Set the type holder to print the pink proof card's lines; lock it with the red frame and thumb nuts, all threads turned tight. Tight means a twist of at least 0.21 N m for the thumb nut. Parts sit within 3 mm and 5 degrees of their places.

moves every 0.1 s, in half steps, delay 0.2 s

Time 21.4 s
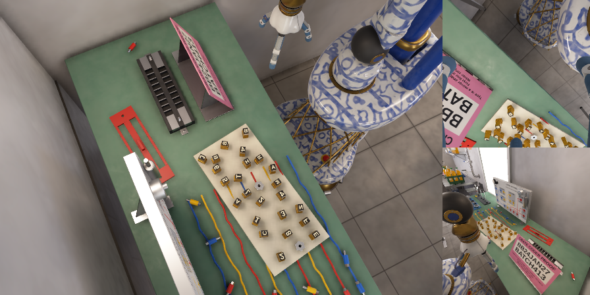C571 R539738411500600501565500424142t500418647i571541647m429541647e619662419

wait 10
R500494500
R500480500e500482500
R500464500e500464500
R500454500e500456500
R500452500e500458500
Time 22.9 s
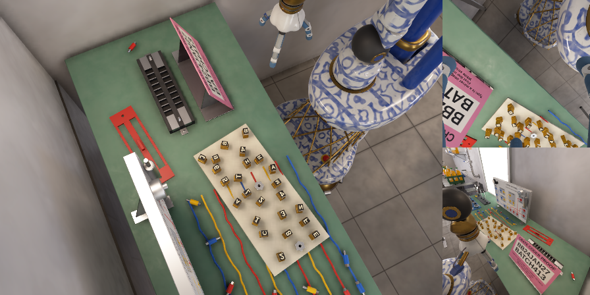C571 R539735411500600501565501424142t500418647i571541647m429541647e619660419

R500454500e500458500
R500460500e500458500
R500468500e498458499
R500482500e498470499
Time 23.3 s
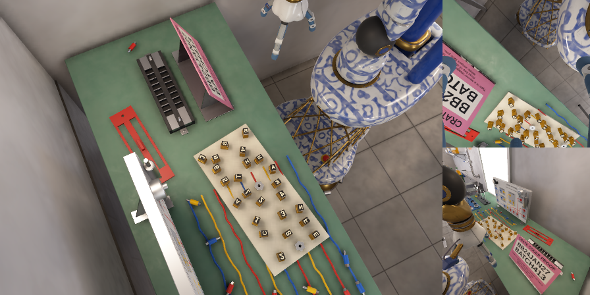C571 R539725411500600501565501424142t500418647i571541647m429541647e619651419

R500496500
hold
hold
hold
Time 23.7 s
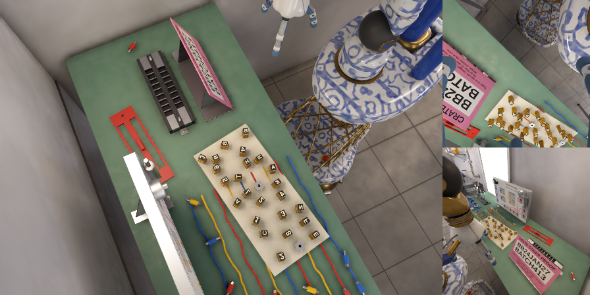C571 R539722411500600501565500424142t500418647i571541647m429541647e619645419

hold
B504499495
B513496484
B524493471
B532490461
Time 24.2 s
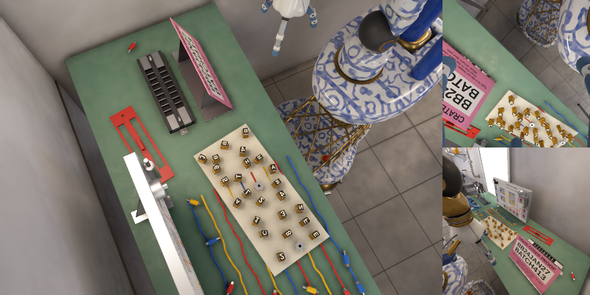C571 R539721411500600501564501423142t500418647i571541647m429541647e618645419

B537487454
B539486452
B539487453
B535489457
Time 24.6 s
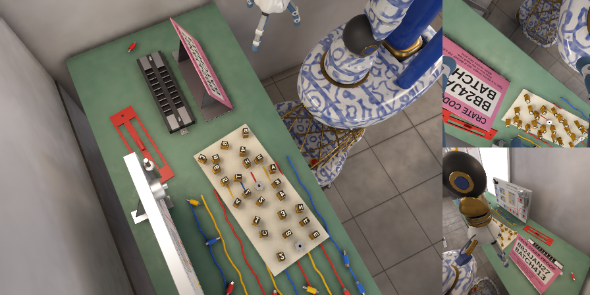C571 R525721415500600501556501417142t500418647i571541647m429541647e605645414

B527491466
B517494478
B507498491
hold
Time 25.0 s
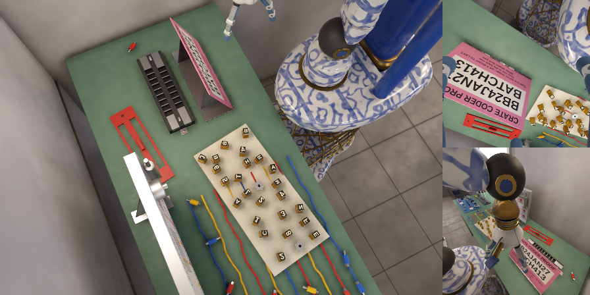C571 R509722421500600501545500410142t500418647i571541647m429541647e590645411

hold
hold
hold
R496502477500494500500
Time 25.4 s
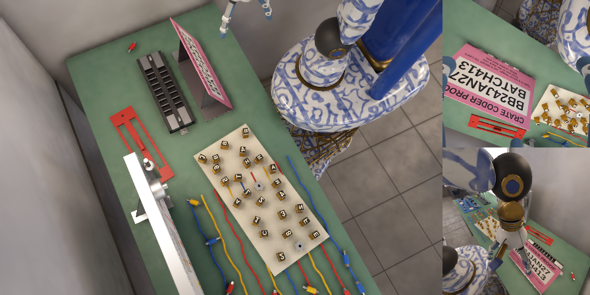C571 R508721422500600501543500410142t500418647i571541647m429541647e588645410

R492504452498488500500
R491508421498482500500
R497512398500476500500
R510514380500470500500
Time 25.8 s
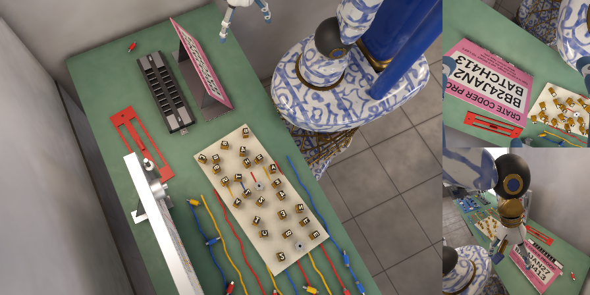C571 R507722417500600500547500412142t500418647i571541647m429541647e587645410

R522516374498470500500
R528516373498470500500
R530516373498468500500
R526516381498470500500
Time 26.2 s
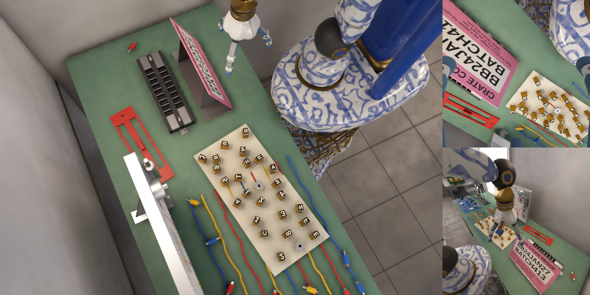C571 R509725389500600501566501425142t500418647i571541647m429541647e586645410

R524514395498474500500
R517510422498480500500
R513506447496488499500
R507502473496494499500
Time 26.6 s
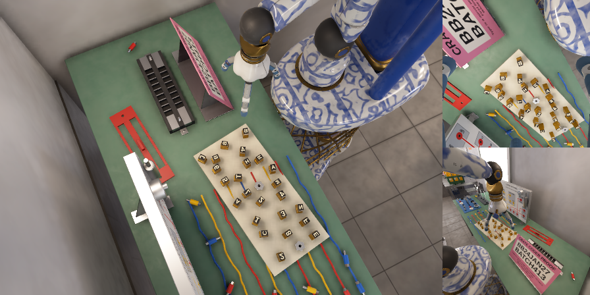C571 R515729365500600501580501440142t500418647i571541647m429541647e580644408

hold
hold
hold
hold
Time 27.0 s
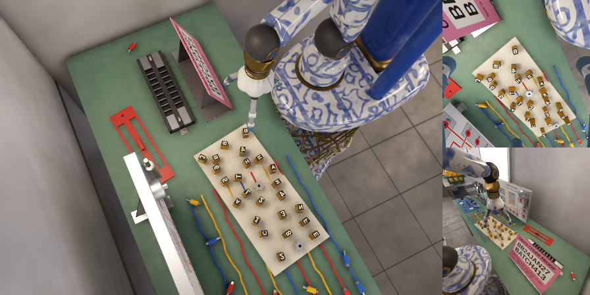C571 R516729360500600500582500443142t500418647i571541647m429541647e579644407

R493514495500504500500t500503500i498499500m502499500
R486530489500508500500t500508500i493496500m507496500
R480538484500510500500t500512500i490494500m510494500
R482538485500512500500t500510500i491495500m509495500
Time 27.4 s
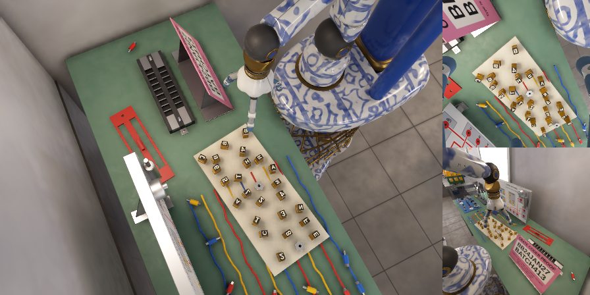C571 R515730360500600500582500442142t500419647i570541647m430541647e578644407

R482538485500512500500t500508500i491495500m509495500
R482538487500512500500t500506500i491495500m509495500
R480538486500512502500t500505500i491495500m509495500
R482538485500512502500t500506500i491495500m509495500
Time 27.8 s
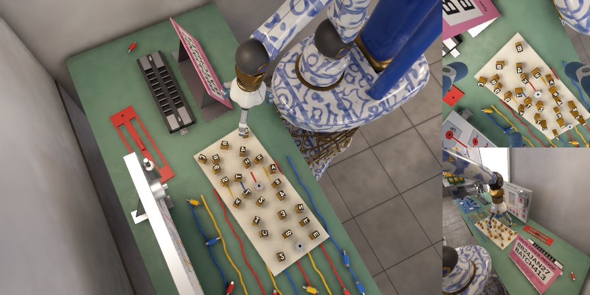C571 R512739357501600500577500436119t500432647i559534647m441534647e570644403

R482538485500512500500t500507500i491495500m509495500
R482538485500512500500t500507500i491494500m509494500
R482538487500510502500t500508500i490494500m510494500
R482538485500510502500t500508500i490494500m510494500
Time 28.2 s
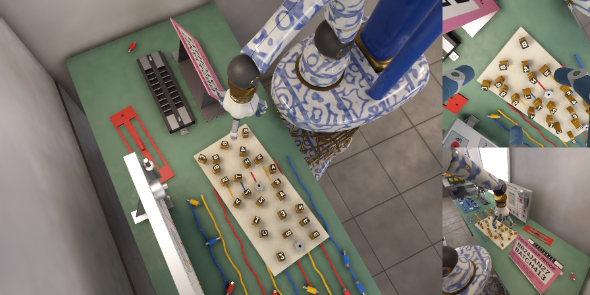C571 R507748353501600500570500428094t500441647i546527647m454527647e560646398

R482536485500512500500t500508500i490494500m510494500
R480538486500512500500t500508500i489494500m511494500
R480538486498512502500t500510500i489494500m511494500
R482538485498512502500t500512499i489494499m511494499
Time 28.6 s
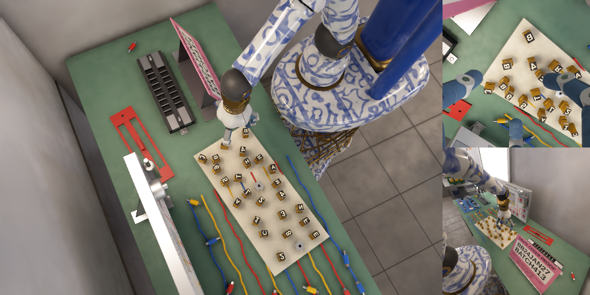C571 R503757350500600501563500423070t500451647i534520647m465520647e552649394

R482538485500512500500t500512499i495497499m505497499
R482538485500510500500t500513500i495497500m505497500
R482538487500510500500t500512500
R482538487500512502500t500502500i496498499m504498499
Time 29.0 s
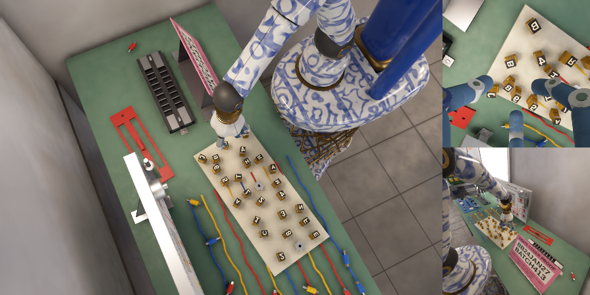C571 R499766346500600500556500417044t500465646i524514646m476514646e545652389

R482538485500512502500t500509497i485492494m515492494
R482538485500512500500t500501500i499499500m501499500
R482538485500512500500t500508498i494496497m506496497
R482538485500512500500t500499502i507504503m493504503
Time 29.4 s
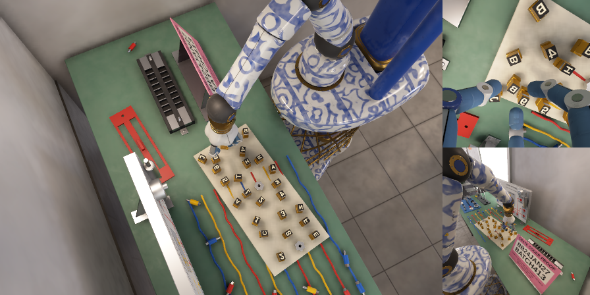C571 R495774343500600501549500413023t500476645i515509644m485509644e538657384

R484534487498510502500t500499501i505503502m495503502
R486530489498508502500
R491516494
R496504497500502500500
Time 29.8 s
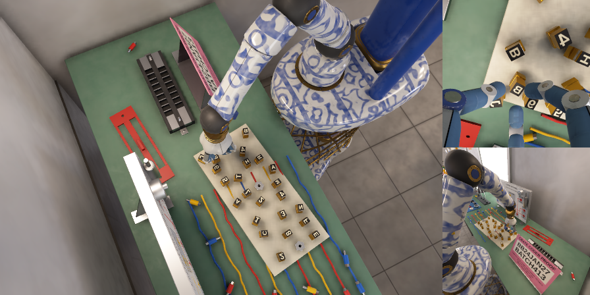C571 R492781340500600500542500409028t500477646i519511646m481511646e533661380

hold
hold
R502512502
R502526502
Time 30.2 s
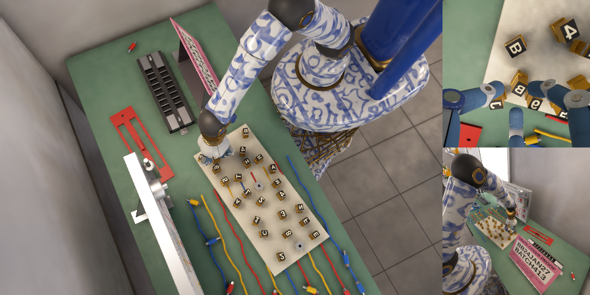C571 R491783340500600500540500408032t500476646i520512647m480512647e532662379

R502530502
R500526500
R500516500
hold
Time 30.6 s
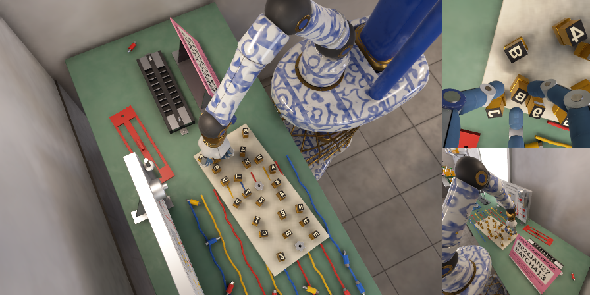C571 R491788340500600500540500408032t500476646i520512647m479512647e530664378

hold
Rt500503500i498499500m502499500
Rt500505500i496498500m504498500
Rm504498500
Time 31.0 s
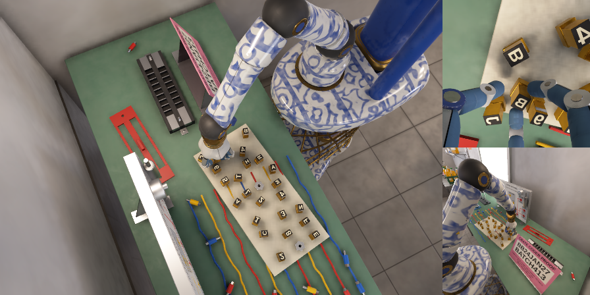C571 R491790340500600500540500408031t500476646i520512647m480512647e529665377

Rt500505500i496498500m504498500
Rt500503499i495497498m504497498
Rt500506497i491495495m509495495
Rt500508496i487493493m513493493
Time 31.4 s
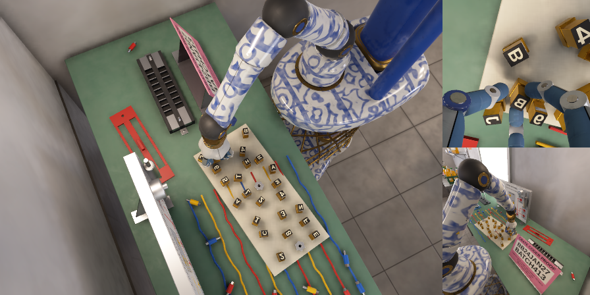C571 R491790340500600500540500408022t500482646i517510647m483510647e529665377

hold
Rt500504498
Ri488496494
hold
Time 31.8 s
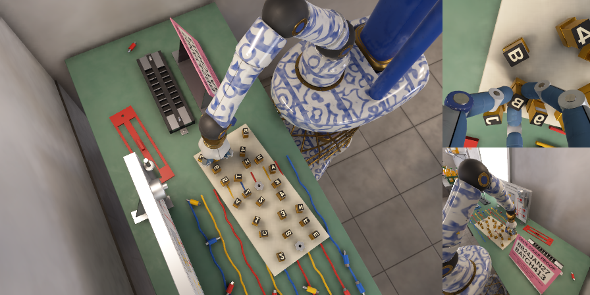C571 R491790340500600500540500408015t500487644i516506645m484506645e529665377

hold
R500476500m512496494
R500452500
R499434504
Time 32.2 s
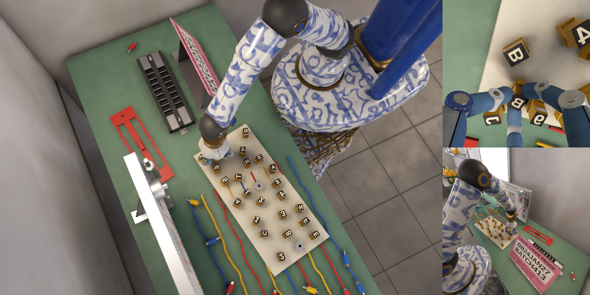C571 R491790340500600500540500408015t500487644i516506645m484506645e529665377

R495432505500502500500
R491450507500518500500
R491474507500538498500
R489488506500552498500m513497494
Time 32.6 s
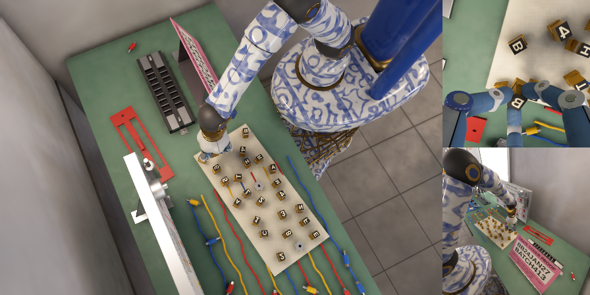C571 R490776341500600500538500408015t500487644i516506645m484506645e534659381

R488492508500560500500
R486494512500566500500i487496494
R486498512500566500500
R484500511500564500500
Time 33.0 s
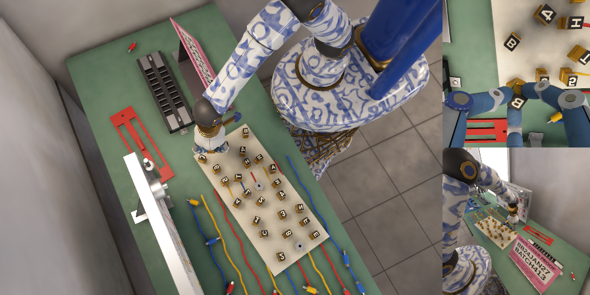C571 R488774342500600500498500400015t500487644i516506645m485506645e536658382

R484498511500564500500
R484498513500564498500
R484498511500564498500i487497494
R484498513502564500500
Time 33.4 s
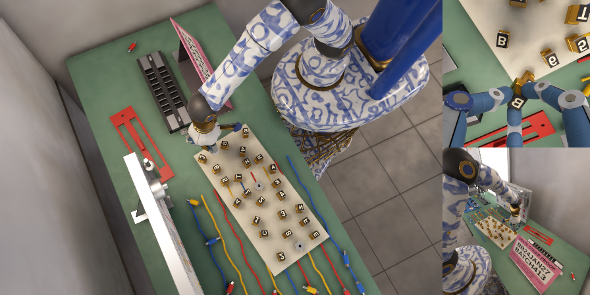C571 R484773345500600500451500413015t500487644i516506645m485506645e537659380

R484498513502564500500
R485498514500564500500
R483498515500566500500
R478498523500564500500
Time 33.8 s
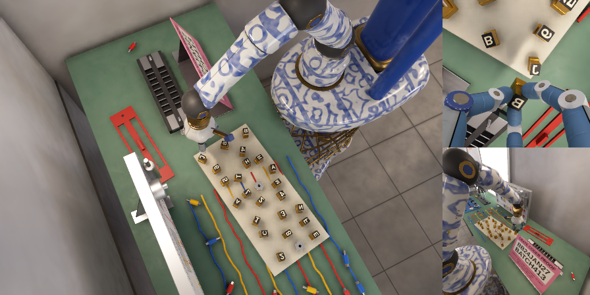C571 R480773348500600500416500446015t500487644i515507645m485506645e537660378

R470496535500564500500
R452496567500564500500
R437494595500564500500
R429494610500564500500
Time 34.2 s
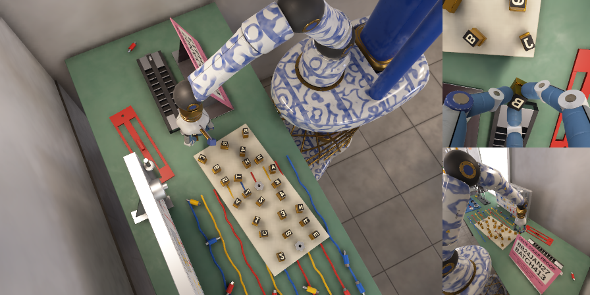C571 R475773354500600500400500492015t500487644i516507645m485506645e536660377

R431494610500562500500m513497494
R431494610500562500500
R431494610502562500500
R430494612502562500500
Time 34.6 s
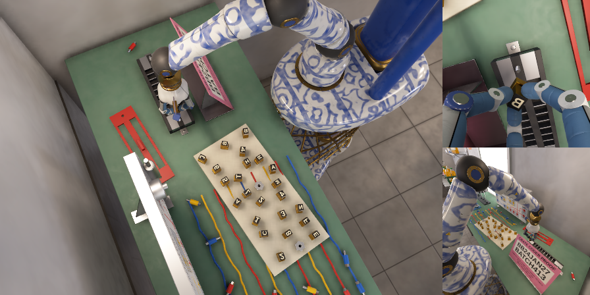C571 R460772378501600499408501539015t500487644i515507645m485506645e528663382

R433494610500562502500
R438494601500558502500
R444494590502550500500
R461504560502534500500
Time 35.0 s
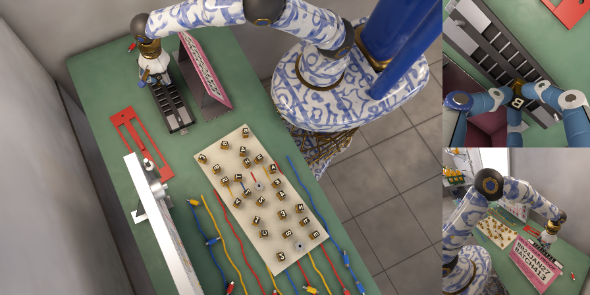C571 R445770402500600499436501577015t500487644i515507645m485506645e518670388

R478512535500520502500
R491508515500510502500
R497500504m513498494
hold
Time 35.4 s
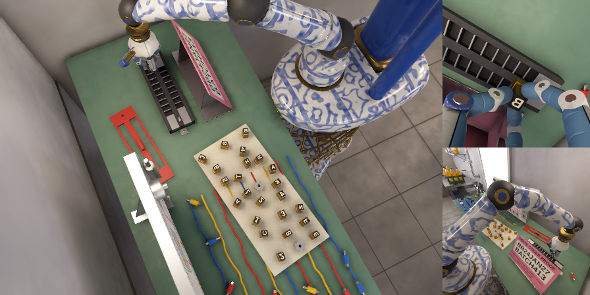C571 R438772414500600499456501590015t500487644i515507645m485506645e510677394

hold
R509514508t500502499
R518528515
R525536520i486497494
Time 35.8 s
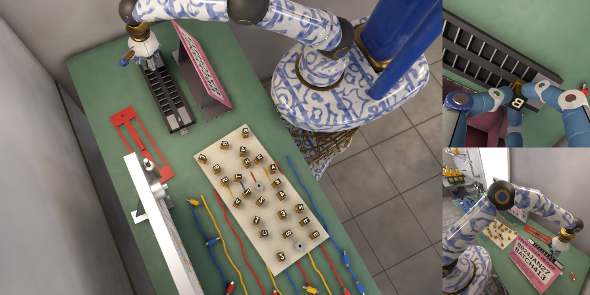C571 R438772414500600500456500590015t500487643i516507645m485506645e510677394

R527540523
R525536520
R519526517
R510514510
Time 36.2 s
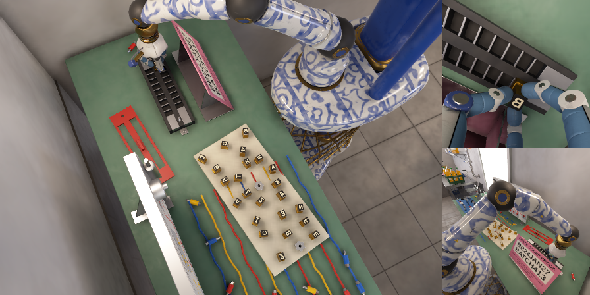C571 R443781419500600500456500590015t500487644i516507645m485506645e510677395

hold
hold
hold
hold
hold
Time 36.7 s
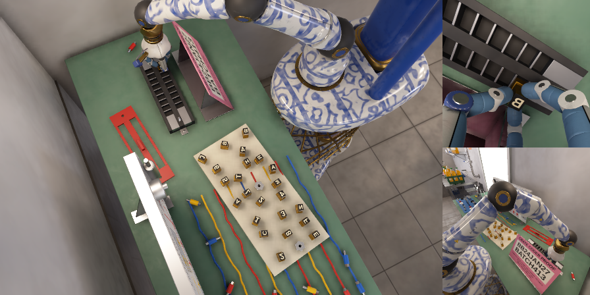C571 R445783420500600500456500590015t500487644i516507645m485506645e509677396

R500502502
R499506504
R499508504i486498494
R500508502
R500510500
R500510498i486497494m514497494
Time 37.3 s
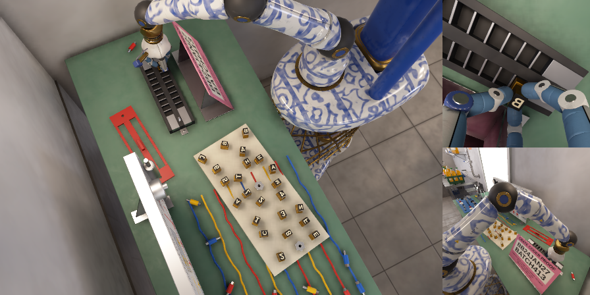C571 R445785421500600500456500590015t500487643i515507645m485506645e509678396

R500510500e495508491
R500508500e495508491
R500508500e496506497
R500510500i489498495m510498495e498504502
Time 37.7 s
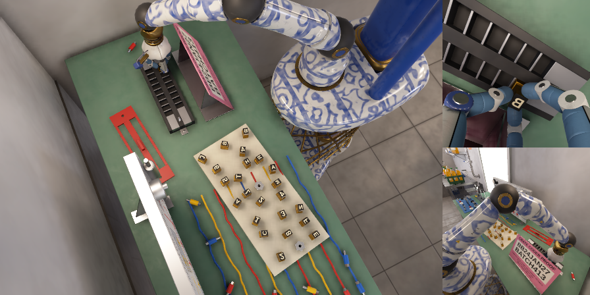C571 R445787421500600500456500590015t500487643i515507645m485507645e508680395

Rt500501500i496499499m504499499
Rt500499500i501500500m499500500
Rt500498500i501501500m499501500
Rt500498500i501501500m499501500
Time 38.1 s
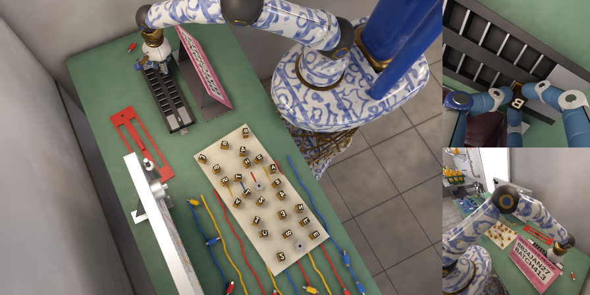C571 R445789421500600500456500590016t500487644i516507646m484507645e507680396

hold
Rm500501500
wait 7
R500480500
R499458496t500498500i502502500m498501500
R503448480500498500500
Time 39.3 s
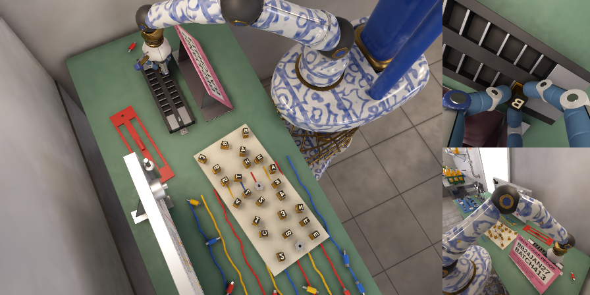C571 R445789421500600500456500590020t500485644i517508646m482508645e507680396

R509452461500496500500t500496501i502502500m498502500
R522470431500492500500t500495502i502502501m499503501
R537488403500488498500t500494502m499503501
R543498388500486498500i501502501
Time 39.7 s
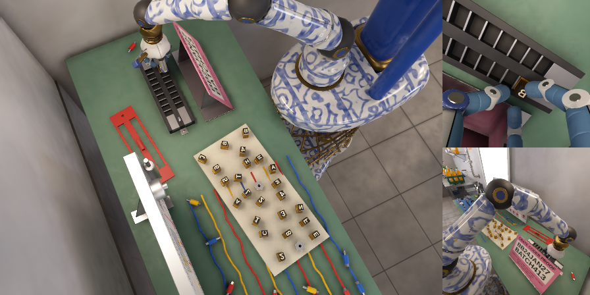C571 R446778415499600500454500589025t500482644i519510646m480509646e514673391

R544500386500486500500t500497501
R546500384500486500500
R548500384500486498500
R552500387500486498500
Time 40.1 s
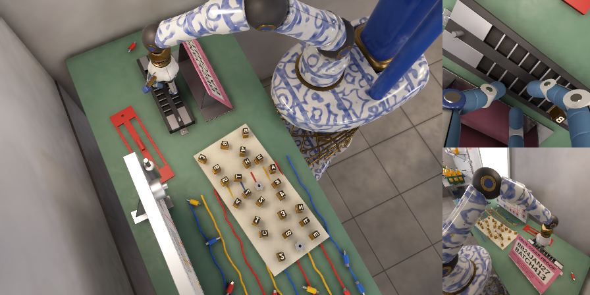C571 R454778394499600500446500584030t500477646i520511647m480511646e521669383

R557498390498486500500
R561498395498486500500
R564500397500484498500
R568500396500484498500
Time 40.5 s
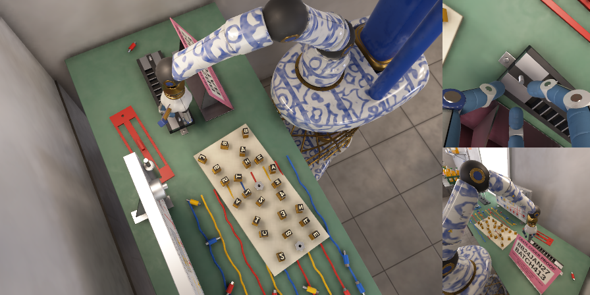C571 R466778366499600500437500577031t500476646i520512647m480511646e532665372

R570498398500486500500
R572498401498486500500
R572500399498486498500e543502463
R570500400500486498500
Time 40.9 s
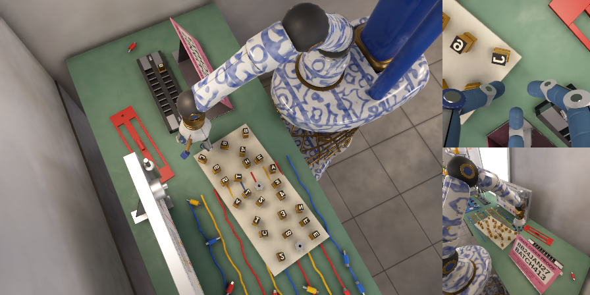C571 R481778344499600501428499570031t500476646i520512647m480512646e542663365

R570498400500486500500
R570498400498486500500
R569500402498486500500
R562506411500486500500
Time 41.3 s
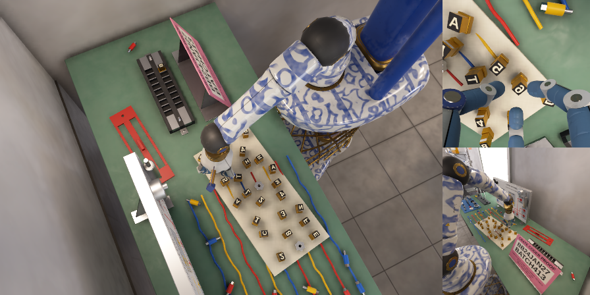C571 R496777322500600500421500562031t500476646i520512647m480512646e551665357

R553512426500488500500
R532522455
R514528480
R503520494
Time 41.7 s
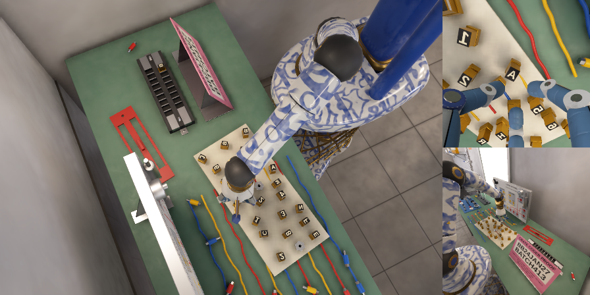C571 R509779304500600501416499554031t500476646i520512647m480512646e556670350

hold
hold
hold
hold
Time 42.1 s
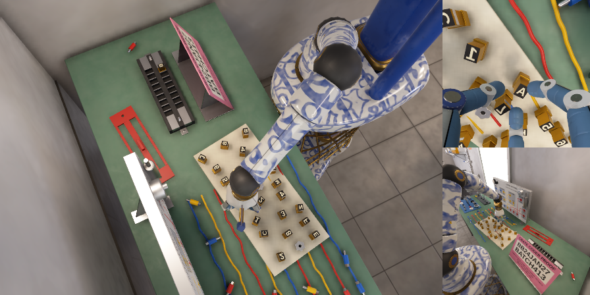C571 R510783302500600500416499554031t500476646i520512647m480512646e555671349

R497514504
R497528506
R497532504
R500528502
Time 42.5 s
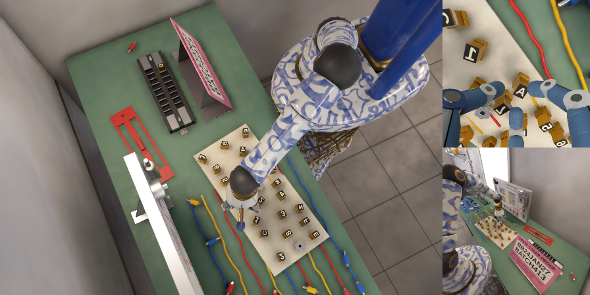C571 R509784303500600500416500554031t500476646i520512647m480512646e555671349

R500516500
hold
hold
Rt500502500i497498500m502499500
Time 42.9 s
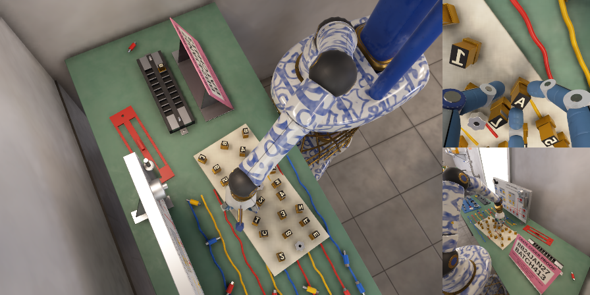C571 R509790303500600500416500554031t500476646i520512647m480512646e553674347

Rt500505500i495497500m504498500
hold
Rt500505500m504498500
Rt500502499i496498498m503498499
Rt500504497i491495495m508496496
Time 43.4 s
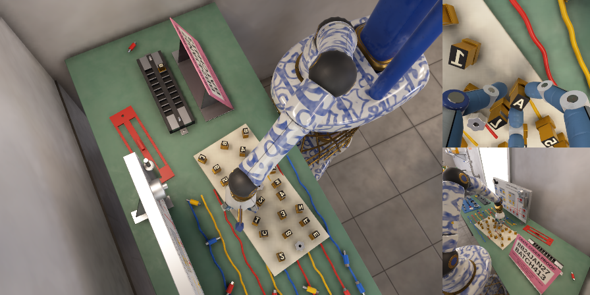C571 R509790303500600500416500554024t500480646i517510647m482510647e553674347

Rt500507496i487493493m512493493
Rt500507497i487493493m513494493
hold
hold
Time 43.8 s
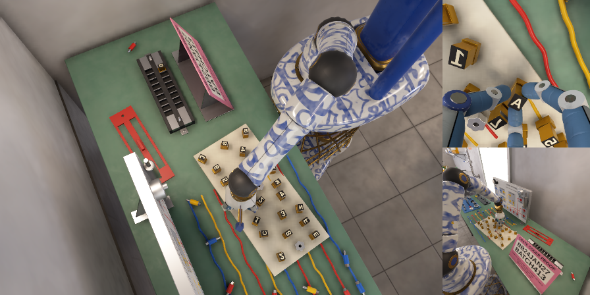C571 R509790303500600500416500554016t500486643i515506645m484506645e553674347

R500476500i487496494
R500452500
R499434504
R492430511
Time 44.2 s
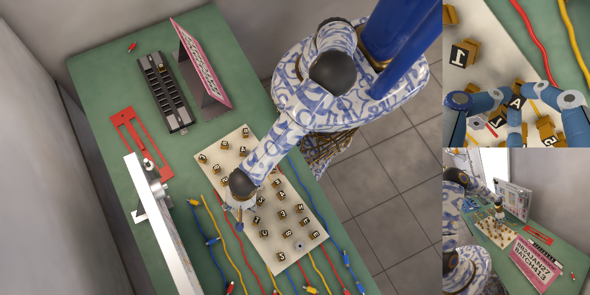C571 R509787303500600500416500554015t500487644i515506645m484506645e554672349

R473448538500504498500
R452470567500510498500
R436486591500514500500
R428494603500516500500
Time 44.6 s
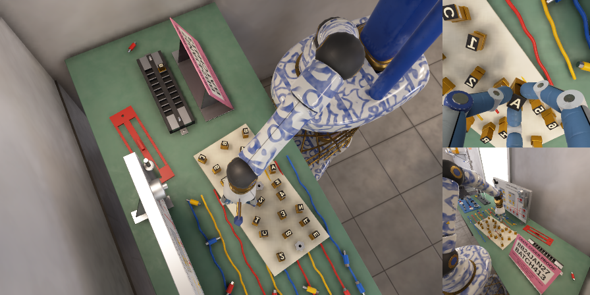C571 R505774309500600500417500556015t500487644i515506645m484506645e554665356

R425498607500516500500i487497494
R423500609502516500500
R425500609502516500500
R425498607500516500500
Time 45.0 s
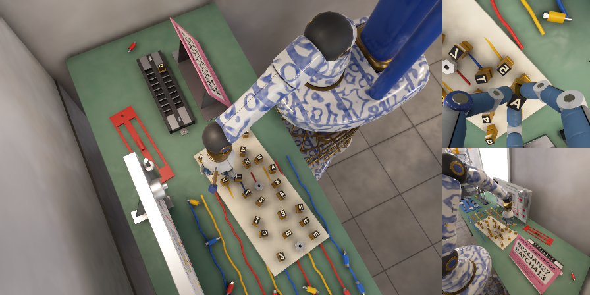C571 R492773328500600499423501564015t500487644i515506645m484506645e548662363

R425496607500516500500
R425498609502516500500m513497494
R429498610502516502500
R434498613502518502500
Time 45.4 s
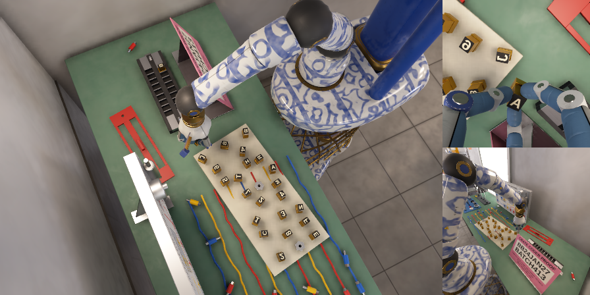C571 R476773352501600499432501573015t500487644i515506645m484506645e539662370

R438498615500516502500e458516531
R443498618500516500500e456518533
R447498621500516500500
R451498621502516500500
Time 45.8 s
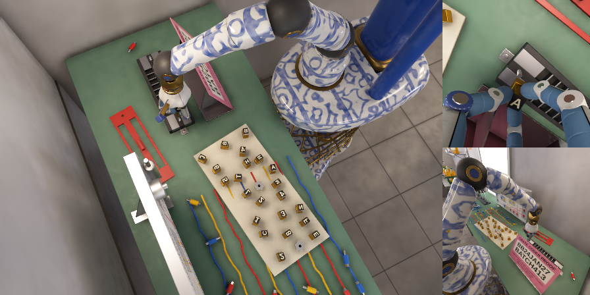C571 R459773379500600499442501582015t500487644i515506645m484507645e526666379

R456498616502516502500
R461502607502514502500
R474520583500510502500
R487540551500506500500
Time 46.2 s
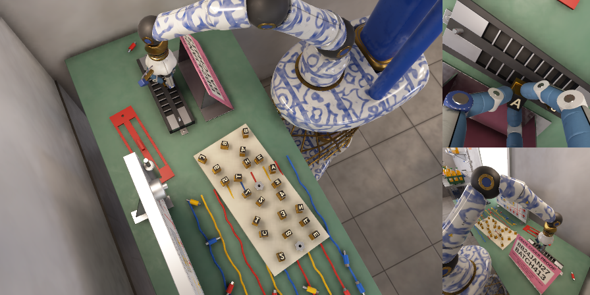C571 R450773402501600500452500588015t500487644i515506645m484507645e519669386

R498546524
R505540509
R506524503
hold
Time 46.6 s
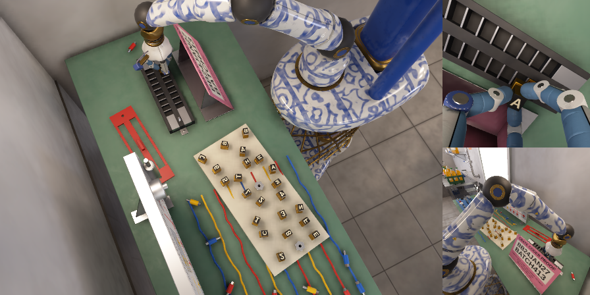C571 R447781416501600500456501590015t500487644i515506645m484507645e512675392

hold
hold
Rm513497495
hold
R498502502500502500500
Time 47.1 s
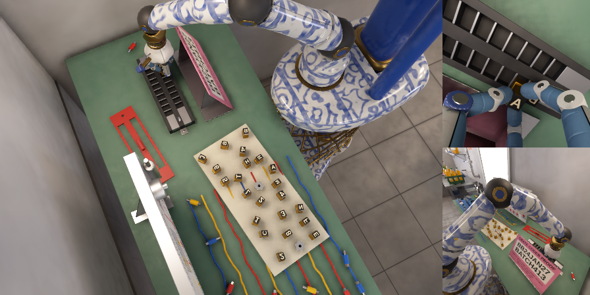C571 R448783416500600500456500590015t500487644i515506645m484507645e511676392

R496506501500504500500m513497494
R496508501500504500500i487497494
R498508502
R500508500
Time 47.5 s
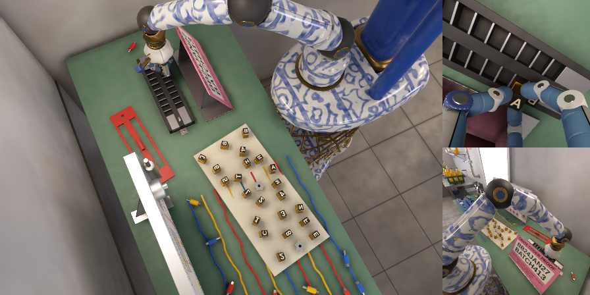C571 R447784416500600500457500591015t500487644i515506645m484507646e511676392

R502510500
R500510500
R500510500
R500510500
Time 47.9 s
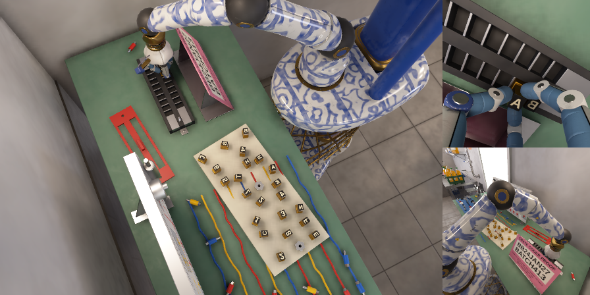C571 R447786416500600500458500591015t500487644i515506645m484507645e510677392

R500510500t500502499i490498496m510498496
Rt500501500i496499499m503499499
Rt500499500i501500500m499500500
Rt500498500i501501500m499501500
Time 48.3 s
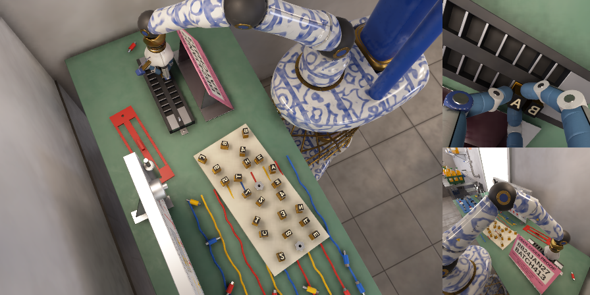C571 R447789416500600500458500591015t500487644i515506645m484507645e509679392

Rt500498500i501501500m499501500
Rm499501500
hold
hold
hold
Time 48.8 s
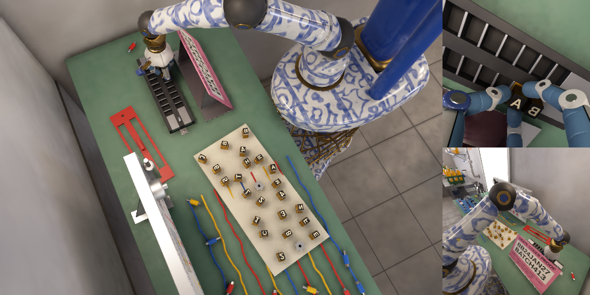C571 R447789416500600500458500591020t500485644i517507646m482508646e509679392

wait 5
R496478497
R495456493t500498500i502501500m499501500
R500448476500504500500
R506452452500508500500t500496501i503502500m499502500
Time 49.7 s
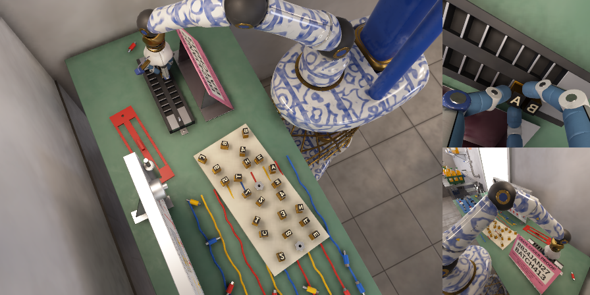C571 R446784415500600500458500591021t500484644i517507646m481508646e510677392

R516470418500516500500t500495501i502503500m499502500
R527490391500522498500t500495502m499502501
R535498378500524498500t500496502i501503501m499502501
R539498377500526498500
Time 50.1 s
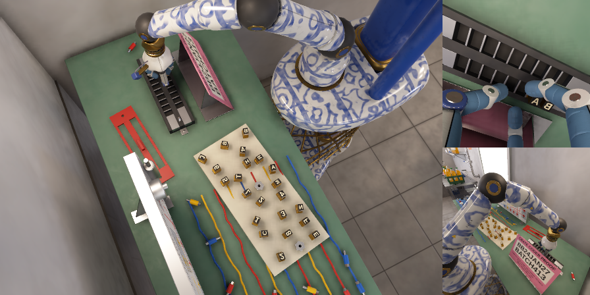C571 R449778399500600500469500595028t500479645i520510646m480510646e517672383

R547498380500526498500
R556500384500524500500t500499500
R567500392500518500500
R579498396498512498500
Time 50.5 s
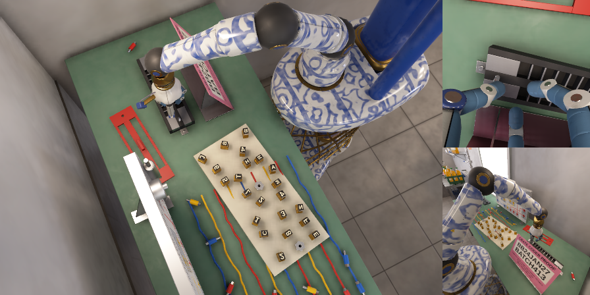C571 R457777376500600501485499599031t500477646i520512647m480511647e524671373

R586498403498508498500
R593500408500506498500e571482465
R596498413500506500500
R598498415500508498500
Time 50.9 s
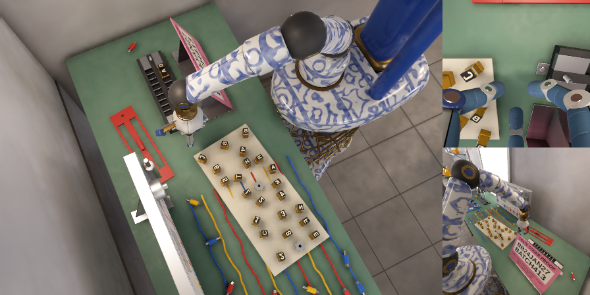C571 R477777351500600500494500600031t500476646i520512647m480512647e542666363

R596498415500508498500
R593500417500506498500
R586504421500506498500
R572510435500506498500
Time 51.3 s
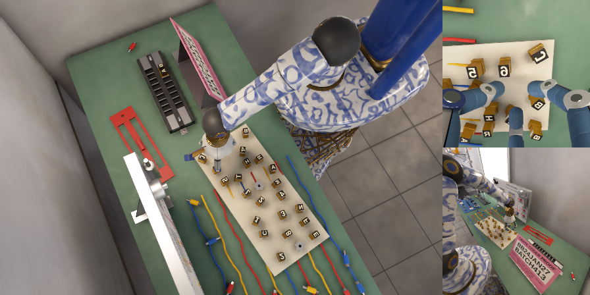C571 R498777332500600500500500600031t500476646i520512647m480512647e556663358

R546522459
R521532481498502500500
R507522495
hold
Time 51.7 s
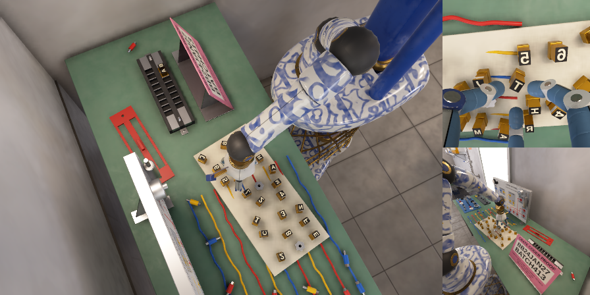C571 R509781322500600500503500600031t500476646i520512647m480512647e562665354

R500500500
hold
R498502500
R500514502
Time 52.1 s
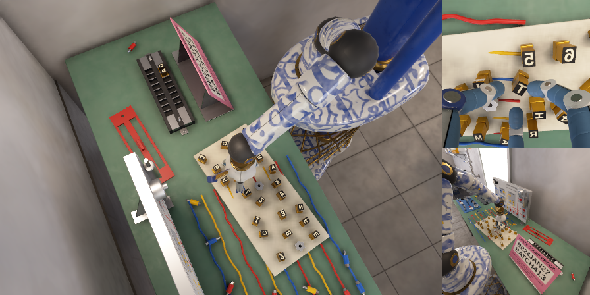C571 R509782322500600500503500600031t500476646i520512647m480512647e562665353

R500528502
R500532502
R500528500
R500516500
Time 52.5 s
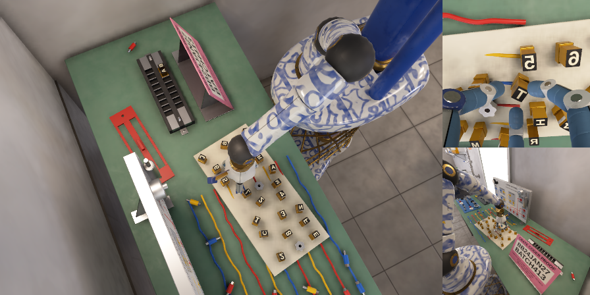C571 R509787322500600500503500600031t500476646i520512647m480512647e560668351

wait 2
Rt500502500i497498500m503499500
Rt500505500i495497500m505497500
hold
Rt500505501i496498500m504498500
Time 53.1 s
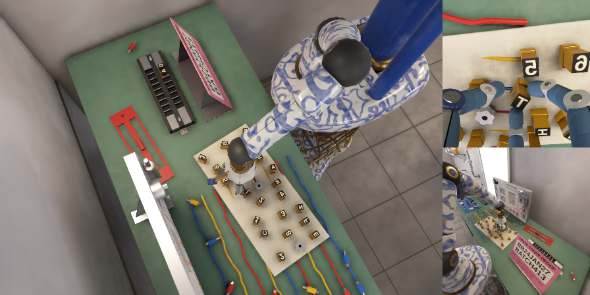C571 R509789322500600500503500600031t500476646i520512647m480511647e559669350

Rt500501499i496498498m503498498
Rt500503498i492496496m508496496
Rt500501500i498499499m502499499
Ri498500500m502500500
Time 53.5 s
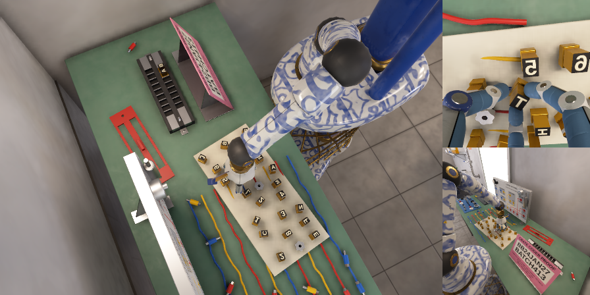C571 R509789322500600500503500600021t500482646i516509647m483508647e559669350

Rm503501500
Ri497500500
hold
Ri496500499m504500499
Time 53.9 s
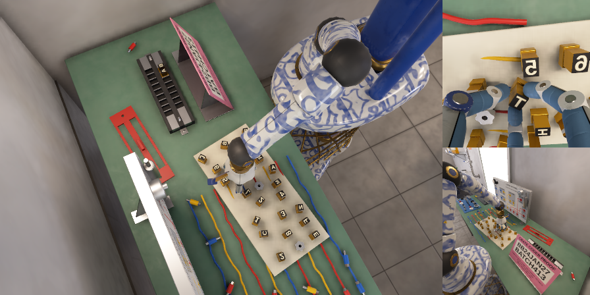C571 R509789322500600500503500600020t500483647i517509647m483508647e559669350

hold
Ri496500498m505500499
Ri495500498
hold
Rm505500498
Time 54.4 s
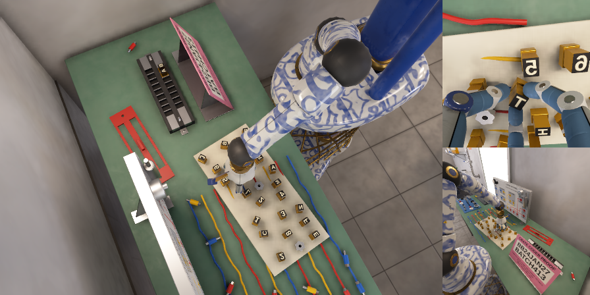C571 R509789322500600500503500600020t500483647i516509647m483509647e559669350

Rm506500498
Ri494500498
hold
Rt500497500i496501498m503501498
Rt500493500i501503498m499504498
Ri501504498m498504498
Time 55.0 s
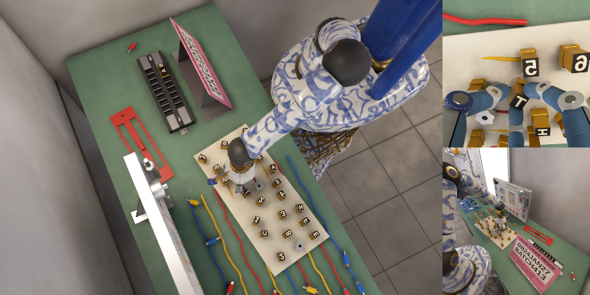C571 R509789322500600500503500600020t500483647i516509647m484509647e559669350

Ri502503498m498504498
Ri502502499m498502499
Ri503500501m497500501
hold
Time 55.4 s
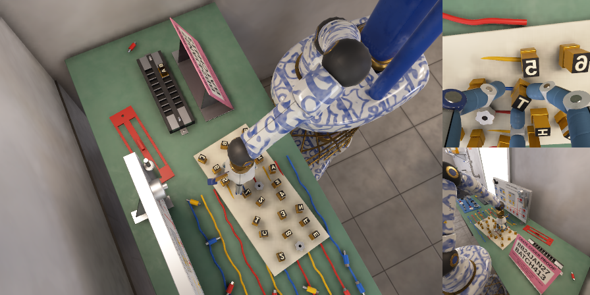C571 R509789322500600500503500600029t500476647i518512645m482513645e559669350

hold
R500486500
R500470500
R502466502
R500472502m500499500
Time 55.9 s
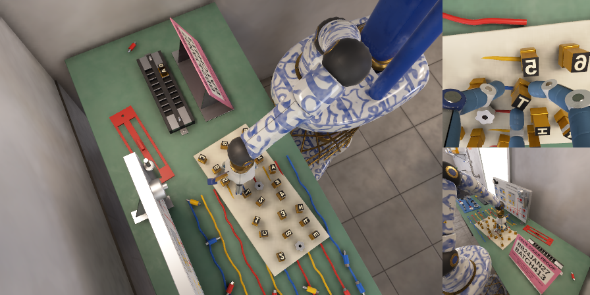C571 R509787322500600500503500600033t500476647i521513646m479513646e560667352

R500484502
R500494500
hold
hold
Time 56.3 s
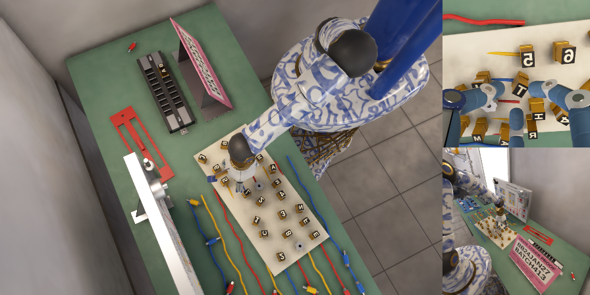C571 R509783323500600500503500600032t500476647i521513646m479512646e561665353

R502516502
R502530502500498500500
R502534500
R500528500
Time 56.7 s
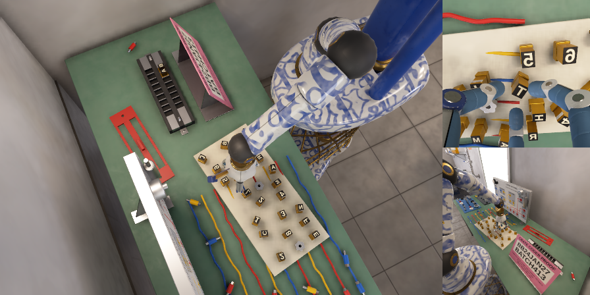C571 R509786323500600500502500600032t500476647i521513646m479512646e560667352

R500516502
hold
hold
Rt500503500i499499501m501499501
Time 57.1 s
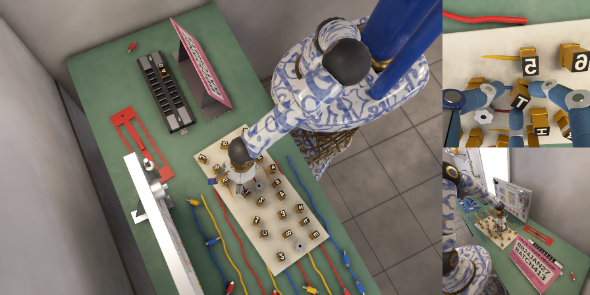C571 R509790323500600500502500600032t500476647i521513646m479512646e559669350

R500500500t500505500i497498501m503498501
Rt500505500i496497500m504498500
Rt500504500i495497500m505497500
Rt500503499i496497498m504498498
Rt500506497i492495496m508495496
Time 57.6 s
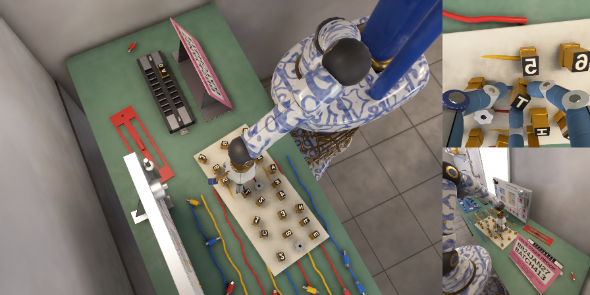C571 R509790323500600500502500600025t500481647i518511647m482510647e559669351

Rt500509496i488493494m512493494
Ri487494494m513494494
Rt500505498i487495494m513495494
Rm512496494
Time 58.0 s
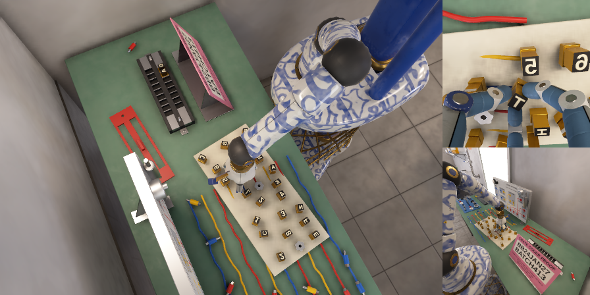C571 R509790323500600500502500600016t500487644i516507646m484507646e559669350

Rt500504498i488496494
Rt500503498i489496495m511497495
Rm510497495
R500496500t500503499i490497495
R500478500i489497495m511497495
R500456500t500504498i488496494
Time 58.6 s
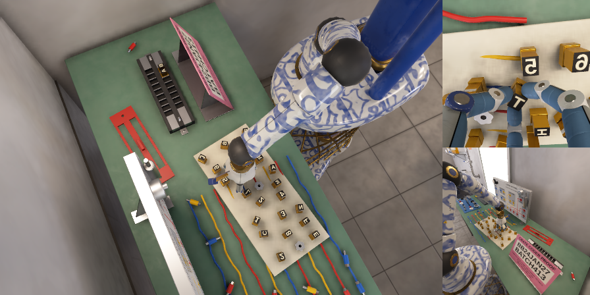C571 R509790323500600500502500600015t500487644i516507646m485506645e559668351

R500438502
R492430509t500503498i489497495
R469446529502494500500
R441468551502490500500i488497495
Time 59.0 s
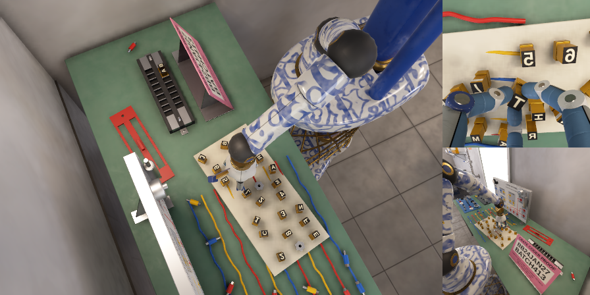C571 R509781323500600500502500600015t500487644i516507646m485506645e562664354

R420486567500488500500t500504498i487496494m512496494
R409494580500486500500m513496494
R404498585500484500500
R402498585500484502500
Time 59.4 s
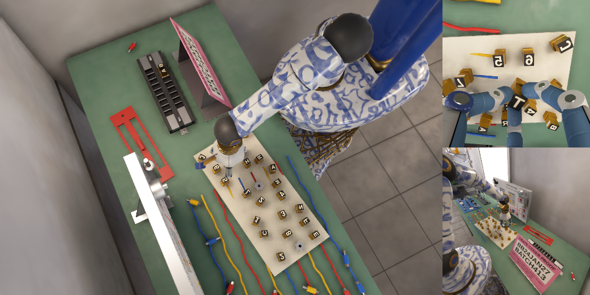C571 R496773335500600500495500600015t500487644i516507646m485506645e553661361

R404498585500484502500
R404498587500484502500e436522518
R409498592500484502500
R419498596500484502500
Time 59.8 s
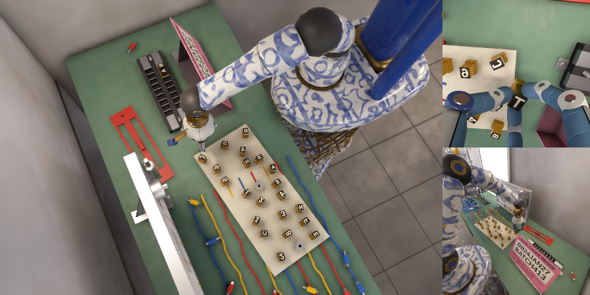C571 R478773351500600500484500599015t500487644i516507646m485506645e543663365

R429498606500484500500
R438496613502484502500
R452498618502484502500
R463498622500486502500
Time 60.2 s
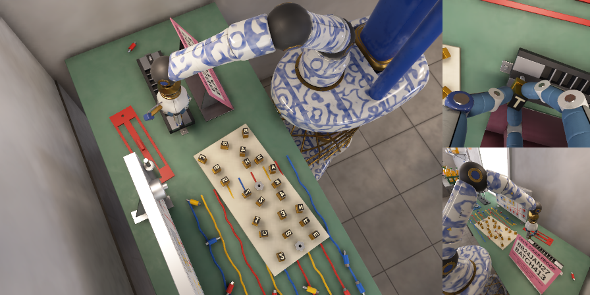C571 R459773373501600500472500596015t500487644i516507646m485506645e529668372

R470498619500486502500
R477502610500486502500
R487520577502490500500i486496493
R494540548502494500500
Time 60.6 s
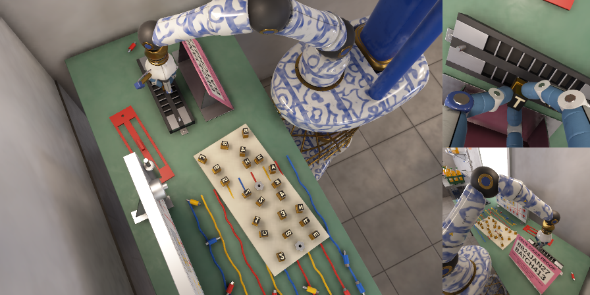C571 R451773399500600500461500592015t500487644i516507646m485506645e520669384

R499546520m513497494
R503540507
R504522501
R502506500
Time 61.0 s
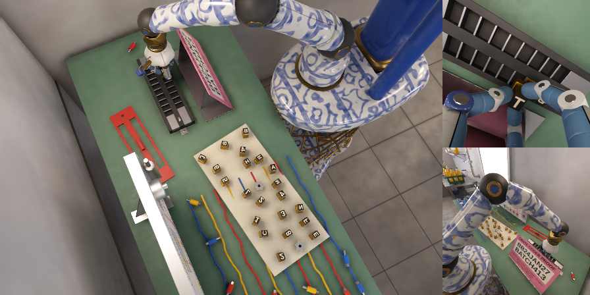C571 R449780411500600500456500590015t500487644i515507645m485506645e514673389

hold
hold
R500502500
R500506502i486497494
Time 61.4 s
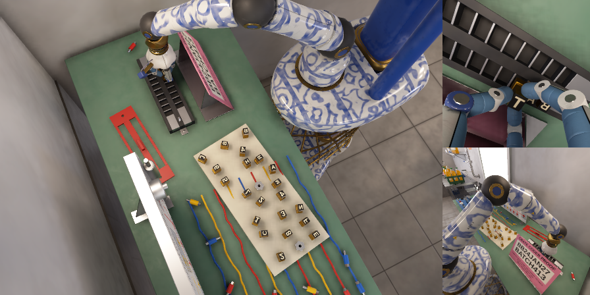C571 R449783411500600501456500590015t500487644i515507645m485506645e513674389

R500508502500498500500
R500508500
R502508500
R502508500m514497494
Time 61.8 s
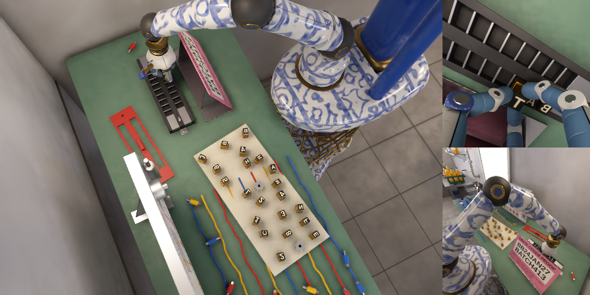C571 R449785411500600501456499590015t500487644i515507646m485506645e513675389

R500508500
R500510500
R500510500t500504499
R500510500
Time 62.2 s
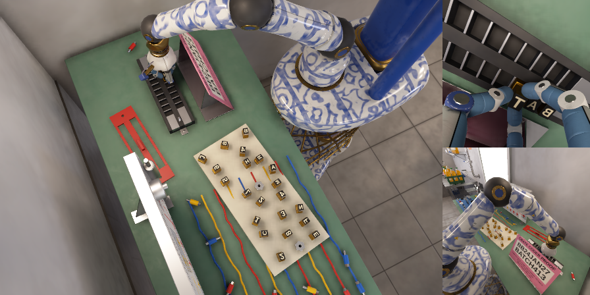C571 R449787411500600501456499590015t500488644i515507646m485507645e512676390

R500508500t500502499i493498497m507498497
Rt500500499i500499500m500499500
Rt500499500i501500500m499500500
Rt500498500i501501500m499501500
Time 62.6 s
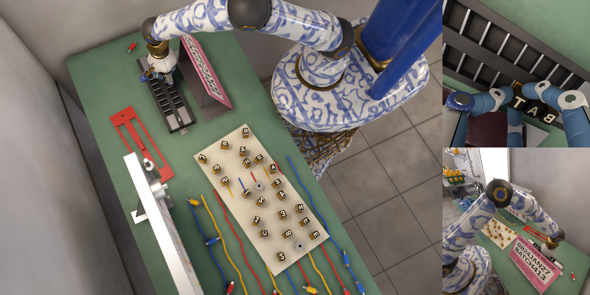C571 R449789411500600501456499590017t500487644i517507646m484507646e511677390

Rt500497500i501501500m499502500
Rt500498500m499501500
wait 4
R498476500
R499454496498498500500t500498500i502501500m499501500
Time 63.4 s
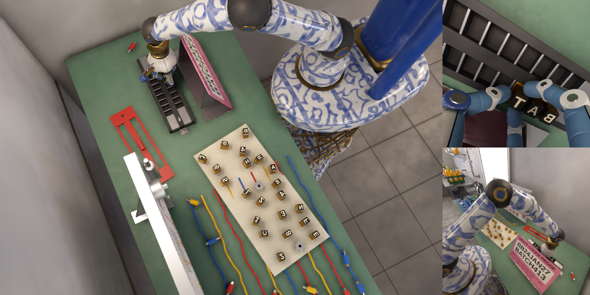C571 R449789411500600501456499590021t500484644i518508646m482508646e511677390

R503448480498490500500t500497501i502502500m498502500
R509454459500478500500t500495501i502503500
R523472427502460500500t500495501m498503500
R538490399500444500500t500495501i501502500
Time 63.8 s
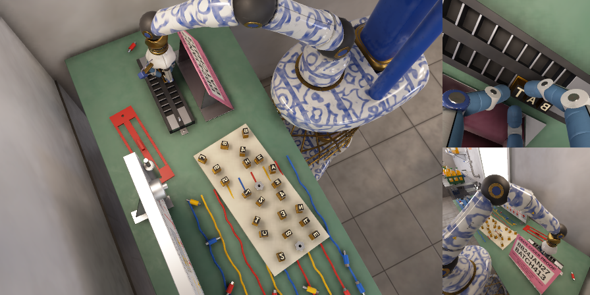C571 R450780408500600500451500587024t500482645i519509646m481509646e516671389

R542498385500438500500t500497501
R544500384500436500500t500498501
R548500384500434500500m500501501
R553500389500434498500
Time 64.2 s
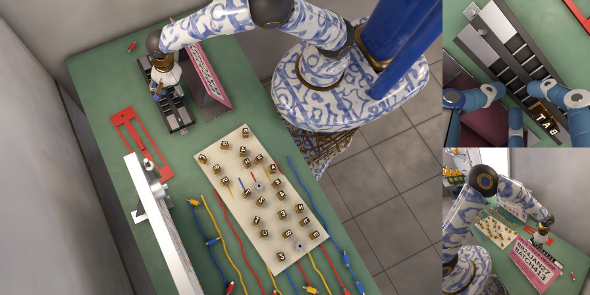C571 R456777390500600500424499565030t500477646i520511646m479511646e523667384

R559498390500434498500
R563498393498436500500
R568498396498434500500
R572500399500434500500e533492471
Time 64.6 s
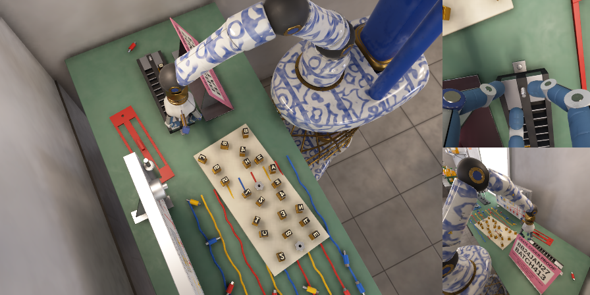C571 R467777365500600501402500520032t500476646i521512646m479512647e530664377

R574500401500436500500e533494471
R576498401498436498500e529498474
R576498401498434498500
R576500399500434500500
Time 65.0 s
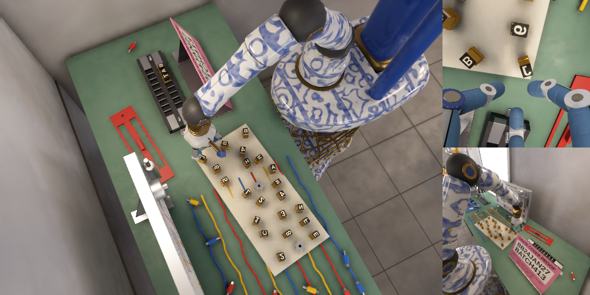C571 R485777339499600501406500465032t500476646i521512646m479512647e539662370

R576500399500436500500
R576498401498436500500
R575498403498436500500
R575500403498436500500
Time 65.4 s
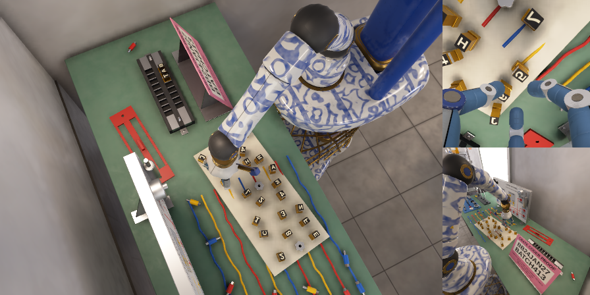C571 R501777317500600501435500424032t500476646i521512646m479512647e544664364

R576500401500434498500
R573500403500436498500
R565504414498442500500
R555510430498450500500
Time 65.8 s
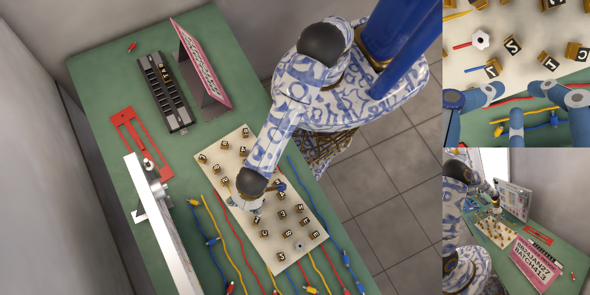C571 R516777298500600501473501404032t500476646i521512646m479512647e546667357

R534522457498470500500
R516530478498488500500
R505520493
hold
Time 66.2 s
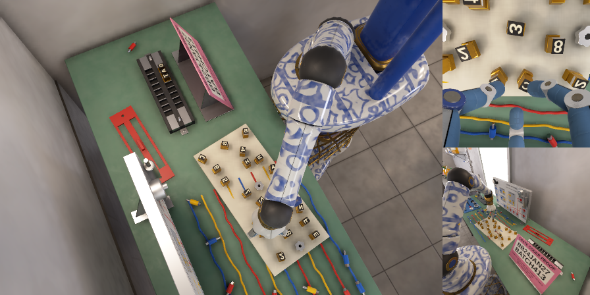C571 R527780283500600501509501400032t500476646i521512646m479512647e548674349

R500500502
hold
hold
hold
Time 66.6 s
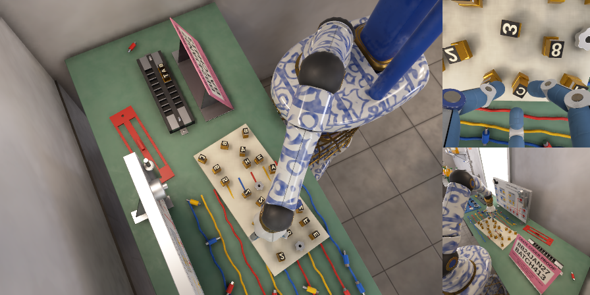C571 R528783282500600500510500401032t500476646i521512646m479512647e548676348

R497516495
R496532489
R497536491
R500528498
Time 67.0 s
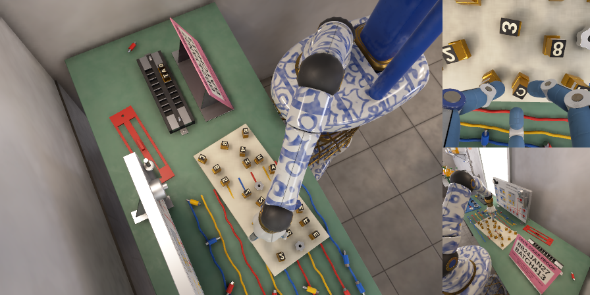C571 R527785281500600500510500400032t500476646i521512646m479512647e548677347

R500516500
R500506500
hold
Rt500502501i498499501m503498500
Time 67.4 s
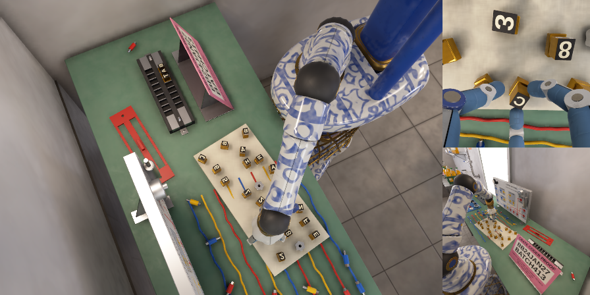C571 R527790280500600500510500401032t500476646i521512646m479512647e547680344

Rt500504501i496498501m505497500
Rt500505500i496498500
Rt500502499m502499499
Rt500505498i493496497m506496497
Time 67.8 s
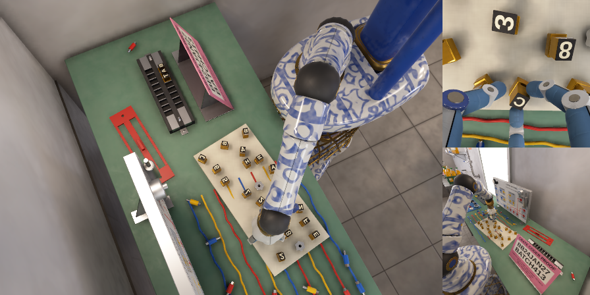C571 R527790281500600500510500401026t500479647i519511647m482511647e547680344

Rt500508497i489494495m510494495
Rt500510496i486492493m514492493
hold
hold
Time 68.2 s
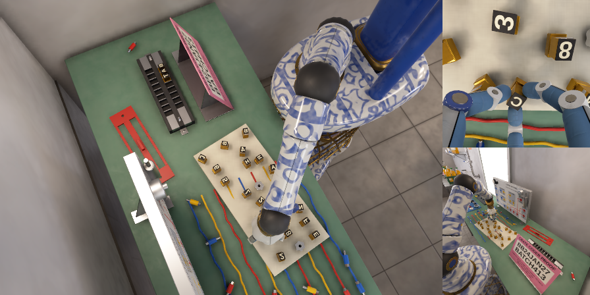C571 R527790281500600500510500401016t500486645i516507646m485507646e547681344

Rt500505498i487496494
Rt500504498i488496494m511496495
hold
hold
R500476500i489497495m511497495
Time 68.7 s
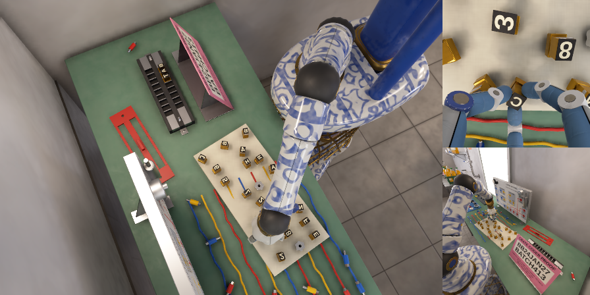C571 R527790281500600500510500401016t500486645i516507646m485507646e547681344

R500454500
R499438504
R495434507500502500500i488497495
R481446527500516500500
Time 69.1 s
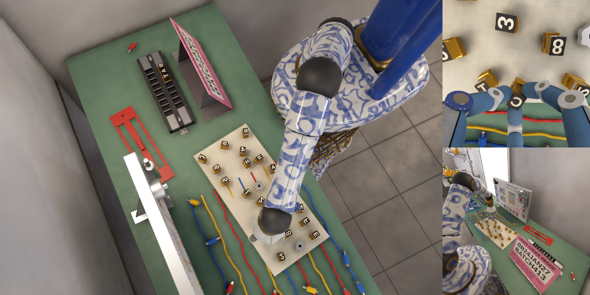C571 R527784281500600500510500400016t500486645i516507646m485507646e547678346

R465466549500534500500
R447484572500550500500
R437494587502558498500
R431498594502562498500
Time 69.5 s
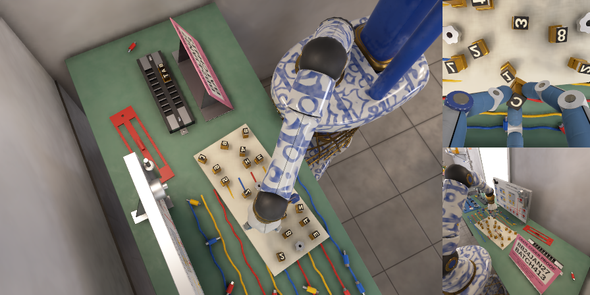C571 R522774288500600499493499400016t500486644i516507646m485507646e548671353

R431498594500562500500
R431498594500562500500
R431498594502562500500m512497495
R432498592502562500500
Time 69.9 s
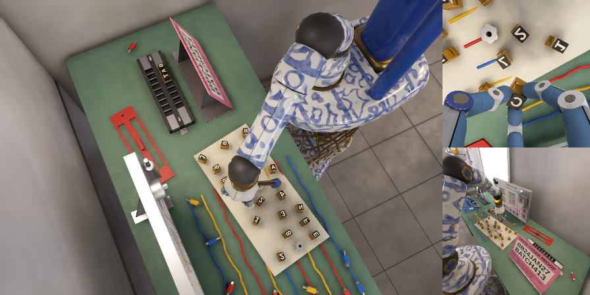C571 R507774308500600499448499415016t500486644i516507646m485507646e545664362

R432498592502564500500t500503499
R431498594502564500500
R431498594500562500500
R431498594500562500500i488497495m511497495e481500517
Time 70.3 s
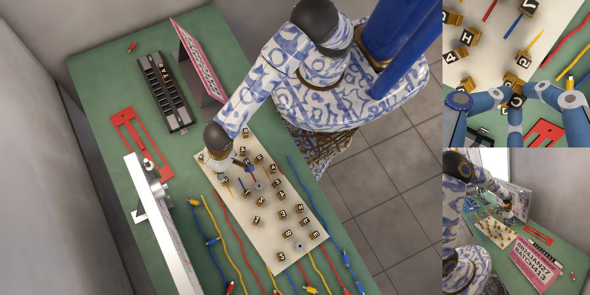C571 R492774329500600500414500448016t500486645i516507646m485507646e542661370

R431498594502562500500i489498495
R432498592502562500500m510498495
R434498592500562500500t500502499
R433498596500562500500
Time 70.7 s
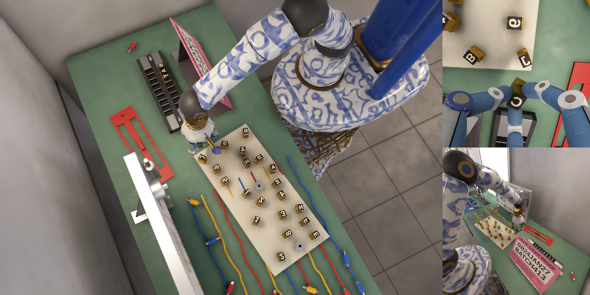C571 R476773352500600500400500499016t500486645i516507646m485507646e536661375

R439498597502560500500m511497495
R444498600502562500500t500503499i488497495m512497495
R450498603500564500500t500503498
R456498606500562500500
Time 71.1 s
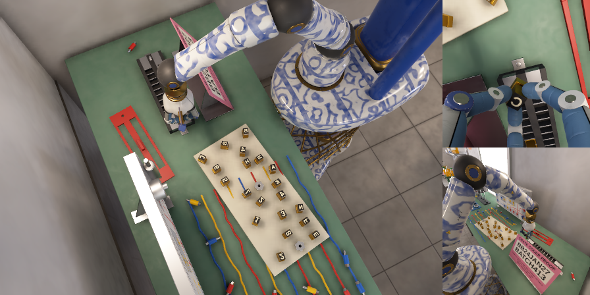C571 R462773373500600500411500545016t500486645i516508646m485507645e529664380

R459498607500562500500
R464500601502558500500t500504498i487496494m513497494
R472504593502552500500i486496493m514496493
R483522564500536500500
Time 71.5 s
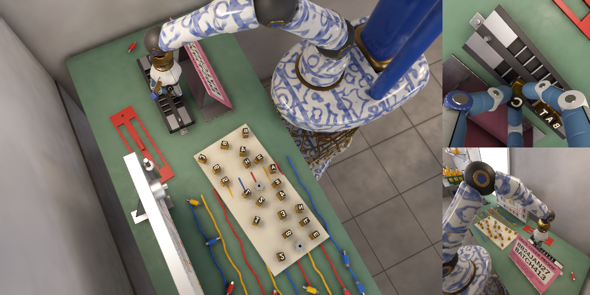C571 R454773394500600499436501577016t500486644i516508646m485507646e524666384

R492540535500520500500
R497544516
R503538505
R504522501
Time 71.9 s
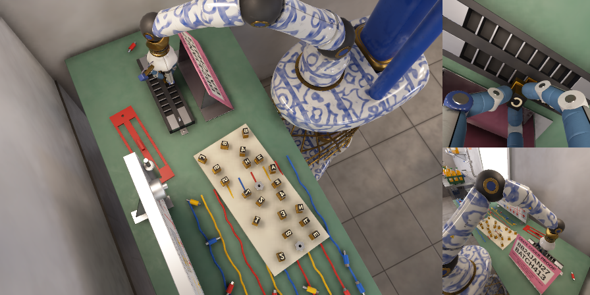C571 R451779406501600499456501590016t500486644i516507646m485507645e517671388

hold
hold
Rm515496493
R500500500
R500502500500498500500
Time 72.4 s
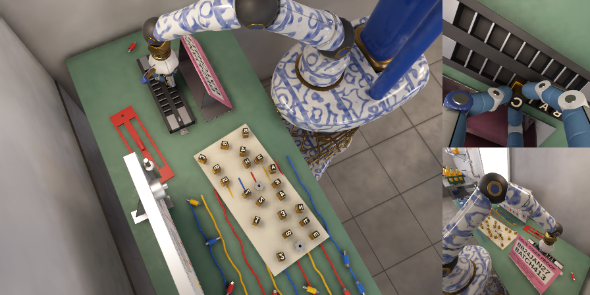C571 R452783406500600500456500590016t500486644i516507646m485507645e515673388

R500506502500494502500
R500508502
R502508500
R500510500i485496493
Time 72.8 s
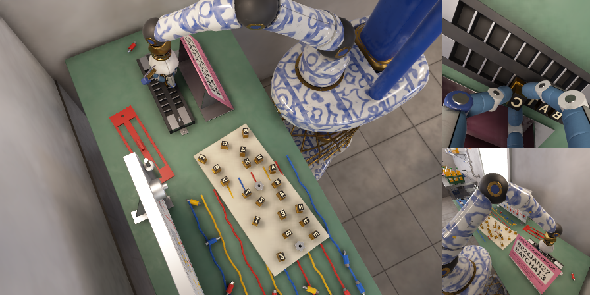C571 R451785406500600500454500589016t500486644i516507646m485507645e515673388

R500510500
R500510500
R500510500
R500508500m515497493
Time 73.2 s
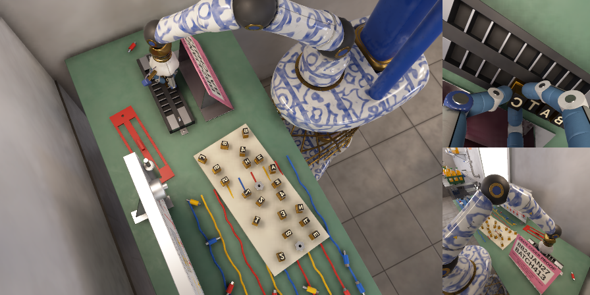C571 R452787406500600500454500589016t500486644i516507646m485507645e514674388

R500508500t500503499i489497495m511497495
Rt500501500i496499499m504499499
R500502500t500499500i501500500m499500500
Rt500498500i501501500m499501500
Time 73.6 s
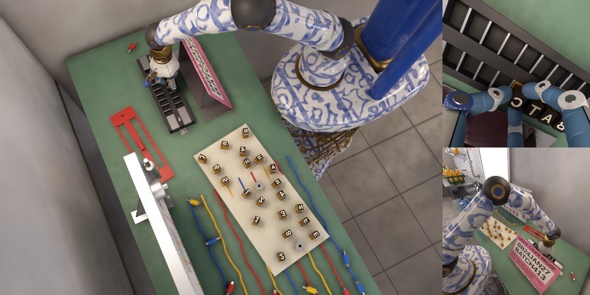C571 R452789406500600500454500589016t500486644i516508646m485507645e513675388

Rt500498500i501501500m499501500
Rt500498500i501501500m499501500
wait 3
R498476500t500498501i500501500m500501500
R499454496500498498500t500494501i502503500m498503500
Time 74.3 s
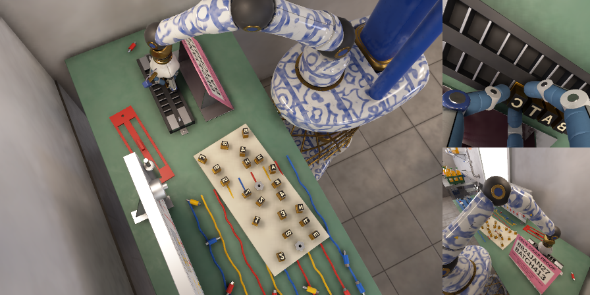C571 R452789406500600500454500589022t500483644i518509646m482508646e513675388

R502446478500490498500t500494501i503503500m497503500
R508454453502480500500t500496501
R516472418500464500500t500498501
R527490389500448500500m499501501
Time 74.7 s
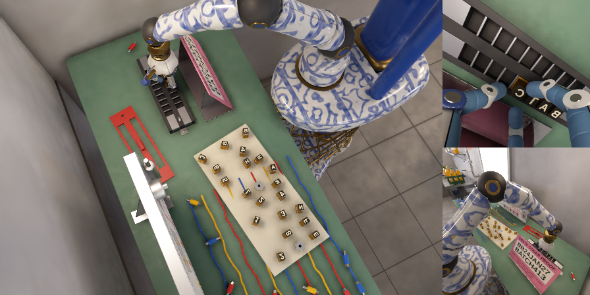C571 R451780403500600500449500586029t500478646i520511646m480511646e516672388

R533498376500442500500
R542498375500440500500e534490457
R557498380500436500500
R571498390500436500500
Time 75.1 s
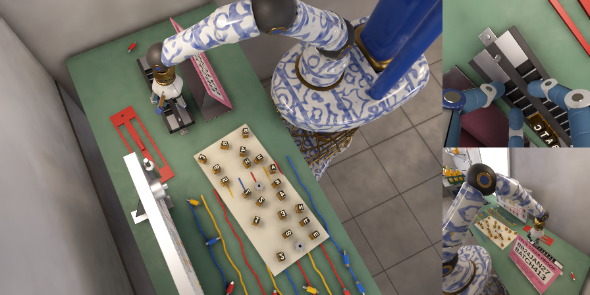C571 R459778376500600500417500556032t500476646i521512646m479512647e525667378

R589498408498438500500
R605498420498436500500
R615498434500438500500
R619500445500442498500
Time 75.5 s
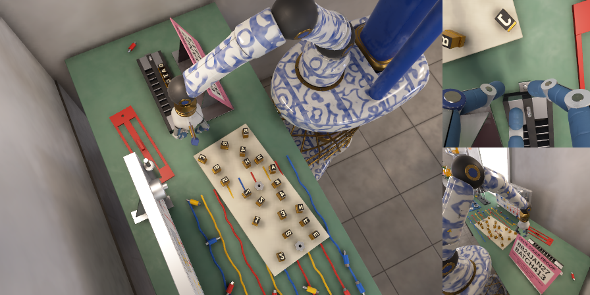C571 R474777356499600500401499517032t500476646i521512646m479512647e533663375

R620500449500442498500
R620498451500442498500
R609502454500446498500
R592510463500454498500
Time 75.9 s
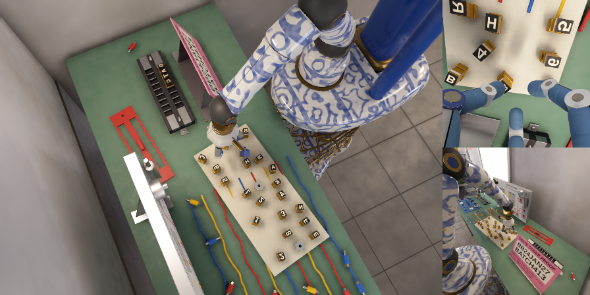C571 R500777344499600500404499471032t500476646i521512646m479512647e546656375

R557522477500472498500
R526530488
R509522495498498498500
hold
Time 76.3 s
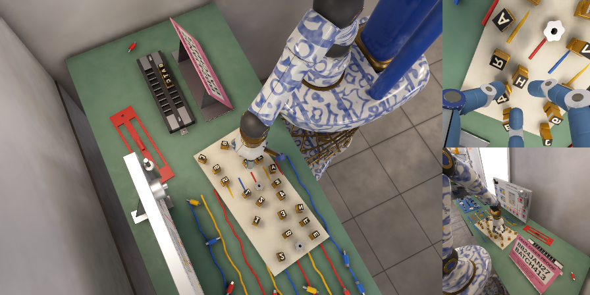C571 R517781337500600501416500446032t500476646i521512646m479512647e552655373

R500500502500500500500
hold
hold
R498506500500494500500
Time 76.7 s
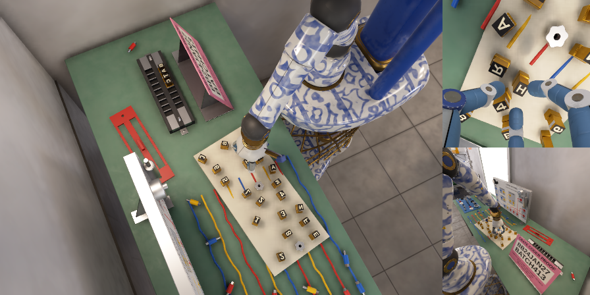C571 R517783337500600500416500446032t500476646i521512646m479512647e552655373

R498514500500488500500
R498520500500488500500
R498522500500490500500
R500522500
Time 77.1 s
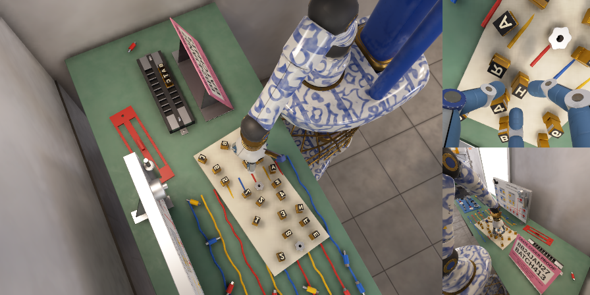C571 R517785337500600500419500441032t500476646i521512646m479512647e551656372

R500524500
Rt500499500
R500504500
hold
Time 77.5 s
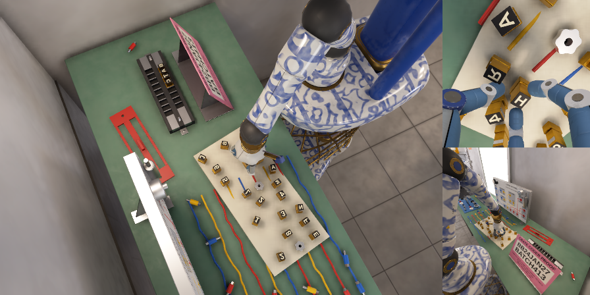C571 R517790337500600501421500438032t500476646i521512646m479512647e548659369

Rt500504500i496498500m505497500
hold
Rt500504500i496498500m505497499
Rt500504500i496498500m505497499
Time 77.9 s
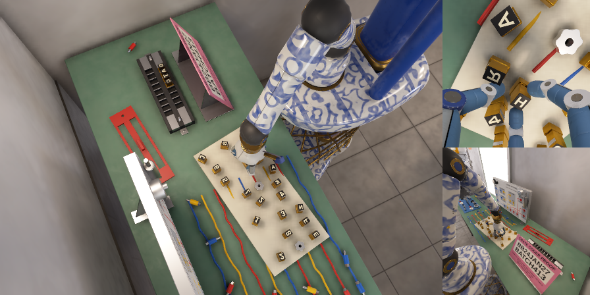C571 R517790337500600500421500438029t500478646i519511646m481511647e548659369

R500500500t500504500i496498500m504498500
Rt500501500i498499499m503499499
Rt500503498i494497496m507497496
Rt500506497i489494494m511494494
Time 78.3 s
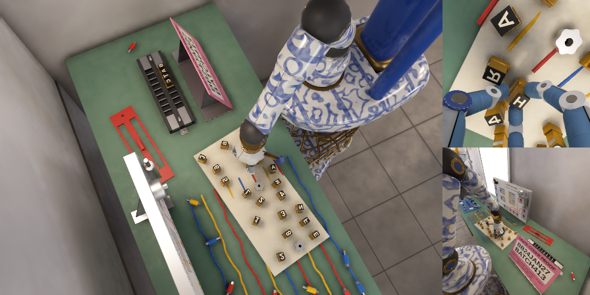C571 R517790336500600500421500438021t500483646i517509647m484508647e548659369

Rt500508496i486493493m513494493
Ri487495494
Rt500504498
hold
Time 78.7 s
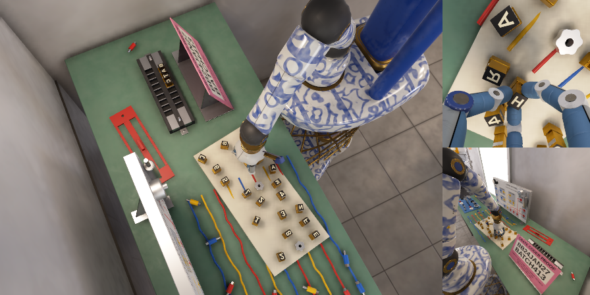C571 R517790336500600500421500438015t500487644i516506645m485506645e548659369

Rm513496494
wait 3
R500476500
R500452502
R497434504i487497494
R489430504500502500500
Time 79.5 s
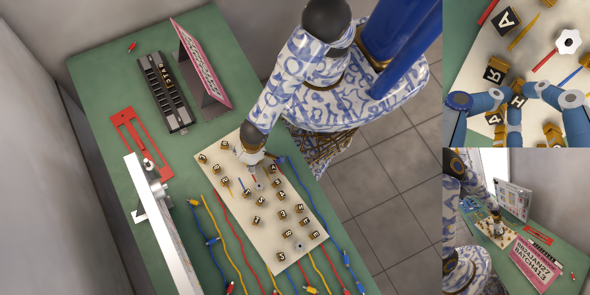C571 R517786336500600500421500438015t500487644i516506645m485506645e550656372

R461448514500520500500
R427472526500540500500
R397488535500554498500
R383496541500560500500
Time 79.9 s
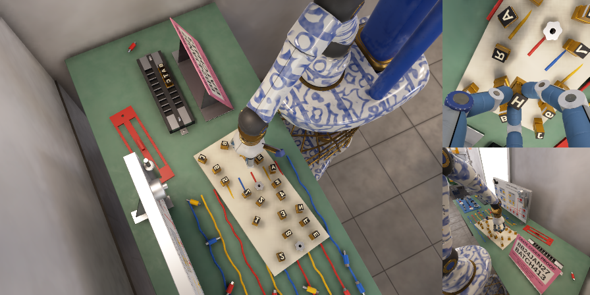C571 R511774339500600500415500447015t500487644i516506645m485506645e552653378

R380498549500564500500
R383498555500566500500
R394498565500566502500
R406498577500566502500
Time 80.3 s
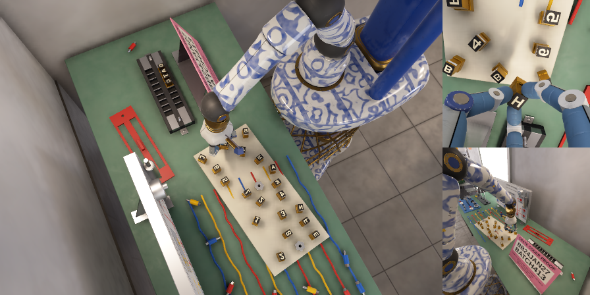C571 R486773348501600500401501490015t500487644i516506645m485506645e540658376

R422496590500564502500
R432496602502564500500t500503499m514497494
R442498612502564500500e469516517
R450498617500564502500e470514521
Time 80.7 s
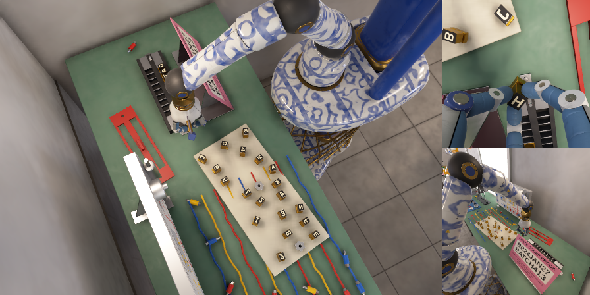C571 R469773364500600499406501533015t500487644i516506645m485506645e533662378

R458498617500562502500t500503498i486497494
R463502609502556500500
R474520579502540500500
R486540546500522500500
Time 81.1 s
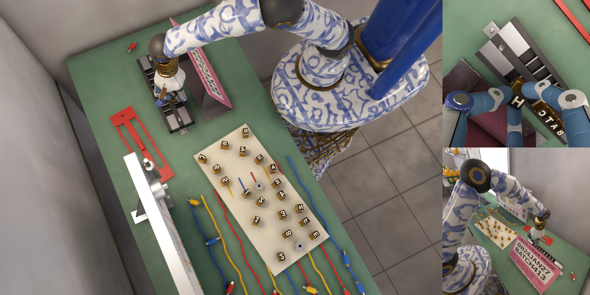C571 R457773389500600499432501573015t500487644i516506645m485506646e525665383

R497546520500510500500
R503540505m514497493
R504524499
hold
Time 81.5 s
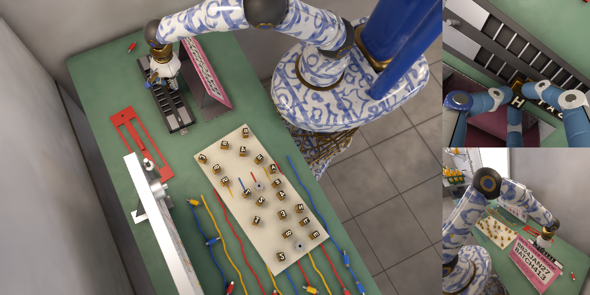C571 R454780401501600499449501586015t500487644i516507645m485506646e519670386

R500500500
hold
hold
R500502502500502500500
R499504504500504502500t500502499
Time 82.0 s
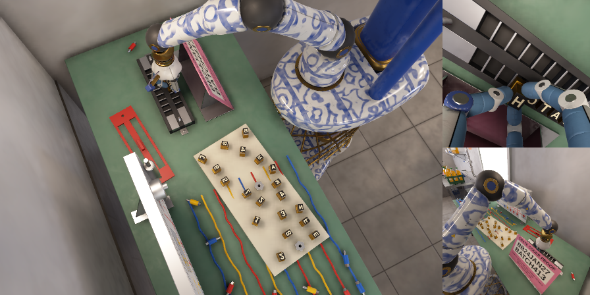C571 R454783401500600500449500586015t500487644i516507645m485506645e517671385

R499508504500504502500
R500510502500502500500
R500510500
R500510500
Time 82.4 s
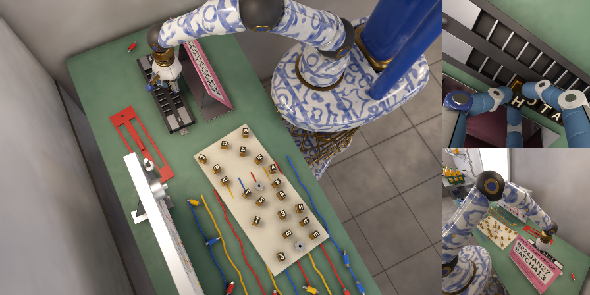C571 R454785401500600500451500587015t500487644i516507645m485506645e517672386

R500510500
R500508500
R500508500
R502510502i489498495m511498495
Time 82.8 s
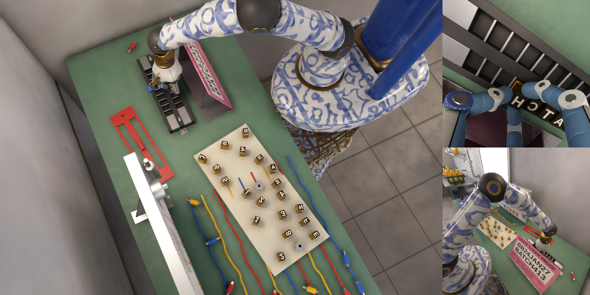C571 R454787401500600500451500587015t500487644i516507645m485506645e516673385

Rt500501500i496499499m504499499
R500502500t500499500i501500500m499500500
Rt500498500i501501500m499501500
Rt500498500i501501500m499501500
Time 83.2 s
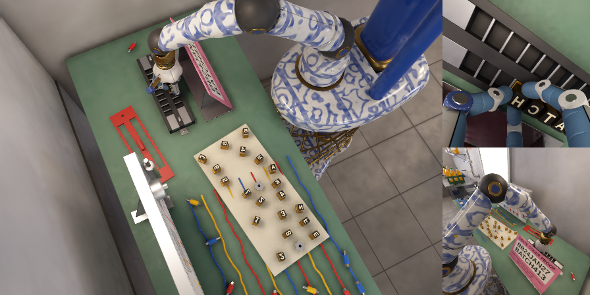C571 R454788401500600500451500587017t500486644i517506646m484506646e515674385

Ri501501500m499501500
Ri501501500
hold
Ri499500500
Ri499500500
Rt500498501i500501500m499502500
R500496500t500497501
R498478500m499502500
R496458499t500496501i502502501m497503501
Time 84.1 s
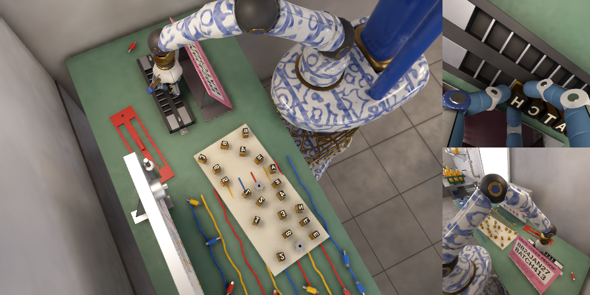C571 R454789401500600500451500587021t500484644i518508646m482507646e515674385

R499450492500492500500t500496501i502503501
R503456480500480500500t500496501
R509472469500462500500t500497501m499502500
R515488462500446500500i501501500
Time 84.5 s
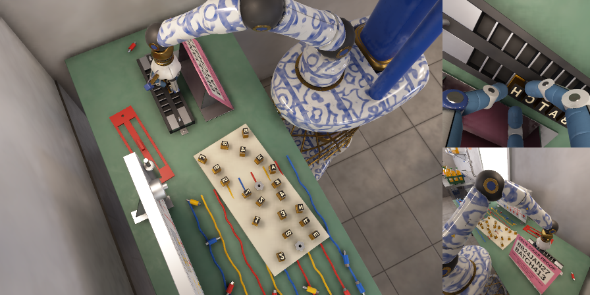C571 R454781401500600500449500586027t500479646i520510646m480510646e518671386

R515496458500440500500
R516498454500438500500t500499500
R518498452500436500500
R520500453500436500500
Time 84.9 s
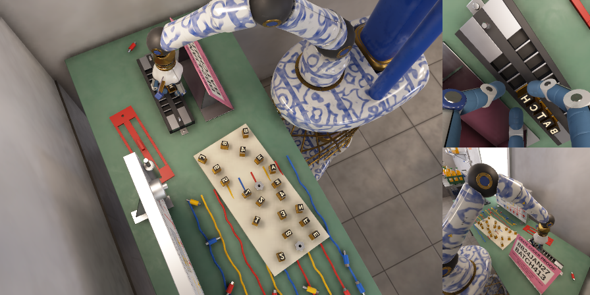C571 R456778393500600500422500562031t500477646i521511647m479512646e522667386

R518500452500436500500
R516500452500436500500
R518500452500436500500
R518498452500438500500
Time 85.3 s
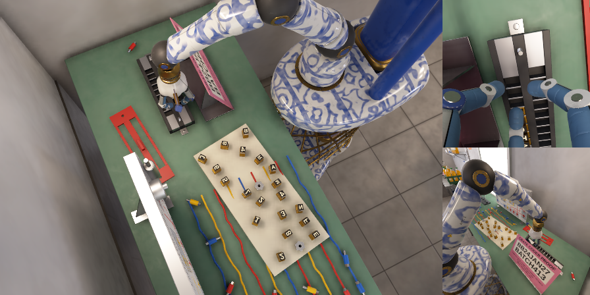C571 R461777381500600500401500512032t500476646i521512647m479512646e525665385

R518498452500438500500
R518498454500438500500
R518500454498438500500
R518500454498436500500
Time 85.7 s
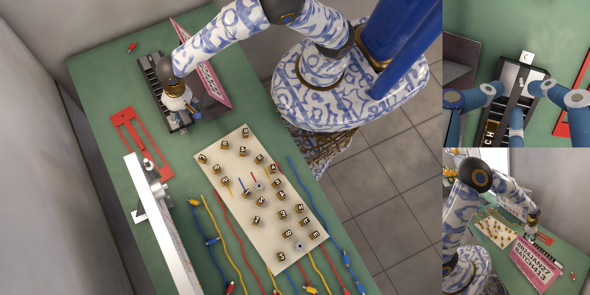C571 R464777372500600501405500470032t500476646i521512647m479512646e527664384

R521500459500438500500
R523498461500436500500
R526498464500436500500
R528500466500436500500
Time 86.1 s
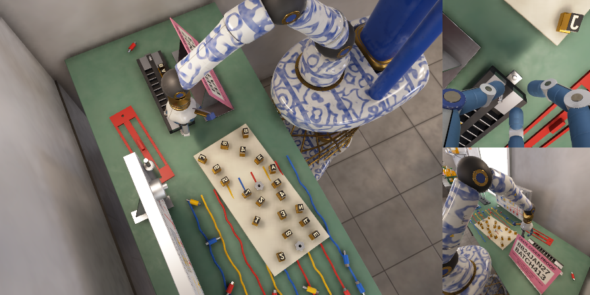C571 R468777362500600500429500430032t500476646i521512647m479512646e528663384

R532500469500438500500
R533498473498438500500
R534498477498438500500
R538500480500436500500
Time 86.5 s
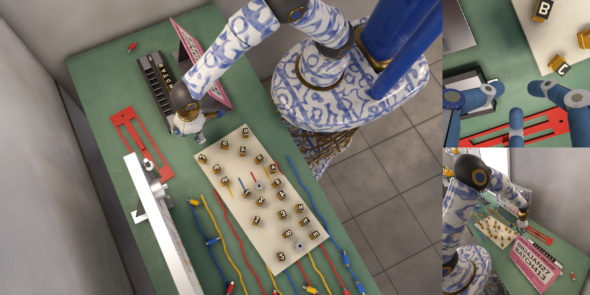C571 R475777354500600501476501403032t500476646i521512647m479512646e530661384

R540500482500436500500
R543500483500436500500
R545500487500438500500
R546498492500438500500
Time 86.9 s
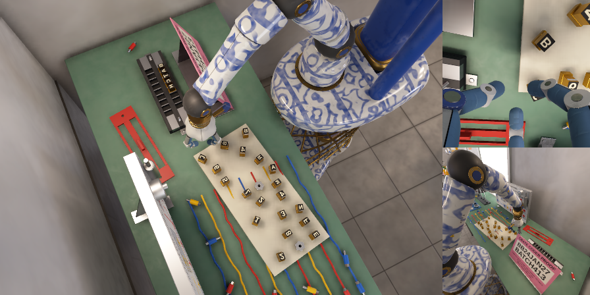C571 R482777350500600500518500402032t500476646i521512647m479512646e531660386

R548498494500436500500
R549500496500436500500
R551500497500436500500
R551500497500438498500
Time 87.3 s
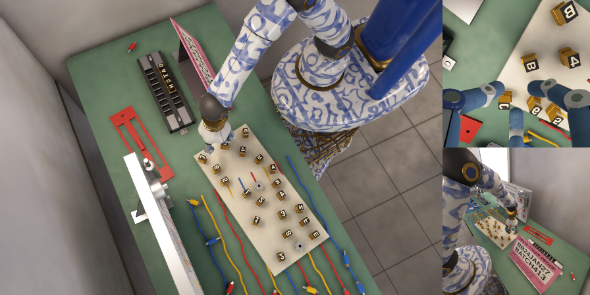C571 R492777347500600500562500421032t500476646i521512647m479512646e535657388

R549500496500438498500
R547500496500438500500
R539504497500442500500
R531510497500452500500
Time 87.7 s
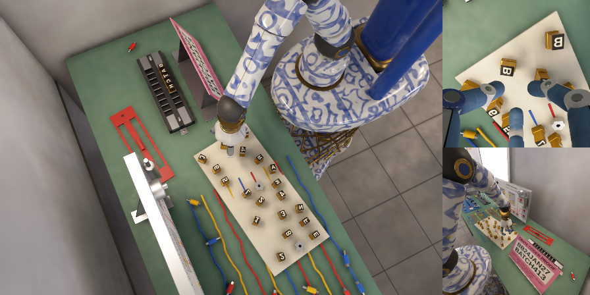C571 R505777346500600500593500464032t500476646i521512647m479512646e539654391

R520522499500472498500
R514530498500490498500
R508522499
hold
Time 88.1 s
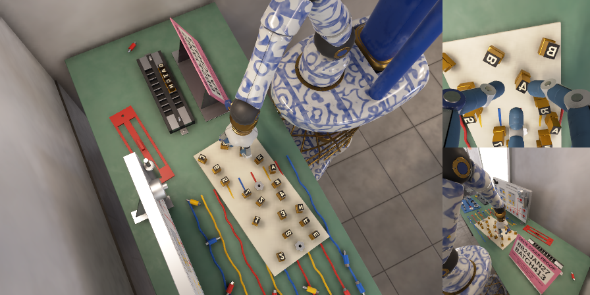C571 R511780346500600500600500493032t500476646i521512647m479512646e538655390

hold
hold
hold
hold
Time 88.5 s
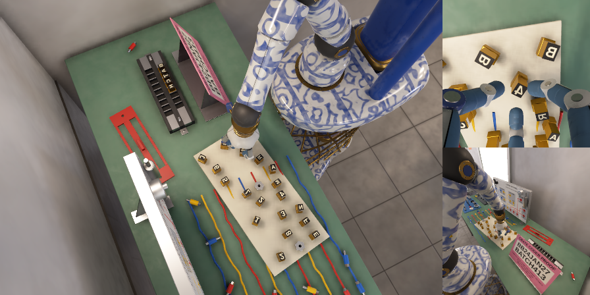C571 R512783346500600500600500493032t500476646i521512647m479512646e537656389

R501516496e496506485
R501530494
R501534496
R500528500
R502516500
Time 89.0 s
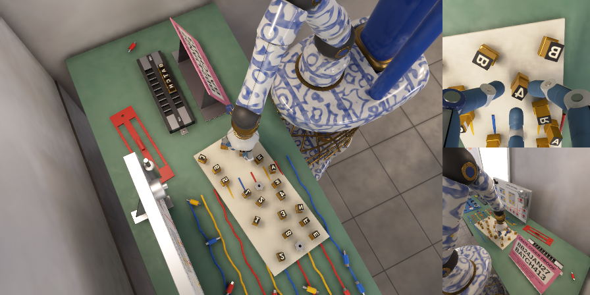C571 R512786345500600500600500493032t500476646i521512647m479512646e536657387

hold
hold
Rt500502500i497499500m502499500
Rt500505500i495498500m504498500
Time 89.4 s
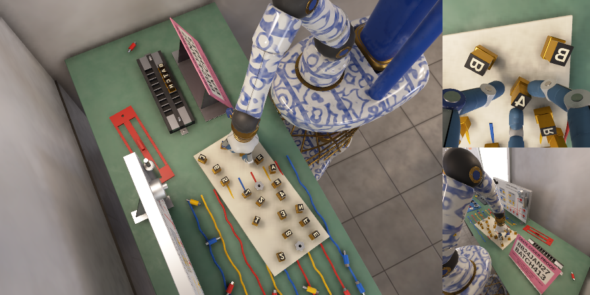C571 R512790345500600500600500493032t500476646i521512647m479512646e534659384

hold
Rt500505500i495497500m504498500
R498500500t500505500i496497500m504497500
Rt500501500i497498499m502499499
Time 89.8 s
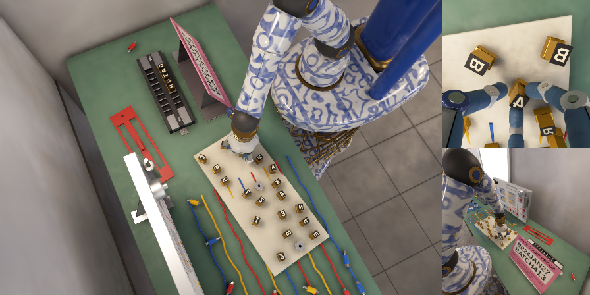C571 R512790345500600500600500493023t500481646i517510647m483510647e534659384

Rt500503498i493496496m506497497
Rt500506496i489494493m511494494
Rt500508496i487494493m513493493
hold
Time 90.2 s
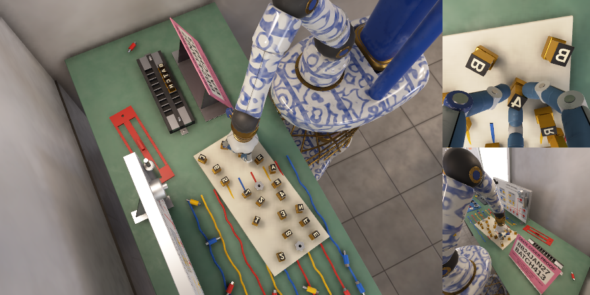C571 R512790345500600500600500493018t500485645i516507646m483508646e533659384

Rt500505498m513495494
Rt500504498
hold
Rm513496494
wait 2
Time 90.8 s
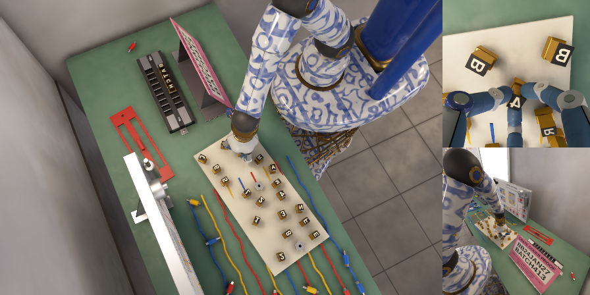C571 R512790345500600500600500493015t500487644i515506645m484507646e533659384

R502476500
R502452502i487496494
R497436504
R494430501500504500500
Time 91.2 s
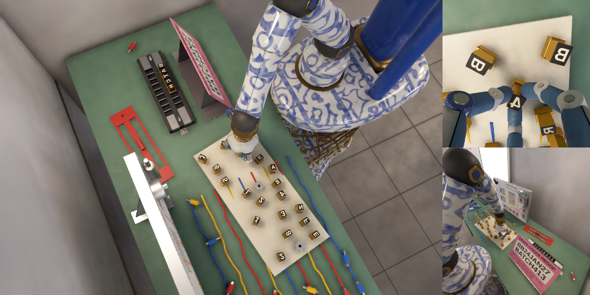C571 R512788345500600500600500493015t500487644i515506645m484507646e535658385

R487448502500520500500
R483474503500540500500
R477490504500554498500
R475494504500562498500
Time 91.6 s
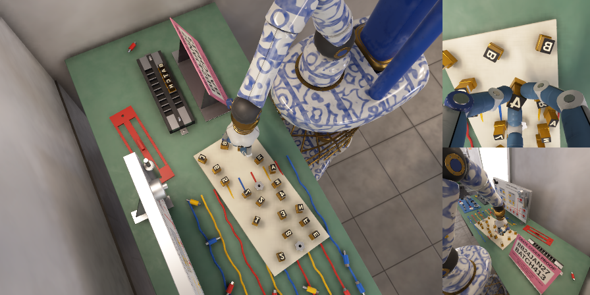C571 R510775345500600500598500482015t500487644i515506645m484507646e542653391

R473496505500564500500
R470498507500566500500i487497494
R470500507500564500500
R468500507500566500500
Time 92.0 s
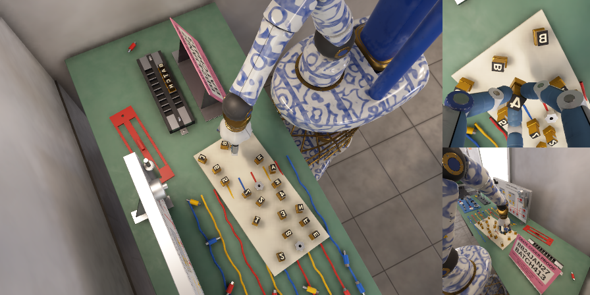C571 R504774346500600500580500440015t500487644i515506645m484507646e542653390

R468498507500564500500m514496494
R469498505500564500500
R470498507502566500500
R471498505502566500500
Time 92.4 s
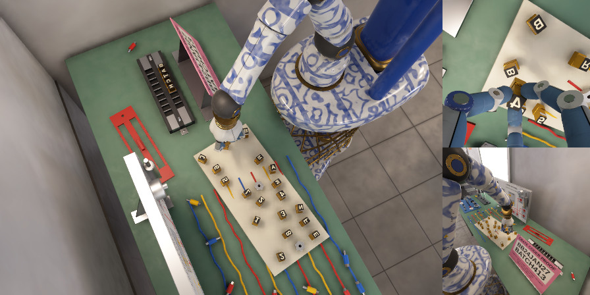C571 R497774348500600500542499409015t500487644i515506645m484507646e540655388

R470498507500564502500m514496493
R470498507500564502500
R470498507500566500500
R470500507500566500500
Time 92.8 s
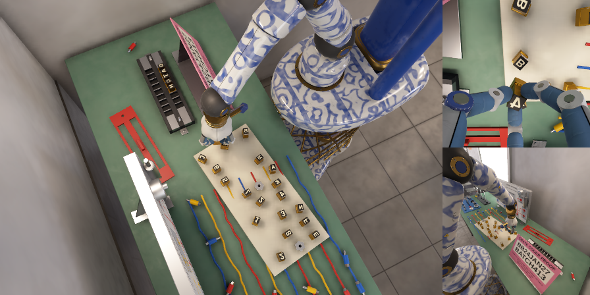C571 R492773349500600500500500400015t500487644i515506645m484507646e539655387

R472500509500566500500
R474498510500564500500
R474498510500564500500
R474498510500566500500
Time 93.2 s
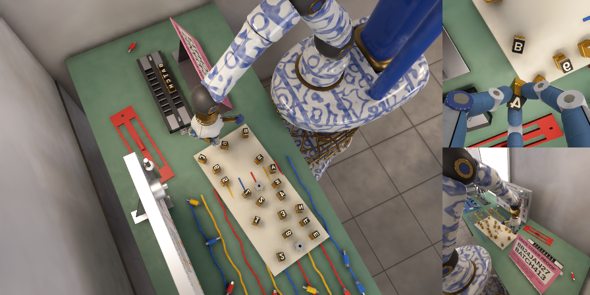C571 R485773351500600500447500415015t500487644i515506645m484507646e537657384

R476498512500566500500
R475498514500564500500m514497493
R475500514500564500500
R477500516500564500500
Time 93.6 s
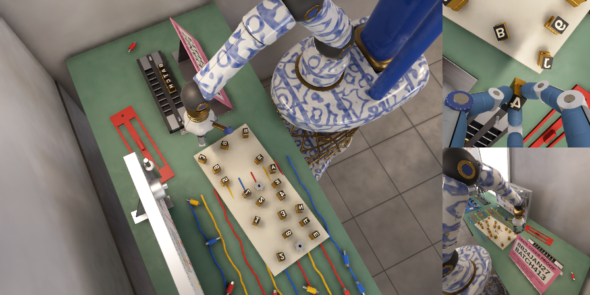C571 R479773354500600500413500451015t500487644i515506645m484507646e535659382

R477498518500566500500
R472498524500566500500
R463498540500566500500i486497494
R453498559500564500500e482512497
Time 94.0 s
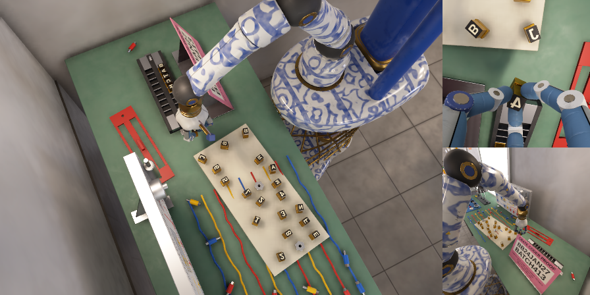C571 R474773357500600500400500492015t500487644i515506645m484508645e534660380

R453498571500564500500e479510503
R458498578500564500500e480508511
R463498587500566502500
R467498588502564500500
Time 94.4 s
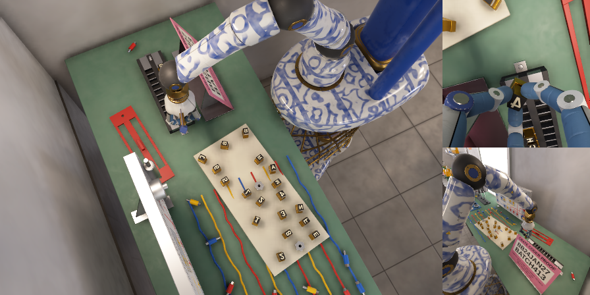C571 R464773371501600500411501546015t500487644i515506646m484508645e529663381

R469500584502562500500
R473504575500556500500
R487522555500540500500
R496538534500522500500
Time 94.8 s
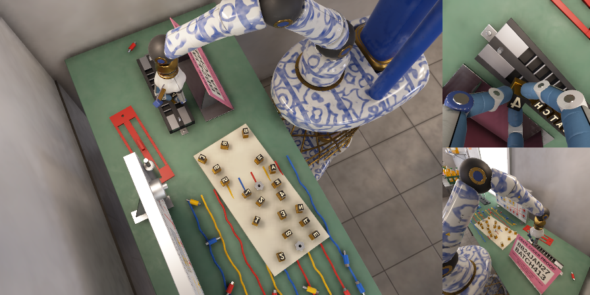C571 R458773387500600500439500579015t500487644i515506646m484508645e526665383

R503544517502510500500
R505540505i486498493
R506524499
R502506498
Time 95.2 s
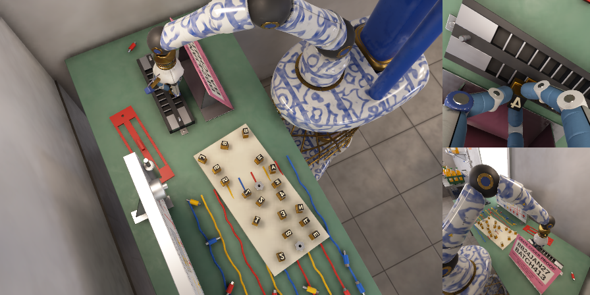C571 R456780396500600500457500590015t500487644i515506646m484508645e521668385

Rt500503499
hold
R500500500
R498502502498504500500
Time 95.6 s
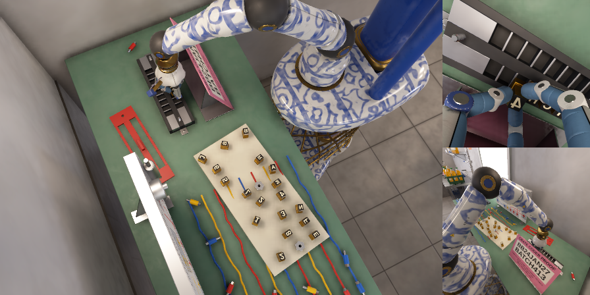C571 R457783396500600500456500590015t500487644i515507645m484508645e520669384

R495504503498508500500
R495506503500506500500
R498508502
R500510500
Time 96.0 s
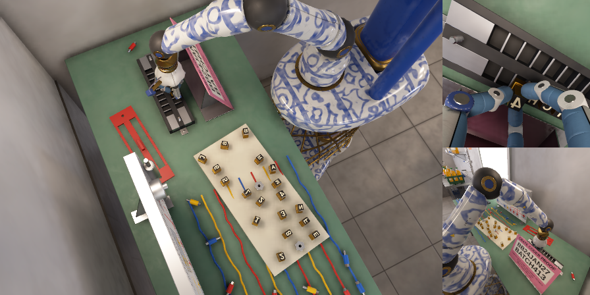C571 R457784396500600500459501591015t500487644i515507645m484508645e519670385

R500510502
R500510502
R500510500
R502510500
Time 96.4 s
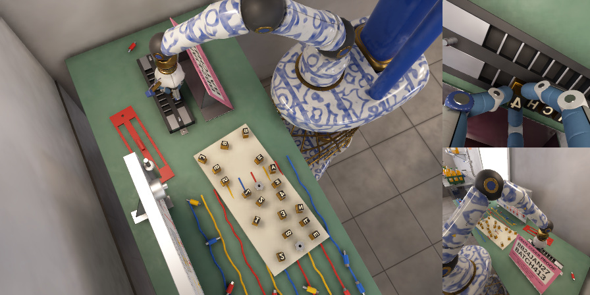C571 R456786396500600500460500592015t500487644i515507645m484508645e518671384

R502510500t500502499i489497495m511497495
R500506500t500501500i496499499m504499499
Rt500499500i500501500m499500500
Rt500499500i501501500m499501500
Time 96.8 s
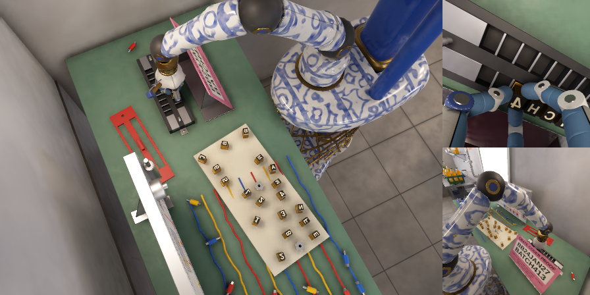C571 R456789396500600500460500592015t500487644i515507645m484508645e517672384

Rt500498500i501501500m498501500
Rt500498500i501501500
Rm499501500
hold
Rm501500500
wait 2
R498478500
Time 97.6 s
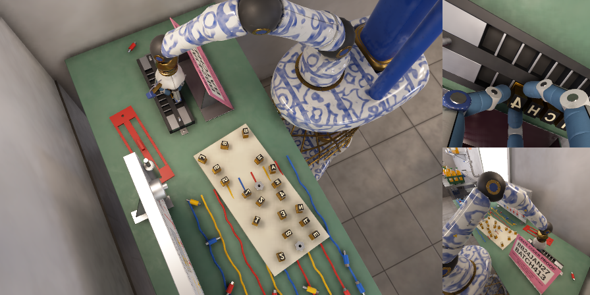C571 R456789396500600500460500592021t500484644i518508646m482509646e517672384

R497456495t500498500i501501500m499501500
R502448478500496500500m498501500
R509452457500492500500t500496501i502502500
R519470422500488500500t500495501i502503500m498502500
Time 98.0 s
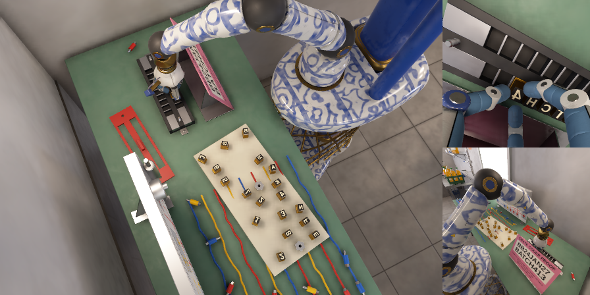C571 R456781394500600500459500591023t500483644i518508646m482510646e520669384

R532490396500482500500t500495502m499502501
R544500384500480498500i501502501m499502501
R554500385500480498500t500498501
R565498391500478500500
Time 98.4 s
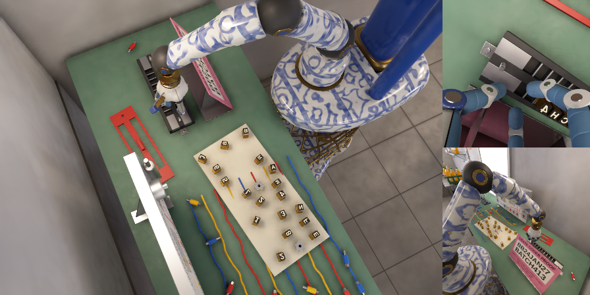C571 R461778377500600500450500586030t500478646i520511646m480511646e526666379

R572498397500478500500
R578500400500480500500
R578500400498480500500
R578498398498480498500
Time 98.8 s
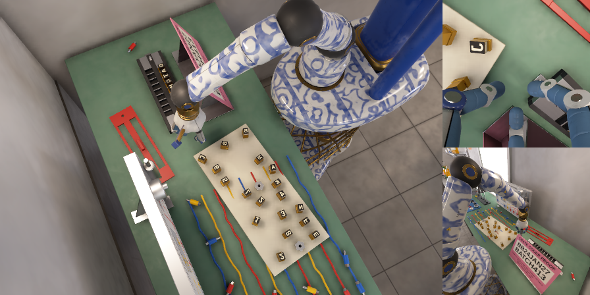C571 R477778351499600500435499576031t500476647i521512647m479512647e538663369

R576498399500480498500
R576500399500478500500
R578500398498478500500
R578498398498480500500
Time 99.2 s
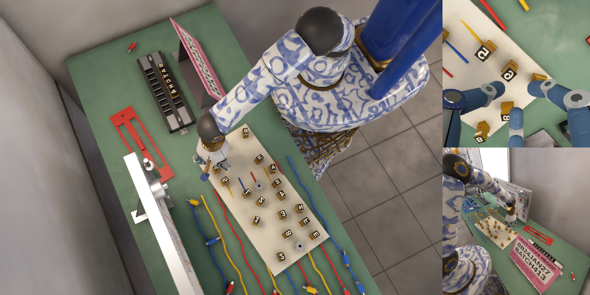C571 R494777328500600500424499565031t500476647i521512647m479512647e547663363

R578498398500480498500
R576498399500480498500
R575500403498480500500
R568504410498480500500
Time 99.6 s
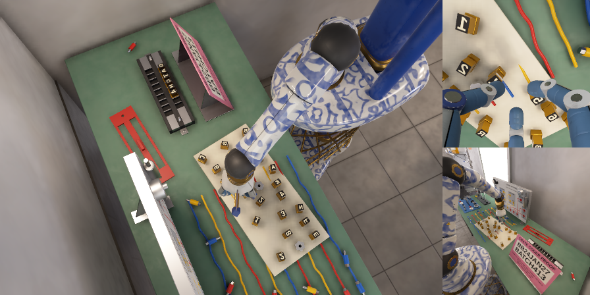C571 R511777306500600501415500552031t500476647i521512647m479512647e555666355

R557510425498482500500
R536522453500490500500
R516530478
R503522492
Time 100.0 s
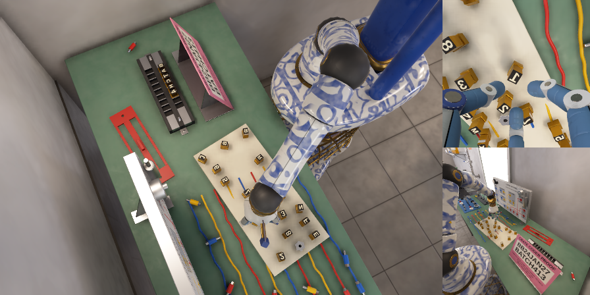C571 R523779290500600500409500542031t500476647i521512647m479512647e559670349

R500508498498500500500
hold
R500498502
hold
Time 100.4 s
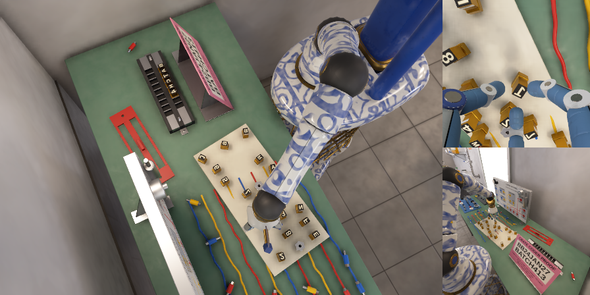C571 R524783289500600500409500541031t500476647i521512647m479512647e559673346

hold
R500514502
R499528504
R500532502
R500530502
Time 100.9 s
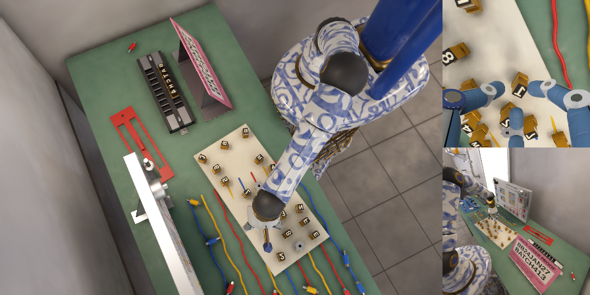C571 R524784289500600500409500542031t500476647i521512647m479512647e559674346

R498518502
hold
hold
Rt500503500i497498500m503498500
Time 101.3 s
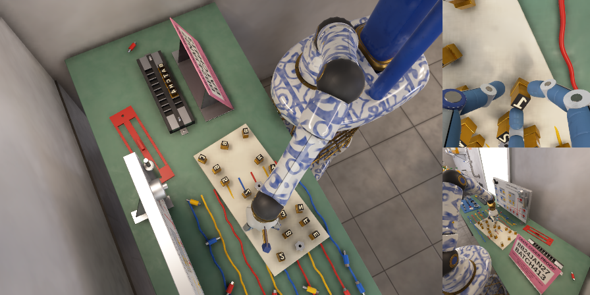C571 R523790289500600500409500541031t500476647i521512647m479512647e558676344

Rt500505500i495497500m505497500
Rt500505500
Rt500505500i495497500m505497500
Rt500502499i497498498m503498498
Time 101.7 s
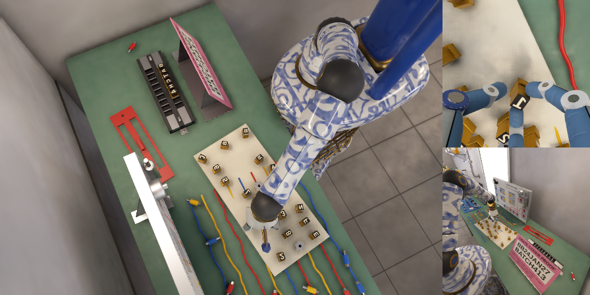C571 R523790289500600500409500541024t500480647i518510647m483510647e558676344

Rt500504498i492496496m507496496
Rt500507496i488494493m512494493
Rt500507496i487494493m513494493
Ri487495493
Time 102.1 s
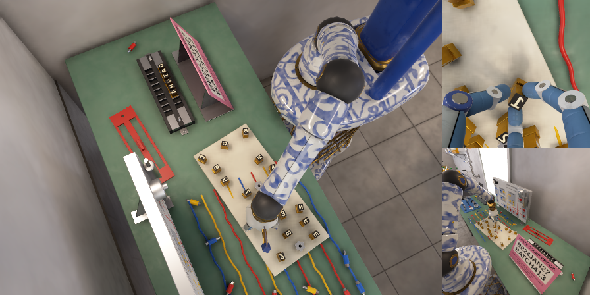C571 R523790289500600500409500541018t500485645i516507646m484507646e558676344

hold
hold
R502478500m513496494
R500454500
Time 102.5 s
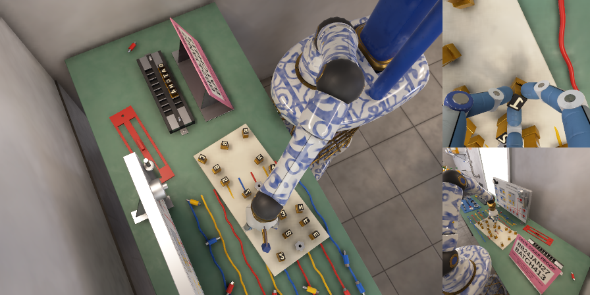C571 R523790289500600500409500541015t500487644i515506645m484506645e558676344

R500438502t500503499i487496494
R494434509
R477446530500502500500
R458466556500504500500e492472533
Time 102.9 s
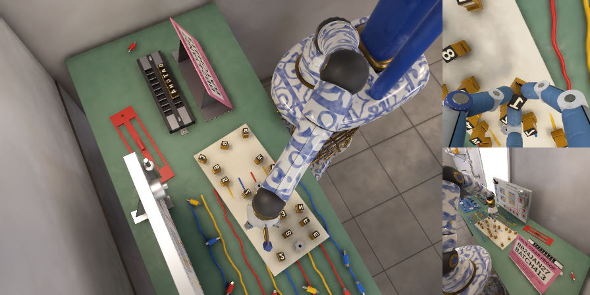C571 R523780289500600500409500542015t500487644i515506645m484506645e559672347

R438482579500508500500t500504498e484472536
R427492593500510500500
R422498600500512500500
R424500601502510500500
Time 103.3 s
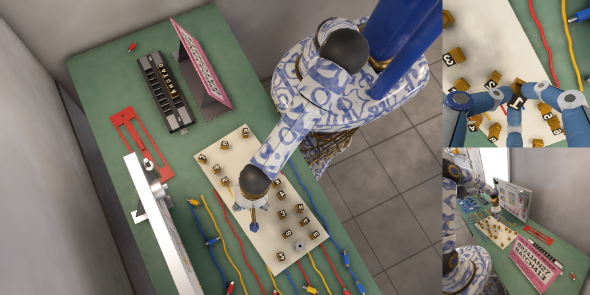C571 R513773303500600499411500546015t500487644i515506645m484506645e557666354

R424498599502510500500m514496494
R424496599500510500500
R424498599500510500500
R426498599502510500500
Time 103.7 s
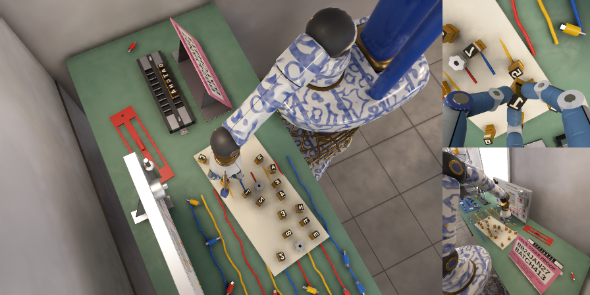C571 R496773325500600499415500552015t500487644i515506645m484506645e550661363

R428498603502512500500
R432496604502514500500i487497494
R433496606500524500500
R437498607500534500500
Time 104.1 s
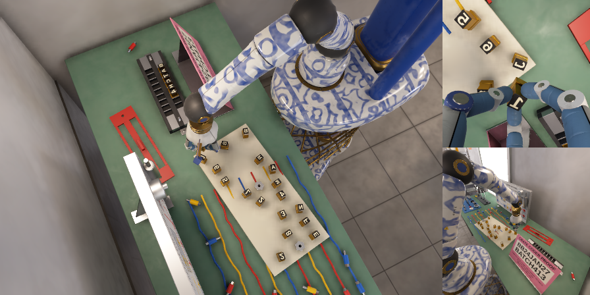C571 R479773350500600500421500561015t500487644i515506645m484506646e540661372

R438498611502538500500m514497493
R442498612502538500500
R448500605500538502500t500503499
R453504596500534502500
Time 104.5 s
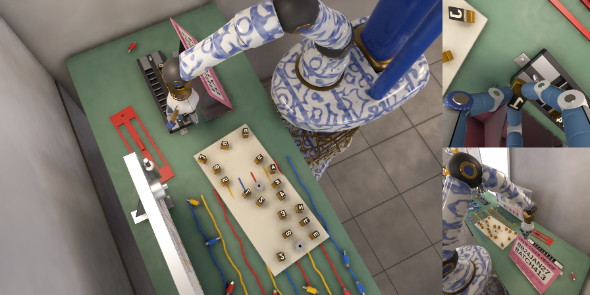C571 R466773374501600500440501580015t500487644i515506645m485506645e531662379

R470522570502524500500
R485540542502514500500
R495546517
R501540504
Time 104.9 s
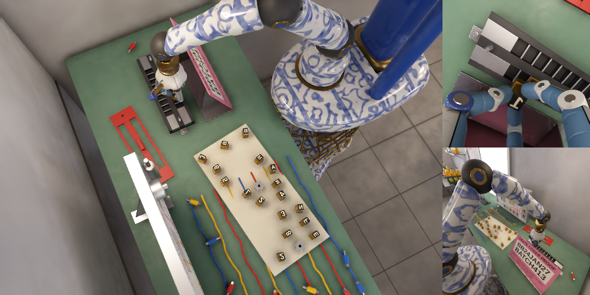C571 R459777390500600500456500590015t500487644i515506645m485506645e524666383

R502522500i486497494
hold
hold
hold
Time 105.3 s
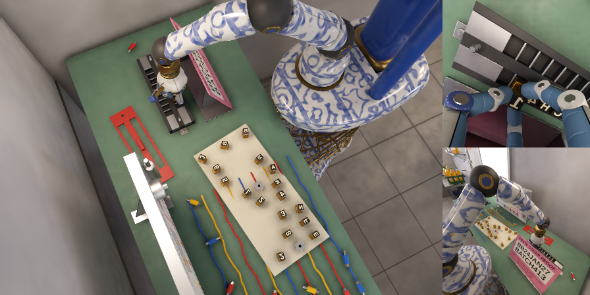C571 R459783391500600500456500590015t500487644i515506645m485506645e521669382

hold
R500500500
R500504502
R499506504
R502508502
R502508500
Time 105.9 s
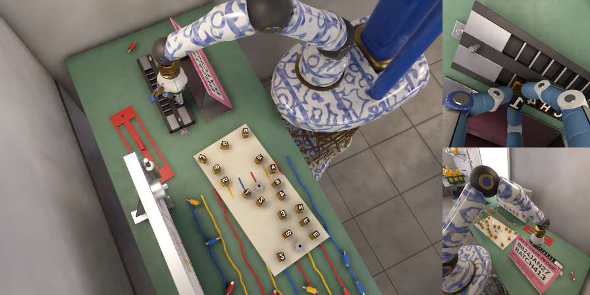C571 R459784391500600500456500590015t500487644i515506645m485506645e521669382

R500510500
R500510500
R500510500
R500510500
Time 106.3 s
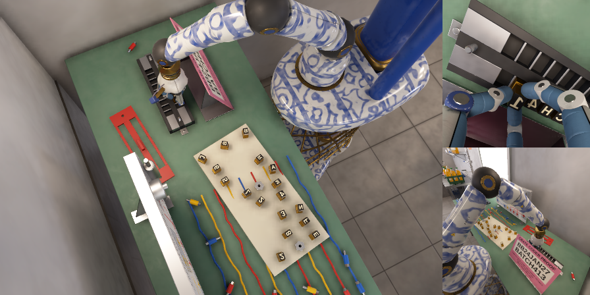C571 R459786391500600500456500590015t500487644i515506646m485506645e520670382

R500510500
R500508500t500502499i489498496m511498496
R500504500t500501500i496499499m504499499
Rt500499500i501500500m499500500
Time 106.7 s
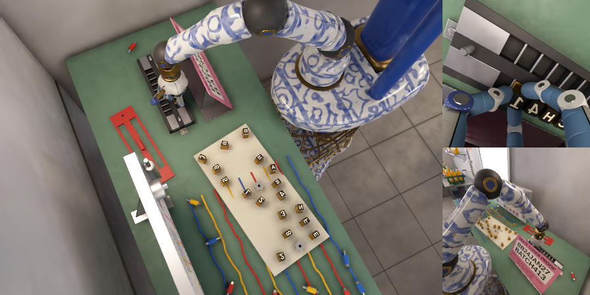C571 R459788391500600500456500590015t500487644i515506646m485506645e519671382

Rt500498500i501501500m499501500
Rt500498500i501501500m499501500
Rt500498500i501501500m499501500
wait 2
Rt500499500
Rt500497501i501502500m499502500
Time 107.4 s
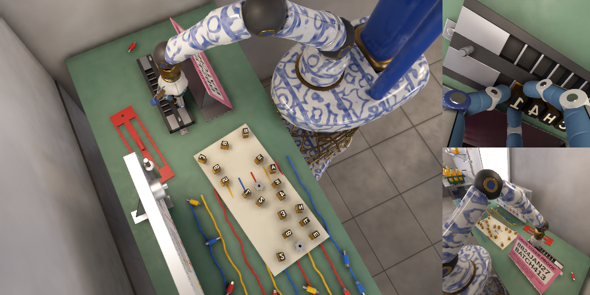C571 R459789391500600500456500590021t500484644i518508646m482508646e519671382

Rt500496501
Rt500496502i501503501m499502501
Rm499502501
R500496500t500498501
R498478500m500501500
R499458496t500497500i502501500m498502500
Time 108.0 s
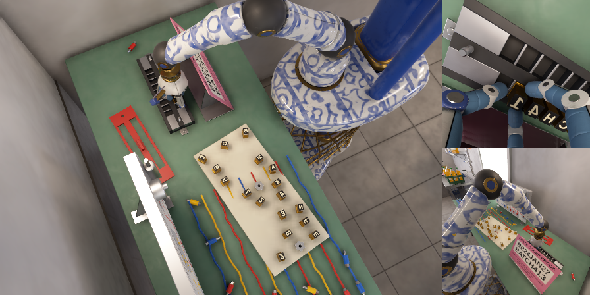C571 R459789391500600500456500590027t500479646i519511647m481510647e519671382

R504448478500492500500
R510454453500482500500
R522472421500472500500
R535490392500462500500
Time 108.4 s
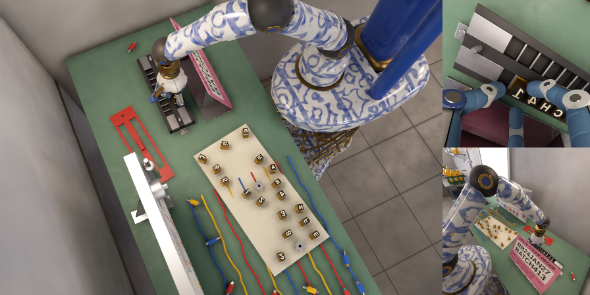C571 R459780388500600500452500588031t500476646i520512647m479512647e524667381

R550498383500456500500
R562498387500454500500
R576498397500454500500
R587500407500456500500
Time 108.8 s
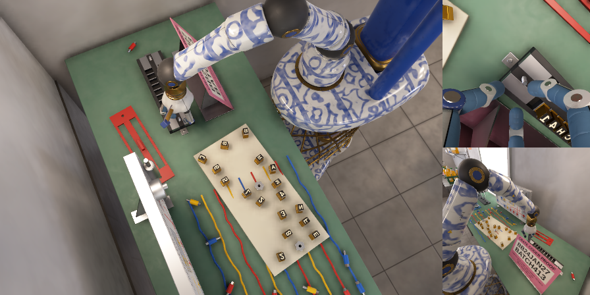C571 R467777365500600500429500570032t500476646i521512647m479512647e532664374

R596500411500456498500
R600498414498456498500
R602498416498456498500
R599500418500456500500e548492478
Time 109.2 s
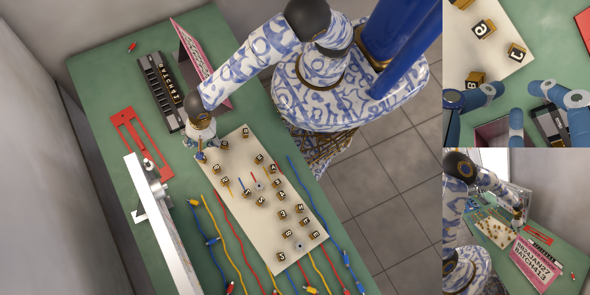C571 R484777347499600500412499547032t500476646i521512647m479512647e540661371

R598500415500456500500
R598498415500456498500
R598498415500456498500
R600500416498456500500
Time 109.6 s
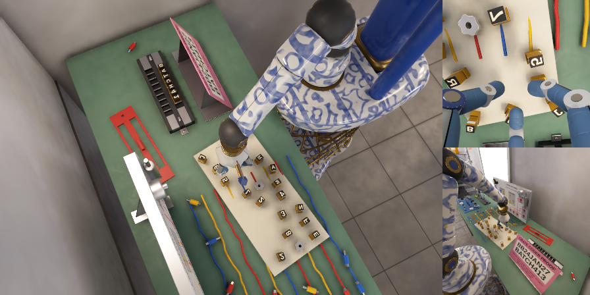C571 R506777328499600500401499515032t500476646i521512647m479512647e551659367

R598498415498456500500
R597498419498456498500
R588504426500460498500
R574510436500464500500
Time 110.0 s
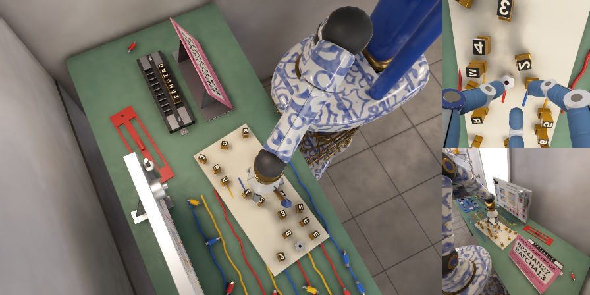C571 R527777309499600500402499481032t500476646i521512647m479512647e559660361

R547522459498478500500
R521530481
R505522495
hold
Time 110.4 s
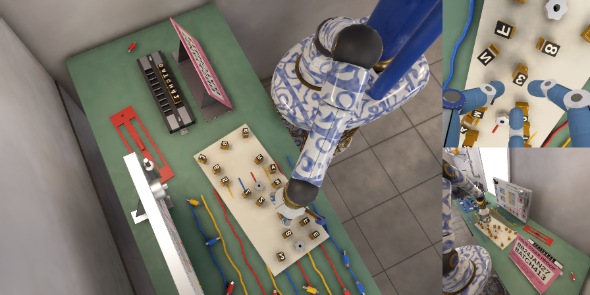C571 R543780296500600501410500457032t500476646i521512647m479512647e563664354

hold
hold
hold
R500514500
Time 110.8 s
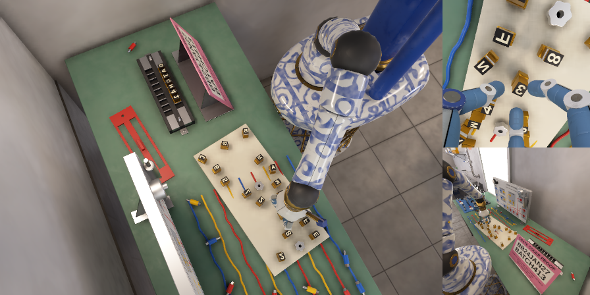C571 R543783295500600500410500457032t500476646i521512647m479512647e563665353

R498530500500498500500
R498534500
R500528500
R500516500
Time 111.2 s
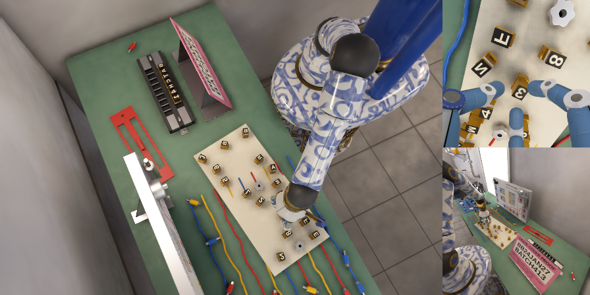C571 R543786295500600500410500456032t500476646i521512647m479512647e562667351

hold
hold
Rt500502500i497498500m503498500
Rt500505500i495497500m505497500
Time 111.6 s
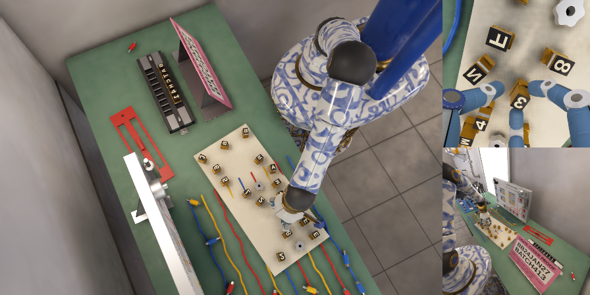C571 R543790295500600500410500456032t500476646i521512647m479512647e562669349

Ri495497500
Rt500505500i495497499m505497499
Rt500504500i498499499
Rt500502499i495498498m505497498
Rt500504497i490495495m509495495
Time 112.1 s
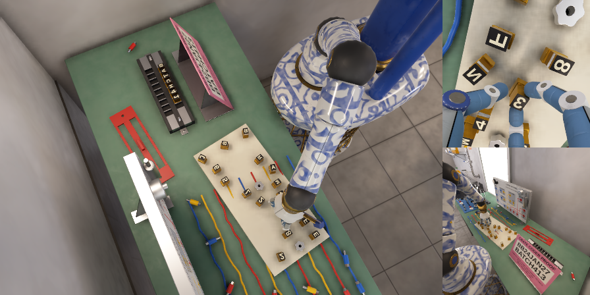C571 R543790295500600500410500456022t500481646i517509647m483510647e562669349

Rt500507496i485492493m514493493
Ri486493493m514494493
Ri486495493
Ri486496493
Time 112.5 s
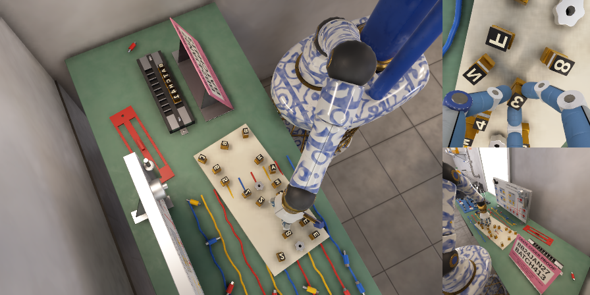C571 R543790295500600500410500456016t500486644i515506646m484506646e562669349

hold
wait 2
R500478500
R500454502
R499436504
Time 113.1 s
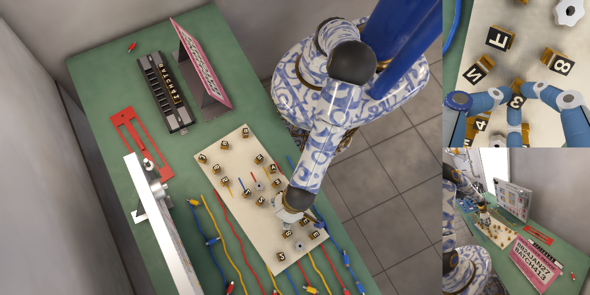C571 R543789295500600500410500456015t500486644i515506646m484506646e562669349

R492430509500502500500
R467448527500514500500i486497493
R441468549500530500500
R420486565502540500500
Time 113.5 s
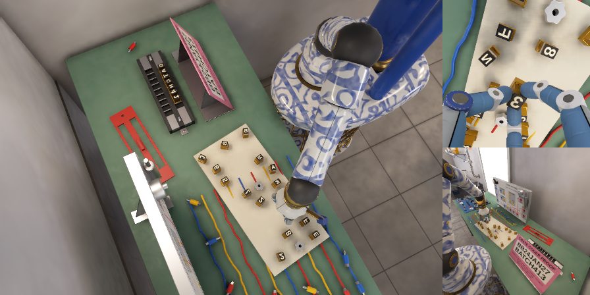C571 R540775298500600499408499460015t500486644i515506646m484506646e562661358

R408494578502544500500
R403498583500546498500
R401498582500546500500
R401498581502546500500m514497493
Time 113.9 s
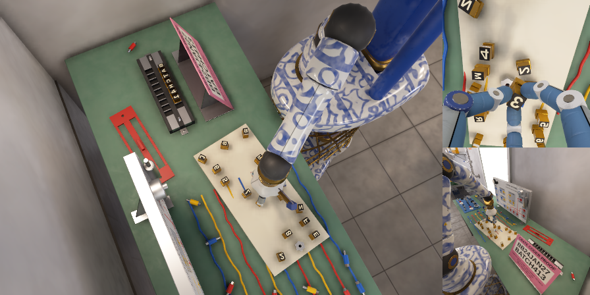C571 R521774314500600500400500491015t500487644i515506646m484506646e557658365

R401498582502546500500
R401498582500546500500
R403498583500546502500
R405498583502546502500
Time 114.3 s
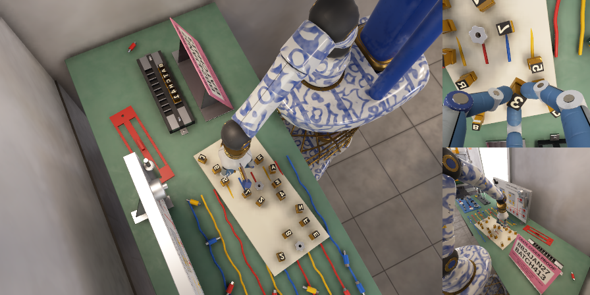C571 R502773330501600500402501521015t500487644i515506646m484506645e551657369

R408498586502546500500
R413498593500546500500
R420496600500546500500
R429496606502546500500e465512516
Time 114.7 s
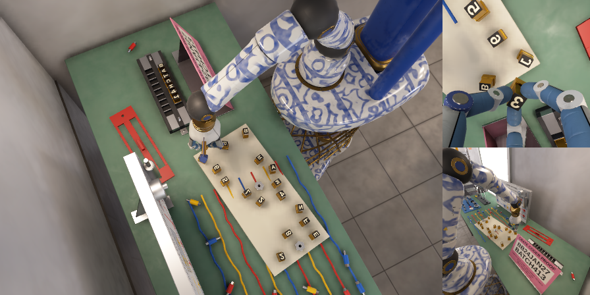C571 R480773351500600500418501558015t500487644i515506646m484506645e540660373

R435498609502546502500e467512517
R443500608500544502500
R451502599500540500500i485497493
R465520573502530500500
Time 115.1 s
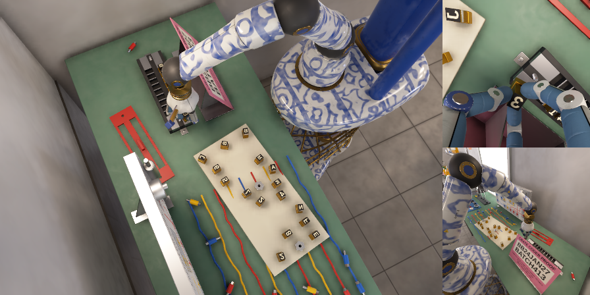C571 R467773372500600500440500580015t500487644i515506646m484506645e534662377

R482540544502518500500
R495548519
R501540506
R504522501500500502500
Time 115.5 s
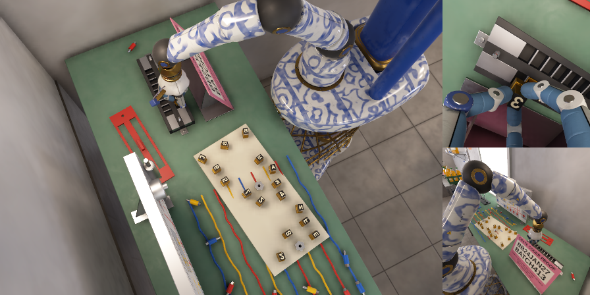C571 R461779386501600500456500590015t500487644i515506646m484506645e526666380

hold
hold
hold
R500500500
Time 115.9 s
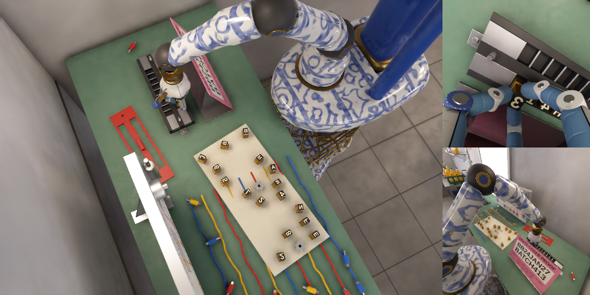C571 R461783386500600500456500590015t500487644i515506646m484506645e524668380

R498504502m515497493
R498506502500498500500
R498508502
R500508500
R500508500
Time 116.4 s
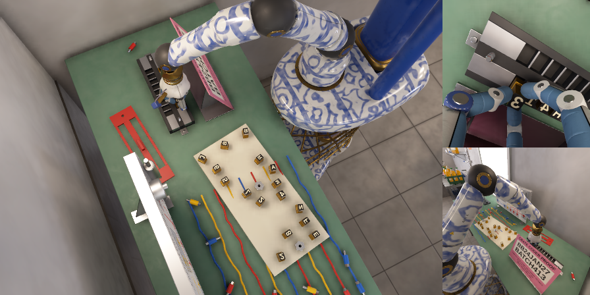C571 R461784386500600500456500590015t500487644i515506646m484506645e523668380

R500508500
R500510500
R500510502i485497493
R500508502
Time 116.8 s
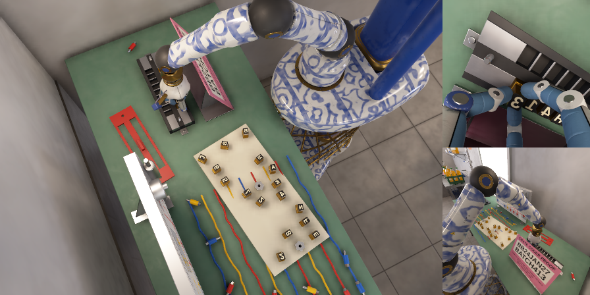C571 R461786386500600500455500589015t500487644i515506646m484506645e522669380

R500508500t500502499i489497495m511497495
R500506500t500501500i496499499m504499499
Rt500499500i501500500m499500500
Rt500499500i501501500m499501500
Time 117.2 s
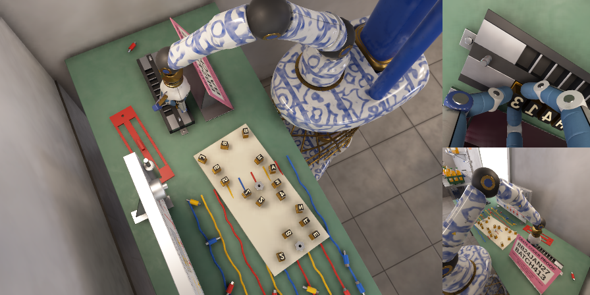C571 R461788386500600500455500590015t500487644i515506646m484506645e521671379

Rt500498500i501501500m499501500
Rt500498500i501501500m499501500
hold
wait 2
Rt500498501i501502500m500501500
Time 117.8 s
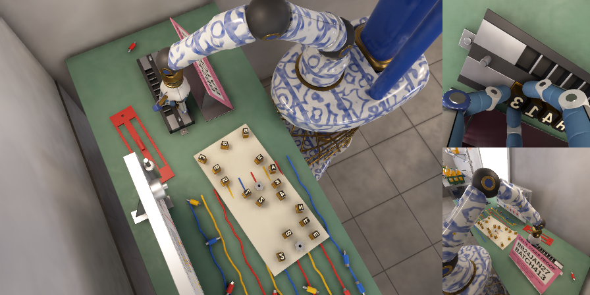C571 R461788386500600500455500589021t500483644i518508646m482508646e521671379

Rt500496501i501503500m500502500
Rt500496502m500503500
Ri501502500
R500496500
R498476500t500499500
R499456496500498500500t500497500i502501500m498502500
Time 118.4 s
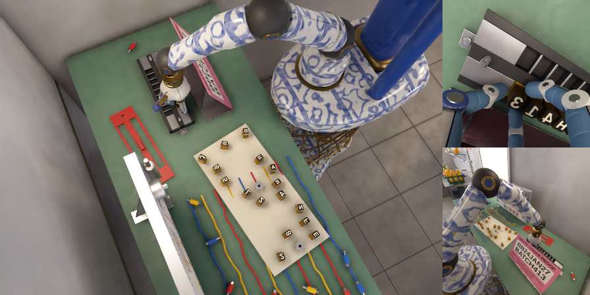C571 R461788386500600500455500589026t500479646i519510646m482510646e521671380

R504450476500492500500
R510454451500486500500
R520472416500476500500i501501500
R535490390500468500500
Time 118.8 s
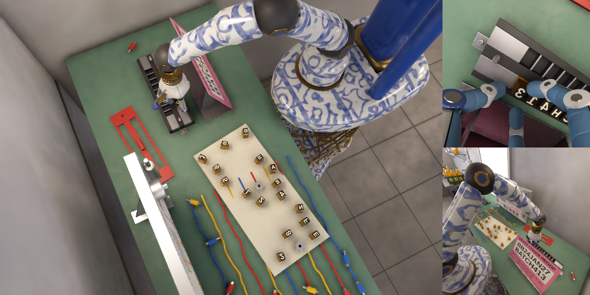C571 R461780383500600500452500588030t500477646i520511646m480512646e524667380

R549498380500464500500
R560500384500464500500
R571500390500464498500
R579500396500464498500
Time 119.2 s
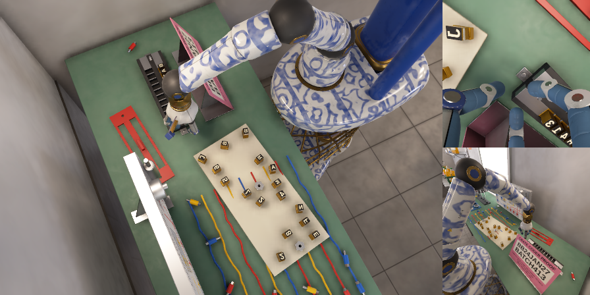C571 R469777359499600500432500574032t500476646i521512646m480512646e532665373

R580500398500464500500
R581498396498464500500
R580500398498464500500
R580500398500464500500
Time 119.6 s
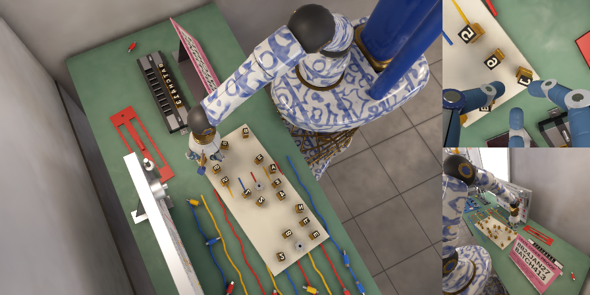C571 R488777333500600500413500549032t500476646i521512646m480512646e543663365

R581500396500464500500
R581500396498464498500
R581498396498464498500
R581498396500464500500
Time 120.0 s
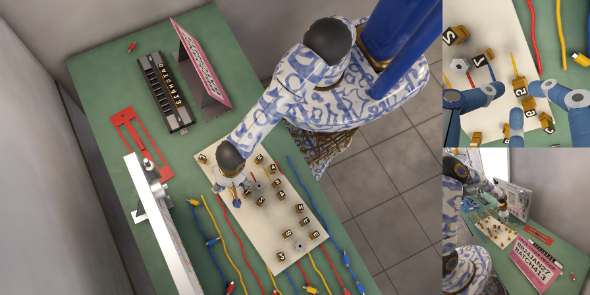C571 R503777313499600500404499527032t500476646i521512646m480512646e549664359

R583500396500462500500
R580500398498464500500
R578500398498464500500
R578500398498464500500e531548450
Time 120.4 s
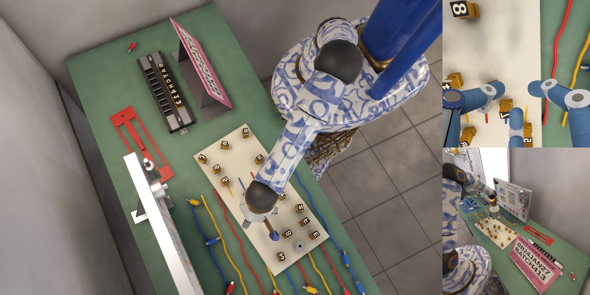C571 R523777288500600501400500496032t500476646i521512646m480512646e557672348

R573504407498466500500
R562508419498470500500
R537522450498482500500
R516532476
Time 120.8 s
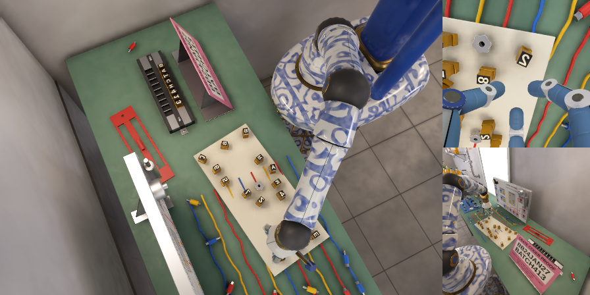C571 R539778267500600501404500471032t500476646i521512646m480512646e562683338

R505522493
hold
hold
hold
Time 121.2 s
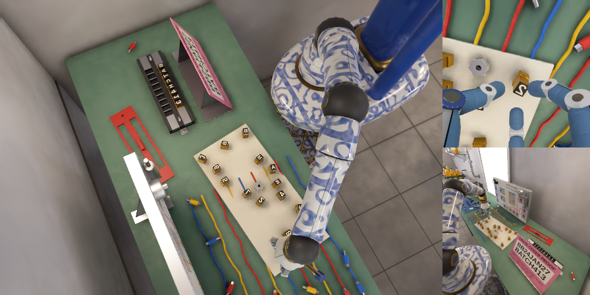C571 R541783264500600500405500469032t500476646i521512646m480512646e563687335

hold
hold
R498514500
R496530497
R498534498
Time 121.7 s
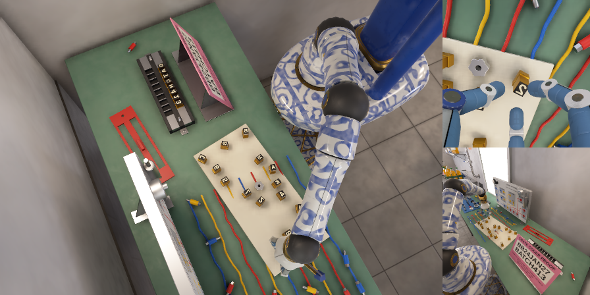C571 R541783264500600500405500469032t500476646i521512646m480512646e563687335

R500530500
R500516500
hold
hold
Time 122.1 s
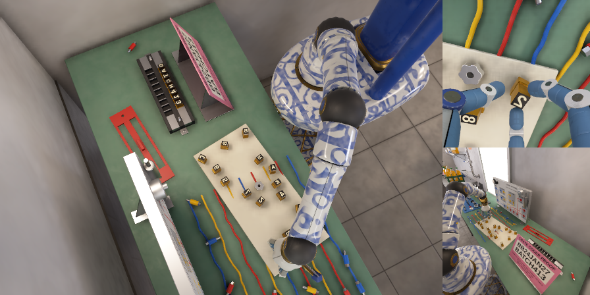C571 R541790264500600500405500469032t500476646i521512646m480512646e562691333

Rt500502500i498499500m501499500
Rt500504500i496498500m503498500
hold
Rt500504500i496498500m503498500
Rt500504500i496498500m503498500
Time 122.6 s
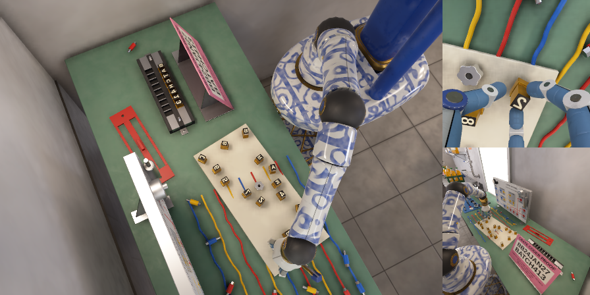C571 R541790263500600500405500469027t500479646i519511646m481511646e562690333

Rt500504500i496497500m503498500
Rt500499500i498499499m501499500
Rt500502499i494497497m505497498
Rt500506497i489495494m510495495
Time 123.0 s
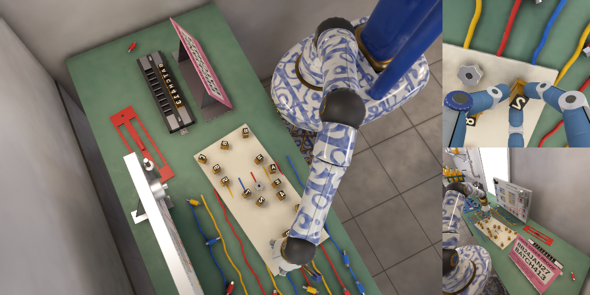C571 R541790263500600500405500469020t500483646i516509647m483509647e562690333

Rt500509496i487493493m513493493
hold
hold
Rt500504498m513496494
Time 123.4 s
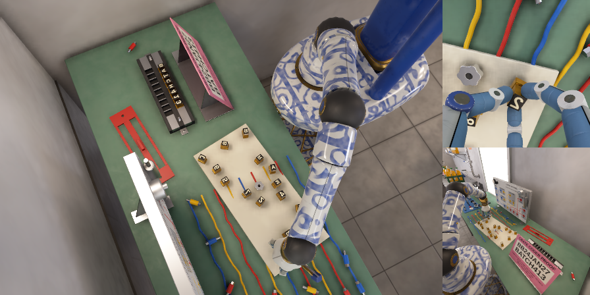C571 R541790264500600500405500469015t500487644i515506645m484507645e562691333

hold
hold
hold
Ri487496494
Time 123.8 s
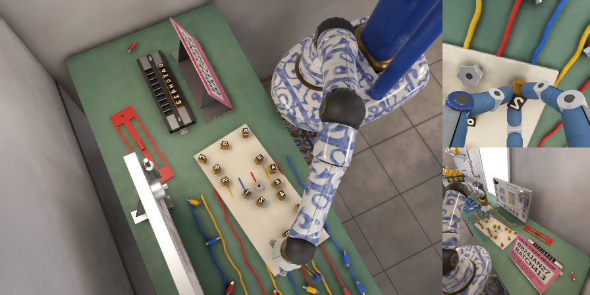C571 R541790264500600500405500469015t500487644i515506645m484507645e562691333

R500496502
R500478502
R500456502
R500438502
R495432507
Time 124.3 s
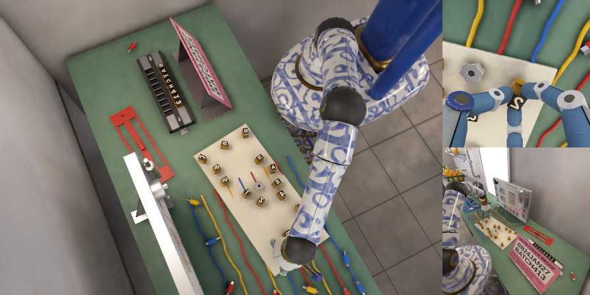C571 R541787264500600500405500469015t500487644i515506645m484507645e562689334

R477446530500510500500
R455466559500522498500
R435484582500530498500
R427494595502532500500
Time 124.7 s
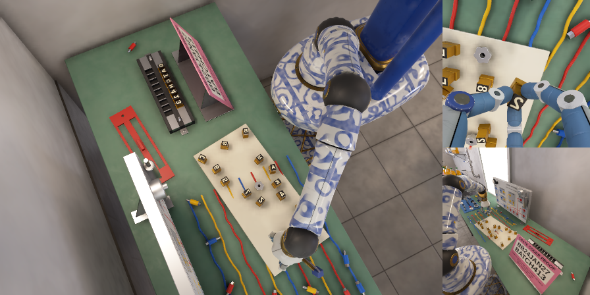C571 R537775268500600500404500474015t500487644i515506645m484507645e562682339

R424498599502534500500
R422498600502536500500m513497494
R422498600502534500500i487497494
R422498600500534500500
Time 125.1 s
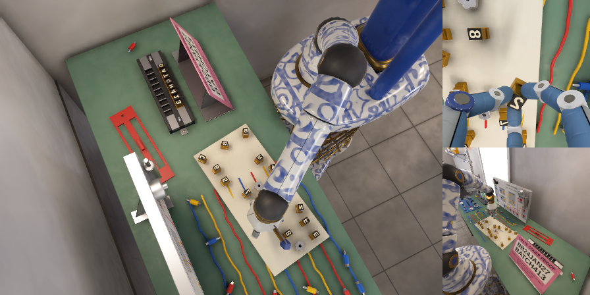C571 R522774289500600499400500499015t500487644i515506645m484507645e557671349

R422496600500536500500
R424496601502536500500
R422498600502536500500
R422498600502534500500
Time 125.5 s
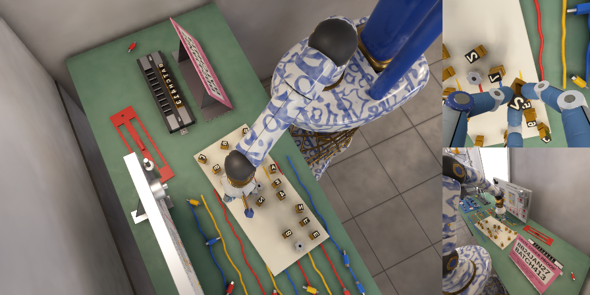C571 R505773311500600499403500525015t500487644i515507645m484507645e552664359

R422498600502534500500
R422498600502534500500
R424498601502534500500
R424498599500534500500
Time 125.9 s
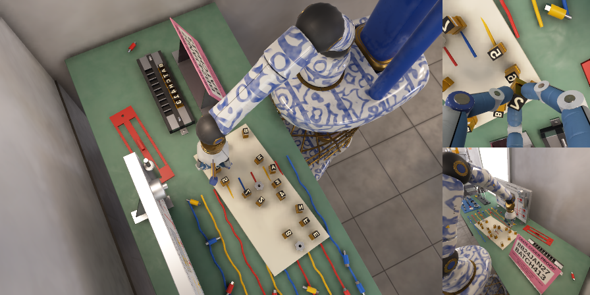C571 R488773333500600500413500550015t500487644i515507645m484507645e545662366

R422498600500536500500
R422498600502536500500
R422496600502534500500
R424498601500534500500i486497493
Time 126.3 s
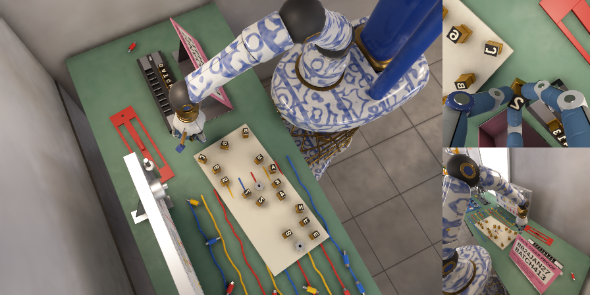C571 R471773355501600500429501571015t500487644i515507645m484507645e537663372

R427498595500534502500e454524519
R433502586502530502500
R453522561502520502500
R471542538500512502500
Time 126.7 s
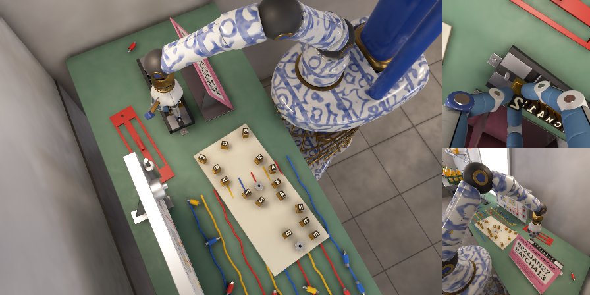C571 R455773376501600500450501586015t500488644i515507645m484507646e526667377

R487546516500506500500
R497540504
R500522500
R502506500
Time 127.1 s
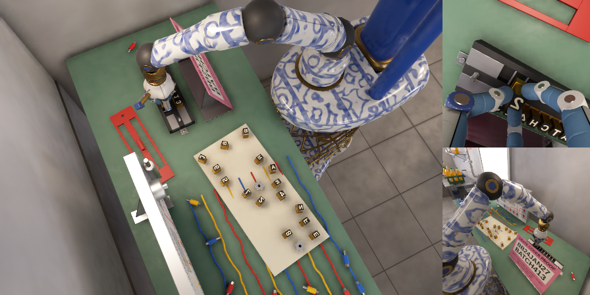C571 R450782384501600500457500590015t500488644i515507645m484507646e517674379

hold
hold
hold
hold
R500500500
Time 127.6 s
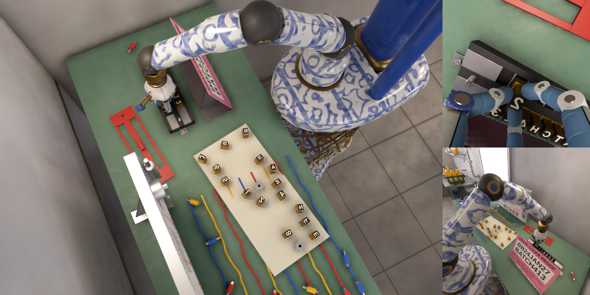C571 R450783384500600500457500590015t500488644i515507645m484507646e517675378

R500504502500498502500
R499508504
R500508502500498500500m514497494
R502510500
R502510500
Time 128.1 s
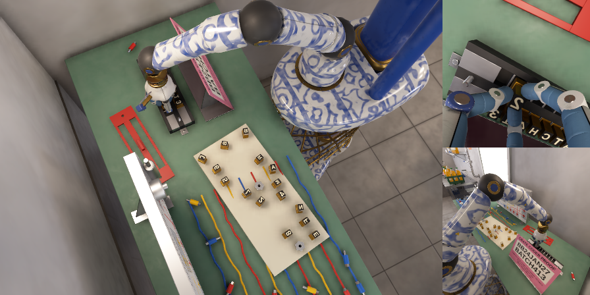C571 R450784384500600500456500590015t500488644i515507645m484507646e517675379

R500510502
R500510502
R500510500
R500510500
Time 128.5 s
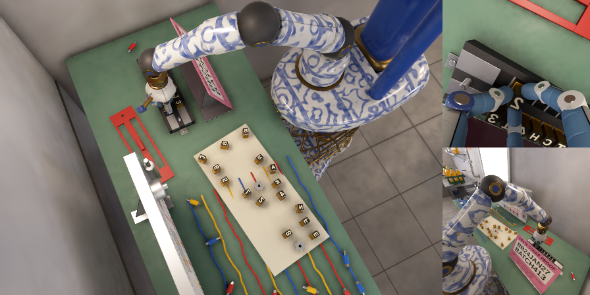C571 R450787384500600500456500590015t500488644i515507645m484507646e516676378

R500508500t500502499i493498497m507499497
Rt500501500i499500500m500500501
R500498500t500499500i501500500m499500500
Rt500498500i501501500m498501500
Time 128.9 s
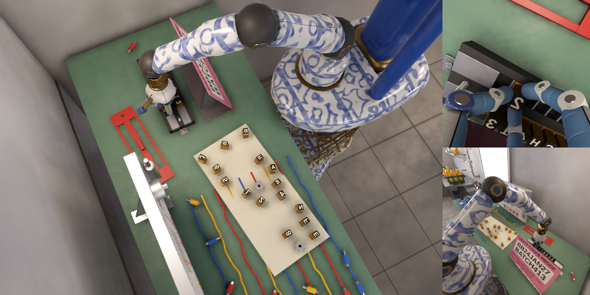C571 R450788384500600500456500590015t500487644i515507646m484507646e515677378

Rt500497500i501501500
Rm498501500
Rm498501500
Rm498502500
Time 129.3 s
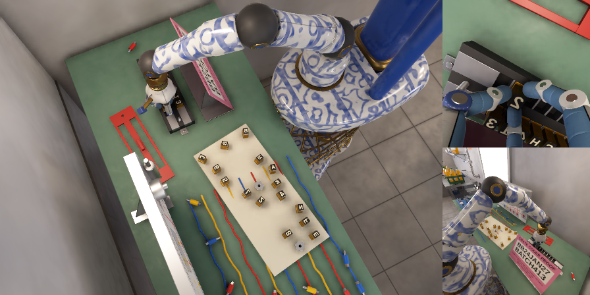C571 R450788384500600500456500590020t500485644i517508646m482508646e515677378

hold
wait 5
R502478500m498501501
R502456500500498500500t500498500i502501500m496502501
R510452491500488500500m499500500
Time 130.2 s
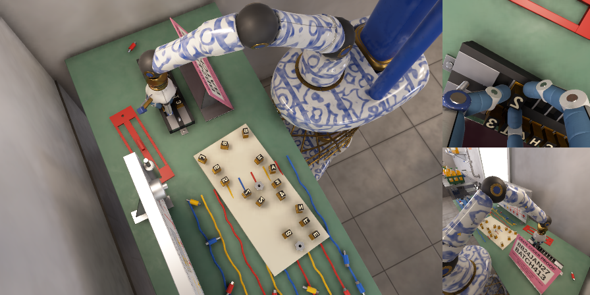C571 R450788384500600500456500590021t500484644i517508646m481509645e516676378

R518458479500476500500t500495501i502502500m500501500
R528476466500458500500t500495501i502503500
R538490458500444500500t500495501m500502500
R543496451500436500500t500497501
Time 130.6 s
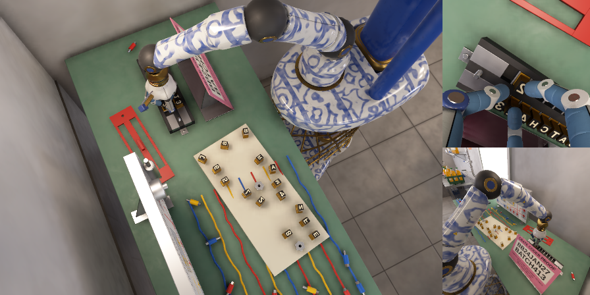C571 R452779382500600500448500585026t500481645i519509646m479510646e520671379

R543498449500434500500t500498501
R545500449500434500500
R545500451500434500500m500500501
R545498451500434500500
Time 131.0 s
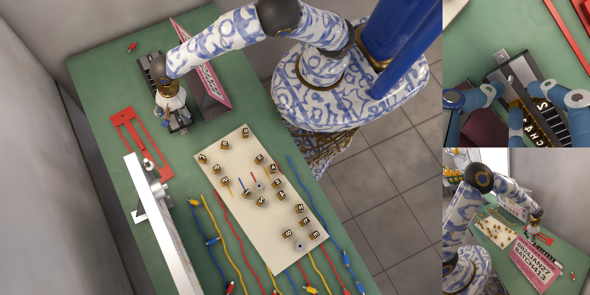C571 R460778372500600500415500553031t500476646i520512646m479512646e526666379

R545498453500436500500
R547498451500436500500
R547500451500436500500
R545500451500434500500
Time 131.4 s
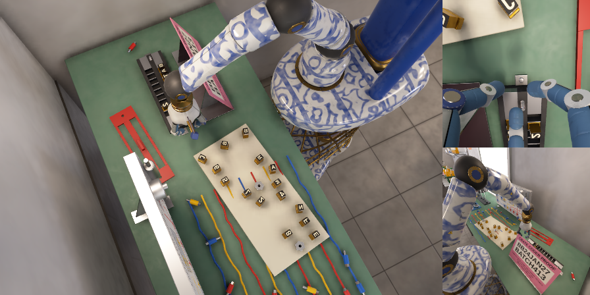C571 R471778360499600500400499500032t500476646i520512646m479512647e532662378

R545500453500436498500
R547498453500436498500
R547498451500436500500
R547498451498436500500
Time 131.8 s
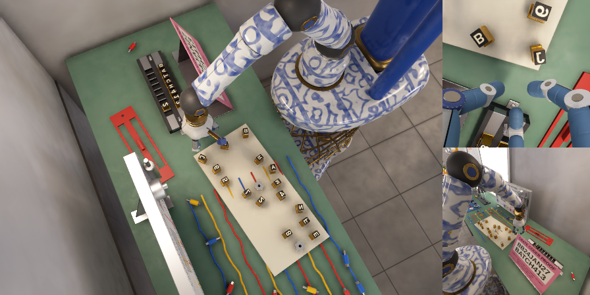C571 R480778350500600500409500458032t500476646i520512646m479512647e535661378

R547500451498434500500
R545500453500436500500
R545498453500436500500
R547498451500436500500
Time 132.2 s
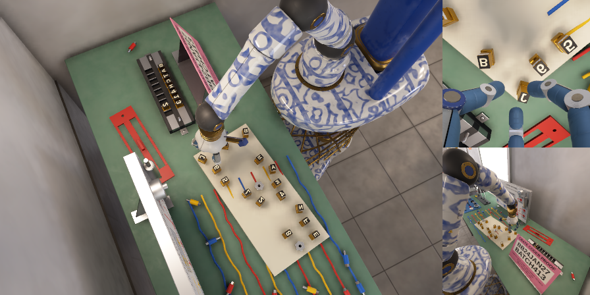C571 R490777339500600500440500420032t500476646i520512646m479512647e537659377

R547500451500434500500
R545500453500436500500
R545498453500436500500
R547498451500434500500
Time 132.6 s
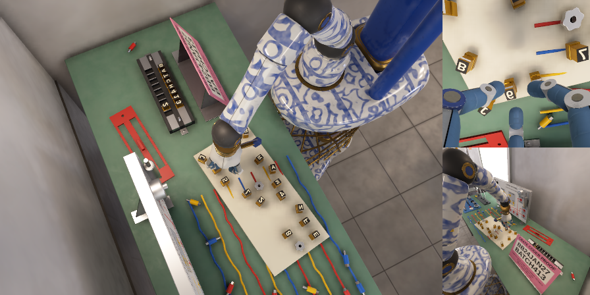C571 R501777327499600500492500400032t500476646i520512646m479512647e539660374

R545500453500436500500
R539504460500442498500
R530510469498450498500
R520522479498470500500
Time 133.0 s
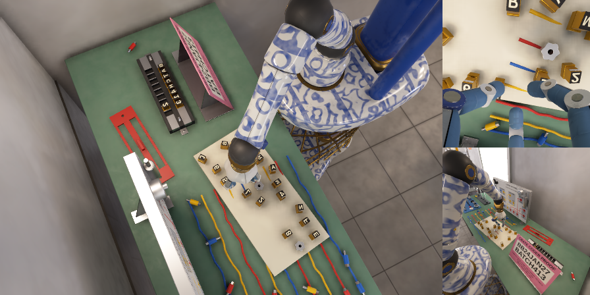C571 R510777318499600500535501406032t500476646i520512646m479512647e540661372

R512530488
R505522495500498500500
hold
hold
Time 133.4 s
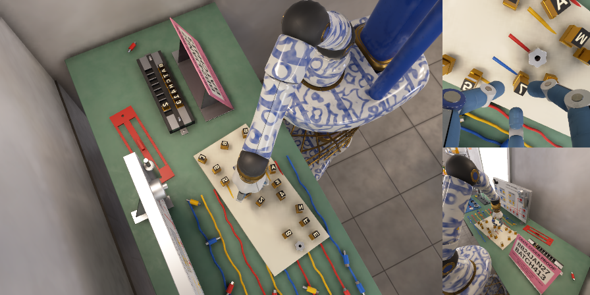C571 R515782313500600500556500417032t500476646i520512646m479512647e538664368

hold
R500516498
R499530494
R499534494
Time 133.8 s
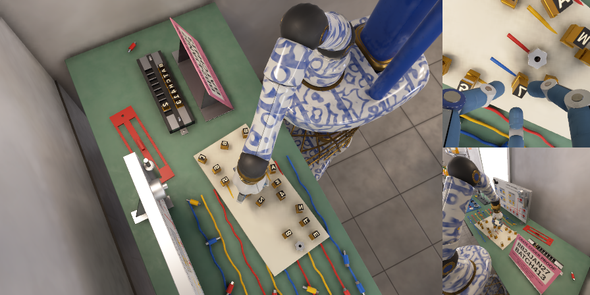C571 R515783313500600500557500418032t500476646i520512646m479512647e538664368

R498528498
R500516500
hold
hold
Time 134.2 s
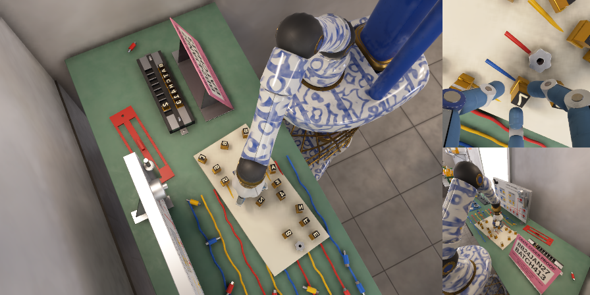C571 R515789312500600500557500418032t500476646i520512646m479512647e536668364

Rt500502500i499499500m503498499
Rt500504500i497498500m505497499
Rt500504501m505497500
Rt500504500i497498500m504498500
Rt500505500i496498500m504498500
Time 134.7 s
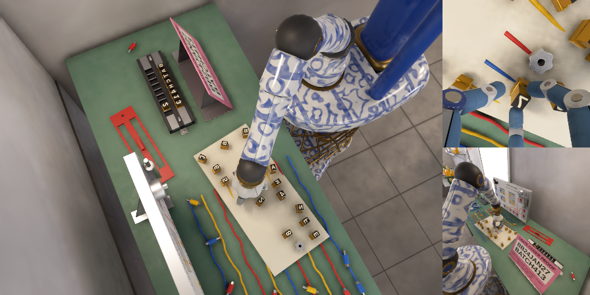C571 R515790312500600500557500418028t500478646i519511646m481510646e536668364

Rt500502499i499500499m502499499
Rt500504498i495497497m506497497
Rt500507496i490495495m511494494
Rt500508496i487493494m513493493
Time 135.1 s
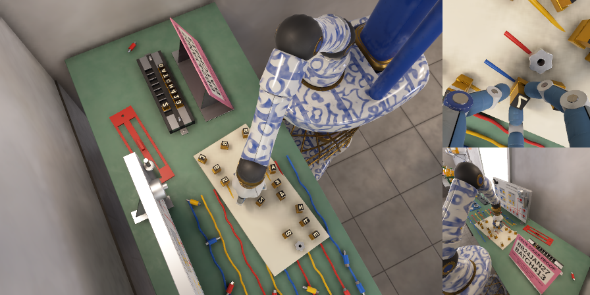C571 R515790312500600500557500418021t500483646i518510646m484508647e536668364

hold
hold
Rm513496494
R500500500i488496494
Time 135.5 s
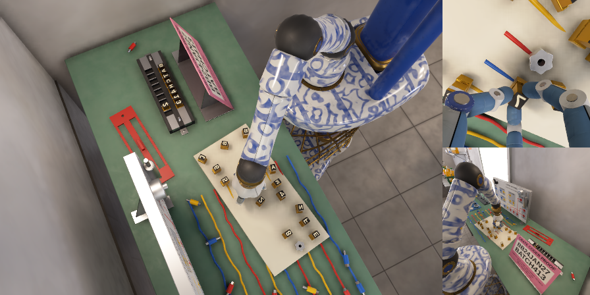C571 R515790312500600500557500418014t500488644i517507645m486505645e536668364

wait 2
Rm513497494
hold
R500496502
R500478502
R502456500
R500438502
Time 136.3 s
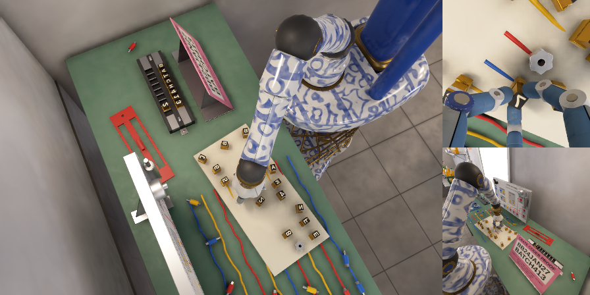C571 R515790312500600500557500418014t500488644i517507645m486505645e536668364

R495432505500502500500
R487446514500518500500i487497495
R480466523500534500500
R470486533500548498500
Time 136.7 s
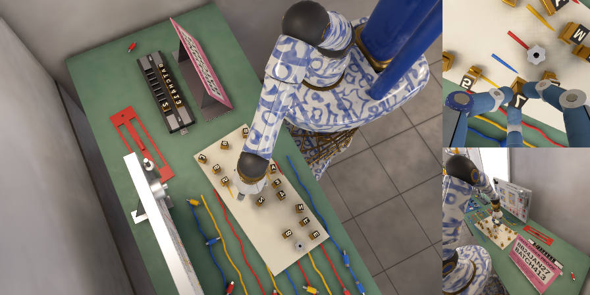C571 R514777312500600500555500416014t500488644i517507645m486505645e540661371

R461496540500558498500i487496494
R458498544500564500500
R458498546502564500500
R458498546502564500500
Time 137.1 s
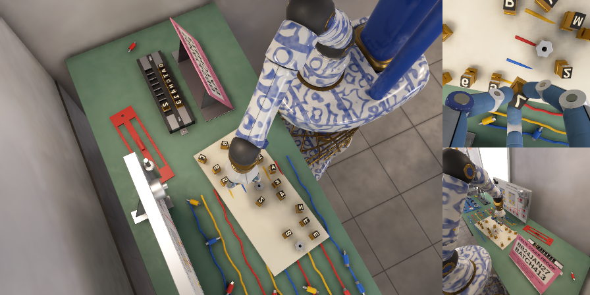C571 R508774319500600500525499403014t500488644i517507646m486505645e540660374

R458500544500562500500
R460498544500562500500t500503499
R460498544500562500500m513497494
R458498544500562500500
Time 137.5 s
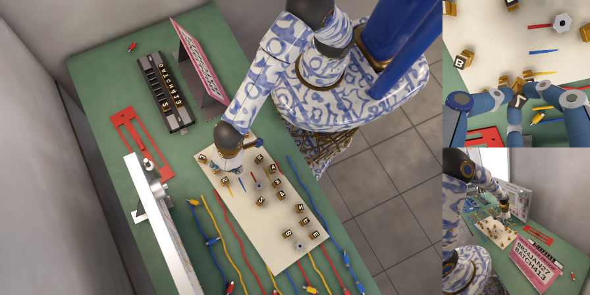C571 R499774329500600500477500403014t500488644i517507645m486505645e540658376

R458498544500562500500
R458500546502562500500
R458500546502562500500
R458498544500562500500m513498494
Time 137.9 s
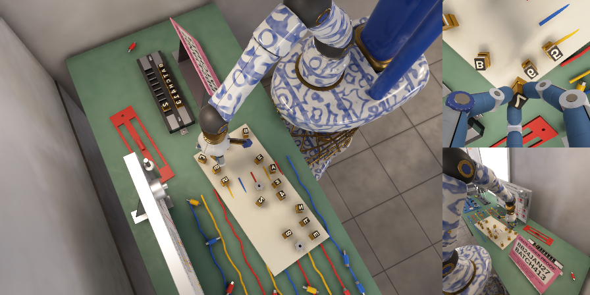C571 R489773340500600500430500428015t500488644i517507646m486505645e538658378

R458498544500564500500e492504499
R458498544500562500500i486497494e490506496
R458498544500562500500e488508498
R458498546500562500500
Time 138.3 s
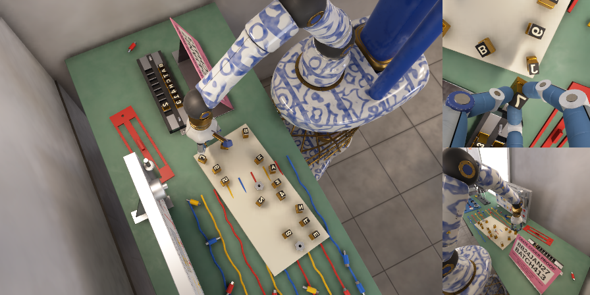C571 R480773349500600500405500469014t500488644i517507646m486506645e536660379

R460498544500562500500
R460498544500562500500
R458498546500562500500
R458500544502562500500
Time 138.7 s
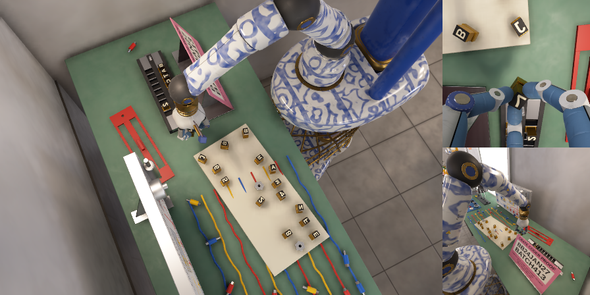C571 R472773358500600500400500510014t500488644i517508646m486506645e534661379

R458498544502562500500m514498494
R458498544500562500500
R460500544500562500500
R463502540500560500500
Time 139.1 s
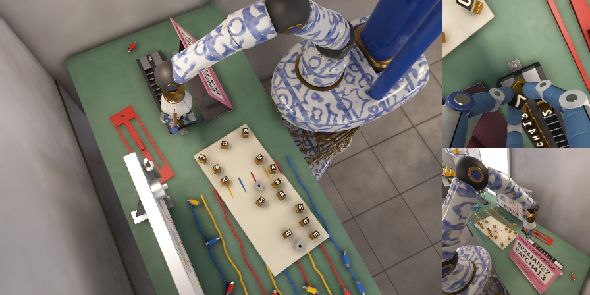C571 R463773368500600500416500555014t500488644i517508646m486506645e529664378

R468506533500552502500i486496493
R475522526500536502500
R485538518500520500500
R490542509m514497493
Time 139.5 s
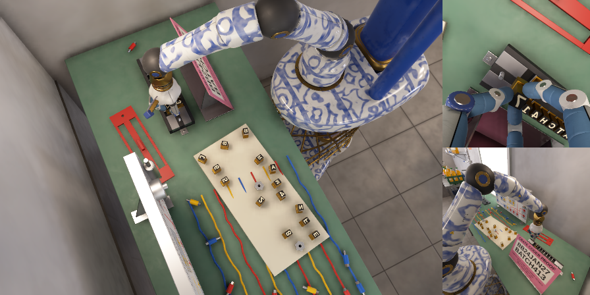C571 R455774376500600500448500585014t500488644i517508646m486506646e524668378

R498540502500502500500
R500524500
hold
hold
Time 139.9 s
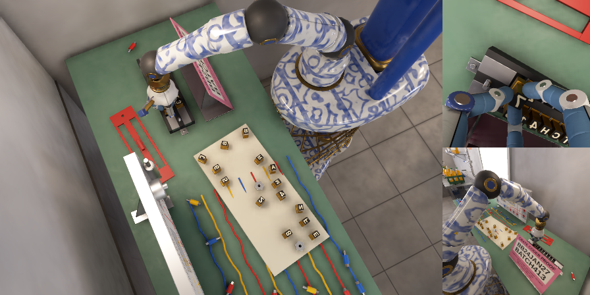C571 R452783379500600500456500590014t500488644i517507645m486506645e519674377

R502498500
hold
R502502502500496500500i486497494
R501504504500492500500
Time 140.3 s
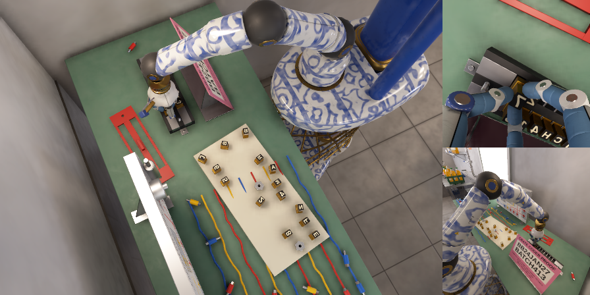C571 R452783379500600500456500590014t500488644i517507645m486506645e519673377

R501506504
R502508502
R500510500i486497493m514498493
R500510500
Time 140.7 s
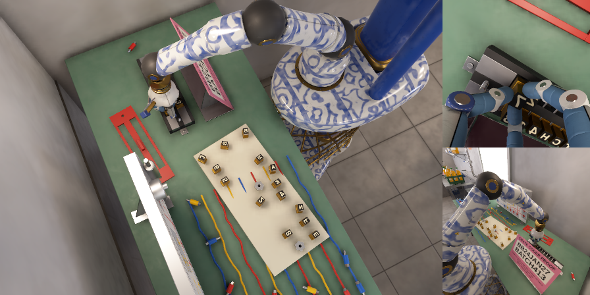C571 R453784379500600500453500588014t500488644i517508645m486506645e518674378

R500498500
hold
R502494500
hold
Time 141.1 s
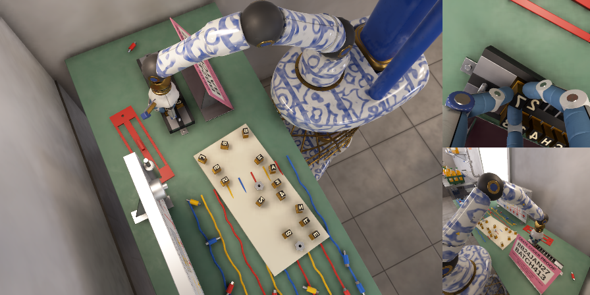C571 R453786379500600500453500588014t500488644i517508645m486506645e518674378

hold
hold
R500494502
R500490502
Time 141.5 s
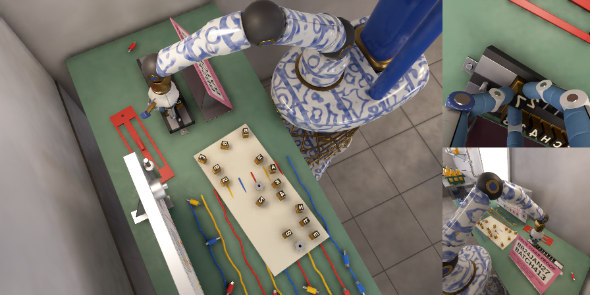C571 R453785379500600500453500588014t500488644i517508645m486506645e518674378

hold
R500496500t500502499
hold
hold
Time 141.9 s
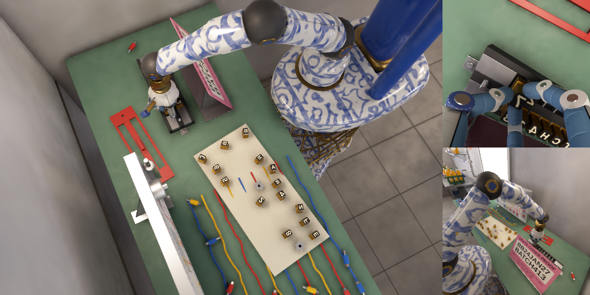C571 R453784380500600500453500588014t500488644i517508645m486506645e519673378

hold
R500504500
R502508500500498500500
R502510500
R500510500
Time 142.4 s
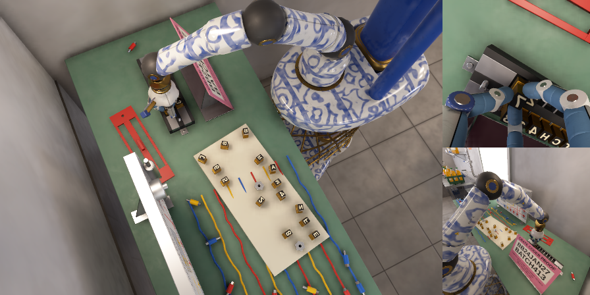C571 R453785379500600500452500588014t500488644i517508645m486506645e518674378

R500498500
hold
Ri485497494
hold
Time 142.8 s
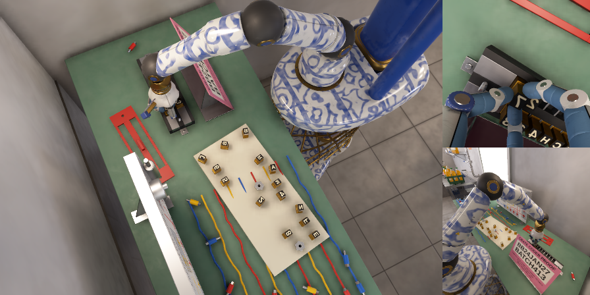C571 R453785379500600500452500588014t500488644i517508645m486506645e518674378

hold
hold
R502496500
R502492500
Rm514498494
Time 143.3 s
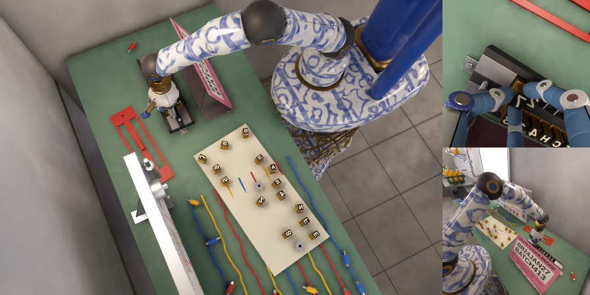C571 R453785379500600500452500588014t500488644i517508645m486506645e518674378

hold
Ri485497493
hold
hold
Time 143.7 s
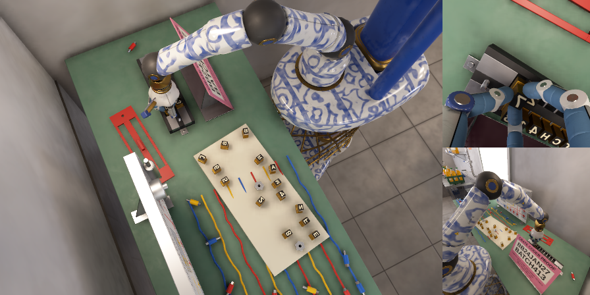C571 R453784379500600500452500588015t500488644i517508645m486506645e519673378

R498502500
R498508500
R500510502
R500510502
R500510500
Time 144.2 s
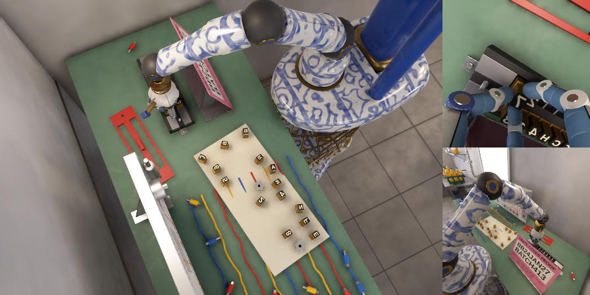C571 R453785379500600500452500588014t500488644i517508645m486506645e518674378

R500512500
R500510500
R500510500i489497495m510498495
Rt500501500i496499499m504499499
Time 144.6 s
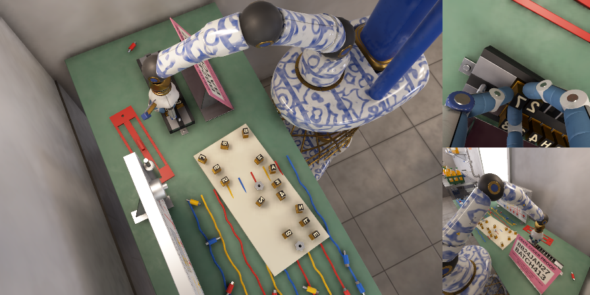C571 R453788379500600500452500588014t500488644i517508645m486506645e517675378

R500498500t500499500i500501500m499500500
Rt500499500i501501500m499501500
Rt500498500i501501500m499502500
Rt500498500i501501500m499502500
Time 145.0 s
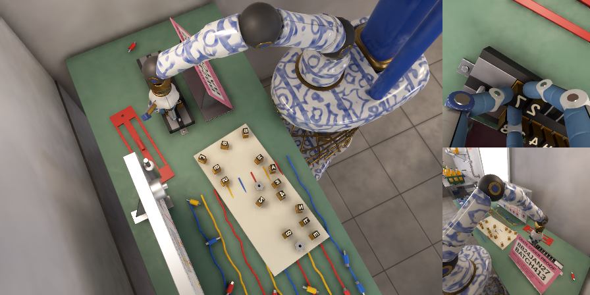C571 R452788379501600500452500588016t500487644i518508645m485506646e517676378

hold
Rm499501500
Rm499501500
hold
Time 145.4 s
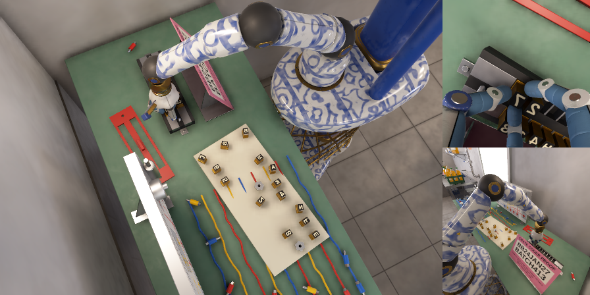C571 R452788379500600500452500588020t500485644i519509646m484507645e517675378

Rm499501500
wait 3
R502478500
R502456498500498500500t500498500i502501500m497502501
R512452488500488500500t500496501i502502500
R525460474500474500500t500494501i501502500m497502500
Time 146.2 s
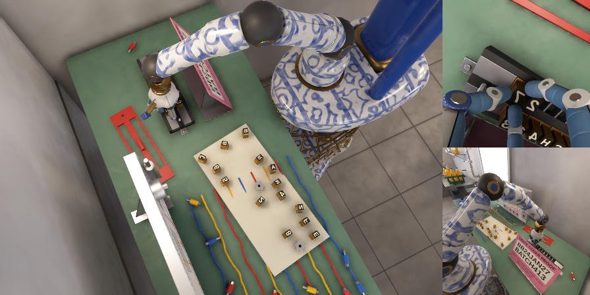C571 R453784379500600500452500587022t500484644i520509646m483508645e519673378

R540476454500458500500t500494502i500502501m498502501
R553490440500444500500m499502501
R560498433500436500500t500497501m499502501
R560500431500434500500
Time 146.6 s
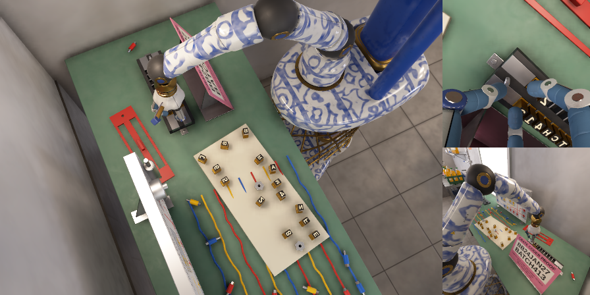C571 R459778372500600500432500573029t500478646i521511646m480510646e524668378

R562500433500434500500
R566498436500436500500
R567498438500436500500
R569498441500436500500
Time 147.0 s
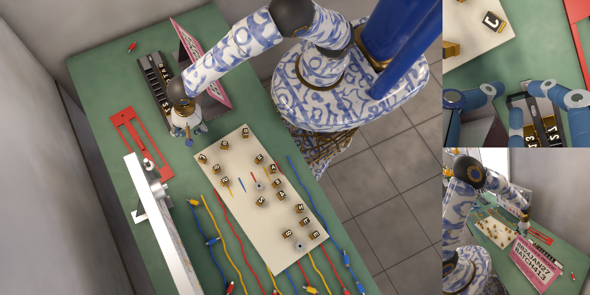C571 R472778357500600500405500532031t500476646i521512647m479512647e532663376

R572500445500436498500
R574498450498436498500
R575498450498436500500
R575498450500436500500
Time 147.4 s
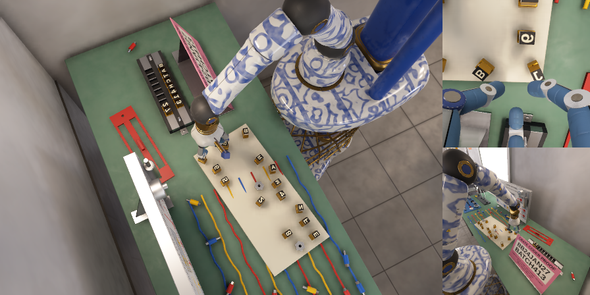C571 R488778344500600500401500483032t500476646i521512647m479512647e539660375

R577500450500436500500
R577498450500436498500
R577498452500436498500
R577500452500436500500
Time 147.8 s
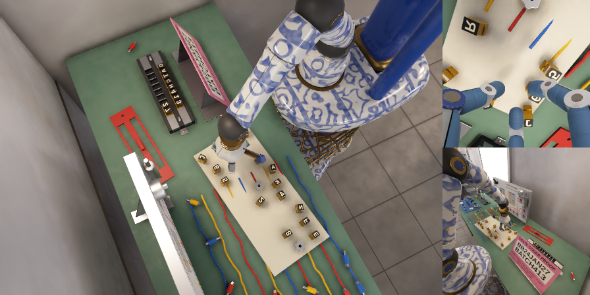C571 R505778333500600500421500439032t500476646i521512647m479512647e545657375

R575498452498436500500
R575498450498436500500
R577498450500436500500
R577498450500436500500
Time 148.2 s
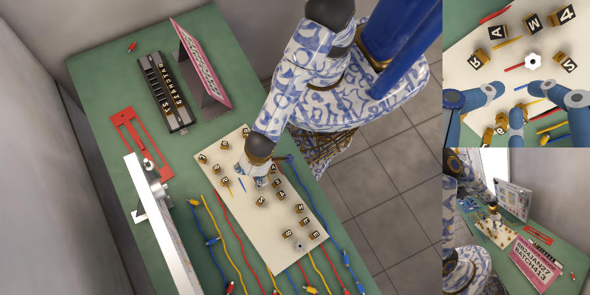C571 R521777322500600500460500409032t500476646i521512647m479512647e549656373

R577498450498436498500
R575500452500436498500
R575500452500436500500
R575500452498438500500
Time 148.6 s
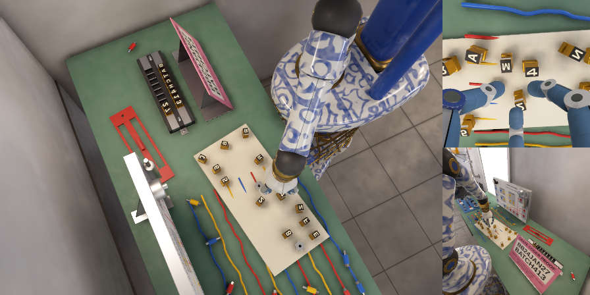C571 R538777311500600500508500400032t500476646i521512647m479512647e553657369

R566502458498442500500
R552510466500450500500
R534522477500470500500
R518530489498488498500
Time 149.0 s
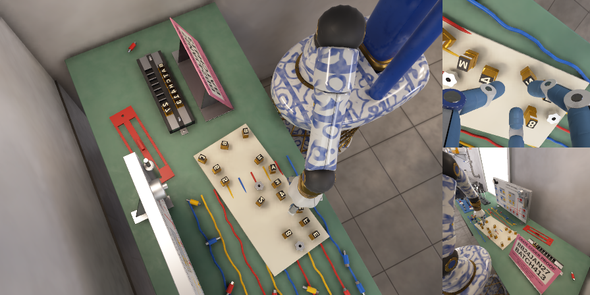C571 R553778302500600500551500414032t500476646i521512647m479512647e555660363

R507522497498498498500
hold
hold
hold
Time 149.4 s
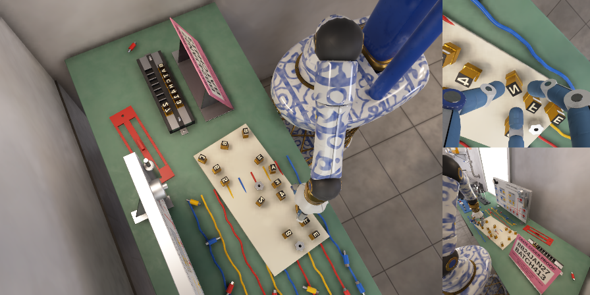C571 R557783299501600500559500419032t500476646i521512647m479512647e554663358

hold
R501514496
R501530494
R501534496
R502528500
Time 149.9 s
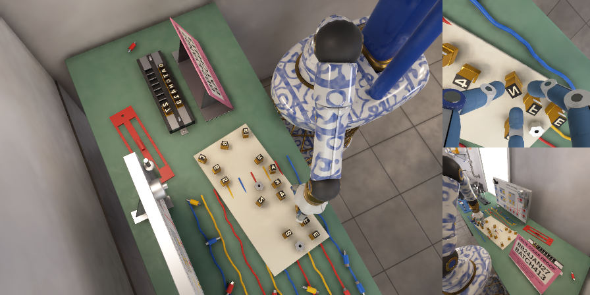C571 R557786299501600500559499419032t500476646i521512647m479512647e554665356

R502516500
hold
hold
Rt500502500i498499500m503499500
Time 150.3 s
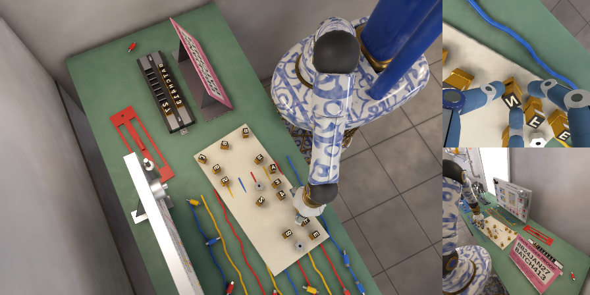C571 R557790299501600500559499419032t500476646i521512647m479512647e554667354

Rt500504500i496498500m505497500
Rt500504500i496498500
Rt500505500i496498500m505497500
Rt500502500i496498500
Rt500503498i496497498m505497497
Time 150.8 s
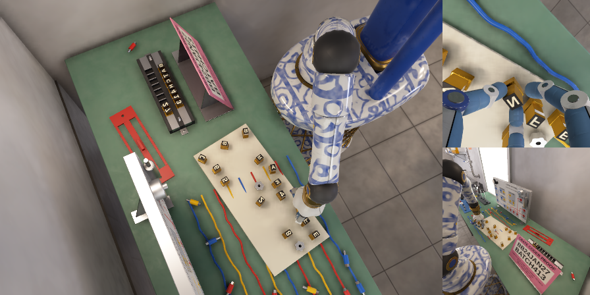C571 R557790299501600500559499419024t500480647i517510647m483510647e554667354

Rt500507496i492495495m510493494
Rt500510495i489494493m513491492
Rm510491494
Rt500510496i493496497m510490494
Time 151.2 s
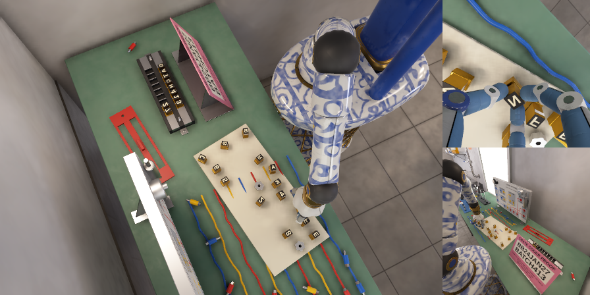C571 R557790298501600500559499419016t500481646i511506644m487510646e554667354

Rt500507498i498499500m506492497
Rm506492496
hold
Rt500507497i497498498
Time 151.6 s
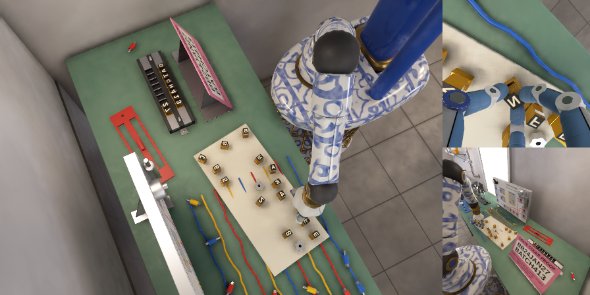C571 R557790298501600500559499419016t500481646i511506644m486510646e554667354

hold
R500496502
R500478502
R500456500i498498499m506491496
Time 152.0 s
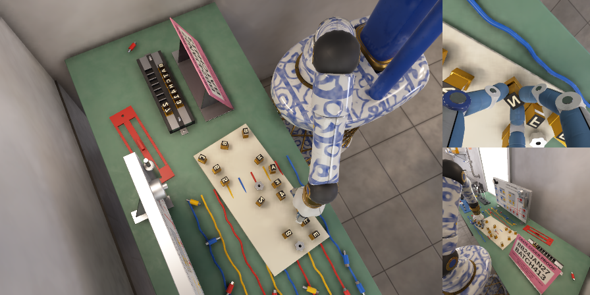C571 R557790299501600500559499419016t500481646i511506644m486509646e554667354

R498436502
R493430507500502500500t500508496i497498498m506490495
R479448515502518500500t500509496i495497497m508489494
R468472523502538500500t500510495m509489493
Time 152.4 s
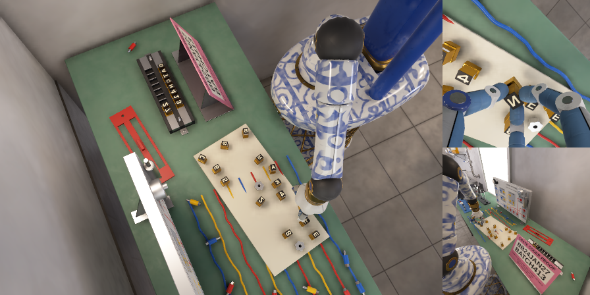C571 R556777299500600499558499419016t500481646i511506644m486509646e555661361

R452488530500554500500t500511495i494496497m510488493
R441494539500562500500
R436498542502564500500i495497497m509488493
R438500542502564500500
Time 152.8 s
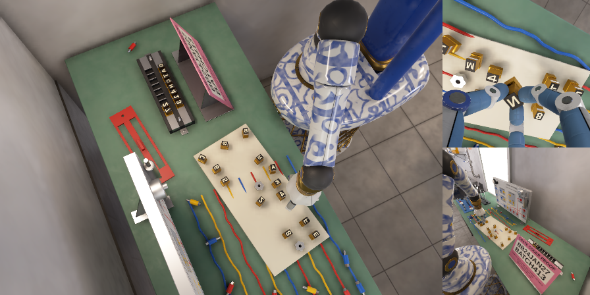C571 R549774304500600499530499405015t500481646i510505644m486509646e555658366

R438500542500564500500
R436498542500564500500
R436498540502564500500
R438498540502564500500
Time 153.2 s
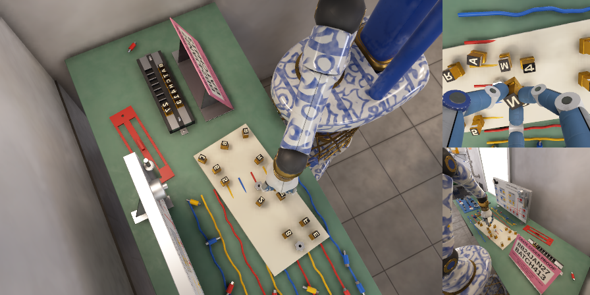C571 R535774314500600499482500402015t500481646i510506643m486508646e554656370

R440498541500564500500
R438498542500564500500i497497498
R436498542502564500500
R438498540502562500500
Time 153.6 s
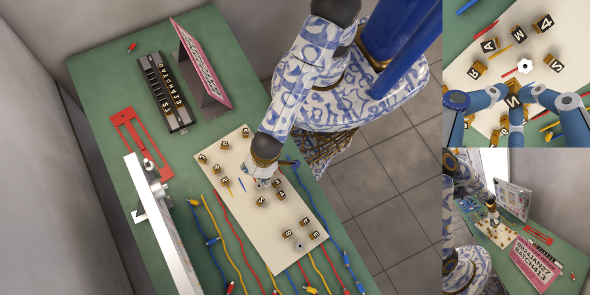C571 R519773324501600500433500426015t500481646i510506643m486508646e551655374

R438498540500562502500
R438498542500564502500
R438500542500564500500
R438500542500564500500
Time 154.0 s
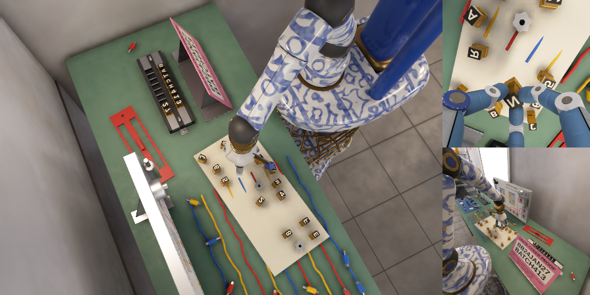C571 R506773333500600500406500465015t500481646i510505643m486508646e548655376

R436498540502564500500
R438498540502564500500
R438498540500564500500
R438498542500564500500e481512493
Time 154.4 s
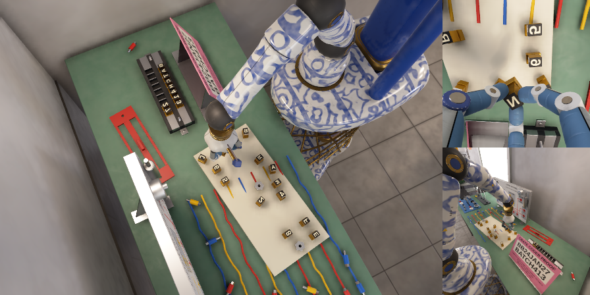C571 R494773341500600500400500507015t500481646i510505643m486508646e545656376

R438498542500564500500i498497499m509487493e479514490
R440500543500564502500
R442498545500564502500
R443498549502564500500
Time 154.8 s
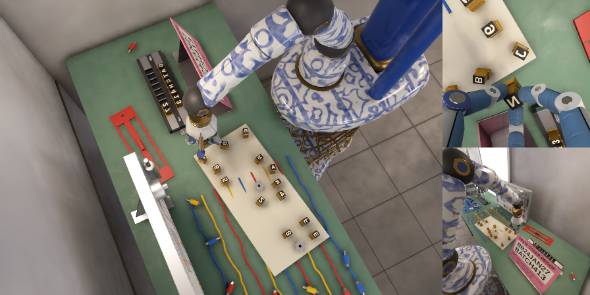C571 R481773350501600500415501553015t500481646i510505644m486508646e540659375

R445498549502562500500
R449500552500564500500
R452498555500564500500
R454498557500564500500
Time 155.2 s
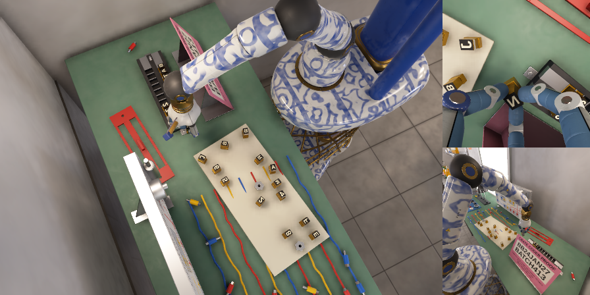C571 R468773361500600500450500587015t500481646i510505644m486508646e534663374

R455500559500564500500
R455498561500564500500
R457498562502564500500
R461500560502562500500
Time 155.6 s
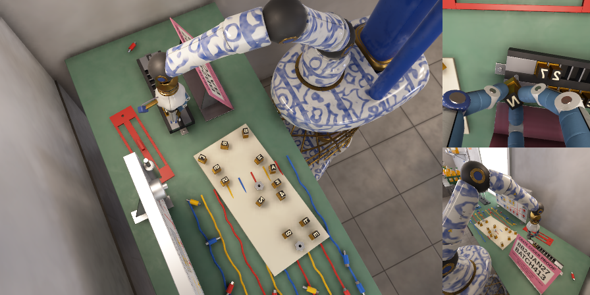C571 R457773375501600500503500600015t500481646i510505644m486508646e527668375

R464502557500560500500
R467506553500556500500
R475522538500538502500
R484538524500522502500
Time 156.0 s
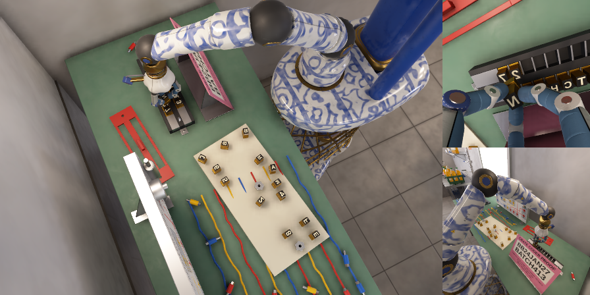C571 R450773387501600500543500590015t500481646i510505644m486508646e522671376

R492542511
R497540504502502500500
R502524500
hold
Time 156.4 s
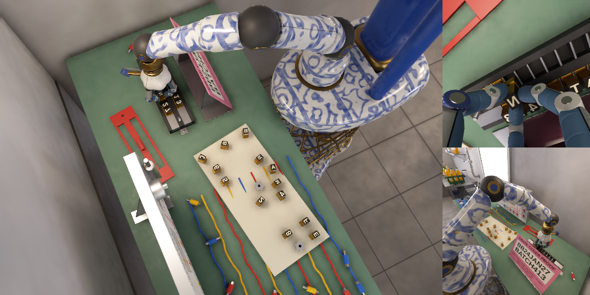C571 R447781391500600500556500583015t500481646i510505644m486508646e516677377

R500498500
hold
hold
hold
R502500498500502500500
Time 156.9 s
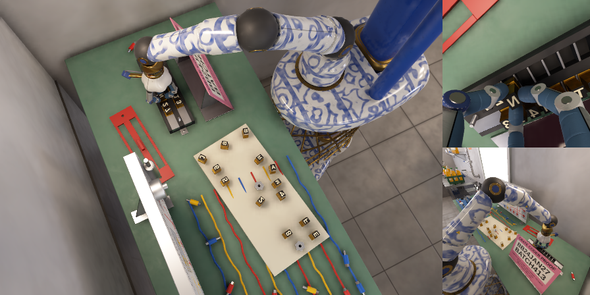C571 R447783391500600500556500583015t500481646i510505644m486508646e515678376

R503502496500508500500
R503504496500508500500
R502506498500506500500
R500508500
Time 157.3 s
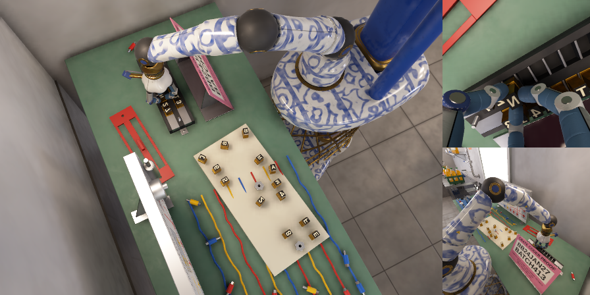C571 R447784391500600500559500581015t500481646i510505644m486508646e515678376

R500510500
R500510500
R500510500
R500510500
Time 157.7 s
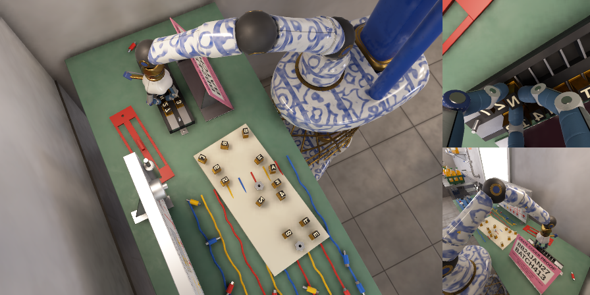C571 R447786390500600500560500580015t500481646i510505644m486508646e515679375

R500508500
R502506500t500506497i499499499m505494497
Rt500501500i499500500m501500500
R500500500t500499500i501501500m499500500
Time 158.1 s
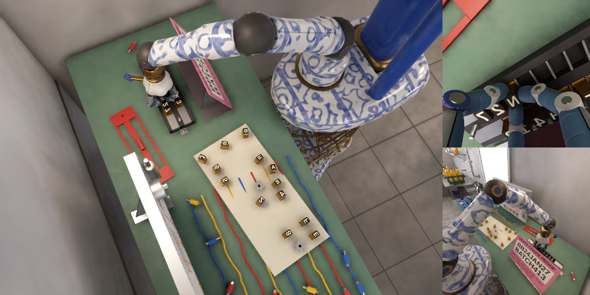C571 R447788390500600500560500580015t500481646i510505644m486508646e514681375

Rt500498500i502501500m498500500
Rt500498500i503501500m498500500
Ri502501500
hold
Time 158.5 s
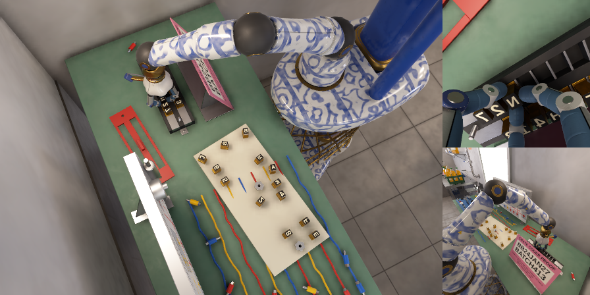C571 R447788390500600500560500580019t500479646i511506644m484509646e514681375

Rm498501500
hold
hold
R500478500m498501500
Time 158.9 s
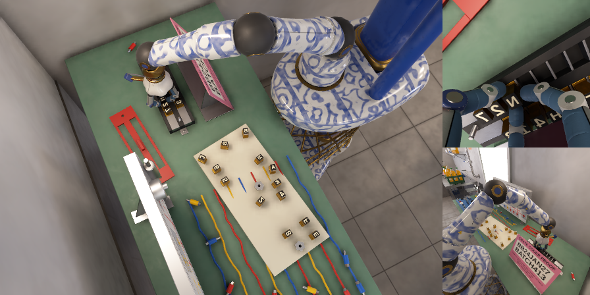C571 R447788390500600500560500580021t500478647i513507644m484509646e514681375

R502456498500498500500t500498500i502501500m496502500
R508450491500490500500i504502501
R513456482500478500500t500499500i506504502
R519474471500460500500
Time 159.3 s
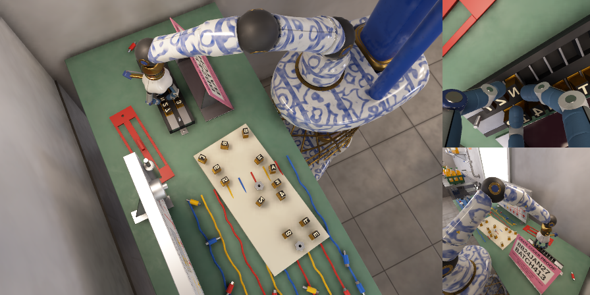C571 R448781390500600500557500582025t500476647i514508644m481511646e517677375

R525488460500444500500i504503502m499501501
R528496454500436500500
R530498452500434500500
R531500450500434500500i501501500
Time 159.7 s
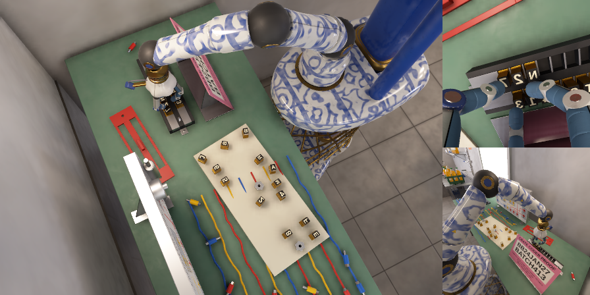C571 R452777383500600500529500596030t500476647i519511646m479512646e521673375

R530500452498436500500
R530500452498436500500
R532498455500436500500
R534498455500436500500
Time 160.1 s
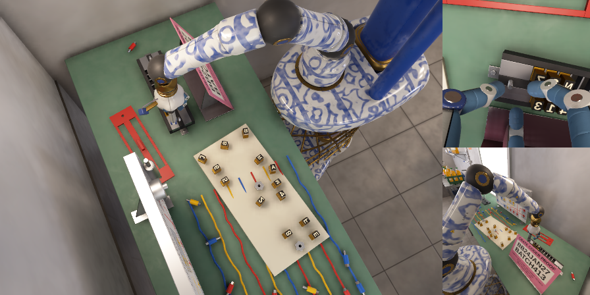C571 R459777372500600500479500598032t500476647i520512647m479512647e525669375

R536498457500436500500
R537500460500434500500
R539498462500434500500
R541498464500436500500
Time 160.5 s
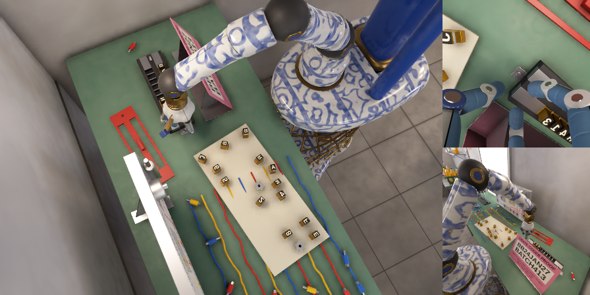C571 R466777362500600500435500576032t500476647i521512647m479512647e530665375

R542498467498436500500
R544500469498436500500
R545500471500436500500
R549500474500436500500
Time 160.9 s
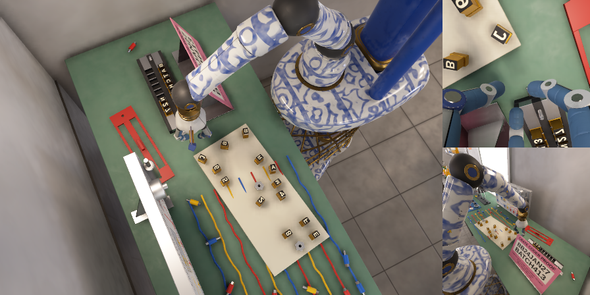C571 R476777354500600500405500530032t500476647i521512647m479512647e534661377

R551498476500434500500
R550498478500436500500
R552500480500436498500
R554500483500436498500
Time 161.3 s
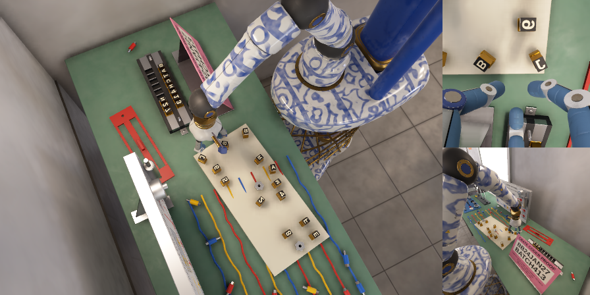C571 R486777349499600500401499487032t500476647i521512647m479512647e538659378

R554498483500436500500
R556500483500434500500
R554500481500436500500
R554500483500436500500
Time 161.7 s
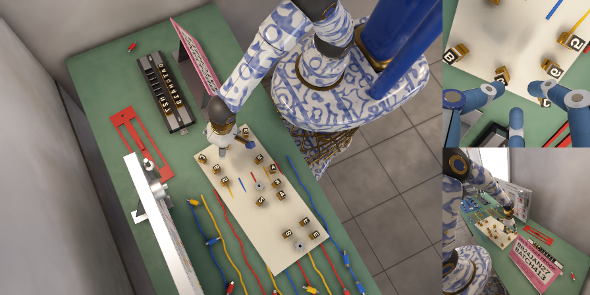C571 R499777344500600500423500437032t500476647i521512647m479512647e543655381

R556498483500436500500
R556498483500436498500
R554500483500434498500
R554500483500434500500
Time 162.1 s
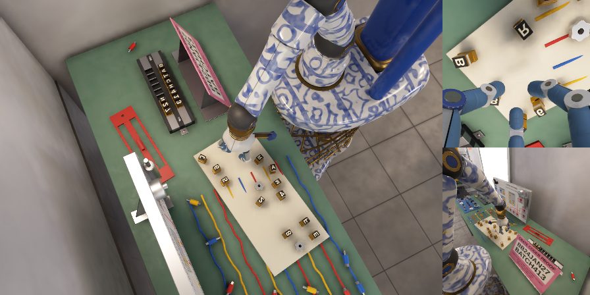C571 R510777341499600500456500410032t500476647i521512647m479512647e546654382

R556500483500436500500
R556498481500436498500
R556498481500434498500
R554500483498436500500
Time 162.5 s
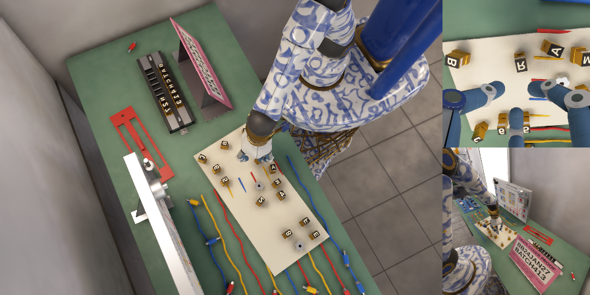C571 R522777337499600500505500400032t500476647i521512647m479512647e549652382

R554502483498436500500
R545504487500442500500
R534510490500450500500
R524522492500470498500
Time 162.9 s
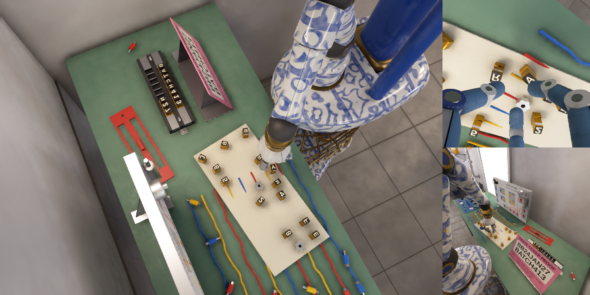C571 R533777333500600500551500414032t500476647i521512647m479512647e551652382

R515532494500490498500
R507522497
R502506500500500500500
hold
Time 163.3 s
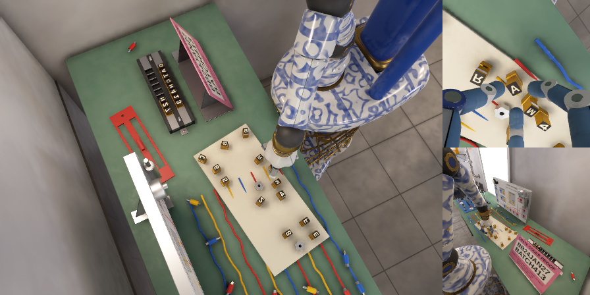C571 R538782331500600500566500425032t500476647i521512647m479512647e549654378

R500500500
R500502498
R498516498
R499530496
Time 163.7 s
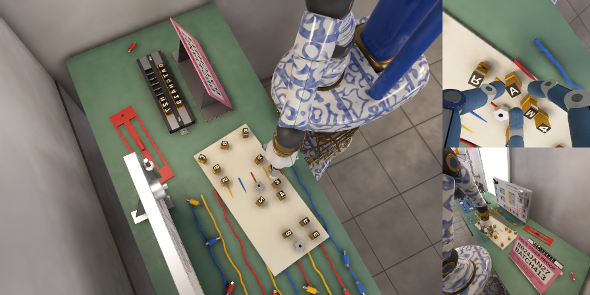C571 R538782331500600500566500425032t500476647i521512647m479512647e549654378

R499534496
R500528498
R500516500
hold
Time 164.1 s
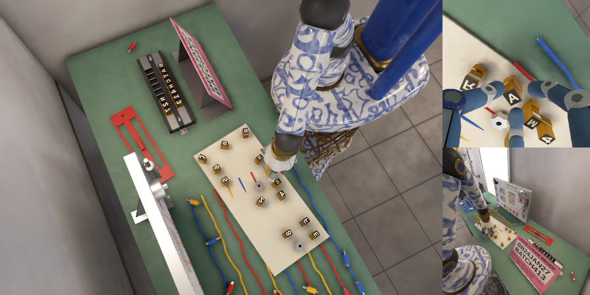C571 R538788330500600500566500425032t500476647i521512647m479512647e547656374

hold
Rt500503500i498499500m503498500
Rt500505500i496498500m505497500
Rt500505500
Rt500505500i496497500m505497500
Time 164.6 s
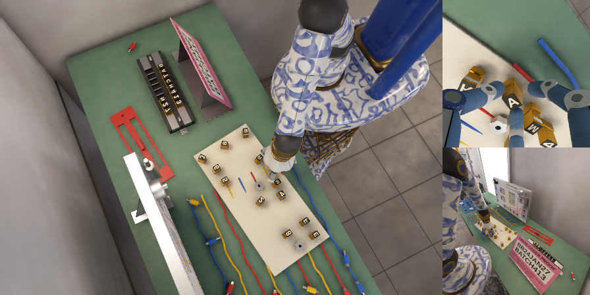C571 R538790331500600500566500425031t500477647i520512646m480512647e546657373

Rt500501500i496497500m501499500
Rt500503498i497498498m505497497
Rt500507497i493496496m509494495
Rt500511495i489494493m514491492
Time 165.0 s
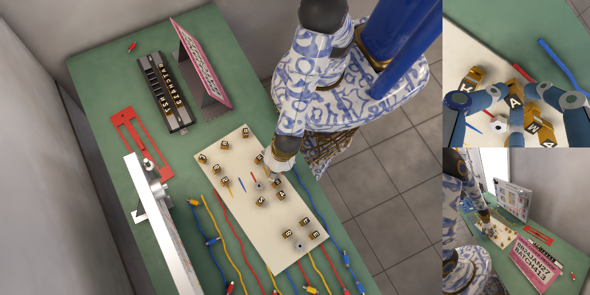C571 R538790331500600500566500425022t500481647i516509647m484510648e546657373

Rt500511495m512490493
Rt500511495i493496496m512489493
Rt500507497i498499500m507491496
hold
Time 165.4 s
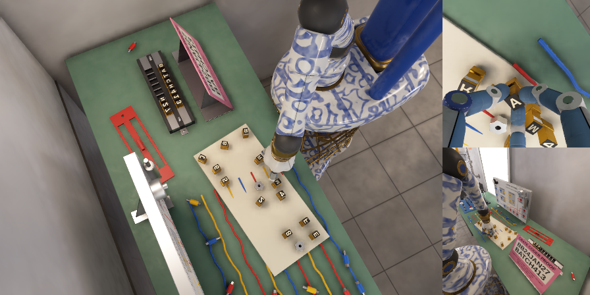C571 R538790330500600500566500425015t500483646i510506643m486510646e546657373

Ri497499499
Rm507490495
hold
R500496500
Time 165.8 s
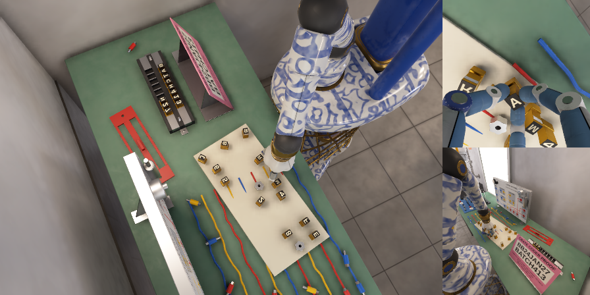C571 R538790330500600500566500425016t500482646i511506644m486510646e546657373

R500476502
R500454502
R497436504
R493430503500502500500
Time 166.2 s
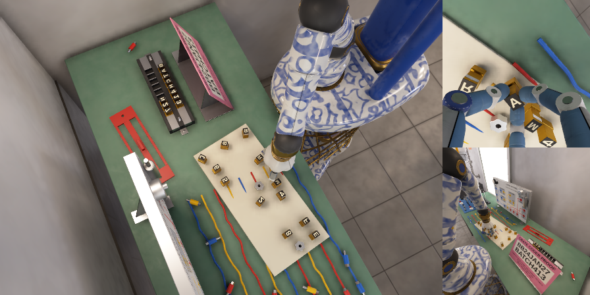C571 R538788330500600500566500425016t500482646i511506644m485510646e547656374

R483448507500520500500t500509496i495497497m509488494
R469472513500540500500t500510495i494496496m510487493
R455488517500554500500t500511495m511487492
R446496519500562500500
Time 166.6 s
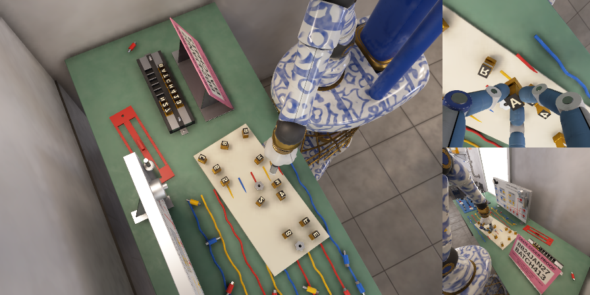C571 R536775332500600500561500421015t500482646i510506644m485510646e552651383

R444498521500566498500
R443500523500566500500
R443500523500566500500
R443498523502566500500
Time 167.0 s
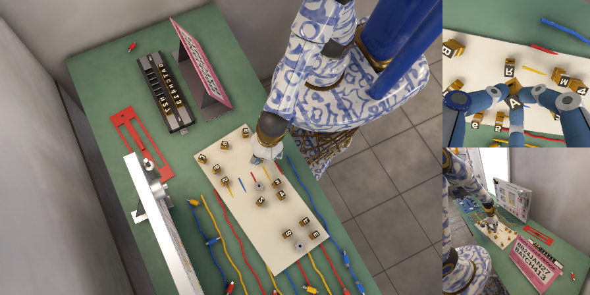C571 R524773336500600500514500401015t500482646i510506643m485509646e551651385

R441498522502566500500
R443498523500564500500
R443498523500566502500
R443498523500564502500i496497498m510487493
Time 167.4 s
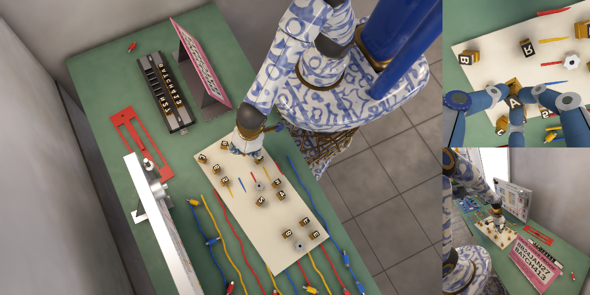C571 R513773341500600500471500404015t500482646i510506643m485509646e548652385

R444498521500564500500
R443498523500566500500
R444498521500564500500
R444498521500564500500
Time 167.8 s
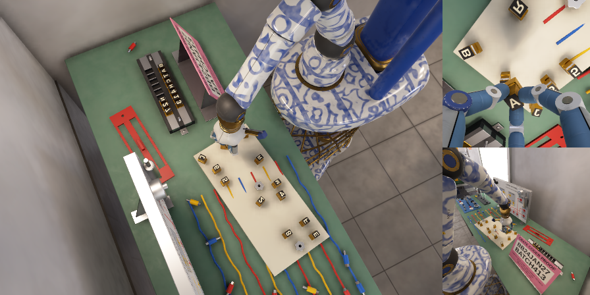C571 R500773346500600500429500430015t500482646i510506643m485509646e544653384

R443498523500566500500
R443498523500566502500e484514485
R447498525502564500500
R449498528502564500500
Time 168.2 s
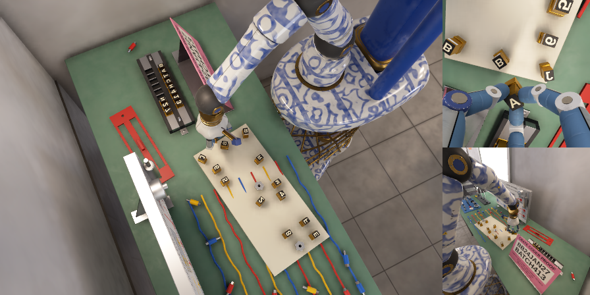C571 R486773351500600500402500478015t500482646i510506643m485509646e539657382

R450498530500566500500
R452498532500566502500
R452498534500566502500
R455500535500564500500i497497498m510486492
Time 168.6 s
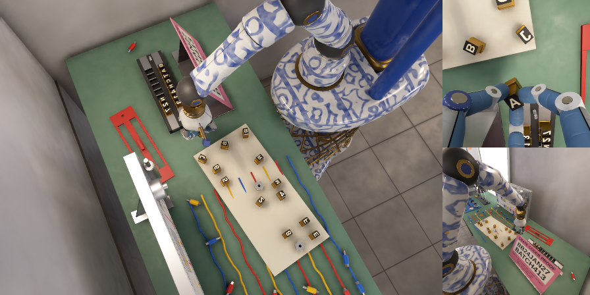C571 R475773357500600500404500528015t500482646i510506643m485509646e535660380

R457500539500564500500
R458498542500566500500
R460498542500566500500
R462498544500564500500
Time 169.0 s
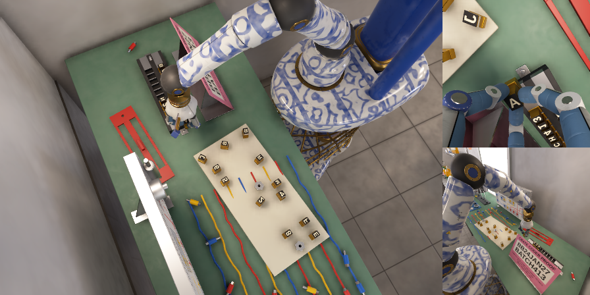C571 R467773364500600500424500565015t500482646i510505643m485508646e531662379

R464498547500564500500
R465498549502564500500
R467498549502564500500
R467500551500564500500
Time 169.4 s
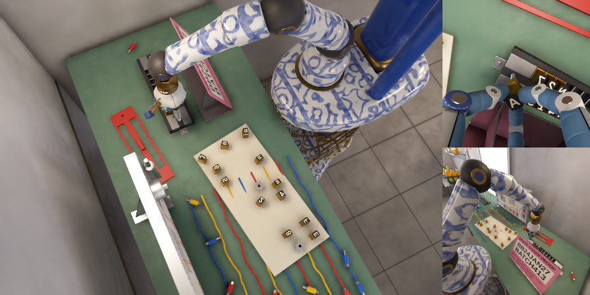C571 R457772375500600500471501596015t500482646i510505643m485508646e526667379

R467498553500566500500
R467498551500566500500i498498499
R472502546500562500500
R475508542500558500500
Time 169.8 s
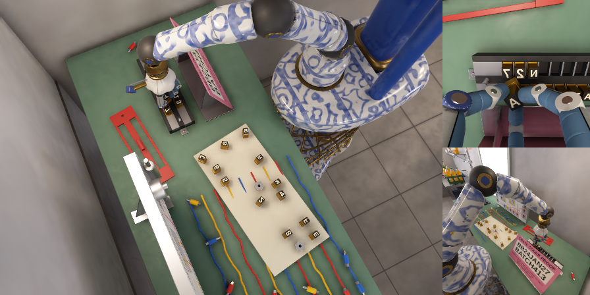C571 R451772385500600500514500599015t500482646i510505643m485508646e522670380

R480522533500542500500
R486536520500522500500
R492542511502510502500
R497540504
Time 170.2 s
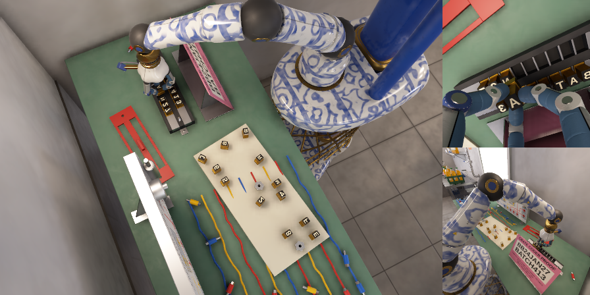C571 R445776395500600500554500584015t500482646i510505644m485508646e515676380

R500524500500500500500
hold
hold
hold
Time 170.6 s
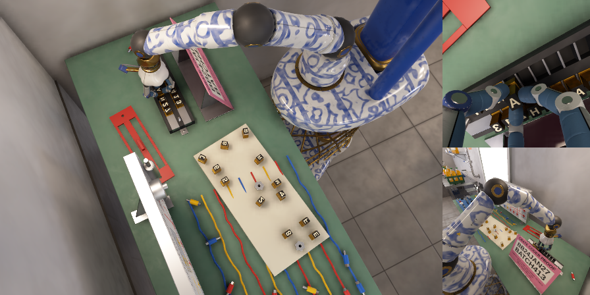C571 R444783396500600500556500583015t500482646i510505644m485508646e513679380

hold
hold
R502502498500502500500
R505506497
R502508498500502500500
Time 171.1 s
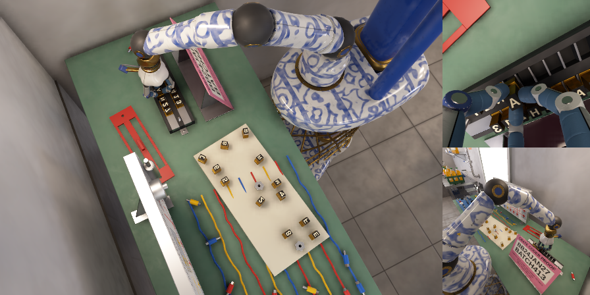C571 R444783396500600500556500583015t500482646i510505644m485508646e513679380

R500510500
R500510500
R500510500
R500508500t499512495i499497499m511487493
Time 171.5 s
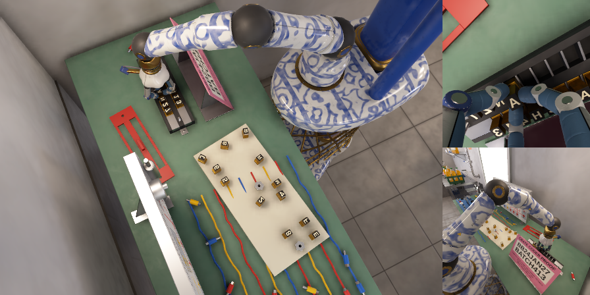C571 R445785395500600500557500582015t500482646i510505644m485508646e513679380

R500508500
R500510500
R500510500t499509496i499498499m509491495
Rt500503499i499500500m503497499
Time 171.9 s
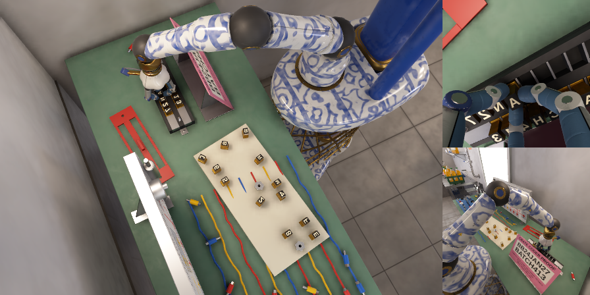C571 R445787395500600500557500582015t500482647i511505644m485509647e512681379

Rt500499500i500501500m499500500
Rt500499500i501501500m499500500
Rt500498500i502501500m498500500
Rt500498499i503502500m498501499
Rm498501499
Rt500499500m498501500
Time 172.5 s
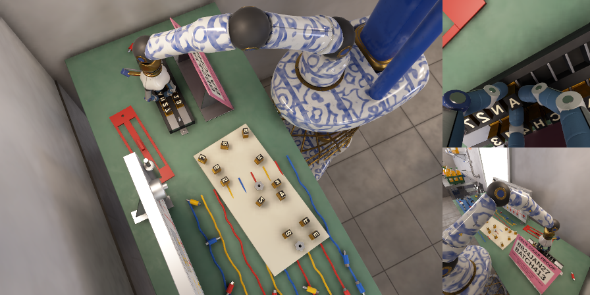C571 R445788395500600500557500582019t500480647i512506644m484510647e511681379

Rm498501500
Rm497501500
hold
Rm497501501
hold
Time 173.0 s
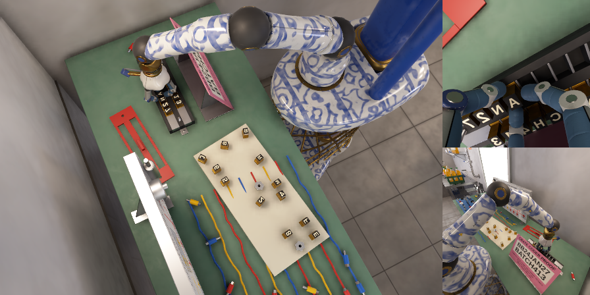C571 R445788395500600500557500582023t500478647i514507644m482510646e511681379

R502498500
R502478500m498502501
R502458500500498500500t500498499i503502500m496503501
R506450491500490500500t500498500i505503502m498502501
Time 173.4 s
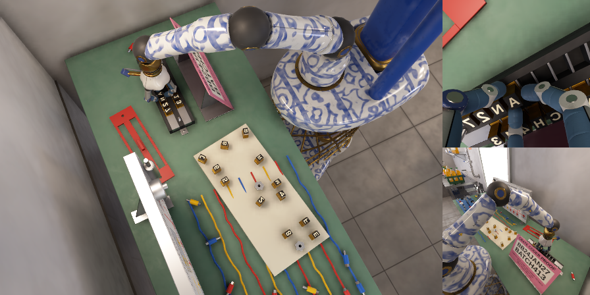C571 R445788395500600500557500582024t500478647i514507644m481510646e511681379

R512456480500478500500i505504502m500501500
R522472463500462500500i504503502
R530488452500446500500
R534496445500438500500i502501501
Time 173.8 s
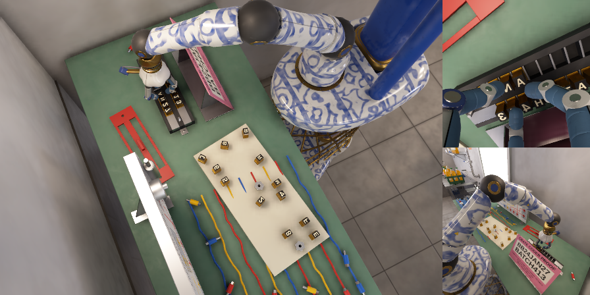C571 R447778391500600500543500590031t500476647i519511646m479512647e517674379

R534500443500436500500
R536500441500436500500
R536498441500436500500
R536500443500436500500
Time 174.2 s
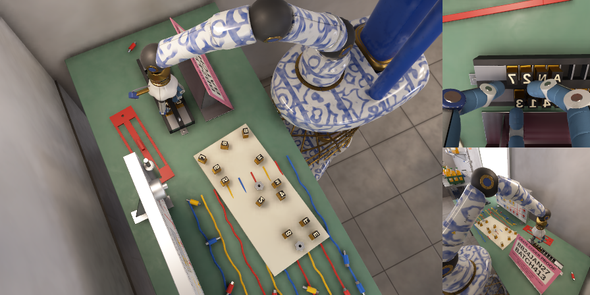C571 R454777380500600500503500600032t500476647i520512646m479512647e522671378

R536500443500436500500
R534500443500436500500
R536498441498436500500
R536498443498436500500
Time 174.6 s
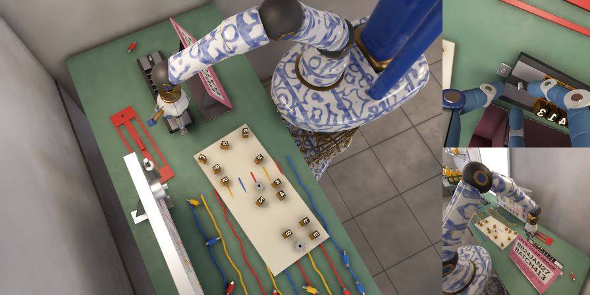C571 R463777366500600500450499586032t500476647i521512647m479512647e528666376

R536498443500436500500
R534500443500436500500
R534500443500436500500
R536500443500436500500
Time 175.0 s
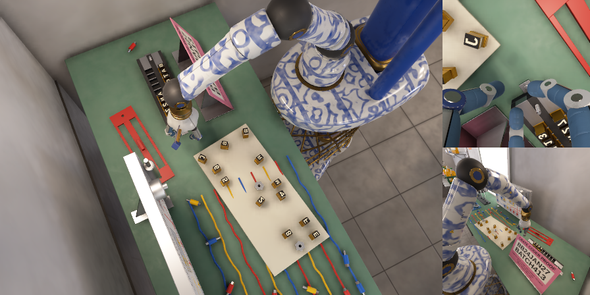C571 R469777355500600500418500558032t500476647i521512647m479512647e530665375

R536500443498438500500
R530504452498444500500
R522510463500452500500
R515522474500470500500
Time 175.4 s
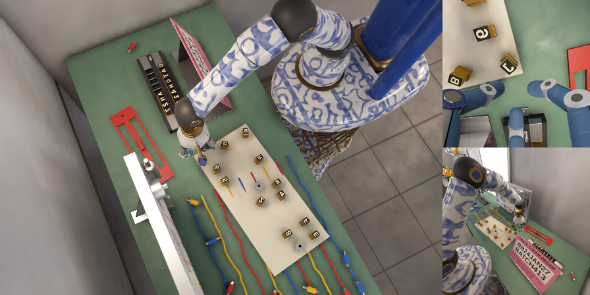C571 R477777342500600500401500514032t500476647i521512647m479512647e533664374

R509530485
R505522495
hold
hold
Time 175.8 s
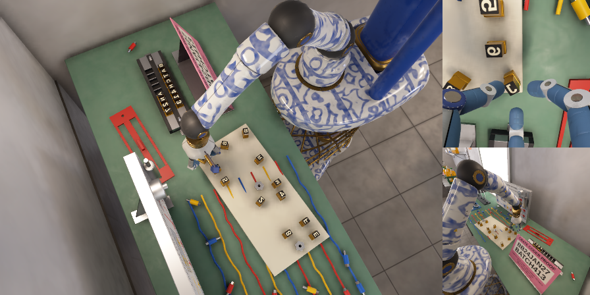C571 R480783337500600500400500495032t500476647i521512647m479512647e532666371

hold
R499516504
R501530506
R501532504
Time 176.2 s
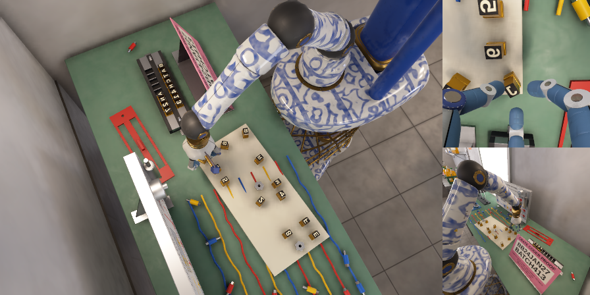C571 R480784338500600500400500496032t500476647i521512647m479512647e531667371

R500526502
R500516500
R500506500
hold
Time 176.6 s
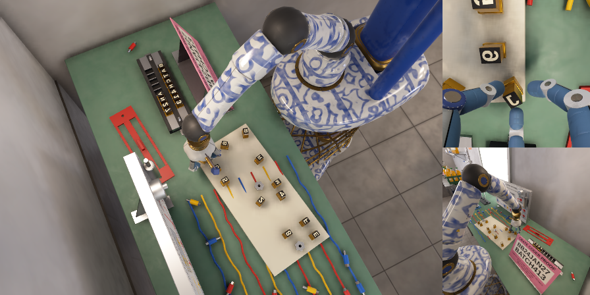C571 R480789338500600500400500496032t500476647i521512647m479512647e529669369

Rt500503500i498499500m503498500
Rt500505500i496498500m505497500
Rt500505500i496498500
Rt500505500i496498500m505497500
Rt500503500m502499500
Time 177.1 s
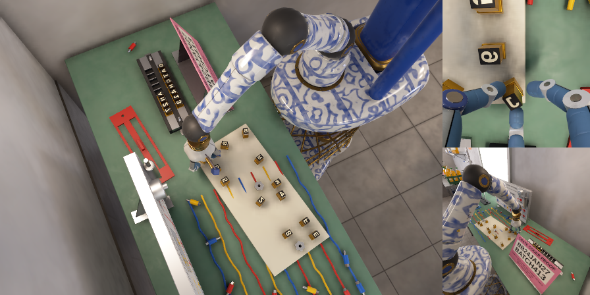C571 R480790338500600500400500496027t500478647i519511647m481511647e529669369

Rt500504498i495497498m506496497
Rt500508496i491495495m510493494
Rt500511494i488493493m513491492
Rt500510495i492495495
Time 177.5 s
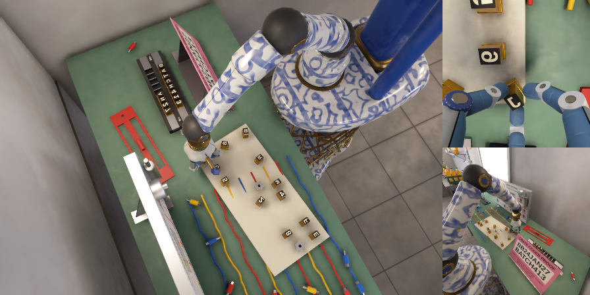C571 R480790338500600500400500496020t500481647i515508646m484510647e529669369

Rt500511495m512489493
Rt500507497i497499499m507491495
hold
Rm507490496
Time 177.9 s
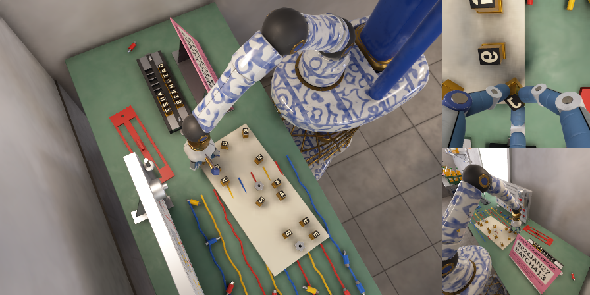C571 R480790338500600500400500496015t500483646i510506643m486511646e529669369

hold
hold
R500476500
R500452502
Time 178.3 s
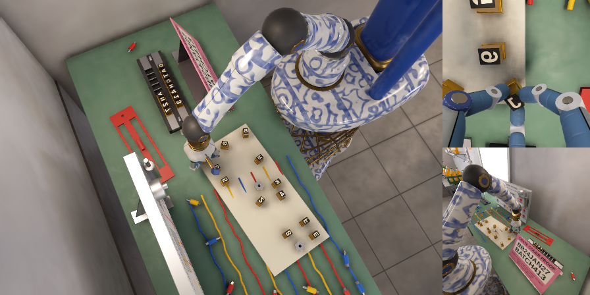C571 R480790338500600500400500496015t500483646i510506644m485510646e529669369

R499436504
R496432510500504500500m509489494
R486446522500522498500t500509496i495497498m510488493
R478468535500540498500t500510496i494496497m511488493
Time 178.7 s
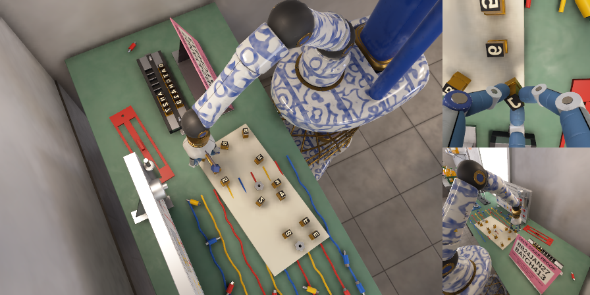C571 R480779339500600500400500496015t500483646i510506644m485510647e534664373

R469488550500554498500t500511495m512487492
R464496559500562500500
R461498564502564500500
R461498564502566500500
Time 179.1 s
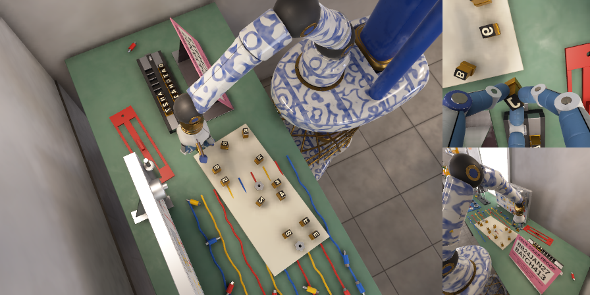C571 R474773347500600500404500528015t500482646i509505644m485509646e533662376

R461498564500566500500
R461498564500564500500
R461498564502564500500
R461498564502566500500
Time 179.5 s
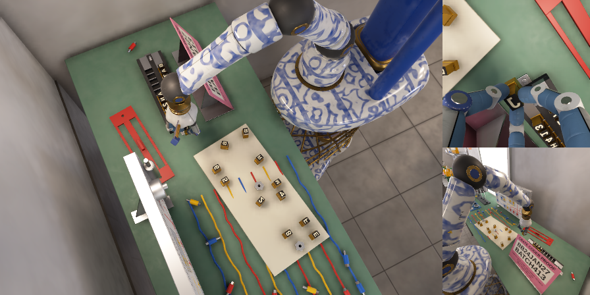C571 R467773360500600500425500566015t500482646i509505644m485509646e531663378

R461498562500564500500
R461498564500564500500
R461498564500564500500i495498497m511486492
R461498564500564500500
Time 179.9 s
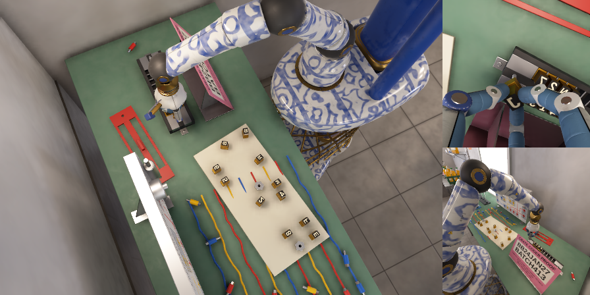C571 R458773374500600500465500594015t500482646i509505644m485509646e527666379

R461498564500566500500
R461498564502566500500
R464500559502562500500i496498498
R467506553500556500500
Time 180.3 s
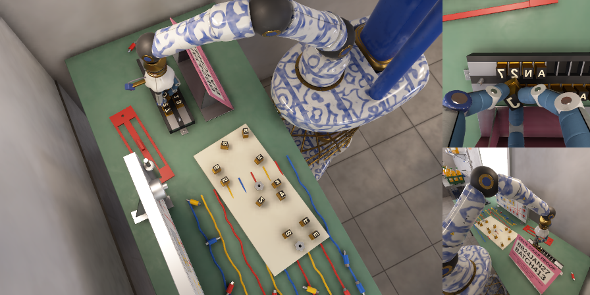C571 R450773388500600500515500599015t500482646i509506643m485509646e521670381

R475522538500540500500
R485536526500524502500
R494544511
R497540504i497498498
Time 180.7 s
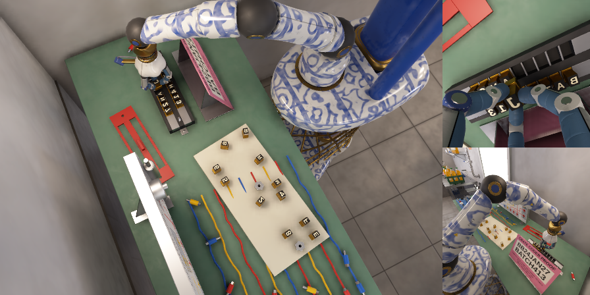C571 R443776400500600500554500584015t500482646i509506644m485509646e513677383

R500524500502500500500
hold
R502500500500500500500
hold
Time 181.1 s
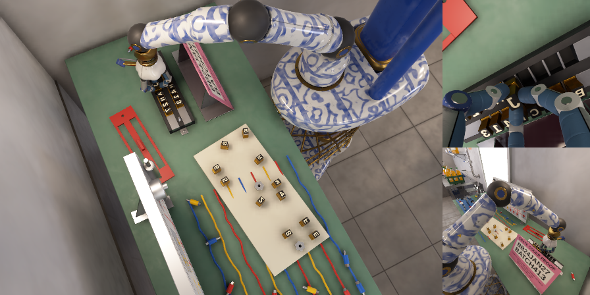C571 R442783401500600500556500583015t500482646i509506644m485509646e511680383

hold
R502502498
R503506496500498500500i498498499
R501508496
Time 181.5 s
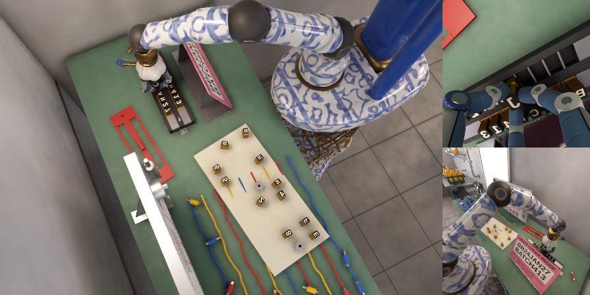C571 R442783401500600500556500583015t500482646i509506644m485509646e511680383

R500508498
R500508500
R500510500
R500510500
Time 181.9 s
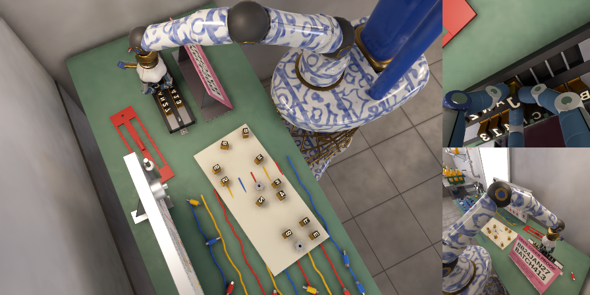C571 R442785400500600500556500583015t500482646i510506644m485509646e510681383

R500508500
R500508500
R500508500t499509496i498498499m509491494
R500506502t500503499i499499500m503496499
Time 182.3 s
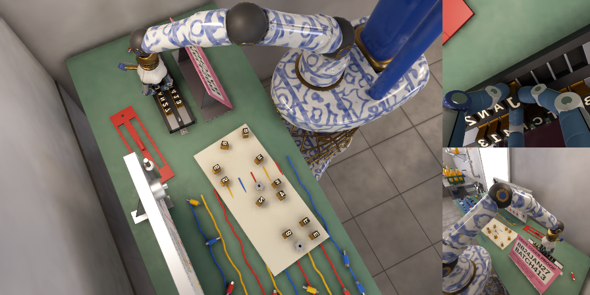C571 R442787400500600500556500583015t500482646i510506644m485509646e510682383

Rt500499500i501500500m499500500
Rt500499500i501501500m499500500
R500500500t500498500i502501500m498501500
Rt500498500i503502500m498501500
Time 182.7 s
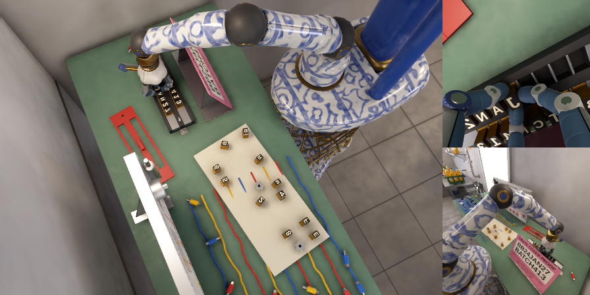C571 R442788400500600500556500583016t500481647i510505644m484509647e509682383

Rm498501500
Rm498501500
Rm497501500
hold
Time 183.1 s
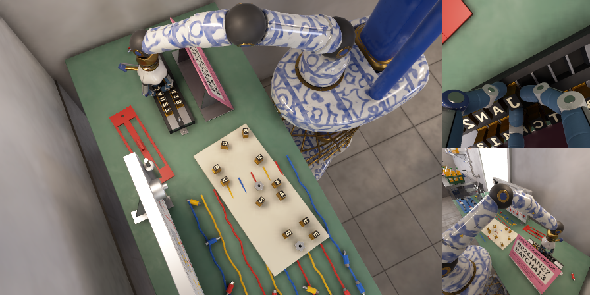C571 R442788400500600500556500583021t500479647i513507644m483510647e509682383

R502500500m497502500
hold
hold
hold
hold
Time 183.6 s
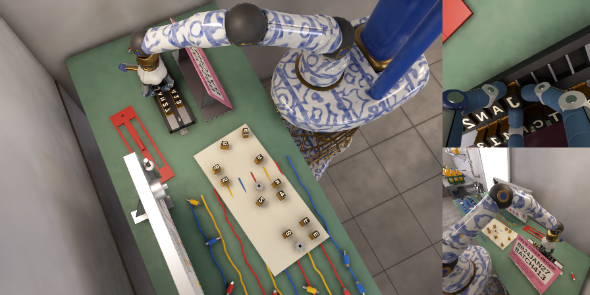C571 R442788400500600500556500583022t500478647i513508644m482510645e509682383

Rm497503502
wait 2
R502480500
R502458500t500498499i502501500m495504501
R506450491498490500500i505503501m497502500
R512456480500478500500t500498500i506504502m500500499
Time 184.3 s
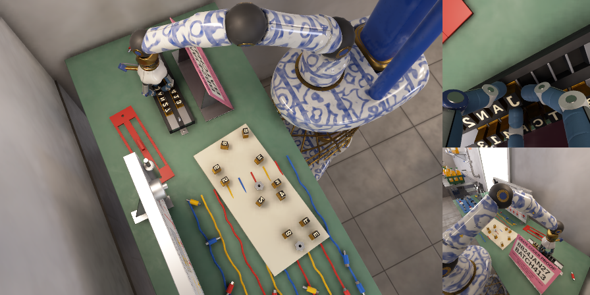C571 R442785400500600500556500583024t500478647i513508644m480512647e511680383

R520474467500462500500i505503502
R528488456500446500500m501499500
R533496449500438500500i502501501
R533498447500438500500
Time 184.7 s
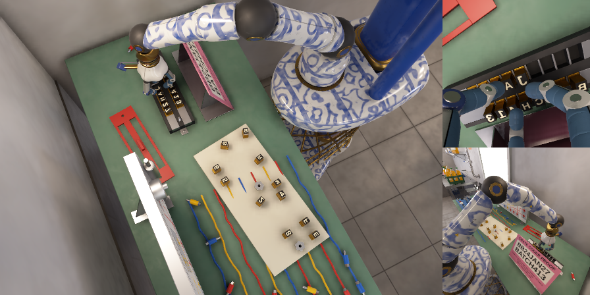C571 R445778396500600500542500591031t500476646i519511646m479513646e515675382

R533500447500438500500
R533500447500436500500
R533498447500436500500
R533500447500436500500
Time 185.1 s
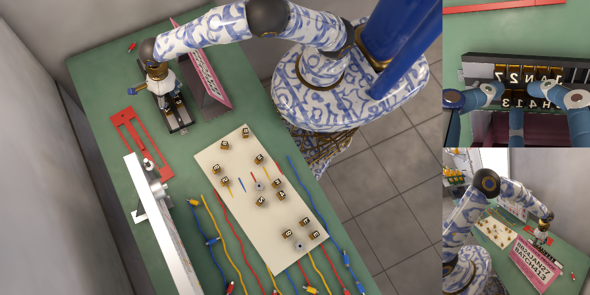C571 R453778383500600500490500599032t500476647i520512647m479512647e522669380

R535500449500438500500
R535498449498438500500
R539498450498438500500
R539500452500438500500
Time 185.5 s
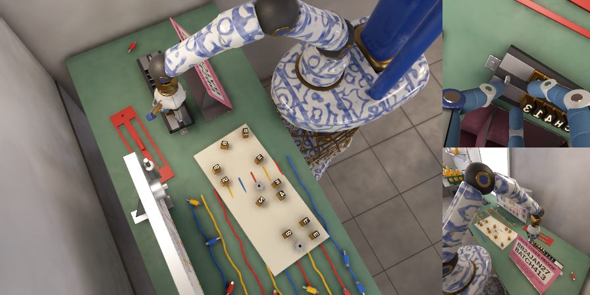C571 R459778373500600500449499586032t500476647i520512647m479512647e525667380

R540500454500438500500
R542500456500438500500
R544498459500436500500
R546500459500438500500
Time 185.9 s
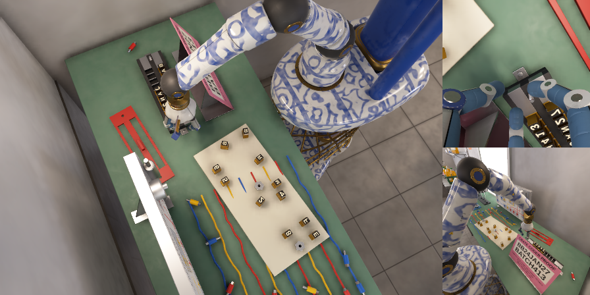C571 R468778362500600500415500553032t500476647i520512647m479512647e529664379

R545500461500438500500
R547500461500438500500
R549498464500438498500
R551498464500436498500
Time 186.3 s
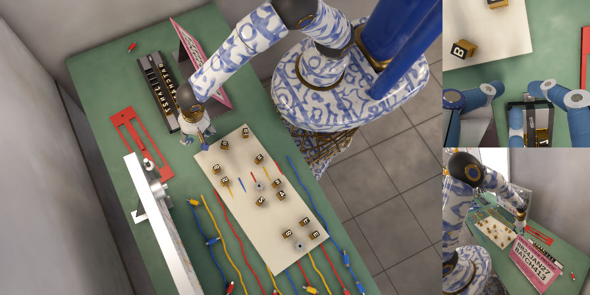C571 R477778353499600500400499508032t500476647i520512647m479512647e533661379

R552500466500436500500
R554500467498438500500
R554500467498438500500
R552500466500436500500
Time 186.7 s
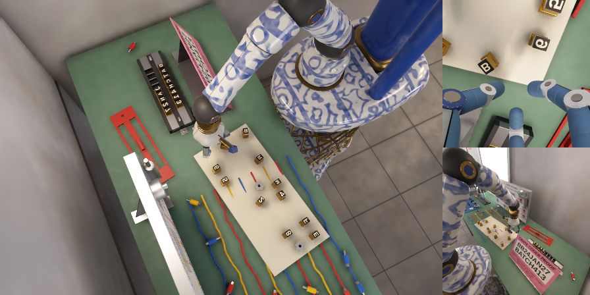C571 R488778345500600500408500461032t500476647i520512647m479512647e537659379

R552498466500436500500
R554498467500438500500
R554500467500438498500
R552500466500438498500
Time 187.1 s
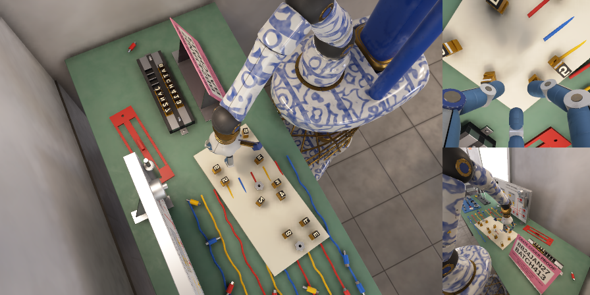C571 R502777337499600500442499419032t500476647i520512647m479512647e541657379

R552500466500438500500
R552500468500438500500
R552500468500438500500
R552500466500436500500
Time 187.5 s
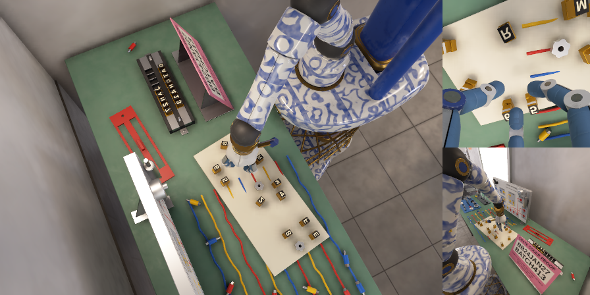C571 R512778330500600500480500402032t500476647i520512647m479512647e543656378

R554498467500436500500
R554498467500438498500
R554500467498438498500
R552500466498438500500
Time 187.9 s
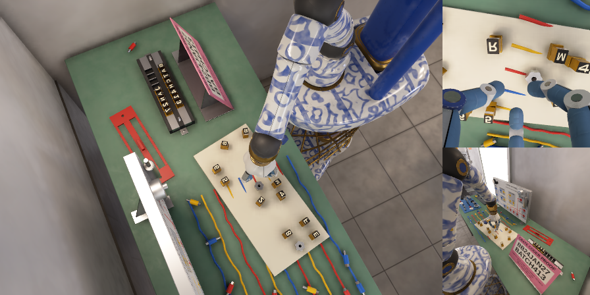C571 R525777322499600500533501406032t500476647i520512647m479512647e545657376

R552500468500438500500
R552500468500438500500
R544504471500442500500
R534510477500452500500
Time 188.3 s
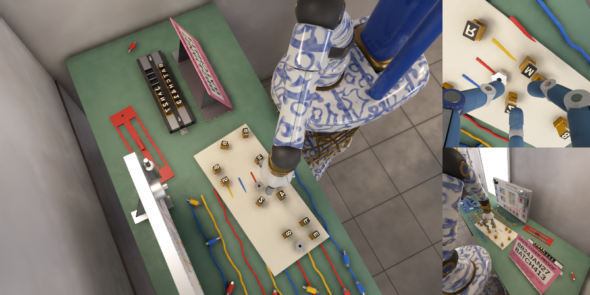C571 R535777316500600500568500427032t500476647i520512647m479512647e545658373

R523522486500472500500
R513532494
R507522497
hold
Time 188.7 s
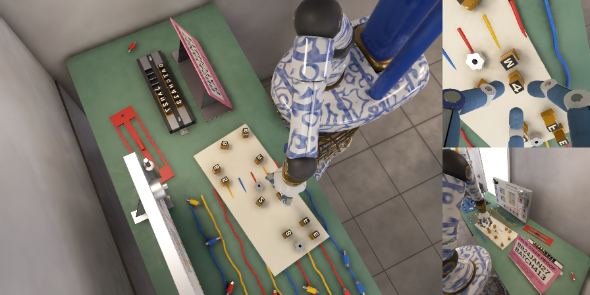C571 R543781310500600500589501455032t500476647i520512647m479512647e544661368

R500500500498500500500
hold
hold
R500512498
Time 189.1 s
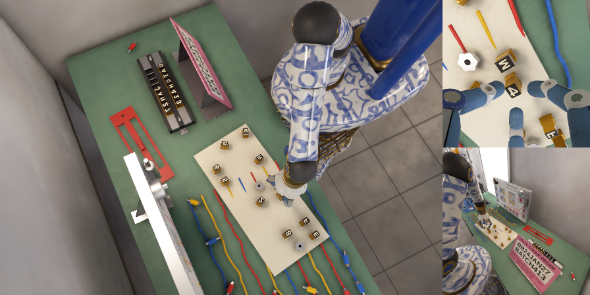C571 R544783310500600500589500455032t500476647i520512647m479512647e543662367

R501528496
R501532496
R498528498
R500516500
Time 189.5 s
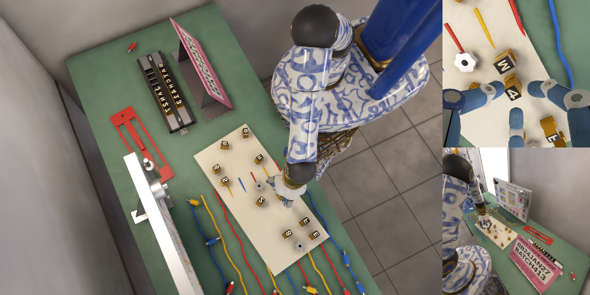C571 R544787310500600500589500455032t500476647i520512647m479512647e542664364

hold
hold
Rt500503500i498499500m503498500
Rt500505500i496498500m505497500
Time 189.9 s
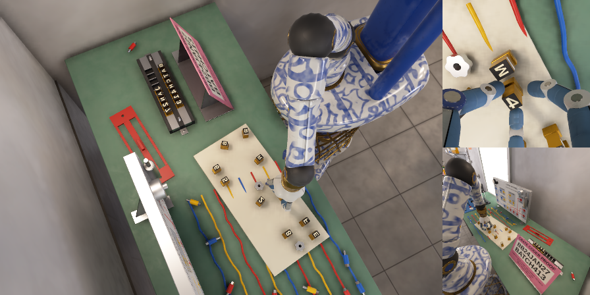C571 R544790309500600500589500455032t500476647i520512647m479512647e542665363

Rt500505500
Rt500505500i496497500m505497500
Rt500501500i499499500m501499500
Rt500504498i495497498m506496497
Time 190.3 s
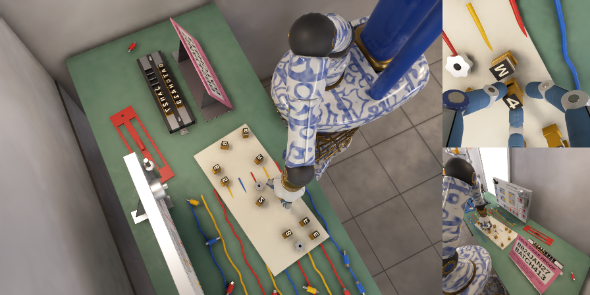C571 R544790309500600500589500455024t500480647i518510647m483510647e542665363

Rt500508496i490495495m511493494
Rt500511495i488493493m513491492
hold
Rt500509496i495497497m509491494
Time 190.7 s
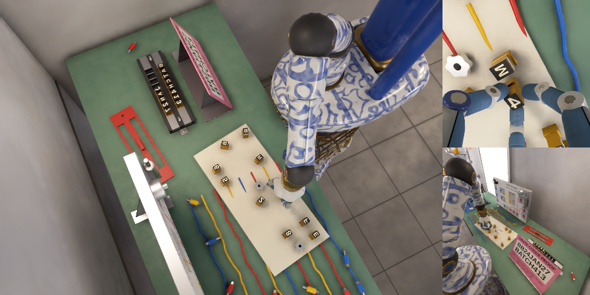C571 R544790309500600500589500455017t500482646i512507645m485510646e542665363

Rt500508497i498499499m507492496
hold
Ri497499499m507491496
hold
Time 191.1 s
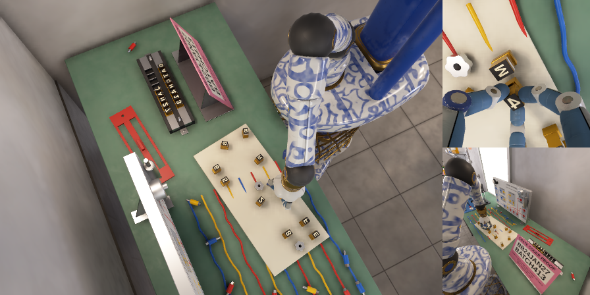C571 R544790309500600500589500455015t500482646i510506643m486510646e542665363

hold
R500476500
R500452502
R497436504m507490495
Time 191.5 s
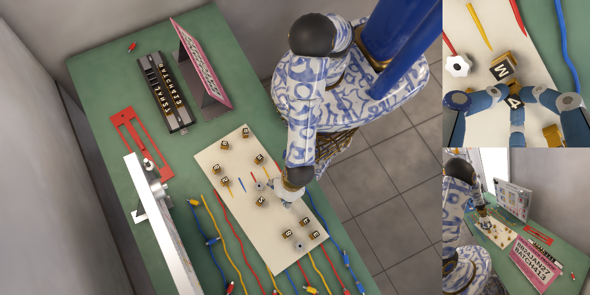C571 R544790309500600500589500455016t500482646i511506644m486510646e542665363

R493432505500502498500
R482448511500518498500t500509496i495497498m509488494
R470470521502536500500t500511495i494496497m510488493
R459486527502552500500m511488493
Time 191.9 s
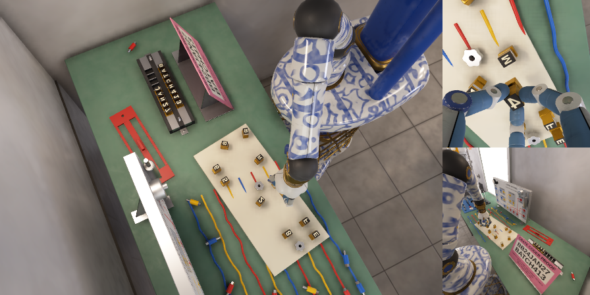C571 R543776310500600499588499453016t500482646i510506644m485509646e545658372

R452496534500560498500
R445500539500564500500
R443500537500564500500m511487493
R445498537502566500500
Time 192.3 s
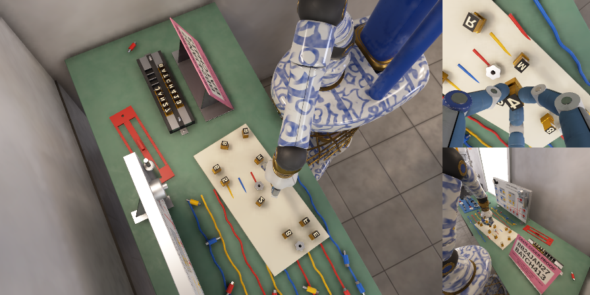C571 R533774317501600500563499422015t500482646i510506644m485509646e546656377

R445498537502564500500
R445498537500564500500
R445498537500564500500
R445498537502564500500
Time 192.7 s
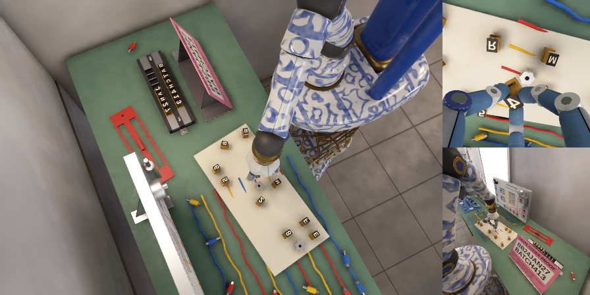C571 R523774324500600500525500403015t500482646i509506644m485509647e545655379

R445498537502564500500
R445500537500562500500
R445498539500564502500i496497498m511487492
R445498537500564502500
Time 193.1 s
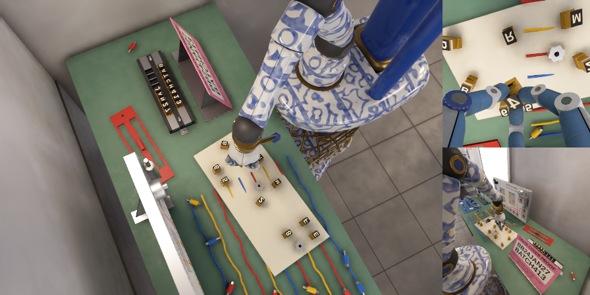C571 R509773333501600500470500405015t500482646i509506644m485509647e543655382

R445498537502564500500
R445498537502564500500
R445498537500564500500
R445500537500564500500
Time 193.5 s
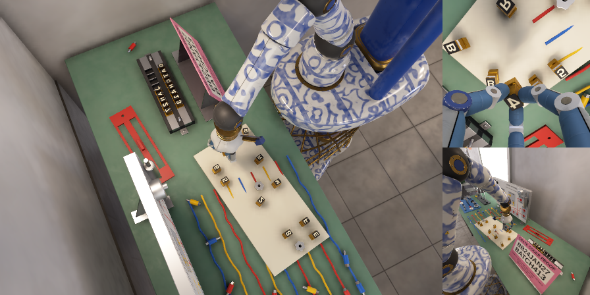C571 R497773342500600500429501430015t500482646i510506644m485509646e541656383

R445500537500564500500
R445498537500564500500
R447498538500562500500
R449498540500562502500i497497498
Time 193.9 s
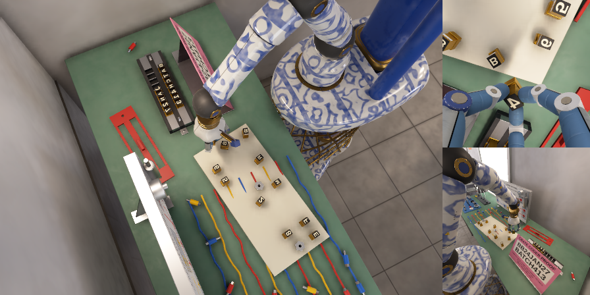C571 R485773350501600500404501472015t500482646i510506644m485509646e537658383

R451498540502564500500
R452498543502564500500
R452500543500564500500
R453500547500564500500
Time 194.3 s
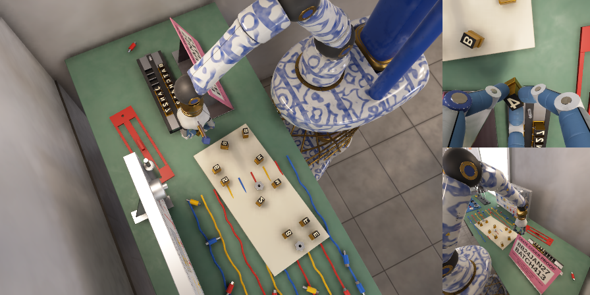C571 R475773358501600500401501514015t500482646i510506644m485509646e533660383

R455498547500562502500
R457498549500564500500
R459498552500564500500
R461498552502564500500
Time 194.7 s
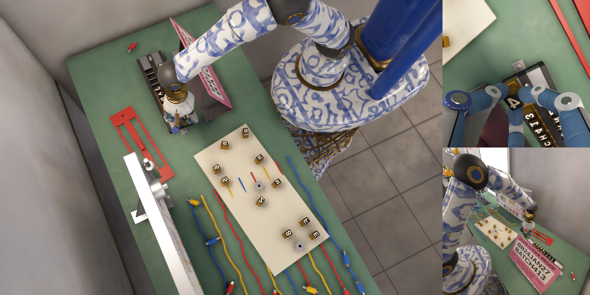C571 R465773367500600500419500559015t500482646i510506644m485509646e529662383

R462498554502564500500
R462500554500564500500
R464500557500564500500i498497498
R466498557502564500500
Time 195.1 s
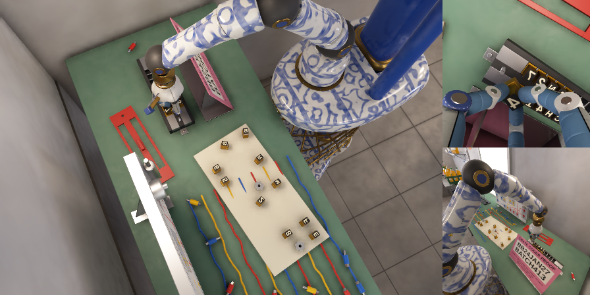C571 R455773381500600500462500593015t500482646i510506644m485509646e523667384

R466498555502564500500
R464498555500564500500
R464500557500564500500
R469502553500560500500
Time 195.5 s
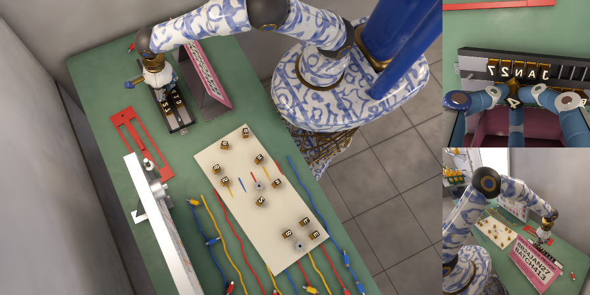C571 R448773393501600500510500599015t500482646i510505644m485509646e517671385

R474506546500556500500
R480522533500538502500
R486538522502522502500
R492544511
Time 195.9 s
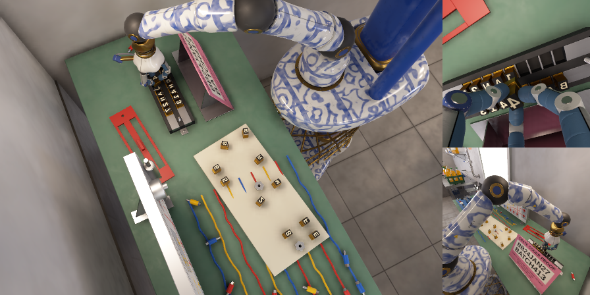C571 R441774403500600499551500586015t500482646i510505644m485509646e512677387

R497540504500502500500t499512494i498498499
R502522500
hold
hold
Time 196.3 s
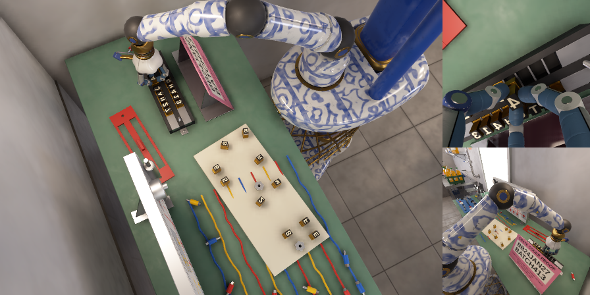C571 R440783406500600500557500582015t500482646i510505644m485509646e509681387

hold
R500500500
R502502498500504500500
R503506496500506500500
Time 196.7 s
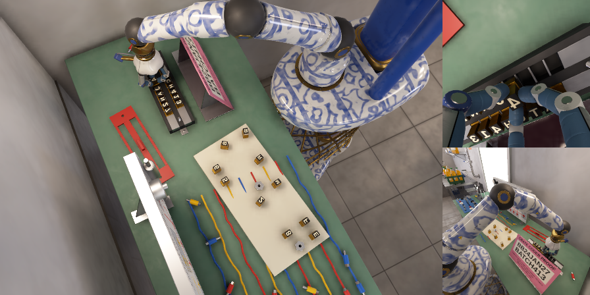C571 R440783406500600500556500583015t500482646i510505644m485509646e509681387

R503508496
R502508498
R500508500
R500510500
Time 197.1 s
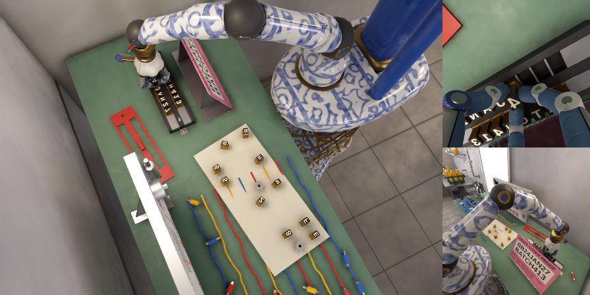C571 R440785405500600500559500581015t500482646i510505644m485509646e509681387

R500510500
R502508500
R500508500
R500510500t499509496i499499499m509491495
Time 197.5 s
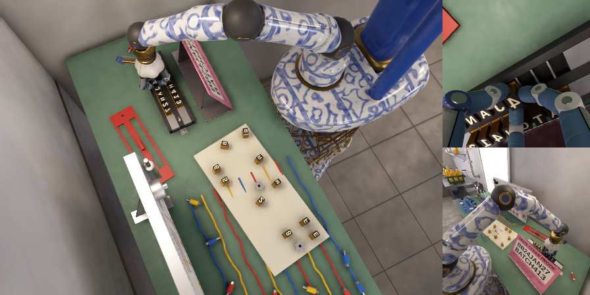C571 R440787405500600500559500581015t500482646i510505644m485509646e508683387

Rt500503499i500499500m503496499
R500500500t500499500i501500500m499500500
Rt500499500i501501500m499500500
Rt500498500i502501500m498501500
Rt500498500i503502500m498501500
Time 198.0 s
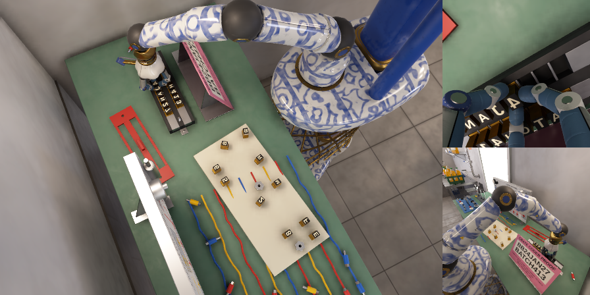C571 R440788405500600500559500581017t500481647i511506644m485509647e507683386

hold
Rm497501499
Rm497501500
R502500502
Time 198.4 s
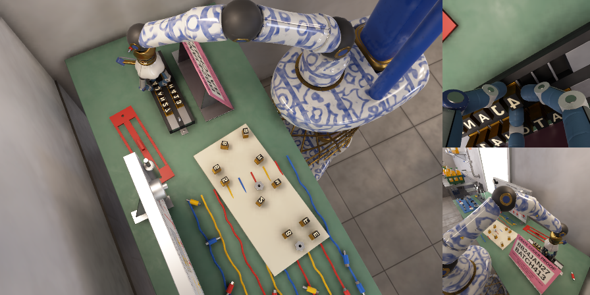C571 R440788405500600500559500581022t500478647i514507644m484510646e507683386

Rm497502501
Rm497502501
Rt500501500
hold
Rm497503501
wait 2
R502478500
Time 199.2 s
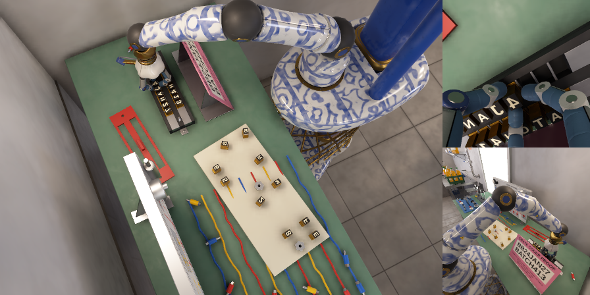C571 R440788405500600500559500581022t500479647i514508644m482510646e507683387

R503456496t500498499i501501500m495505501
R514450478500498500500t500497500i504503502m497502501
R526456456500496500500i505503502m499500500
R545472427500492500500i505503502m501499500
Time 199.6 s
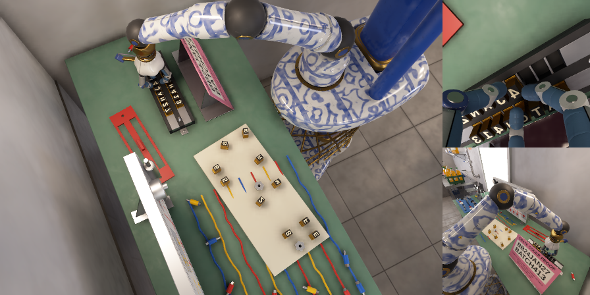C571 R441782405500600500558500581026t500478646i515508644m479513647e509681387

R559488405500488500500
R567498392500488498500
R570500388500488498500i501501500
R573500393500488498500i501501500
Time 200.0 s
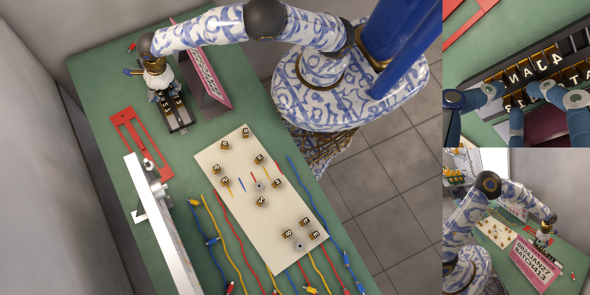C571 R451778387499600500553500585031t500476647i520511646m479512647e519673380

R577498395500488498500
R580498398500488500500
R584498403500486500500
R589500408500486498500
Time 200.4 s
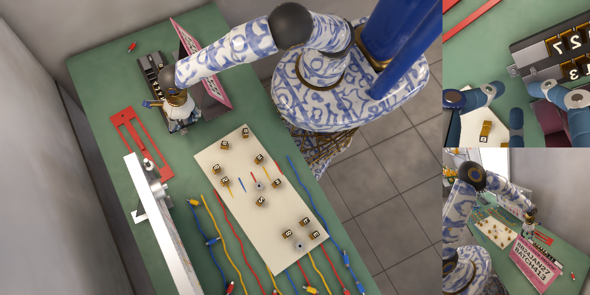C571 R469777361499600500544500590032t500476647i521512646m479512647e535666369

R593500406498488498500
R593498408498488498500
R594498411500488498500
R594500413500488498500
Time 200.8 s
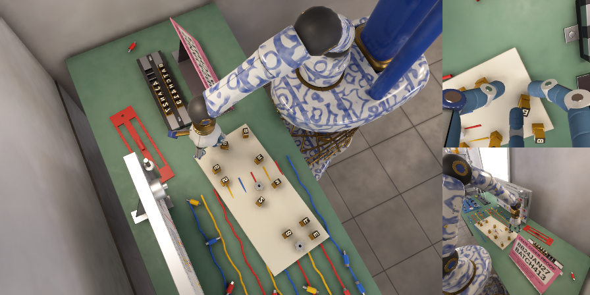C571 R486777343500600500536500593032t500476647i521512646m479512647e544663365

R594498411500488500500
R592498412500488500500
R592500412498488498500
R585504419498488498500
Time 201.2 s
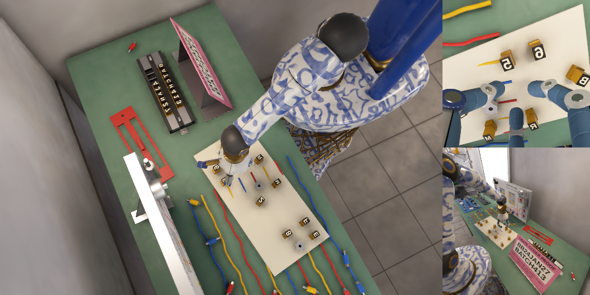C571 R509777321499600500526500597032t500476647i521512646m479512647e559662359

R572510433500490500500
R546522457500494500500
R520530479
R505522495
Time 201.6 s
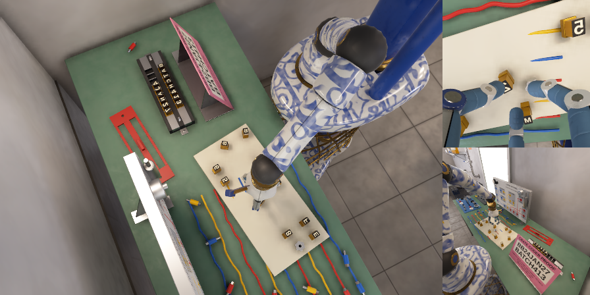C571 R525780306499600501519499598032t500476647i521512646m479512647e566665353

hold
hold
hold
R498514500
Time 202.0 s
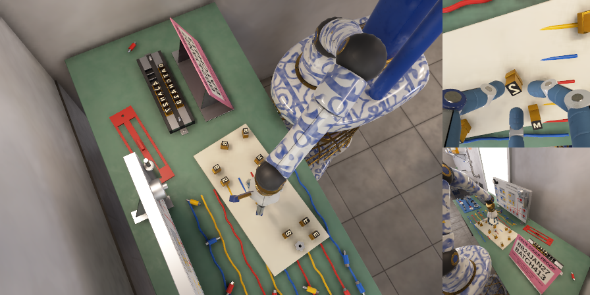C571 R525783305500600500519500598032t500476647i521512646m479512647e566666352

R498528500500498500500
R500534500
R500528500
R500516502
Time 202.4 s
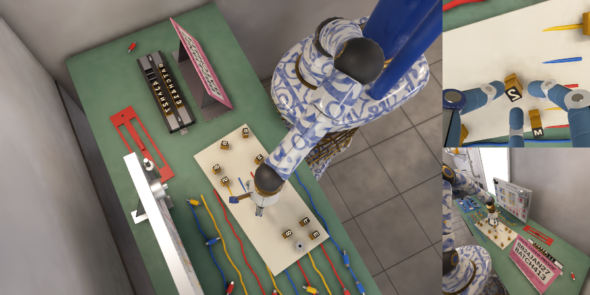C571 R525787305500600500518500598032t500476647i521512646m479512647e565667350

R500504500
hold
Rt500503500i498499500m503498500
Rt500505500i496498500m505497500
Rt500505500
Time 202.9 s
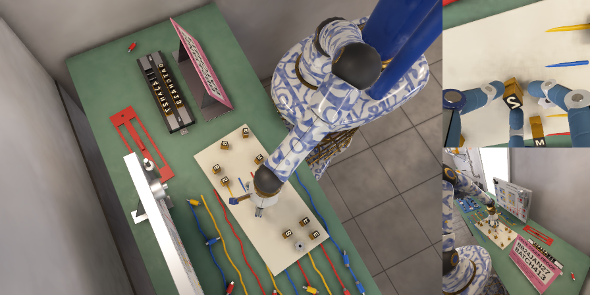C571 R525790305500600500518500598032t500476647i521512646m479512647e564669348

Rt500505500i496498500m505497500
Rt500501500i496497500m501499500
Rt500503499i498498499m504497498
Rt500507496i494496496m508494495
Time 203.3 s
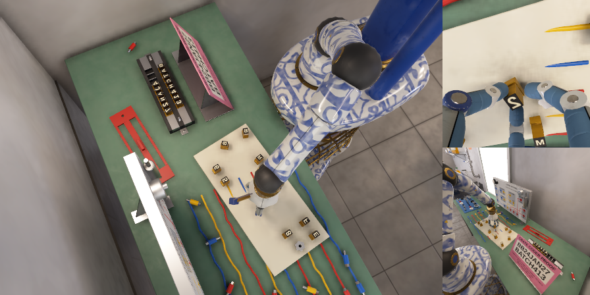C571 R525789305500600500518500598022t500481647i516509647m484510647e564669348

Rt500511495i490494494m513491493
Rt500511495i490495495m513491493
Rm512489493
Rt500509496i496498498m509490494
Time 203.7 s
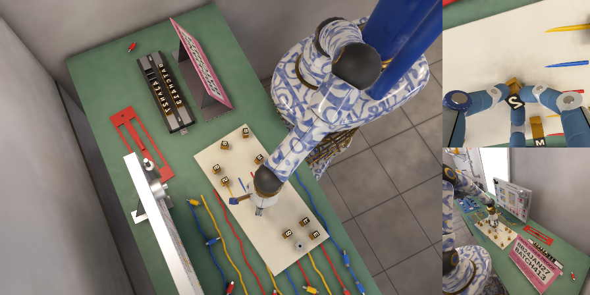C571 R525790305500600500518500598015t500483646i511506643m486511646e564669348

Rt500507497i498499499m507491495
hold
hold
R500478500m507490496
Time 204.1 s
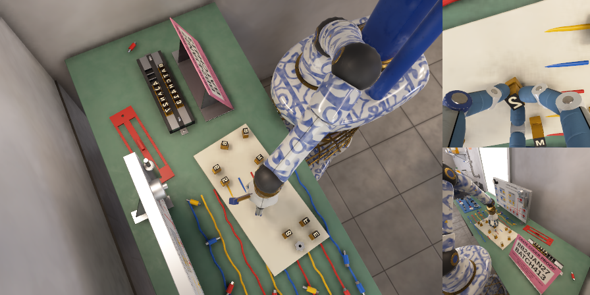C571 R525790305500600500518500598015t500483646i511506644m486510646e564669348

R500454502
R497438504
R492434509500502500500t500508497i497499499m508490495
R471446528500508500500t500509496i495498498m509489493
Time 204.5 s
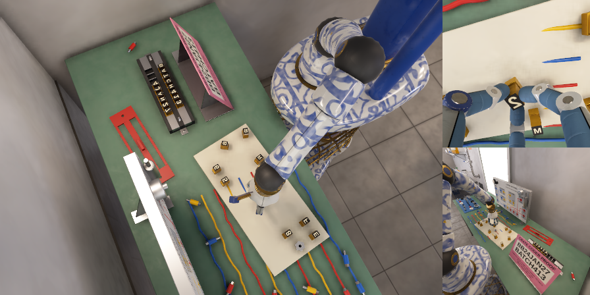C571 R525781306500600500518500598016t500482646i511506644m485510647e566665352

R445468551500514500500t500510495i494497497m511488492
R423486570500518498500t500511495m511488492
R411496582500522498500
R408498586500522500500
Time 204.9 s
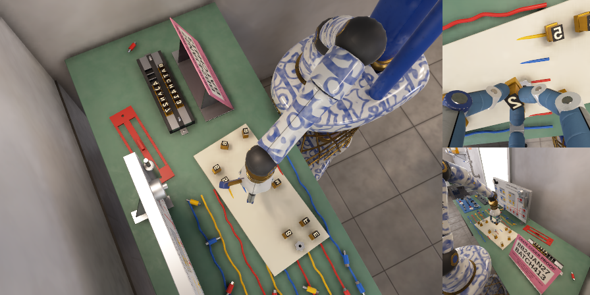C571 R517774313500600499525501597015t500482646i510506643m486509646e564661358

R408498588502522500500m511487493
R406498587502524500500
R408498586500524502500
R410498590500522502500
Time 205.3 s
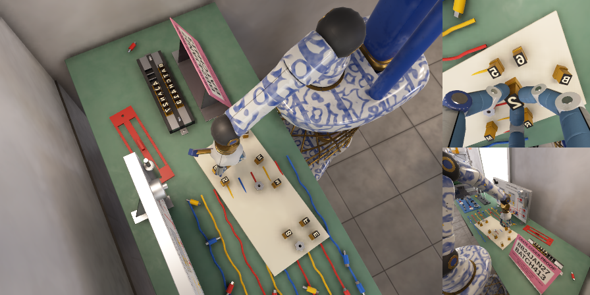C571 R494773335501600500544500590015t500482646i510506643m485509646e552661363

R413498593500520500500
R414498597502514500500
R420498600502506502500
R426498599
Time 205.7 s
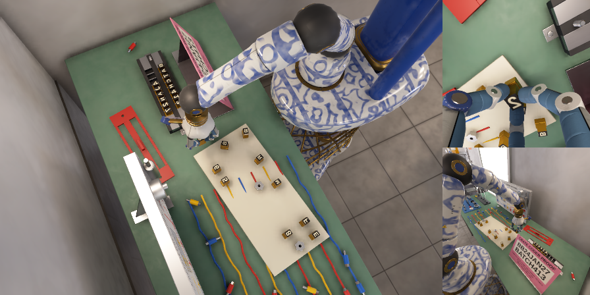C571 R475773355501600500556500583015t500482646i510506643m485509647e540663367

R426498603
R428498603i496498498m511486492
R429498606
R429498606
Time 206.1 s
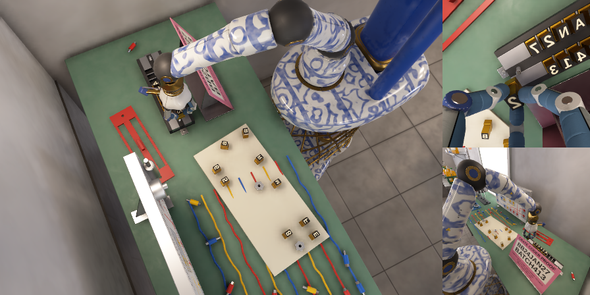C571 R461773375501600500557500582015t500482646i510506643m485509647e531666372

R429498606
R432498602
R440502591500500502500
R456522566
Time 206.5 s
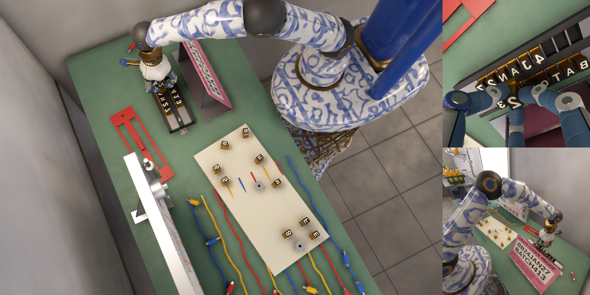C571 R446773398501600500557499582015t500482646i510506643m485509647e518672382

R473540540
R487546516
R497540504
R502522500
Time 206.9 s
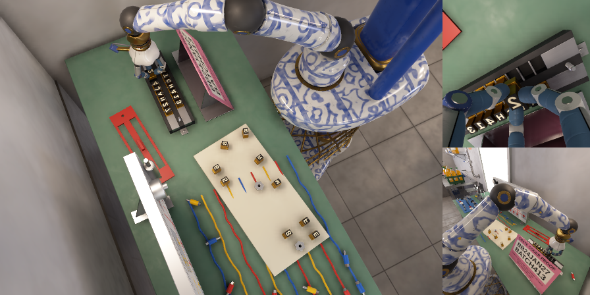C571 R437780410501600500556500583015t500482646i510506643m485509647e507682390

R502506498
hold
hold
R500500500i497498498m510486492
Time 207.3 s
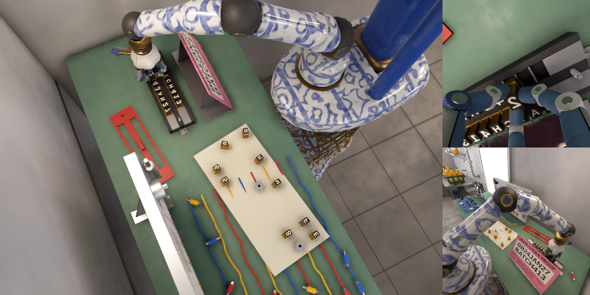C571 R437783410500600500556500583015t500482646i510506643m485509647e507683390

R502502498
R505506497500502500500
R504508499
R502508500
R500508500
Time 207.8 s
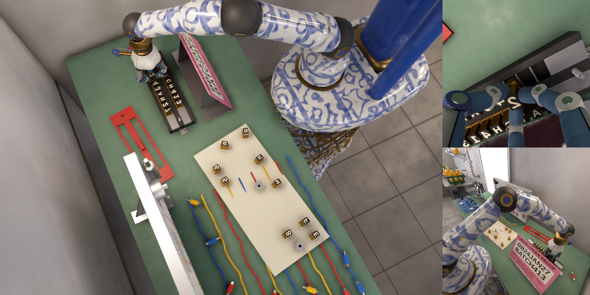C571 R438784410500600500557500582015t500482646i510506643m485509646e507683389

R500510500
R500510500t499511495i498498499m511487492
R500510500
R500510500
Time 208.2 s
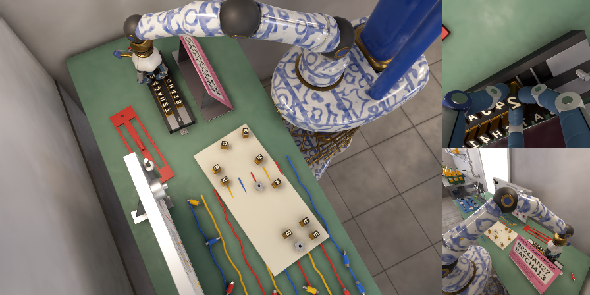C571 R438786410500600500557500582015t500482646i510505643m485508646e506684389

R500508500t499508496i498499499m509491494
R500504500t500503499i499499500m503496499
Rt500499500i501500500m499500500
Rt500499500i501501500m499501500
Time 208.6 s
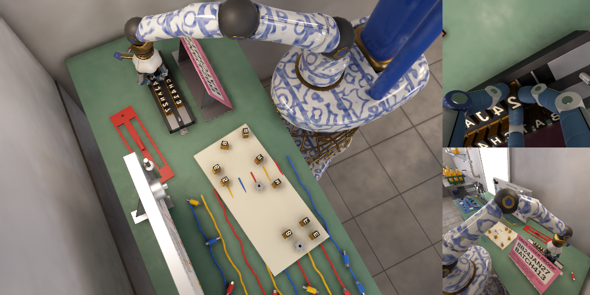C571 R438788410500600500557500582015t500482646i510505643m485509646e505685389

R500500500t500499500i502501500m498501500
Rt500498500i502502500m498501500
Rm497501500
hold
Ri501500500m497501500
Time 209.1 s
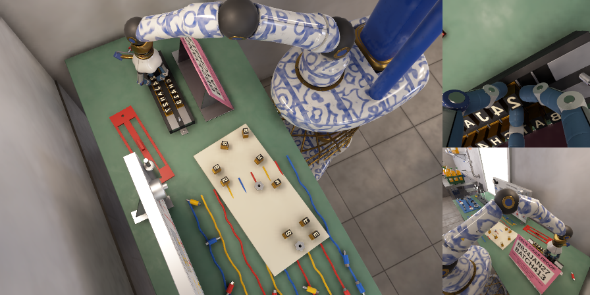C571 R438788410500600500557500582020t500479647i512507644m483510646e505685389

Ri501500500
hold
Rm497502501
hold
hold
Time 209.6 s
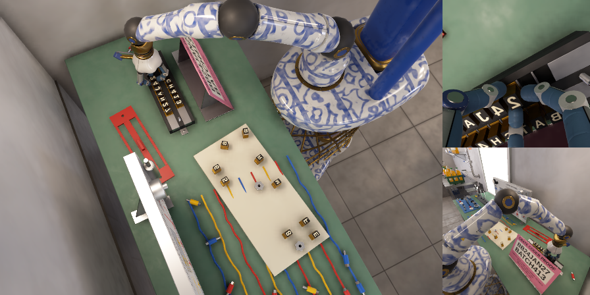C571 R438788410500600500557500582022t500478647i513507644m482510646e505685389

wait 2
R500478500
R503456496t500498499i502501500m495504501
R514448480500504500500t500498500i505503502m498502501
R528454456500510500500i506504502m499501500
R543474424500516500500i505503502
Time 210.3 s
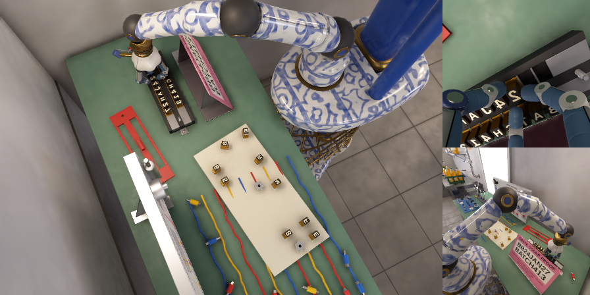C571 R438782409500600500558500582026t500477646i514508644m479512647e509681388

R558492400500520498500i503502501
R566498389500522498500m501499500
R568498388500522498500i501501501
R567498390500522498500
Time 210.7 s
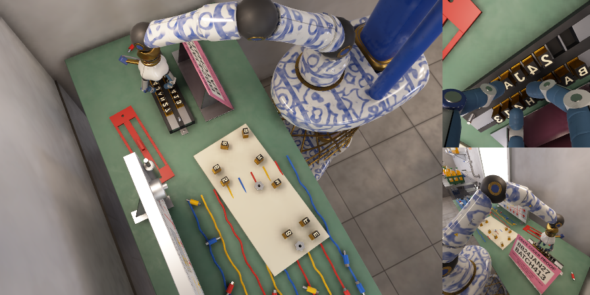C571 R447778395500600500566500575031t500476647i520511646m479513647e516675380

R569500392500522498500
R582500398500524498500
R594500413500524498500
R609498433498524498500
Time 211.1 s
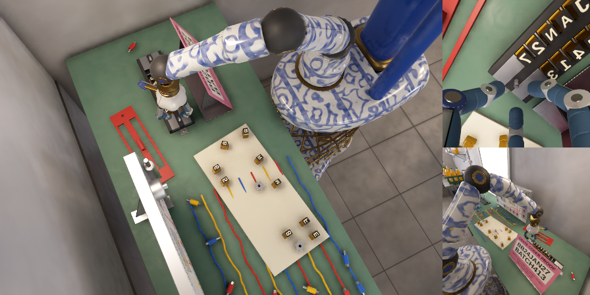C571 R461777370500600500578500563032t500476647i521512647m479512647e530669368

R618500453498524498500
R611504470500522498500
R597510478500520498500e566480493
R563522486500512498500e540500480
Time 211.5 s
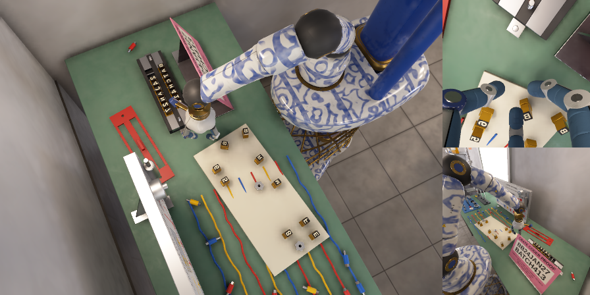C571 R484777355500600500588501548032t500476647i521512647m479512647e547662364

R527530495e510512477
R506522499
R500508500
hold
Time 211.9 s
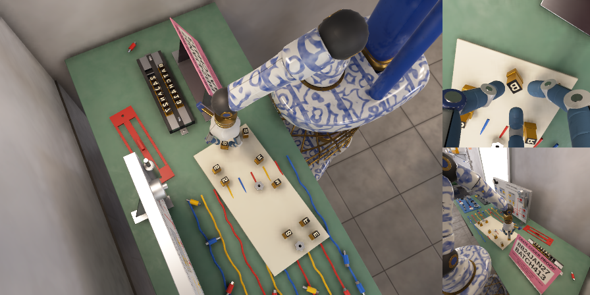C571 R499782352500600500592500539032t500476647i521512647m479512647e556661361

hold
R500514502
R502528502
R502532500
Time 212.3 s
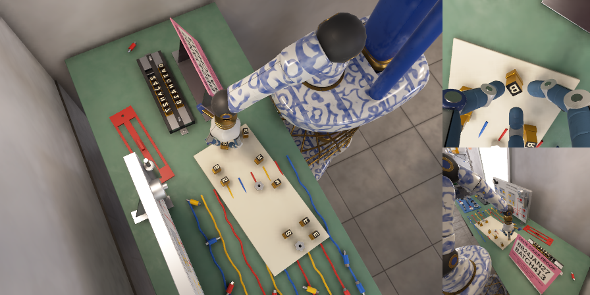C571 R499783352500600500592500539032t500476647i521512647m479512647e555662360

R500526500
R500514500
R500504502
hold
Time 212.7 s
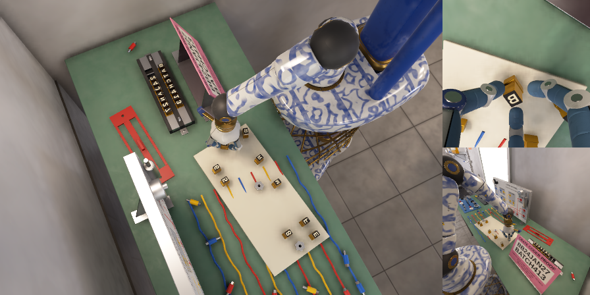C571 R499789352500600500592500539032t500476647i521512647m479512647e552665358

Rt500503500i497498500m503499500
Rt500506500i495497500m505497500
hold
Rt500506500i495497500m505497500
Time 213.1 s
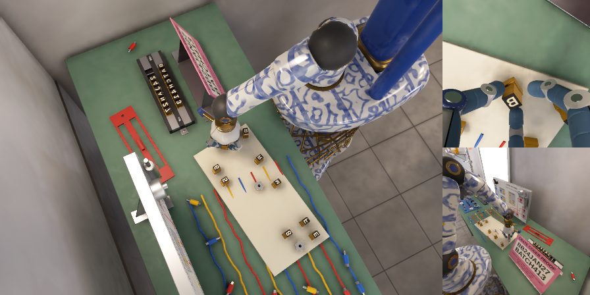C571 R499789352500600500592500539029t500478647i519511647m481511647e552665358

Rt500503498i496498498m504498498
Rt500507496i492495495m509494495
Rt500509494i490494493m512491492
Rt500509495i491495495
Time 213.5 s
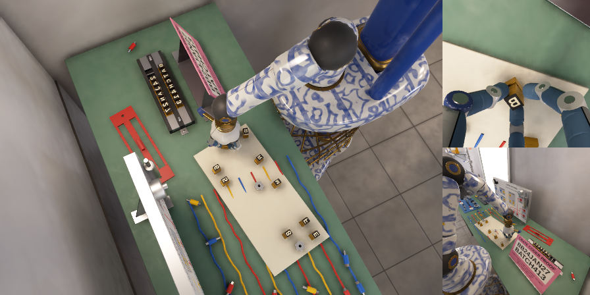C571 R499789352500600500592500539020t500482647i514508647m484510647e552665358

Rt500510496m511490493
Rt500507498i497499500m507492497
Rm506492496
Ri497499499
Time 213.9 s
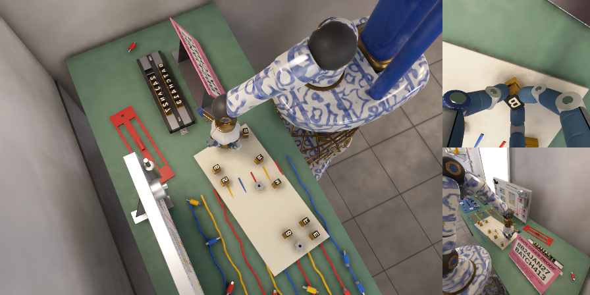C571 R499789352500600500592500539015t500482646i510506643m486510646e552665358

Rm507491495
R500496500
R500478500
R500456500
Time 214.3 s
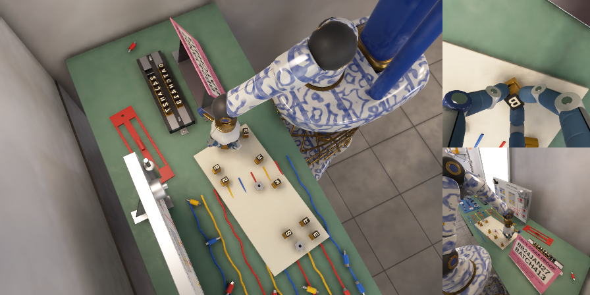C571 R499789352500600500592500539016t500482646i510506644m485510646e552665358

R498440500
R489434502500498500500
R462446506500484500500t500509496i496498498m508490495
R429466512500468500500t500510496i494497497m509489494
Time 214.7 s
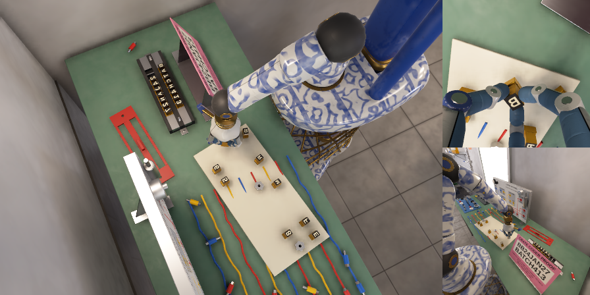C571 R499781352500600500592500539016t500482646i510506644m485509646e556661361

R401486522500458500500t500511495i493496496m511488493
R388494538500452502500i494496496
R394498561500464502500
R407498582500480502500
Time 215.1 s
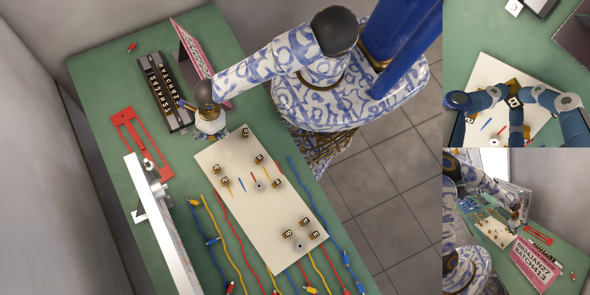C571 R485773355500600500582500557015t500482646i509506644m485509646e549661363

R419498596500486502500
R428498603500488502500
R429498608500490502500
R429498606500490502500
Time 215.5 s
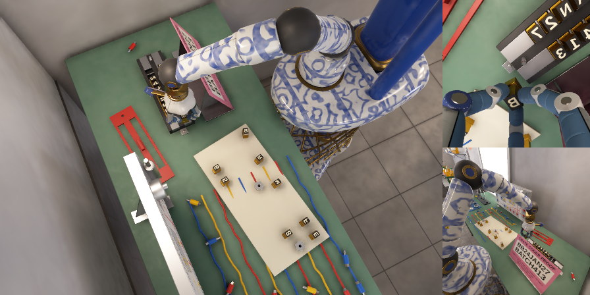C571 R464773371501600500569499573015t500482646i509505643m485509646e533667368

R429498608500490502500
R429498606500490502500i495497498m511488493
R434500600500490502500
R440504591500490502500
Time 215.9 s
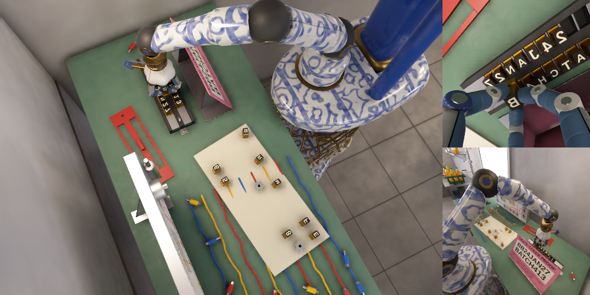C571 R449773394501600500563500578015t500482646i509505643m485509646e519672379

R456520566
R475540538502498502500
R489546514502498502500
R497540504
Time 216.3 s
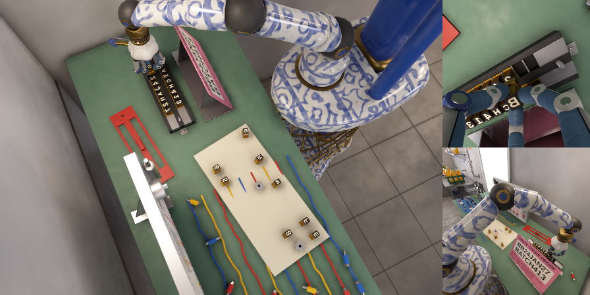C571 R436776414501600500557500582015t500482646i509505644m485509646e506683391

R500524500
hold
hold
Ri496497497m511487492
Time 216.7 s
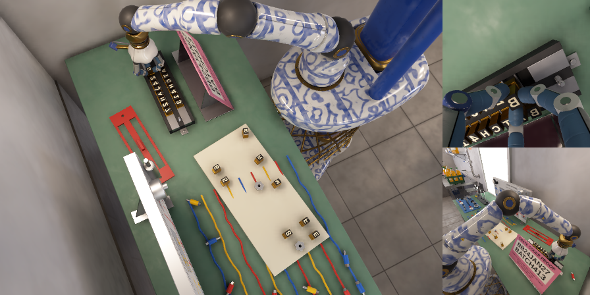C571 R435783416500600500557500582015t500482646i509505644m485509646e504686391

hold
R502502498
R505506497
R503508496i497497498m510488493
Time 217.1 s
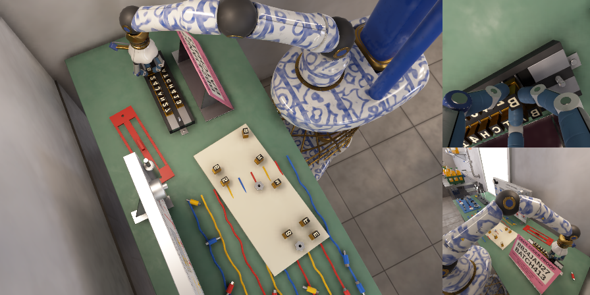C571 R435783416500600500557500582015t500482647i509505644m484508646e505686391

R500508498
R500508500500502500500
R502510500t499511495m511488492
R502510500
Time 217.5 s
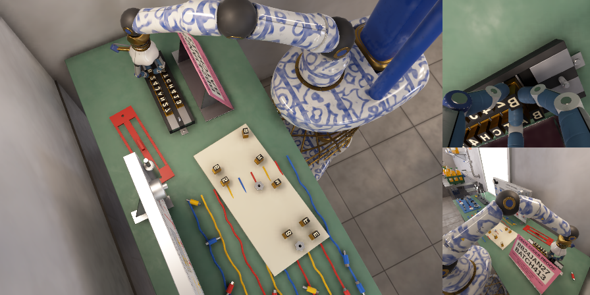C571 R435785415500600500557500582015t500482647i509505644m484508646e504686390

R500510500
R500508500
R500508500t499509496i498498499m508492495
Rt500503499i499499500m503497499
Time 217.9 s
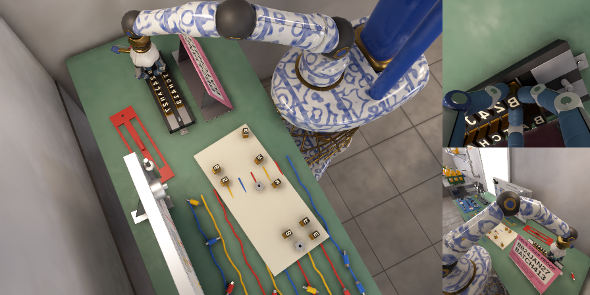C571 R436787415500600500557500582015t500482647i509505644m485508646e504687390

R500500500t500499500i501500500m499500500
Rt500499500i501501500m499500500
Rt500498500i502501500m498501500
R502500500t500498500i502501500m498501500
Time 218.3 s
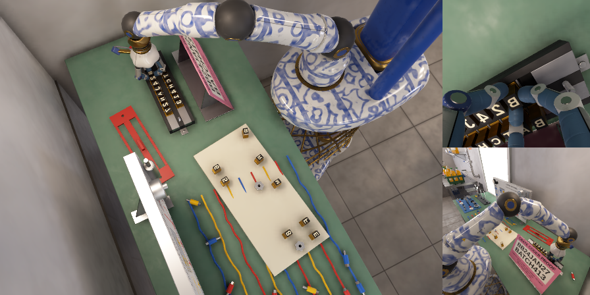C571 R435788415500600500557500582018t500480647i510506644m484509646e503688390

Rt500498500i502501500m497501500
Rm497501500
R500500500
Rm497502501
hold
Rm497502501
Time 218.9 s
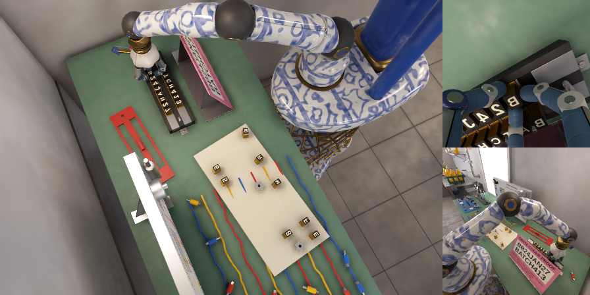C571 R436788415500600500557500582022t500478647i513507644m483509646e503688390

Rm496502501
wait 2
R502478500m497503501
R504456499500498500500t500498500i503502500m495504501
R511450482500488500500i506503501m498502500
R521458459500476500500i506504502m500501500
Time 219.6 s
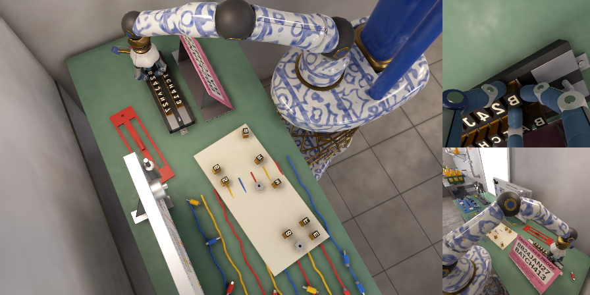C571 R436785415500600500557500582024t500478647i513507644m479511646e505685390

R538474429500460500500i505503502m501500500
R555490404500444500500
R561498391500438500500i502501501
R562498389500436500500
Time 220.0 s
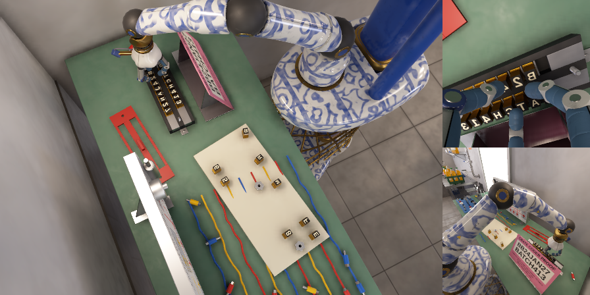C571 R440778406500600500542500591031t500476647i519510646m478513646e511678386

R562498389500436500500i501501500
R563498391500436498500
R564500389500436498500
R563500393500436500500
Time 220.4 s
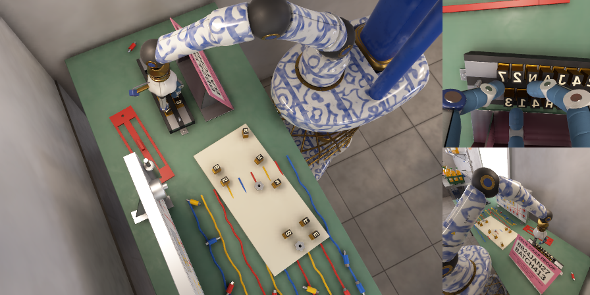C571 R454778382499600500495500600032t500476647i520511646m479512647e522670379

R567498404498436500500
R570498423498436498500
R564498446500436498500
R552498470500438500500
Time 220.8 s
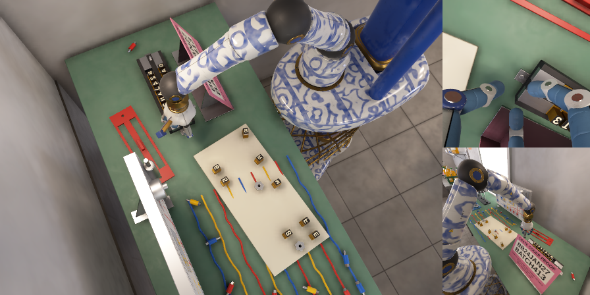C571 R470777357499600500443500582033t500476647i521512646m479512647e533664373

R539500486498436500500
R529500495498436500500
R525500498500436500500
R524498500500436500500
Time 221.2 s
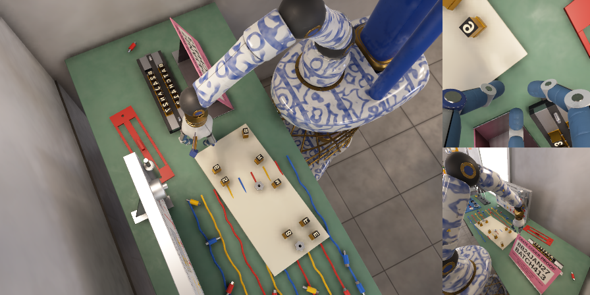C571 R479777351499600500414499551033t500476647i521512646m479512647e537661375

R526498500500436500500
R528500503500436500500
R528500505500436500500
R527498507500436500500
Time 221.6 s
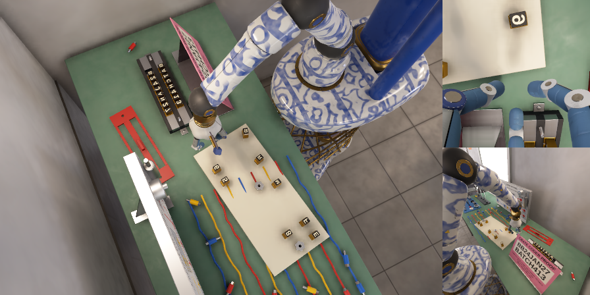C571 R486777351499600500400499498033t500476647i521512646m479512647e539658379

R529498509500436498500
R531500509500436498500
R531500509500436500500
R531500511500438500500
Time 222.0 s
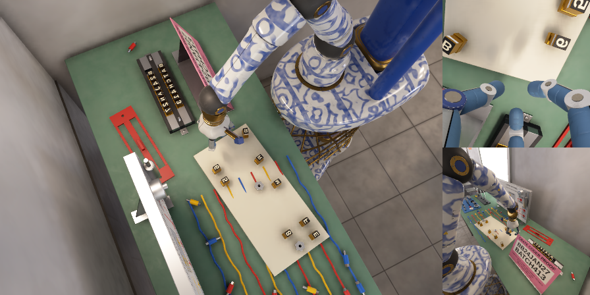C571 R491777352500600500410500457033t500476647i521512646m479512647e540656383

R530498513500438500500
R530500513500436500500
R532500514500434500500
R532500514500434500500
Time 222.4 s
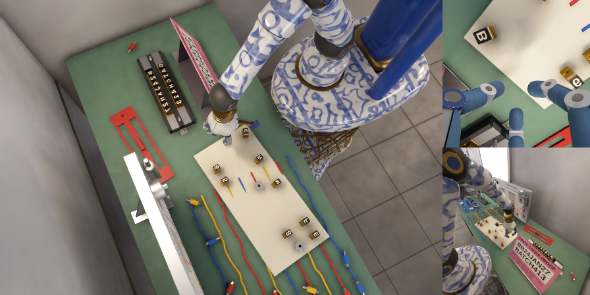C571 R498777354500600500440500420033t500476647i521512646m479512647e542654387

R532498514500436500500
R530500513502436500500
R531500511502436500500
R531500511500436500500
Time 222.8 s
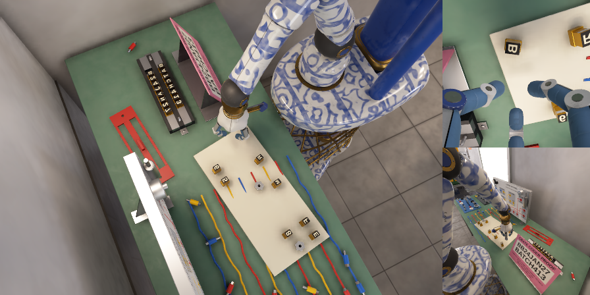C571 R505777357500600499485499401033t500476647i521512646m479512647e545651391

R530500513500436500500
R528502513500438498500
R525504510500442498500
R519510507500450500500
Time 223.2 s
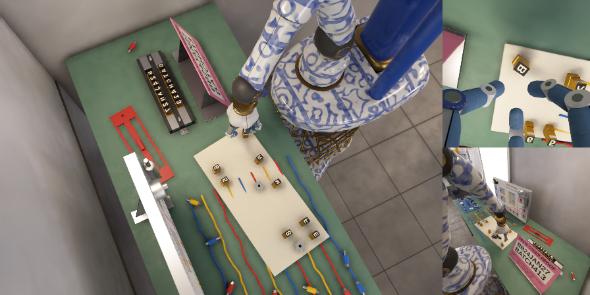C571 R512777360499600500533500406033t500476647i521512646m479512647e548650394

R513522506500470500500
R511530504500488500500
R506520503
hold
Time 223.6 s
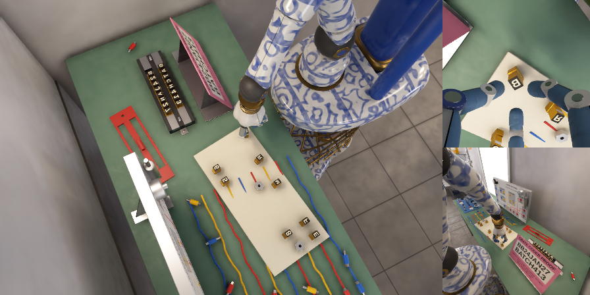C571 R517781362500600500565500424033t500476647i521512646m479512647e546650395

hold
R500500500
R500504498
R500516498
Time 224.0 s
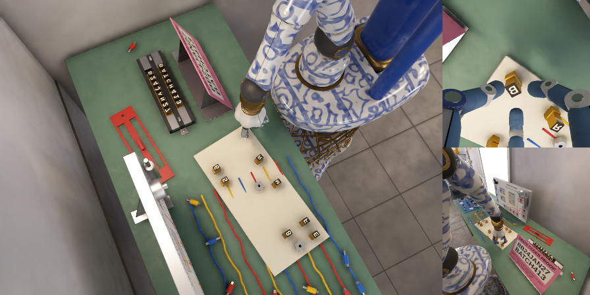C571 R517782362500600500565500424033t500476647i521512646m479512647e546650394

R498528498
R498532498
R500528498
R500516500
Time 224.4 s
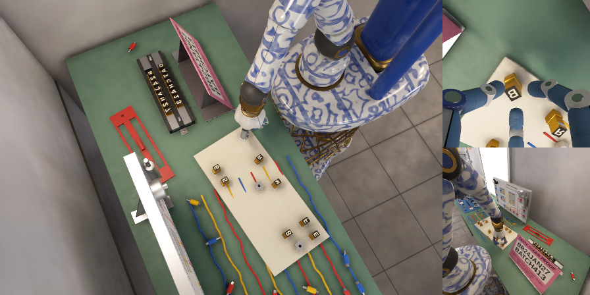C571 R517787361500600500565500424033t500476647i521512646m479512647e541653391

hold
hold
Rt500504499i498499500m502499500
Rt500506499i496498500m504498500
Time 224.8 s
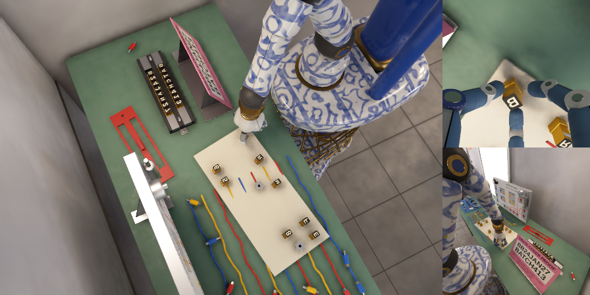C571 R517790361500600500565500424033t500476647i521512646m479512647e540654390

Rt500505500m504498500
Rt500504500i496498500m504497500
Rt500504500i496498500m504497500
Rt500501500i500499500m501499500
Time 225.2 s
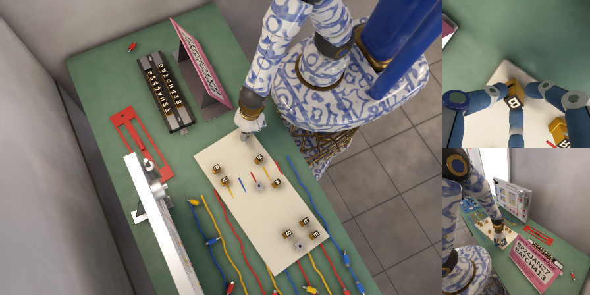C571 R517790361500600500565500424024t500481647i517510646m482511647e540654390

Rt500505498i496497498m506496497
Rt500508496i491495495m511493494
Rt500511494i488494493m513491492
Rt500510495i492496495
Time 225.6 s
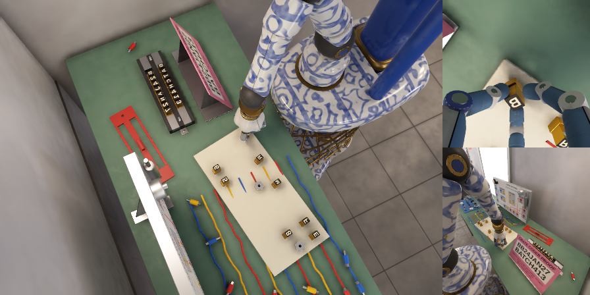C571 R517790361500600500565500424019t500482647i514508645m484510647e540654390

Rt500509497i495497498m510491495
Rt500507498i498498500m508492496
Rt500507497m507491496
Ri497498498m508491495
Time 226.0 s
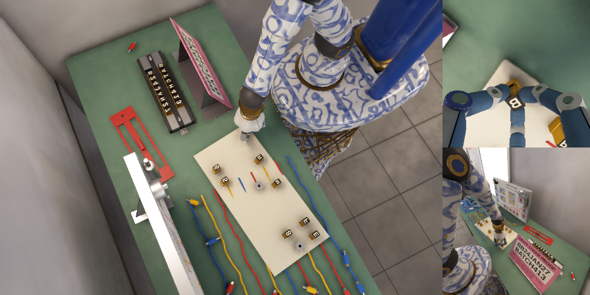C571 R517790361500600500565500424016t500484646i511506644m485511646e540654390

Ri496498498
R500496500
R502476500
R500454500
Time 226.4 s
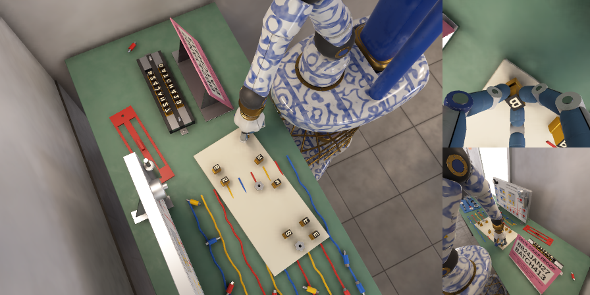C571 R517790361500600500565500424016t500483646i511506644m485510646e540654390

R498436500m507490495
R494432497500504498500
R489448494500522498500t500509496i495497497m510489494
R481472491500540500500t500511495i494497497m511489493
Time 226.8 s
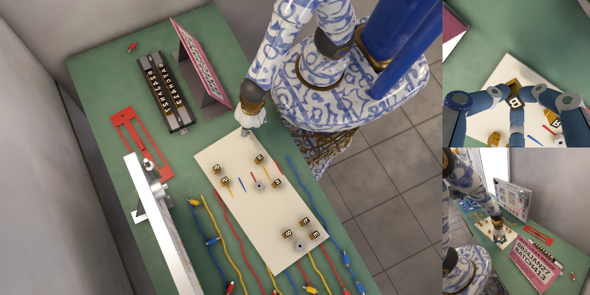C571 R516777361500600500564500423016t500483646i510506644m484510646e550649396

R475490490500554500500m512488493
R471496489500562500500
R469498489500564500500
R467498488500566500500
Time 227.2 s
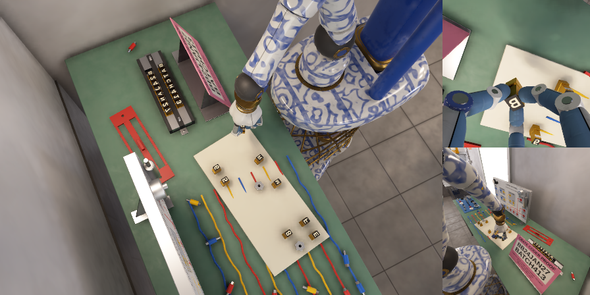C571 R511774359500600500530500405015t500483646i510506644m484509646e550649396

R468498486500566500500
R468500486500566500500
R467500488500564500500
R467498488500564500500
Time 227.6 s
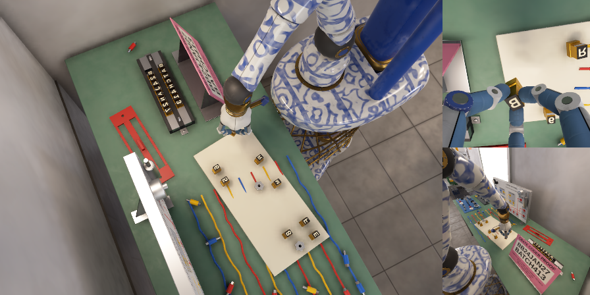C571 R505774356500600500487500401015t500483646i510506644m484509646e547650393

R467498488500566500500
R468498486500566502500
R468500486500566502500m511487492
R469498489500566500500
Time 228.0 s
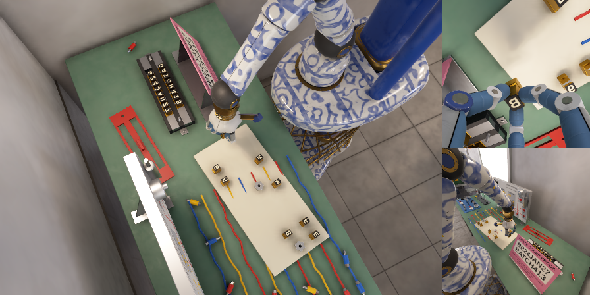C571 R498774354500600500442501419015t500483646i510506644m484509646e543652390

R469498491500566500500
R469498491500566502500i496497498
R471500493500564500500
R470500495498564500500
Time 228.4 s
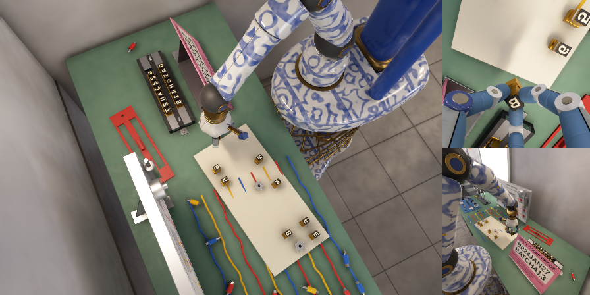C571 R491773351500600500410500457015t500483646i510506644m484509646e541655385

R470498497500566500500
R472498499500566500500
R474500500500566500500
R473498502500566502500
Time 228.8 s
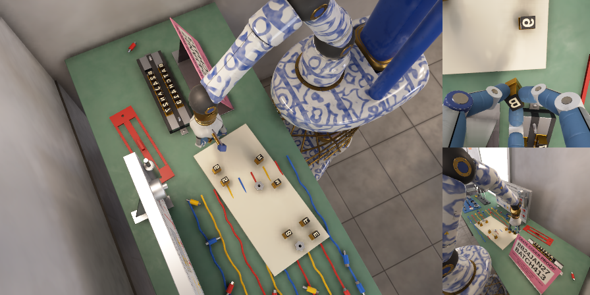C571 R485773351500600500400500505015t500483646i510506644m484509646e538657382

R473498504500566502500
R472498509500566500500
R456498523500564500500
R436498540500564500500
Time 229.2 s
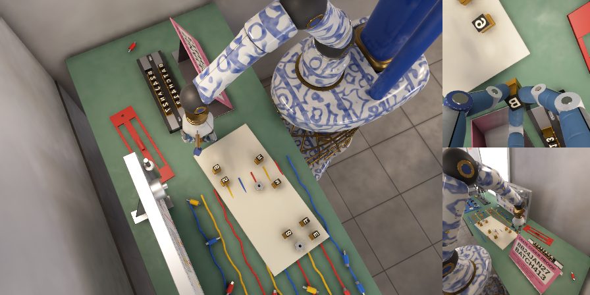C571 R479773351500600500415500553015t500483646i510506644m484509646e537659378

R428500567500564500500i497497498
R428500591500566500500
R433498606500564500500
R436498615500564502500
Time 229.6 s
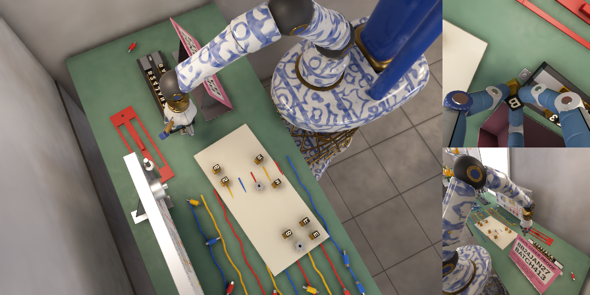C571 R463773365500600500456500590015t500483646i510505644m484509646e529664378

R436498615500562502500
R435498617500564500500
R435498617500564500500
R436498615500562500500
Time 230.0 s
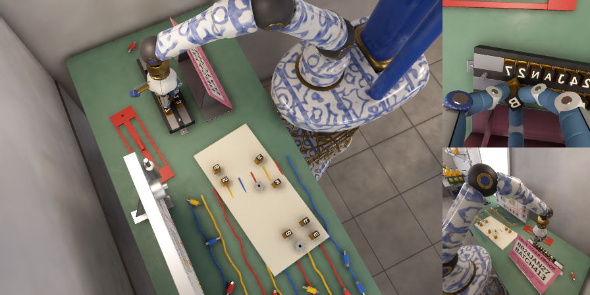C571 R451773387500600500497500600015t500483646i510505644m484509646e522668383

R438498613502562500500
R444504604502558500500i498498498m511487492
R461522574500540502500
R477538541500522502500
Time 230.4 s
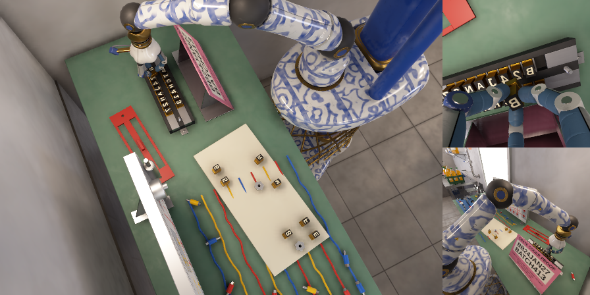C571 R437773412501600500543500590015t500483646i510505644m484509646e511677391

R489544516502510502500
R497542504
R502526500
hold
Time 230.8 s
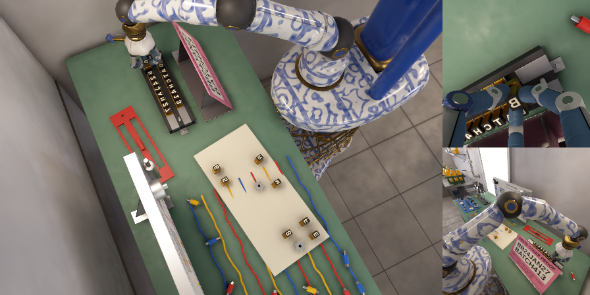C571 R433781421500600500557500582015t500483646i510506644m484509646e504685396

Rt499512494i498498499
R500498498
hold
hold
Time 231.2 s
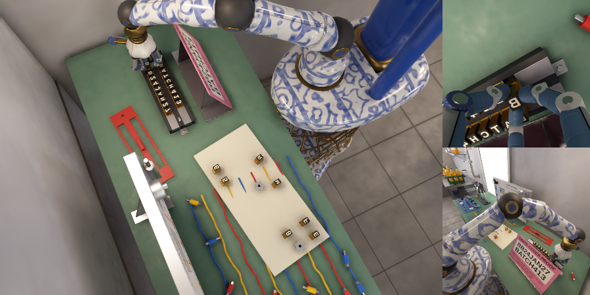C571 R433783420499600500557500582015t500483646i511506644m484509646e503686396

R500500498
R503504496
R503508494
R500508498
R500508500500500498500
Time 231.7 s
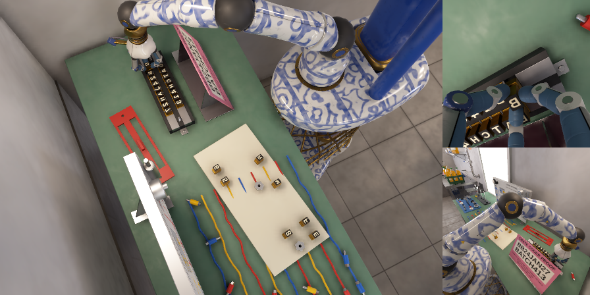C571 R433784420499600500557500582015t500483646i511506644m484509646e503686395

R500510500
R502510500
R502510500t499512494i499498499
R500510500
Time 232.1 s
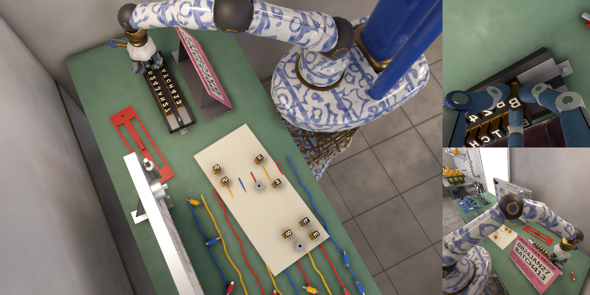C571 R433786420500600500557499582015t500483646i511506644m484509646e502688395

R500510500
R502508500t500506498i499499500m506493497
Rt500500501i499500500m500500501
R500500500t500499500i501501500m499501500
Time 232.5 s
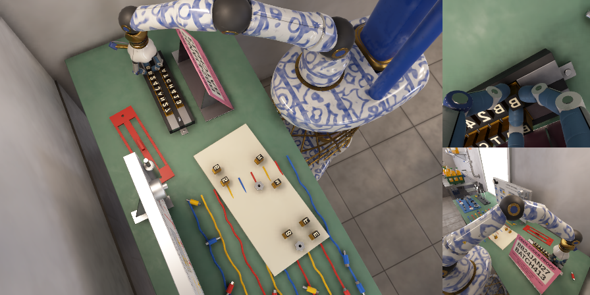C571 R433788420500600500557500582016t500483646i511505644m484509646e502689395

Rt500499499i502501500m498501500
R500500500t500498499i502501500m498501499
Ri502501500
Rt500499500m497501500
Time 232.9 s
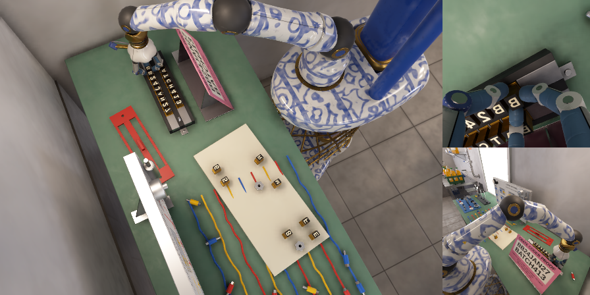C571 R433788420500600500557499582019t500481647i512506644m483510647e502689395

hold
hold
Rm497502501
hold
hold
Rm497502501
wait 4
Rm497503501
hold
R502496500
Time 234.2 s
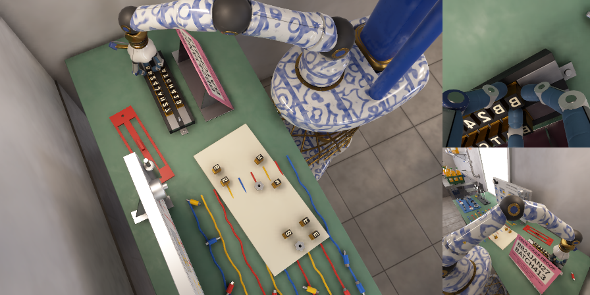C571 R433788419500600500557499582022t500479646i514507644m481510646e502689395

R502476500
R500456498500498500500t500498500i503502500m495504501
R500454488500488500500t500497500i505503501m499501500
R498464475500474500500i506504502m501499500
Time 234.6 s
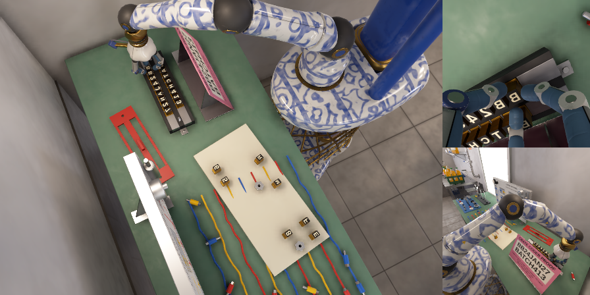C571 R433783419500600500556500583026t500479647i514507644m478513647e503686395

R497478461500456500500
R498492451500442500500
R497500445500436500500i502501501
R497502445500434500500
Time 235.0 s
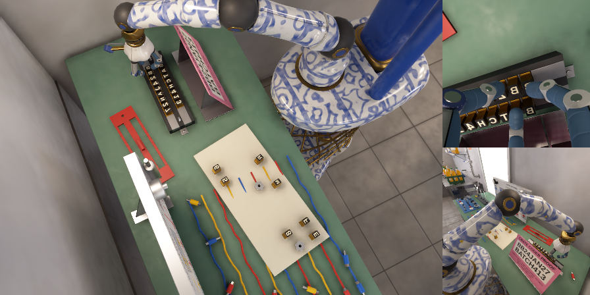C571 R433778413500600501535499594031t500476647i519511646m479512647e505684394

R497502445500434502500
R497502445498436502500
R498504443498436500500
R498504443500436500500
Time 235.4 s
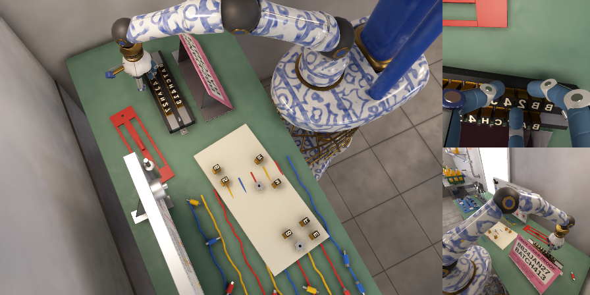C571 R432779401500600501485499599032t500476647i521512646m479512647e506683392

R498502443500436500500
R497502445500436500500
R497502447500436500500
R497502445498436500500
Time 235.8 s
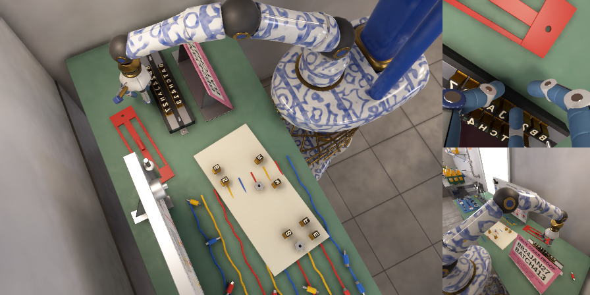C571 R431780388500600501440500580032t500476647i521512646m479512647e506684389

R497502445498436500500
R497504445500436502500
R497502445500436502500
R498502443500436500500
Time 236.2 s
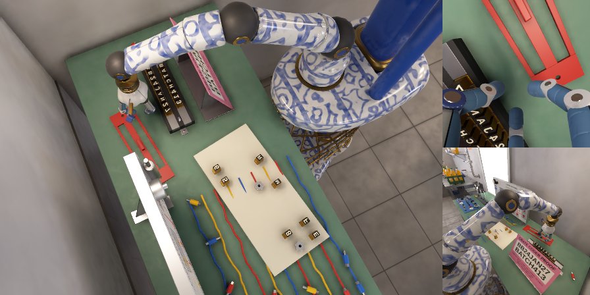C571 R431780376501600500410500543032t500476647i521512646m479512647e505686387

R497504445500436500500
R497504445498436500500
R499502445498436500500
R497502447500436500500
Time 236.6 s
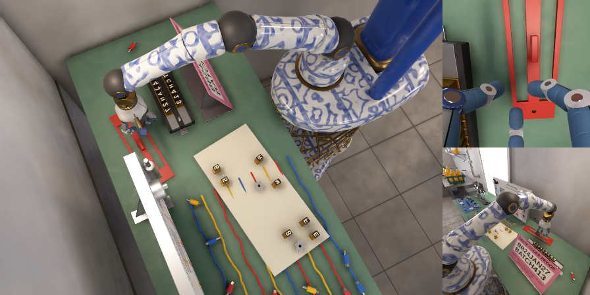C571 R430781364500600501400500495032t500476647i521512646m479512647e504690384

R498508455500442500500
R498514465498452502500
R499524480498474502500
R500530486500492500500
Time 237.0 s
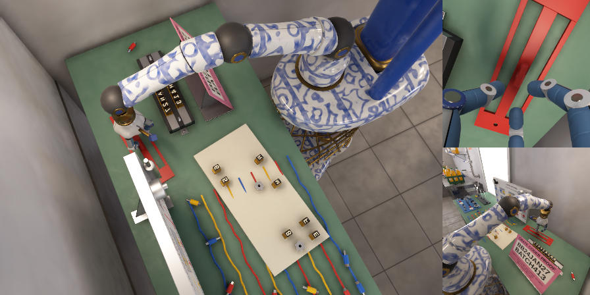C571 R429783352500600500415501448032t500476647i521512646m479512647e502697380

R499522494
hold
hold
R500500500
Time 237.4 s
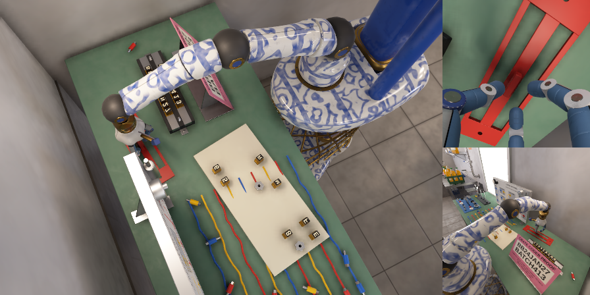C571 R429787350500600501417501445032t500476647i521512646m479512647e501700379

R500504500
R497514504
R497524506
R497528506
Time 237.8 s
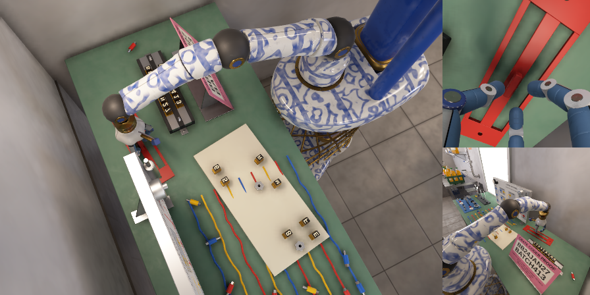C571 R429788351500600501417501445032t500476647i521512646m479512647e501700379

R497524504
R500522502
R500520500
R500512500
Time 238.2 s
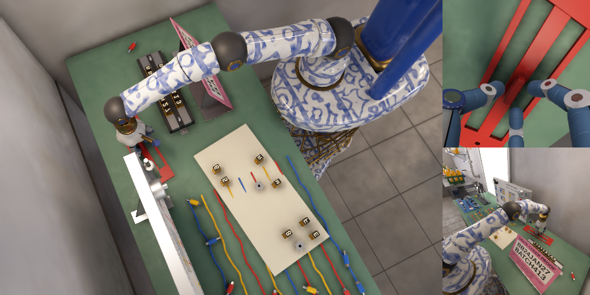C571 R429794351500600501417501445032t500476647i521512646m479512647e500703379

hold
Rm501499500
Rt500506500i495497500m506497500
Rt500512500i490495500m510494500
Rt500503499i495498498m505497498
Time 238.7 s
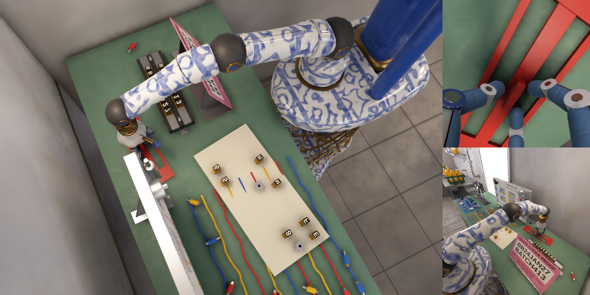C571 R429796351500600501417501445031t500476647i521512647m480512647e500705379

Rt500510495i486492493m514492492
Rt500517490i480487486m521486485
Rt500521489i478487485m523485483
Ri485489489m515489489
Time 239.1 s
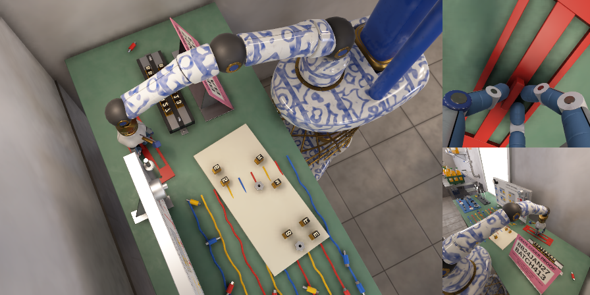C571 R429796351500600501417501445006t500485645i507506642m493506642e500705379

Rt500519490i486489490m514489490
Ri487488490m514488490
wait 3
R499480504t500519489i487487489m513487489
R497462508
R493448515
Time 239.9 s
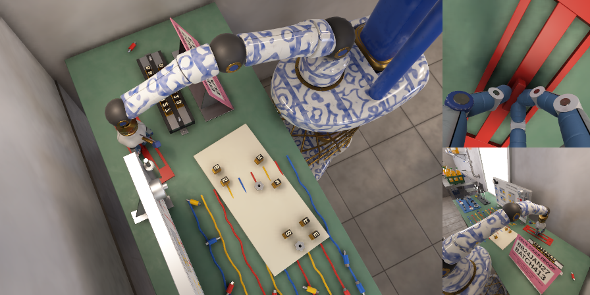C571 R429796352500600501417501445005t500485645i506506642m495506643e500704379

R490442523
R489440529
R492444533i487486489m512486490
R504456547500502500500
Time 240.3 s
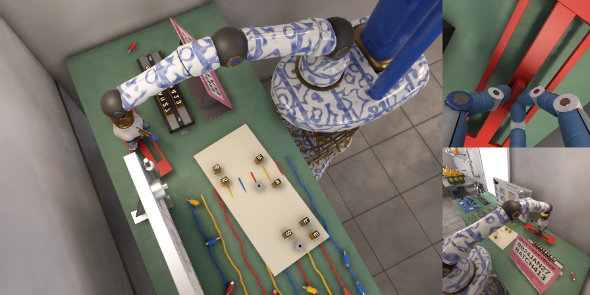C571 R427785355500600500417500445005t500485645i506506642m495506642e500699382

R520472560500504500500
R534484575500508500500
R543492582500508500500t500520488i488485489
R543496582500508500500
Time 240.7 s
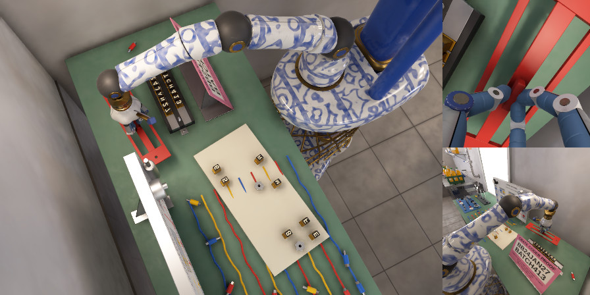C571 R429777367500600500415500447004t500485645i506505642m495505643e504687389

R543498582500508500500
R545498583500508498500
R545498583500508498500i489485489m511486490
R538502573500508498500
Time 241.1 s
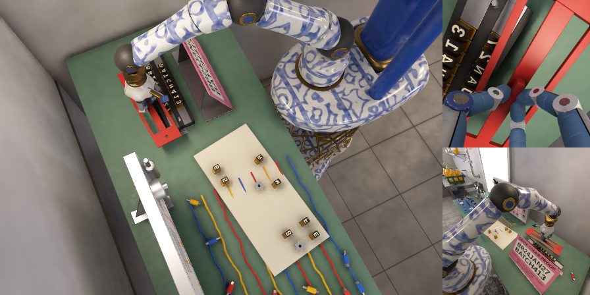C571 R438777385499600500412499452004t500485645i506505643m495505643e511675398

R532508560500506498500
R520518540
R509524520502502500500m510486490
R503516505
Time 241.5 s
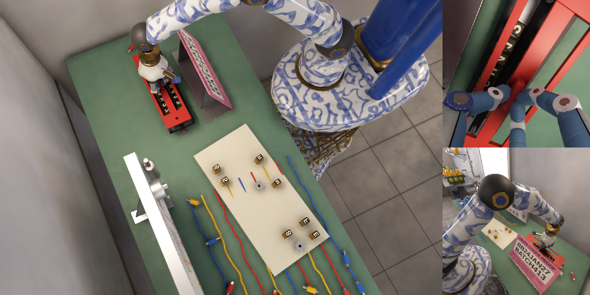C571 R446778400500600499410500457004t500485645i506505642m495505643e514670404

hold
Ri490485490m509486491
R500498500
hold
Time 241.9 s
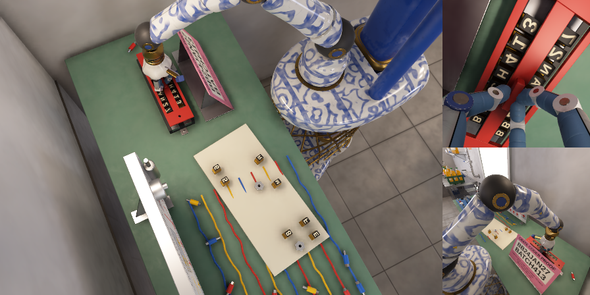C571 R447781401500600500410500457004t500485645i506505642m495505643e514671404

R498502502
R496504501500502500500
R496506501
R498508500m508486492
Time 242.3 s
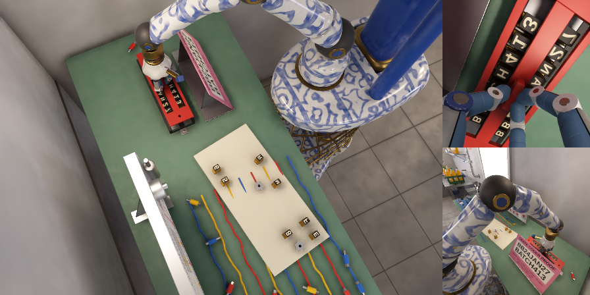C571 R447782401500600500410500457004t500485645i506505643m495505643e513671404

R500508500
R500510500
R500510500
R500510500i491484490m507486492
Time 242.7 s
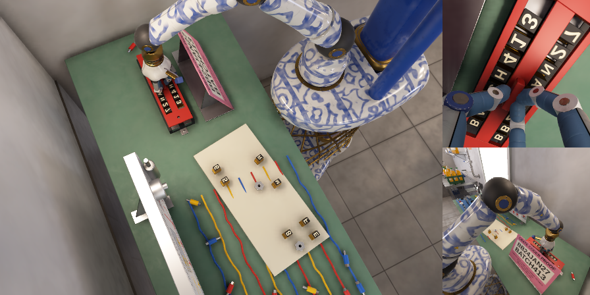C571 R446784401500600500409500458004t500485645i506505642m494505643e512673404

R500508500
R500498500
hold
hold
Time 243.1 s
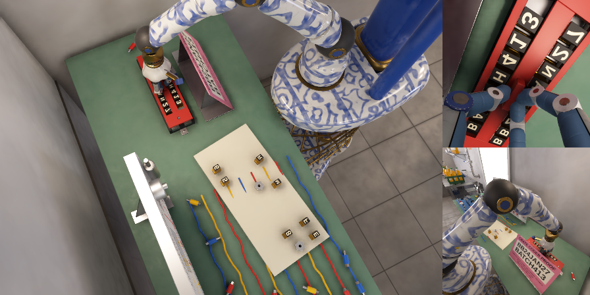C571 R446785401500600500409500458004t500485645i506505643m494505643e511674404

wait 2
Rt500521487i492484491m506486493
R502500500t500517491i492489493m506491495
Rt500507497i497495498m502496498
Rt500499500i501500500m499500500
Rt500498500i501500500m499500500
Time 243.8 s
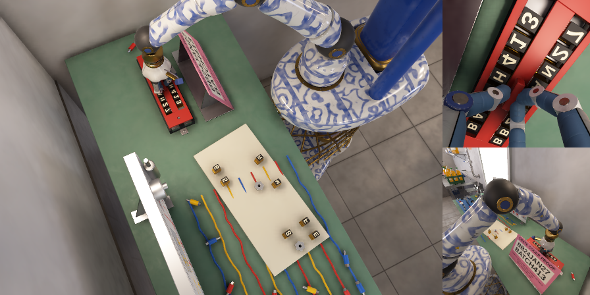C571 R446785401500600500409500458005t500485645i506505643m494505643e511673404

Rt500498500i502500500m498500500
Rt500497500i502500499
Rt500495501i503501500m496501500
Rt500495501i503500500
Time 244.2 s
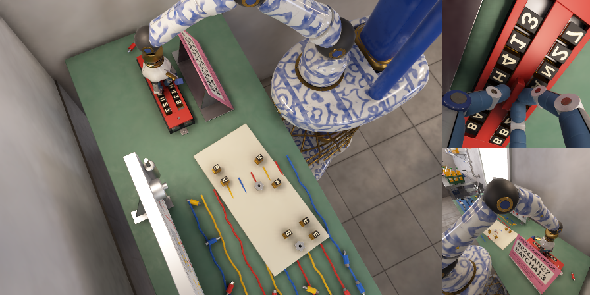C571 R446785401500600500409500458009t500484645i508507643m493507643e511673404

Rt500494501
Rt500494502i501500500m499500500
Rt500493502
hold
Rt500493503
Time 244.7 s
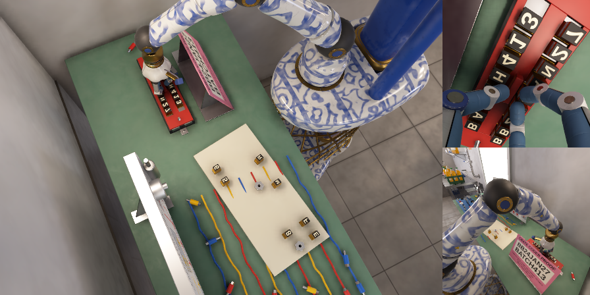C571 R446785401500600500409500458014t500482644i511507643m489507643e511673404

Rt500492503
hold
R502498500t500492503
R504482501
R507464495500502500500t500489504i504502501m496502501
R517462470500512500500t500493501i510506502m489506502
R530470440500524498500t500499500i511506503m489506503
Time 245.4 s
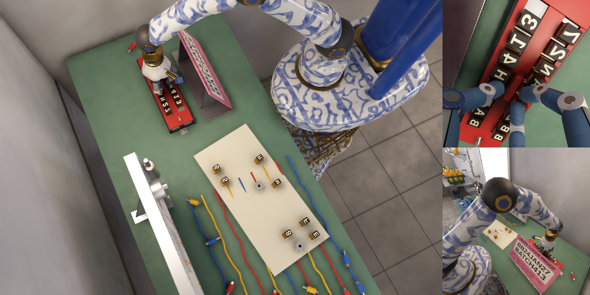C571 R447781401500600500409500458020t500473647i512507643m489508644e513671404

R543484414500536498500t500501499m491504502
R554496398500544498500i505502501m495502501
R561500393500546500500i503501501
R563500393498544500500
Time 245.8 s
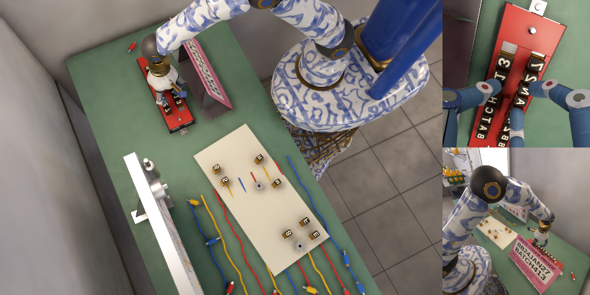C571 R455777383500600500402500482037t500472647i522513646m478513646e520666394

R569500394498538498500m499500500
R572500399500530498500
R580502402500520500500
R583500405500512500500
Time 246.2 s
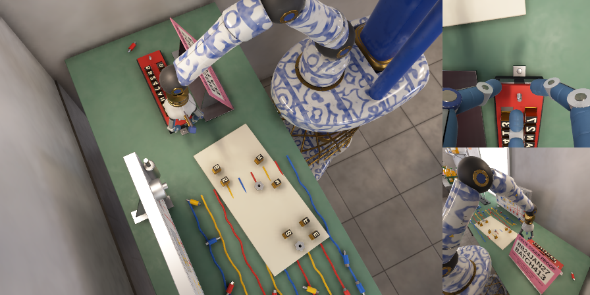C571 R468777363500600500400500509039t500472647i524514647m476514646e527663385

R585500407500510498500
R586500411498510498500
R588500412498510500500
R588500414500508500500
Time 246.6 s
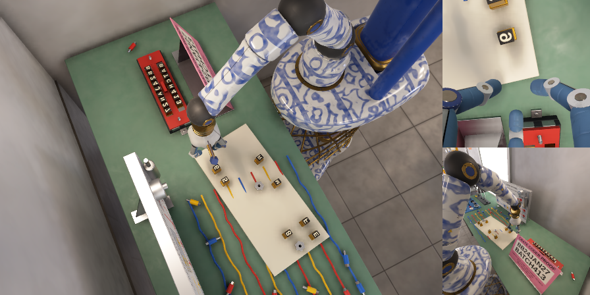C571 R486778342500600501402500519039t500472647i524514647m476514646e536661375

R588502412500508498500
R588502412500510498500
R588500412498510500500
R588500410498508500500
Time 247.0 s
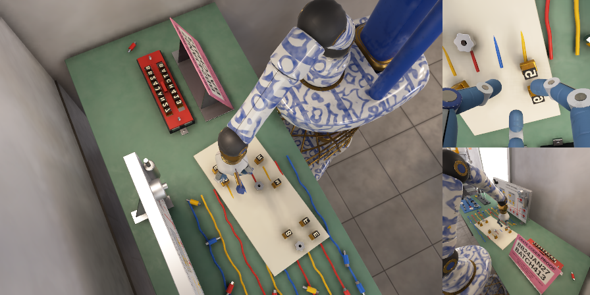C571 R507778320500600501404500527039t500472647i524514647m476514646e548661365

R586500411500508498500
R586500413500508498500
R588500412498510500500
R588500414498510500500
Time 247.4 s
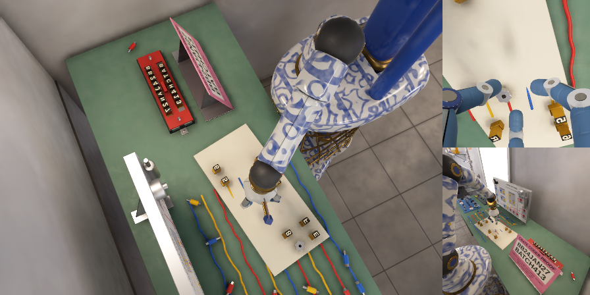C571 R524778303500600501405500532039t500472647i524514647m476514646e555663359

R588500412500508500500
R586500413500508500500
R576508424498508500500
R563516438498508500500
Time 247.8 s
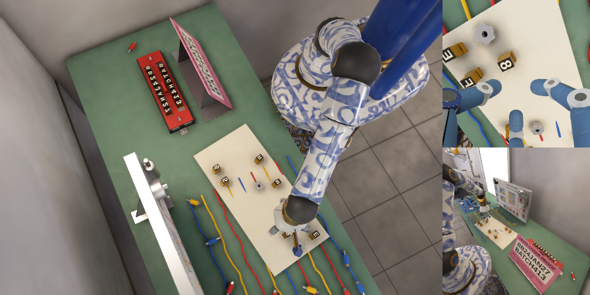C571 R545778281500600501408499539039t500472647i524514647m476514646e566671346

R539526460
R517532483
R503522494
R500508500
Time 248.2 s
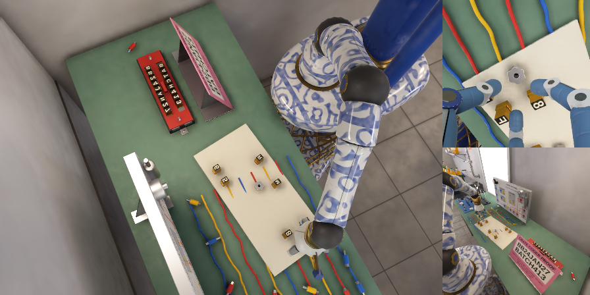C571 R555783272499600501410499543039t500472647i524514647m476514646e570677341

hold
hold
R498514498500498500500
R497530495500494500500
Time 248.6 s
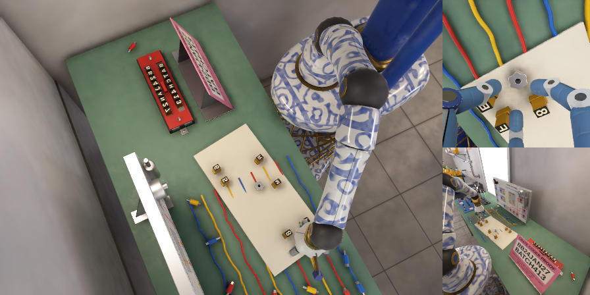C571 R555785272500600500410500543039t500472647i524514647m476514646e570679339

R497538495
R498536500
R500530500
R500524502t500503500i497499500m502499500
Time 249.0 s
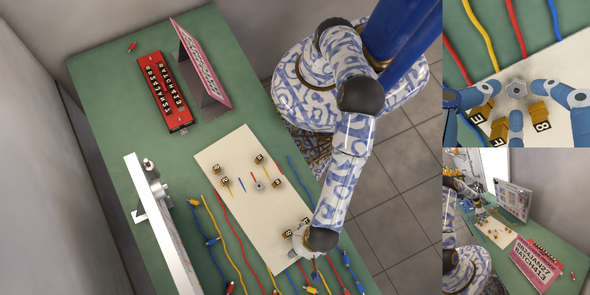C571 R555792271500600500408500540039t500472647i524514647m476514646e569683337

R500514500t500505500i495497500m507496500
Rt500505500m506497500
Rt500505500i496497500
Rt500505500i496497500m504498500
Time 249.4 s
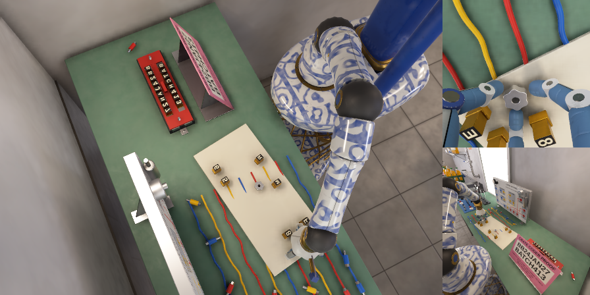C571 R554795271500600500408500540032t500475647i521512647m480512646e569685336

Rt500502499i497498499m502499499
R502502502500500498500t500505498i493496497m508495497
Rt500509496i488493494m512493494
Rt500510495i487493493m513492493
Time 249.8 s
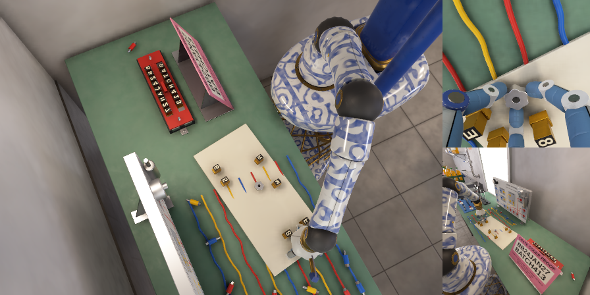C571 R554795271500600500408500540026t500479647i518510646m482510646e569685336

Ri488493494
Rt500509496m512493494
hold
hold
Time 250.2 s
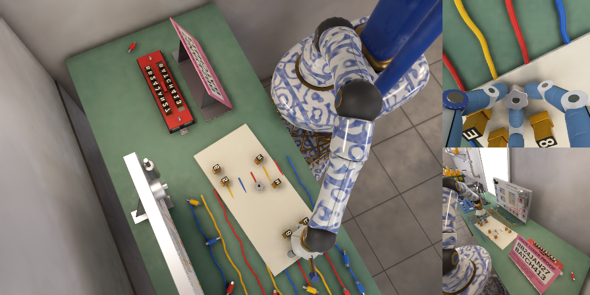C571 R555795271500600500408500540023t500480646i517510646m483509646e569685336

R500478500
R498456502
R493440507500498500500
R483438519500494500500
R458456544500486500500
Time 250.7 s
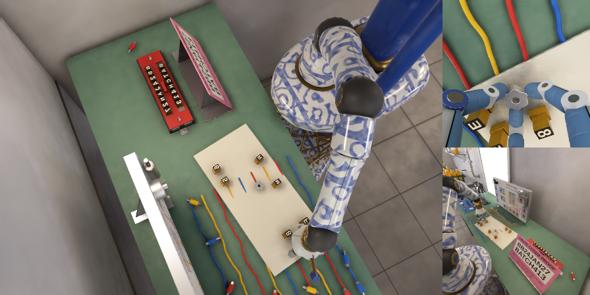C571 R555791271500600500408500540023t500480646i517510646m483509646e569682337

R435478570500478500500
R420490586500472500500
R414494591500470500500
R411494592502468500500
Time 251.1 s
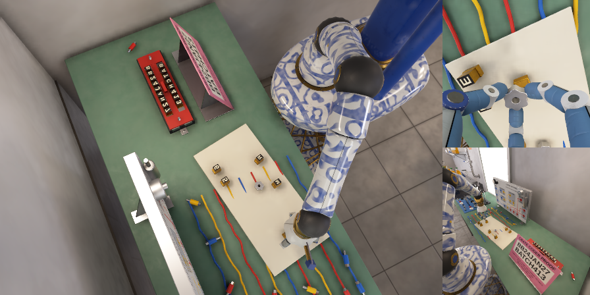C571 R546782280500600499405500531023t500480646i517510646m483509646e565673345

R413494593502470500500
R413494595502470502500
R413496595500470502500
R413496593500470500500
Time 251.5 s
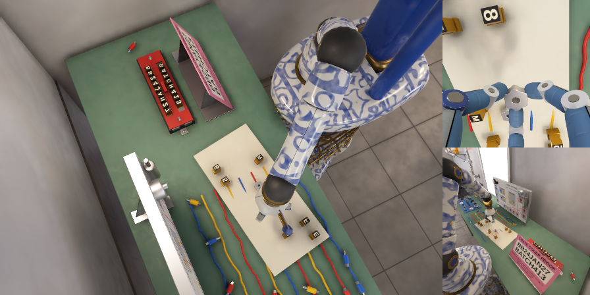C571 R525780303500600500400500505023t500480646i517510646m483509646e553663359

R411494592502468500500
R411494592502468500500
R413494593500470500500
R413494595500470500500
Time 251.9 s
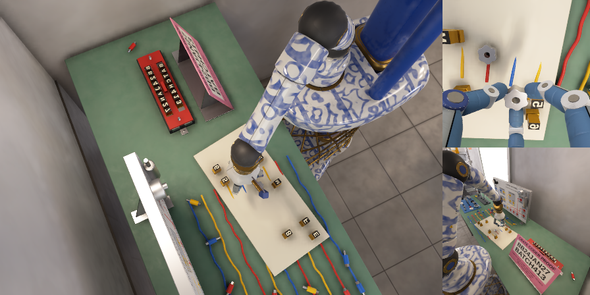C571 R506779323500600500402500482023t500480646i517510646m483509646e543660370

R413494593502470502500
R411494592502468502500
R413494593500468500500
R413494593500470500500
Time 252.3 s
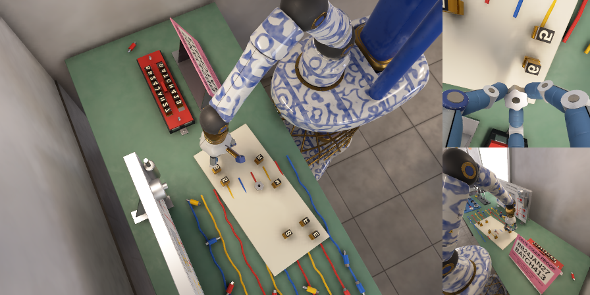C571 R487778344500600500408500460023t500480646i517510646m483509646e534660381

R415496591502470502500
R425500583502472502500
R437508570500476502500
R460520546500486500500
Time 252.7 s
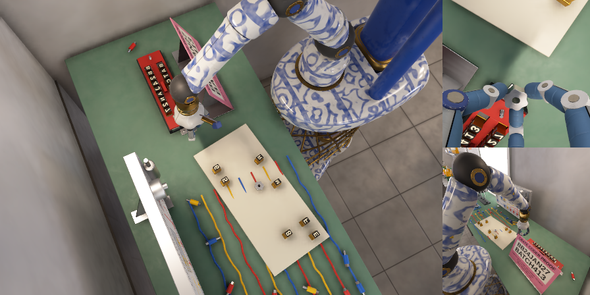C571 R471777361500600500418500442023t500480646i517510646m483509646e527662388

R484530524
R497520508
hold
R500500500500500502500
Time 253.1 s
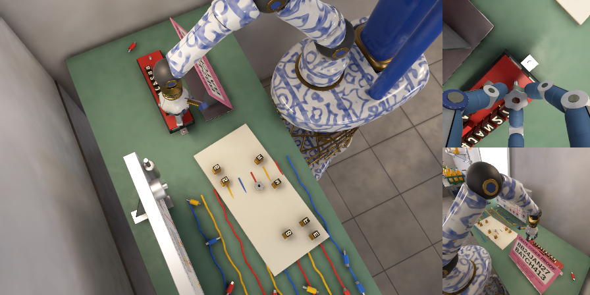C571 R462782373501600500426501433023t500480646i517510646m483509646e520666393

R500500500
hold
hold
R498502500
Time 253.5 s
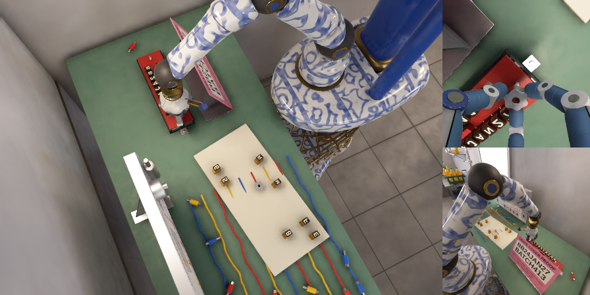C571 R462782373500600500426500433023t500480646i517510646m483509646e520666393

R496506499
R496508499
R498508498
R500510498
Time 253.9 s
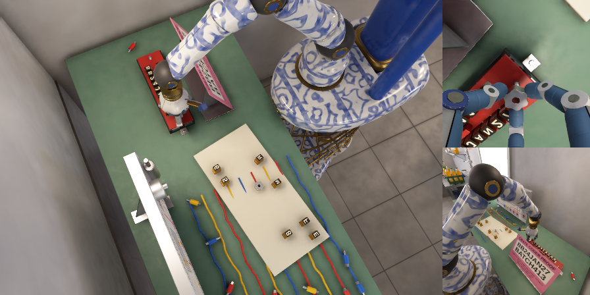C571 R461783373500600500426500433023t500480646i517510646m483509646e520667393

R500510500
R500508502
R500508500
R500510500
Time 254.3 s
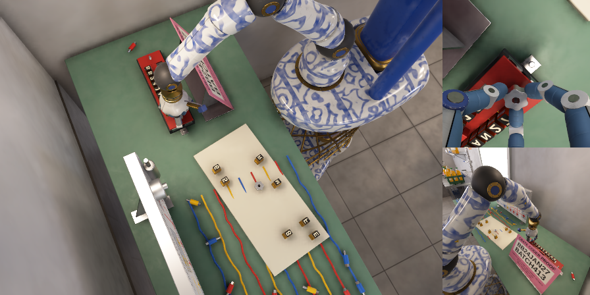C571 R461785373500600500426500433023t500480646i517510646m483509646e518668393

R500510500
R500510500
R500508500
R500500500
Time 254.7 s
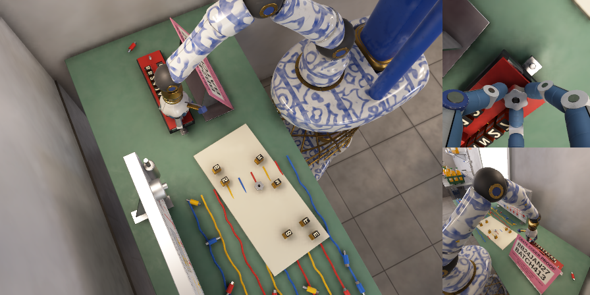C571 R461787372500600500426500433023t500480646i517510646m484509646e518669392

hold
hold
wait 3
R500500502500546500500
R500500500500594500500t500511495i487492493m513491492
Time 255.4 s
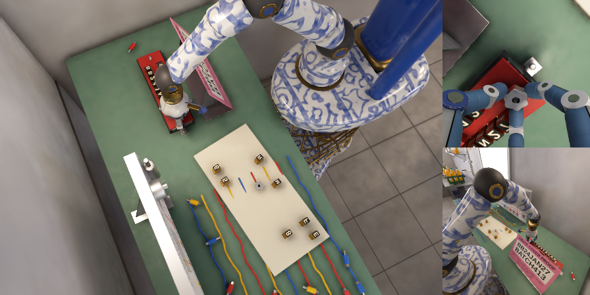C571 R461787372500600500426500433023t500480646i517510646m484509645e517669392

R500502500500612498500m513490492
R500502500500614498500i486492493m514490492
R500502500500614500500
R500502498500612500500
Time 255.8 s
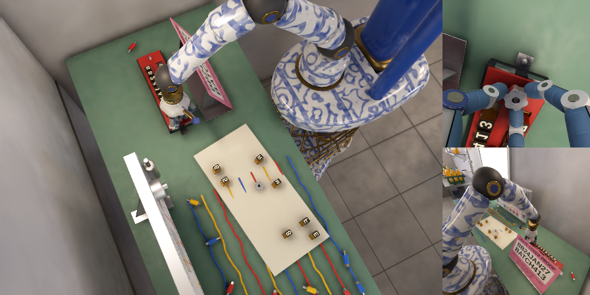C571 R461788373500600500402500482023t500480646i517509646m484509645e519669388

R500502498500612498500
R498502498500612498500
R498502498500614500500
R500502498500614500500
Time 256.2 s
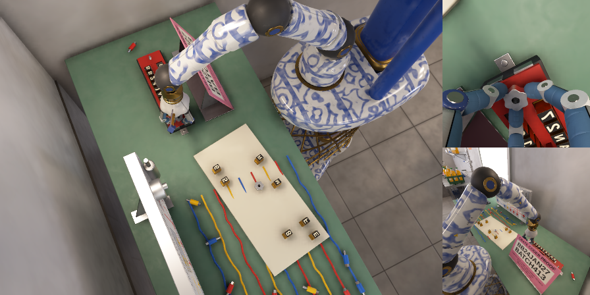C571 R461788373500600500429500570023t500480646i517509645m484509645e521670379

R500502498500614498500
R498504498500612498500
R499504496500612498500
R498504498502612498500
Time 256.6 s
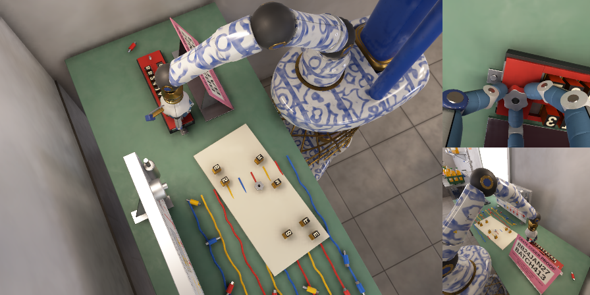C571 R461787373500600500507500600023t500480646i516509645m483509645e524672371

R498504498500614498500
R498504498500604500500t500508497i490494495m511492494
R498504498500566500500t500503499i496498498m504497498
R498504498500524500500t500499500i501500500m499500500
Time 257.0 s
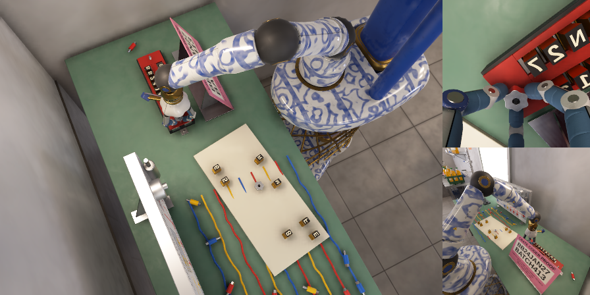C571 R461787373500600500579500562023t500480645i517510645m483510645e526676364

Rt500498500m499500500
Rt500498500i501500500m498500500
Rt500498500m498500500
hold
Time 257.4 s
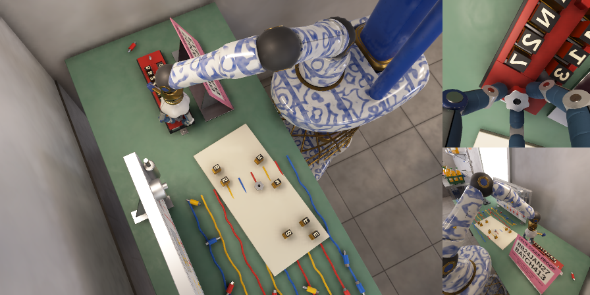C571 R461788373500600500590500545026t500479646i519511646m482511646e526676363

hold
R500498500500492500500i500500499
R500492500500452500500
R500486500500410500500
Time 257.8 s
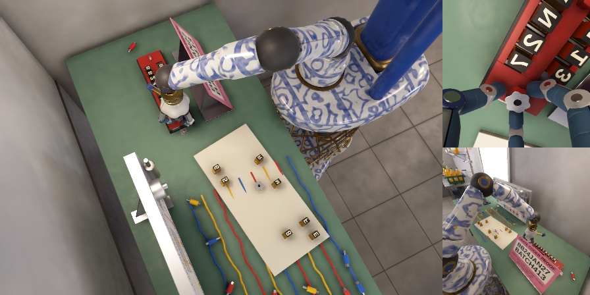C571 R461788373500600500588500547029t500477646i520511646m480511646e526676363

R500488500500392502500
R500494500500388502500
R500498502500388502500
R500500502500388500500i501501501m499501500
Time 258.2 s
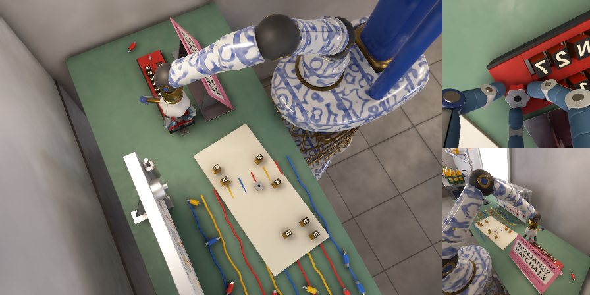C571 R461786372500600500533500594030t500477646i520511645m480511646e525672370

R500500502500388500500
R500498500500386502500t500499500
R500498500500388502500t500498501i501501501
R500500500500388500500t500498501m499501501
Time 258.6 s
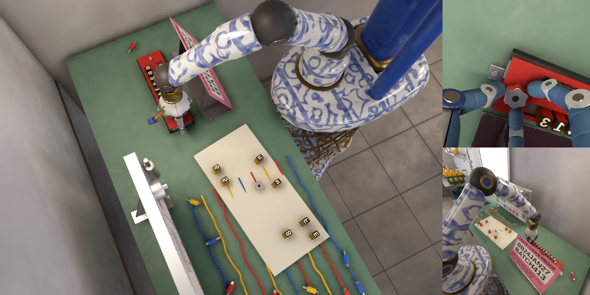C571 R461786373500600500460500592031t500477646i521512646m479512646e523671375

R500500500500386500500
R500498502500388500500t500499500i501500500
R500498502500390500500t500499500
R500500500498388500500
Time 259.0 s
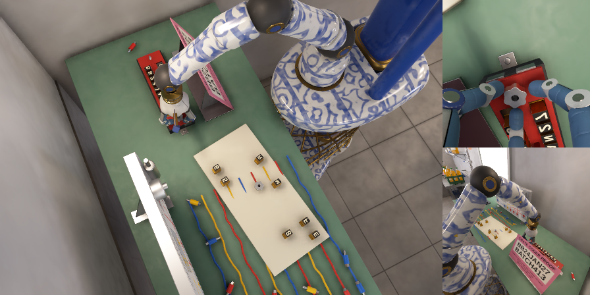C571 R461786373500600501402500520034t500475646i522513647m478513647e521669384

R500506500498386500500
R500508502500394500500t500502500i498499500m503498500
R500506500500436500500t500505500i496498500m505497500
R500502500500478500500i496498500
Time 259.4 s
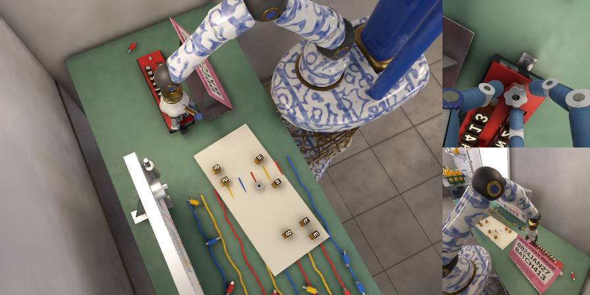C571 R461787373500600500419500441034t500475646i522512647m479513647e518669391

Rt500505500i496498500m504498500
R500500500500500500500t500502499i497499499m503498498
Rt500506497i492495496m508495496
Rt500510495i487492493m513493493
Rt500509496i489493494m511494494
Rt500508497i490494495m510494495
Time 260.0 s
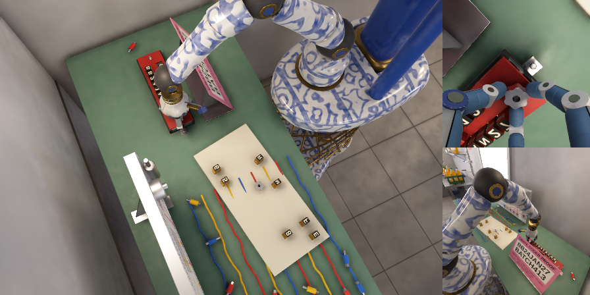C571 R461787373500600500426500433023t500479646i518510646m484509646e517669392

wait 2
R500500500500548500500
R500500500500594500500
R502500498500612500500t500509496i489494495
R500500498500614500500t500510496i488493494m511493494
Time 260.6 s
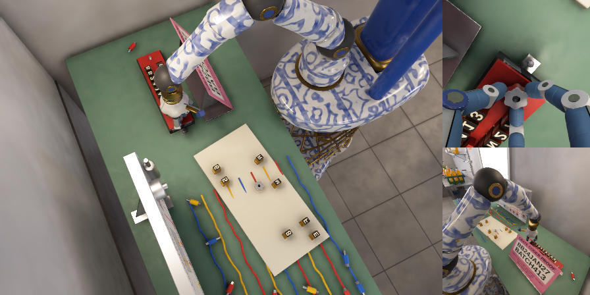C571 R461787373500600500408500462023t500479646i518510646m485509646e518669389

R500500498500612500500t500511495i486493493m513492493
R500500498500612500500t500512495i485492493
R498500498500612498500
R498500498500614498500m514491493
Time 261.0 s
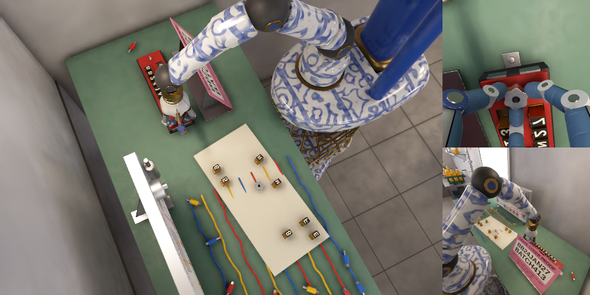C571 R461787373500600500406500535023t500480646i517509646m484509646e520669384

R499500496500614500500
R499500496500614500500
R498502498500614500500
R498502498500612500500
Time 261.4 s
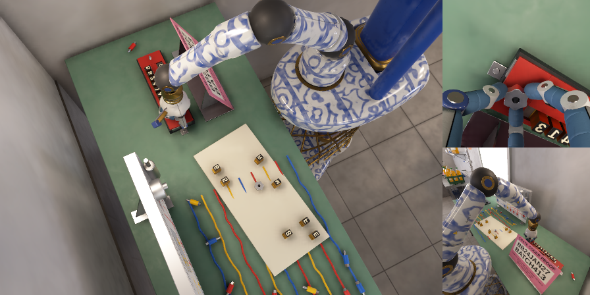C571 R461787373500600500465500594023t500480646i517510646m484509646e522671376

R498502498500612498500i487491492m515491491
R498502498500614498500
R498502498500614498500
R498502498500606500500t500508496i489493494m511492494
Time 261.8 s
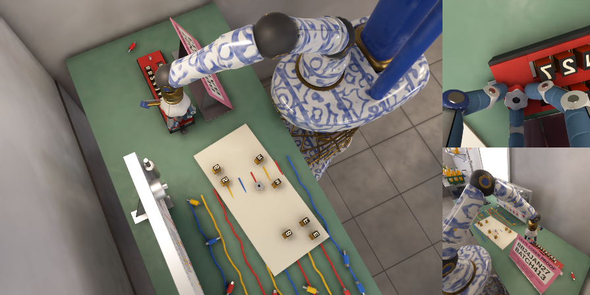C571 R461787373500600500547500588023t500480646i517510646m484510646e524673369

R496502499502564500500t500503499i496498499m503497499
R498500500500524500500t500499500i499500500m499500500
R498502500500504500500t500498500i500501500m498500500
Rt500498500i501500500m498500500
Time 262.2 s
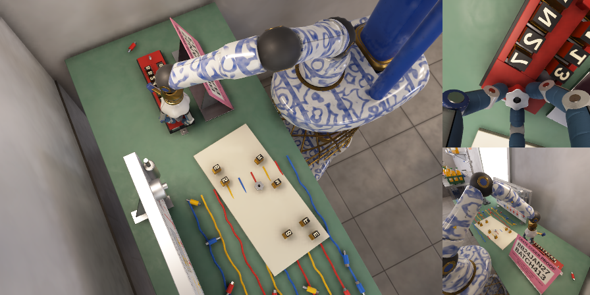C571 R461787372500600500589500545024t500480646i518511646m484511646e526676363

Rt500497500i502501500m498500500
Rt500498500m498501500
hold
R500498500500492500500
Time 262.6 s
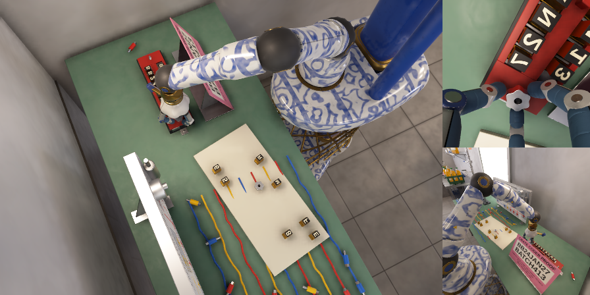C571 R461788372500600500590500544029t500477646i520512646m482511646e526676363

R500490500500452500500t500499500i501500500m498501500
R500484502500410500500t500498501
R500490502500392502500i501500500
R500496500500386502500m499500500
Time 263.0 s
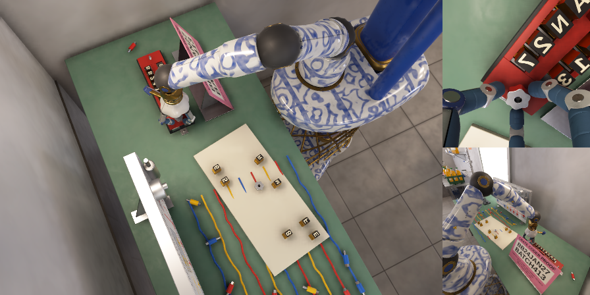C571 R461786372500600500576500565032t500476646i521513646m480513646e526675364

R500498500500386500500m499500500
R500498500500388500500
R500500502500388502500
R502500502498388502500
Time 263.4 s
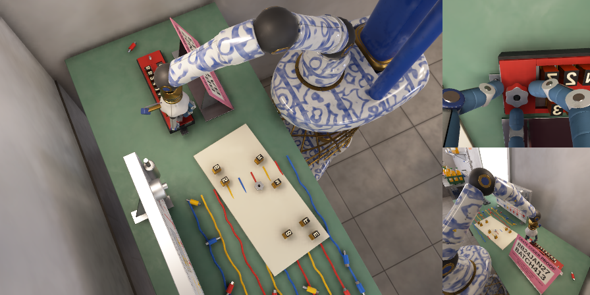C571 R461785372500600501501499600034t500475647i522513646m478513646e525672372

R502498500498388500500
R500498500500386500500
R498498500500388502500
R500500502500388502500
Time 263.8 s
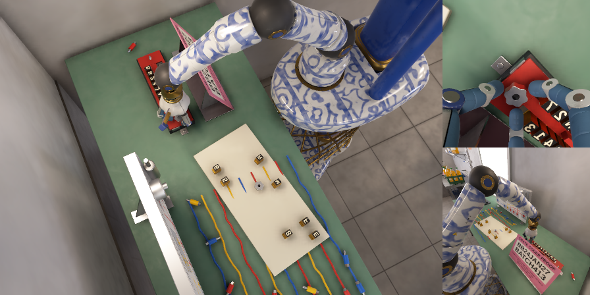C571 R461786373500600500426500567034t500475647i522513646m478513646e522669379

R500500502500388500500
R500500500500388500500
R500506500500386500500
R500512502500394500500t500503500i498499500m502499500
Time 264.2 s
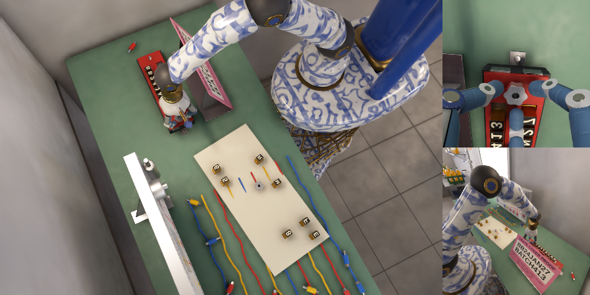C571 R461786372500600500401500488034t500475647i522513646m478513646e520668386

R500510500500434500500t500505500i496498500m504498500
Rt500505500
Rt500502500i496498500m504497500
Rt500503499i498498499m502499499
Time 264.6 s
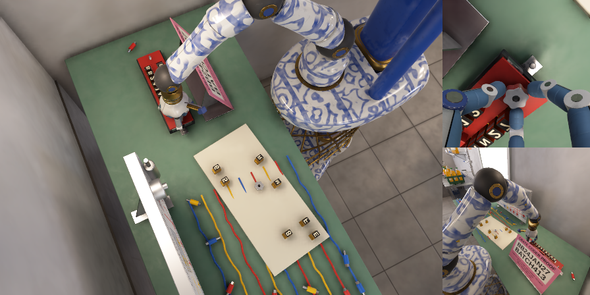C571 R461787372500600500426500433029t500478647i519512646m480512646e518669392

R500500502500500500500t500508497i492495496m507495496
Rt500512494i486491492m513492493
Rt500513494i484490492m514492493
hold
R500498500t500510496i487492494m510493495
Rt500508497i490493495m507495497
Rm507495496
hold
R500498500500508500500t500509496
R500500500500548500500
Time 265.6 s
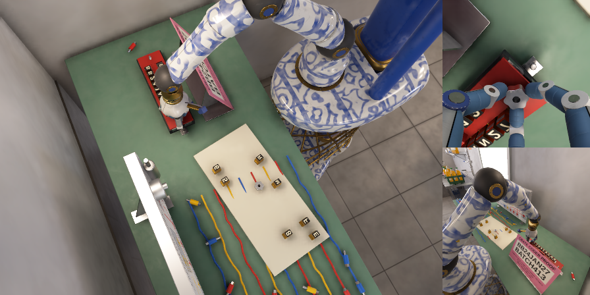C571 R461788373500600500426500433024t500480646i518511646m484510645e518669392

R500500500500590500500
R500500500500608500500i489493494m508494496
R500500498500614500500t500511495i487492493m510493495
R500500498500614500500
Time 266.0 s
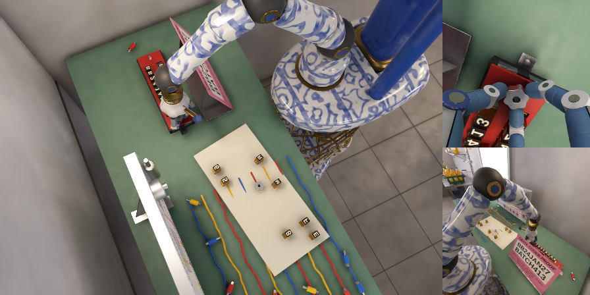C571 R461788373500600500404500472024t500480646i518510646m484510645e518669389

R500500498500614498500t500513494i486491492m513493494
R498500498500614498500
R498500498500612500500
R498500498500614500500
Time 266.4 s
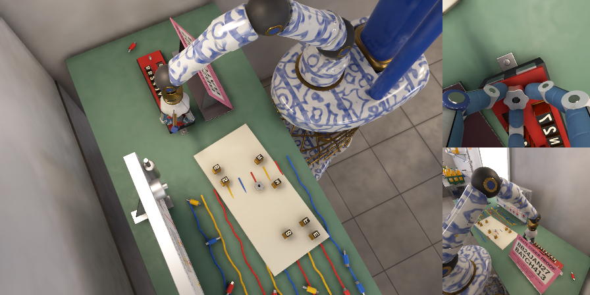C571 R461788373501600500422500563023t500480646i517511645m483510645e521670380

R498500498500614500500
R498500498500614500500
R498500498500614500500
R498500500500612498500i487489493m514492493e511518457
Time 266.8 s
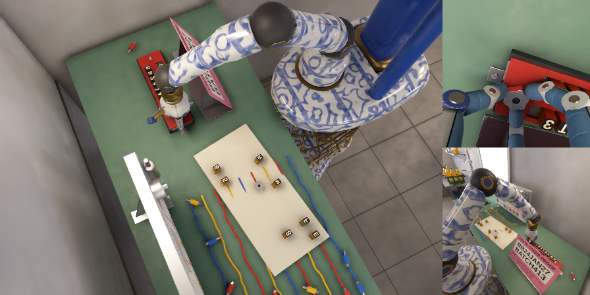C571 R461788373500600500486500599023t500481646i516511645m483510646e523671374

R498502500500612498500
R498502498500614498500
R500502498500606498500t500508497i489492495m511493495
R498502498502566500500t500503499i496497498m503497498
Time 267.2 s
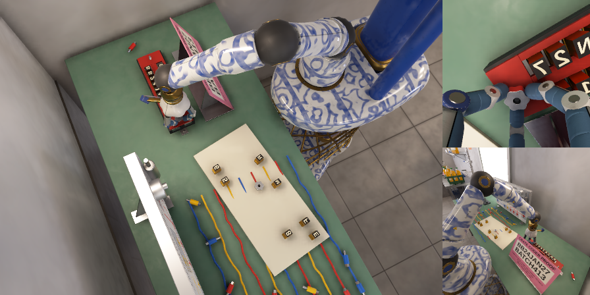C571 R461787373500600500565500576023t500481646i517511646m483511646e525675366

Rt500499500i500500499m499500500
R500502500500504500500t500498500m498500500
Rt500498500i501500500m498500500
Rt500497500i501500500m498500500
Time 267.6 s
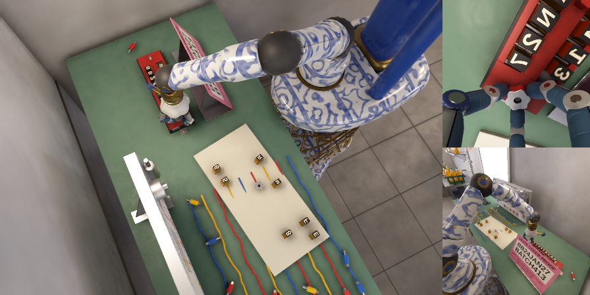C571 R461787373500600500590500544026t500480646i519512646m483512646e527677361

R500500500i502501500m498501500
hold
R500498500500492500500
R500492500500452500500t500499500m499500500
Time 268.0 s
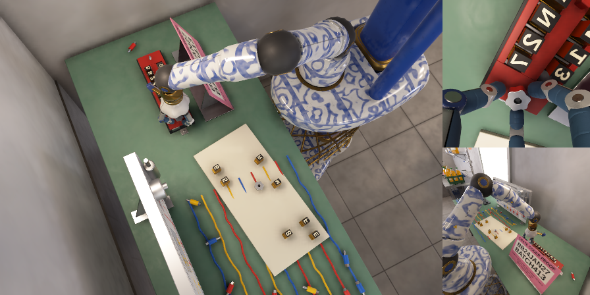C571 R461788372500600500590500544031t500477646i520513646m480512646e526677362

R500486500500410500500t500498500m499500500
R500488502500390502500
R500496502500388502500i501500501
R502498500500386500500m499500501
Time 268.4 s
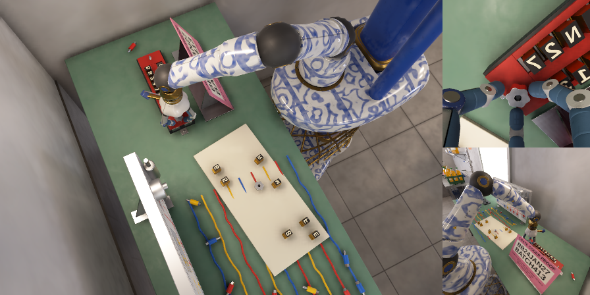C571 R461786372500600500561500579033t500476646i521513646m479513646e526675365

R500498500500386500500
R500498500498386502500m499500500
R500500502498388502500
R500500502500388500500
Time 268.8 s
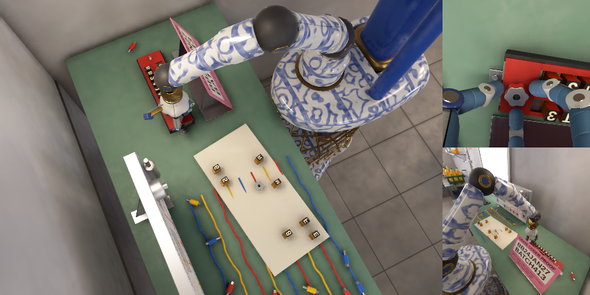C571 R461786372500600501480500598035t500475646i522513647m478513647e524671372

R500500500500388500500
R500498500500388502500
R500498502500388502500
R500500500500386500500
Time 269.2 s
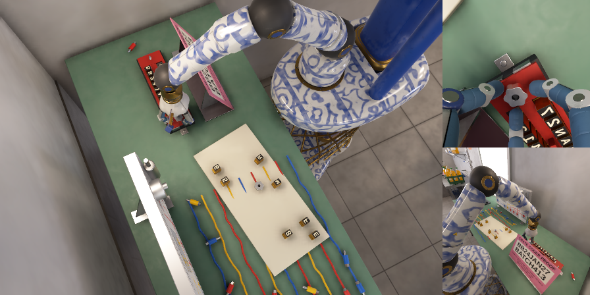C571 R461786372500600500413500550035t500475646i522513647m478513646e522669380

R500502500500388500500
R500506502500388500500
R500512502500394500500t500502500i498498500m502499500
R500510500500434500500t500504500i496497500m504498500
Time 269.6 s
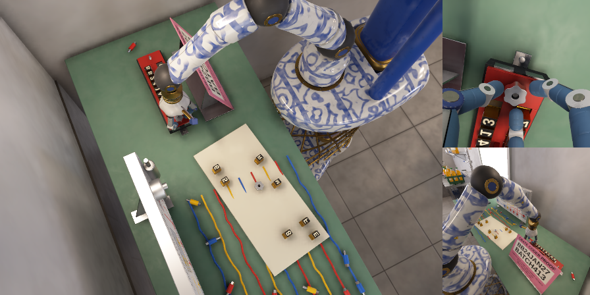C571 R461786373500600500405500468035t500475646i522513647m478513646e520668387

R500504500500476500500i496497500
Rt500504500i495497500m504498500
Rt500499500i499499499m501500500
Rt500503499i494497497m504497498
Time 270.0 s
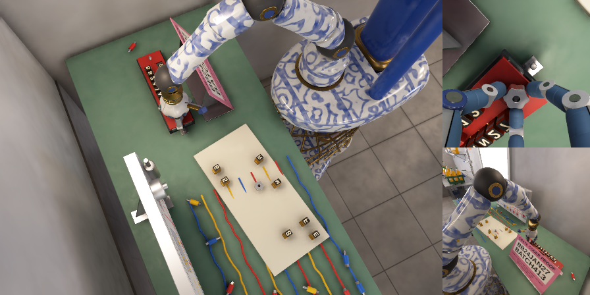C571 R461788373500600500426500433027t500478647i519511647m482510646e518669391

Rt500507497i491495495m508495496
Rt500506498i493496497m506497497
Rt500506497i492495496m506497497
R500498500t500507497i490494495m507496496
Rt500508497i489493495m508495496
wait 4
R500496500
hold
hold
R500498500500548500500
R500498500500596500500
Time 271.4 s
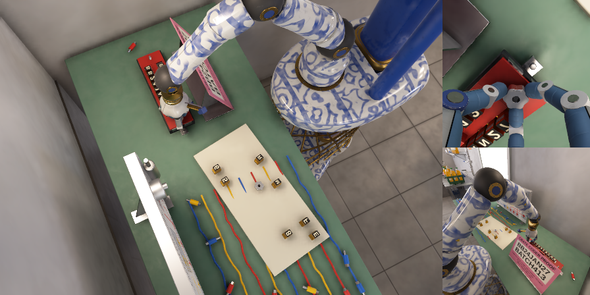C571 R461788372500600500426500433024t500479646i517510646m484509645e518669391

R500498500500612500500t500508496m508495496
R500498500498612500500t500510495i487493493m510494495
R500498498498612500500t500509496i489494494m508495496
R500498498500614498500t500510496i487493494m509494495
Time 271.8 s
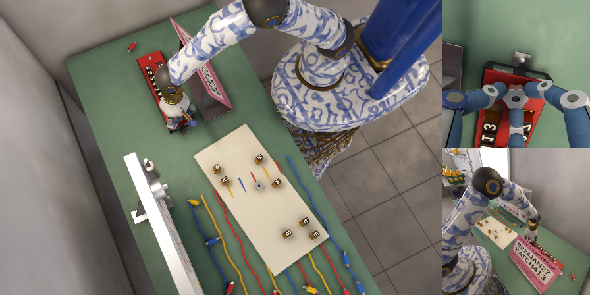C571 R461788373500600500400500494023t500479646i517509646m484509645e519669386

R500498498500614498500t500511495i486492493m512493494
R498498498500614500500t500512495i486492492m513492493
R500498498500614500500
R498498498500612498500
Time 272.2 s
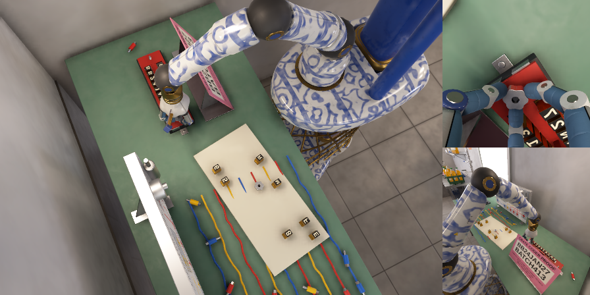C571 R461788373500600500430500572023t500479646i516509646m483509645e521670379

R498498498500612498500
R498498498502614500500
R498500498502614500500
R498500498500614498500
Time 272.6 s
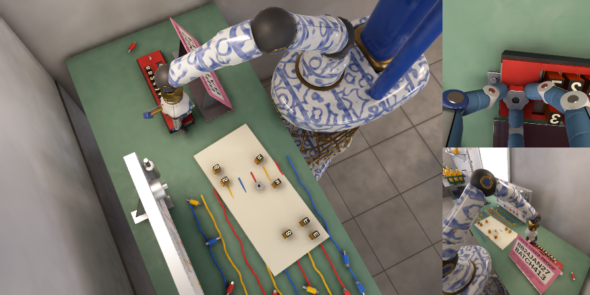C571 R461788373500600500508500600023t500480646i516510646m483510645e523672372

R498500498498614498500
R498500498500604500500t500507497i489493495m510492495
R498500500500566500500t500502499i496497498m503497498
Rt500499500i500499500m499500500
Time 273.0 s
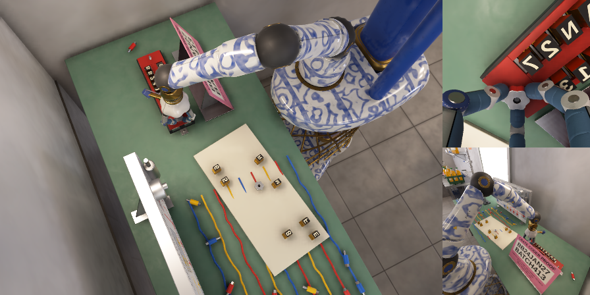C571 R461788373500600500580500560023t500481645i517510646m484511646e526676364

Rt500498500i501500500
Rt500498500i501500500m498500500
Rt500497500i501501500m498500500
Rt500498500i501500499
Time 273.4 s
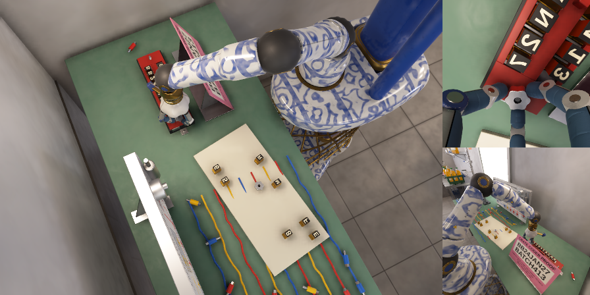C571 R461787373500600500590501543027t500479645i519512647m482513646e526677362

Ri501500499
R502498500500492500500
R502492500500452500500
R500486500500410500500t500499500m499500500
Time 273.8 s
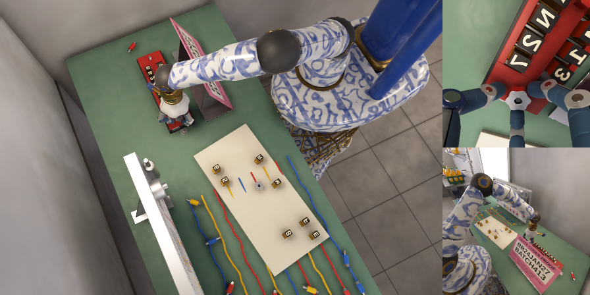C571 R461788373500600500590500544030t500477646i520512646m481513646e526677362

R500488502500390502500i501501500m498500500
R500496502500388502500t500498501i501501501
R500498500500386502500
R500498500500386502500
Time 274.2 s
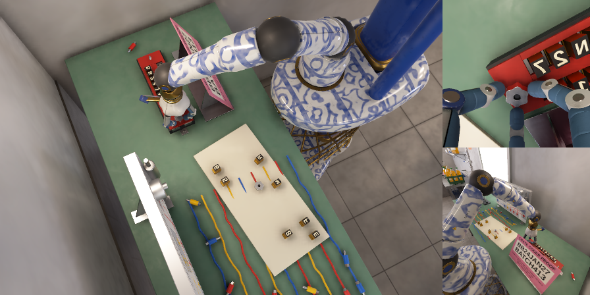C571 R461786373500600500544500590032t500477646i521512646m480513646e526673367

R502498500500388500500t500499500m499500500
R500500502500388500500
R498500500500386502500
R500498502500386502500
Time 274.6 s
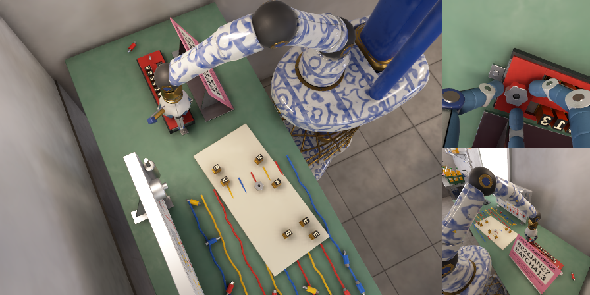C571 R461786373500600500452500588034t500475646i522513647m478513646e523670376

R502498500500386500500
R500500500500386500500
R500500500500388500500
R500500502498388500500
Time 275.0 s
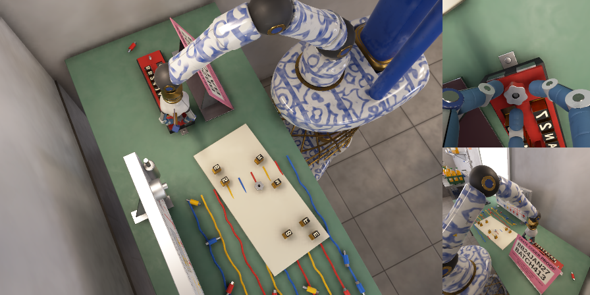C571 R461786372500600501402500520035t500474646i522513647m478513646e521669383

R500506502498386500500
R500512502500396502500t500502500i497498500m502499500
R500510500500436500500t500504500i496497500m503498500
R500504500500478500500i495497500
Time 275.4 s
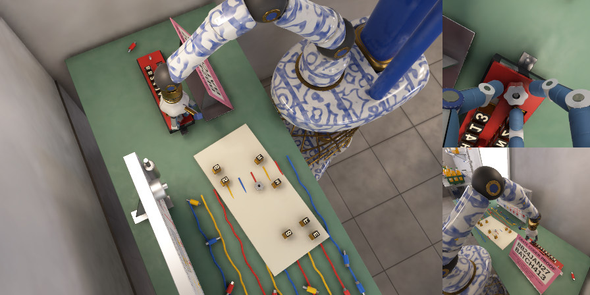C571 R461787373500600500414500448035t500475646i522513647m478513646e519668389

Rt500504501i496497500m503498501
R500500500500500500500t500499500i500500499m503498500
R500500500t500502499i496497498m502499499
Rt500507497i489494495m507496496
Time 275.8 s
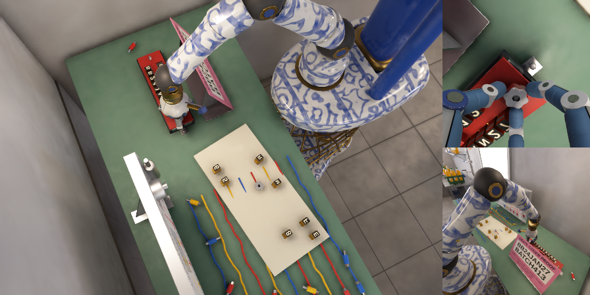C571 R461787372500600500426500433027t500478647i519511647m482510647e518669391

Rt500512495i484491492m512493493
Rt500509496i488493494m509495495
hold
Ri489492494m508495496
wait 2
R500498500500548500500
R500498500500596500500
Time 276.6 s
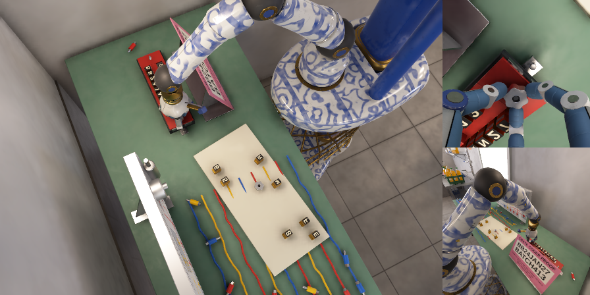C571 R461788372500600500426500433024t500479646i517511646m484509645e518669391

R500498500500612500500t500509496i488492494
R500500500500614498500t500511495i486491493m510494495
R500500498500614498500t500509497i489494495m506494497
R500498498500614500500t500510496i487492494m509494496
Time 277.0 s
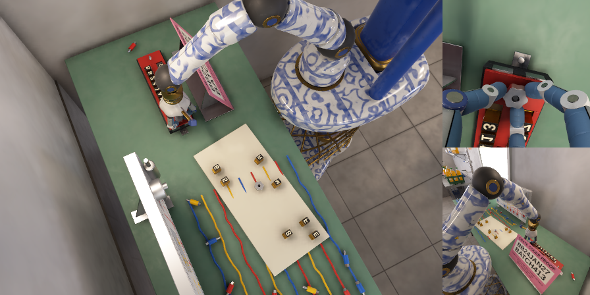C571 R461788373500600500400500493024t500479646i517510646m484510645e519669386

R500500498500614500500t500512495i487491493m511493494
R500500498500614498500t500513494i486490492m513492493
R500500498500614498500
R500500498500614500500i486489492
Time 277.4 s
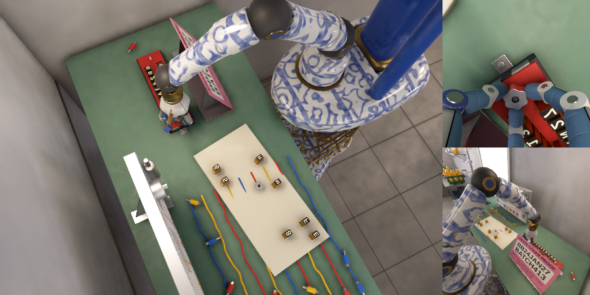C571 R461788373500600500438500578024t500479646i516511646m483509646e522671377

R498500498500614500500e513514458
R498500498500614498500
R499500496500614498500
R498502498500614498500
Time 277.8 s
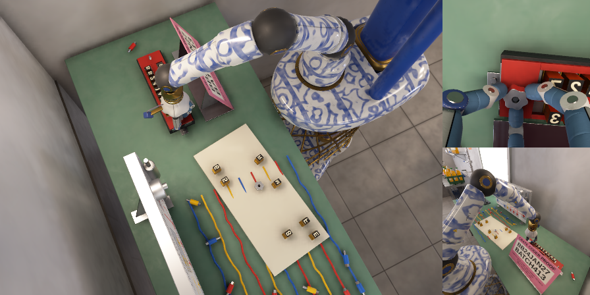C571 R461787373500600500519500598023t500480646i517509646m483511646e524673369

R500504498500614498500t500510496i484493492m512487492
R500502498500606498500t500507497i487494494m510490494
R498502498500566498500t500503499i496498498m503497498
R498502498500524500500t500499500i501500500m500501500
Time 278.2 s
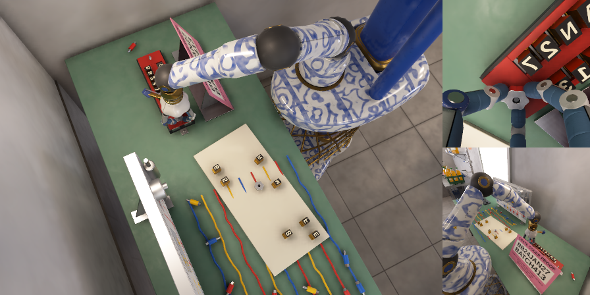C571 R461787373500600500586500552023t500481645i517509646m484512646e526677362

Ri501500500m499500500
Rt500497500i501500500m498500500
Rt500497500i501500500m497500500
Rt500498500i501500499
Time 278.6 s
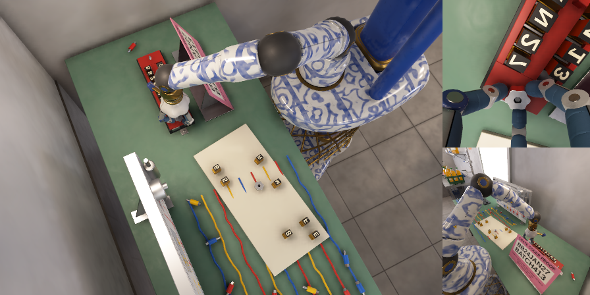C571 R461788373500600500591500542027t500480645i520510647m483514646e527678361

hold
R502498500500492500500
R502492500500452500500
R500486500500410500500
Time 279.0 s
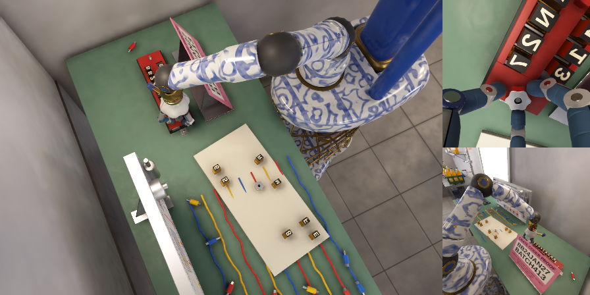C571 R461788373500600500590500544031t500478645i521510646m481514646e527678361

R500488502500390502500
R500494502500386502500t500499500i501501500
R500498500500386502500t500498501i501502501m499499501
R500500500500386502500t500498501m498499501
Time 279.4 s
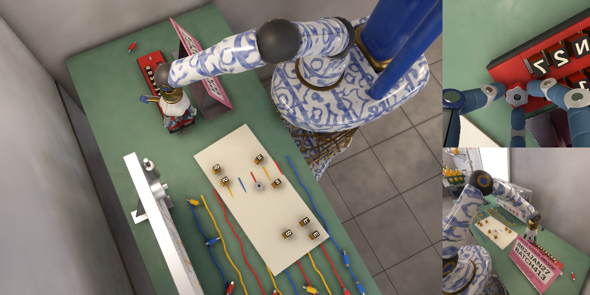C571 R461786373500600500545500589031t500478645i521510646m480514646e526674366

R500500500500386502500t500498501
R500500502500386500500i500501500
R500498502500386500500
R500498500500388502500m499500500
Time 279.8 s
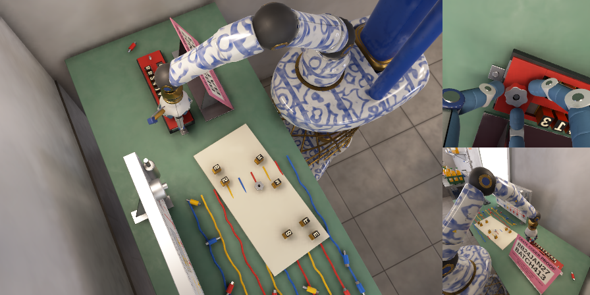C571 R461786372500600500461500592034t500475646i522512647m479513647e524671373

R500498500500388502500
R500498500500388500500
R500500502500386500500
R500502502500386500500
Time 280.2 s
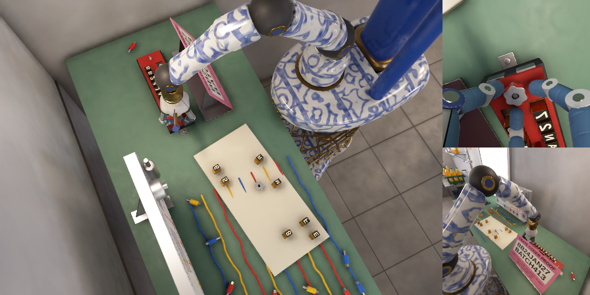C571 R461786372500600500402500521035t500475646i522513647m478513647e521669383

R500508500500388500500
R500512500500394500500t500502500i497498500m503498500
R500510502500436500500t500505500i495497500m505497500
R500504500500476500500
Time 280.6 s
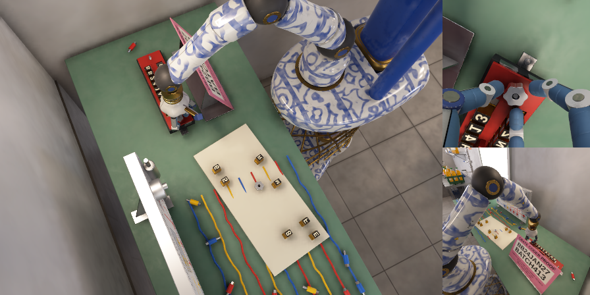C571 R461787372500600500414500449034t500475646i522513647m478513647e519669388

Rt500505500i498499500m504497500
Rt500503499i495497498m504498498
Rt500506497i492495496m507496496
R500500500t500508496i488493494m510494494
Ri489493494
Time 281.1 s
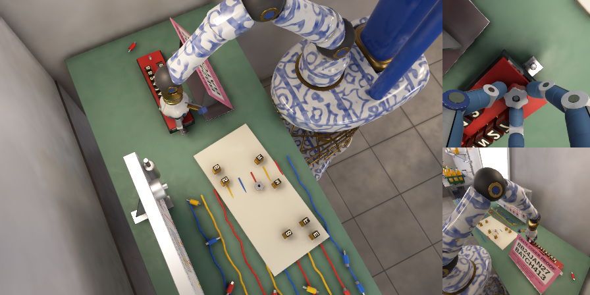C571 R461788372500600500426500433025t500479647i518511647m483510646e518669390

hold
Rm508495496
Rt500508496
R500498500500508500500
R500498500500548500500
R500498500500590500500
R500498500500610500500t500509496i489492494m509494495
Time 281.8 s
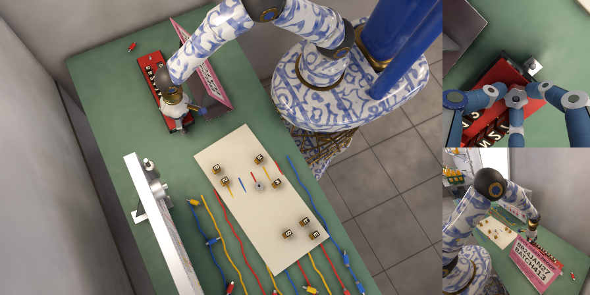C571 R461788372500600500421500438024t500479646i518510646m484509646e518669390

R500498500498616500500t500511496i488492494m510493495
R502500498498614498500t500513495i486492493m508490495
R500498498500614498500t500513494i486491492m511491493
R500500498500614500500
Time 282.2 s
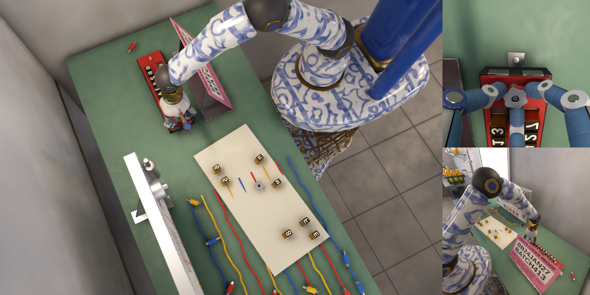C571 R461788373500600500403500526023t500479646i517510646m485510646e520670382

R500500498500614500500m512491493
R500500498500614498500
R499500496500616498500
R499500496500614500500
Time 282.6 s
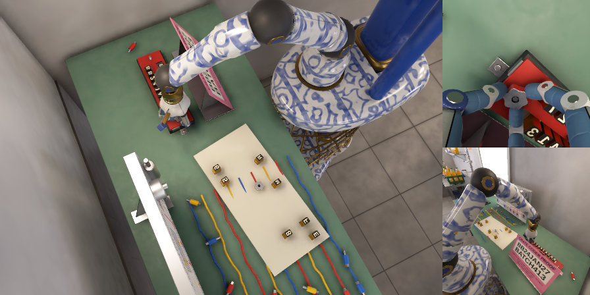C571 R461788373500600500447500585023t500479646i516510646m484509645e522671377

R498500498500614500500
R498500498500614498500i488489493
R498500498500616498500e511522457
R498502498500614498500t500511495i485496493m512486492
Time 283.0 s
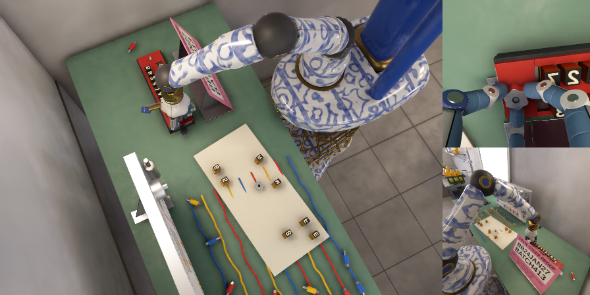C571 R461788373500600500530500595023t500480645i518507645m484511646e524673369

R500502498500606498500t500508497i489496495m510490494
R498500498500566500500t500503499i496498498m504497498
R498500498500524500500t500499500i501499500m500501500
Rt500498500i501499500m499501500
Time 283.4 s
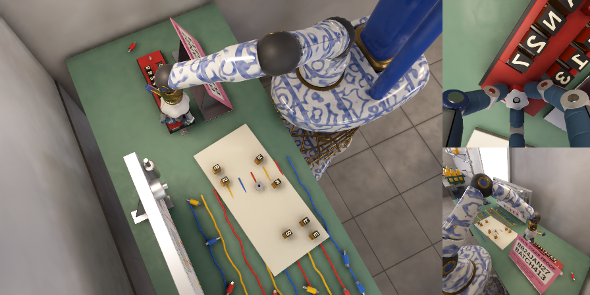C571 R461788373500600500590500543024t500481645i518509646m484511646e527678360

Rt500498500i501500500m498500500
R500502500t500497500i501500500m498500500
Rt500499500
Ri500499499
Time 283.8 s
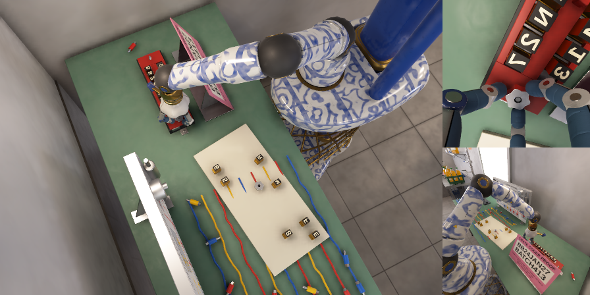C571 R461788372500600500591500541028t500479645i521509646m482513646e527678360

R500498500500492500500
R500492500500452500500
R500486502500408502500
R502488502500390502500
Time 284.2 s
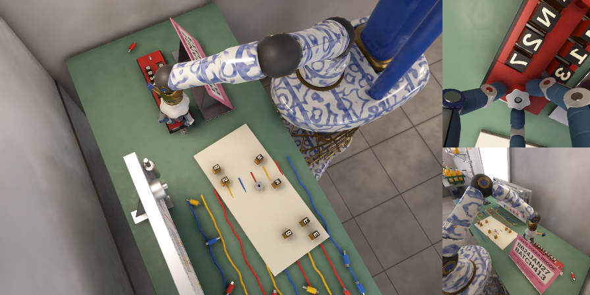C571 R461787372500600500584500555030t500478645i521509646m481513646e527677362

R502494500500386502500
R500498500500386500500t500499501i501502501m498500500
R500500500500386500500t500498501i501503501
R500500500500386502500t500498501m498500500
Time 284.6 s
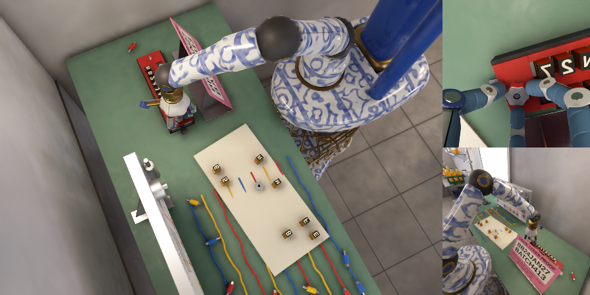C571 R461786373500600500514500599030t500478646i521509646m481513646e525673369

R500498500500384502500t500498500m498500500
R500498502500388500500i500501500
R500498502500386500500t500499500i500501500
R500500500498386500500
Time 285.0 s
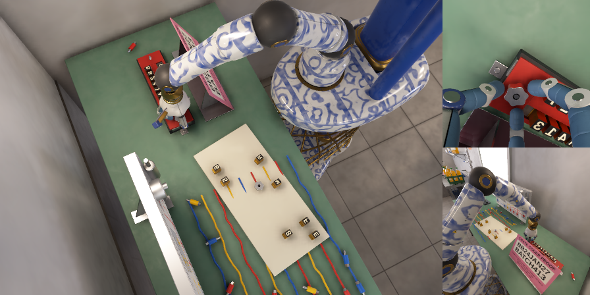C571 R461786372500600501443499582034t500475646i522511646m478513646e524670375

R500500500498386500500
R500498502500388502500
R500500502500388502500
R500506500500386500500
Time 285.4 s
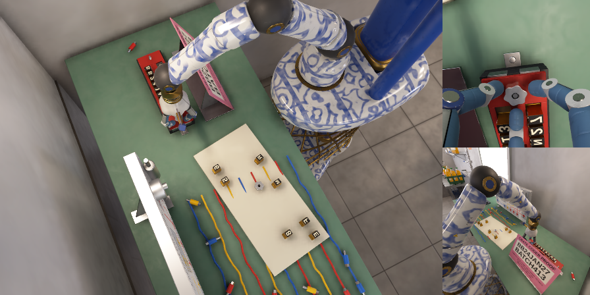C571 R461786372500600500400500510035t500475646i522512646m478513646e521669382

R500512500500394500500t500502500i498499500m502499500
R500510500500434500500t500505500i496498500m504498500
hold
R500500500500498500500t500505500i496498500m504497500
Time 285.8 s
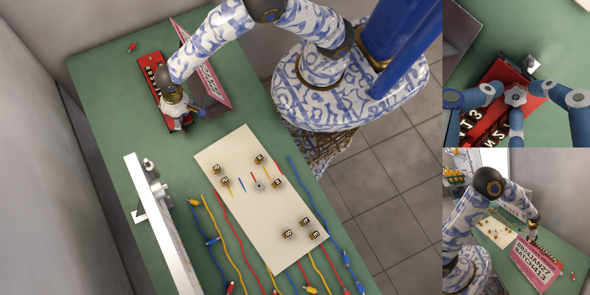C571 R461787373500600500423500436033t500476646i521512646m479513646e519669389

Rt500501500i499500500m501499500
Rt500504498i495497498m505497498
Rt500507497i491495496m508495496
Rt500508496i491494495
Rt500509496i490494494m509495495
Ri490494495
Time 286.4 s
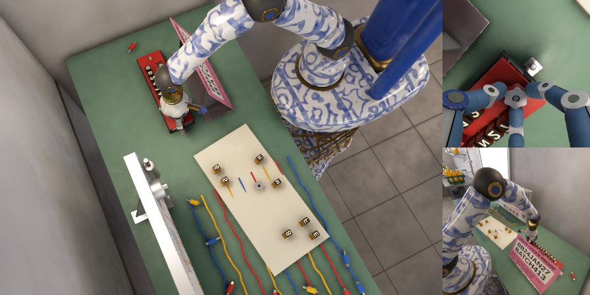C571 R461788372500600500426500433024t500480646i517510646m483510646e518669390

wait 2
R500498500500548500500
R500500500500596500500
R500500500500612500500i489494495m508494496
R500498500500612498500t500510496i488494494m509493495
R500500498500616498500t500512495i485493493m510491494
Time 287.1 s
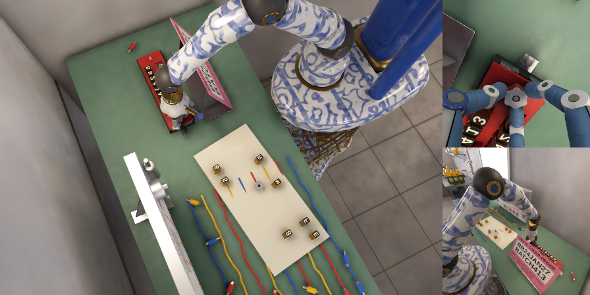C571 R461788373500600500407500463023t500480646i518509646m484510645e519669387

R500500498500616500500i485493492
R500500498500614500500m512492494
R498500498500614500500
R498500498500614500500
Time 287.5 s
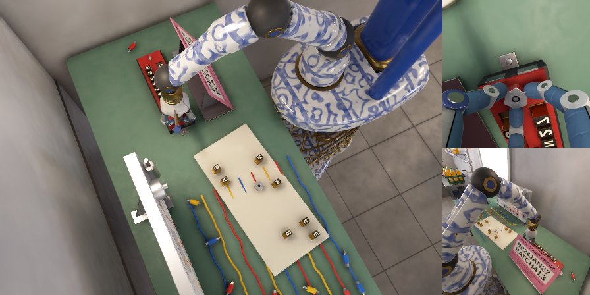C571 R461788373500600500411500546023t500480646i517509646m484510645e521670380

R498500498500614500500
R498500498500616498500
R498500498500614498500i487491493m514491493
R498500498500612500500
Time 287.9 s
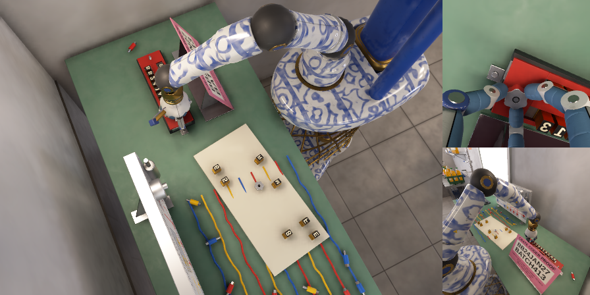C571 R461788373500600500478500597023t500481646i516510645m483510646e523672372

R500502500500614500500m513489492e513520460
R498502498500616498500
R500502498500608498500t500508496i489494494m510491494
R500502498500568498500t500502499i496498499m503497499
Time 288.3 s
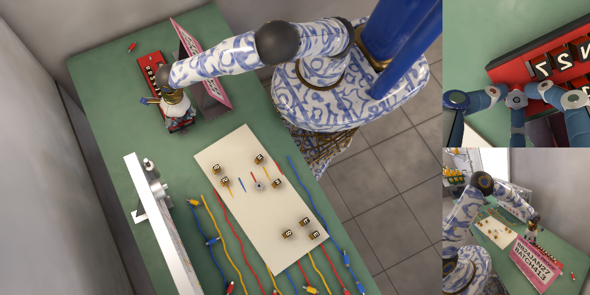C571 R461788373500600500568500574023t500481646i517509646m484512646e526677362

Rt500499500i501500500m499500500
R498500500500502500500t500499500m498501500
R500502500t500498500i501501499m498500500
Rt500497500m498501500
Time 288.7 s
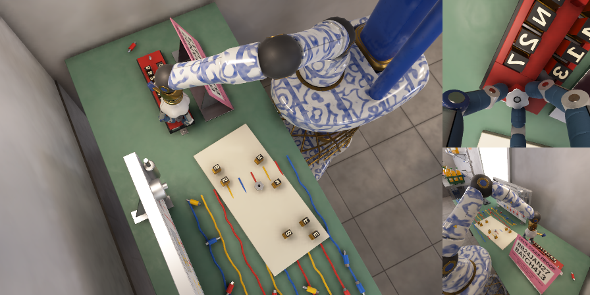C571 R461787373500600500592500540025t500481646i519510646m484513646e527679360

Rt500497500i502501500m498501500
R500500500
R500498500500492500500
R500492500500452500500t500499500m499500500
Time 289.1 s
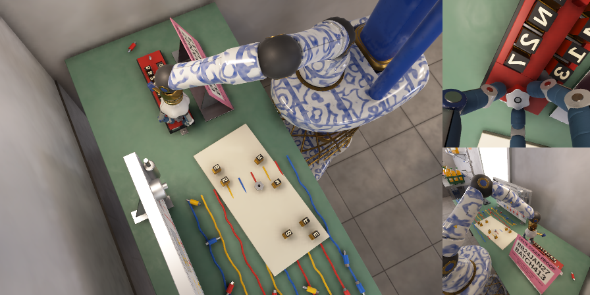C571 R461788373500600500591500541030t500478646i520511646m481514646e527679360

R500486500500410502500t500498500m498499500
R500488502500390502500i500501500
R502494502500386500500t500499501i501501501
R500498500500386500500
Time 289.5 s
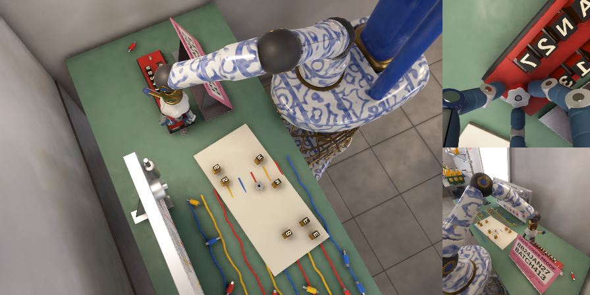C571 R461786372500600500572500570033t500476646i521512646m480514646e527676363

R500498500500386502500m499500500
R500500502500386502500
R500500500500386500500
R500498500498386500500
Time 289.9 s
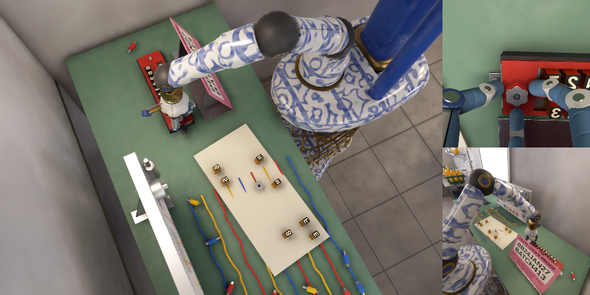C571 R461786373500600501494499600035t500475647i522513647m479513646e525672371

R500498500498386502500
R500500502500386502500
R500498502500386500500
R500498500500386500500
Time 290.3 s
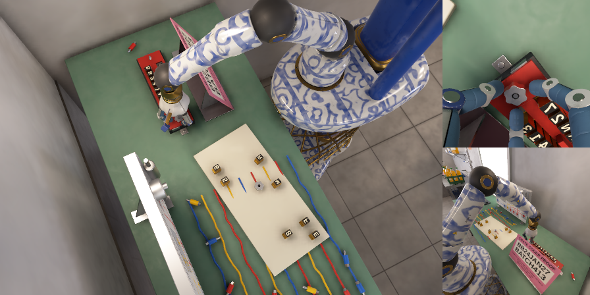C571 R461786373500600500420500560035t500475647i522513647m478513646e523670378

R500500500500386500500
R500508500500386500500
R500512502500394500500t500503500i497498500m502499501
R500510502500434500500t500505500i495497500m503498501
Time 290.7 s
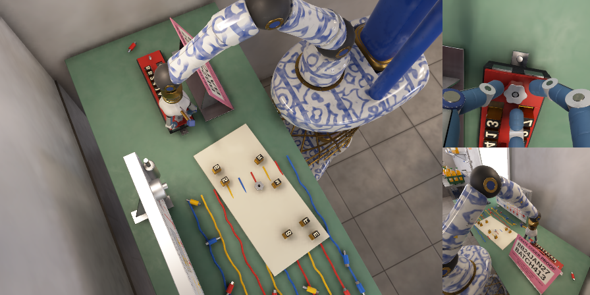C571 R461786372500600500402500478035t500475647i522513647m478513646e520668385

R500504500498478500500t500505500i495497500m504497500
Rt500504500i495498500m505497500
R500500500500500500500t500505498i494497497m506496497
Rt500510495i489493493m511494494
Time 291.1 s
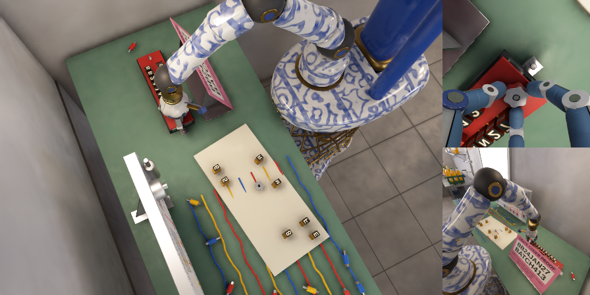C571 R461788373500600500426500433028t500478647i519511647m481511647e518669390

R500500500t500513493i485491491m513492492
Ri486490492
Rt500509496i490493495m507495496
hold
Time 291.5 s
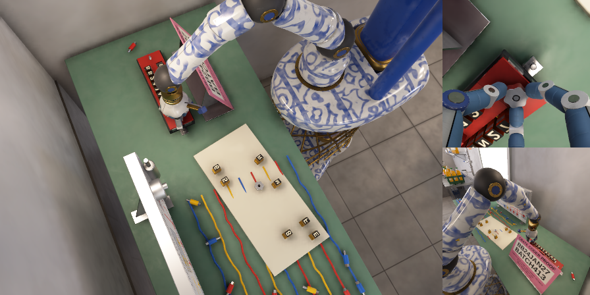C571 R461788373500600500426500433024t500480646i517511646m484509645e518669390

Ri490492495
R500498500500508500500t500511496i488491494m510494495
R500498500500542500500t500514494i485489491m513492493
R500498500500580500500i484488490m514492492
R500498498500598500500t500515493i482488490m515491492
R500498498500600500500t500517491i480487488m516489490
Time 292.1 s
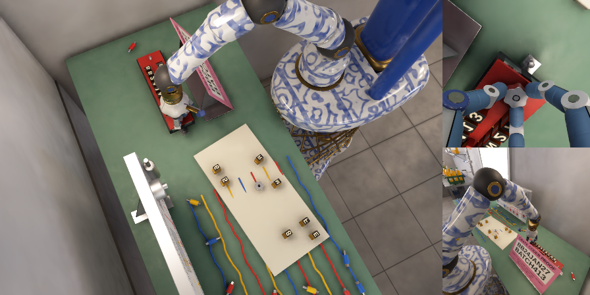C571 R461788373500600500413500450023t500480646i518510646m484509645e518669389

R500500498500600500500t500516492i482489490m512488492
R500500498500600498500t500517491i480489488m515486490
R500498498500600498500t500519490i478488486m517485488
R500498498500600500500t500520490i477487486m519484487
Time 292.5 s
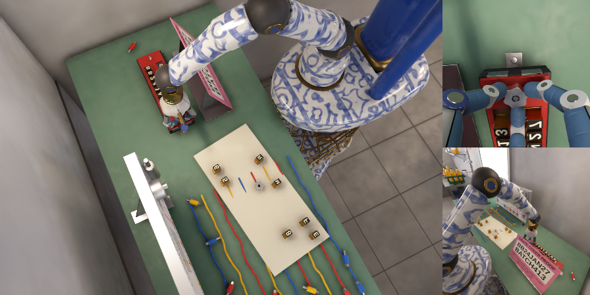C571 R461788373500600500405500532023t500480646i517509646m485511645e521670381

R500500498500602500500i478486486
R498500498500596500500
R498498498500572500500
R498498498500546500500
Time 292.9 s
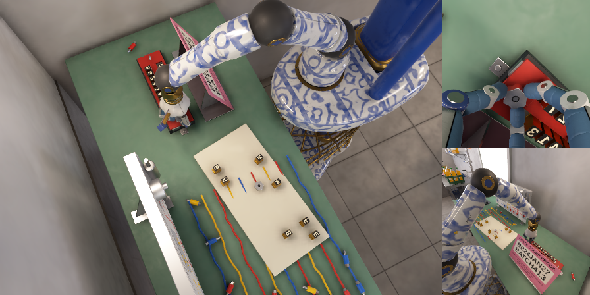C571 R461788373500600500452500588022t500480646i516509646m484511645e523672374

R498500498500534500500
R499498496500532500500i478487486m518483487
R499498496500532500500e505506483
R498500498500532500500
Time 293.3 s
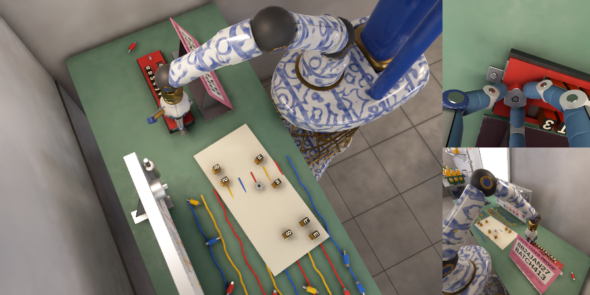C571 R461788373500600500478500598022t500480646i517508646m485511645e523672372

R498500498500532500500
R498500498500532500500i476489486m517480487
R498500498500532500500
R498500498500532500500i476491486m516479487
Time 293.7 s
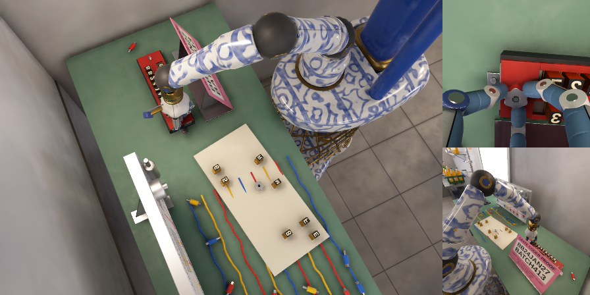C571 R461788373500600500502500600022t500481646i518507646m485512645e524673369

R498500498500532500500
R498500498500530500500
R498500498500522500500i475493486m515478486
R498500498500516500500
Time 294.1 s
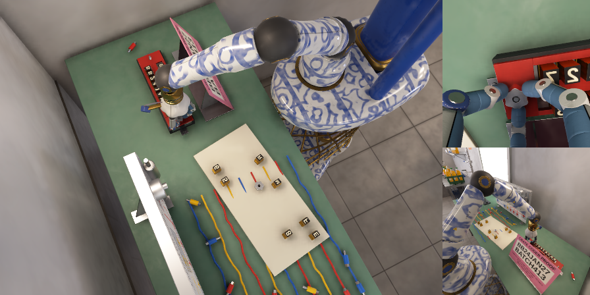C571 R461788373500600500528500596022t500481646i518506646m485512646e525674367

R498500498498514500500i474494486m516477486
R498500498498512500500
R500500498498510498500
R500500498500512500500i478490486m520481485
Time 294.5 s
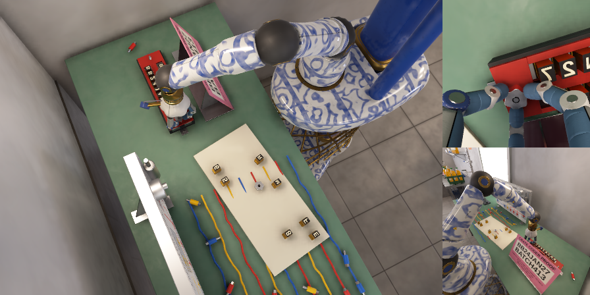C571 R461788373500600500538500593022t500481646i516509646m482510646e525675366

R500500498500518500500
R500500498500526500500
R500500498500532500500
R501500496500532500500
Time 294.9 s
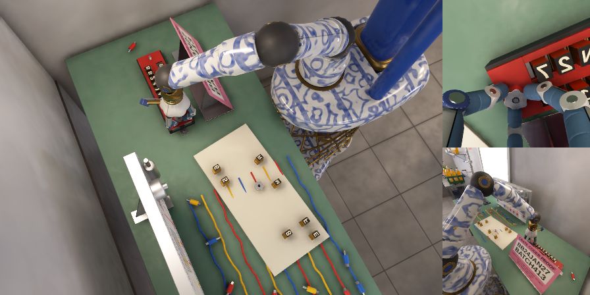C571 R461788373500600500549500587022t500481646i515509645m482508646e525675365

R501500496498532498500
R500500498498530498500
R500500498500524500500
R500500498500516500500
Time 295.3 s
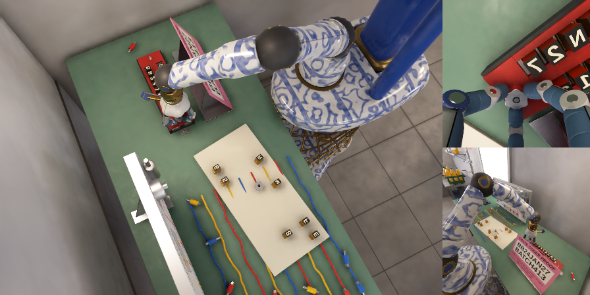C571 R461788373500600500570500572022t500482645i517508645m483510646e526677363

R498500498500512500500i475493486
R498500498500512500500
R500500498500512500500
R500500498500510500500
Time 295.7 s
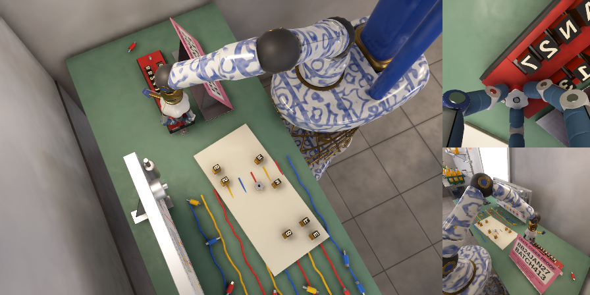C571 R461788373500600500576500565022t500482645i517508646m484510645e526677362

R500500498500510500500
R500500498500512500500
R498500498500512500500i474495486
R498500498500512500500
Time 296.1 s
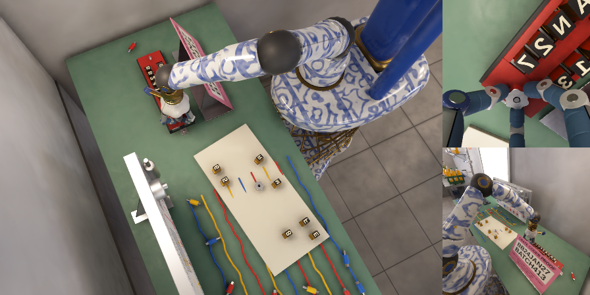C571 R461788373500600500582500558022t500482645i518508646m484511645e527677361

R500500500500500500500
R500500500500494500500m518477485
hold
hold
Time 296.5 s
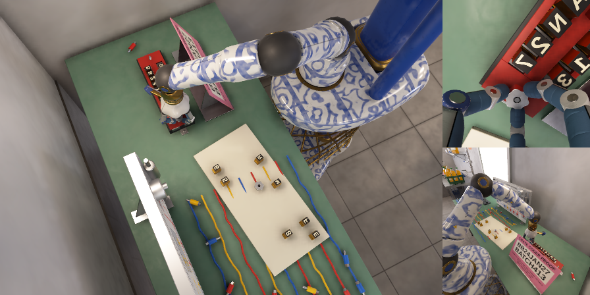C571 R461788373500600500583500557022t500482645i518508646m484511645e527677361

Ri473496486
Rt500515492i477496488m516480487
Rt500507497i490498496m507492496
Rt500499500i501500500m500500501
Rt500499500m499500500
Rt500498500i501501500m498500500
Rt500498500m498500500
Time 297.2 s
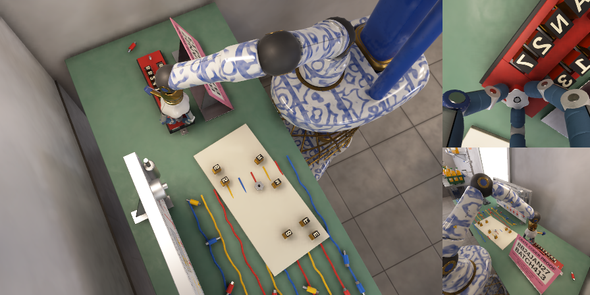C571 R461788373500600500582500557024t500481646i519508646m484512646e527677361

Rt500498500i501502500m498500500
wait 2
Rt500498500i501501500m499500500
Rt500497500i501502500m498500500
Rm498500500
Rt500498500m498500500
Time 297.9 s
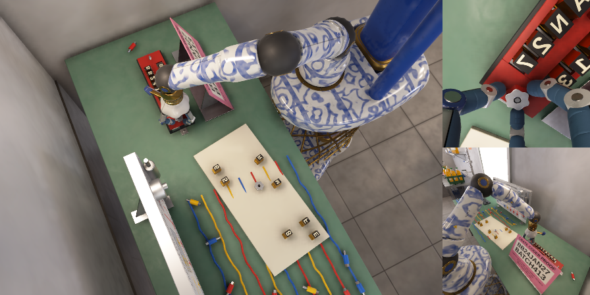C571 R461788373500600500583500556032t500476646i521511646m480513646e527678361

Rt500499501
hold
R500498500
R500482500
R502462500t500498500i502501500m498501500
R513454484500492500500i503502500
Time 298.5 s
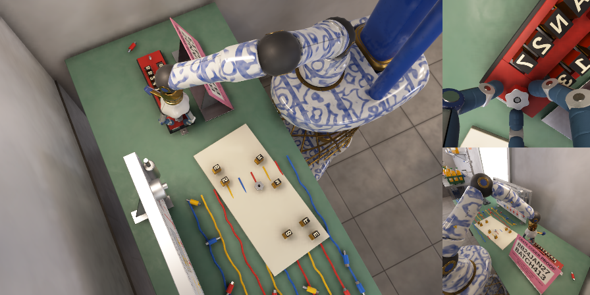C571 R461787373500600500583500556035t500474647i522512646m478513646e527677361

R526456464500482500500t500498500m498501500
R549472437500472498500
R567490416500460498500
R581498408500454500500
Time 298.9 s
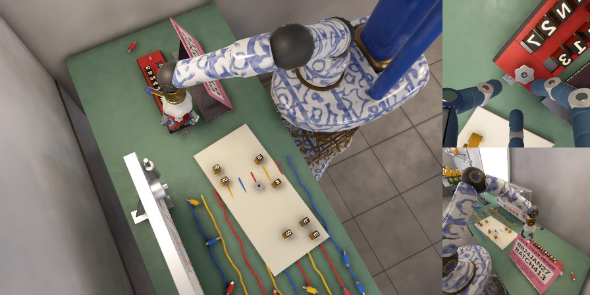C571 R465778367499600500577500564039t500472647i524514646m476514646e532672362

R588500410500454500500
R595500417500454500500
R600500424500454500500
R604500428500454498500
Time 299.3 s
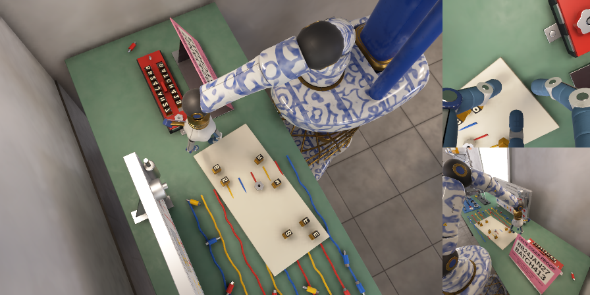C571 R483778347499600500551500586040t500472647i525514646m476514646e546666359

R605500429500452498500
R604500426498452498500
R602502428498454500500
R592506437500458500500
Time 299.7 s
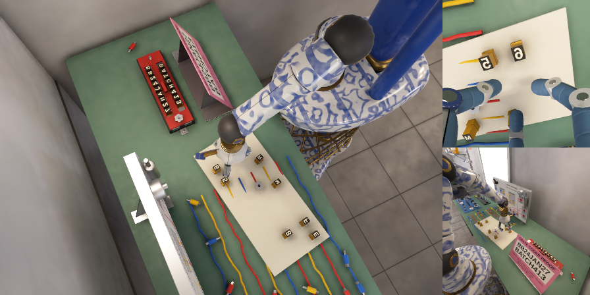C571 R505778331500600500518500598040t500472647i525514646m476514646e559662359

R578514448500464498500
R550524466498476498500
R523532484
R505524495
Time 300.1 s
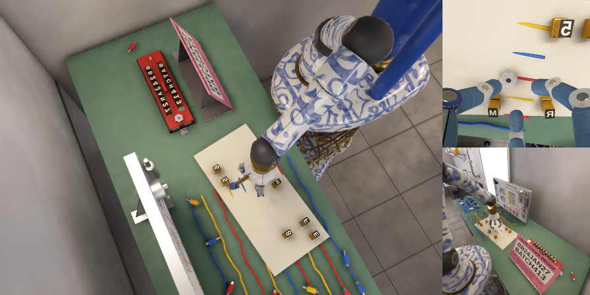C571 R525781318500600500487500599040t500472647i525514646m476514646e568661357

R500510500
hold
hold
R500516500
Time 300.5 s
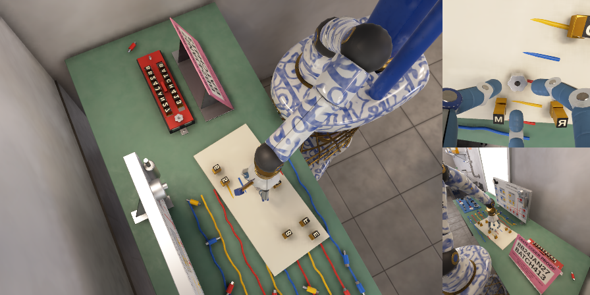C571 R525784317500600500487500599040t500472647i525514646m476514646e568663355

R500530502
R500536502
R500534502
R500530500500502500500
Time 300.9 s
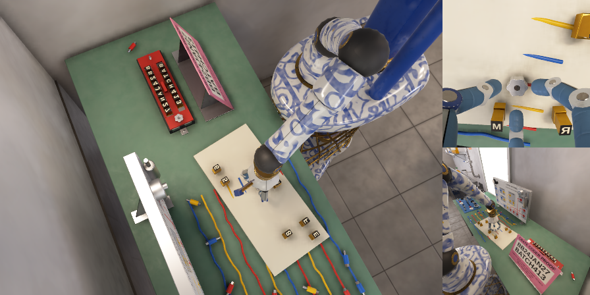C571 R525789317500600500487500599040t500472647i525514646m476514646e567664353

R502524500t500503500i498499500m502499500
R500514500t500505500i493496500m507496500
Rt500505500i491495500m508495500
Rt500505500i497498500m504498500
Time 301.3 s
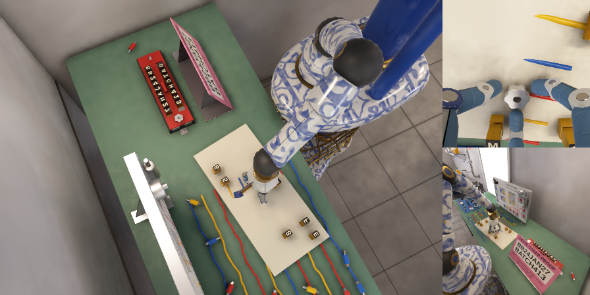C571 R525795317500600500487500599035t500475647i523513646m478513646e564668350

Rt500505500i496498500m503498500
Rt500502499i497498499m503498499
Rt500505497i492495496m508495496
Rt500509495i487493493m513492493
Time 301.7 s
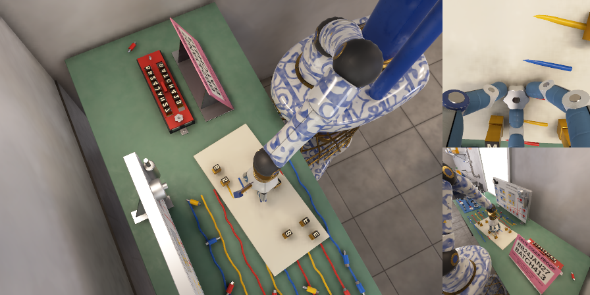C571 R525795317500600500487500599026t500479647i518511646m482511647e564668350

Rm513493493
hold
Ri489494495
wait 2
R500478500
R500456502
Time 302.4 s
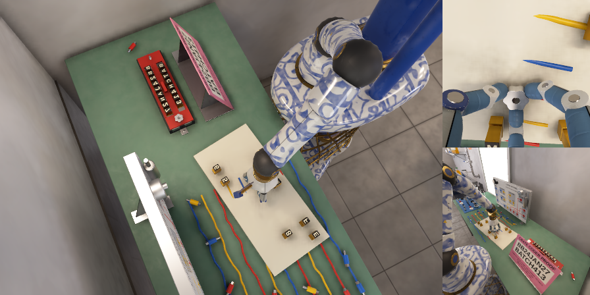C571 R525795317500600500487500599023t500480646i517510645m483509646e564668350

R495440507500498500500
R482438513500492500500
R452456532500478500500
R422478554502464500500
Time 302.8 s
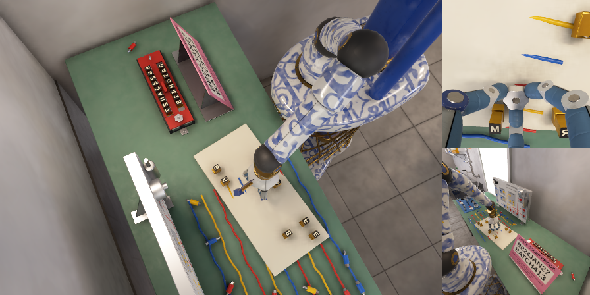C571 R525787318500600499487501599023t500480645i517510645m483509646e566664354

R403492567500456500500
R399496570500452502500
R396494572500452502500
R396494572500452502500
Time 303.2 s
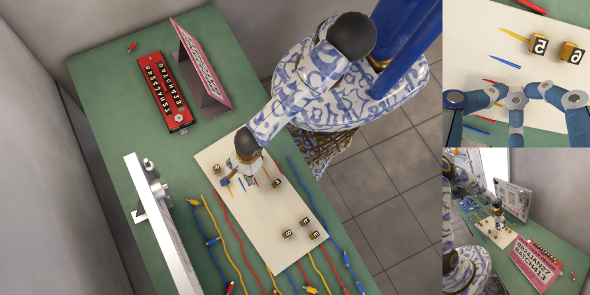C571 R510781328501600500464500593023t500480645i517510645m484509646e558660361

R398496574500452502500
R398496576500452502500
R403496581500452502500
R408494586500450502500
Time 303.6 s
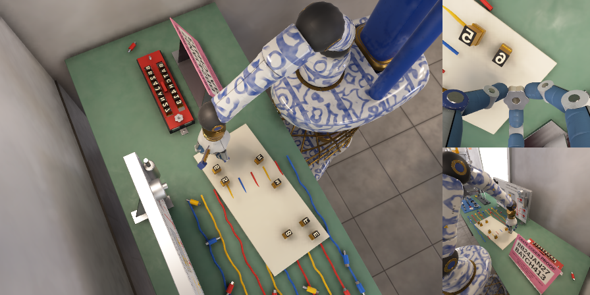C571 R488780344500600500433500574023t500480645i517510645m484509646e543662367

R415494595500450502500
R422494600500450502500
R434496604502452502500
R439496609502452502500
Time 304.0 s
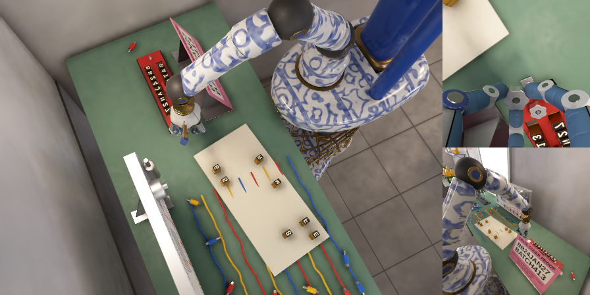C571 R468779363500600499411500545023t500480645i517510645m484509646e530665377

R443494610500452502500
R442494614500452502500
R444494614500452500500
R444496612502452500500
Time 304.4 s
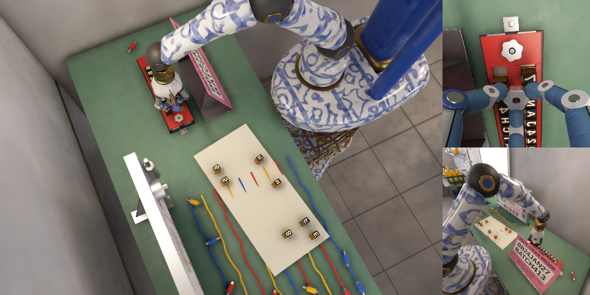C571 R454778386500600500401500510023t500480645i517510645m484509646e520667389

R444496612502452502500
R447496611500452502500
R450500601500454502500t500508497i488493494
R459508586502460502500
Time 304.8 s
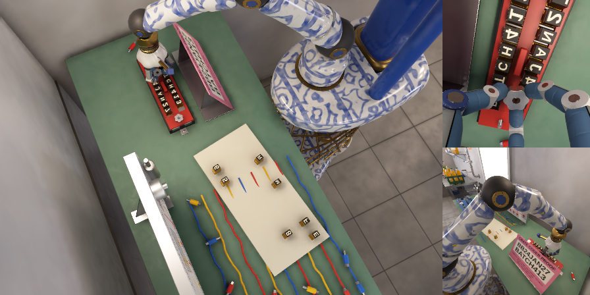C571 R441777414501600500405501470023t500480645i517510645m484510646e510675407

R475520553502478502500
R488528522
R497522506
R500508500500500500500
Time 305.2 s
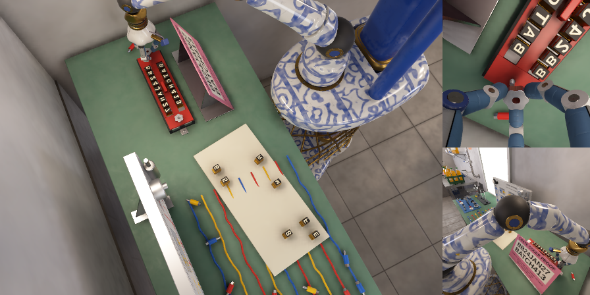C571 R433779429500600500414500449023t500480646i517509645m484509645e506681415

hold
R500498500
hold
R502502502
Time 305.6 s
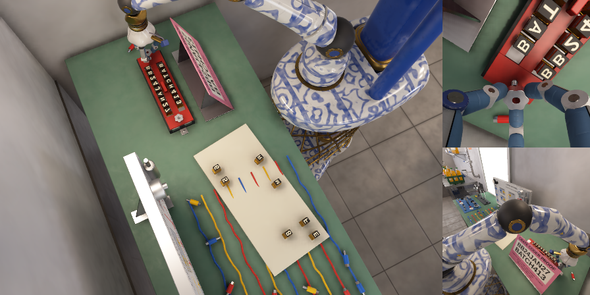C571 R433782430500600500414500449023t500480646i517509645m484509645e504683415

R501508504
R501510504
R500510500
R500510500
R500510500
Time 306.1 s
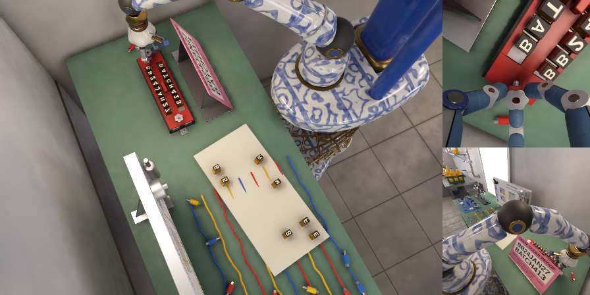C571 R433784431500600500414500449023t500480646i517509645m484509645e504684416

R500510500
R500510500
R500500500
R500498500
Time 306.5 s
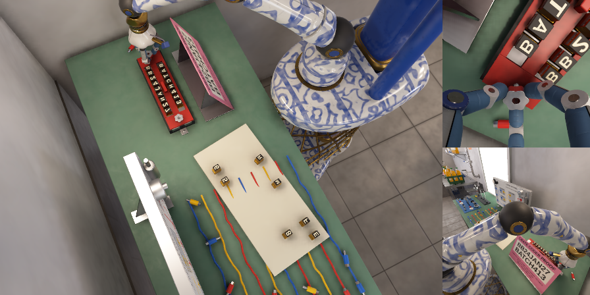C571 R433786431500600500414500449023t500480646i517509645m484509645e504685416

hold
hold
hold
hold
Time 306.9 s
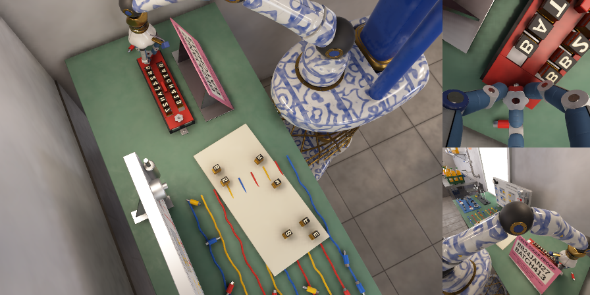C571 R433785431500600500414500449023t500480646i517509645m484509645e504685416

R500492500
R500484500
hold
hold
Ri488495495m511493495
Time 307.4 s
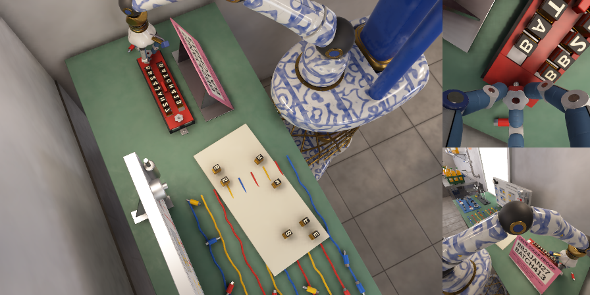C571 R433783431500600500414500449023t500480646i517509645m484509645e504684416

hold
hold
R502502498
R504506499m513494494
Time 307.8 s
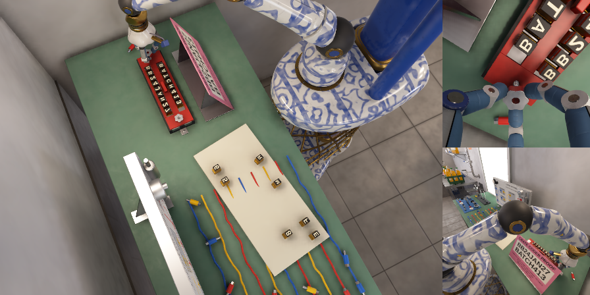C571 R433783431500600500414500449023t500480646i517510645m483509646e504684416

R502508498
R500510500
R500510500
R500510500
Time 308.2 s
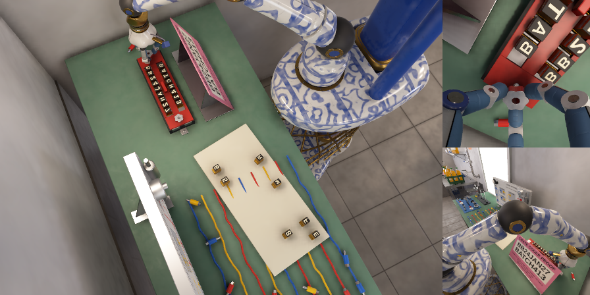C571 R434785430500600500414500449023t500480646i517510645m483509646e504684416

R500510500
R500498500
hold
Ri488493494
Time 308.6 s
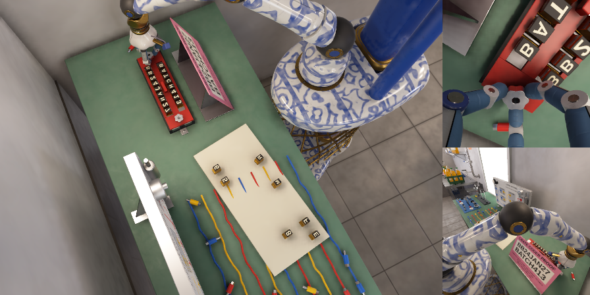C571 R434787430500600500414500449023t500480646i517510645m483509646e504685416

hold
hold
hold
R500492500
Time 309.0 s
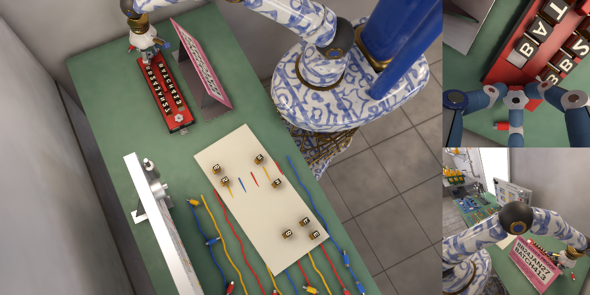C571 R434786430500600500414500449023t500480646i517509645m484509646e504684416

R500486500
R500484500
R500486500
hold
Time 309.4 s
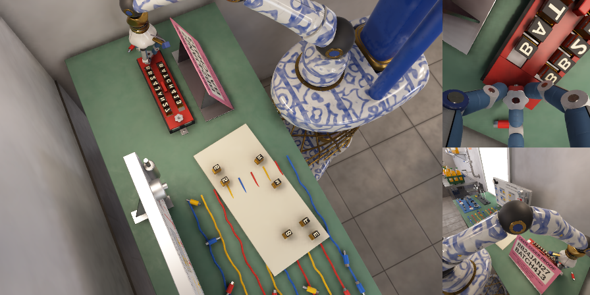C571 R434784430500600500414500449023t500480646i517509645m484509646e504683416

hold
hold
hold
hold
hold
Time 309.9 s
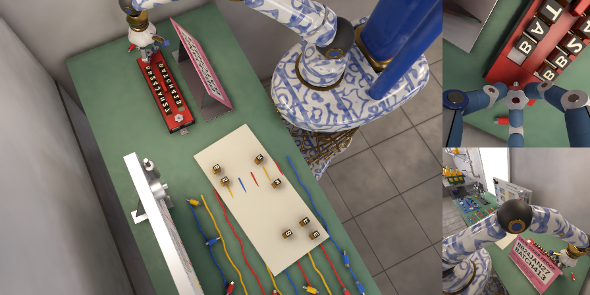C571 R434783430500600500414500449023t500480646i517509645m484509646e505683416

R500500500
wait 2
R500500500
R500504502
R498508502
R498510502
R498508500
R500508500
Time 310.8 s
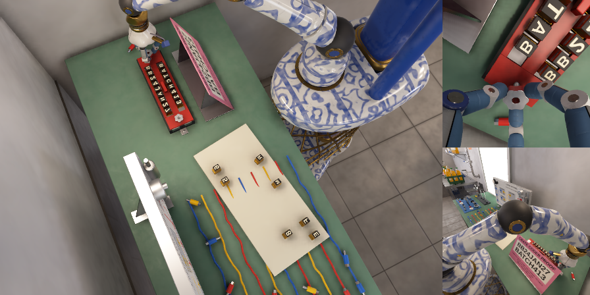C571 R433784431500600500414500449023t500480646i517509645m484509646e504684416

R500510500
R500512500
R500498500
hold
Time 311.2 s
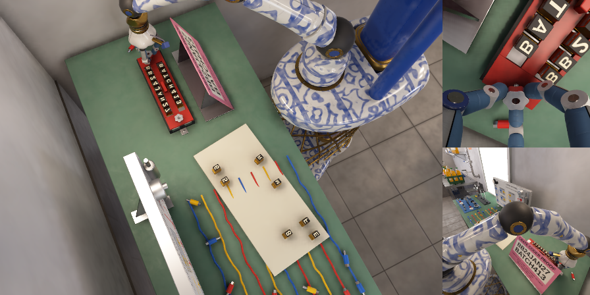C571 R433786431500600500414500449023t500480646i517509645m483509646e504685416

hold
hold
hold
hold
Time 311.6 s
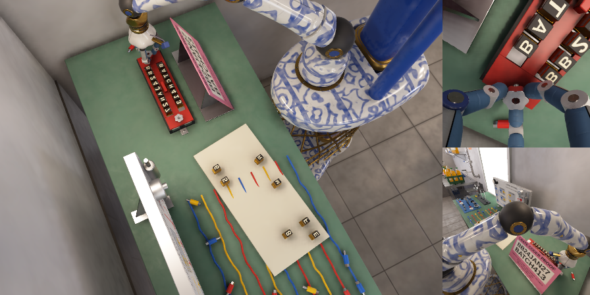C571 R433785431500600500414500449023t500480646i517509645m483509646e504685416

R500490500
R500480500
R502484500
R502494500
hold
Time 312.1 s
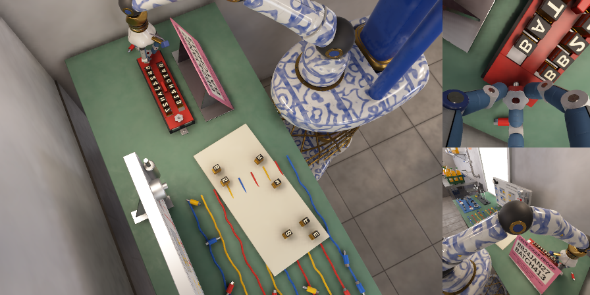C571 R433783431500600500414500449023t500480646i517509645m483509646e504683416

hold
R500502500
R502506498
R502508498
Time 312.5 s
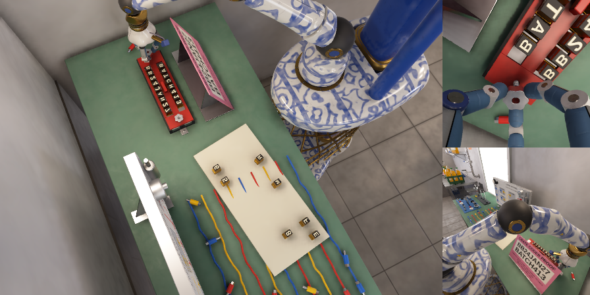C571 R433783431500600500414500449023t500480646i517509645m483509646e505683416

R502508498
R500510500
R500510500
R500508500
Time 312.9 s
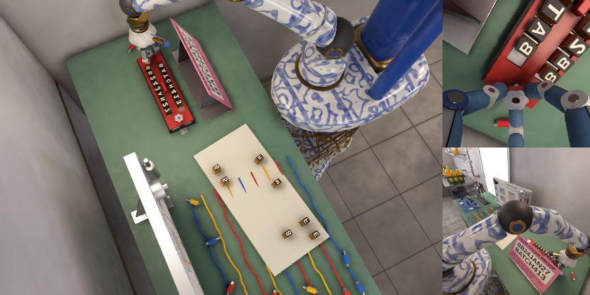C571 R434785430500600500414500449023t500480646i517509645m483509646e504684416

R500508500
R500510500
R500510500
R500510500
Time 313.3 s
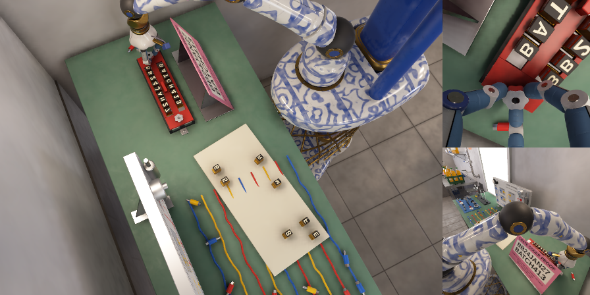C571 R434787430500600500414500449023t500480646i517509645m484509646e503685416

R500510502
R500498500
R500498500
hold
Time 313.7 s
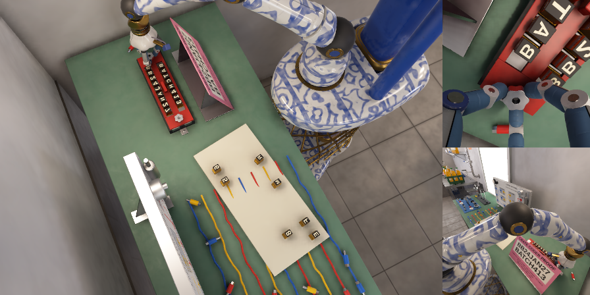C571 R434788430500600500414500449023t500480646i517509645m484509645e503685416

hold
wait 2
R500500502500546500500t500509496i486494493m512493493
R500500502500594500500t500510496i485493493m513492493
R498502500500612500500i484493492m513491493
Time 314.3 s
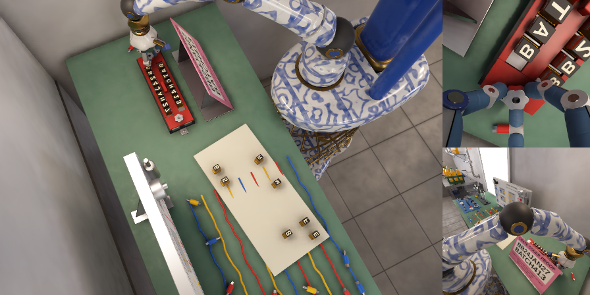C571 R434788430500600500412500452023t500480646i518509646m484509646e503685416

R498502500500610500500
R498502500498610500500
R498502500498614500500
R498502500500612498500
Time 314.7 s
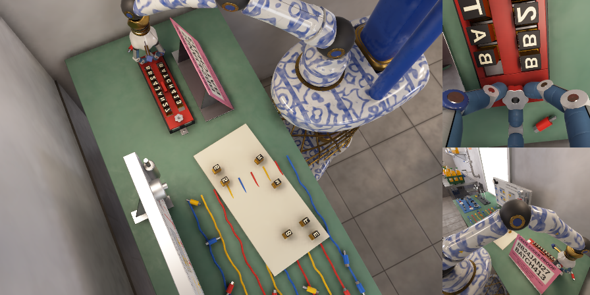C571 R434788431500600500409500542023t500479646i517509645m484508645e502686409

R498502498500610498500
R498502498500610500500
R498502498500614500500
R498502498498612500500
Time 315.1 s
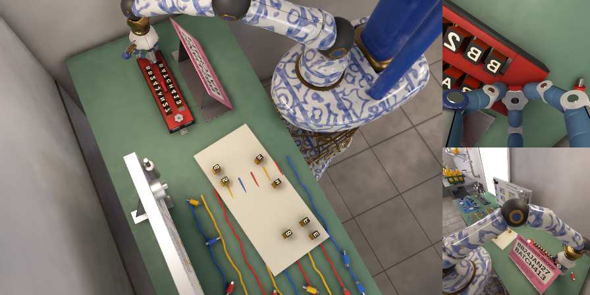C571 R434788431500600500461500592023t500479646i516509645m483508646e501688405

R496504497498612500500
R496504497500612498500
R496504497500612498500
R496504497500614498500t500510495i487492493m516492492
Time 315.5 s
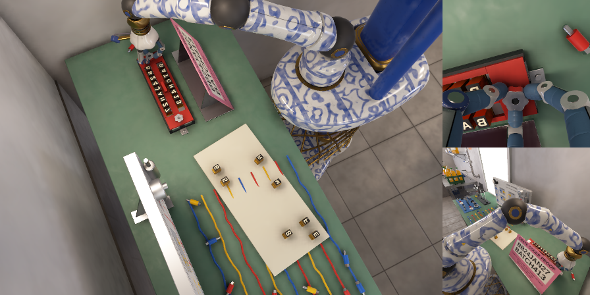C571 R434788431500600500542500591023t500480646i516510645m483509646e501690400

R498504500500612498500e495522473
R498504500500610500500
R496504499500606500500t500507497i490493495m512493494
R496504499500566500500t500502499i496498498m504497498
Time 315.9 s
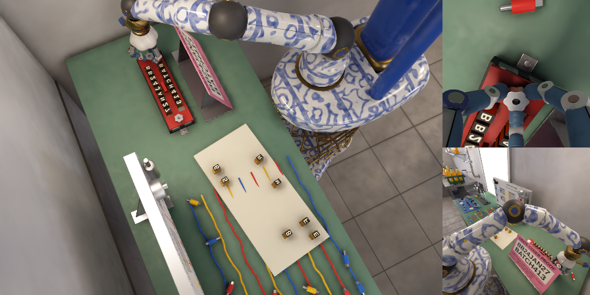C571 R434788431500600500596500528023t500481645i516510645m483510646e500693394

Rt500499500i499500500m499500500
R498504500t500498500i500501500m498500500
Rt500498500i501500500m498500500
Rt500497500i501501500m498500500
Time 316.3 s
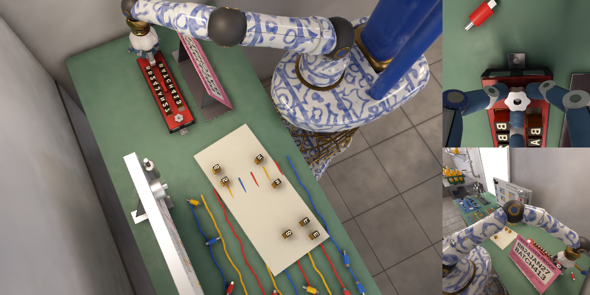C571 R434788431500600500599500489025t500480645i518511646m482512646e499696392

hold
hold
R500498500500494500500i500500499
R500492500500454500500
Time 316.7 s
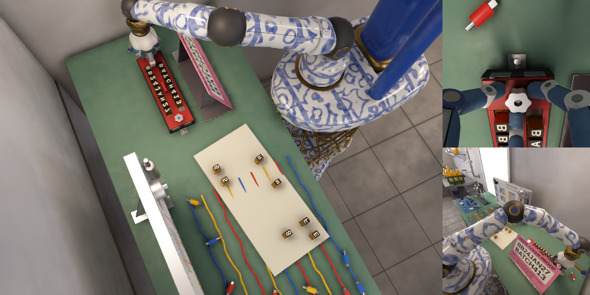C571 R433788431500600500599501489030t500477645i519512646m480512646e499696392

R500486500500412500500
R502488500500394502500
R500496500500390502500
R500500500500390502500i500500501m499501500
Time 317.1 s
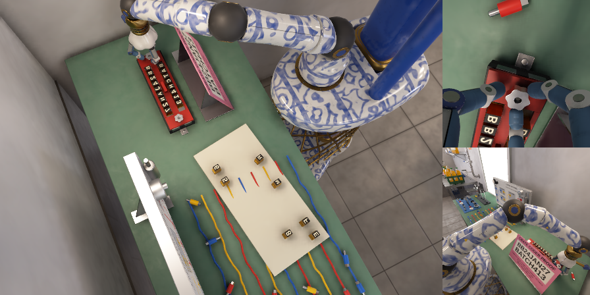C571 R433786430500600500595500532030t500477645i519512645m480512646e500694393

R500498500500388502500t500499501i501500501
R502498500502388502500e504488515
R500498502502390502500i502500500m499500500
R500500500500390500500t500499500m499500500
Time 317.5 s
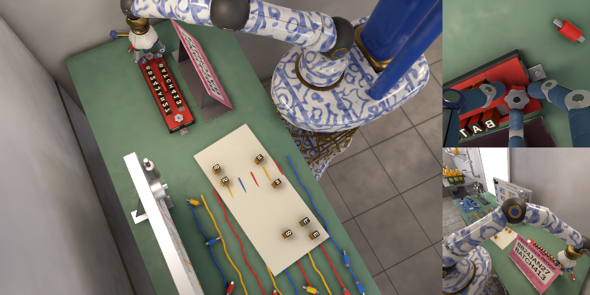C571 R434786430500600500540500592032t500476646i520513646m479512646e501690399

R500500502500388500500t500499500
R500498500500390502500i501500500
R500498500500392502500
R500500500500390502500t500499500i501500500
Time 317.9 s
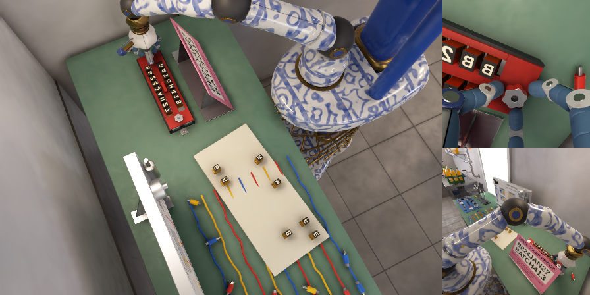C571 R433786430500600500450500586034t500475646i522513646m478512646e502687404

R500500502500388502500i500500501
R502498500502390500500
R502500500502390500500
R500508500500390502500
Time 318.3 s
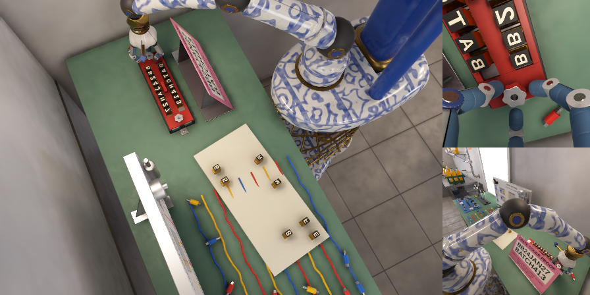C571 R433786431500600500405500531035t500474646i522513646m478512646e503685409

R500514502500398502500t500502500i497499500m502499500
R500510500500434500500t500504501i495497500m504498501
hold
Rt500505500i500499500m504498500
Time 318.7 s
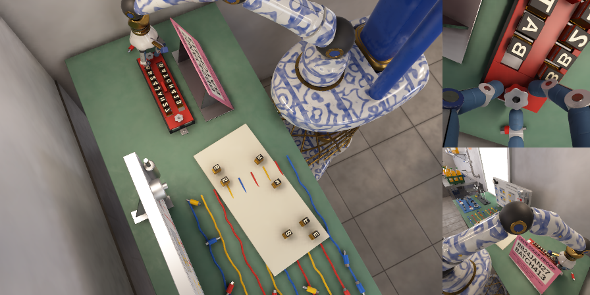C571 R434788431500600500410500456032t500475646i520512647m479512646e503685415

Rt500503498i497497498m504498498
Rt500507496i491494495m508495495
Rt500509496i488492494m510494494
Rm509495496
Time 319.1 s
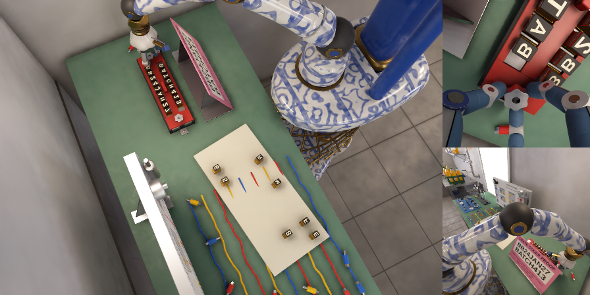C571 R434788430500600500412500453025t500478647i518511646m483510646e503685416

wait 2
R500500500500546500500
R500500500500592500500
R500500500500608498500i488493494m509495495
R500500500500612498500t500510496i487492494m510494495
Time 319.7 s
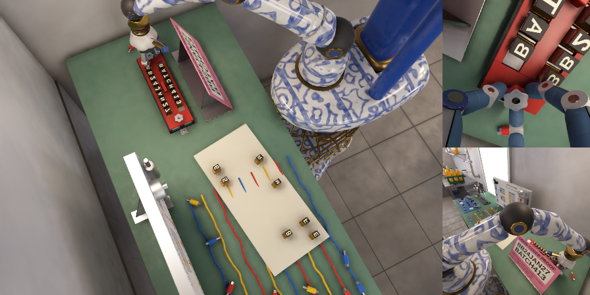C571 R434788430500600500406500465023t500479646i517510646m484509645e503685415

R500500498500610500500t500512495i485491493m512493494
R498500498500612500500i485491492m513493493
R498500498498612500500
R498500498498610500500
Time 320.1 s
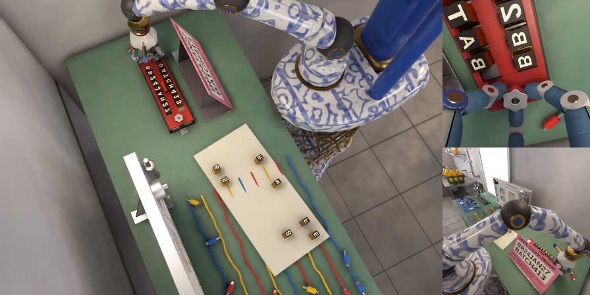C571 R434788431500600500411500545023t500479646i516510646m484509645e502686409

R498502498500610498500
R496502497500610498500
R496500497500610500500
R496502497500610500500e495516469
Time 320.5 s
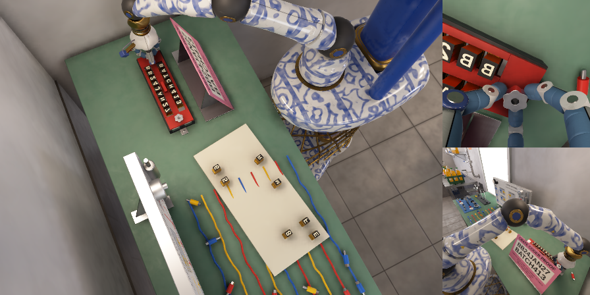C571 R434788431500600500474500597023t500479646i516510646m484509645e501688403

R496502497498610498500
R496502497498610498500
R496502499500612500500i487489492m515492492
R496502499500610500500
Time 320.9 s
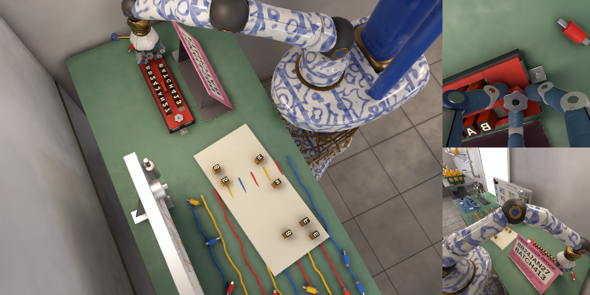C571 R434788431500600500554500584023t500480646i515511646m483509646e500692398

R496502499500610498500
R496502499500604498500t500507496i490491494m511494494
R496502499500564500500t500502499i496497498m504497498
R498502500500522500500t500499500i499500500m499499500
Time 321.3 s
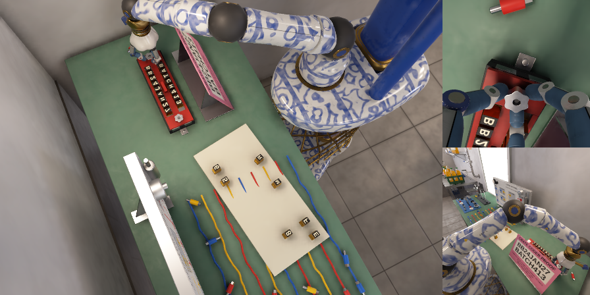C571 R434788430500600500599500516023t500481646i516512646m484510645e499695393

R498502502t500498500i500501500m498500500
R498502502500500500500t500498500m497500500
Rt500497500i501501500
R500502500i502500500m498500500
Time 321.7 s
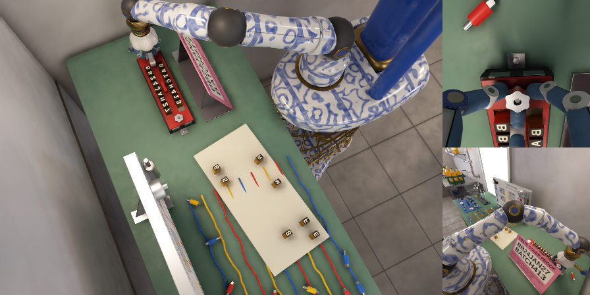C571 R434788430500600500599500488027t500479646i518513646m482512646e499696392

Ri502500500
R500500500500492500500
R500494500500452500500
R500488500500412502500i502500500
R500488500500394502500i501500500e506482515
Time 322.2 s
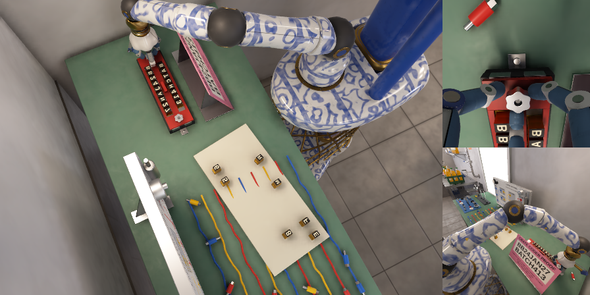C571 R434788430500600500599500490031t500477646i519514645m480512646e499696392

R500494502500390502500e504488515
R500500500500390502500t500499501i501499501m499500501
R502500500502390502500t500498501
R502498502502388502500
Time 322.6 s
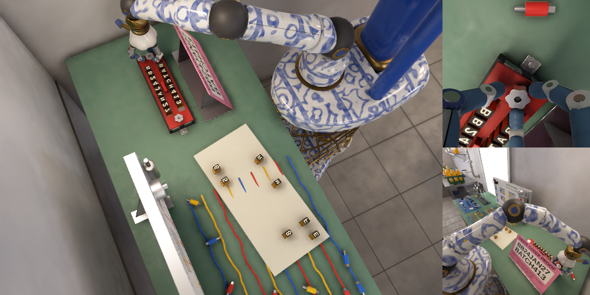C571 R433787430500600500574500567032t500477646i520514646m479512646e500692396

R500498500500390500500m499500500
R498498500500390500500i501500500
R500500500500390502500
R502500500500390502500
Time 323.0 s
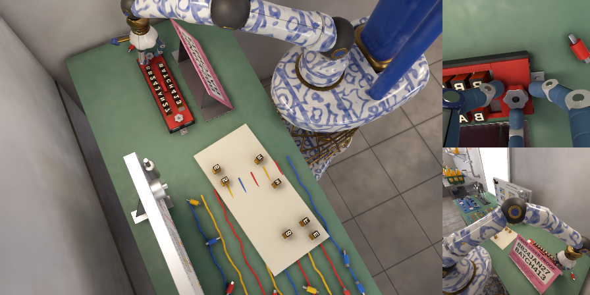C571 R434786430500600500510500599034t500475647i521513647m479512647e501689400

R500498502500390502500
R500498502502390502500
R500498500502390500500
R500498498500388500500
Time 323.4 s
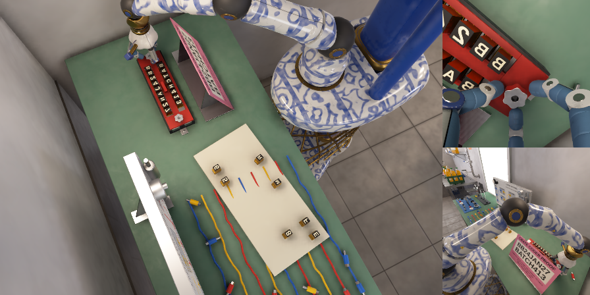C571 R433787430500600500433500574034t500475647i522513647m478512647e502687406

R500502500500390500500
R502508502500390502500
R502512502500398502500t500503500i498498500m503499500
R500508500500436500500t500505500i496497500m505498500
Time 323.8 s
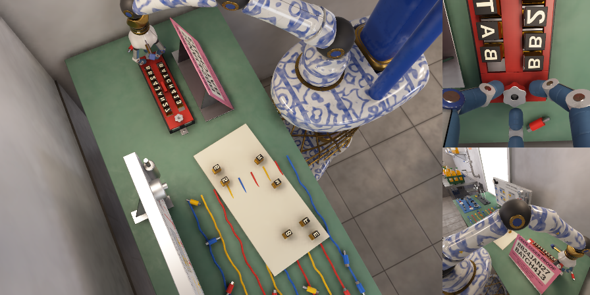C571 R433787430500600500401500490035t500475647i522513647m478512647e503685413

Rt500505500i496497500
Rt500501500i500499500m501499500
R500502500500500500500t500505497i495496497m505497497
R500502500t500510495i490493494m511494494
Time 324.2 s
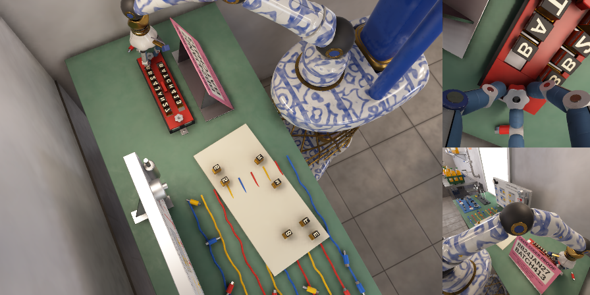C571 R433788431500600500412500452027t500478647i519512647m482511647e503685415

Rt500507497i493495496m507496496
Rt500505498i495495498m504497498
Rt500507497i494494497m506497497
Rt500508497i492493496m507496497
hold
R500500500500508500500
R500500500500546500500
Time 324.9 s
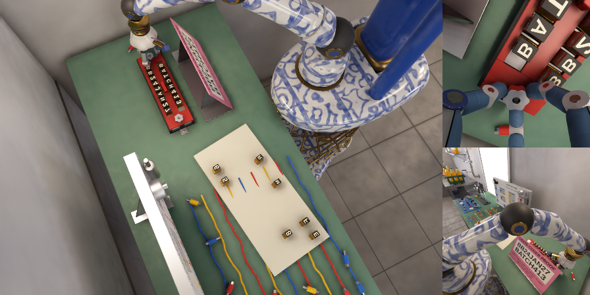C571 R434788431500600500412500452024t500479646i517511646m484509645e503686416

R500500498500588500500
R500500498500608498500t500509496i490494495m507495496
R498500498500612498500t500510496i489493494m509494495
R498500498500610498500t500512495i487492494m511493494
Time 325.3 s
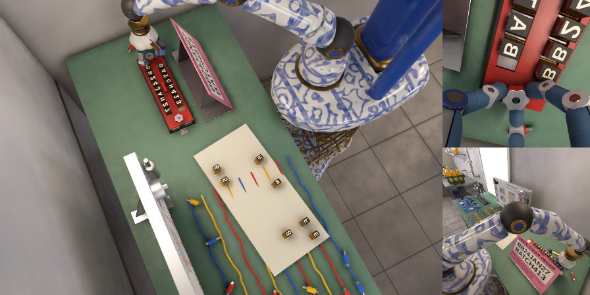C571 R434788431500600500401500484024t500479646i518510646m485509645e503686413

R498500498500612500500i487492494m512493494
R498500498500612500500i488492494
R498500498500610500500
R496502497498610500500
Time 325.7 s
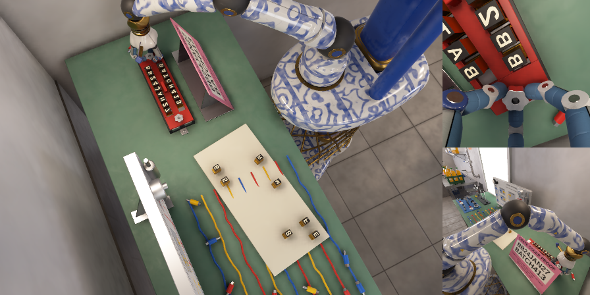C571 R434788431500600500430500571023t500479646i516510645m484508645e502688406

R496500497498612500500
R496500497500612498500e494518466
R496502497500610498500
R494502497500610500500
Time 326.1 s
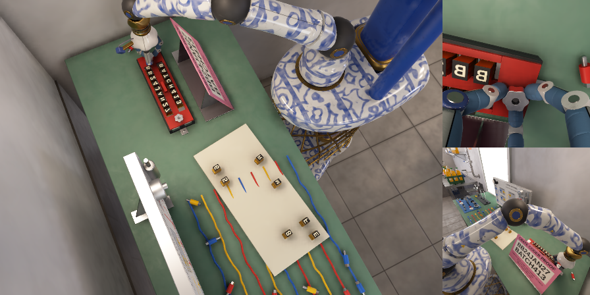C571 R434788431500600500506500600023t500480646i516511645m484509645e501690400

R496502499500612500500i489490494m513491493
R496502499500610498500
R496502499500612498500
R496502499500610500500
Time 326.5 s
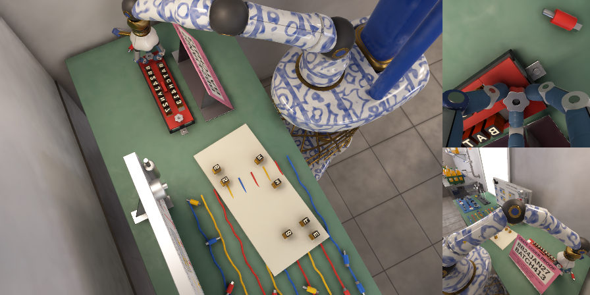C571 R434788430500600500578500563023t500480646i516511645m484509645e500693395

R496502501500604500500t500508496i492492495m510493494
R496502501500564500500t500503499i497497499m503497499
R498502502500522500500t500499500i499500500m499500500
R498502502t500498500i500501500m498500500
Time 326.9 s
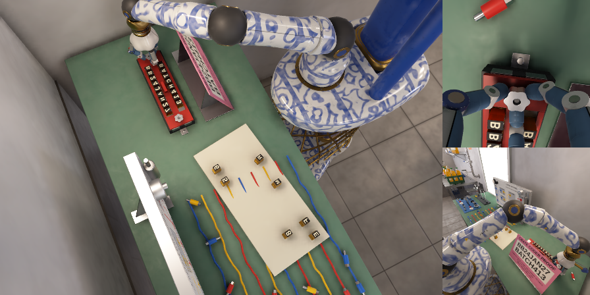C571 R434788430500600500600500491023t500481646i517512645m484510645e499696391

Rt500498500i501501500m498500500
Rt500497500i502501500m498500500
Ri502500500
Ri502500500
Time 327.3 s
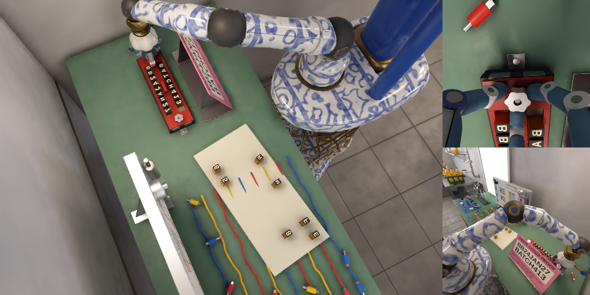C571 R434788430500600500599500487029t500478646i518514645m481512646e499696391

R500500500500492500500
R500494500500452500500m498500500
R500488502500410500500i501499501m499500500
R502490502500394502500e503484517
R502496500500390502500i499499500
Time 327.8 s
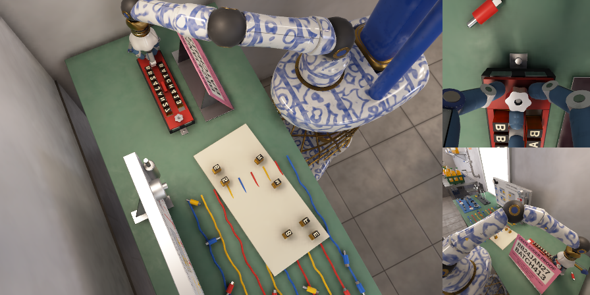C571 R433788430500600500600500502031t500477646i520514645m481511646e499695392

R500498500500390502500
R500498500500390502500
R500498502502388502500
R500500500502388502500
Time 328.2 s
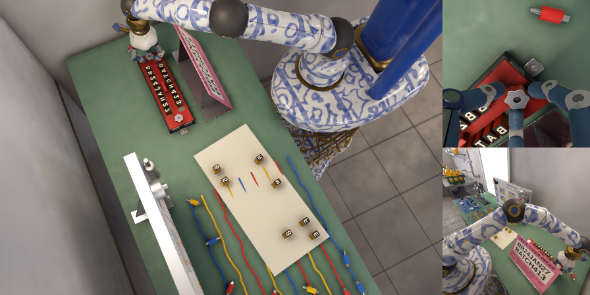C571 R434787430500600500559500581031t500477646i519513646m480511646e501691397

R500498500500390500500
R500498502500390500500
R500500500500390502500
R500500500500390502500i501500500m500501500
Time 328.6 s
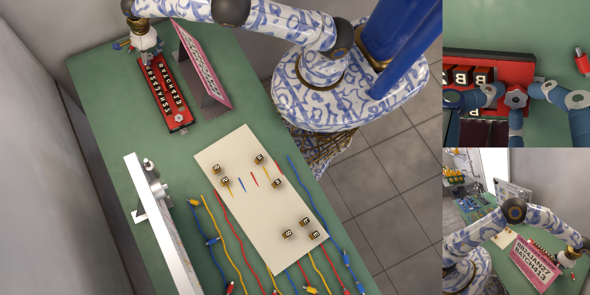C571 R434787430500600500479500598031t500477646i519513646m480511646e501688403

R500498500500388502500t500499500m499501500
R500498500500388500500
R502498500502390500500
R500500502502390502500t500499501i501500501
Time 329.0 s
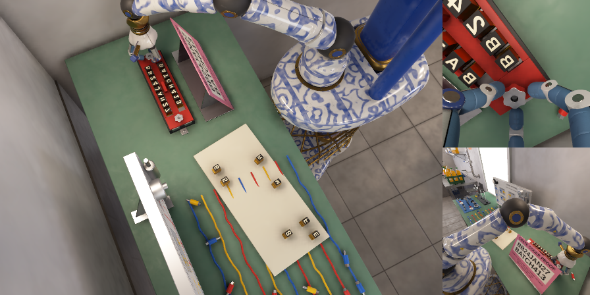C571 R433787430500600500419500559031t500476646i520513646m480512646e502686407

R500508502500390502500
R500514500500398500500t500501501i500499501m501499501
R500510500500436500500t500505500i496497500m503498501
R502504500500478500500t500505500
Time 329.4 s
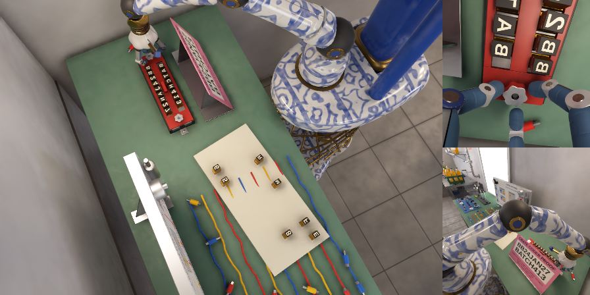C571 R433787431500600500402500479034t500475646i521513646m479512646e503685413

R502502498500496500500t500503500i501499500m504497500
Rt500503498i497496498m504498498
Rt500508496i491492495m509495495
Rt500513494i485489492m514492492
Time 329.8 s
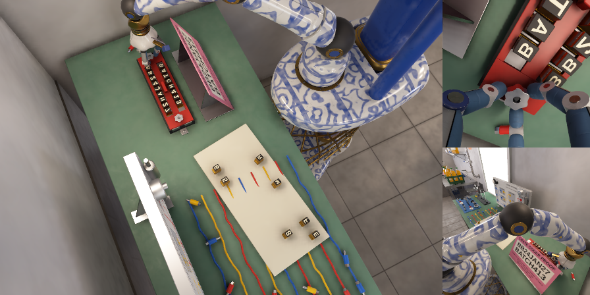C571 R434788431500600500412500452027t500478647i518513647m482511647e503685416

Ri486489492
hold
hold
R500500500500546500500
R500500500500594500500
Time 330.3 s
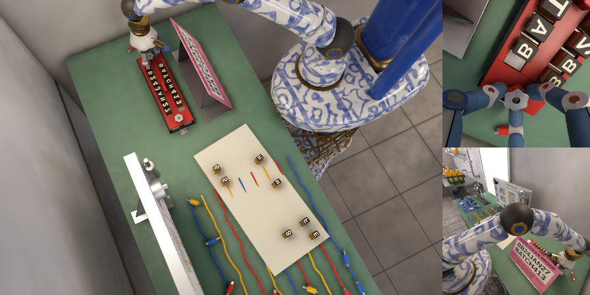C571 R434789430500600500412500452023t500479646i516512646m484509645e503686415

R500500498500610498500
R498502498498612498500
R498502498500612500500
R498502498500610500500e496508465
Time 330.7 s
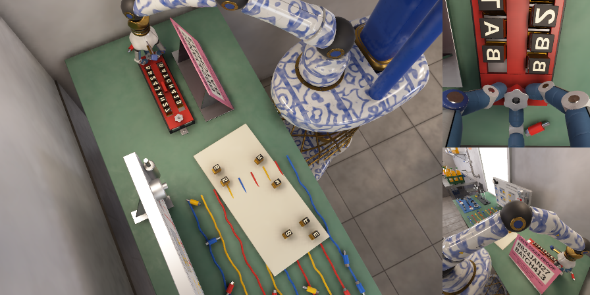C571 R434789431500600500401500516023t500479646i517511646m485509645e502686412

R498502498500610500500
R496502497500612500500
R496502497500612500500
R496502497500612500500
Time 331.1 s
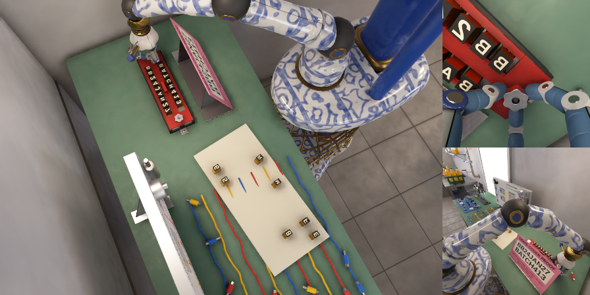C571 R434789431500600500445500584023t500479646i516511645m485509645e501688405

R494502497500610500500
R494502497500610500500
R494502499500612498500
R496502499500610498500
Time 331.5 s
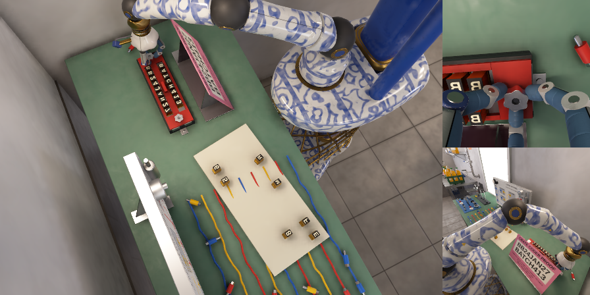C571 R434788431500600500536500593023t500480646i516511645m484509645e500691398

R496502499500610500500
R496504499500612500500
R496504499500612498500
R496504499498604498500t500508497i490492495m510493495e494524479
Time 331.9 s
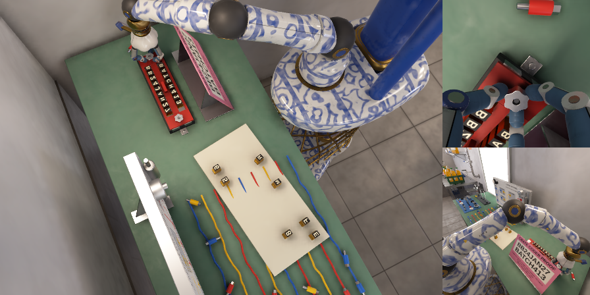C571 R434788430500600500589500546023t500480646i516512645m484510645e500693395

R496504501500566500500t500503499i496497499m503497499
R496504501500524500500t500499500i499500500m499500500
Rt500498500i500501500m498500500
R498504500t500497500i501501500
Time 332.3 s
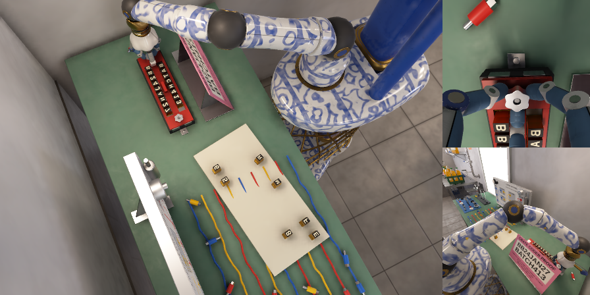C571 R434788430500600500599501487024t500481646i517512646m484511646e499697391

Rt500497500i502500500m498499500
Ri502500500
Rt500498500
R500502500500490500500
R500496500500452500500i502500501m498500500
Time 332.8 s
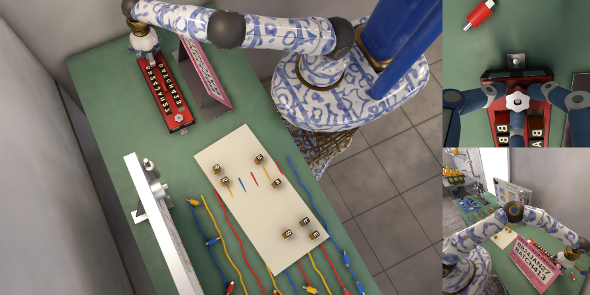C571 R434788430500600500599500487028t500478645i518514645m482512646e499697391

R500490502500412500500
R500488502500392502500
R500494500500388502500i499500500m501500500
R500498500500388502500i499500500m500501500
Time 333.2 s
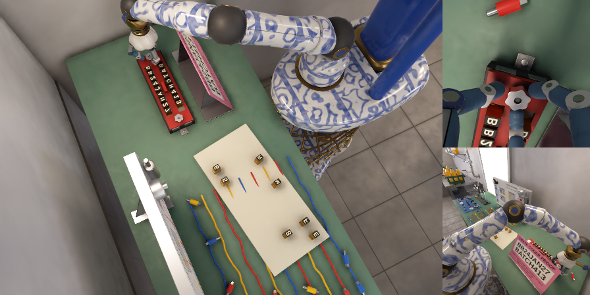C571 R434787430500600500591500541031t500476645i520514646m480512646e500694394

R500500502500390502500i500499500
R500498502500390502500
R500498500502390502500
R500500500502390502500
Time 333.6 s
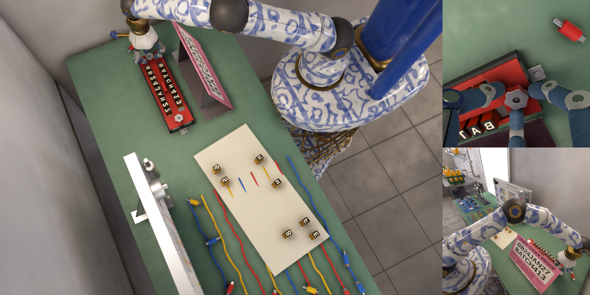C571 R433787431500600500530500595031t500476645i520513646m480513646e501690399

R500500500500390502500i501500500m499500500
R500498500500388500500t500499501
R500498500500390500500i502500501m499500501
R502500500500390502500t500499501
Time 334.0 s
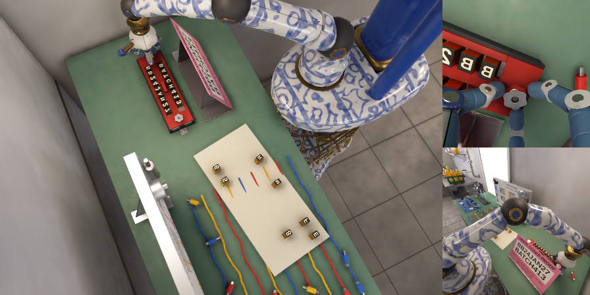C571 R433787430500600500450500586032t500476646i520513646m479513646e502687404

R502500502500390502500t500499500
R500498500500388502500m499500500e503494519
R498500500502388500500
R500508500502390500500
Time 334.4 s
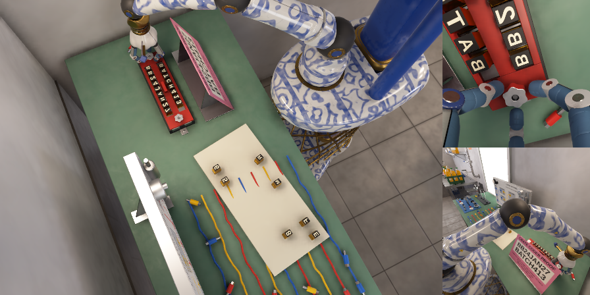C571 R434787431500600500405500531034t500475646i522513647m478513647e503686409

R502512500500398500500t500502500i497498500m503498500
R502508502500436500500t500504500i495497500m504497500
R500504500500478500500t500504500m504497500
Rt500504500i501499500m505498500
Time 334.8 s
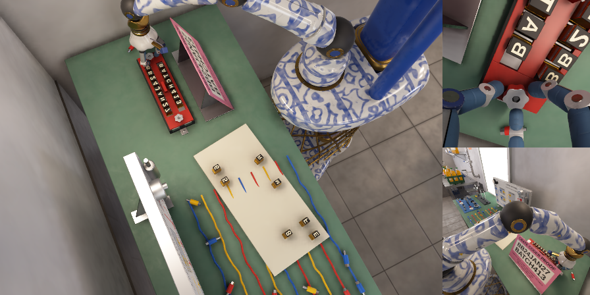C571 R434788431500600500410500456032t500476646i519513647m479512647e503686413

Rt500502499i497497498m503499498
Rt500507497i491493496m508495496
Rt500511495i485489492m513492493
R500502500500500500500t500512495i485489492m513492493
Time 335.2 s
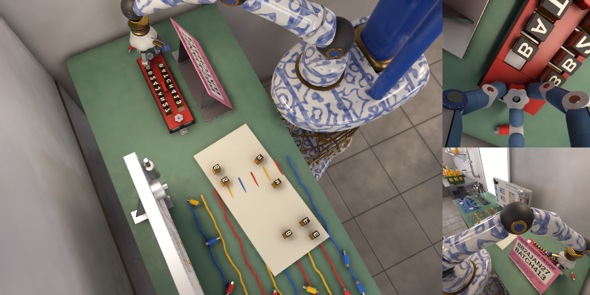C571 R433788431500600500412500452025t500478646i517512646m484510646e503686414

Rm513493493
Rt500512495
hold
Ri486489492m512494494
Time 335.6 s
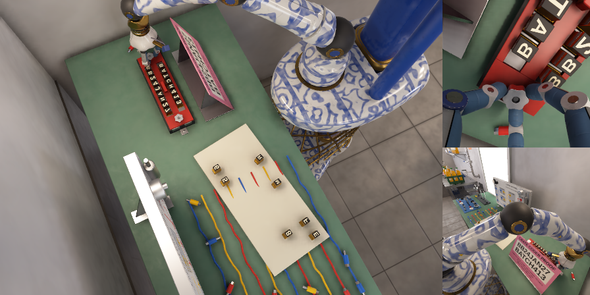C571 R433789430500600500412500452023t500479646i516511646m485508645e503686414

hold
R500502500500510500500
R500502500500548500500
R500502500500588500500
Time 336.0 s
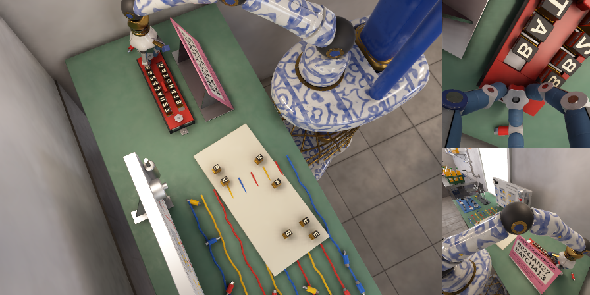C571 R433789430500600500412500453023t500479646i516511646m485508645e503686414

R500502498500608498500
R500502498500614498500
R500502498500616500500
R498502498500616500500
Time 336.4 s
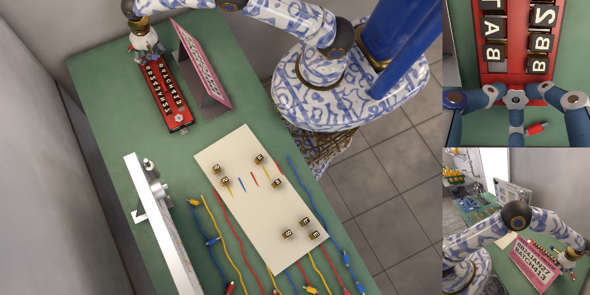C571 R434789431500600500401500514023t500479646i517510646m485509645e502686411

R499504496500614498500
R497504495500614498500
R497504495500616500500
R496504497500614500500
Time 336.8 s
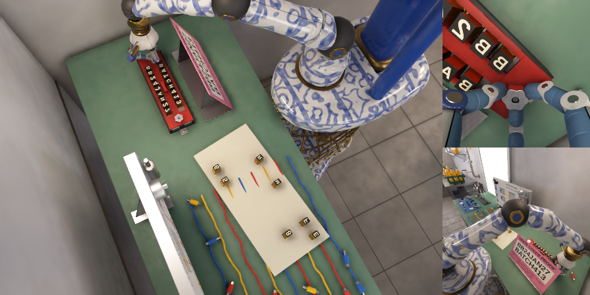C571 R434789431500600500445500584023t500479646i516510646m485509645e501688405

R496504497500614500500
R496504497500614500500i486492493m513493493
R494504497498614500500
R494504497498614498500
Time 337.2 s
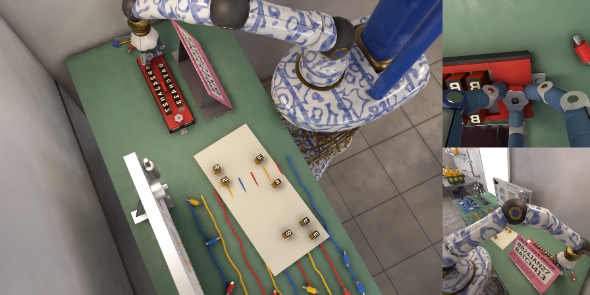C571 R434788431500600500526500597023t500479646i516510645m484510645e500690400

R496504497500614498500e493524472
R496506497500614498500m514490492
R496506497500614500500
R496506499500608500500t500508496i489494495m510492494
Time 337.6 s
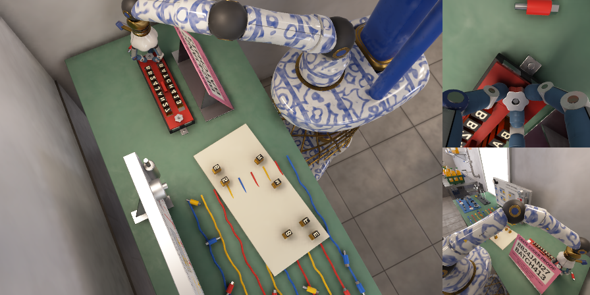C571 R434788431500600500593500536023t500480646i516511645m484511645e499695393

R496506499498566500500t500502499i496498499m504497499
R496506499498526500500t500499500i500501500m499500500
Rt500499500i501501500m499500500
R496506499t500498500m498500500
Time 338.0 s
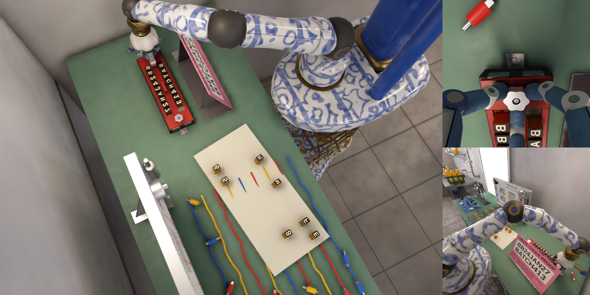C571 R434788431500600500599500486024t500480645i516511645m484511646e499696391

Rt500497500i502501500m498500500
Rm497500500
Rt500497501i502501501
R498502500500494500500t500497501m497500501
R498496500500454500500i503500502
R498490500500412502500t500497501
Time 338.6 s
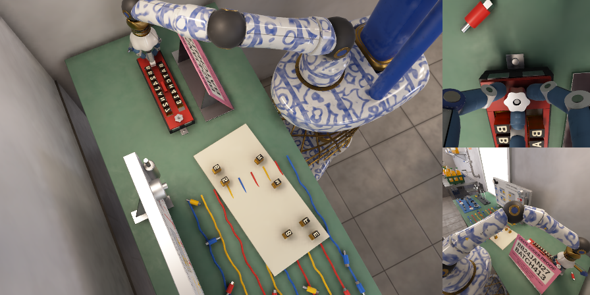C571 R434788431500600500599500485027t500478645i517512645m482513645e499697391

R498490500500394502500t500499500
R500494500502390502500t500501500e504486515
R500498500502388502500t500501500
R500500500500388502500t500500501i501500500m499500500
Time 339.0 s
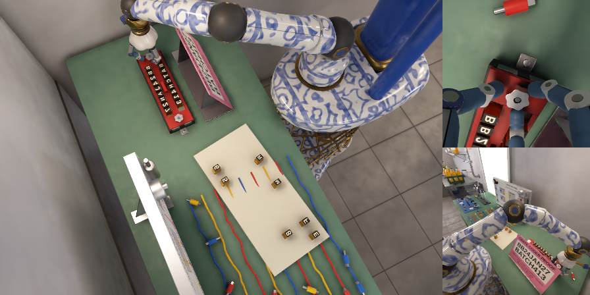C571 R434787430500600500592500539032t500475646i520513646m480513646e500694394

R500498502500390502500
R500498502500388502500t500499500
R500498500500388500500t500499500
R500498500502388502500i501500500m499500500
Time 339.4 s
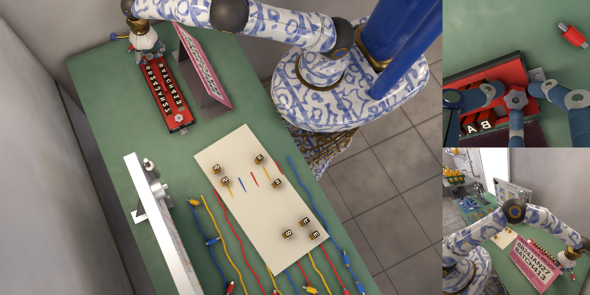C571 R433787431500600500533500595033t500476646i521512646m479513646e501690398

R500500500500390502500
R502500500500388500500
R500500500500388500500
R500500500500388502500
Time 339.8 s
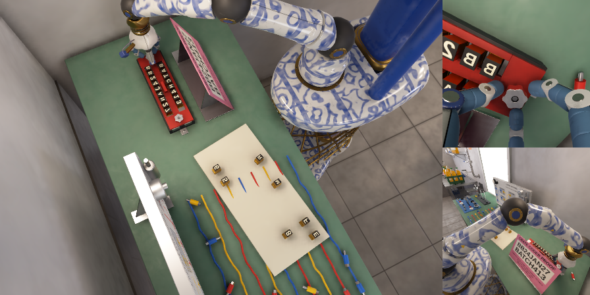C571 R433787430500600500443500582034t500475646i522512647m478513646e502687405

R500498500500390502500
R500500500500388502500
R500506500502388502500
R502512502502396500500t500502500i498499500m502499500
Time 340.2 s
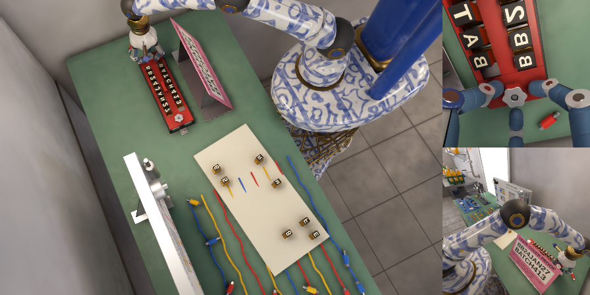C571 R434787430500600500402500521034t500475646i522513647m478513646e503686410

R502510502500436500500t500505500i496498500m504498500
R500506498498478500500i497497500
R500504498500496500500t500504500i502499500m504498500
Rt500501500i501498500m501499500
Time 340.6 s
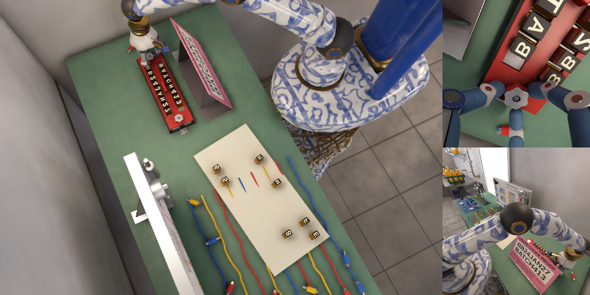C571 R433788431500600500412500453029t500478646i518513646m480511646e503686415

Rt500505498i495494498m505497498
Rt500510496i489491495m510494495
Rt500513494i485488491m514492492
Rt500513494m512493493
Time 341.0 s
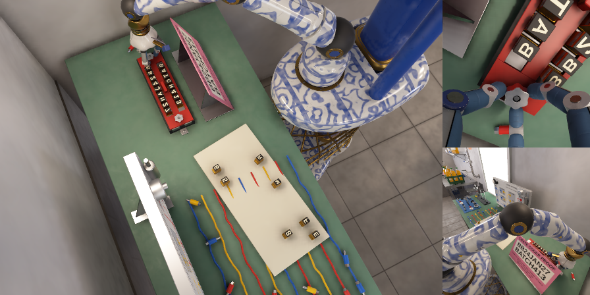C571 R433788431500600500412500452026t500478647i518513646m483510646e503686415

Ri486489492
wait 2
R500504500500548500500e495502479
R500504498500596498500
R500504498500612498500
R498504498500614500500
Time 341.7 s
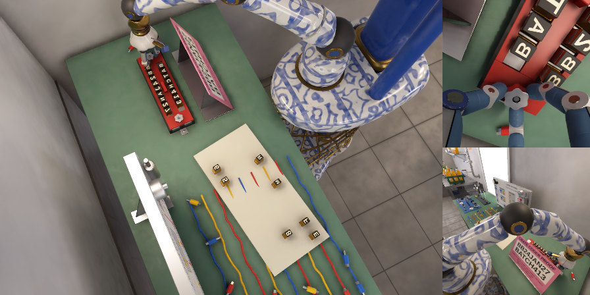C571 R434789431500600500407500464023t500480646i517512646m485509645e503686414

R498504498500614500500
R499504496498614500500
R497504495498614500500
R496504497500614498500
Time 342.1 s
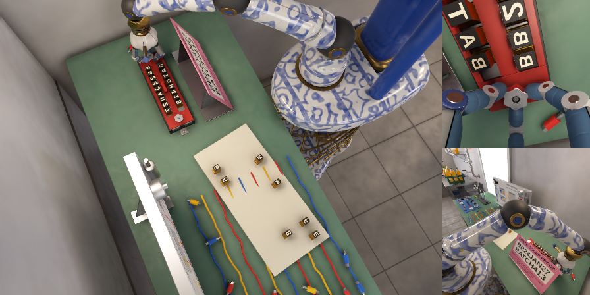C571 R434789431500600500410500544023t500479646i517511646m485508645e502687408

R496504497500616498500
R496504497500616500500
R496504497500614500500
R494504497500616498500
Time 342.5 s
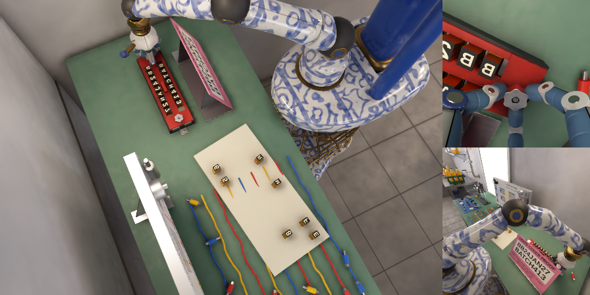C571 R434789431500600500483500599023t500479646i516511645m484508645e501690401

R494504497500616498500
R494504497500614498500e495522469
R496504499500616498500
R494504499500616498500
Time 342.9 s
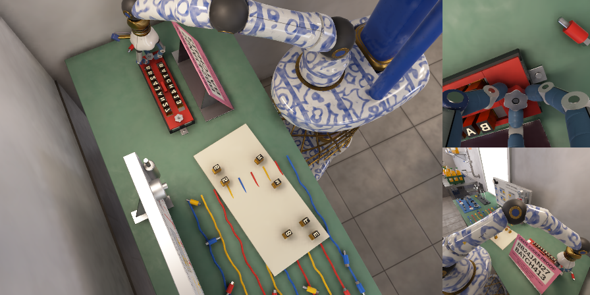C571 R434788431500600500562500578023t500480646i515511645m484509645e500693396

R496504499500614500500
R496504499500608500500t500508496i490493495m510493495
R496504499500568498500t500503499i496497499m503497499
Rt500499500i500501500m499500500
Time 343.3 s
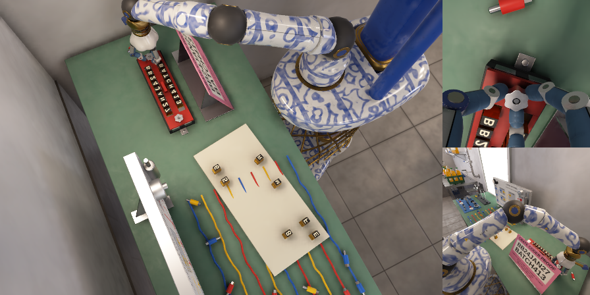C571 R434788430499600500600501507023t500481645i516511645m484510645e499696391

R496504499500506500500t500498500i501500500m499500500
Rt500497500i501500500m498500500
R498504500i502500500
R498504500500494500500
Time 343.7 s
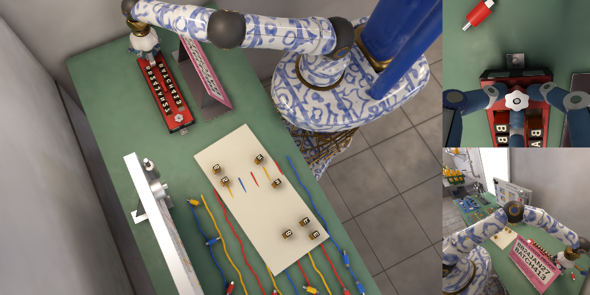C571 R434788430500600500599500487025t500480645i517513645m483511645e499697391

R498496500500456502500t500498501
R498490500500414502500m499500500
R498490502500394502500
R500494500500390502500e503486517
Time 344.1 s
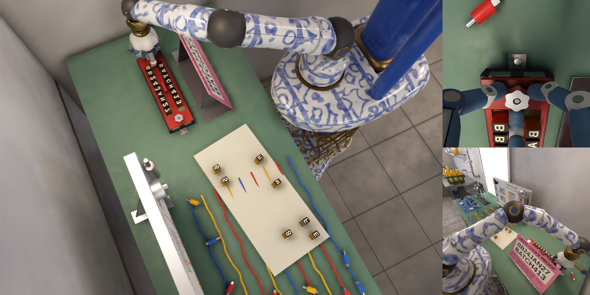C571 R434788430500600500599500510029t500477646i518514645m481511646e499695392

R500496500500388502500
R500498500500388502500
R500498502500388502500m501500499
R500498502502390502500
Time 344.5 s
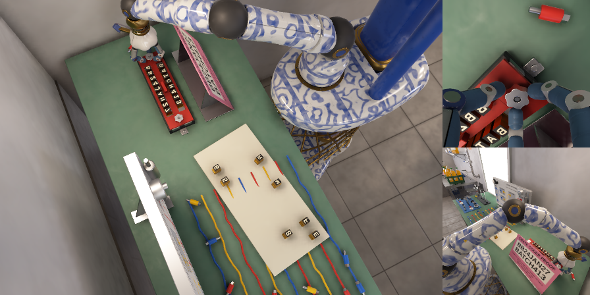C571 R434787430500600500567500574030t500477646i519513645m480511646e500692395

R500500500502390502500m502500499
R498500498500388502500m501500500
R500500500500388500500
R500498502500388500500
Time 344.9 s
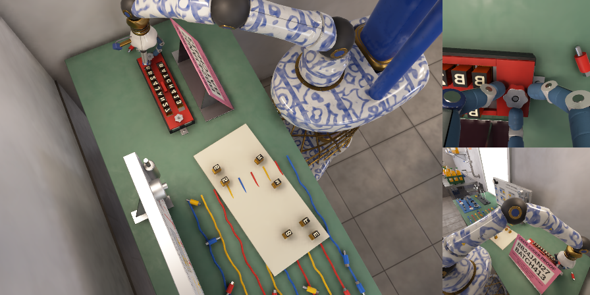C571 R434787430500600500490500600030t500477646i519513645m480511645e501689401

R500498500500390502500
R500500500500390502500
R502500500500390502500
R500500502500390502500
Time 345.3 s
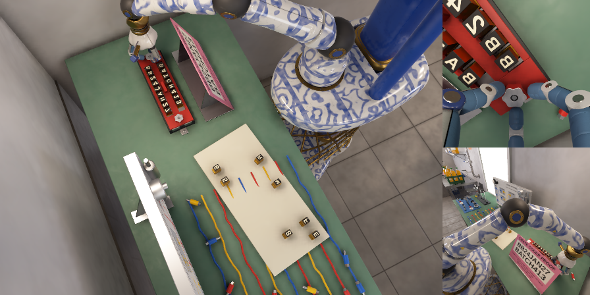C571 R433787430500600500419500559030t500477646i519513645m481511645e502687407

R500506502502390500500t500501499
R500512500502396500500t500501501i501498502m499500502
R500510498500436500500t500499501i499497502m501499502
R500504500500476500500t500498501m502499501
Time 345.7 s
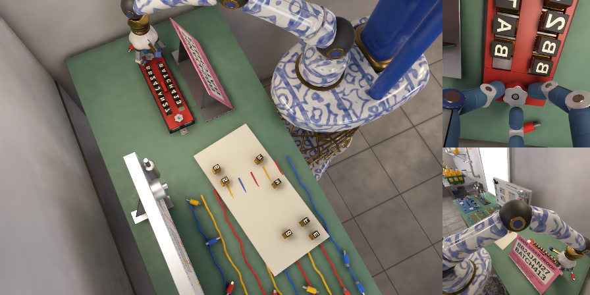C571 R433788431500600500402500479029t500477646i519513645m481511645e503685413

R502504500500496500500t500501500i501498500m501500500
Rt500506498i496495497m506497497
Rt500511496i490492494m511493494
Rt500513495i486489492m514492492
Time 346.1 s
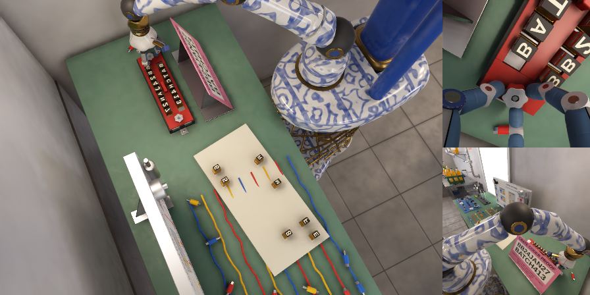C571 R433788430500600500412500452028t500476647i517512647m482510647e503686415

Rt500512495
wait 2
R500502500500546500500t500517492i480486487m519490489
R500504500500592500500t500518491i479485486m521489487e495504469
R500502500500608498500i478485485
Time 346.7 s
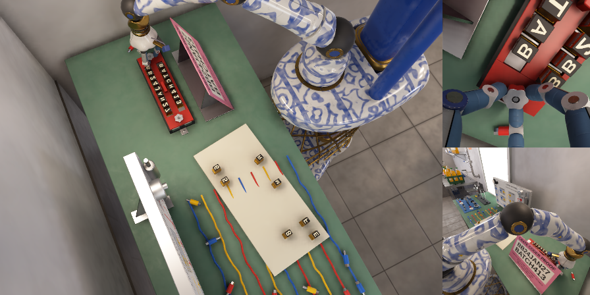C571 R434789430500600500412500452023t500479646i515512646m484509645e503686415

R500502498500610498500
R498502498500612500500
R498502498500610500500
R498502498498608500500i478486486
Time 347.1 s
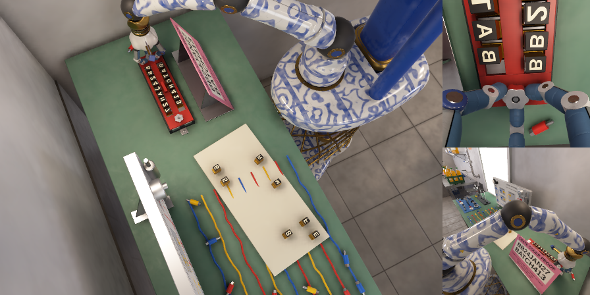C571 R434789431500600500403500523022t500479645i516511645m486509645e502687409

R498502498500610500500
R497502495500610500500
R497502495500610500500
R496504497500610500500
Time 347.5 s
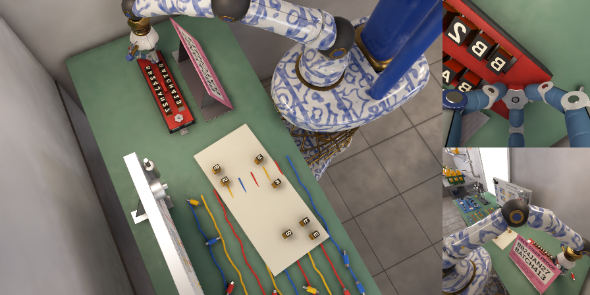C571 R434789431500600500459500591022t500479645i516511645m485509645e501689402

R494504497500610498500
R494504497500610498500
R494504497500610500500e495520471
R494504497500610500500i479487487m521488487
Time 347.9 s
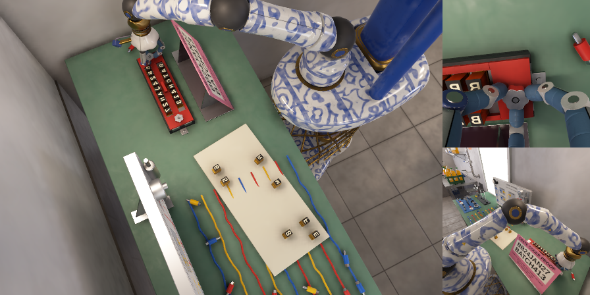C571 R434789431500600500528500596022t500480645i515511645m485509645e500691399

R494504499500602498500
R494504499500576500500
R494504499500548500500
R496504499500532500500m520485486
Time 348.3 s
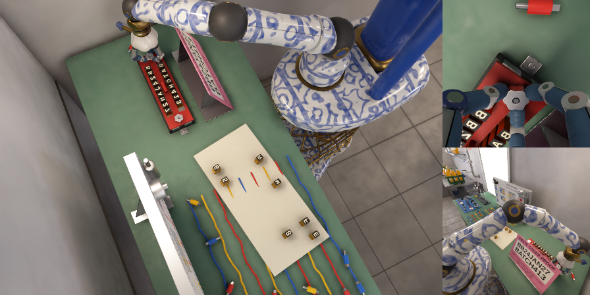C571 R434789430500600500591500541022t500481645i516511645m485511645e499695393

R496504499498530500500
R496504501498530500500i477489487
R496504501500528500500
R496504501500522500500
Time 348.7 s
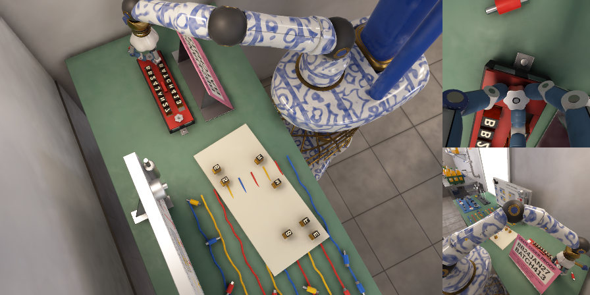C571 R434788430500600500599500517022t500481645i517510645m486511645e499696392

R496504501498516500500
R496504501498512500500i476491487m519483486
R496504501500510500500
R496504501500510500500
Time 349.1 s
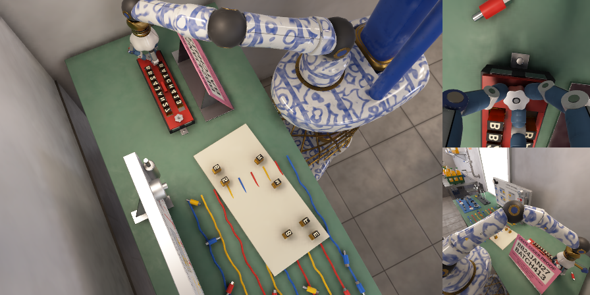C571 R434788430500600500600500504022t500481645i517510645m486512645e499696391

R496504501500512500500
R496504501500512502500t501516492i475492487m518482486
R496504501500512502500
R496504501498512500500
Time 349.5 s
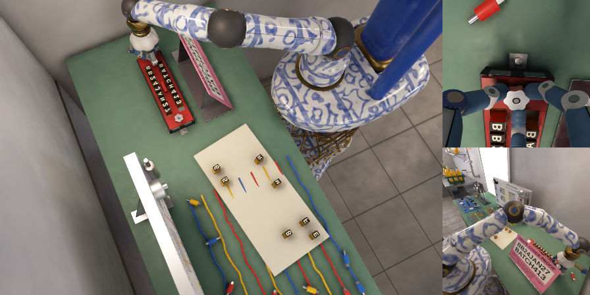C571 R434788430500600500600500498022t500481645i517510645m486512645e499697391

R496504499498512500500
R496504499500510500500i475493487m518481486
R496504501500510500500
hold
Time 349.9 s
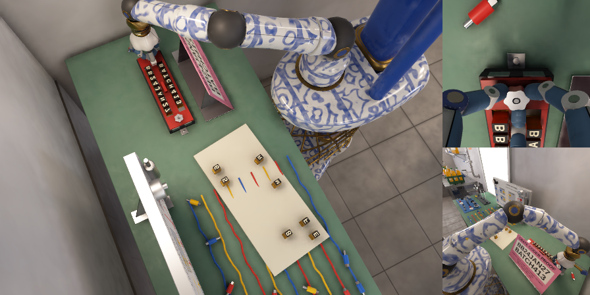C571 R434788430500600500599500490022t500481645i516510645m486512645e499697391

Rt501516493i474494487
R498500500500500500500
hold
hold
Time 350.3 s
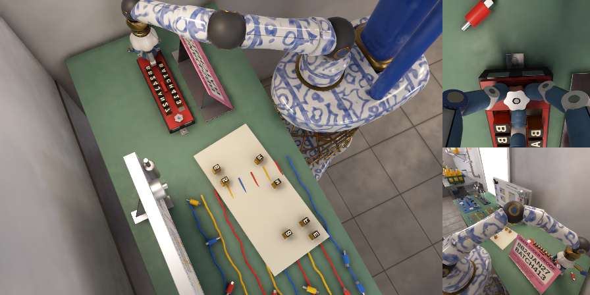C571 R434788430500600500599500487022t500481645i516511645m486512645e499697391

hold
Rt501515492i473494486m518480485
Rt501514493i477492488m519484487
Rt500506497i489497495m508492495
Rt500499500i500499500m500501500
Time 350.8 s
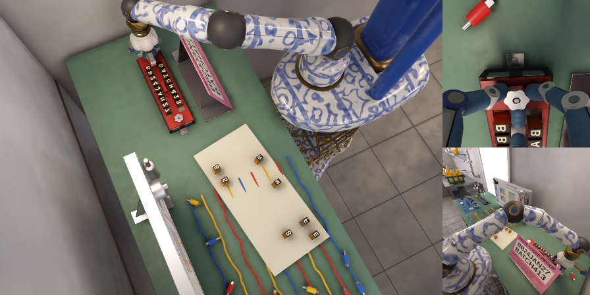C571 R434788430500600501599500488022t500481645i516512645m486512645e499697390

Ri501500500m499500500
Rt500498500i501501500m499500500
R500502500t500498500i502501500m498500500
hold
Rt500498500
Ri501501500
hold
Rm499500500
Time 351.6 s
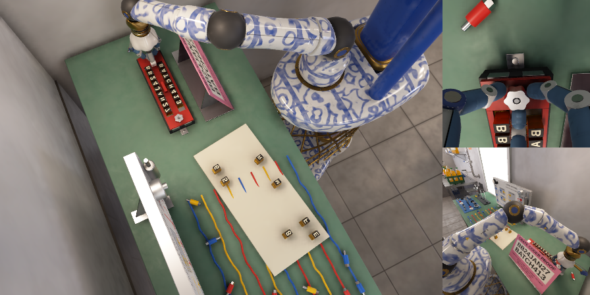C571 R434788430500600501599500487028t500477645i519512645m483514645e499697390

Ri501501501
Ri501502501
hold
R500494500
R500484500
R500484500498474502500i501500500m499500500
R500490500498438502500t500499501i502499501m497500501
R500496500500418502500t500498501m497499501
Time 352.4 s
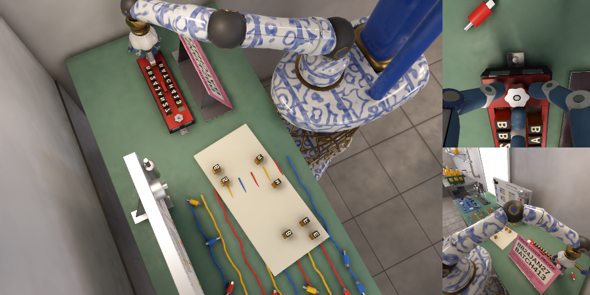C571 R434786430500600500600500495031t500477645i520514646m482514645e499695391

R500500502502412502500m497499501
R500500500502412502500
R502498500500412500500
R500498500500412500500m499500500
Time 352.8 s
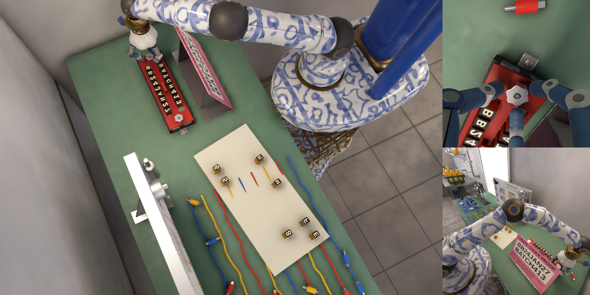C571 R434786430500600500587500549034t500475646i522513647m479513646e500693394

R500498500500412502500i501500500
R500500502500440502500
R500500502500474500500
R500500500
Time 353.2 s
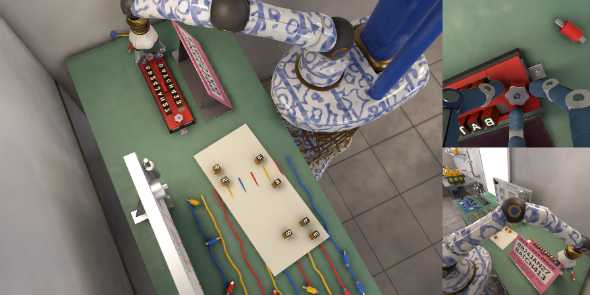C571 R434786430500600500541500591034t500475646i522513647m478513646e501690398

hold
hold
R500504500
R502512498i499499500
R502512498t500504501i495497500m504498501
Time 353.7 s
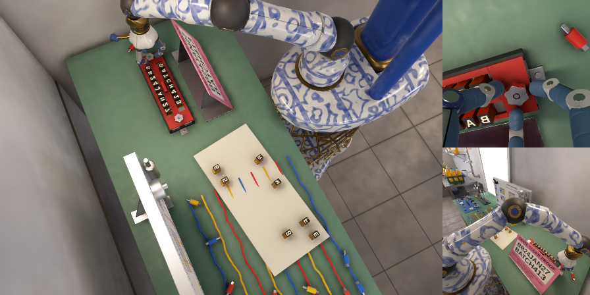C571 R434786430500600500536500593035t500475646i522513647m478513646e501690398

hold
Rt500505500i495497500m504497500
Rt500506500i499500500m506497500
Rt500506497i492495496m508495496
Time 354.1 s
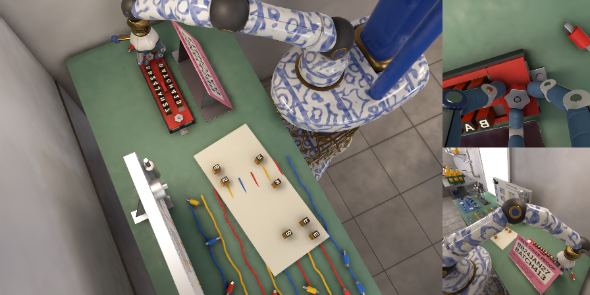C571 R434788430500600500537500593028t500479647i519511647m481511647e501690398

Rt500512494i484490491m515491491
Rt500514492i479488488m519489488
Rt500514493
Rt500515492i479487488m520489488
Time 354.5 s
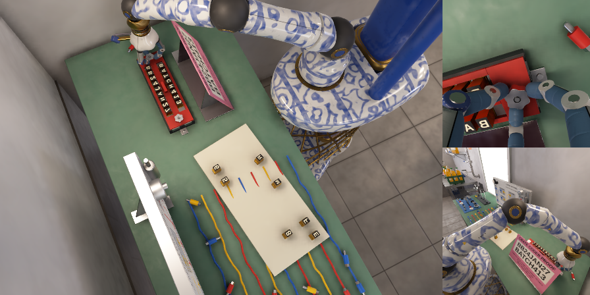C571 R434788430500600500537500593023t500481646i517511646m483509646e501690398

Ri479487487
R500498500500506500500t500516492
R500498500500516500500m521489487
R500498500500524500500
R500498500500526500500
R500498500500524500500i477488487
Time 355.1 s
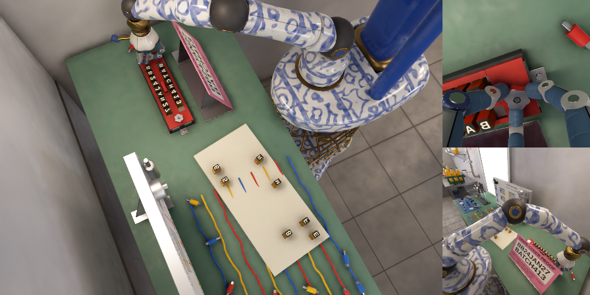C571 R434788430500600500544500590022t500482646i518510646m484510646e500691398

R500498500500524500500t500518490i474487484m522485485
R500498500500524500500t500521489i471486482m525483483
R500498500500524500500t500522488i469485480m526482481
R500498500500526500500i469486480
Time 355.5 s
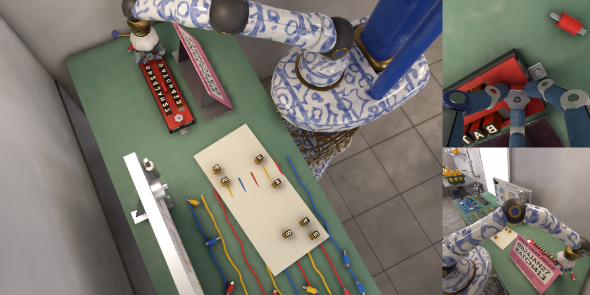C571 R434788430500600500560500580022t500482646i518509646m485511646e500691397

R500498500500526500500
R500498502500526500500
R500498502500524498500
R500498500500524498500
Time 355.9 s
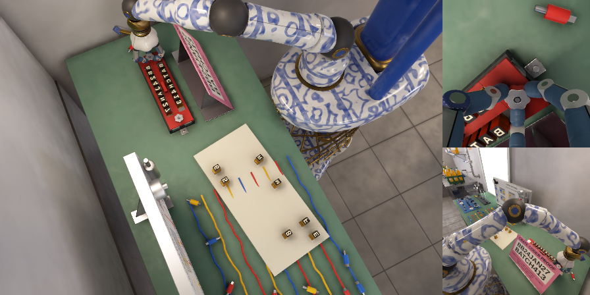C571 R434788430500600500572500569022t500482646i519509646m485511646e500692396

R500498500500526500500
R500498502500522500500i467488479m524480481
R500498502500514500500e499506494
R500498502500510500500
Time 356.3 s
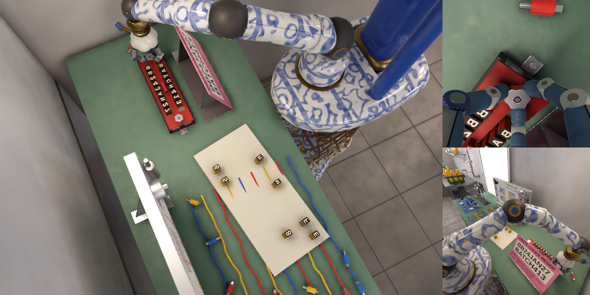C571 R434788430500600500584500554022t500482646i519507646m486512646e500693395

R500498502500508500500i467490479m523478481
R500498502500508500500
R500498500500510500500
R500498500500510500500t501522488i466491480m523478481
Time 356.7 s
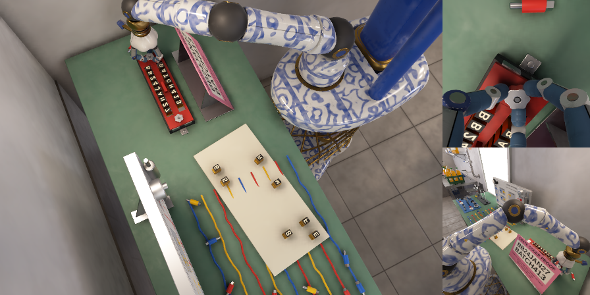C571 R434788430500600500588500547022t500482646i519507646m486512646e500694394

R500498502498508500500
R500498502498508500500
R500498500500510500500t501522488i466492480m522477481
R500498500500510500500
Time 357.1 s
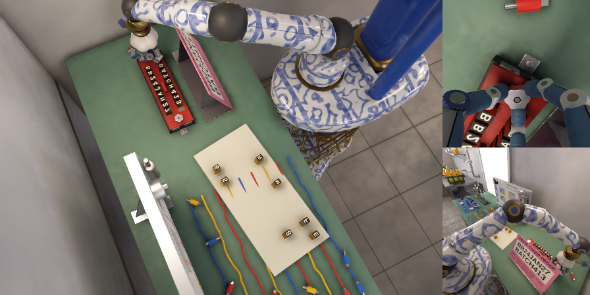C571 R434788430500600500591500542022t500482646i519508646m486511646e500694394

R500498500500510500500
R500498500500510500500
R500498500500510500500
R500498500500510500500t501522488i465493479m522476480
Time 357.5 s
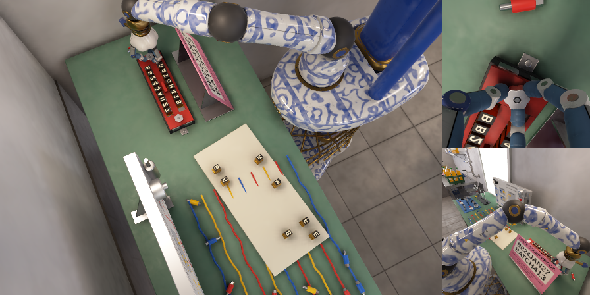C571 R434788430500600500593500536022t500482646i518508646m486511646e500694393

R500500500500498500500
hold
hold
hold
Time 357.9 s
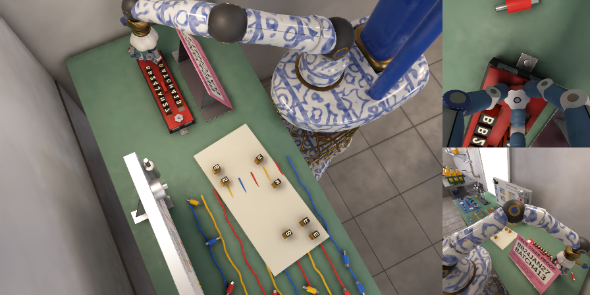C571 R434788430500600500594500534021t500482646i518508646m485511646e500694393

Rt501521488i465493479m522475480
Rt501516492i474494486m517482487
Rt500505498i492498497m505494497
Rt500499500i501500500m500501500
Rt500499500i501501500m499500500
Rt500498500i501501500m498500500
Rt500498500i501502500m498500500
Rt500497500i502502500m497501500
Ri502503500
hold
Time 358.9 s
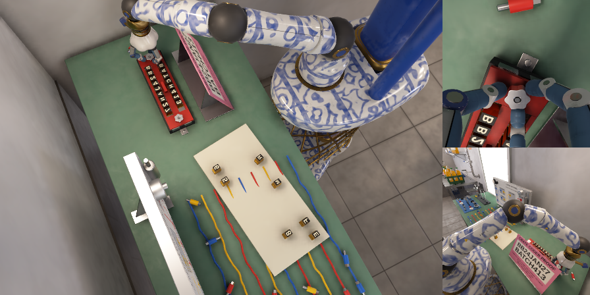C571 R434788430500600500594500534028t500478646i521509646m482512646e500694393

hold
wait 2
R500478500
R500456500t500498500i503503501m497501500
R500438500t500491500i507505500m492504500
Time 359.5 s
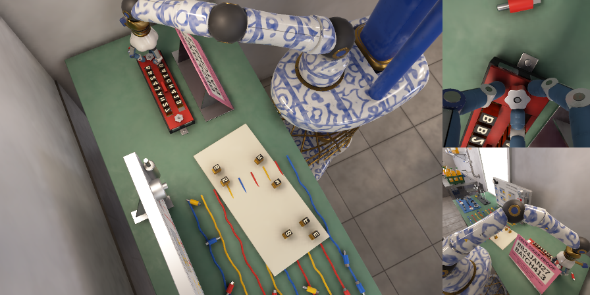C571 R434788430500600500594500534032t500477646i522511646m481513646e500694393

R498428498t500485500i511507500m487506500
R497410493t500482500i514508500m484508500
R493394491t500484500i514508500m485508500
R491382490
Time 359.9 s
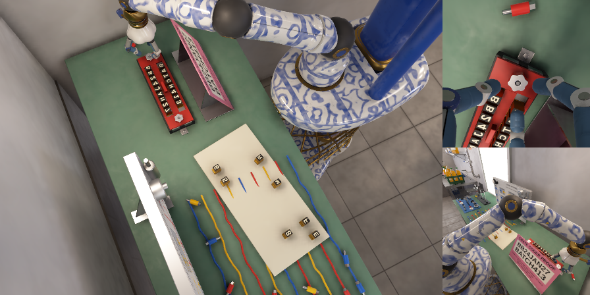C571 R434776430500600500594501534048t500468646i528516646m474517646e502688393

R491380492i505503500m494503500
R491388492
R493402493
R495428493
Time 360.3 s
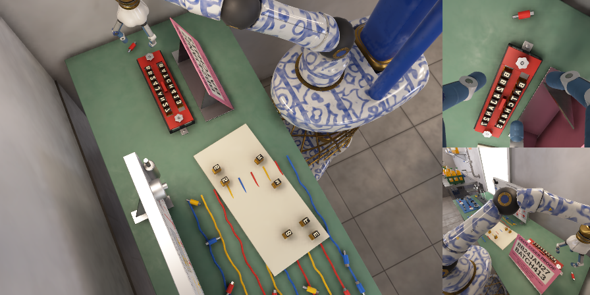C571 R432751428499600500594501534078t500453646i541523646m460524646e507681395

R497452495
R498476498
hold
hold
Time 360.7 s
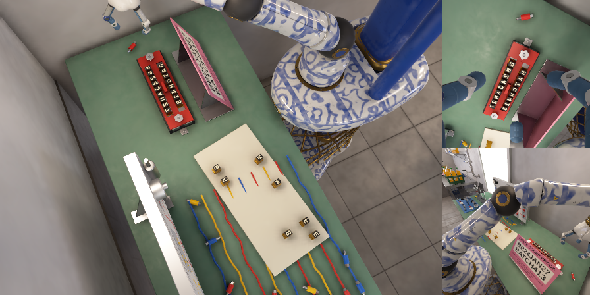C571 R431735426500600500594501534080t500452646i542524646m459524646e507680399

hold
hold
hold
hold
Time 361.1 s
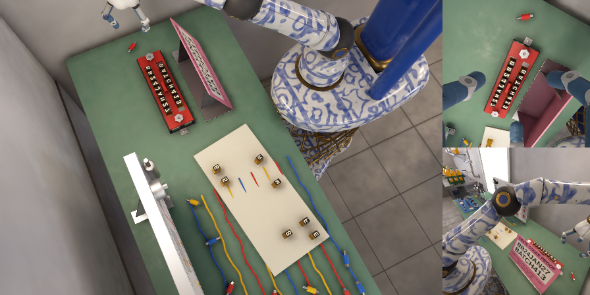C571 R431734426500600500594500534080t500452646i542524646m459524646e507680399

hold
hold
hold
hold
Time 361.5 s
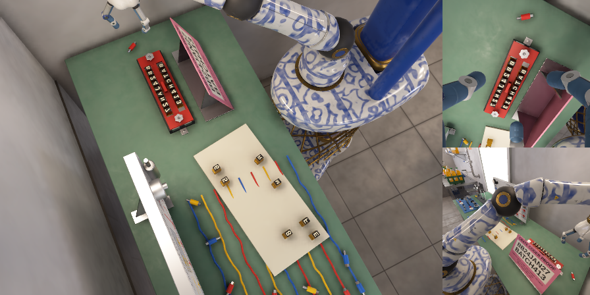C571 R431734426500600500594500534080t500452646i542524646m459524646e507680399

done
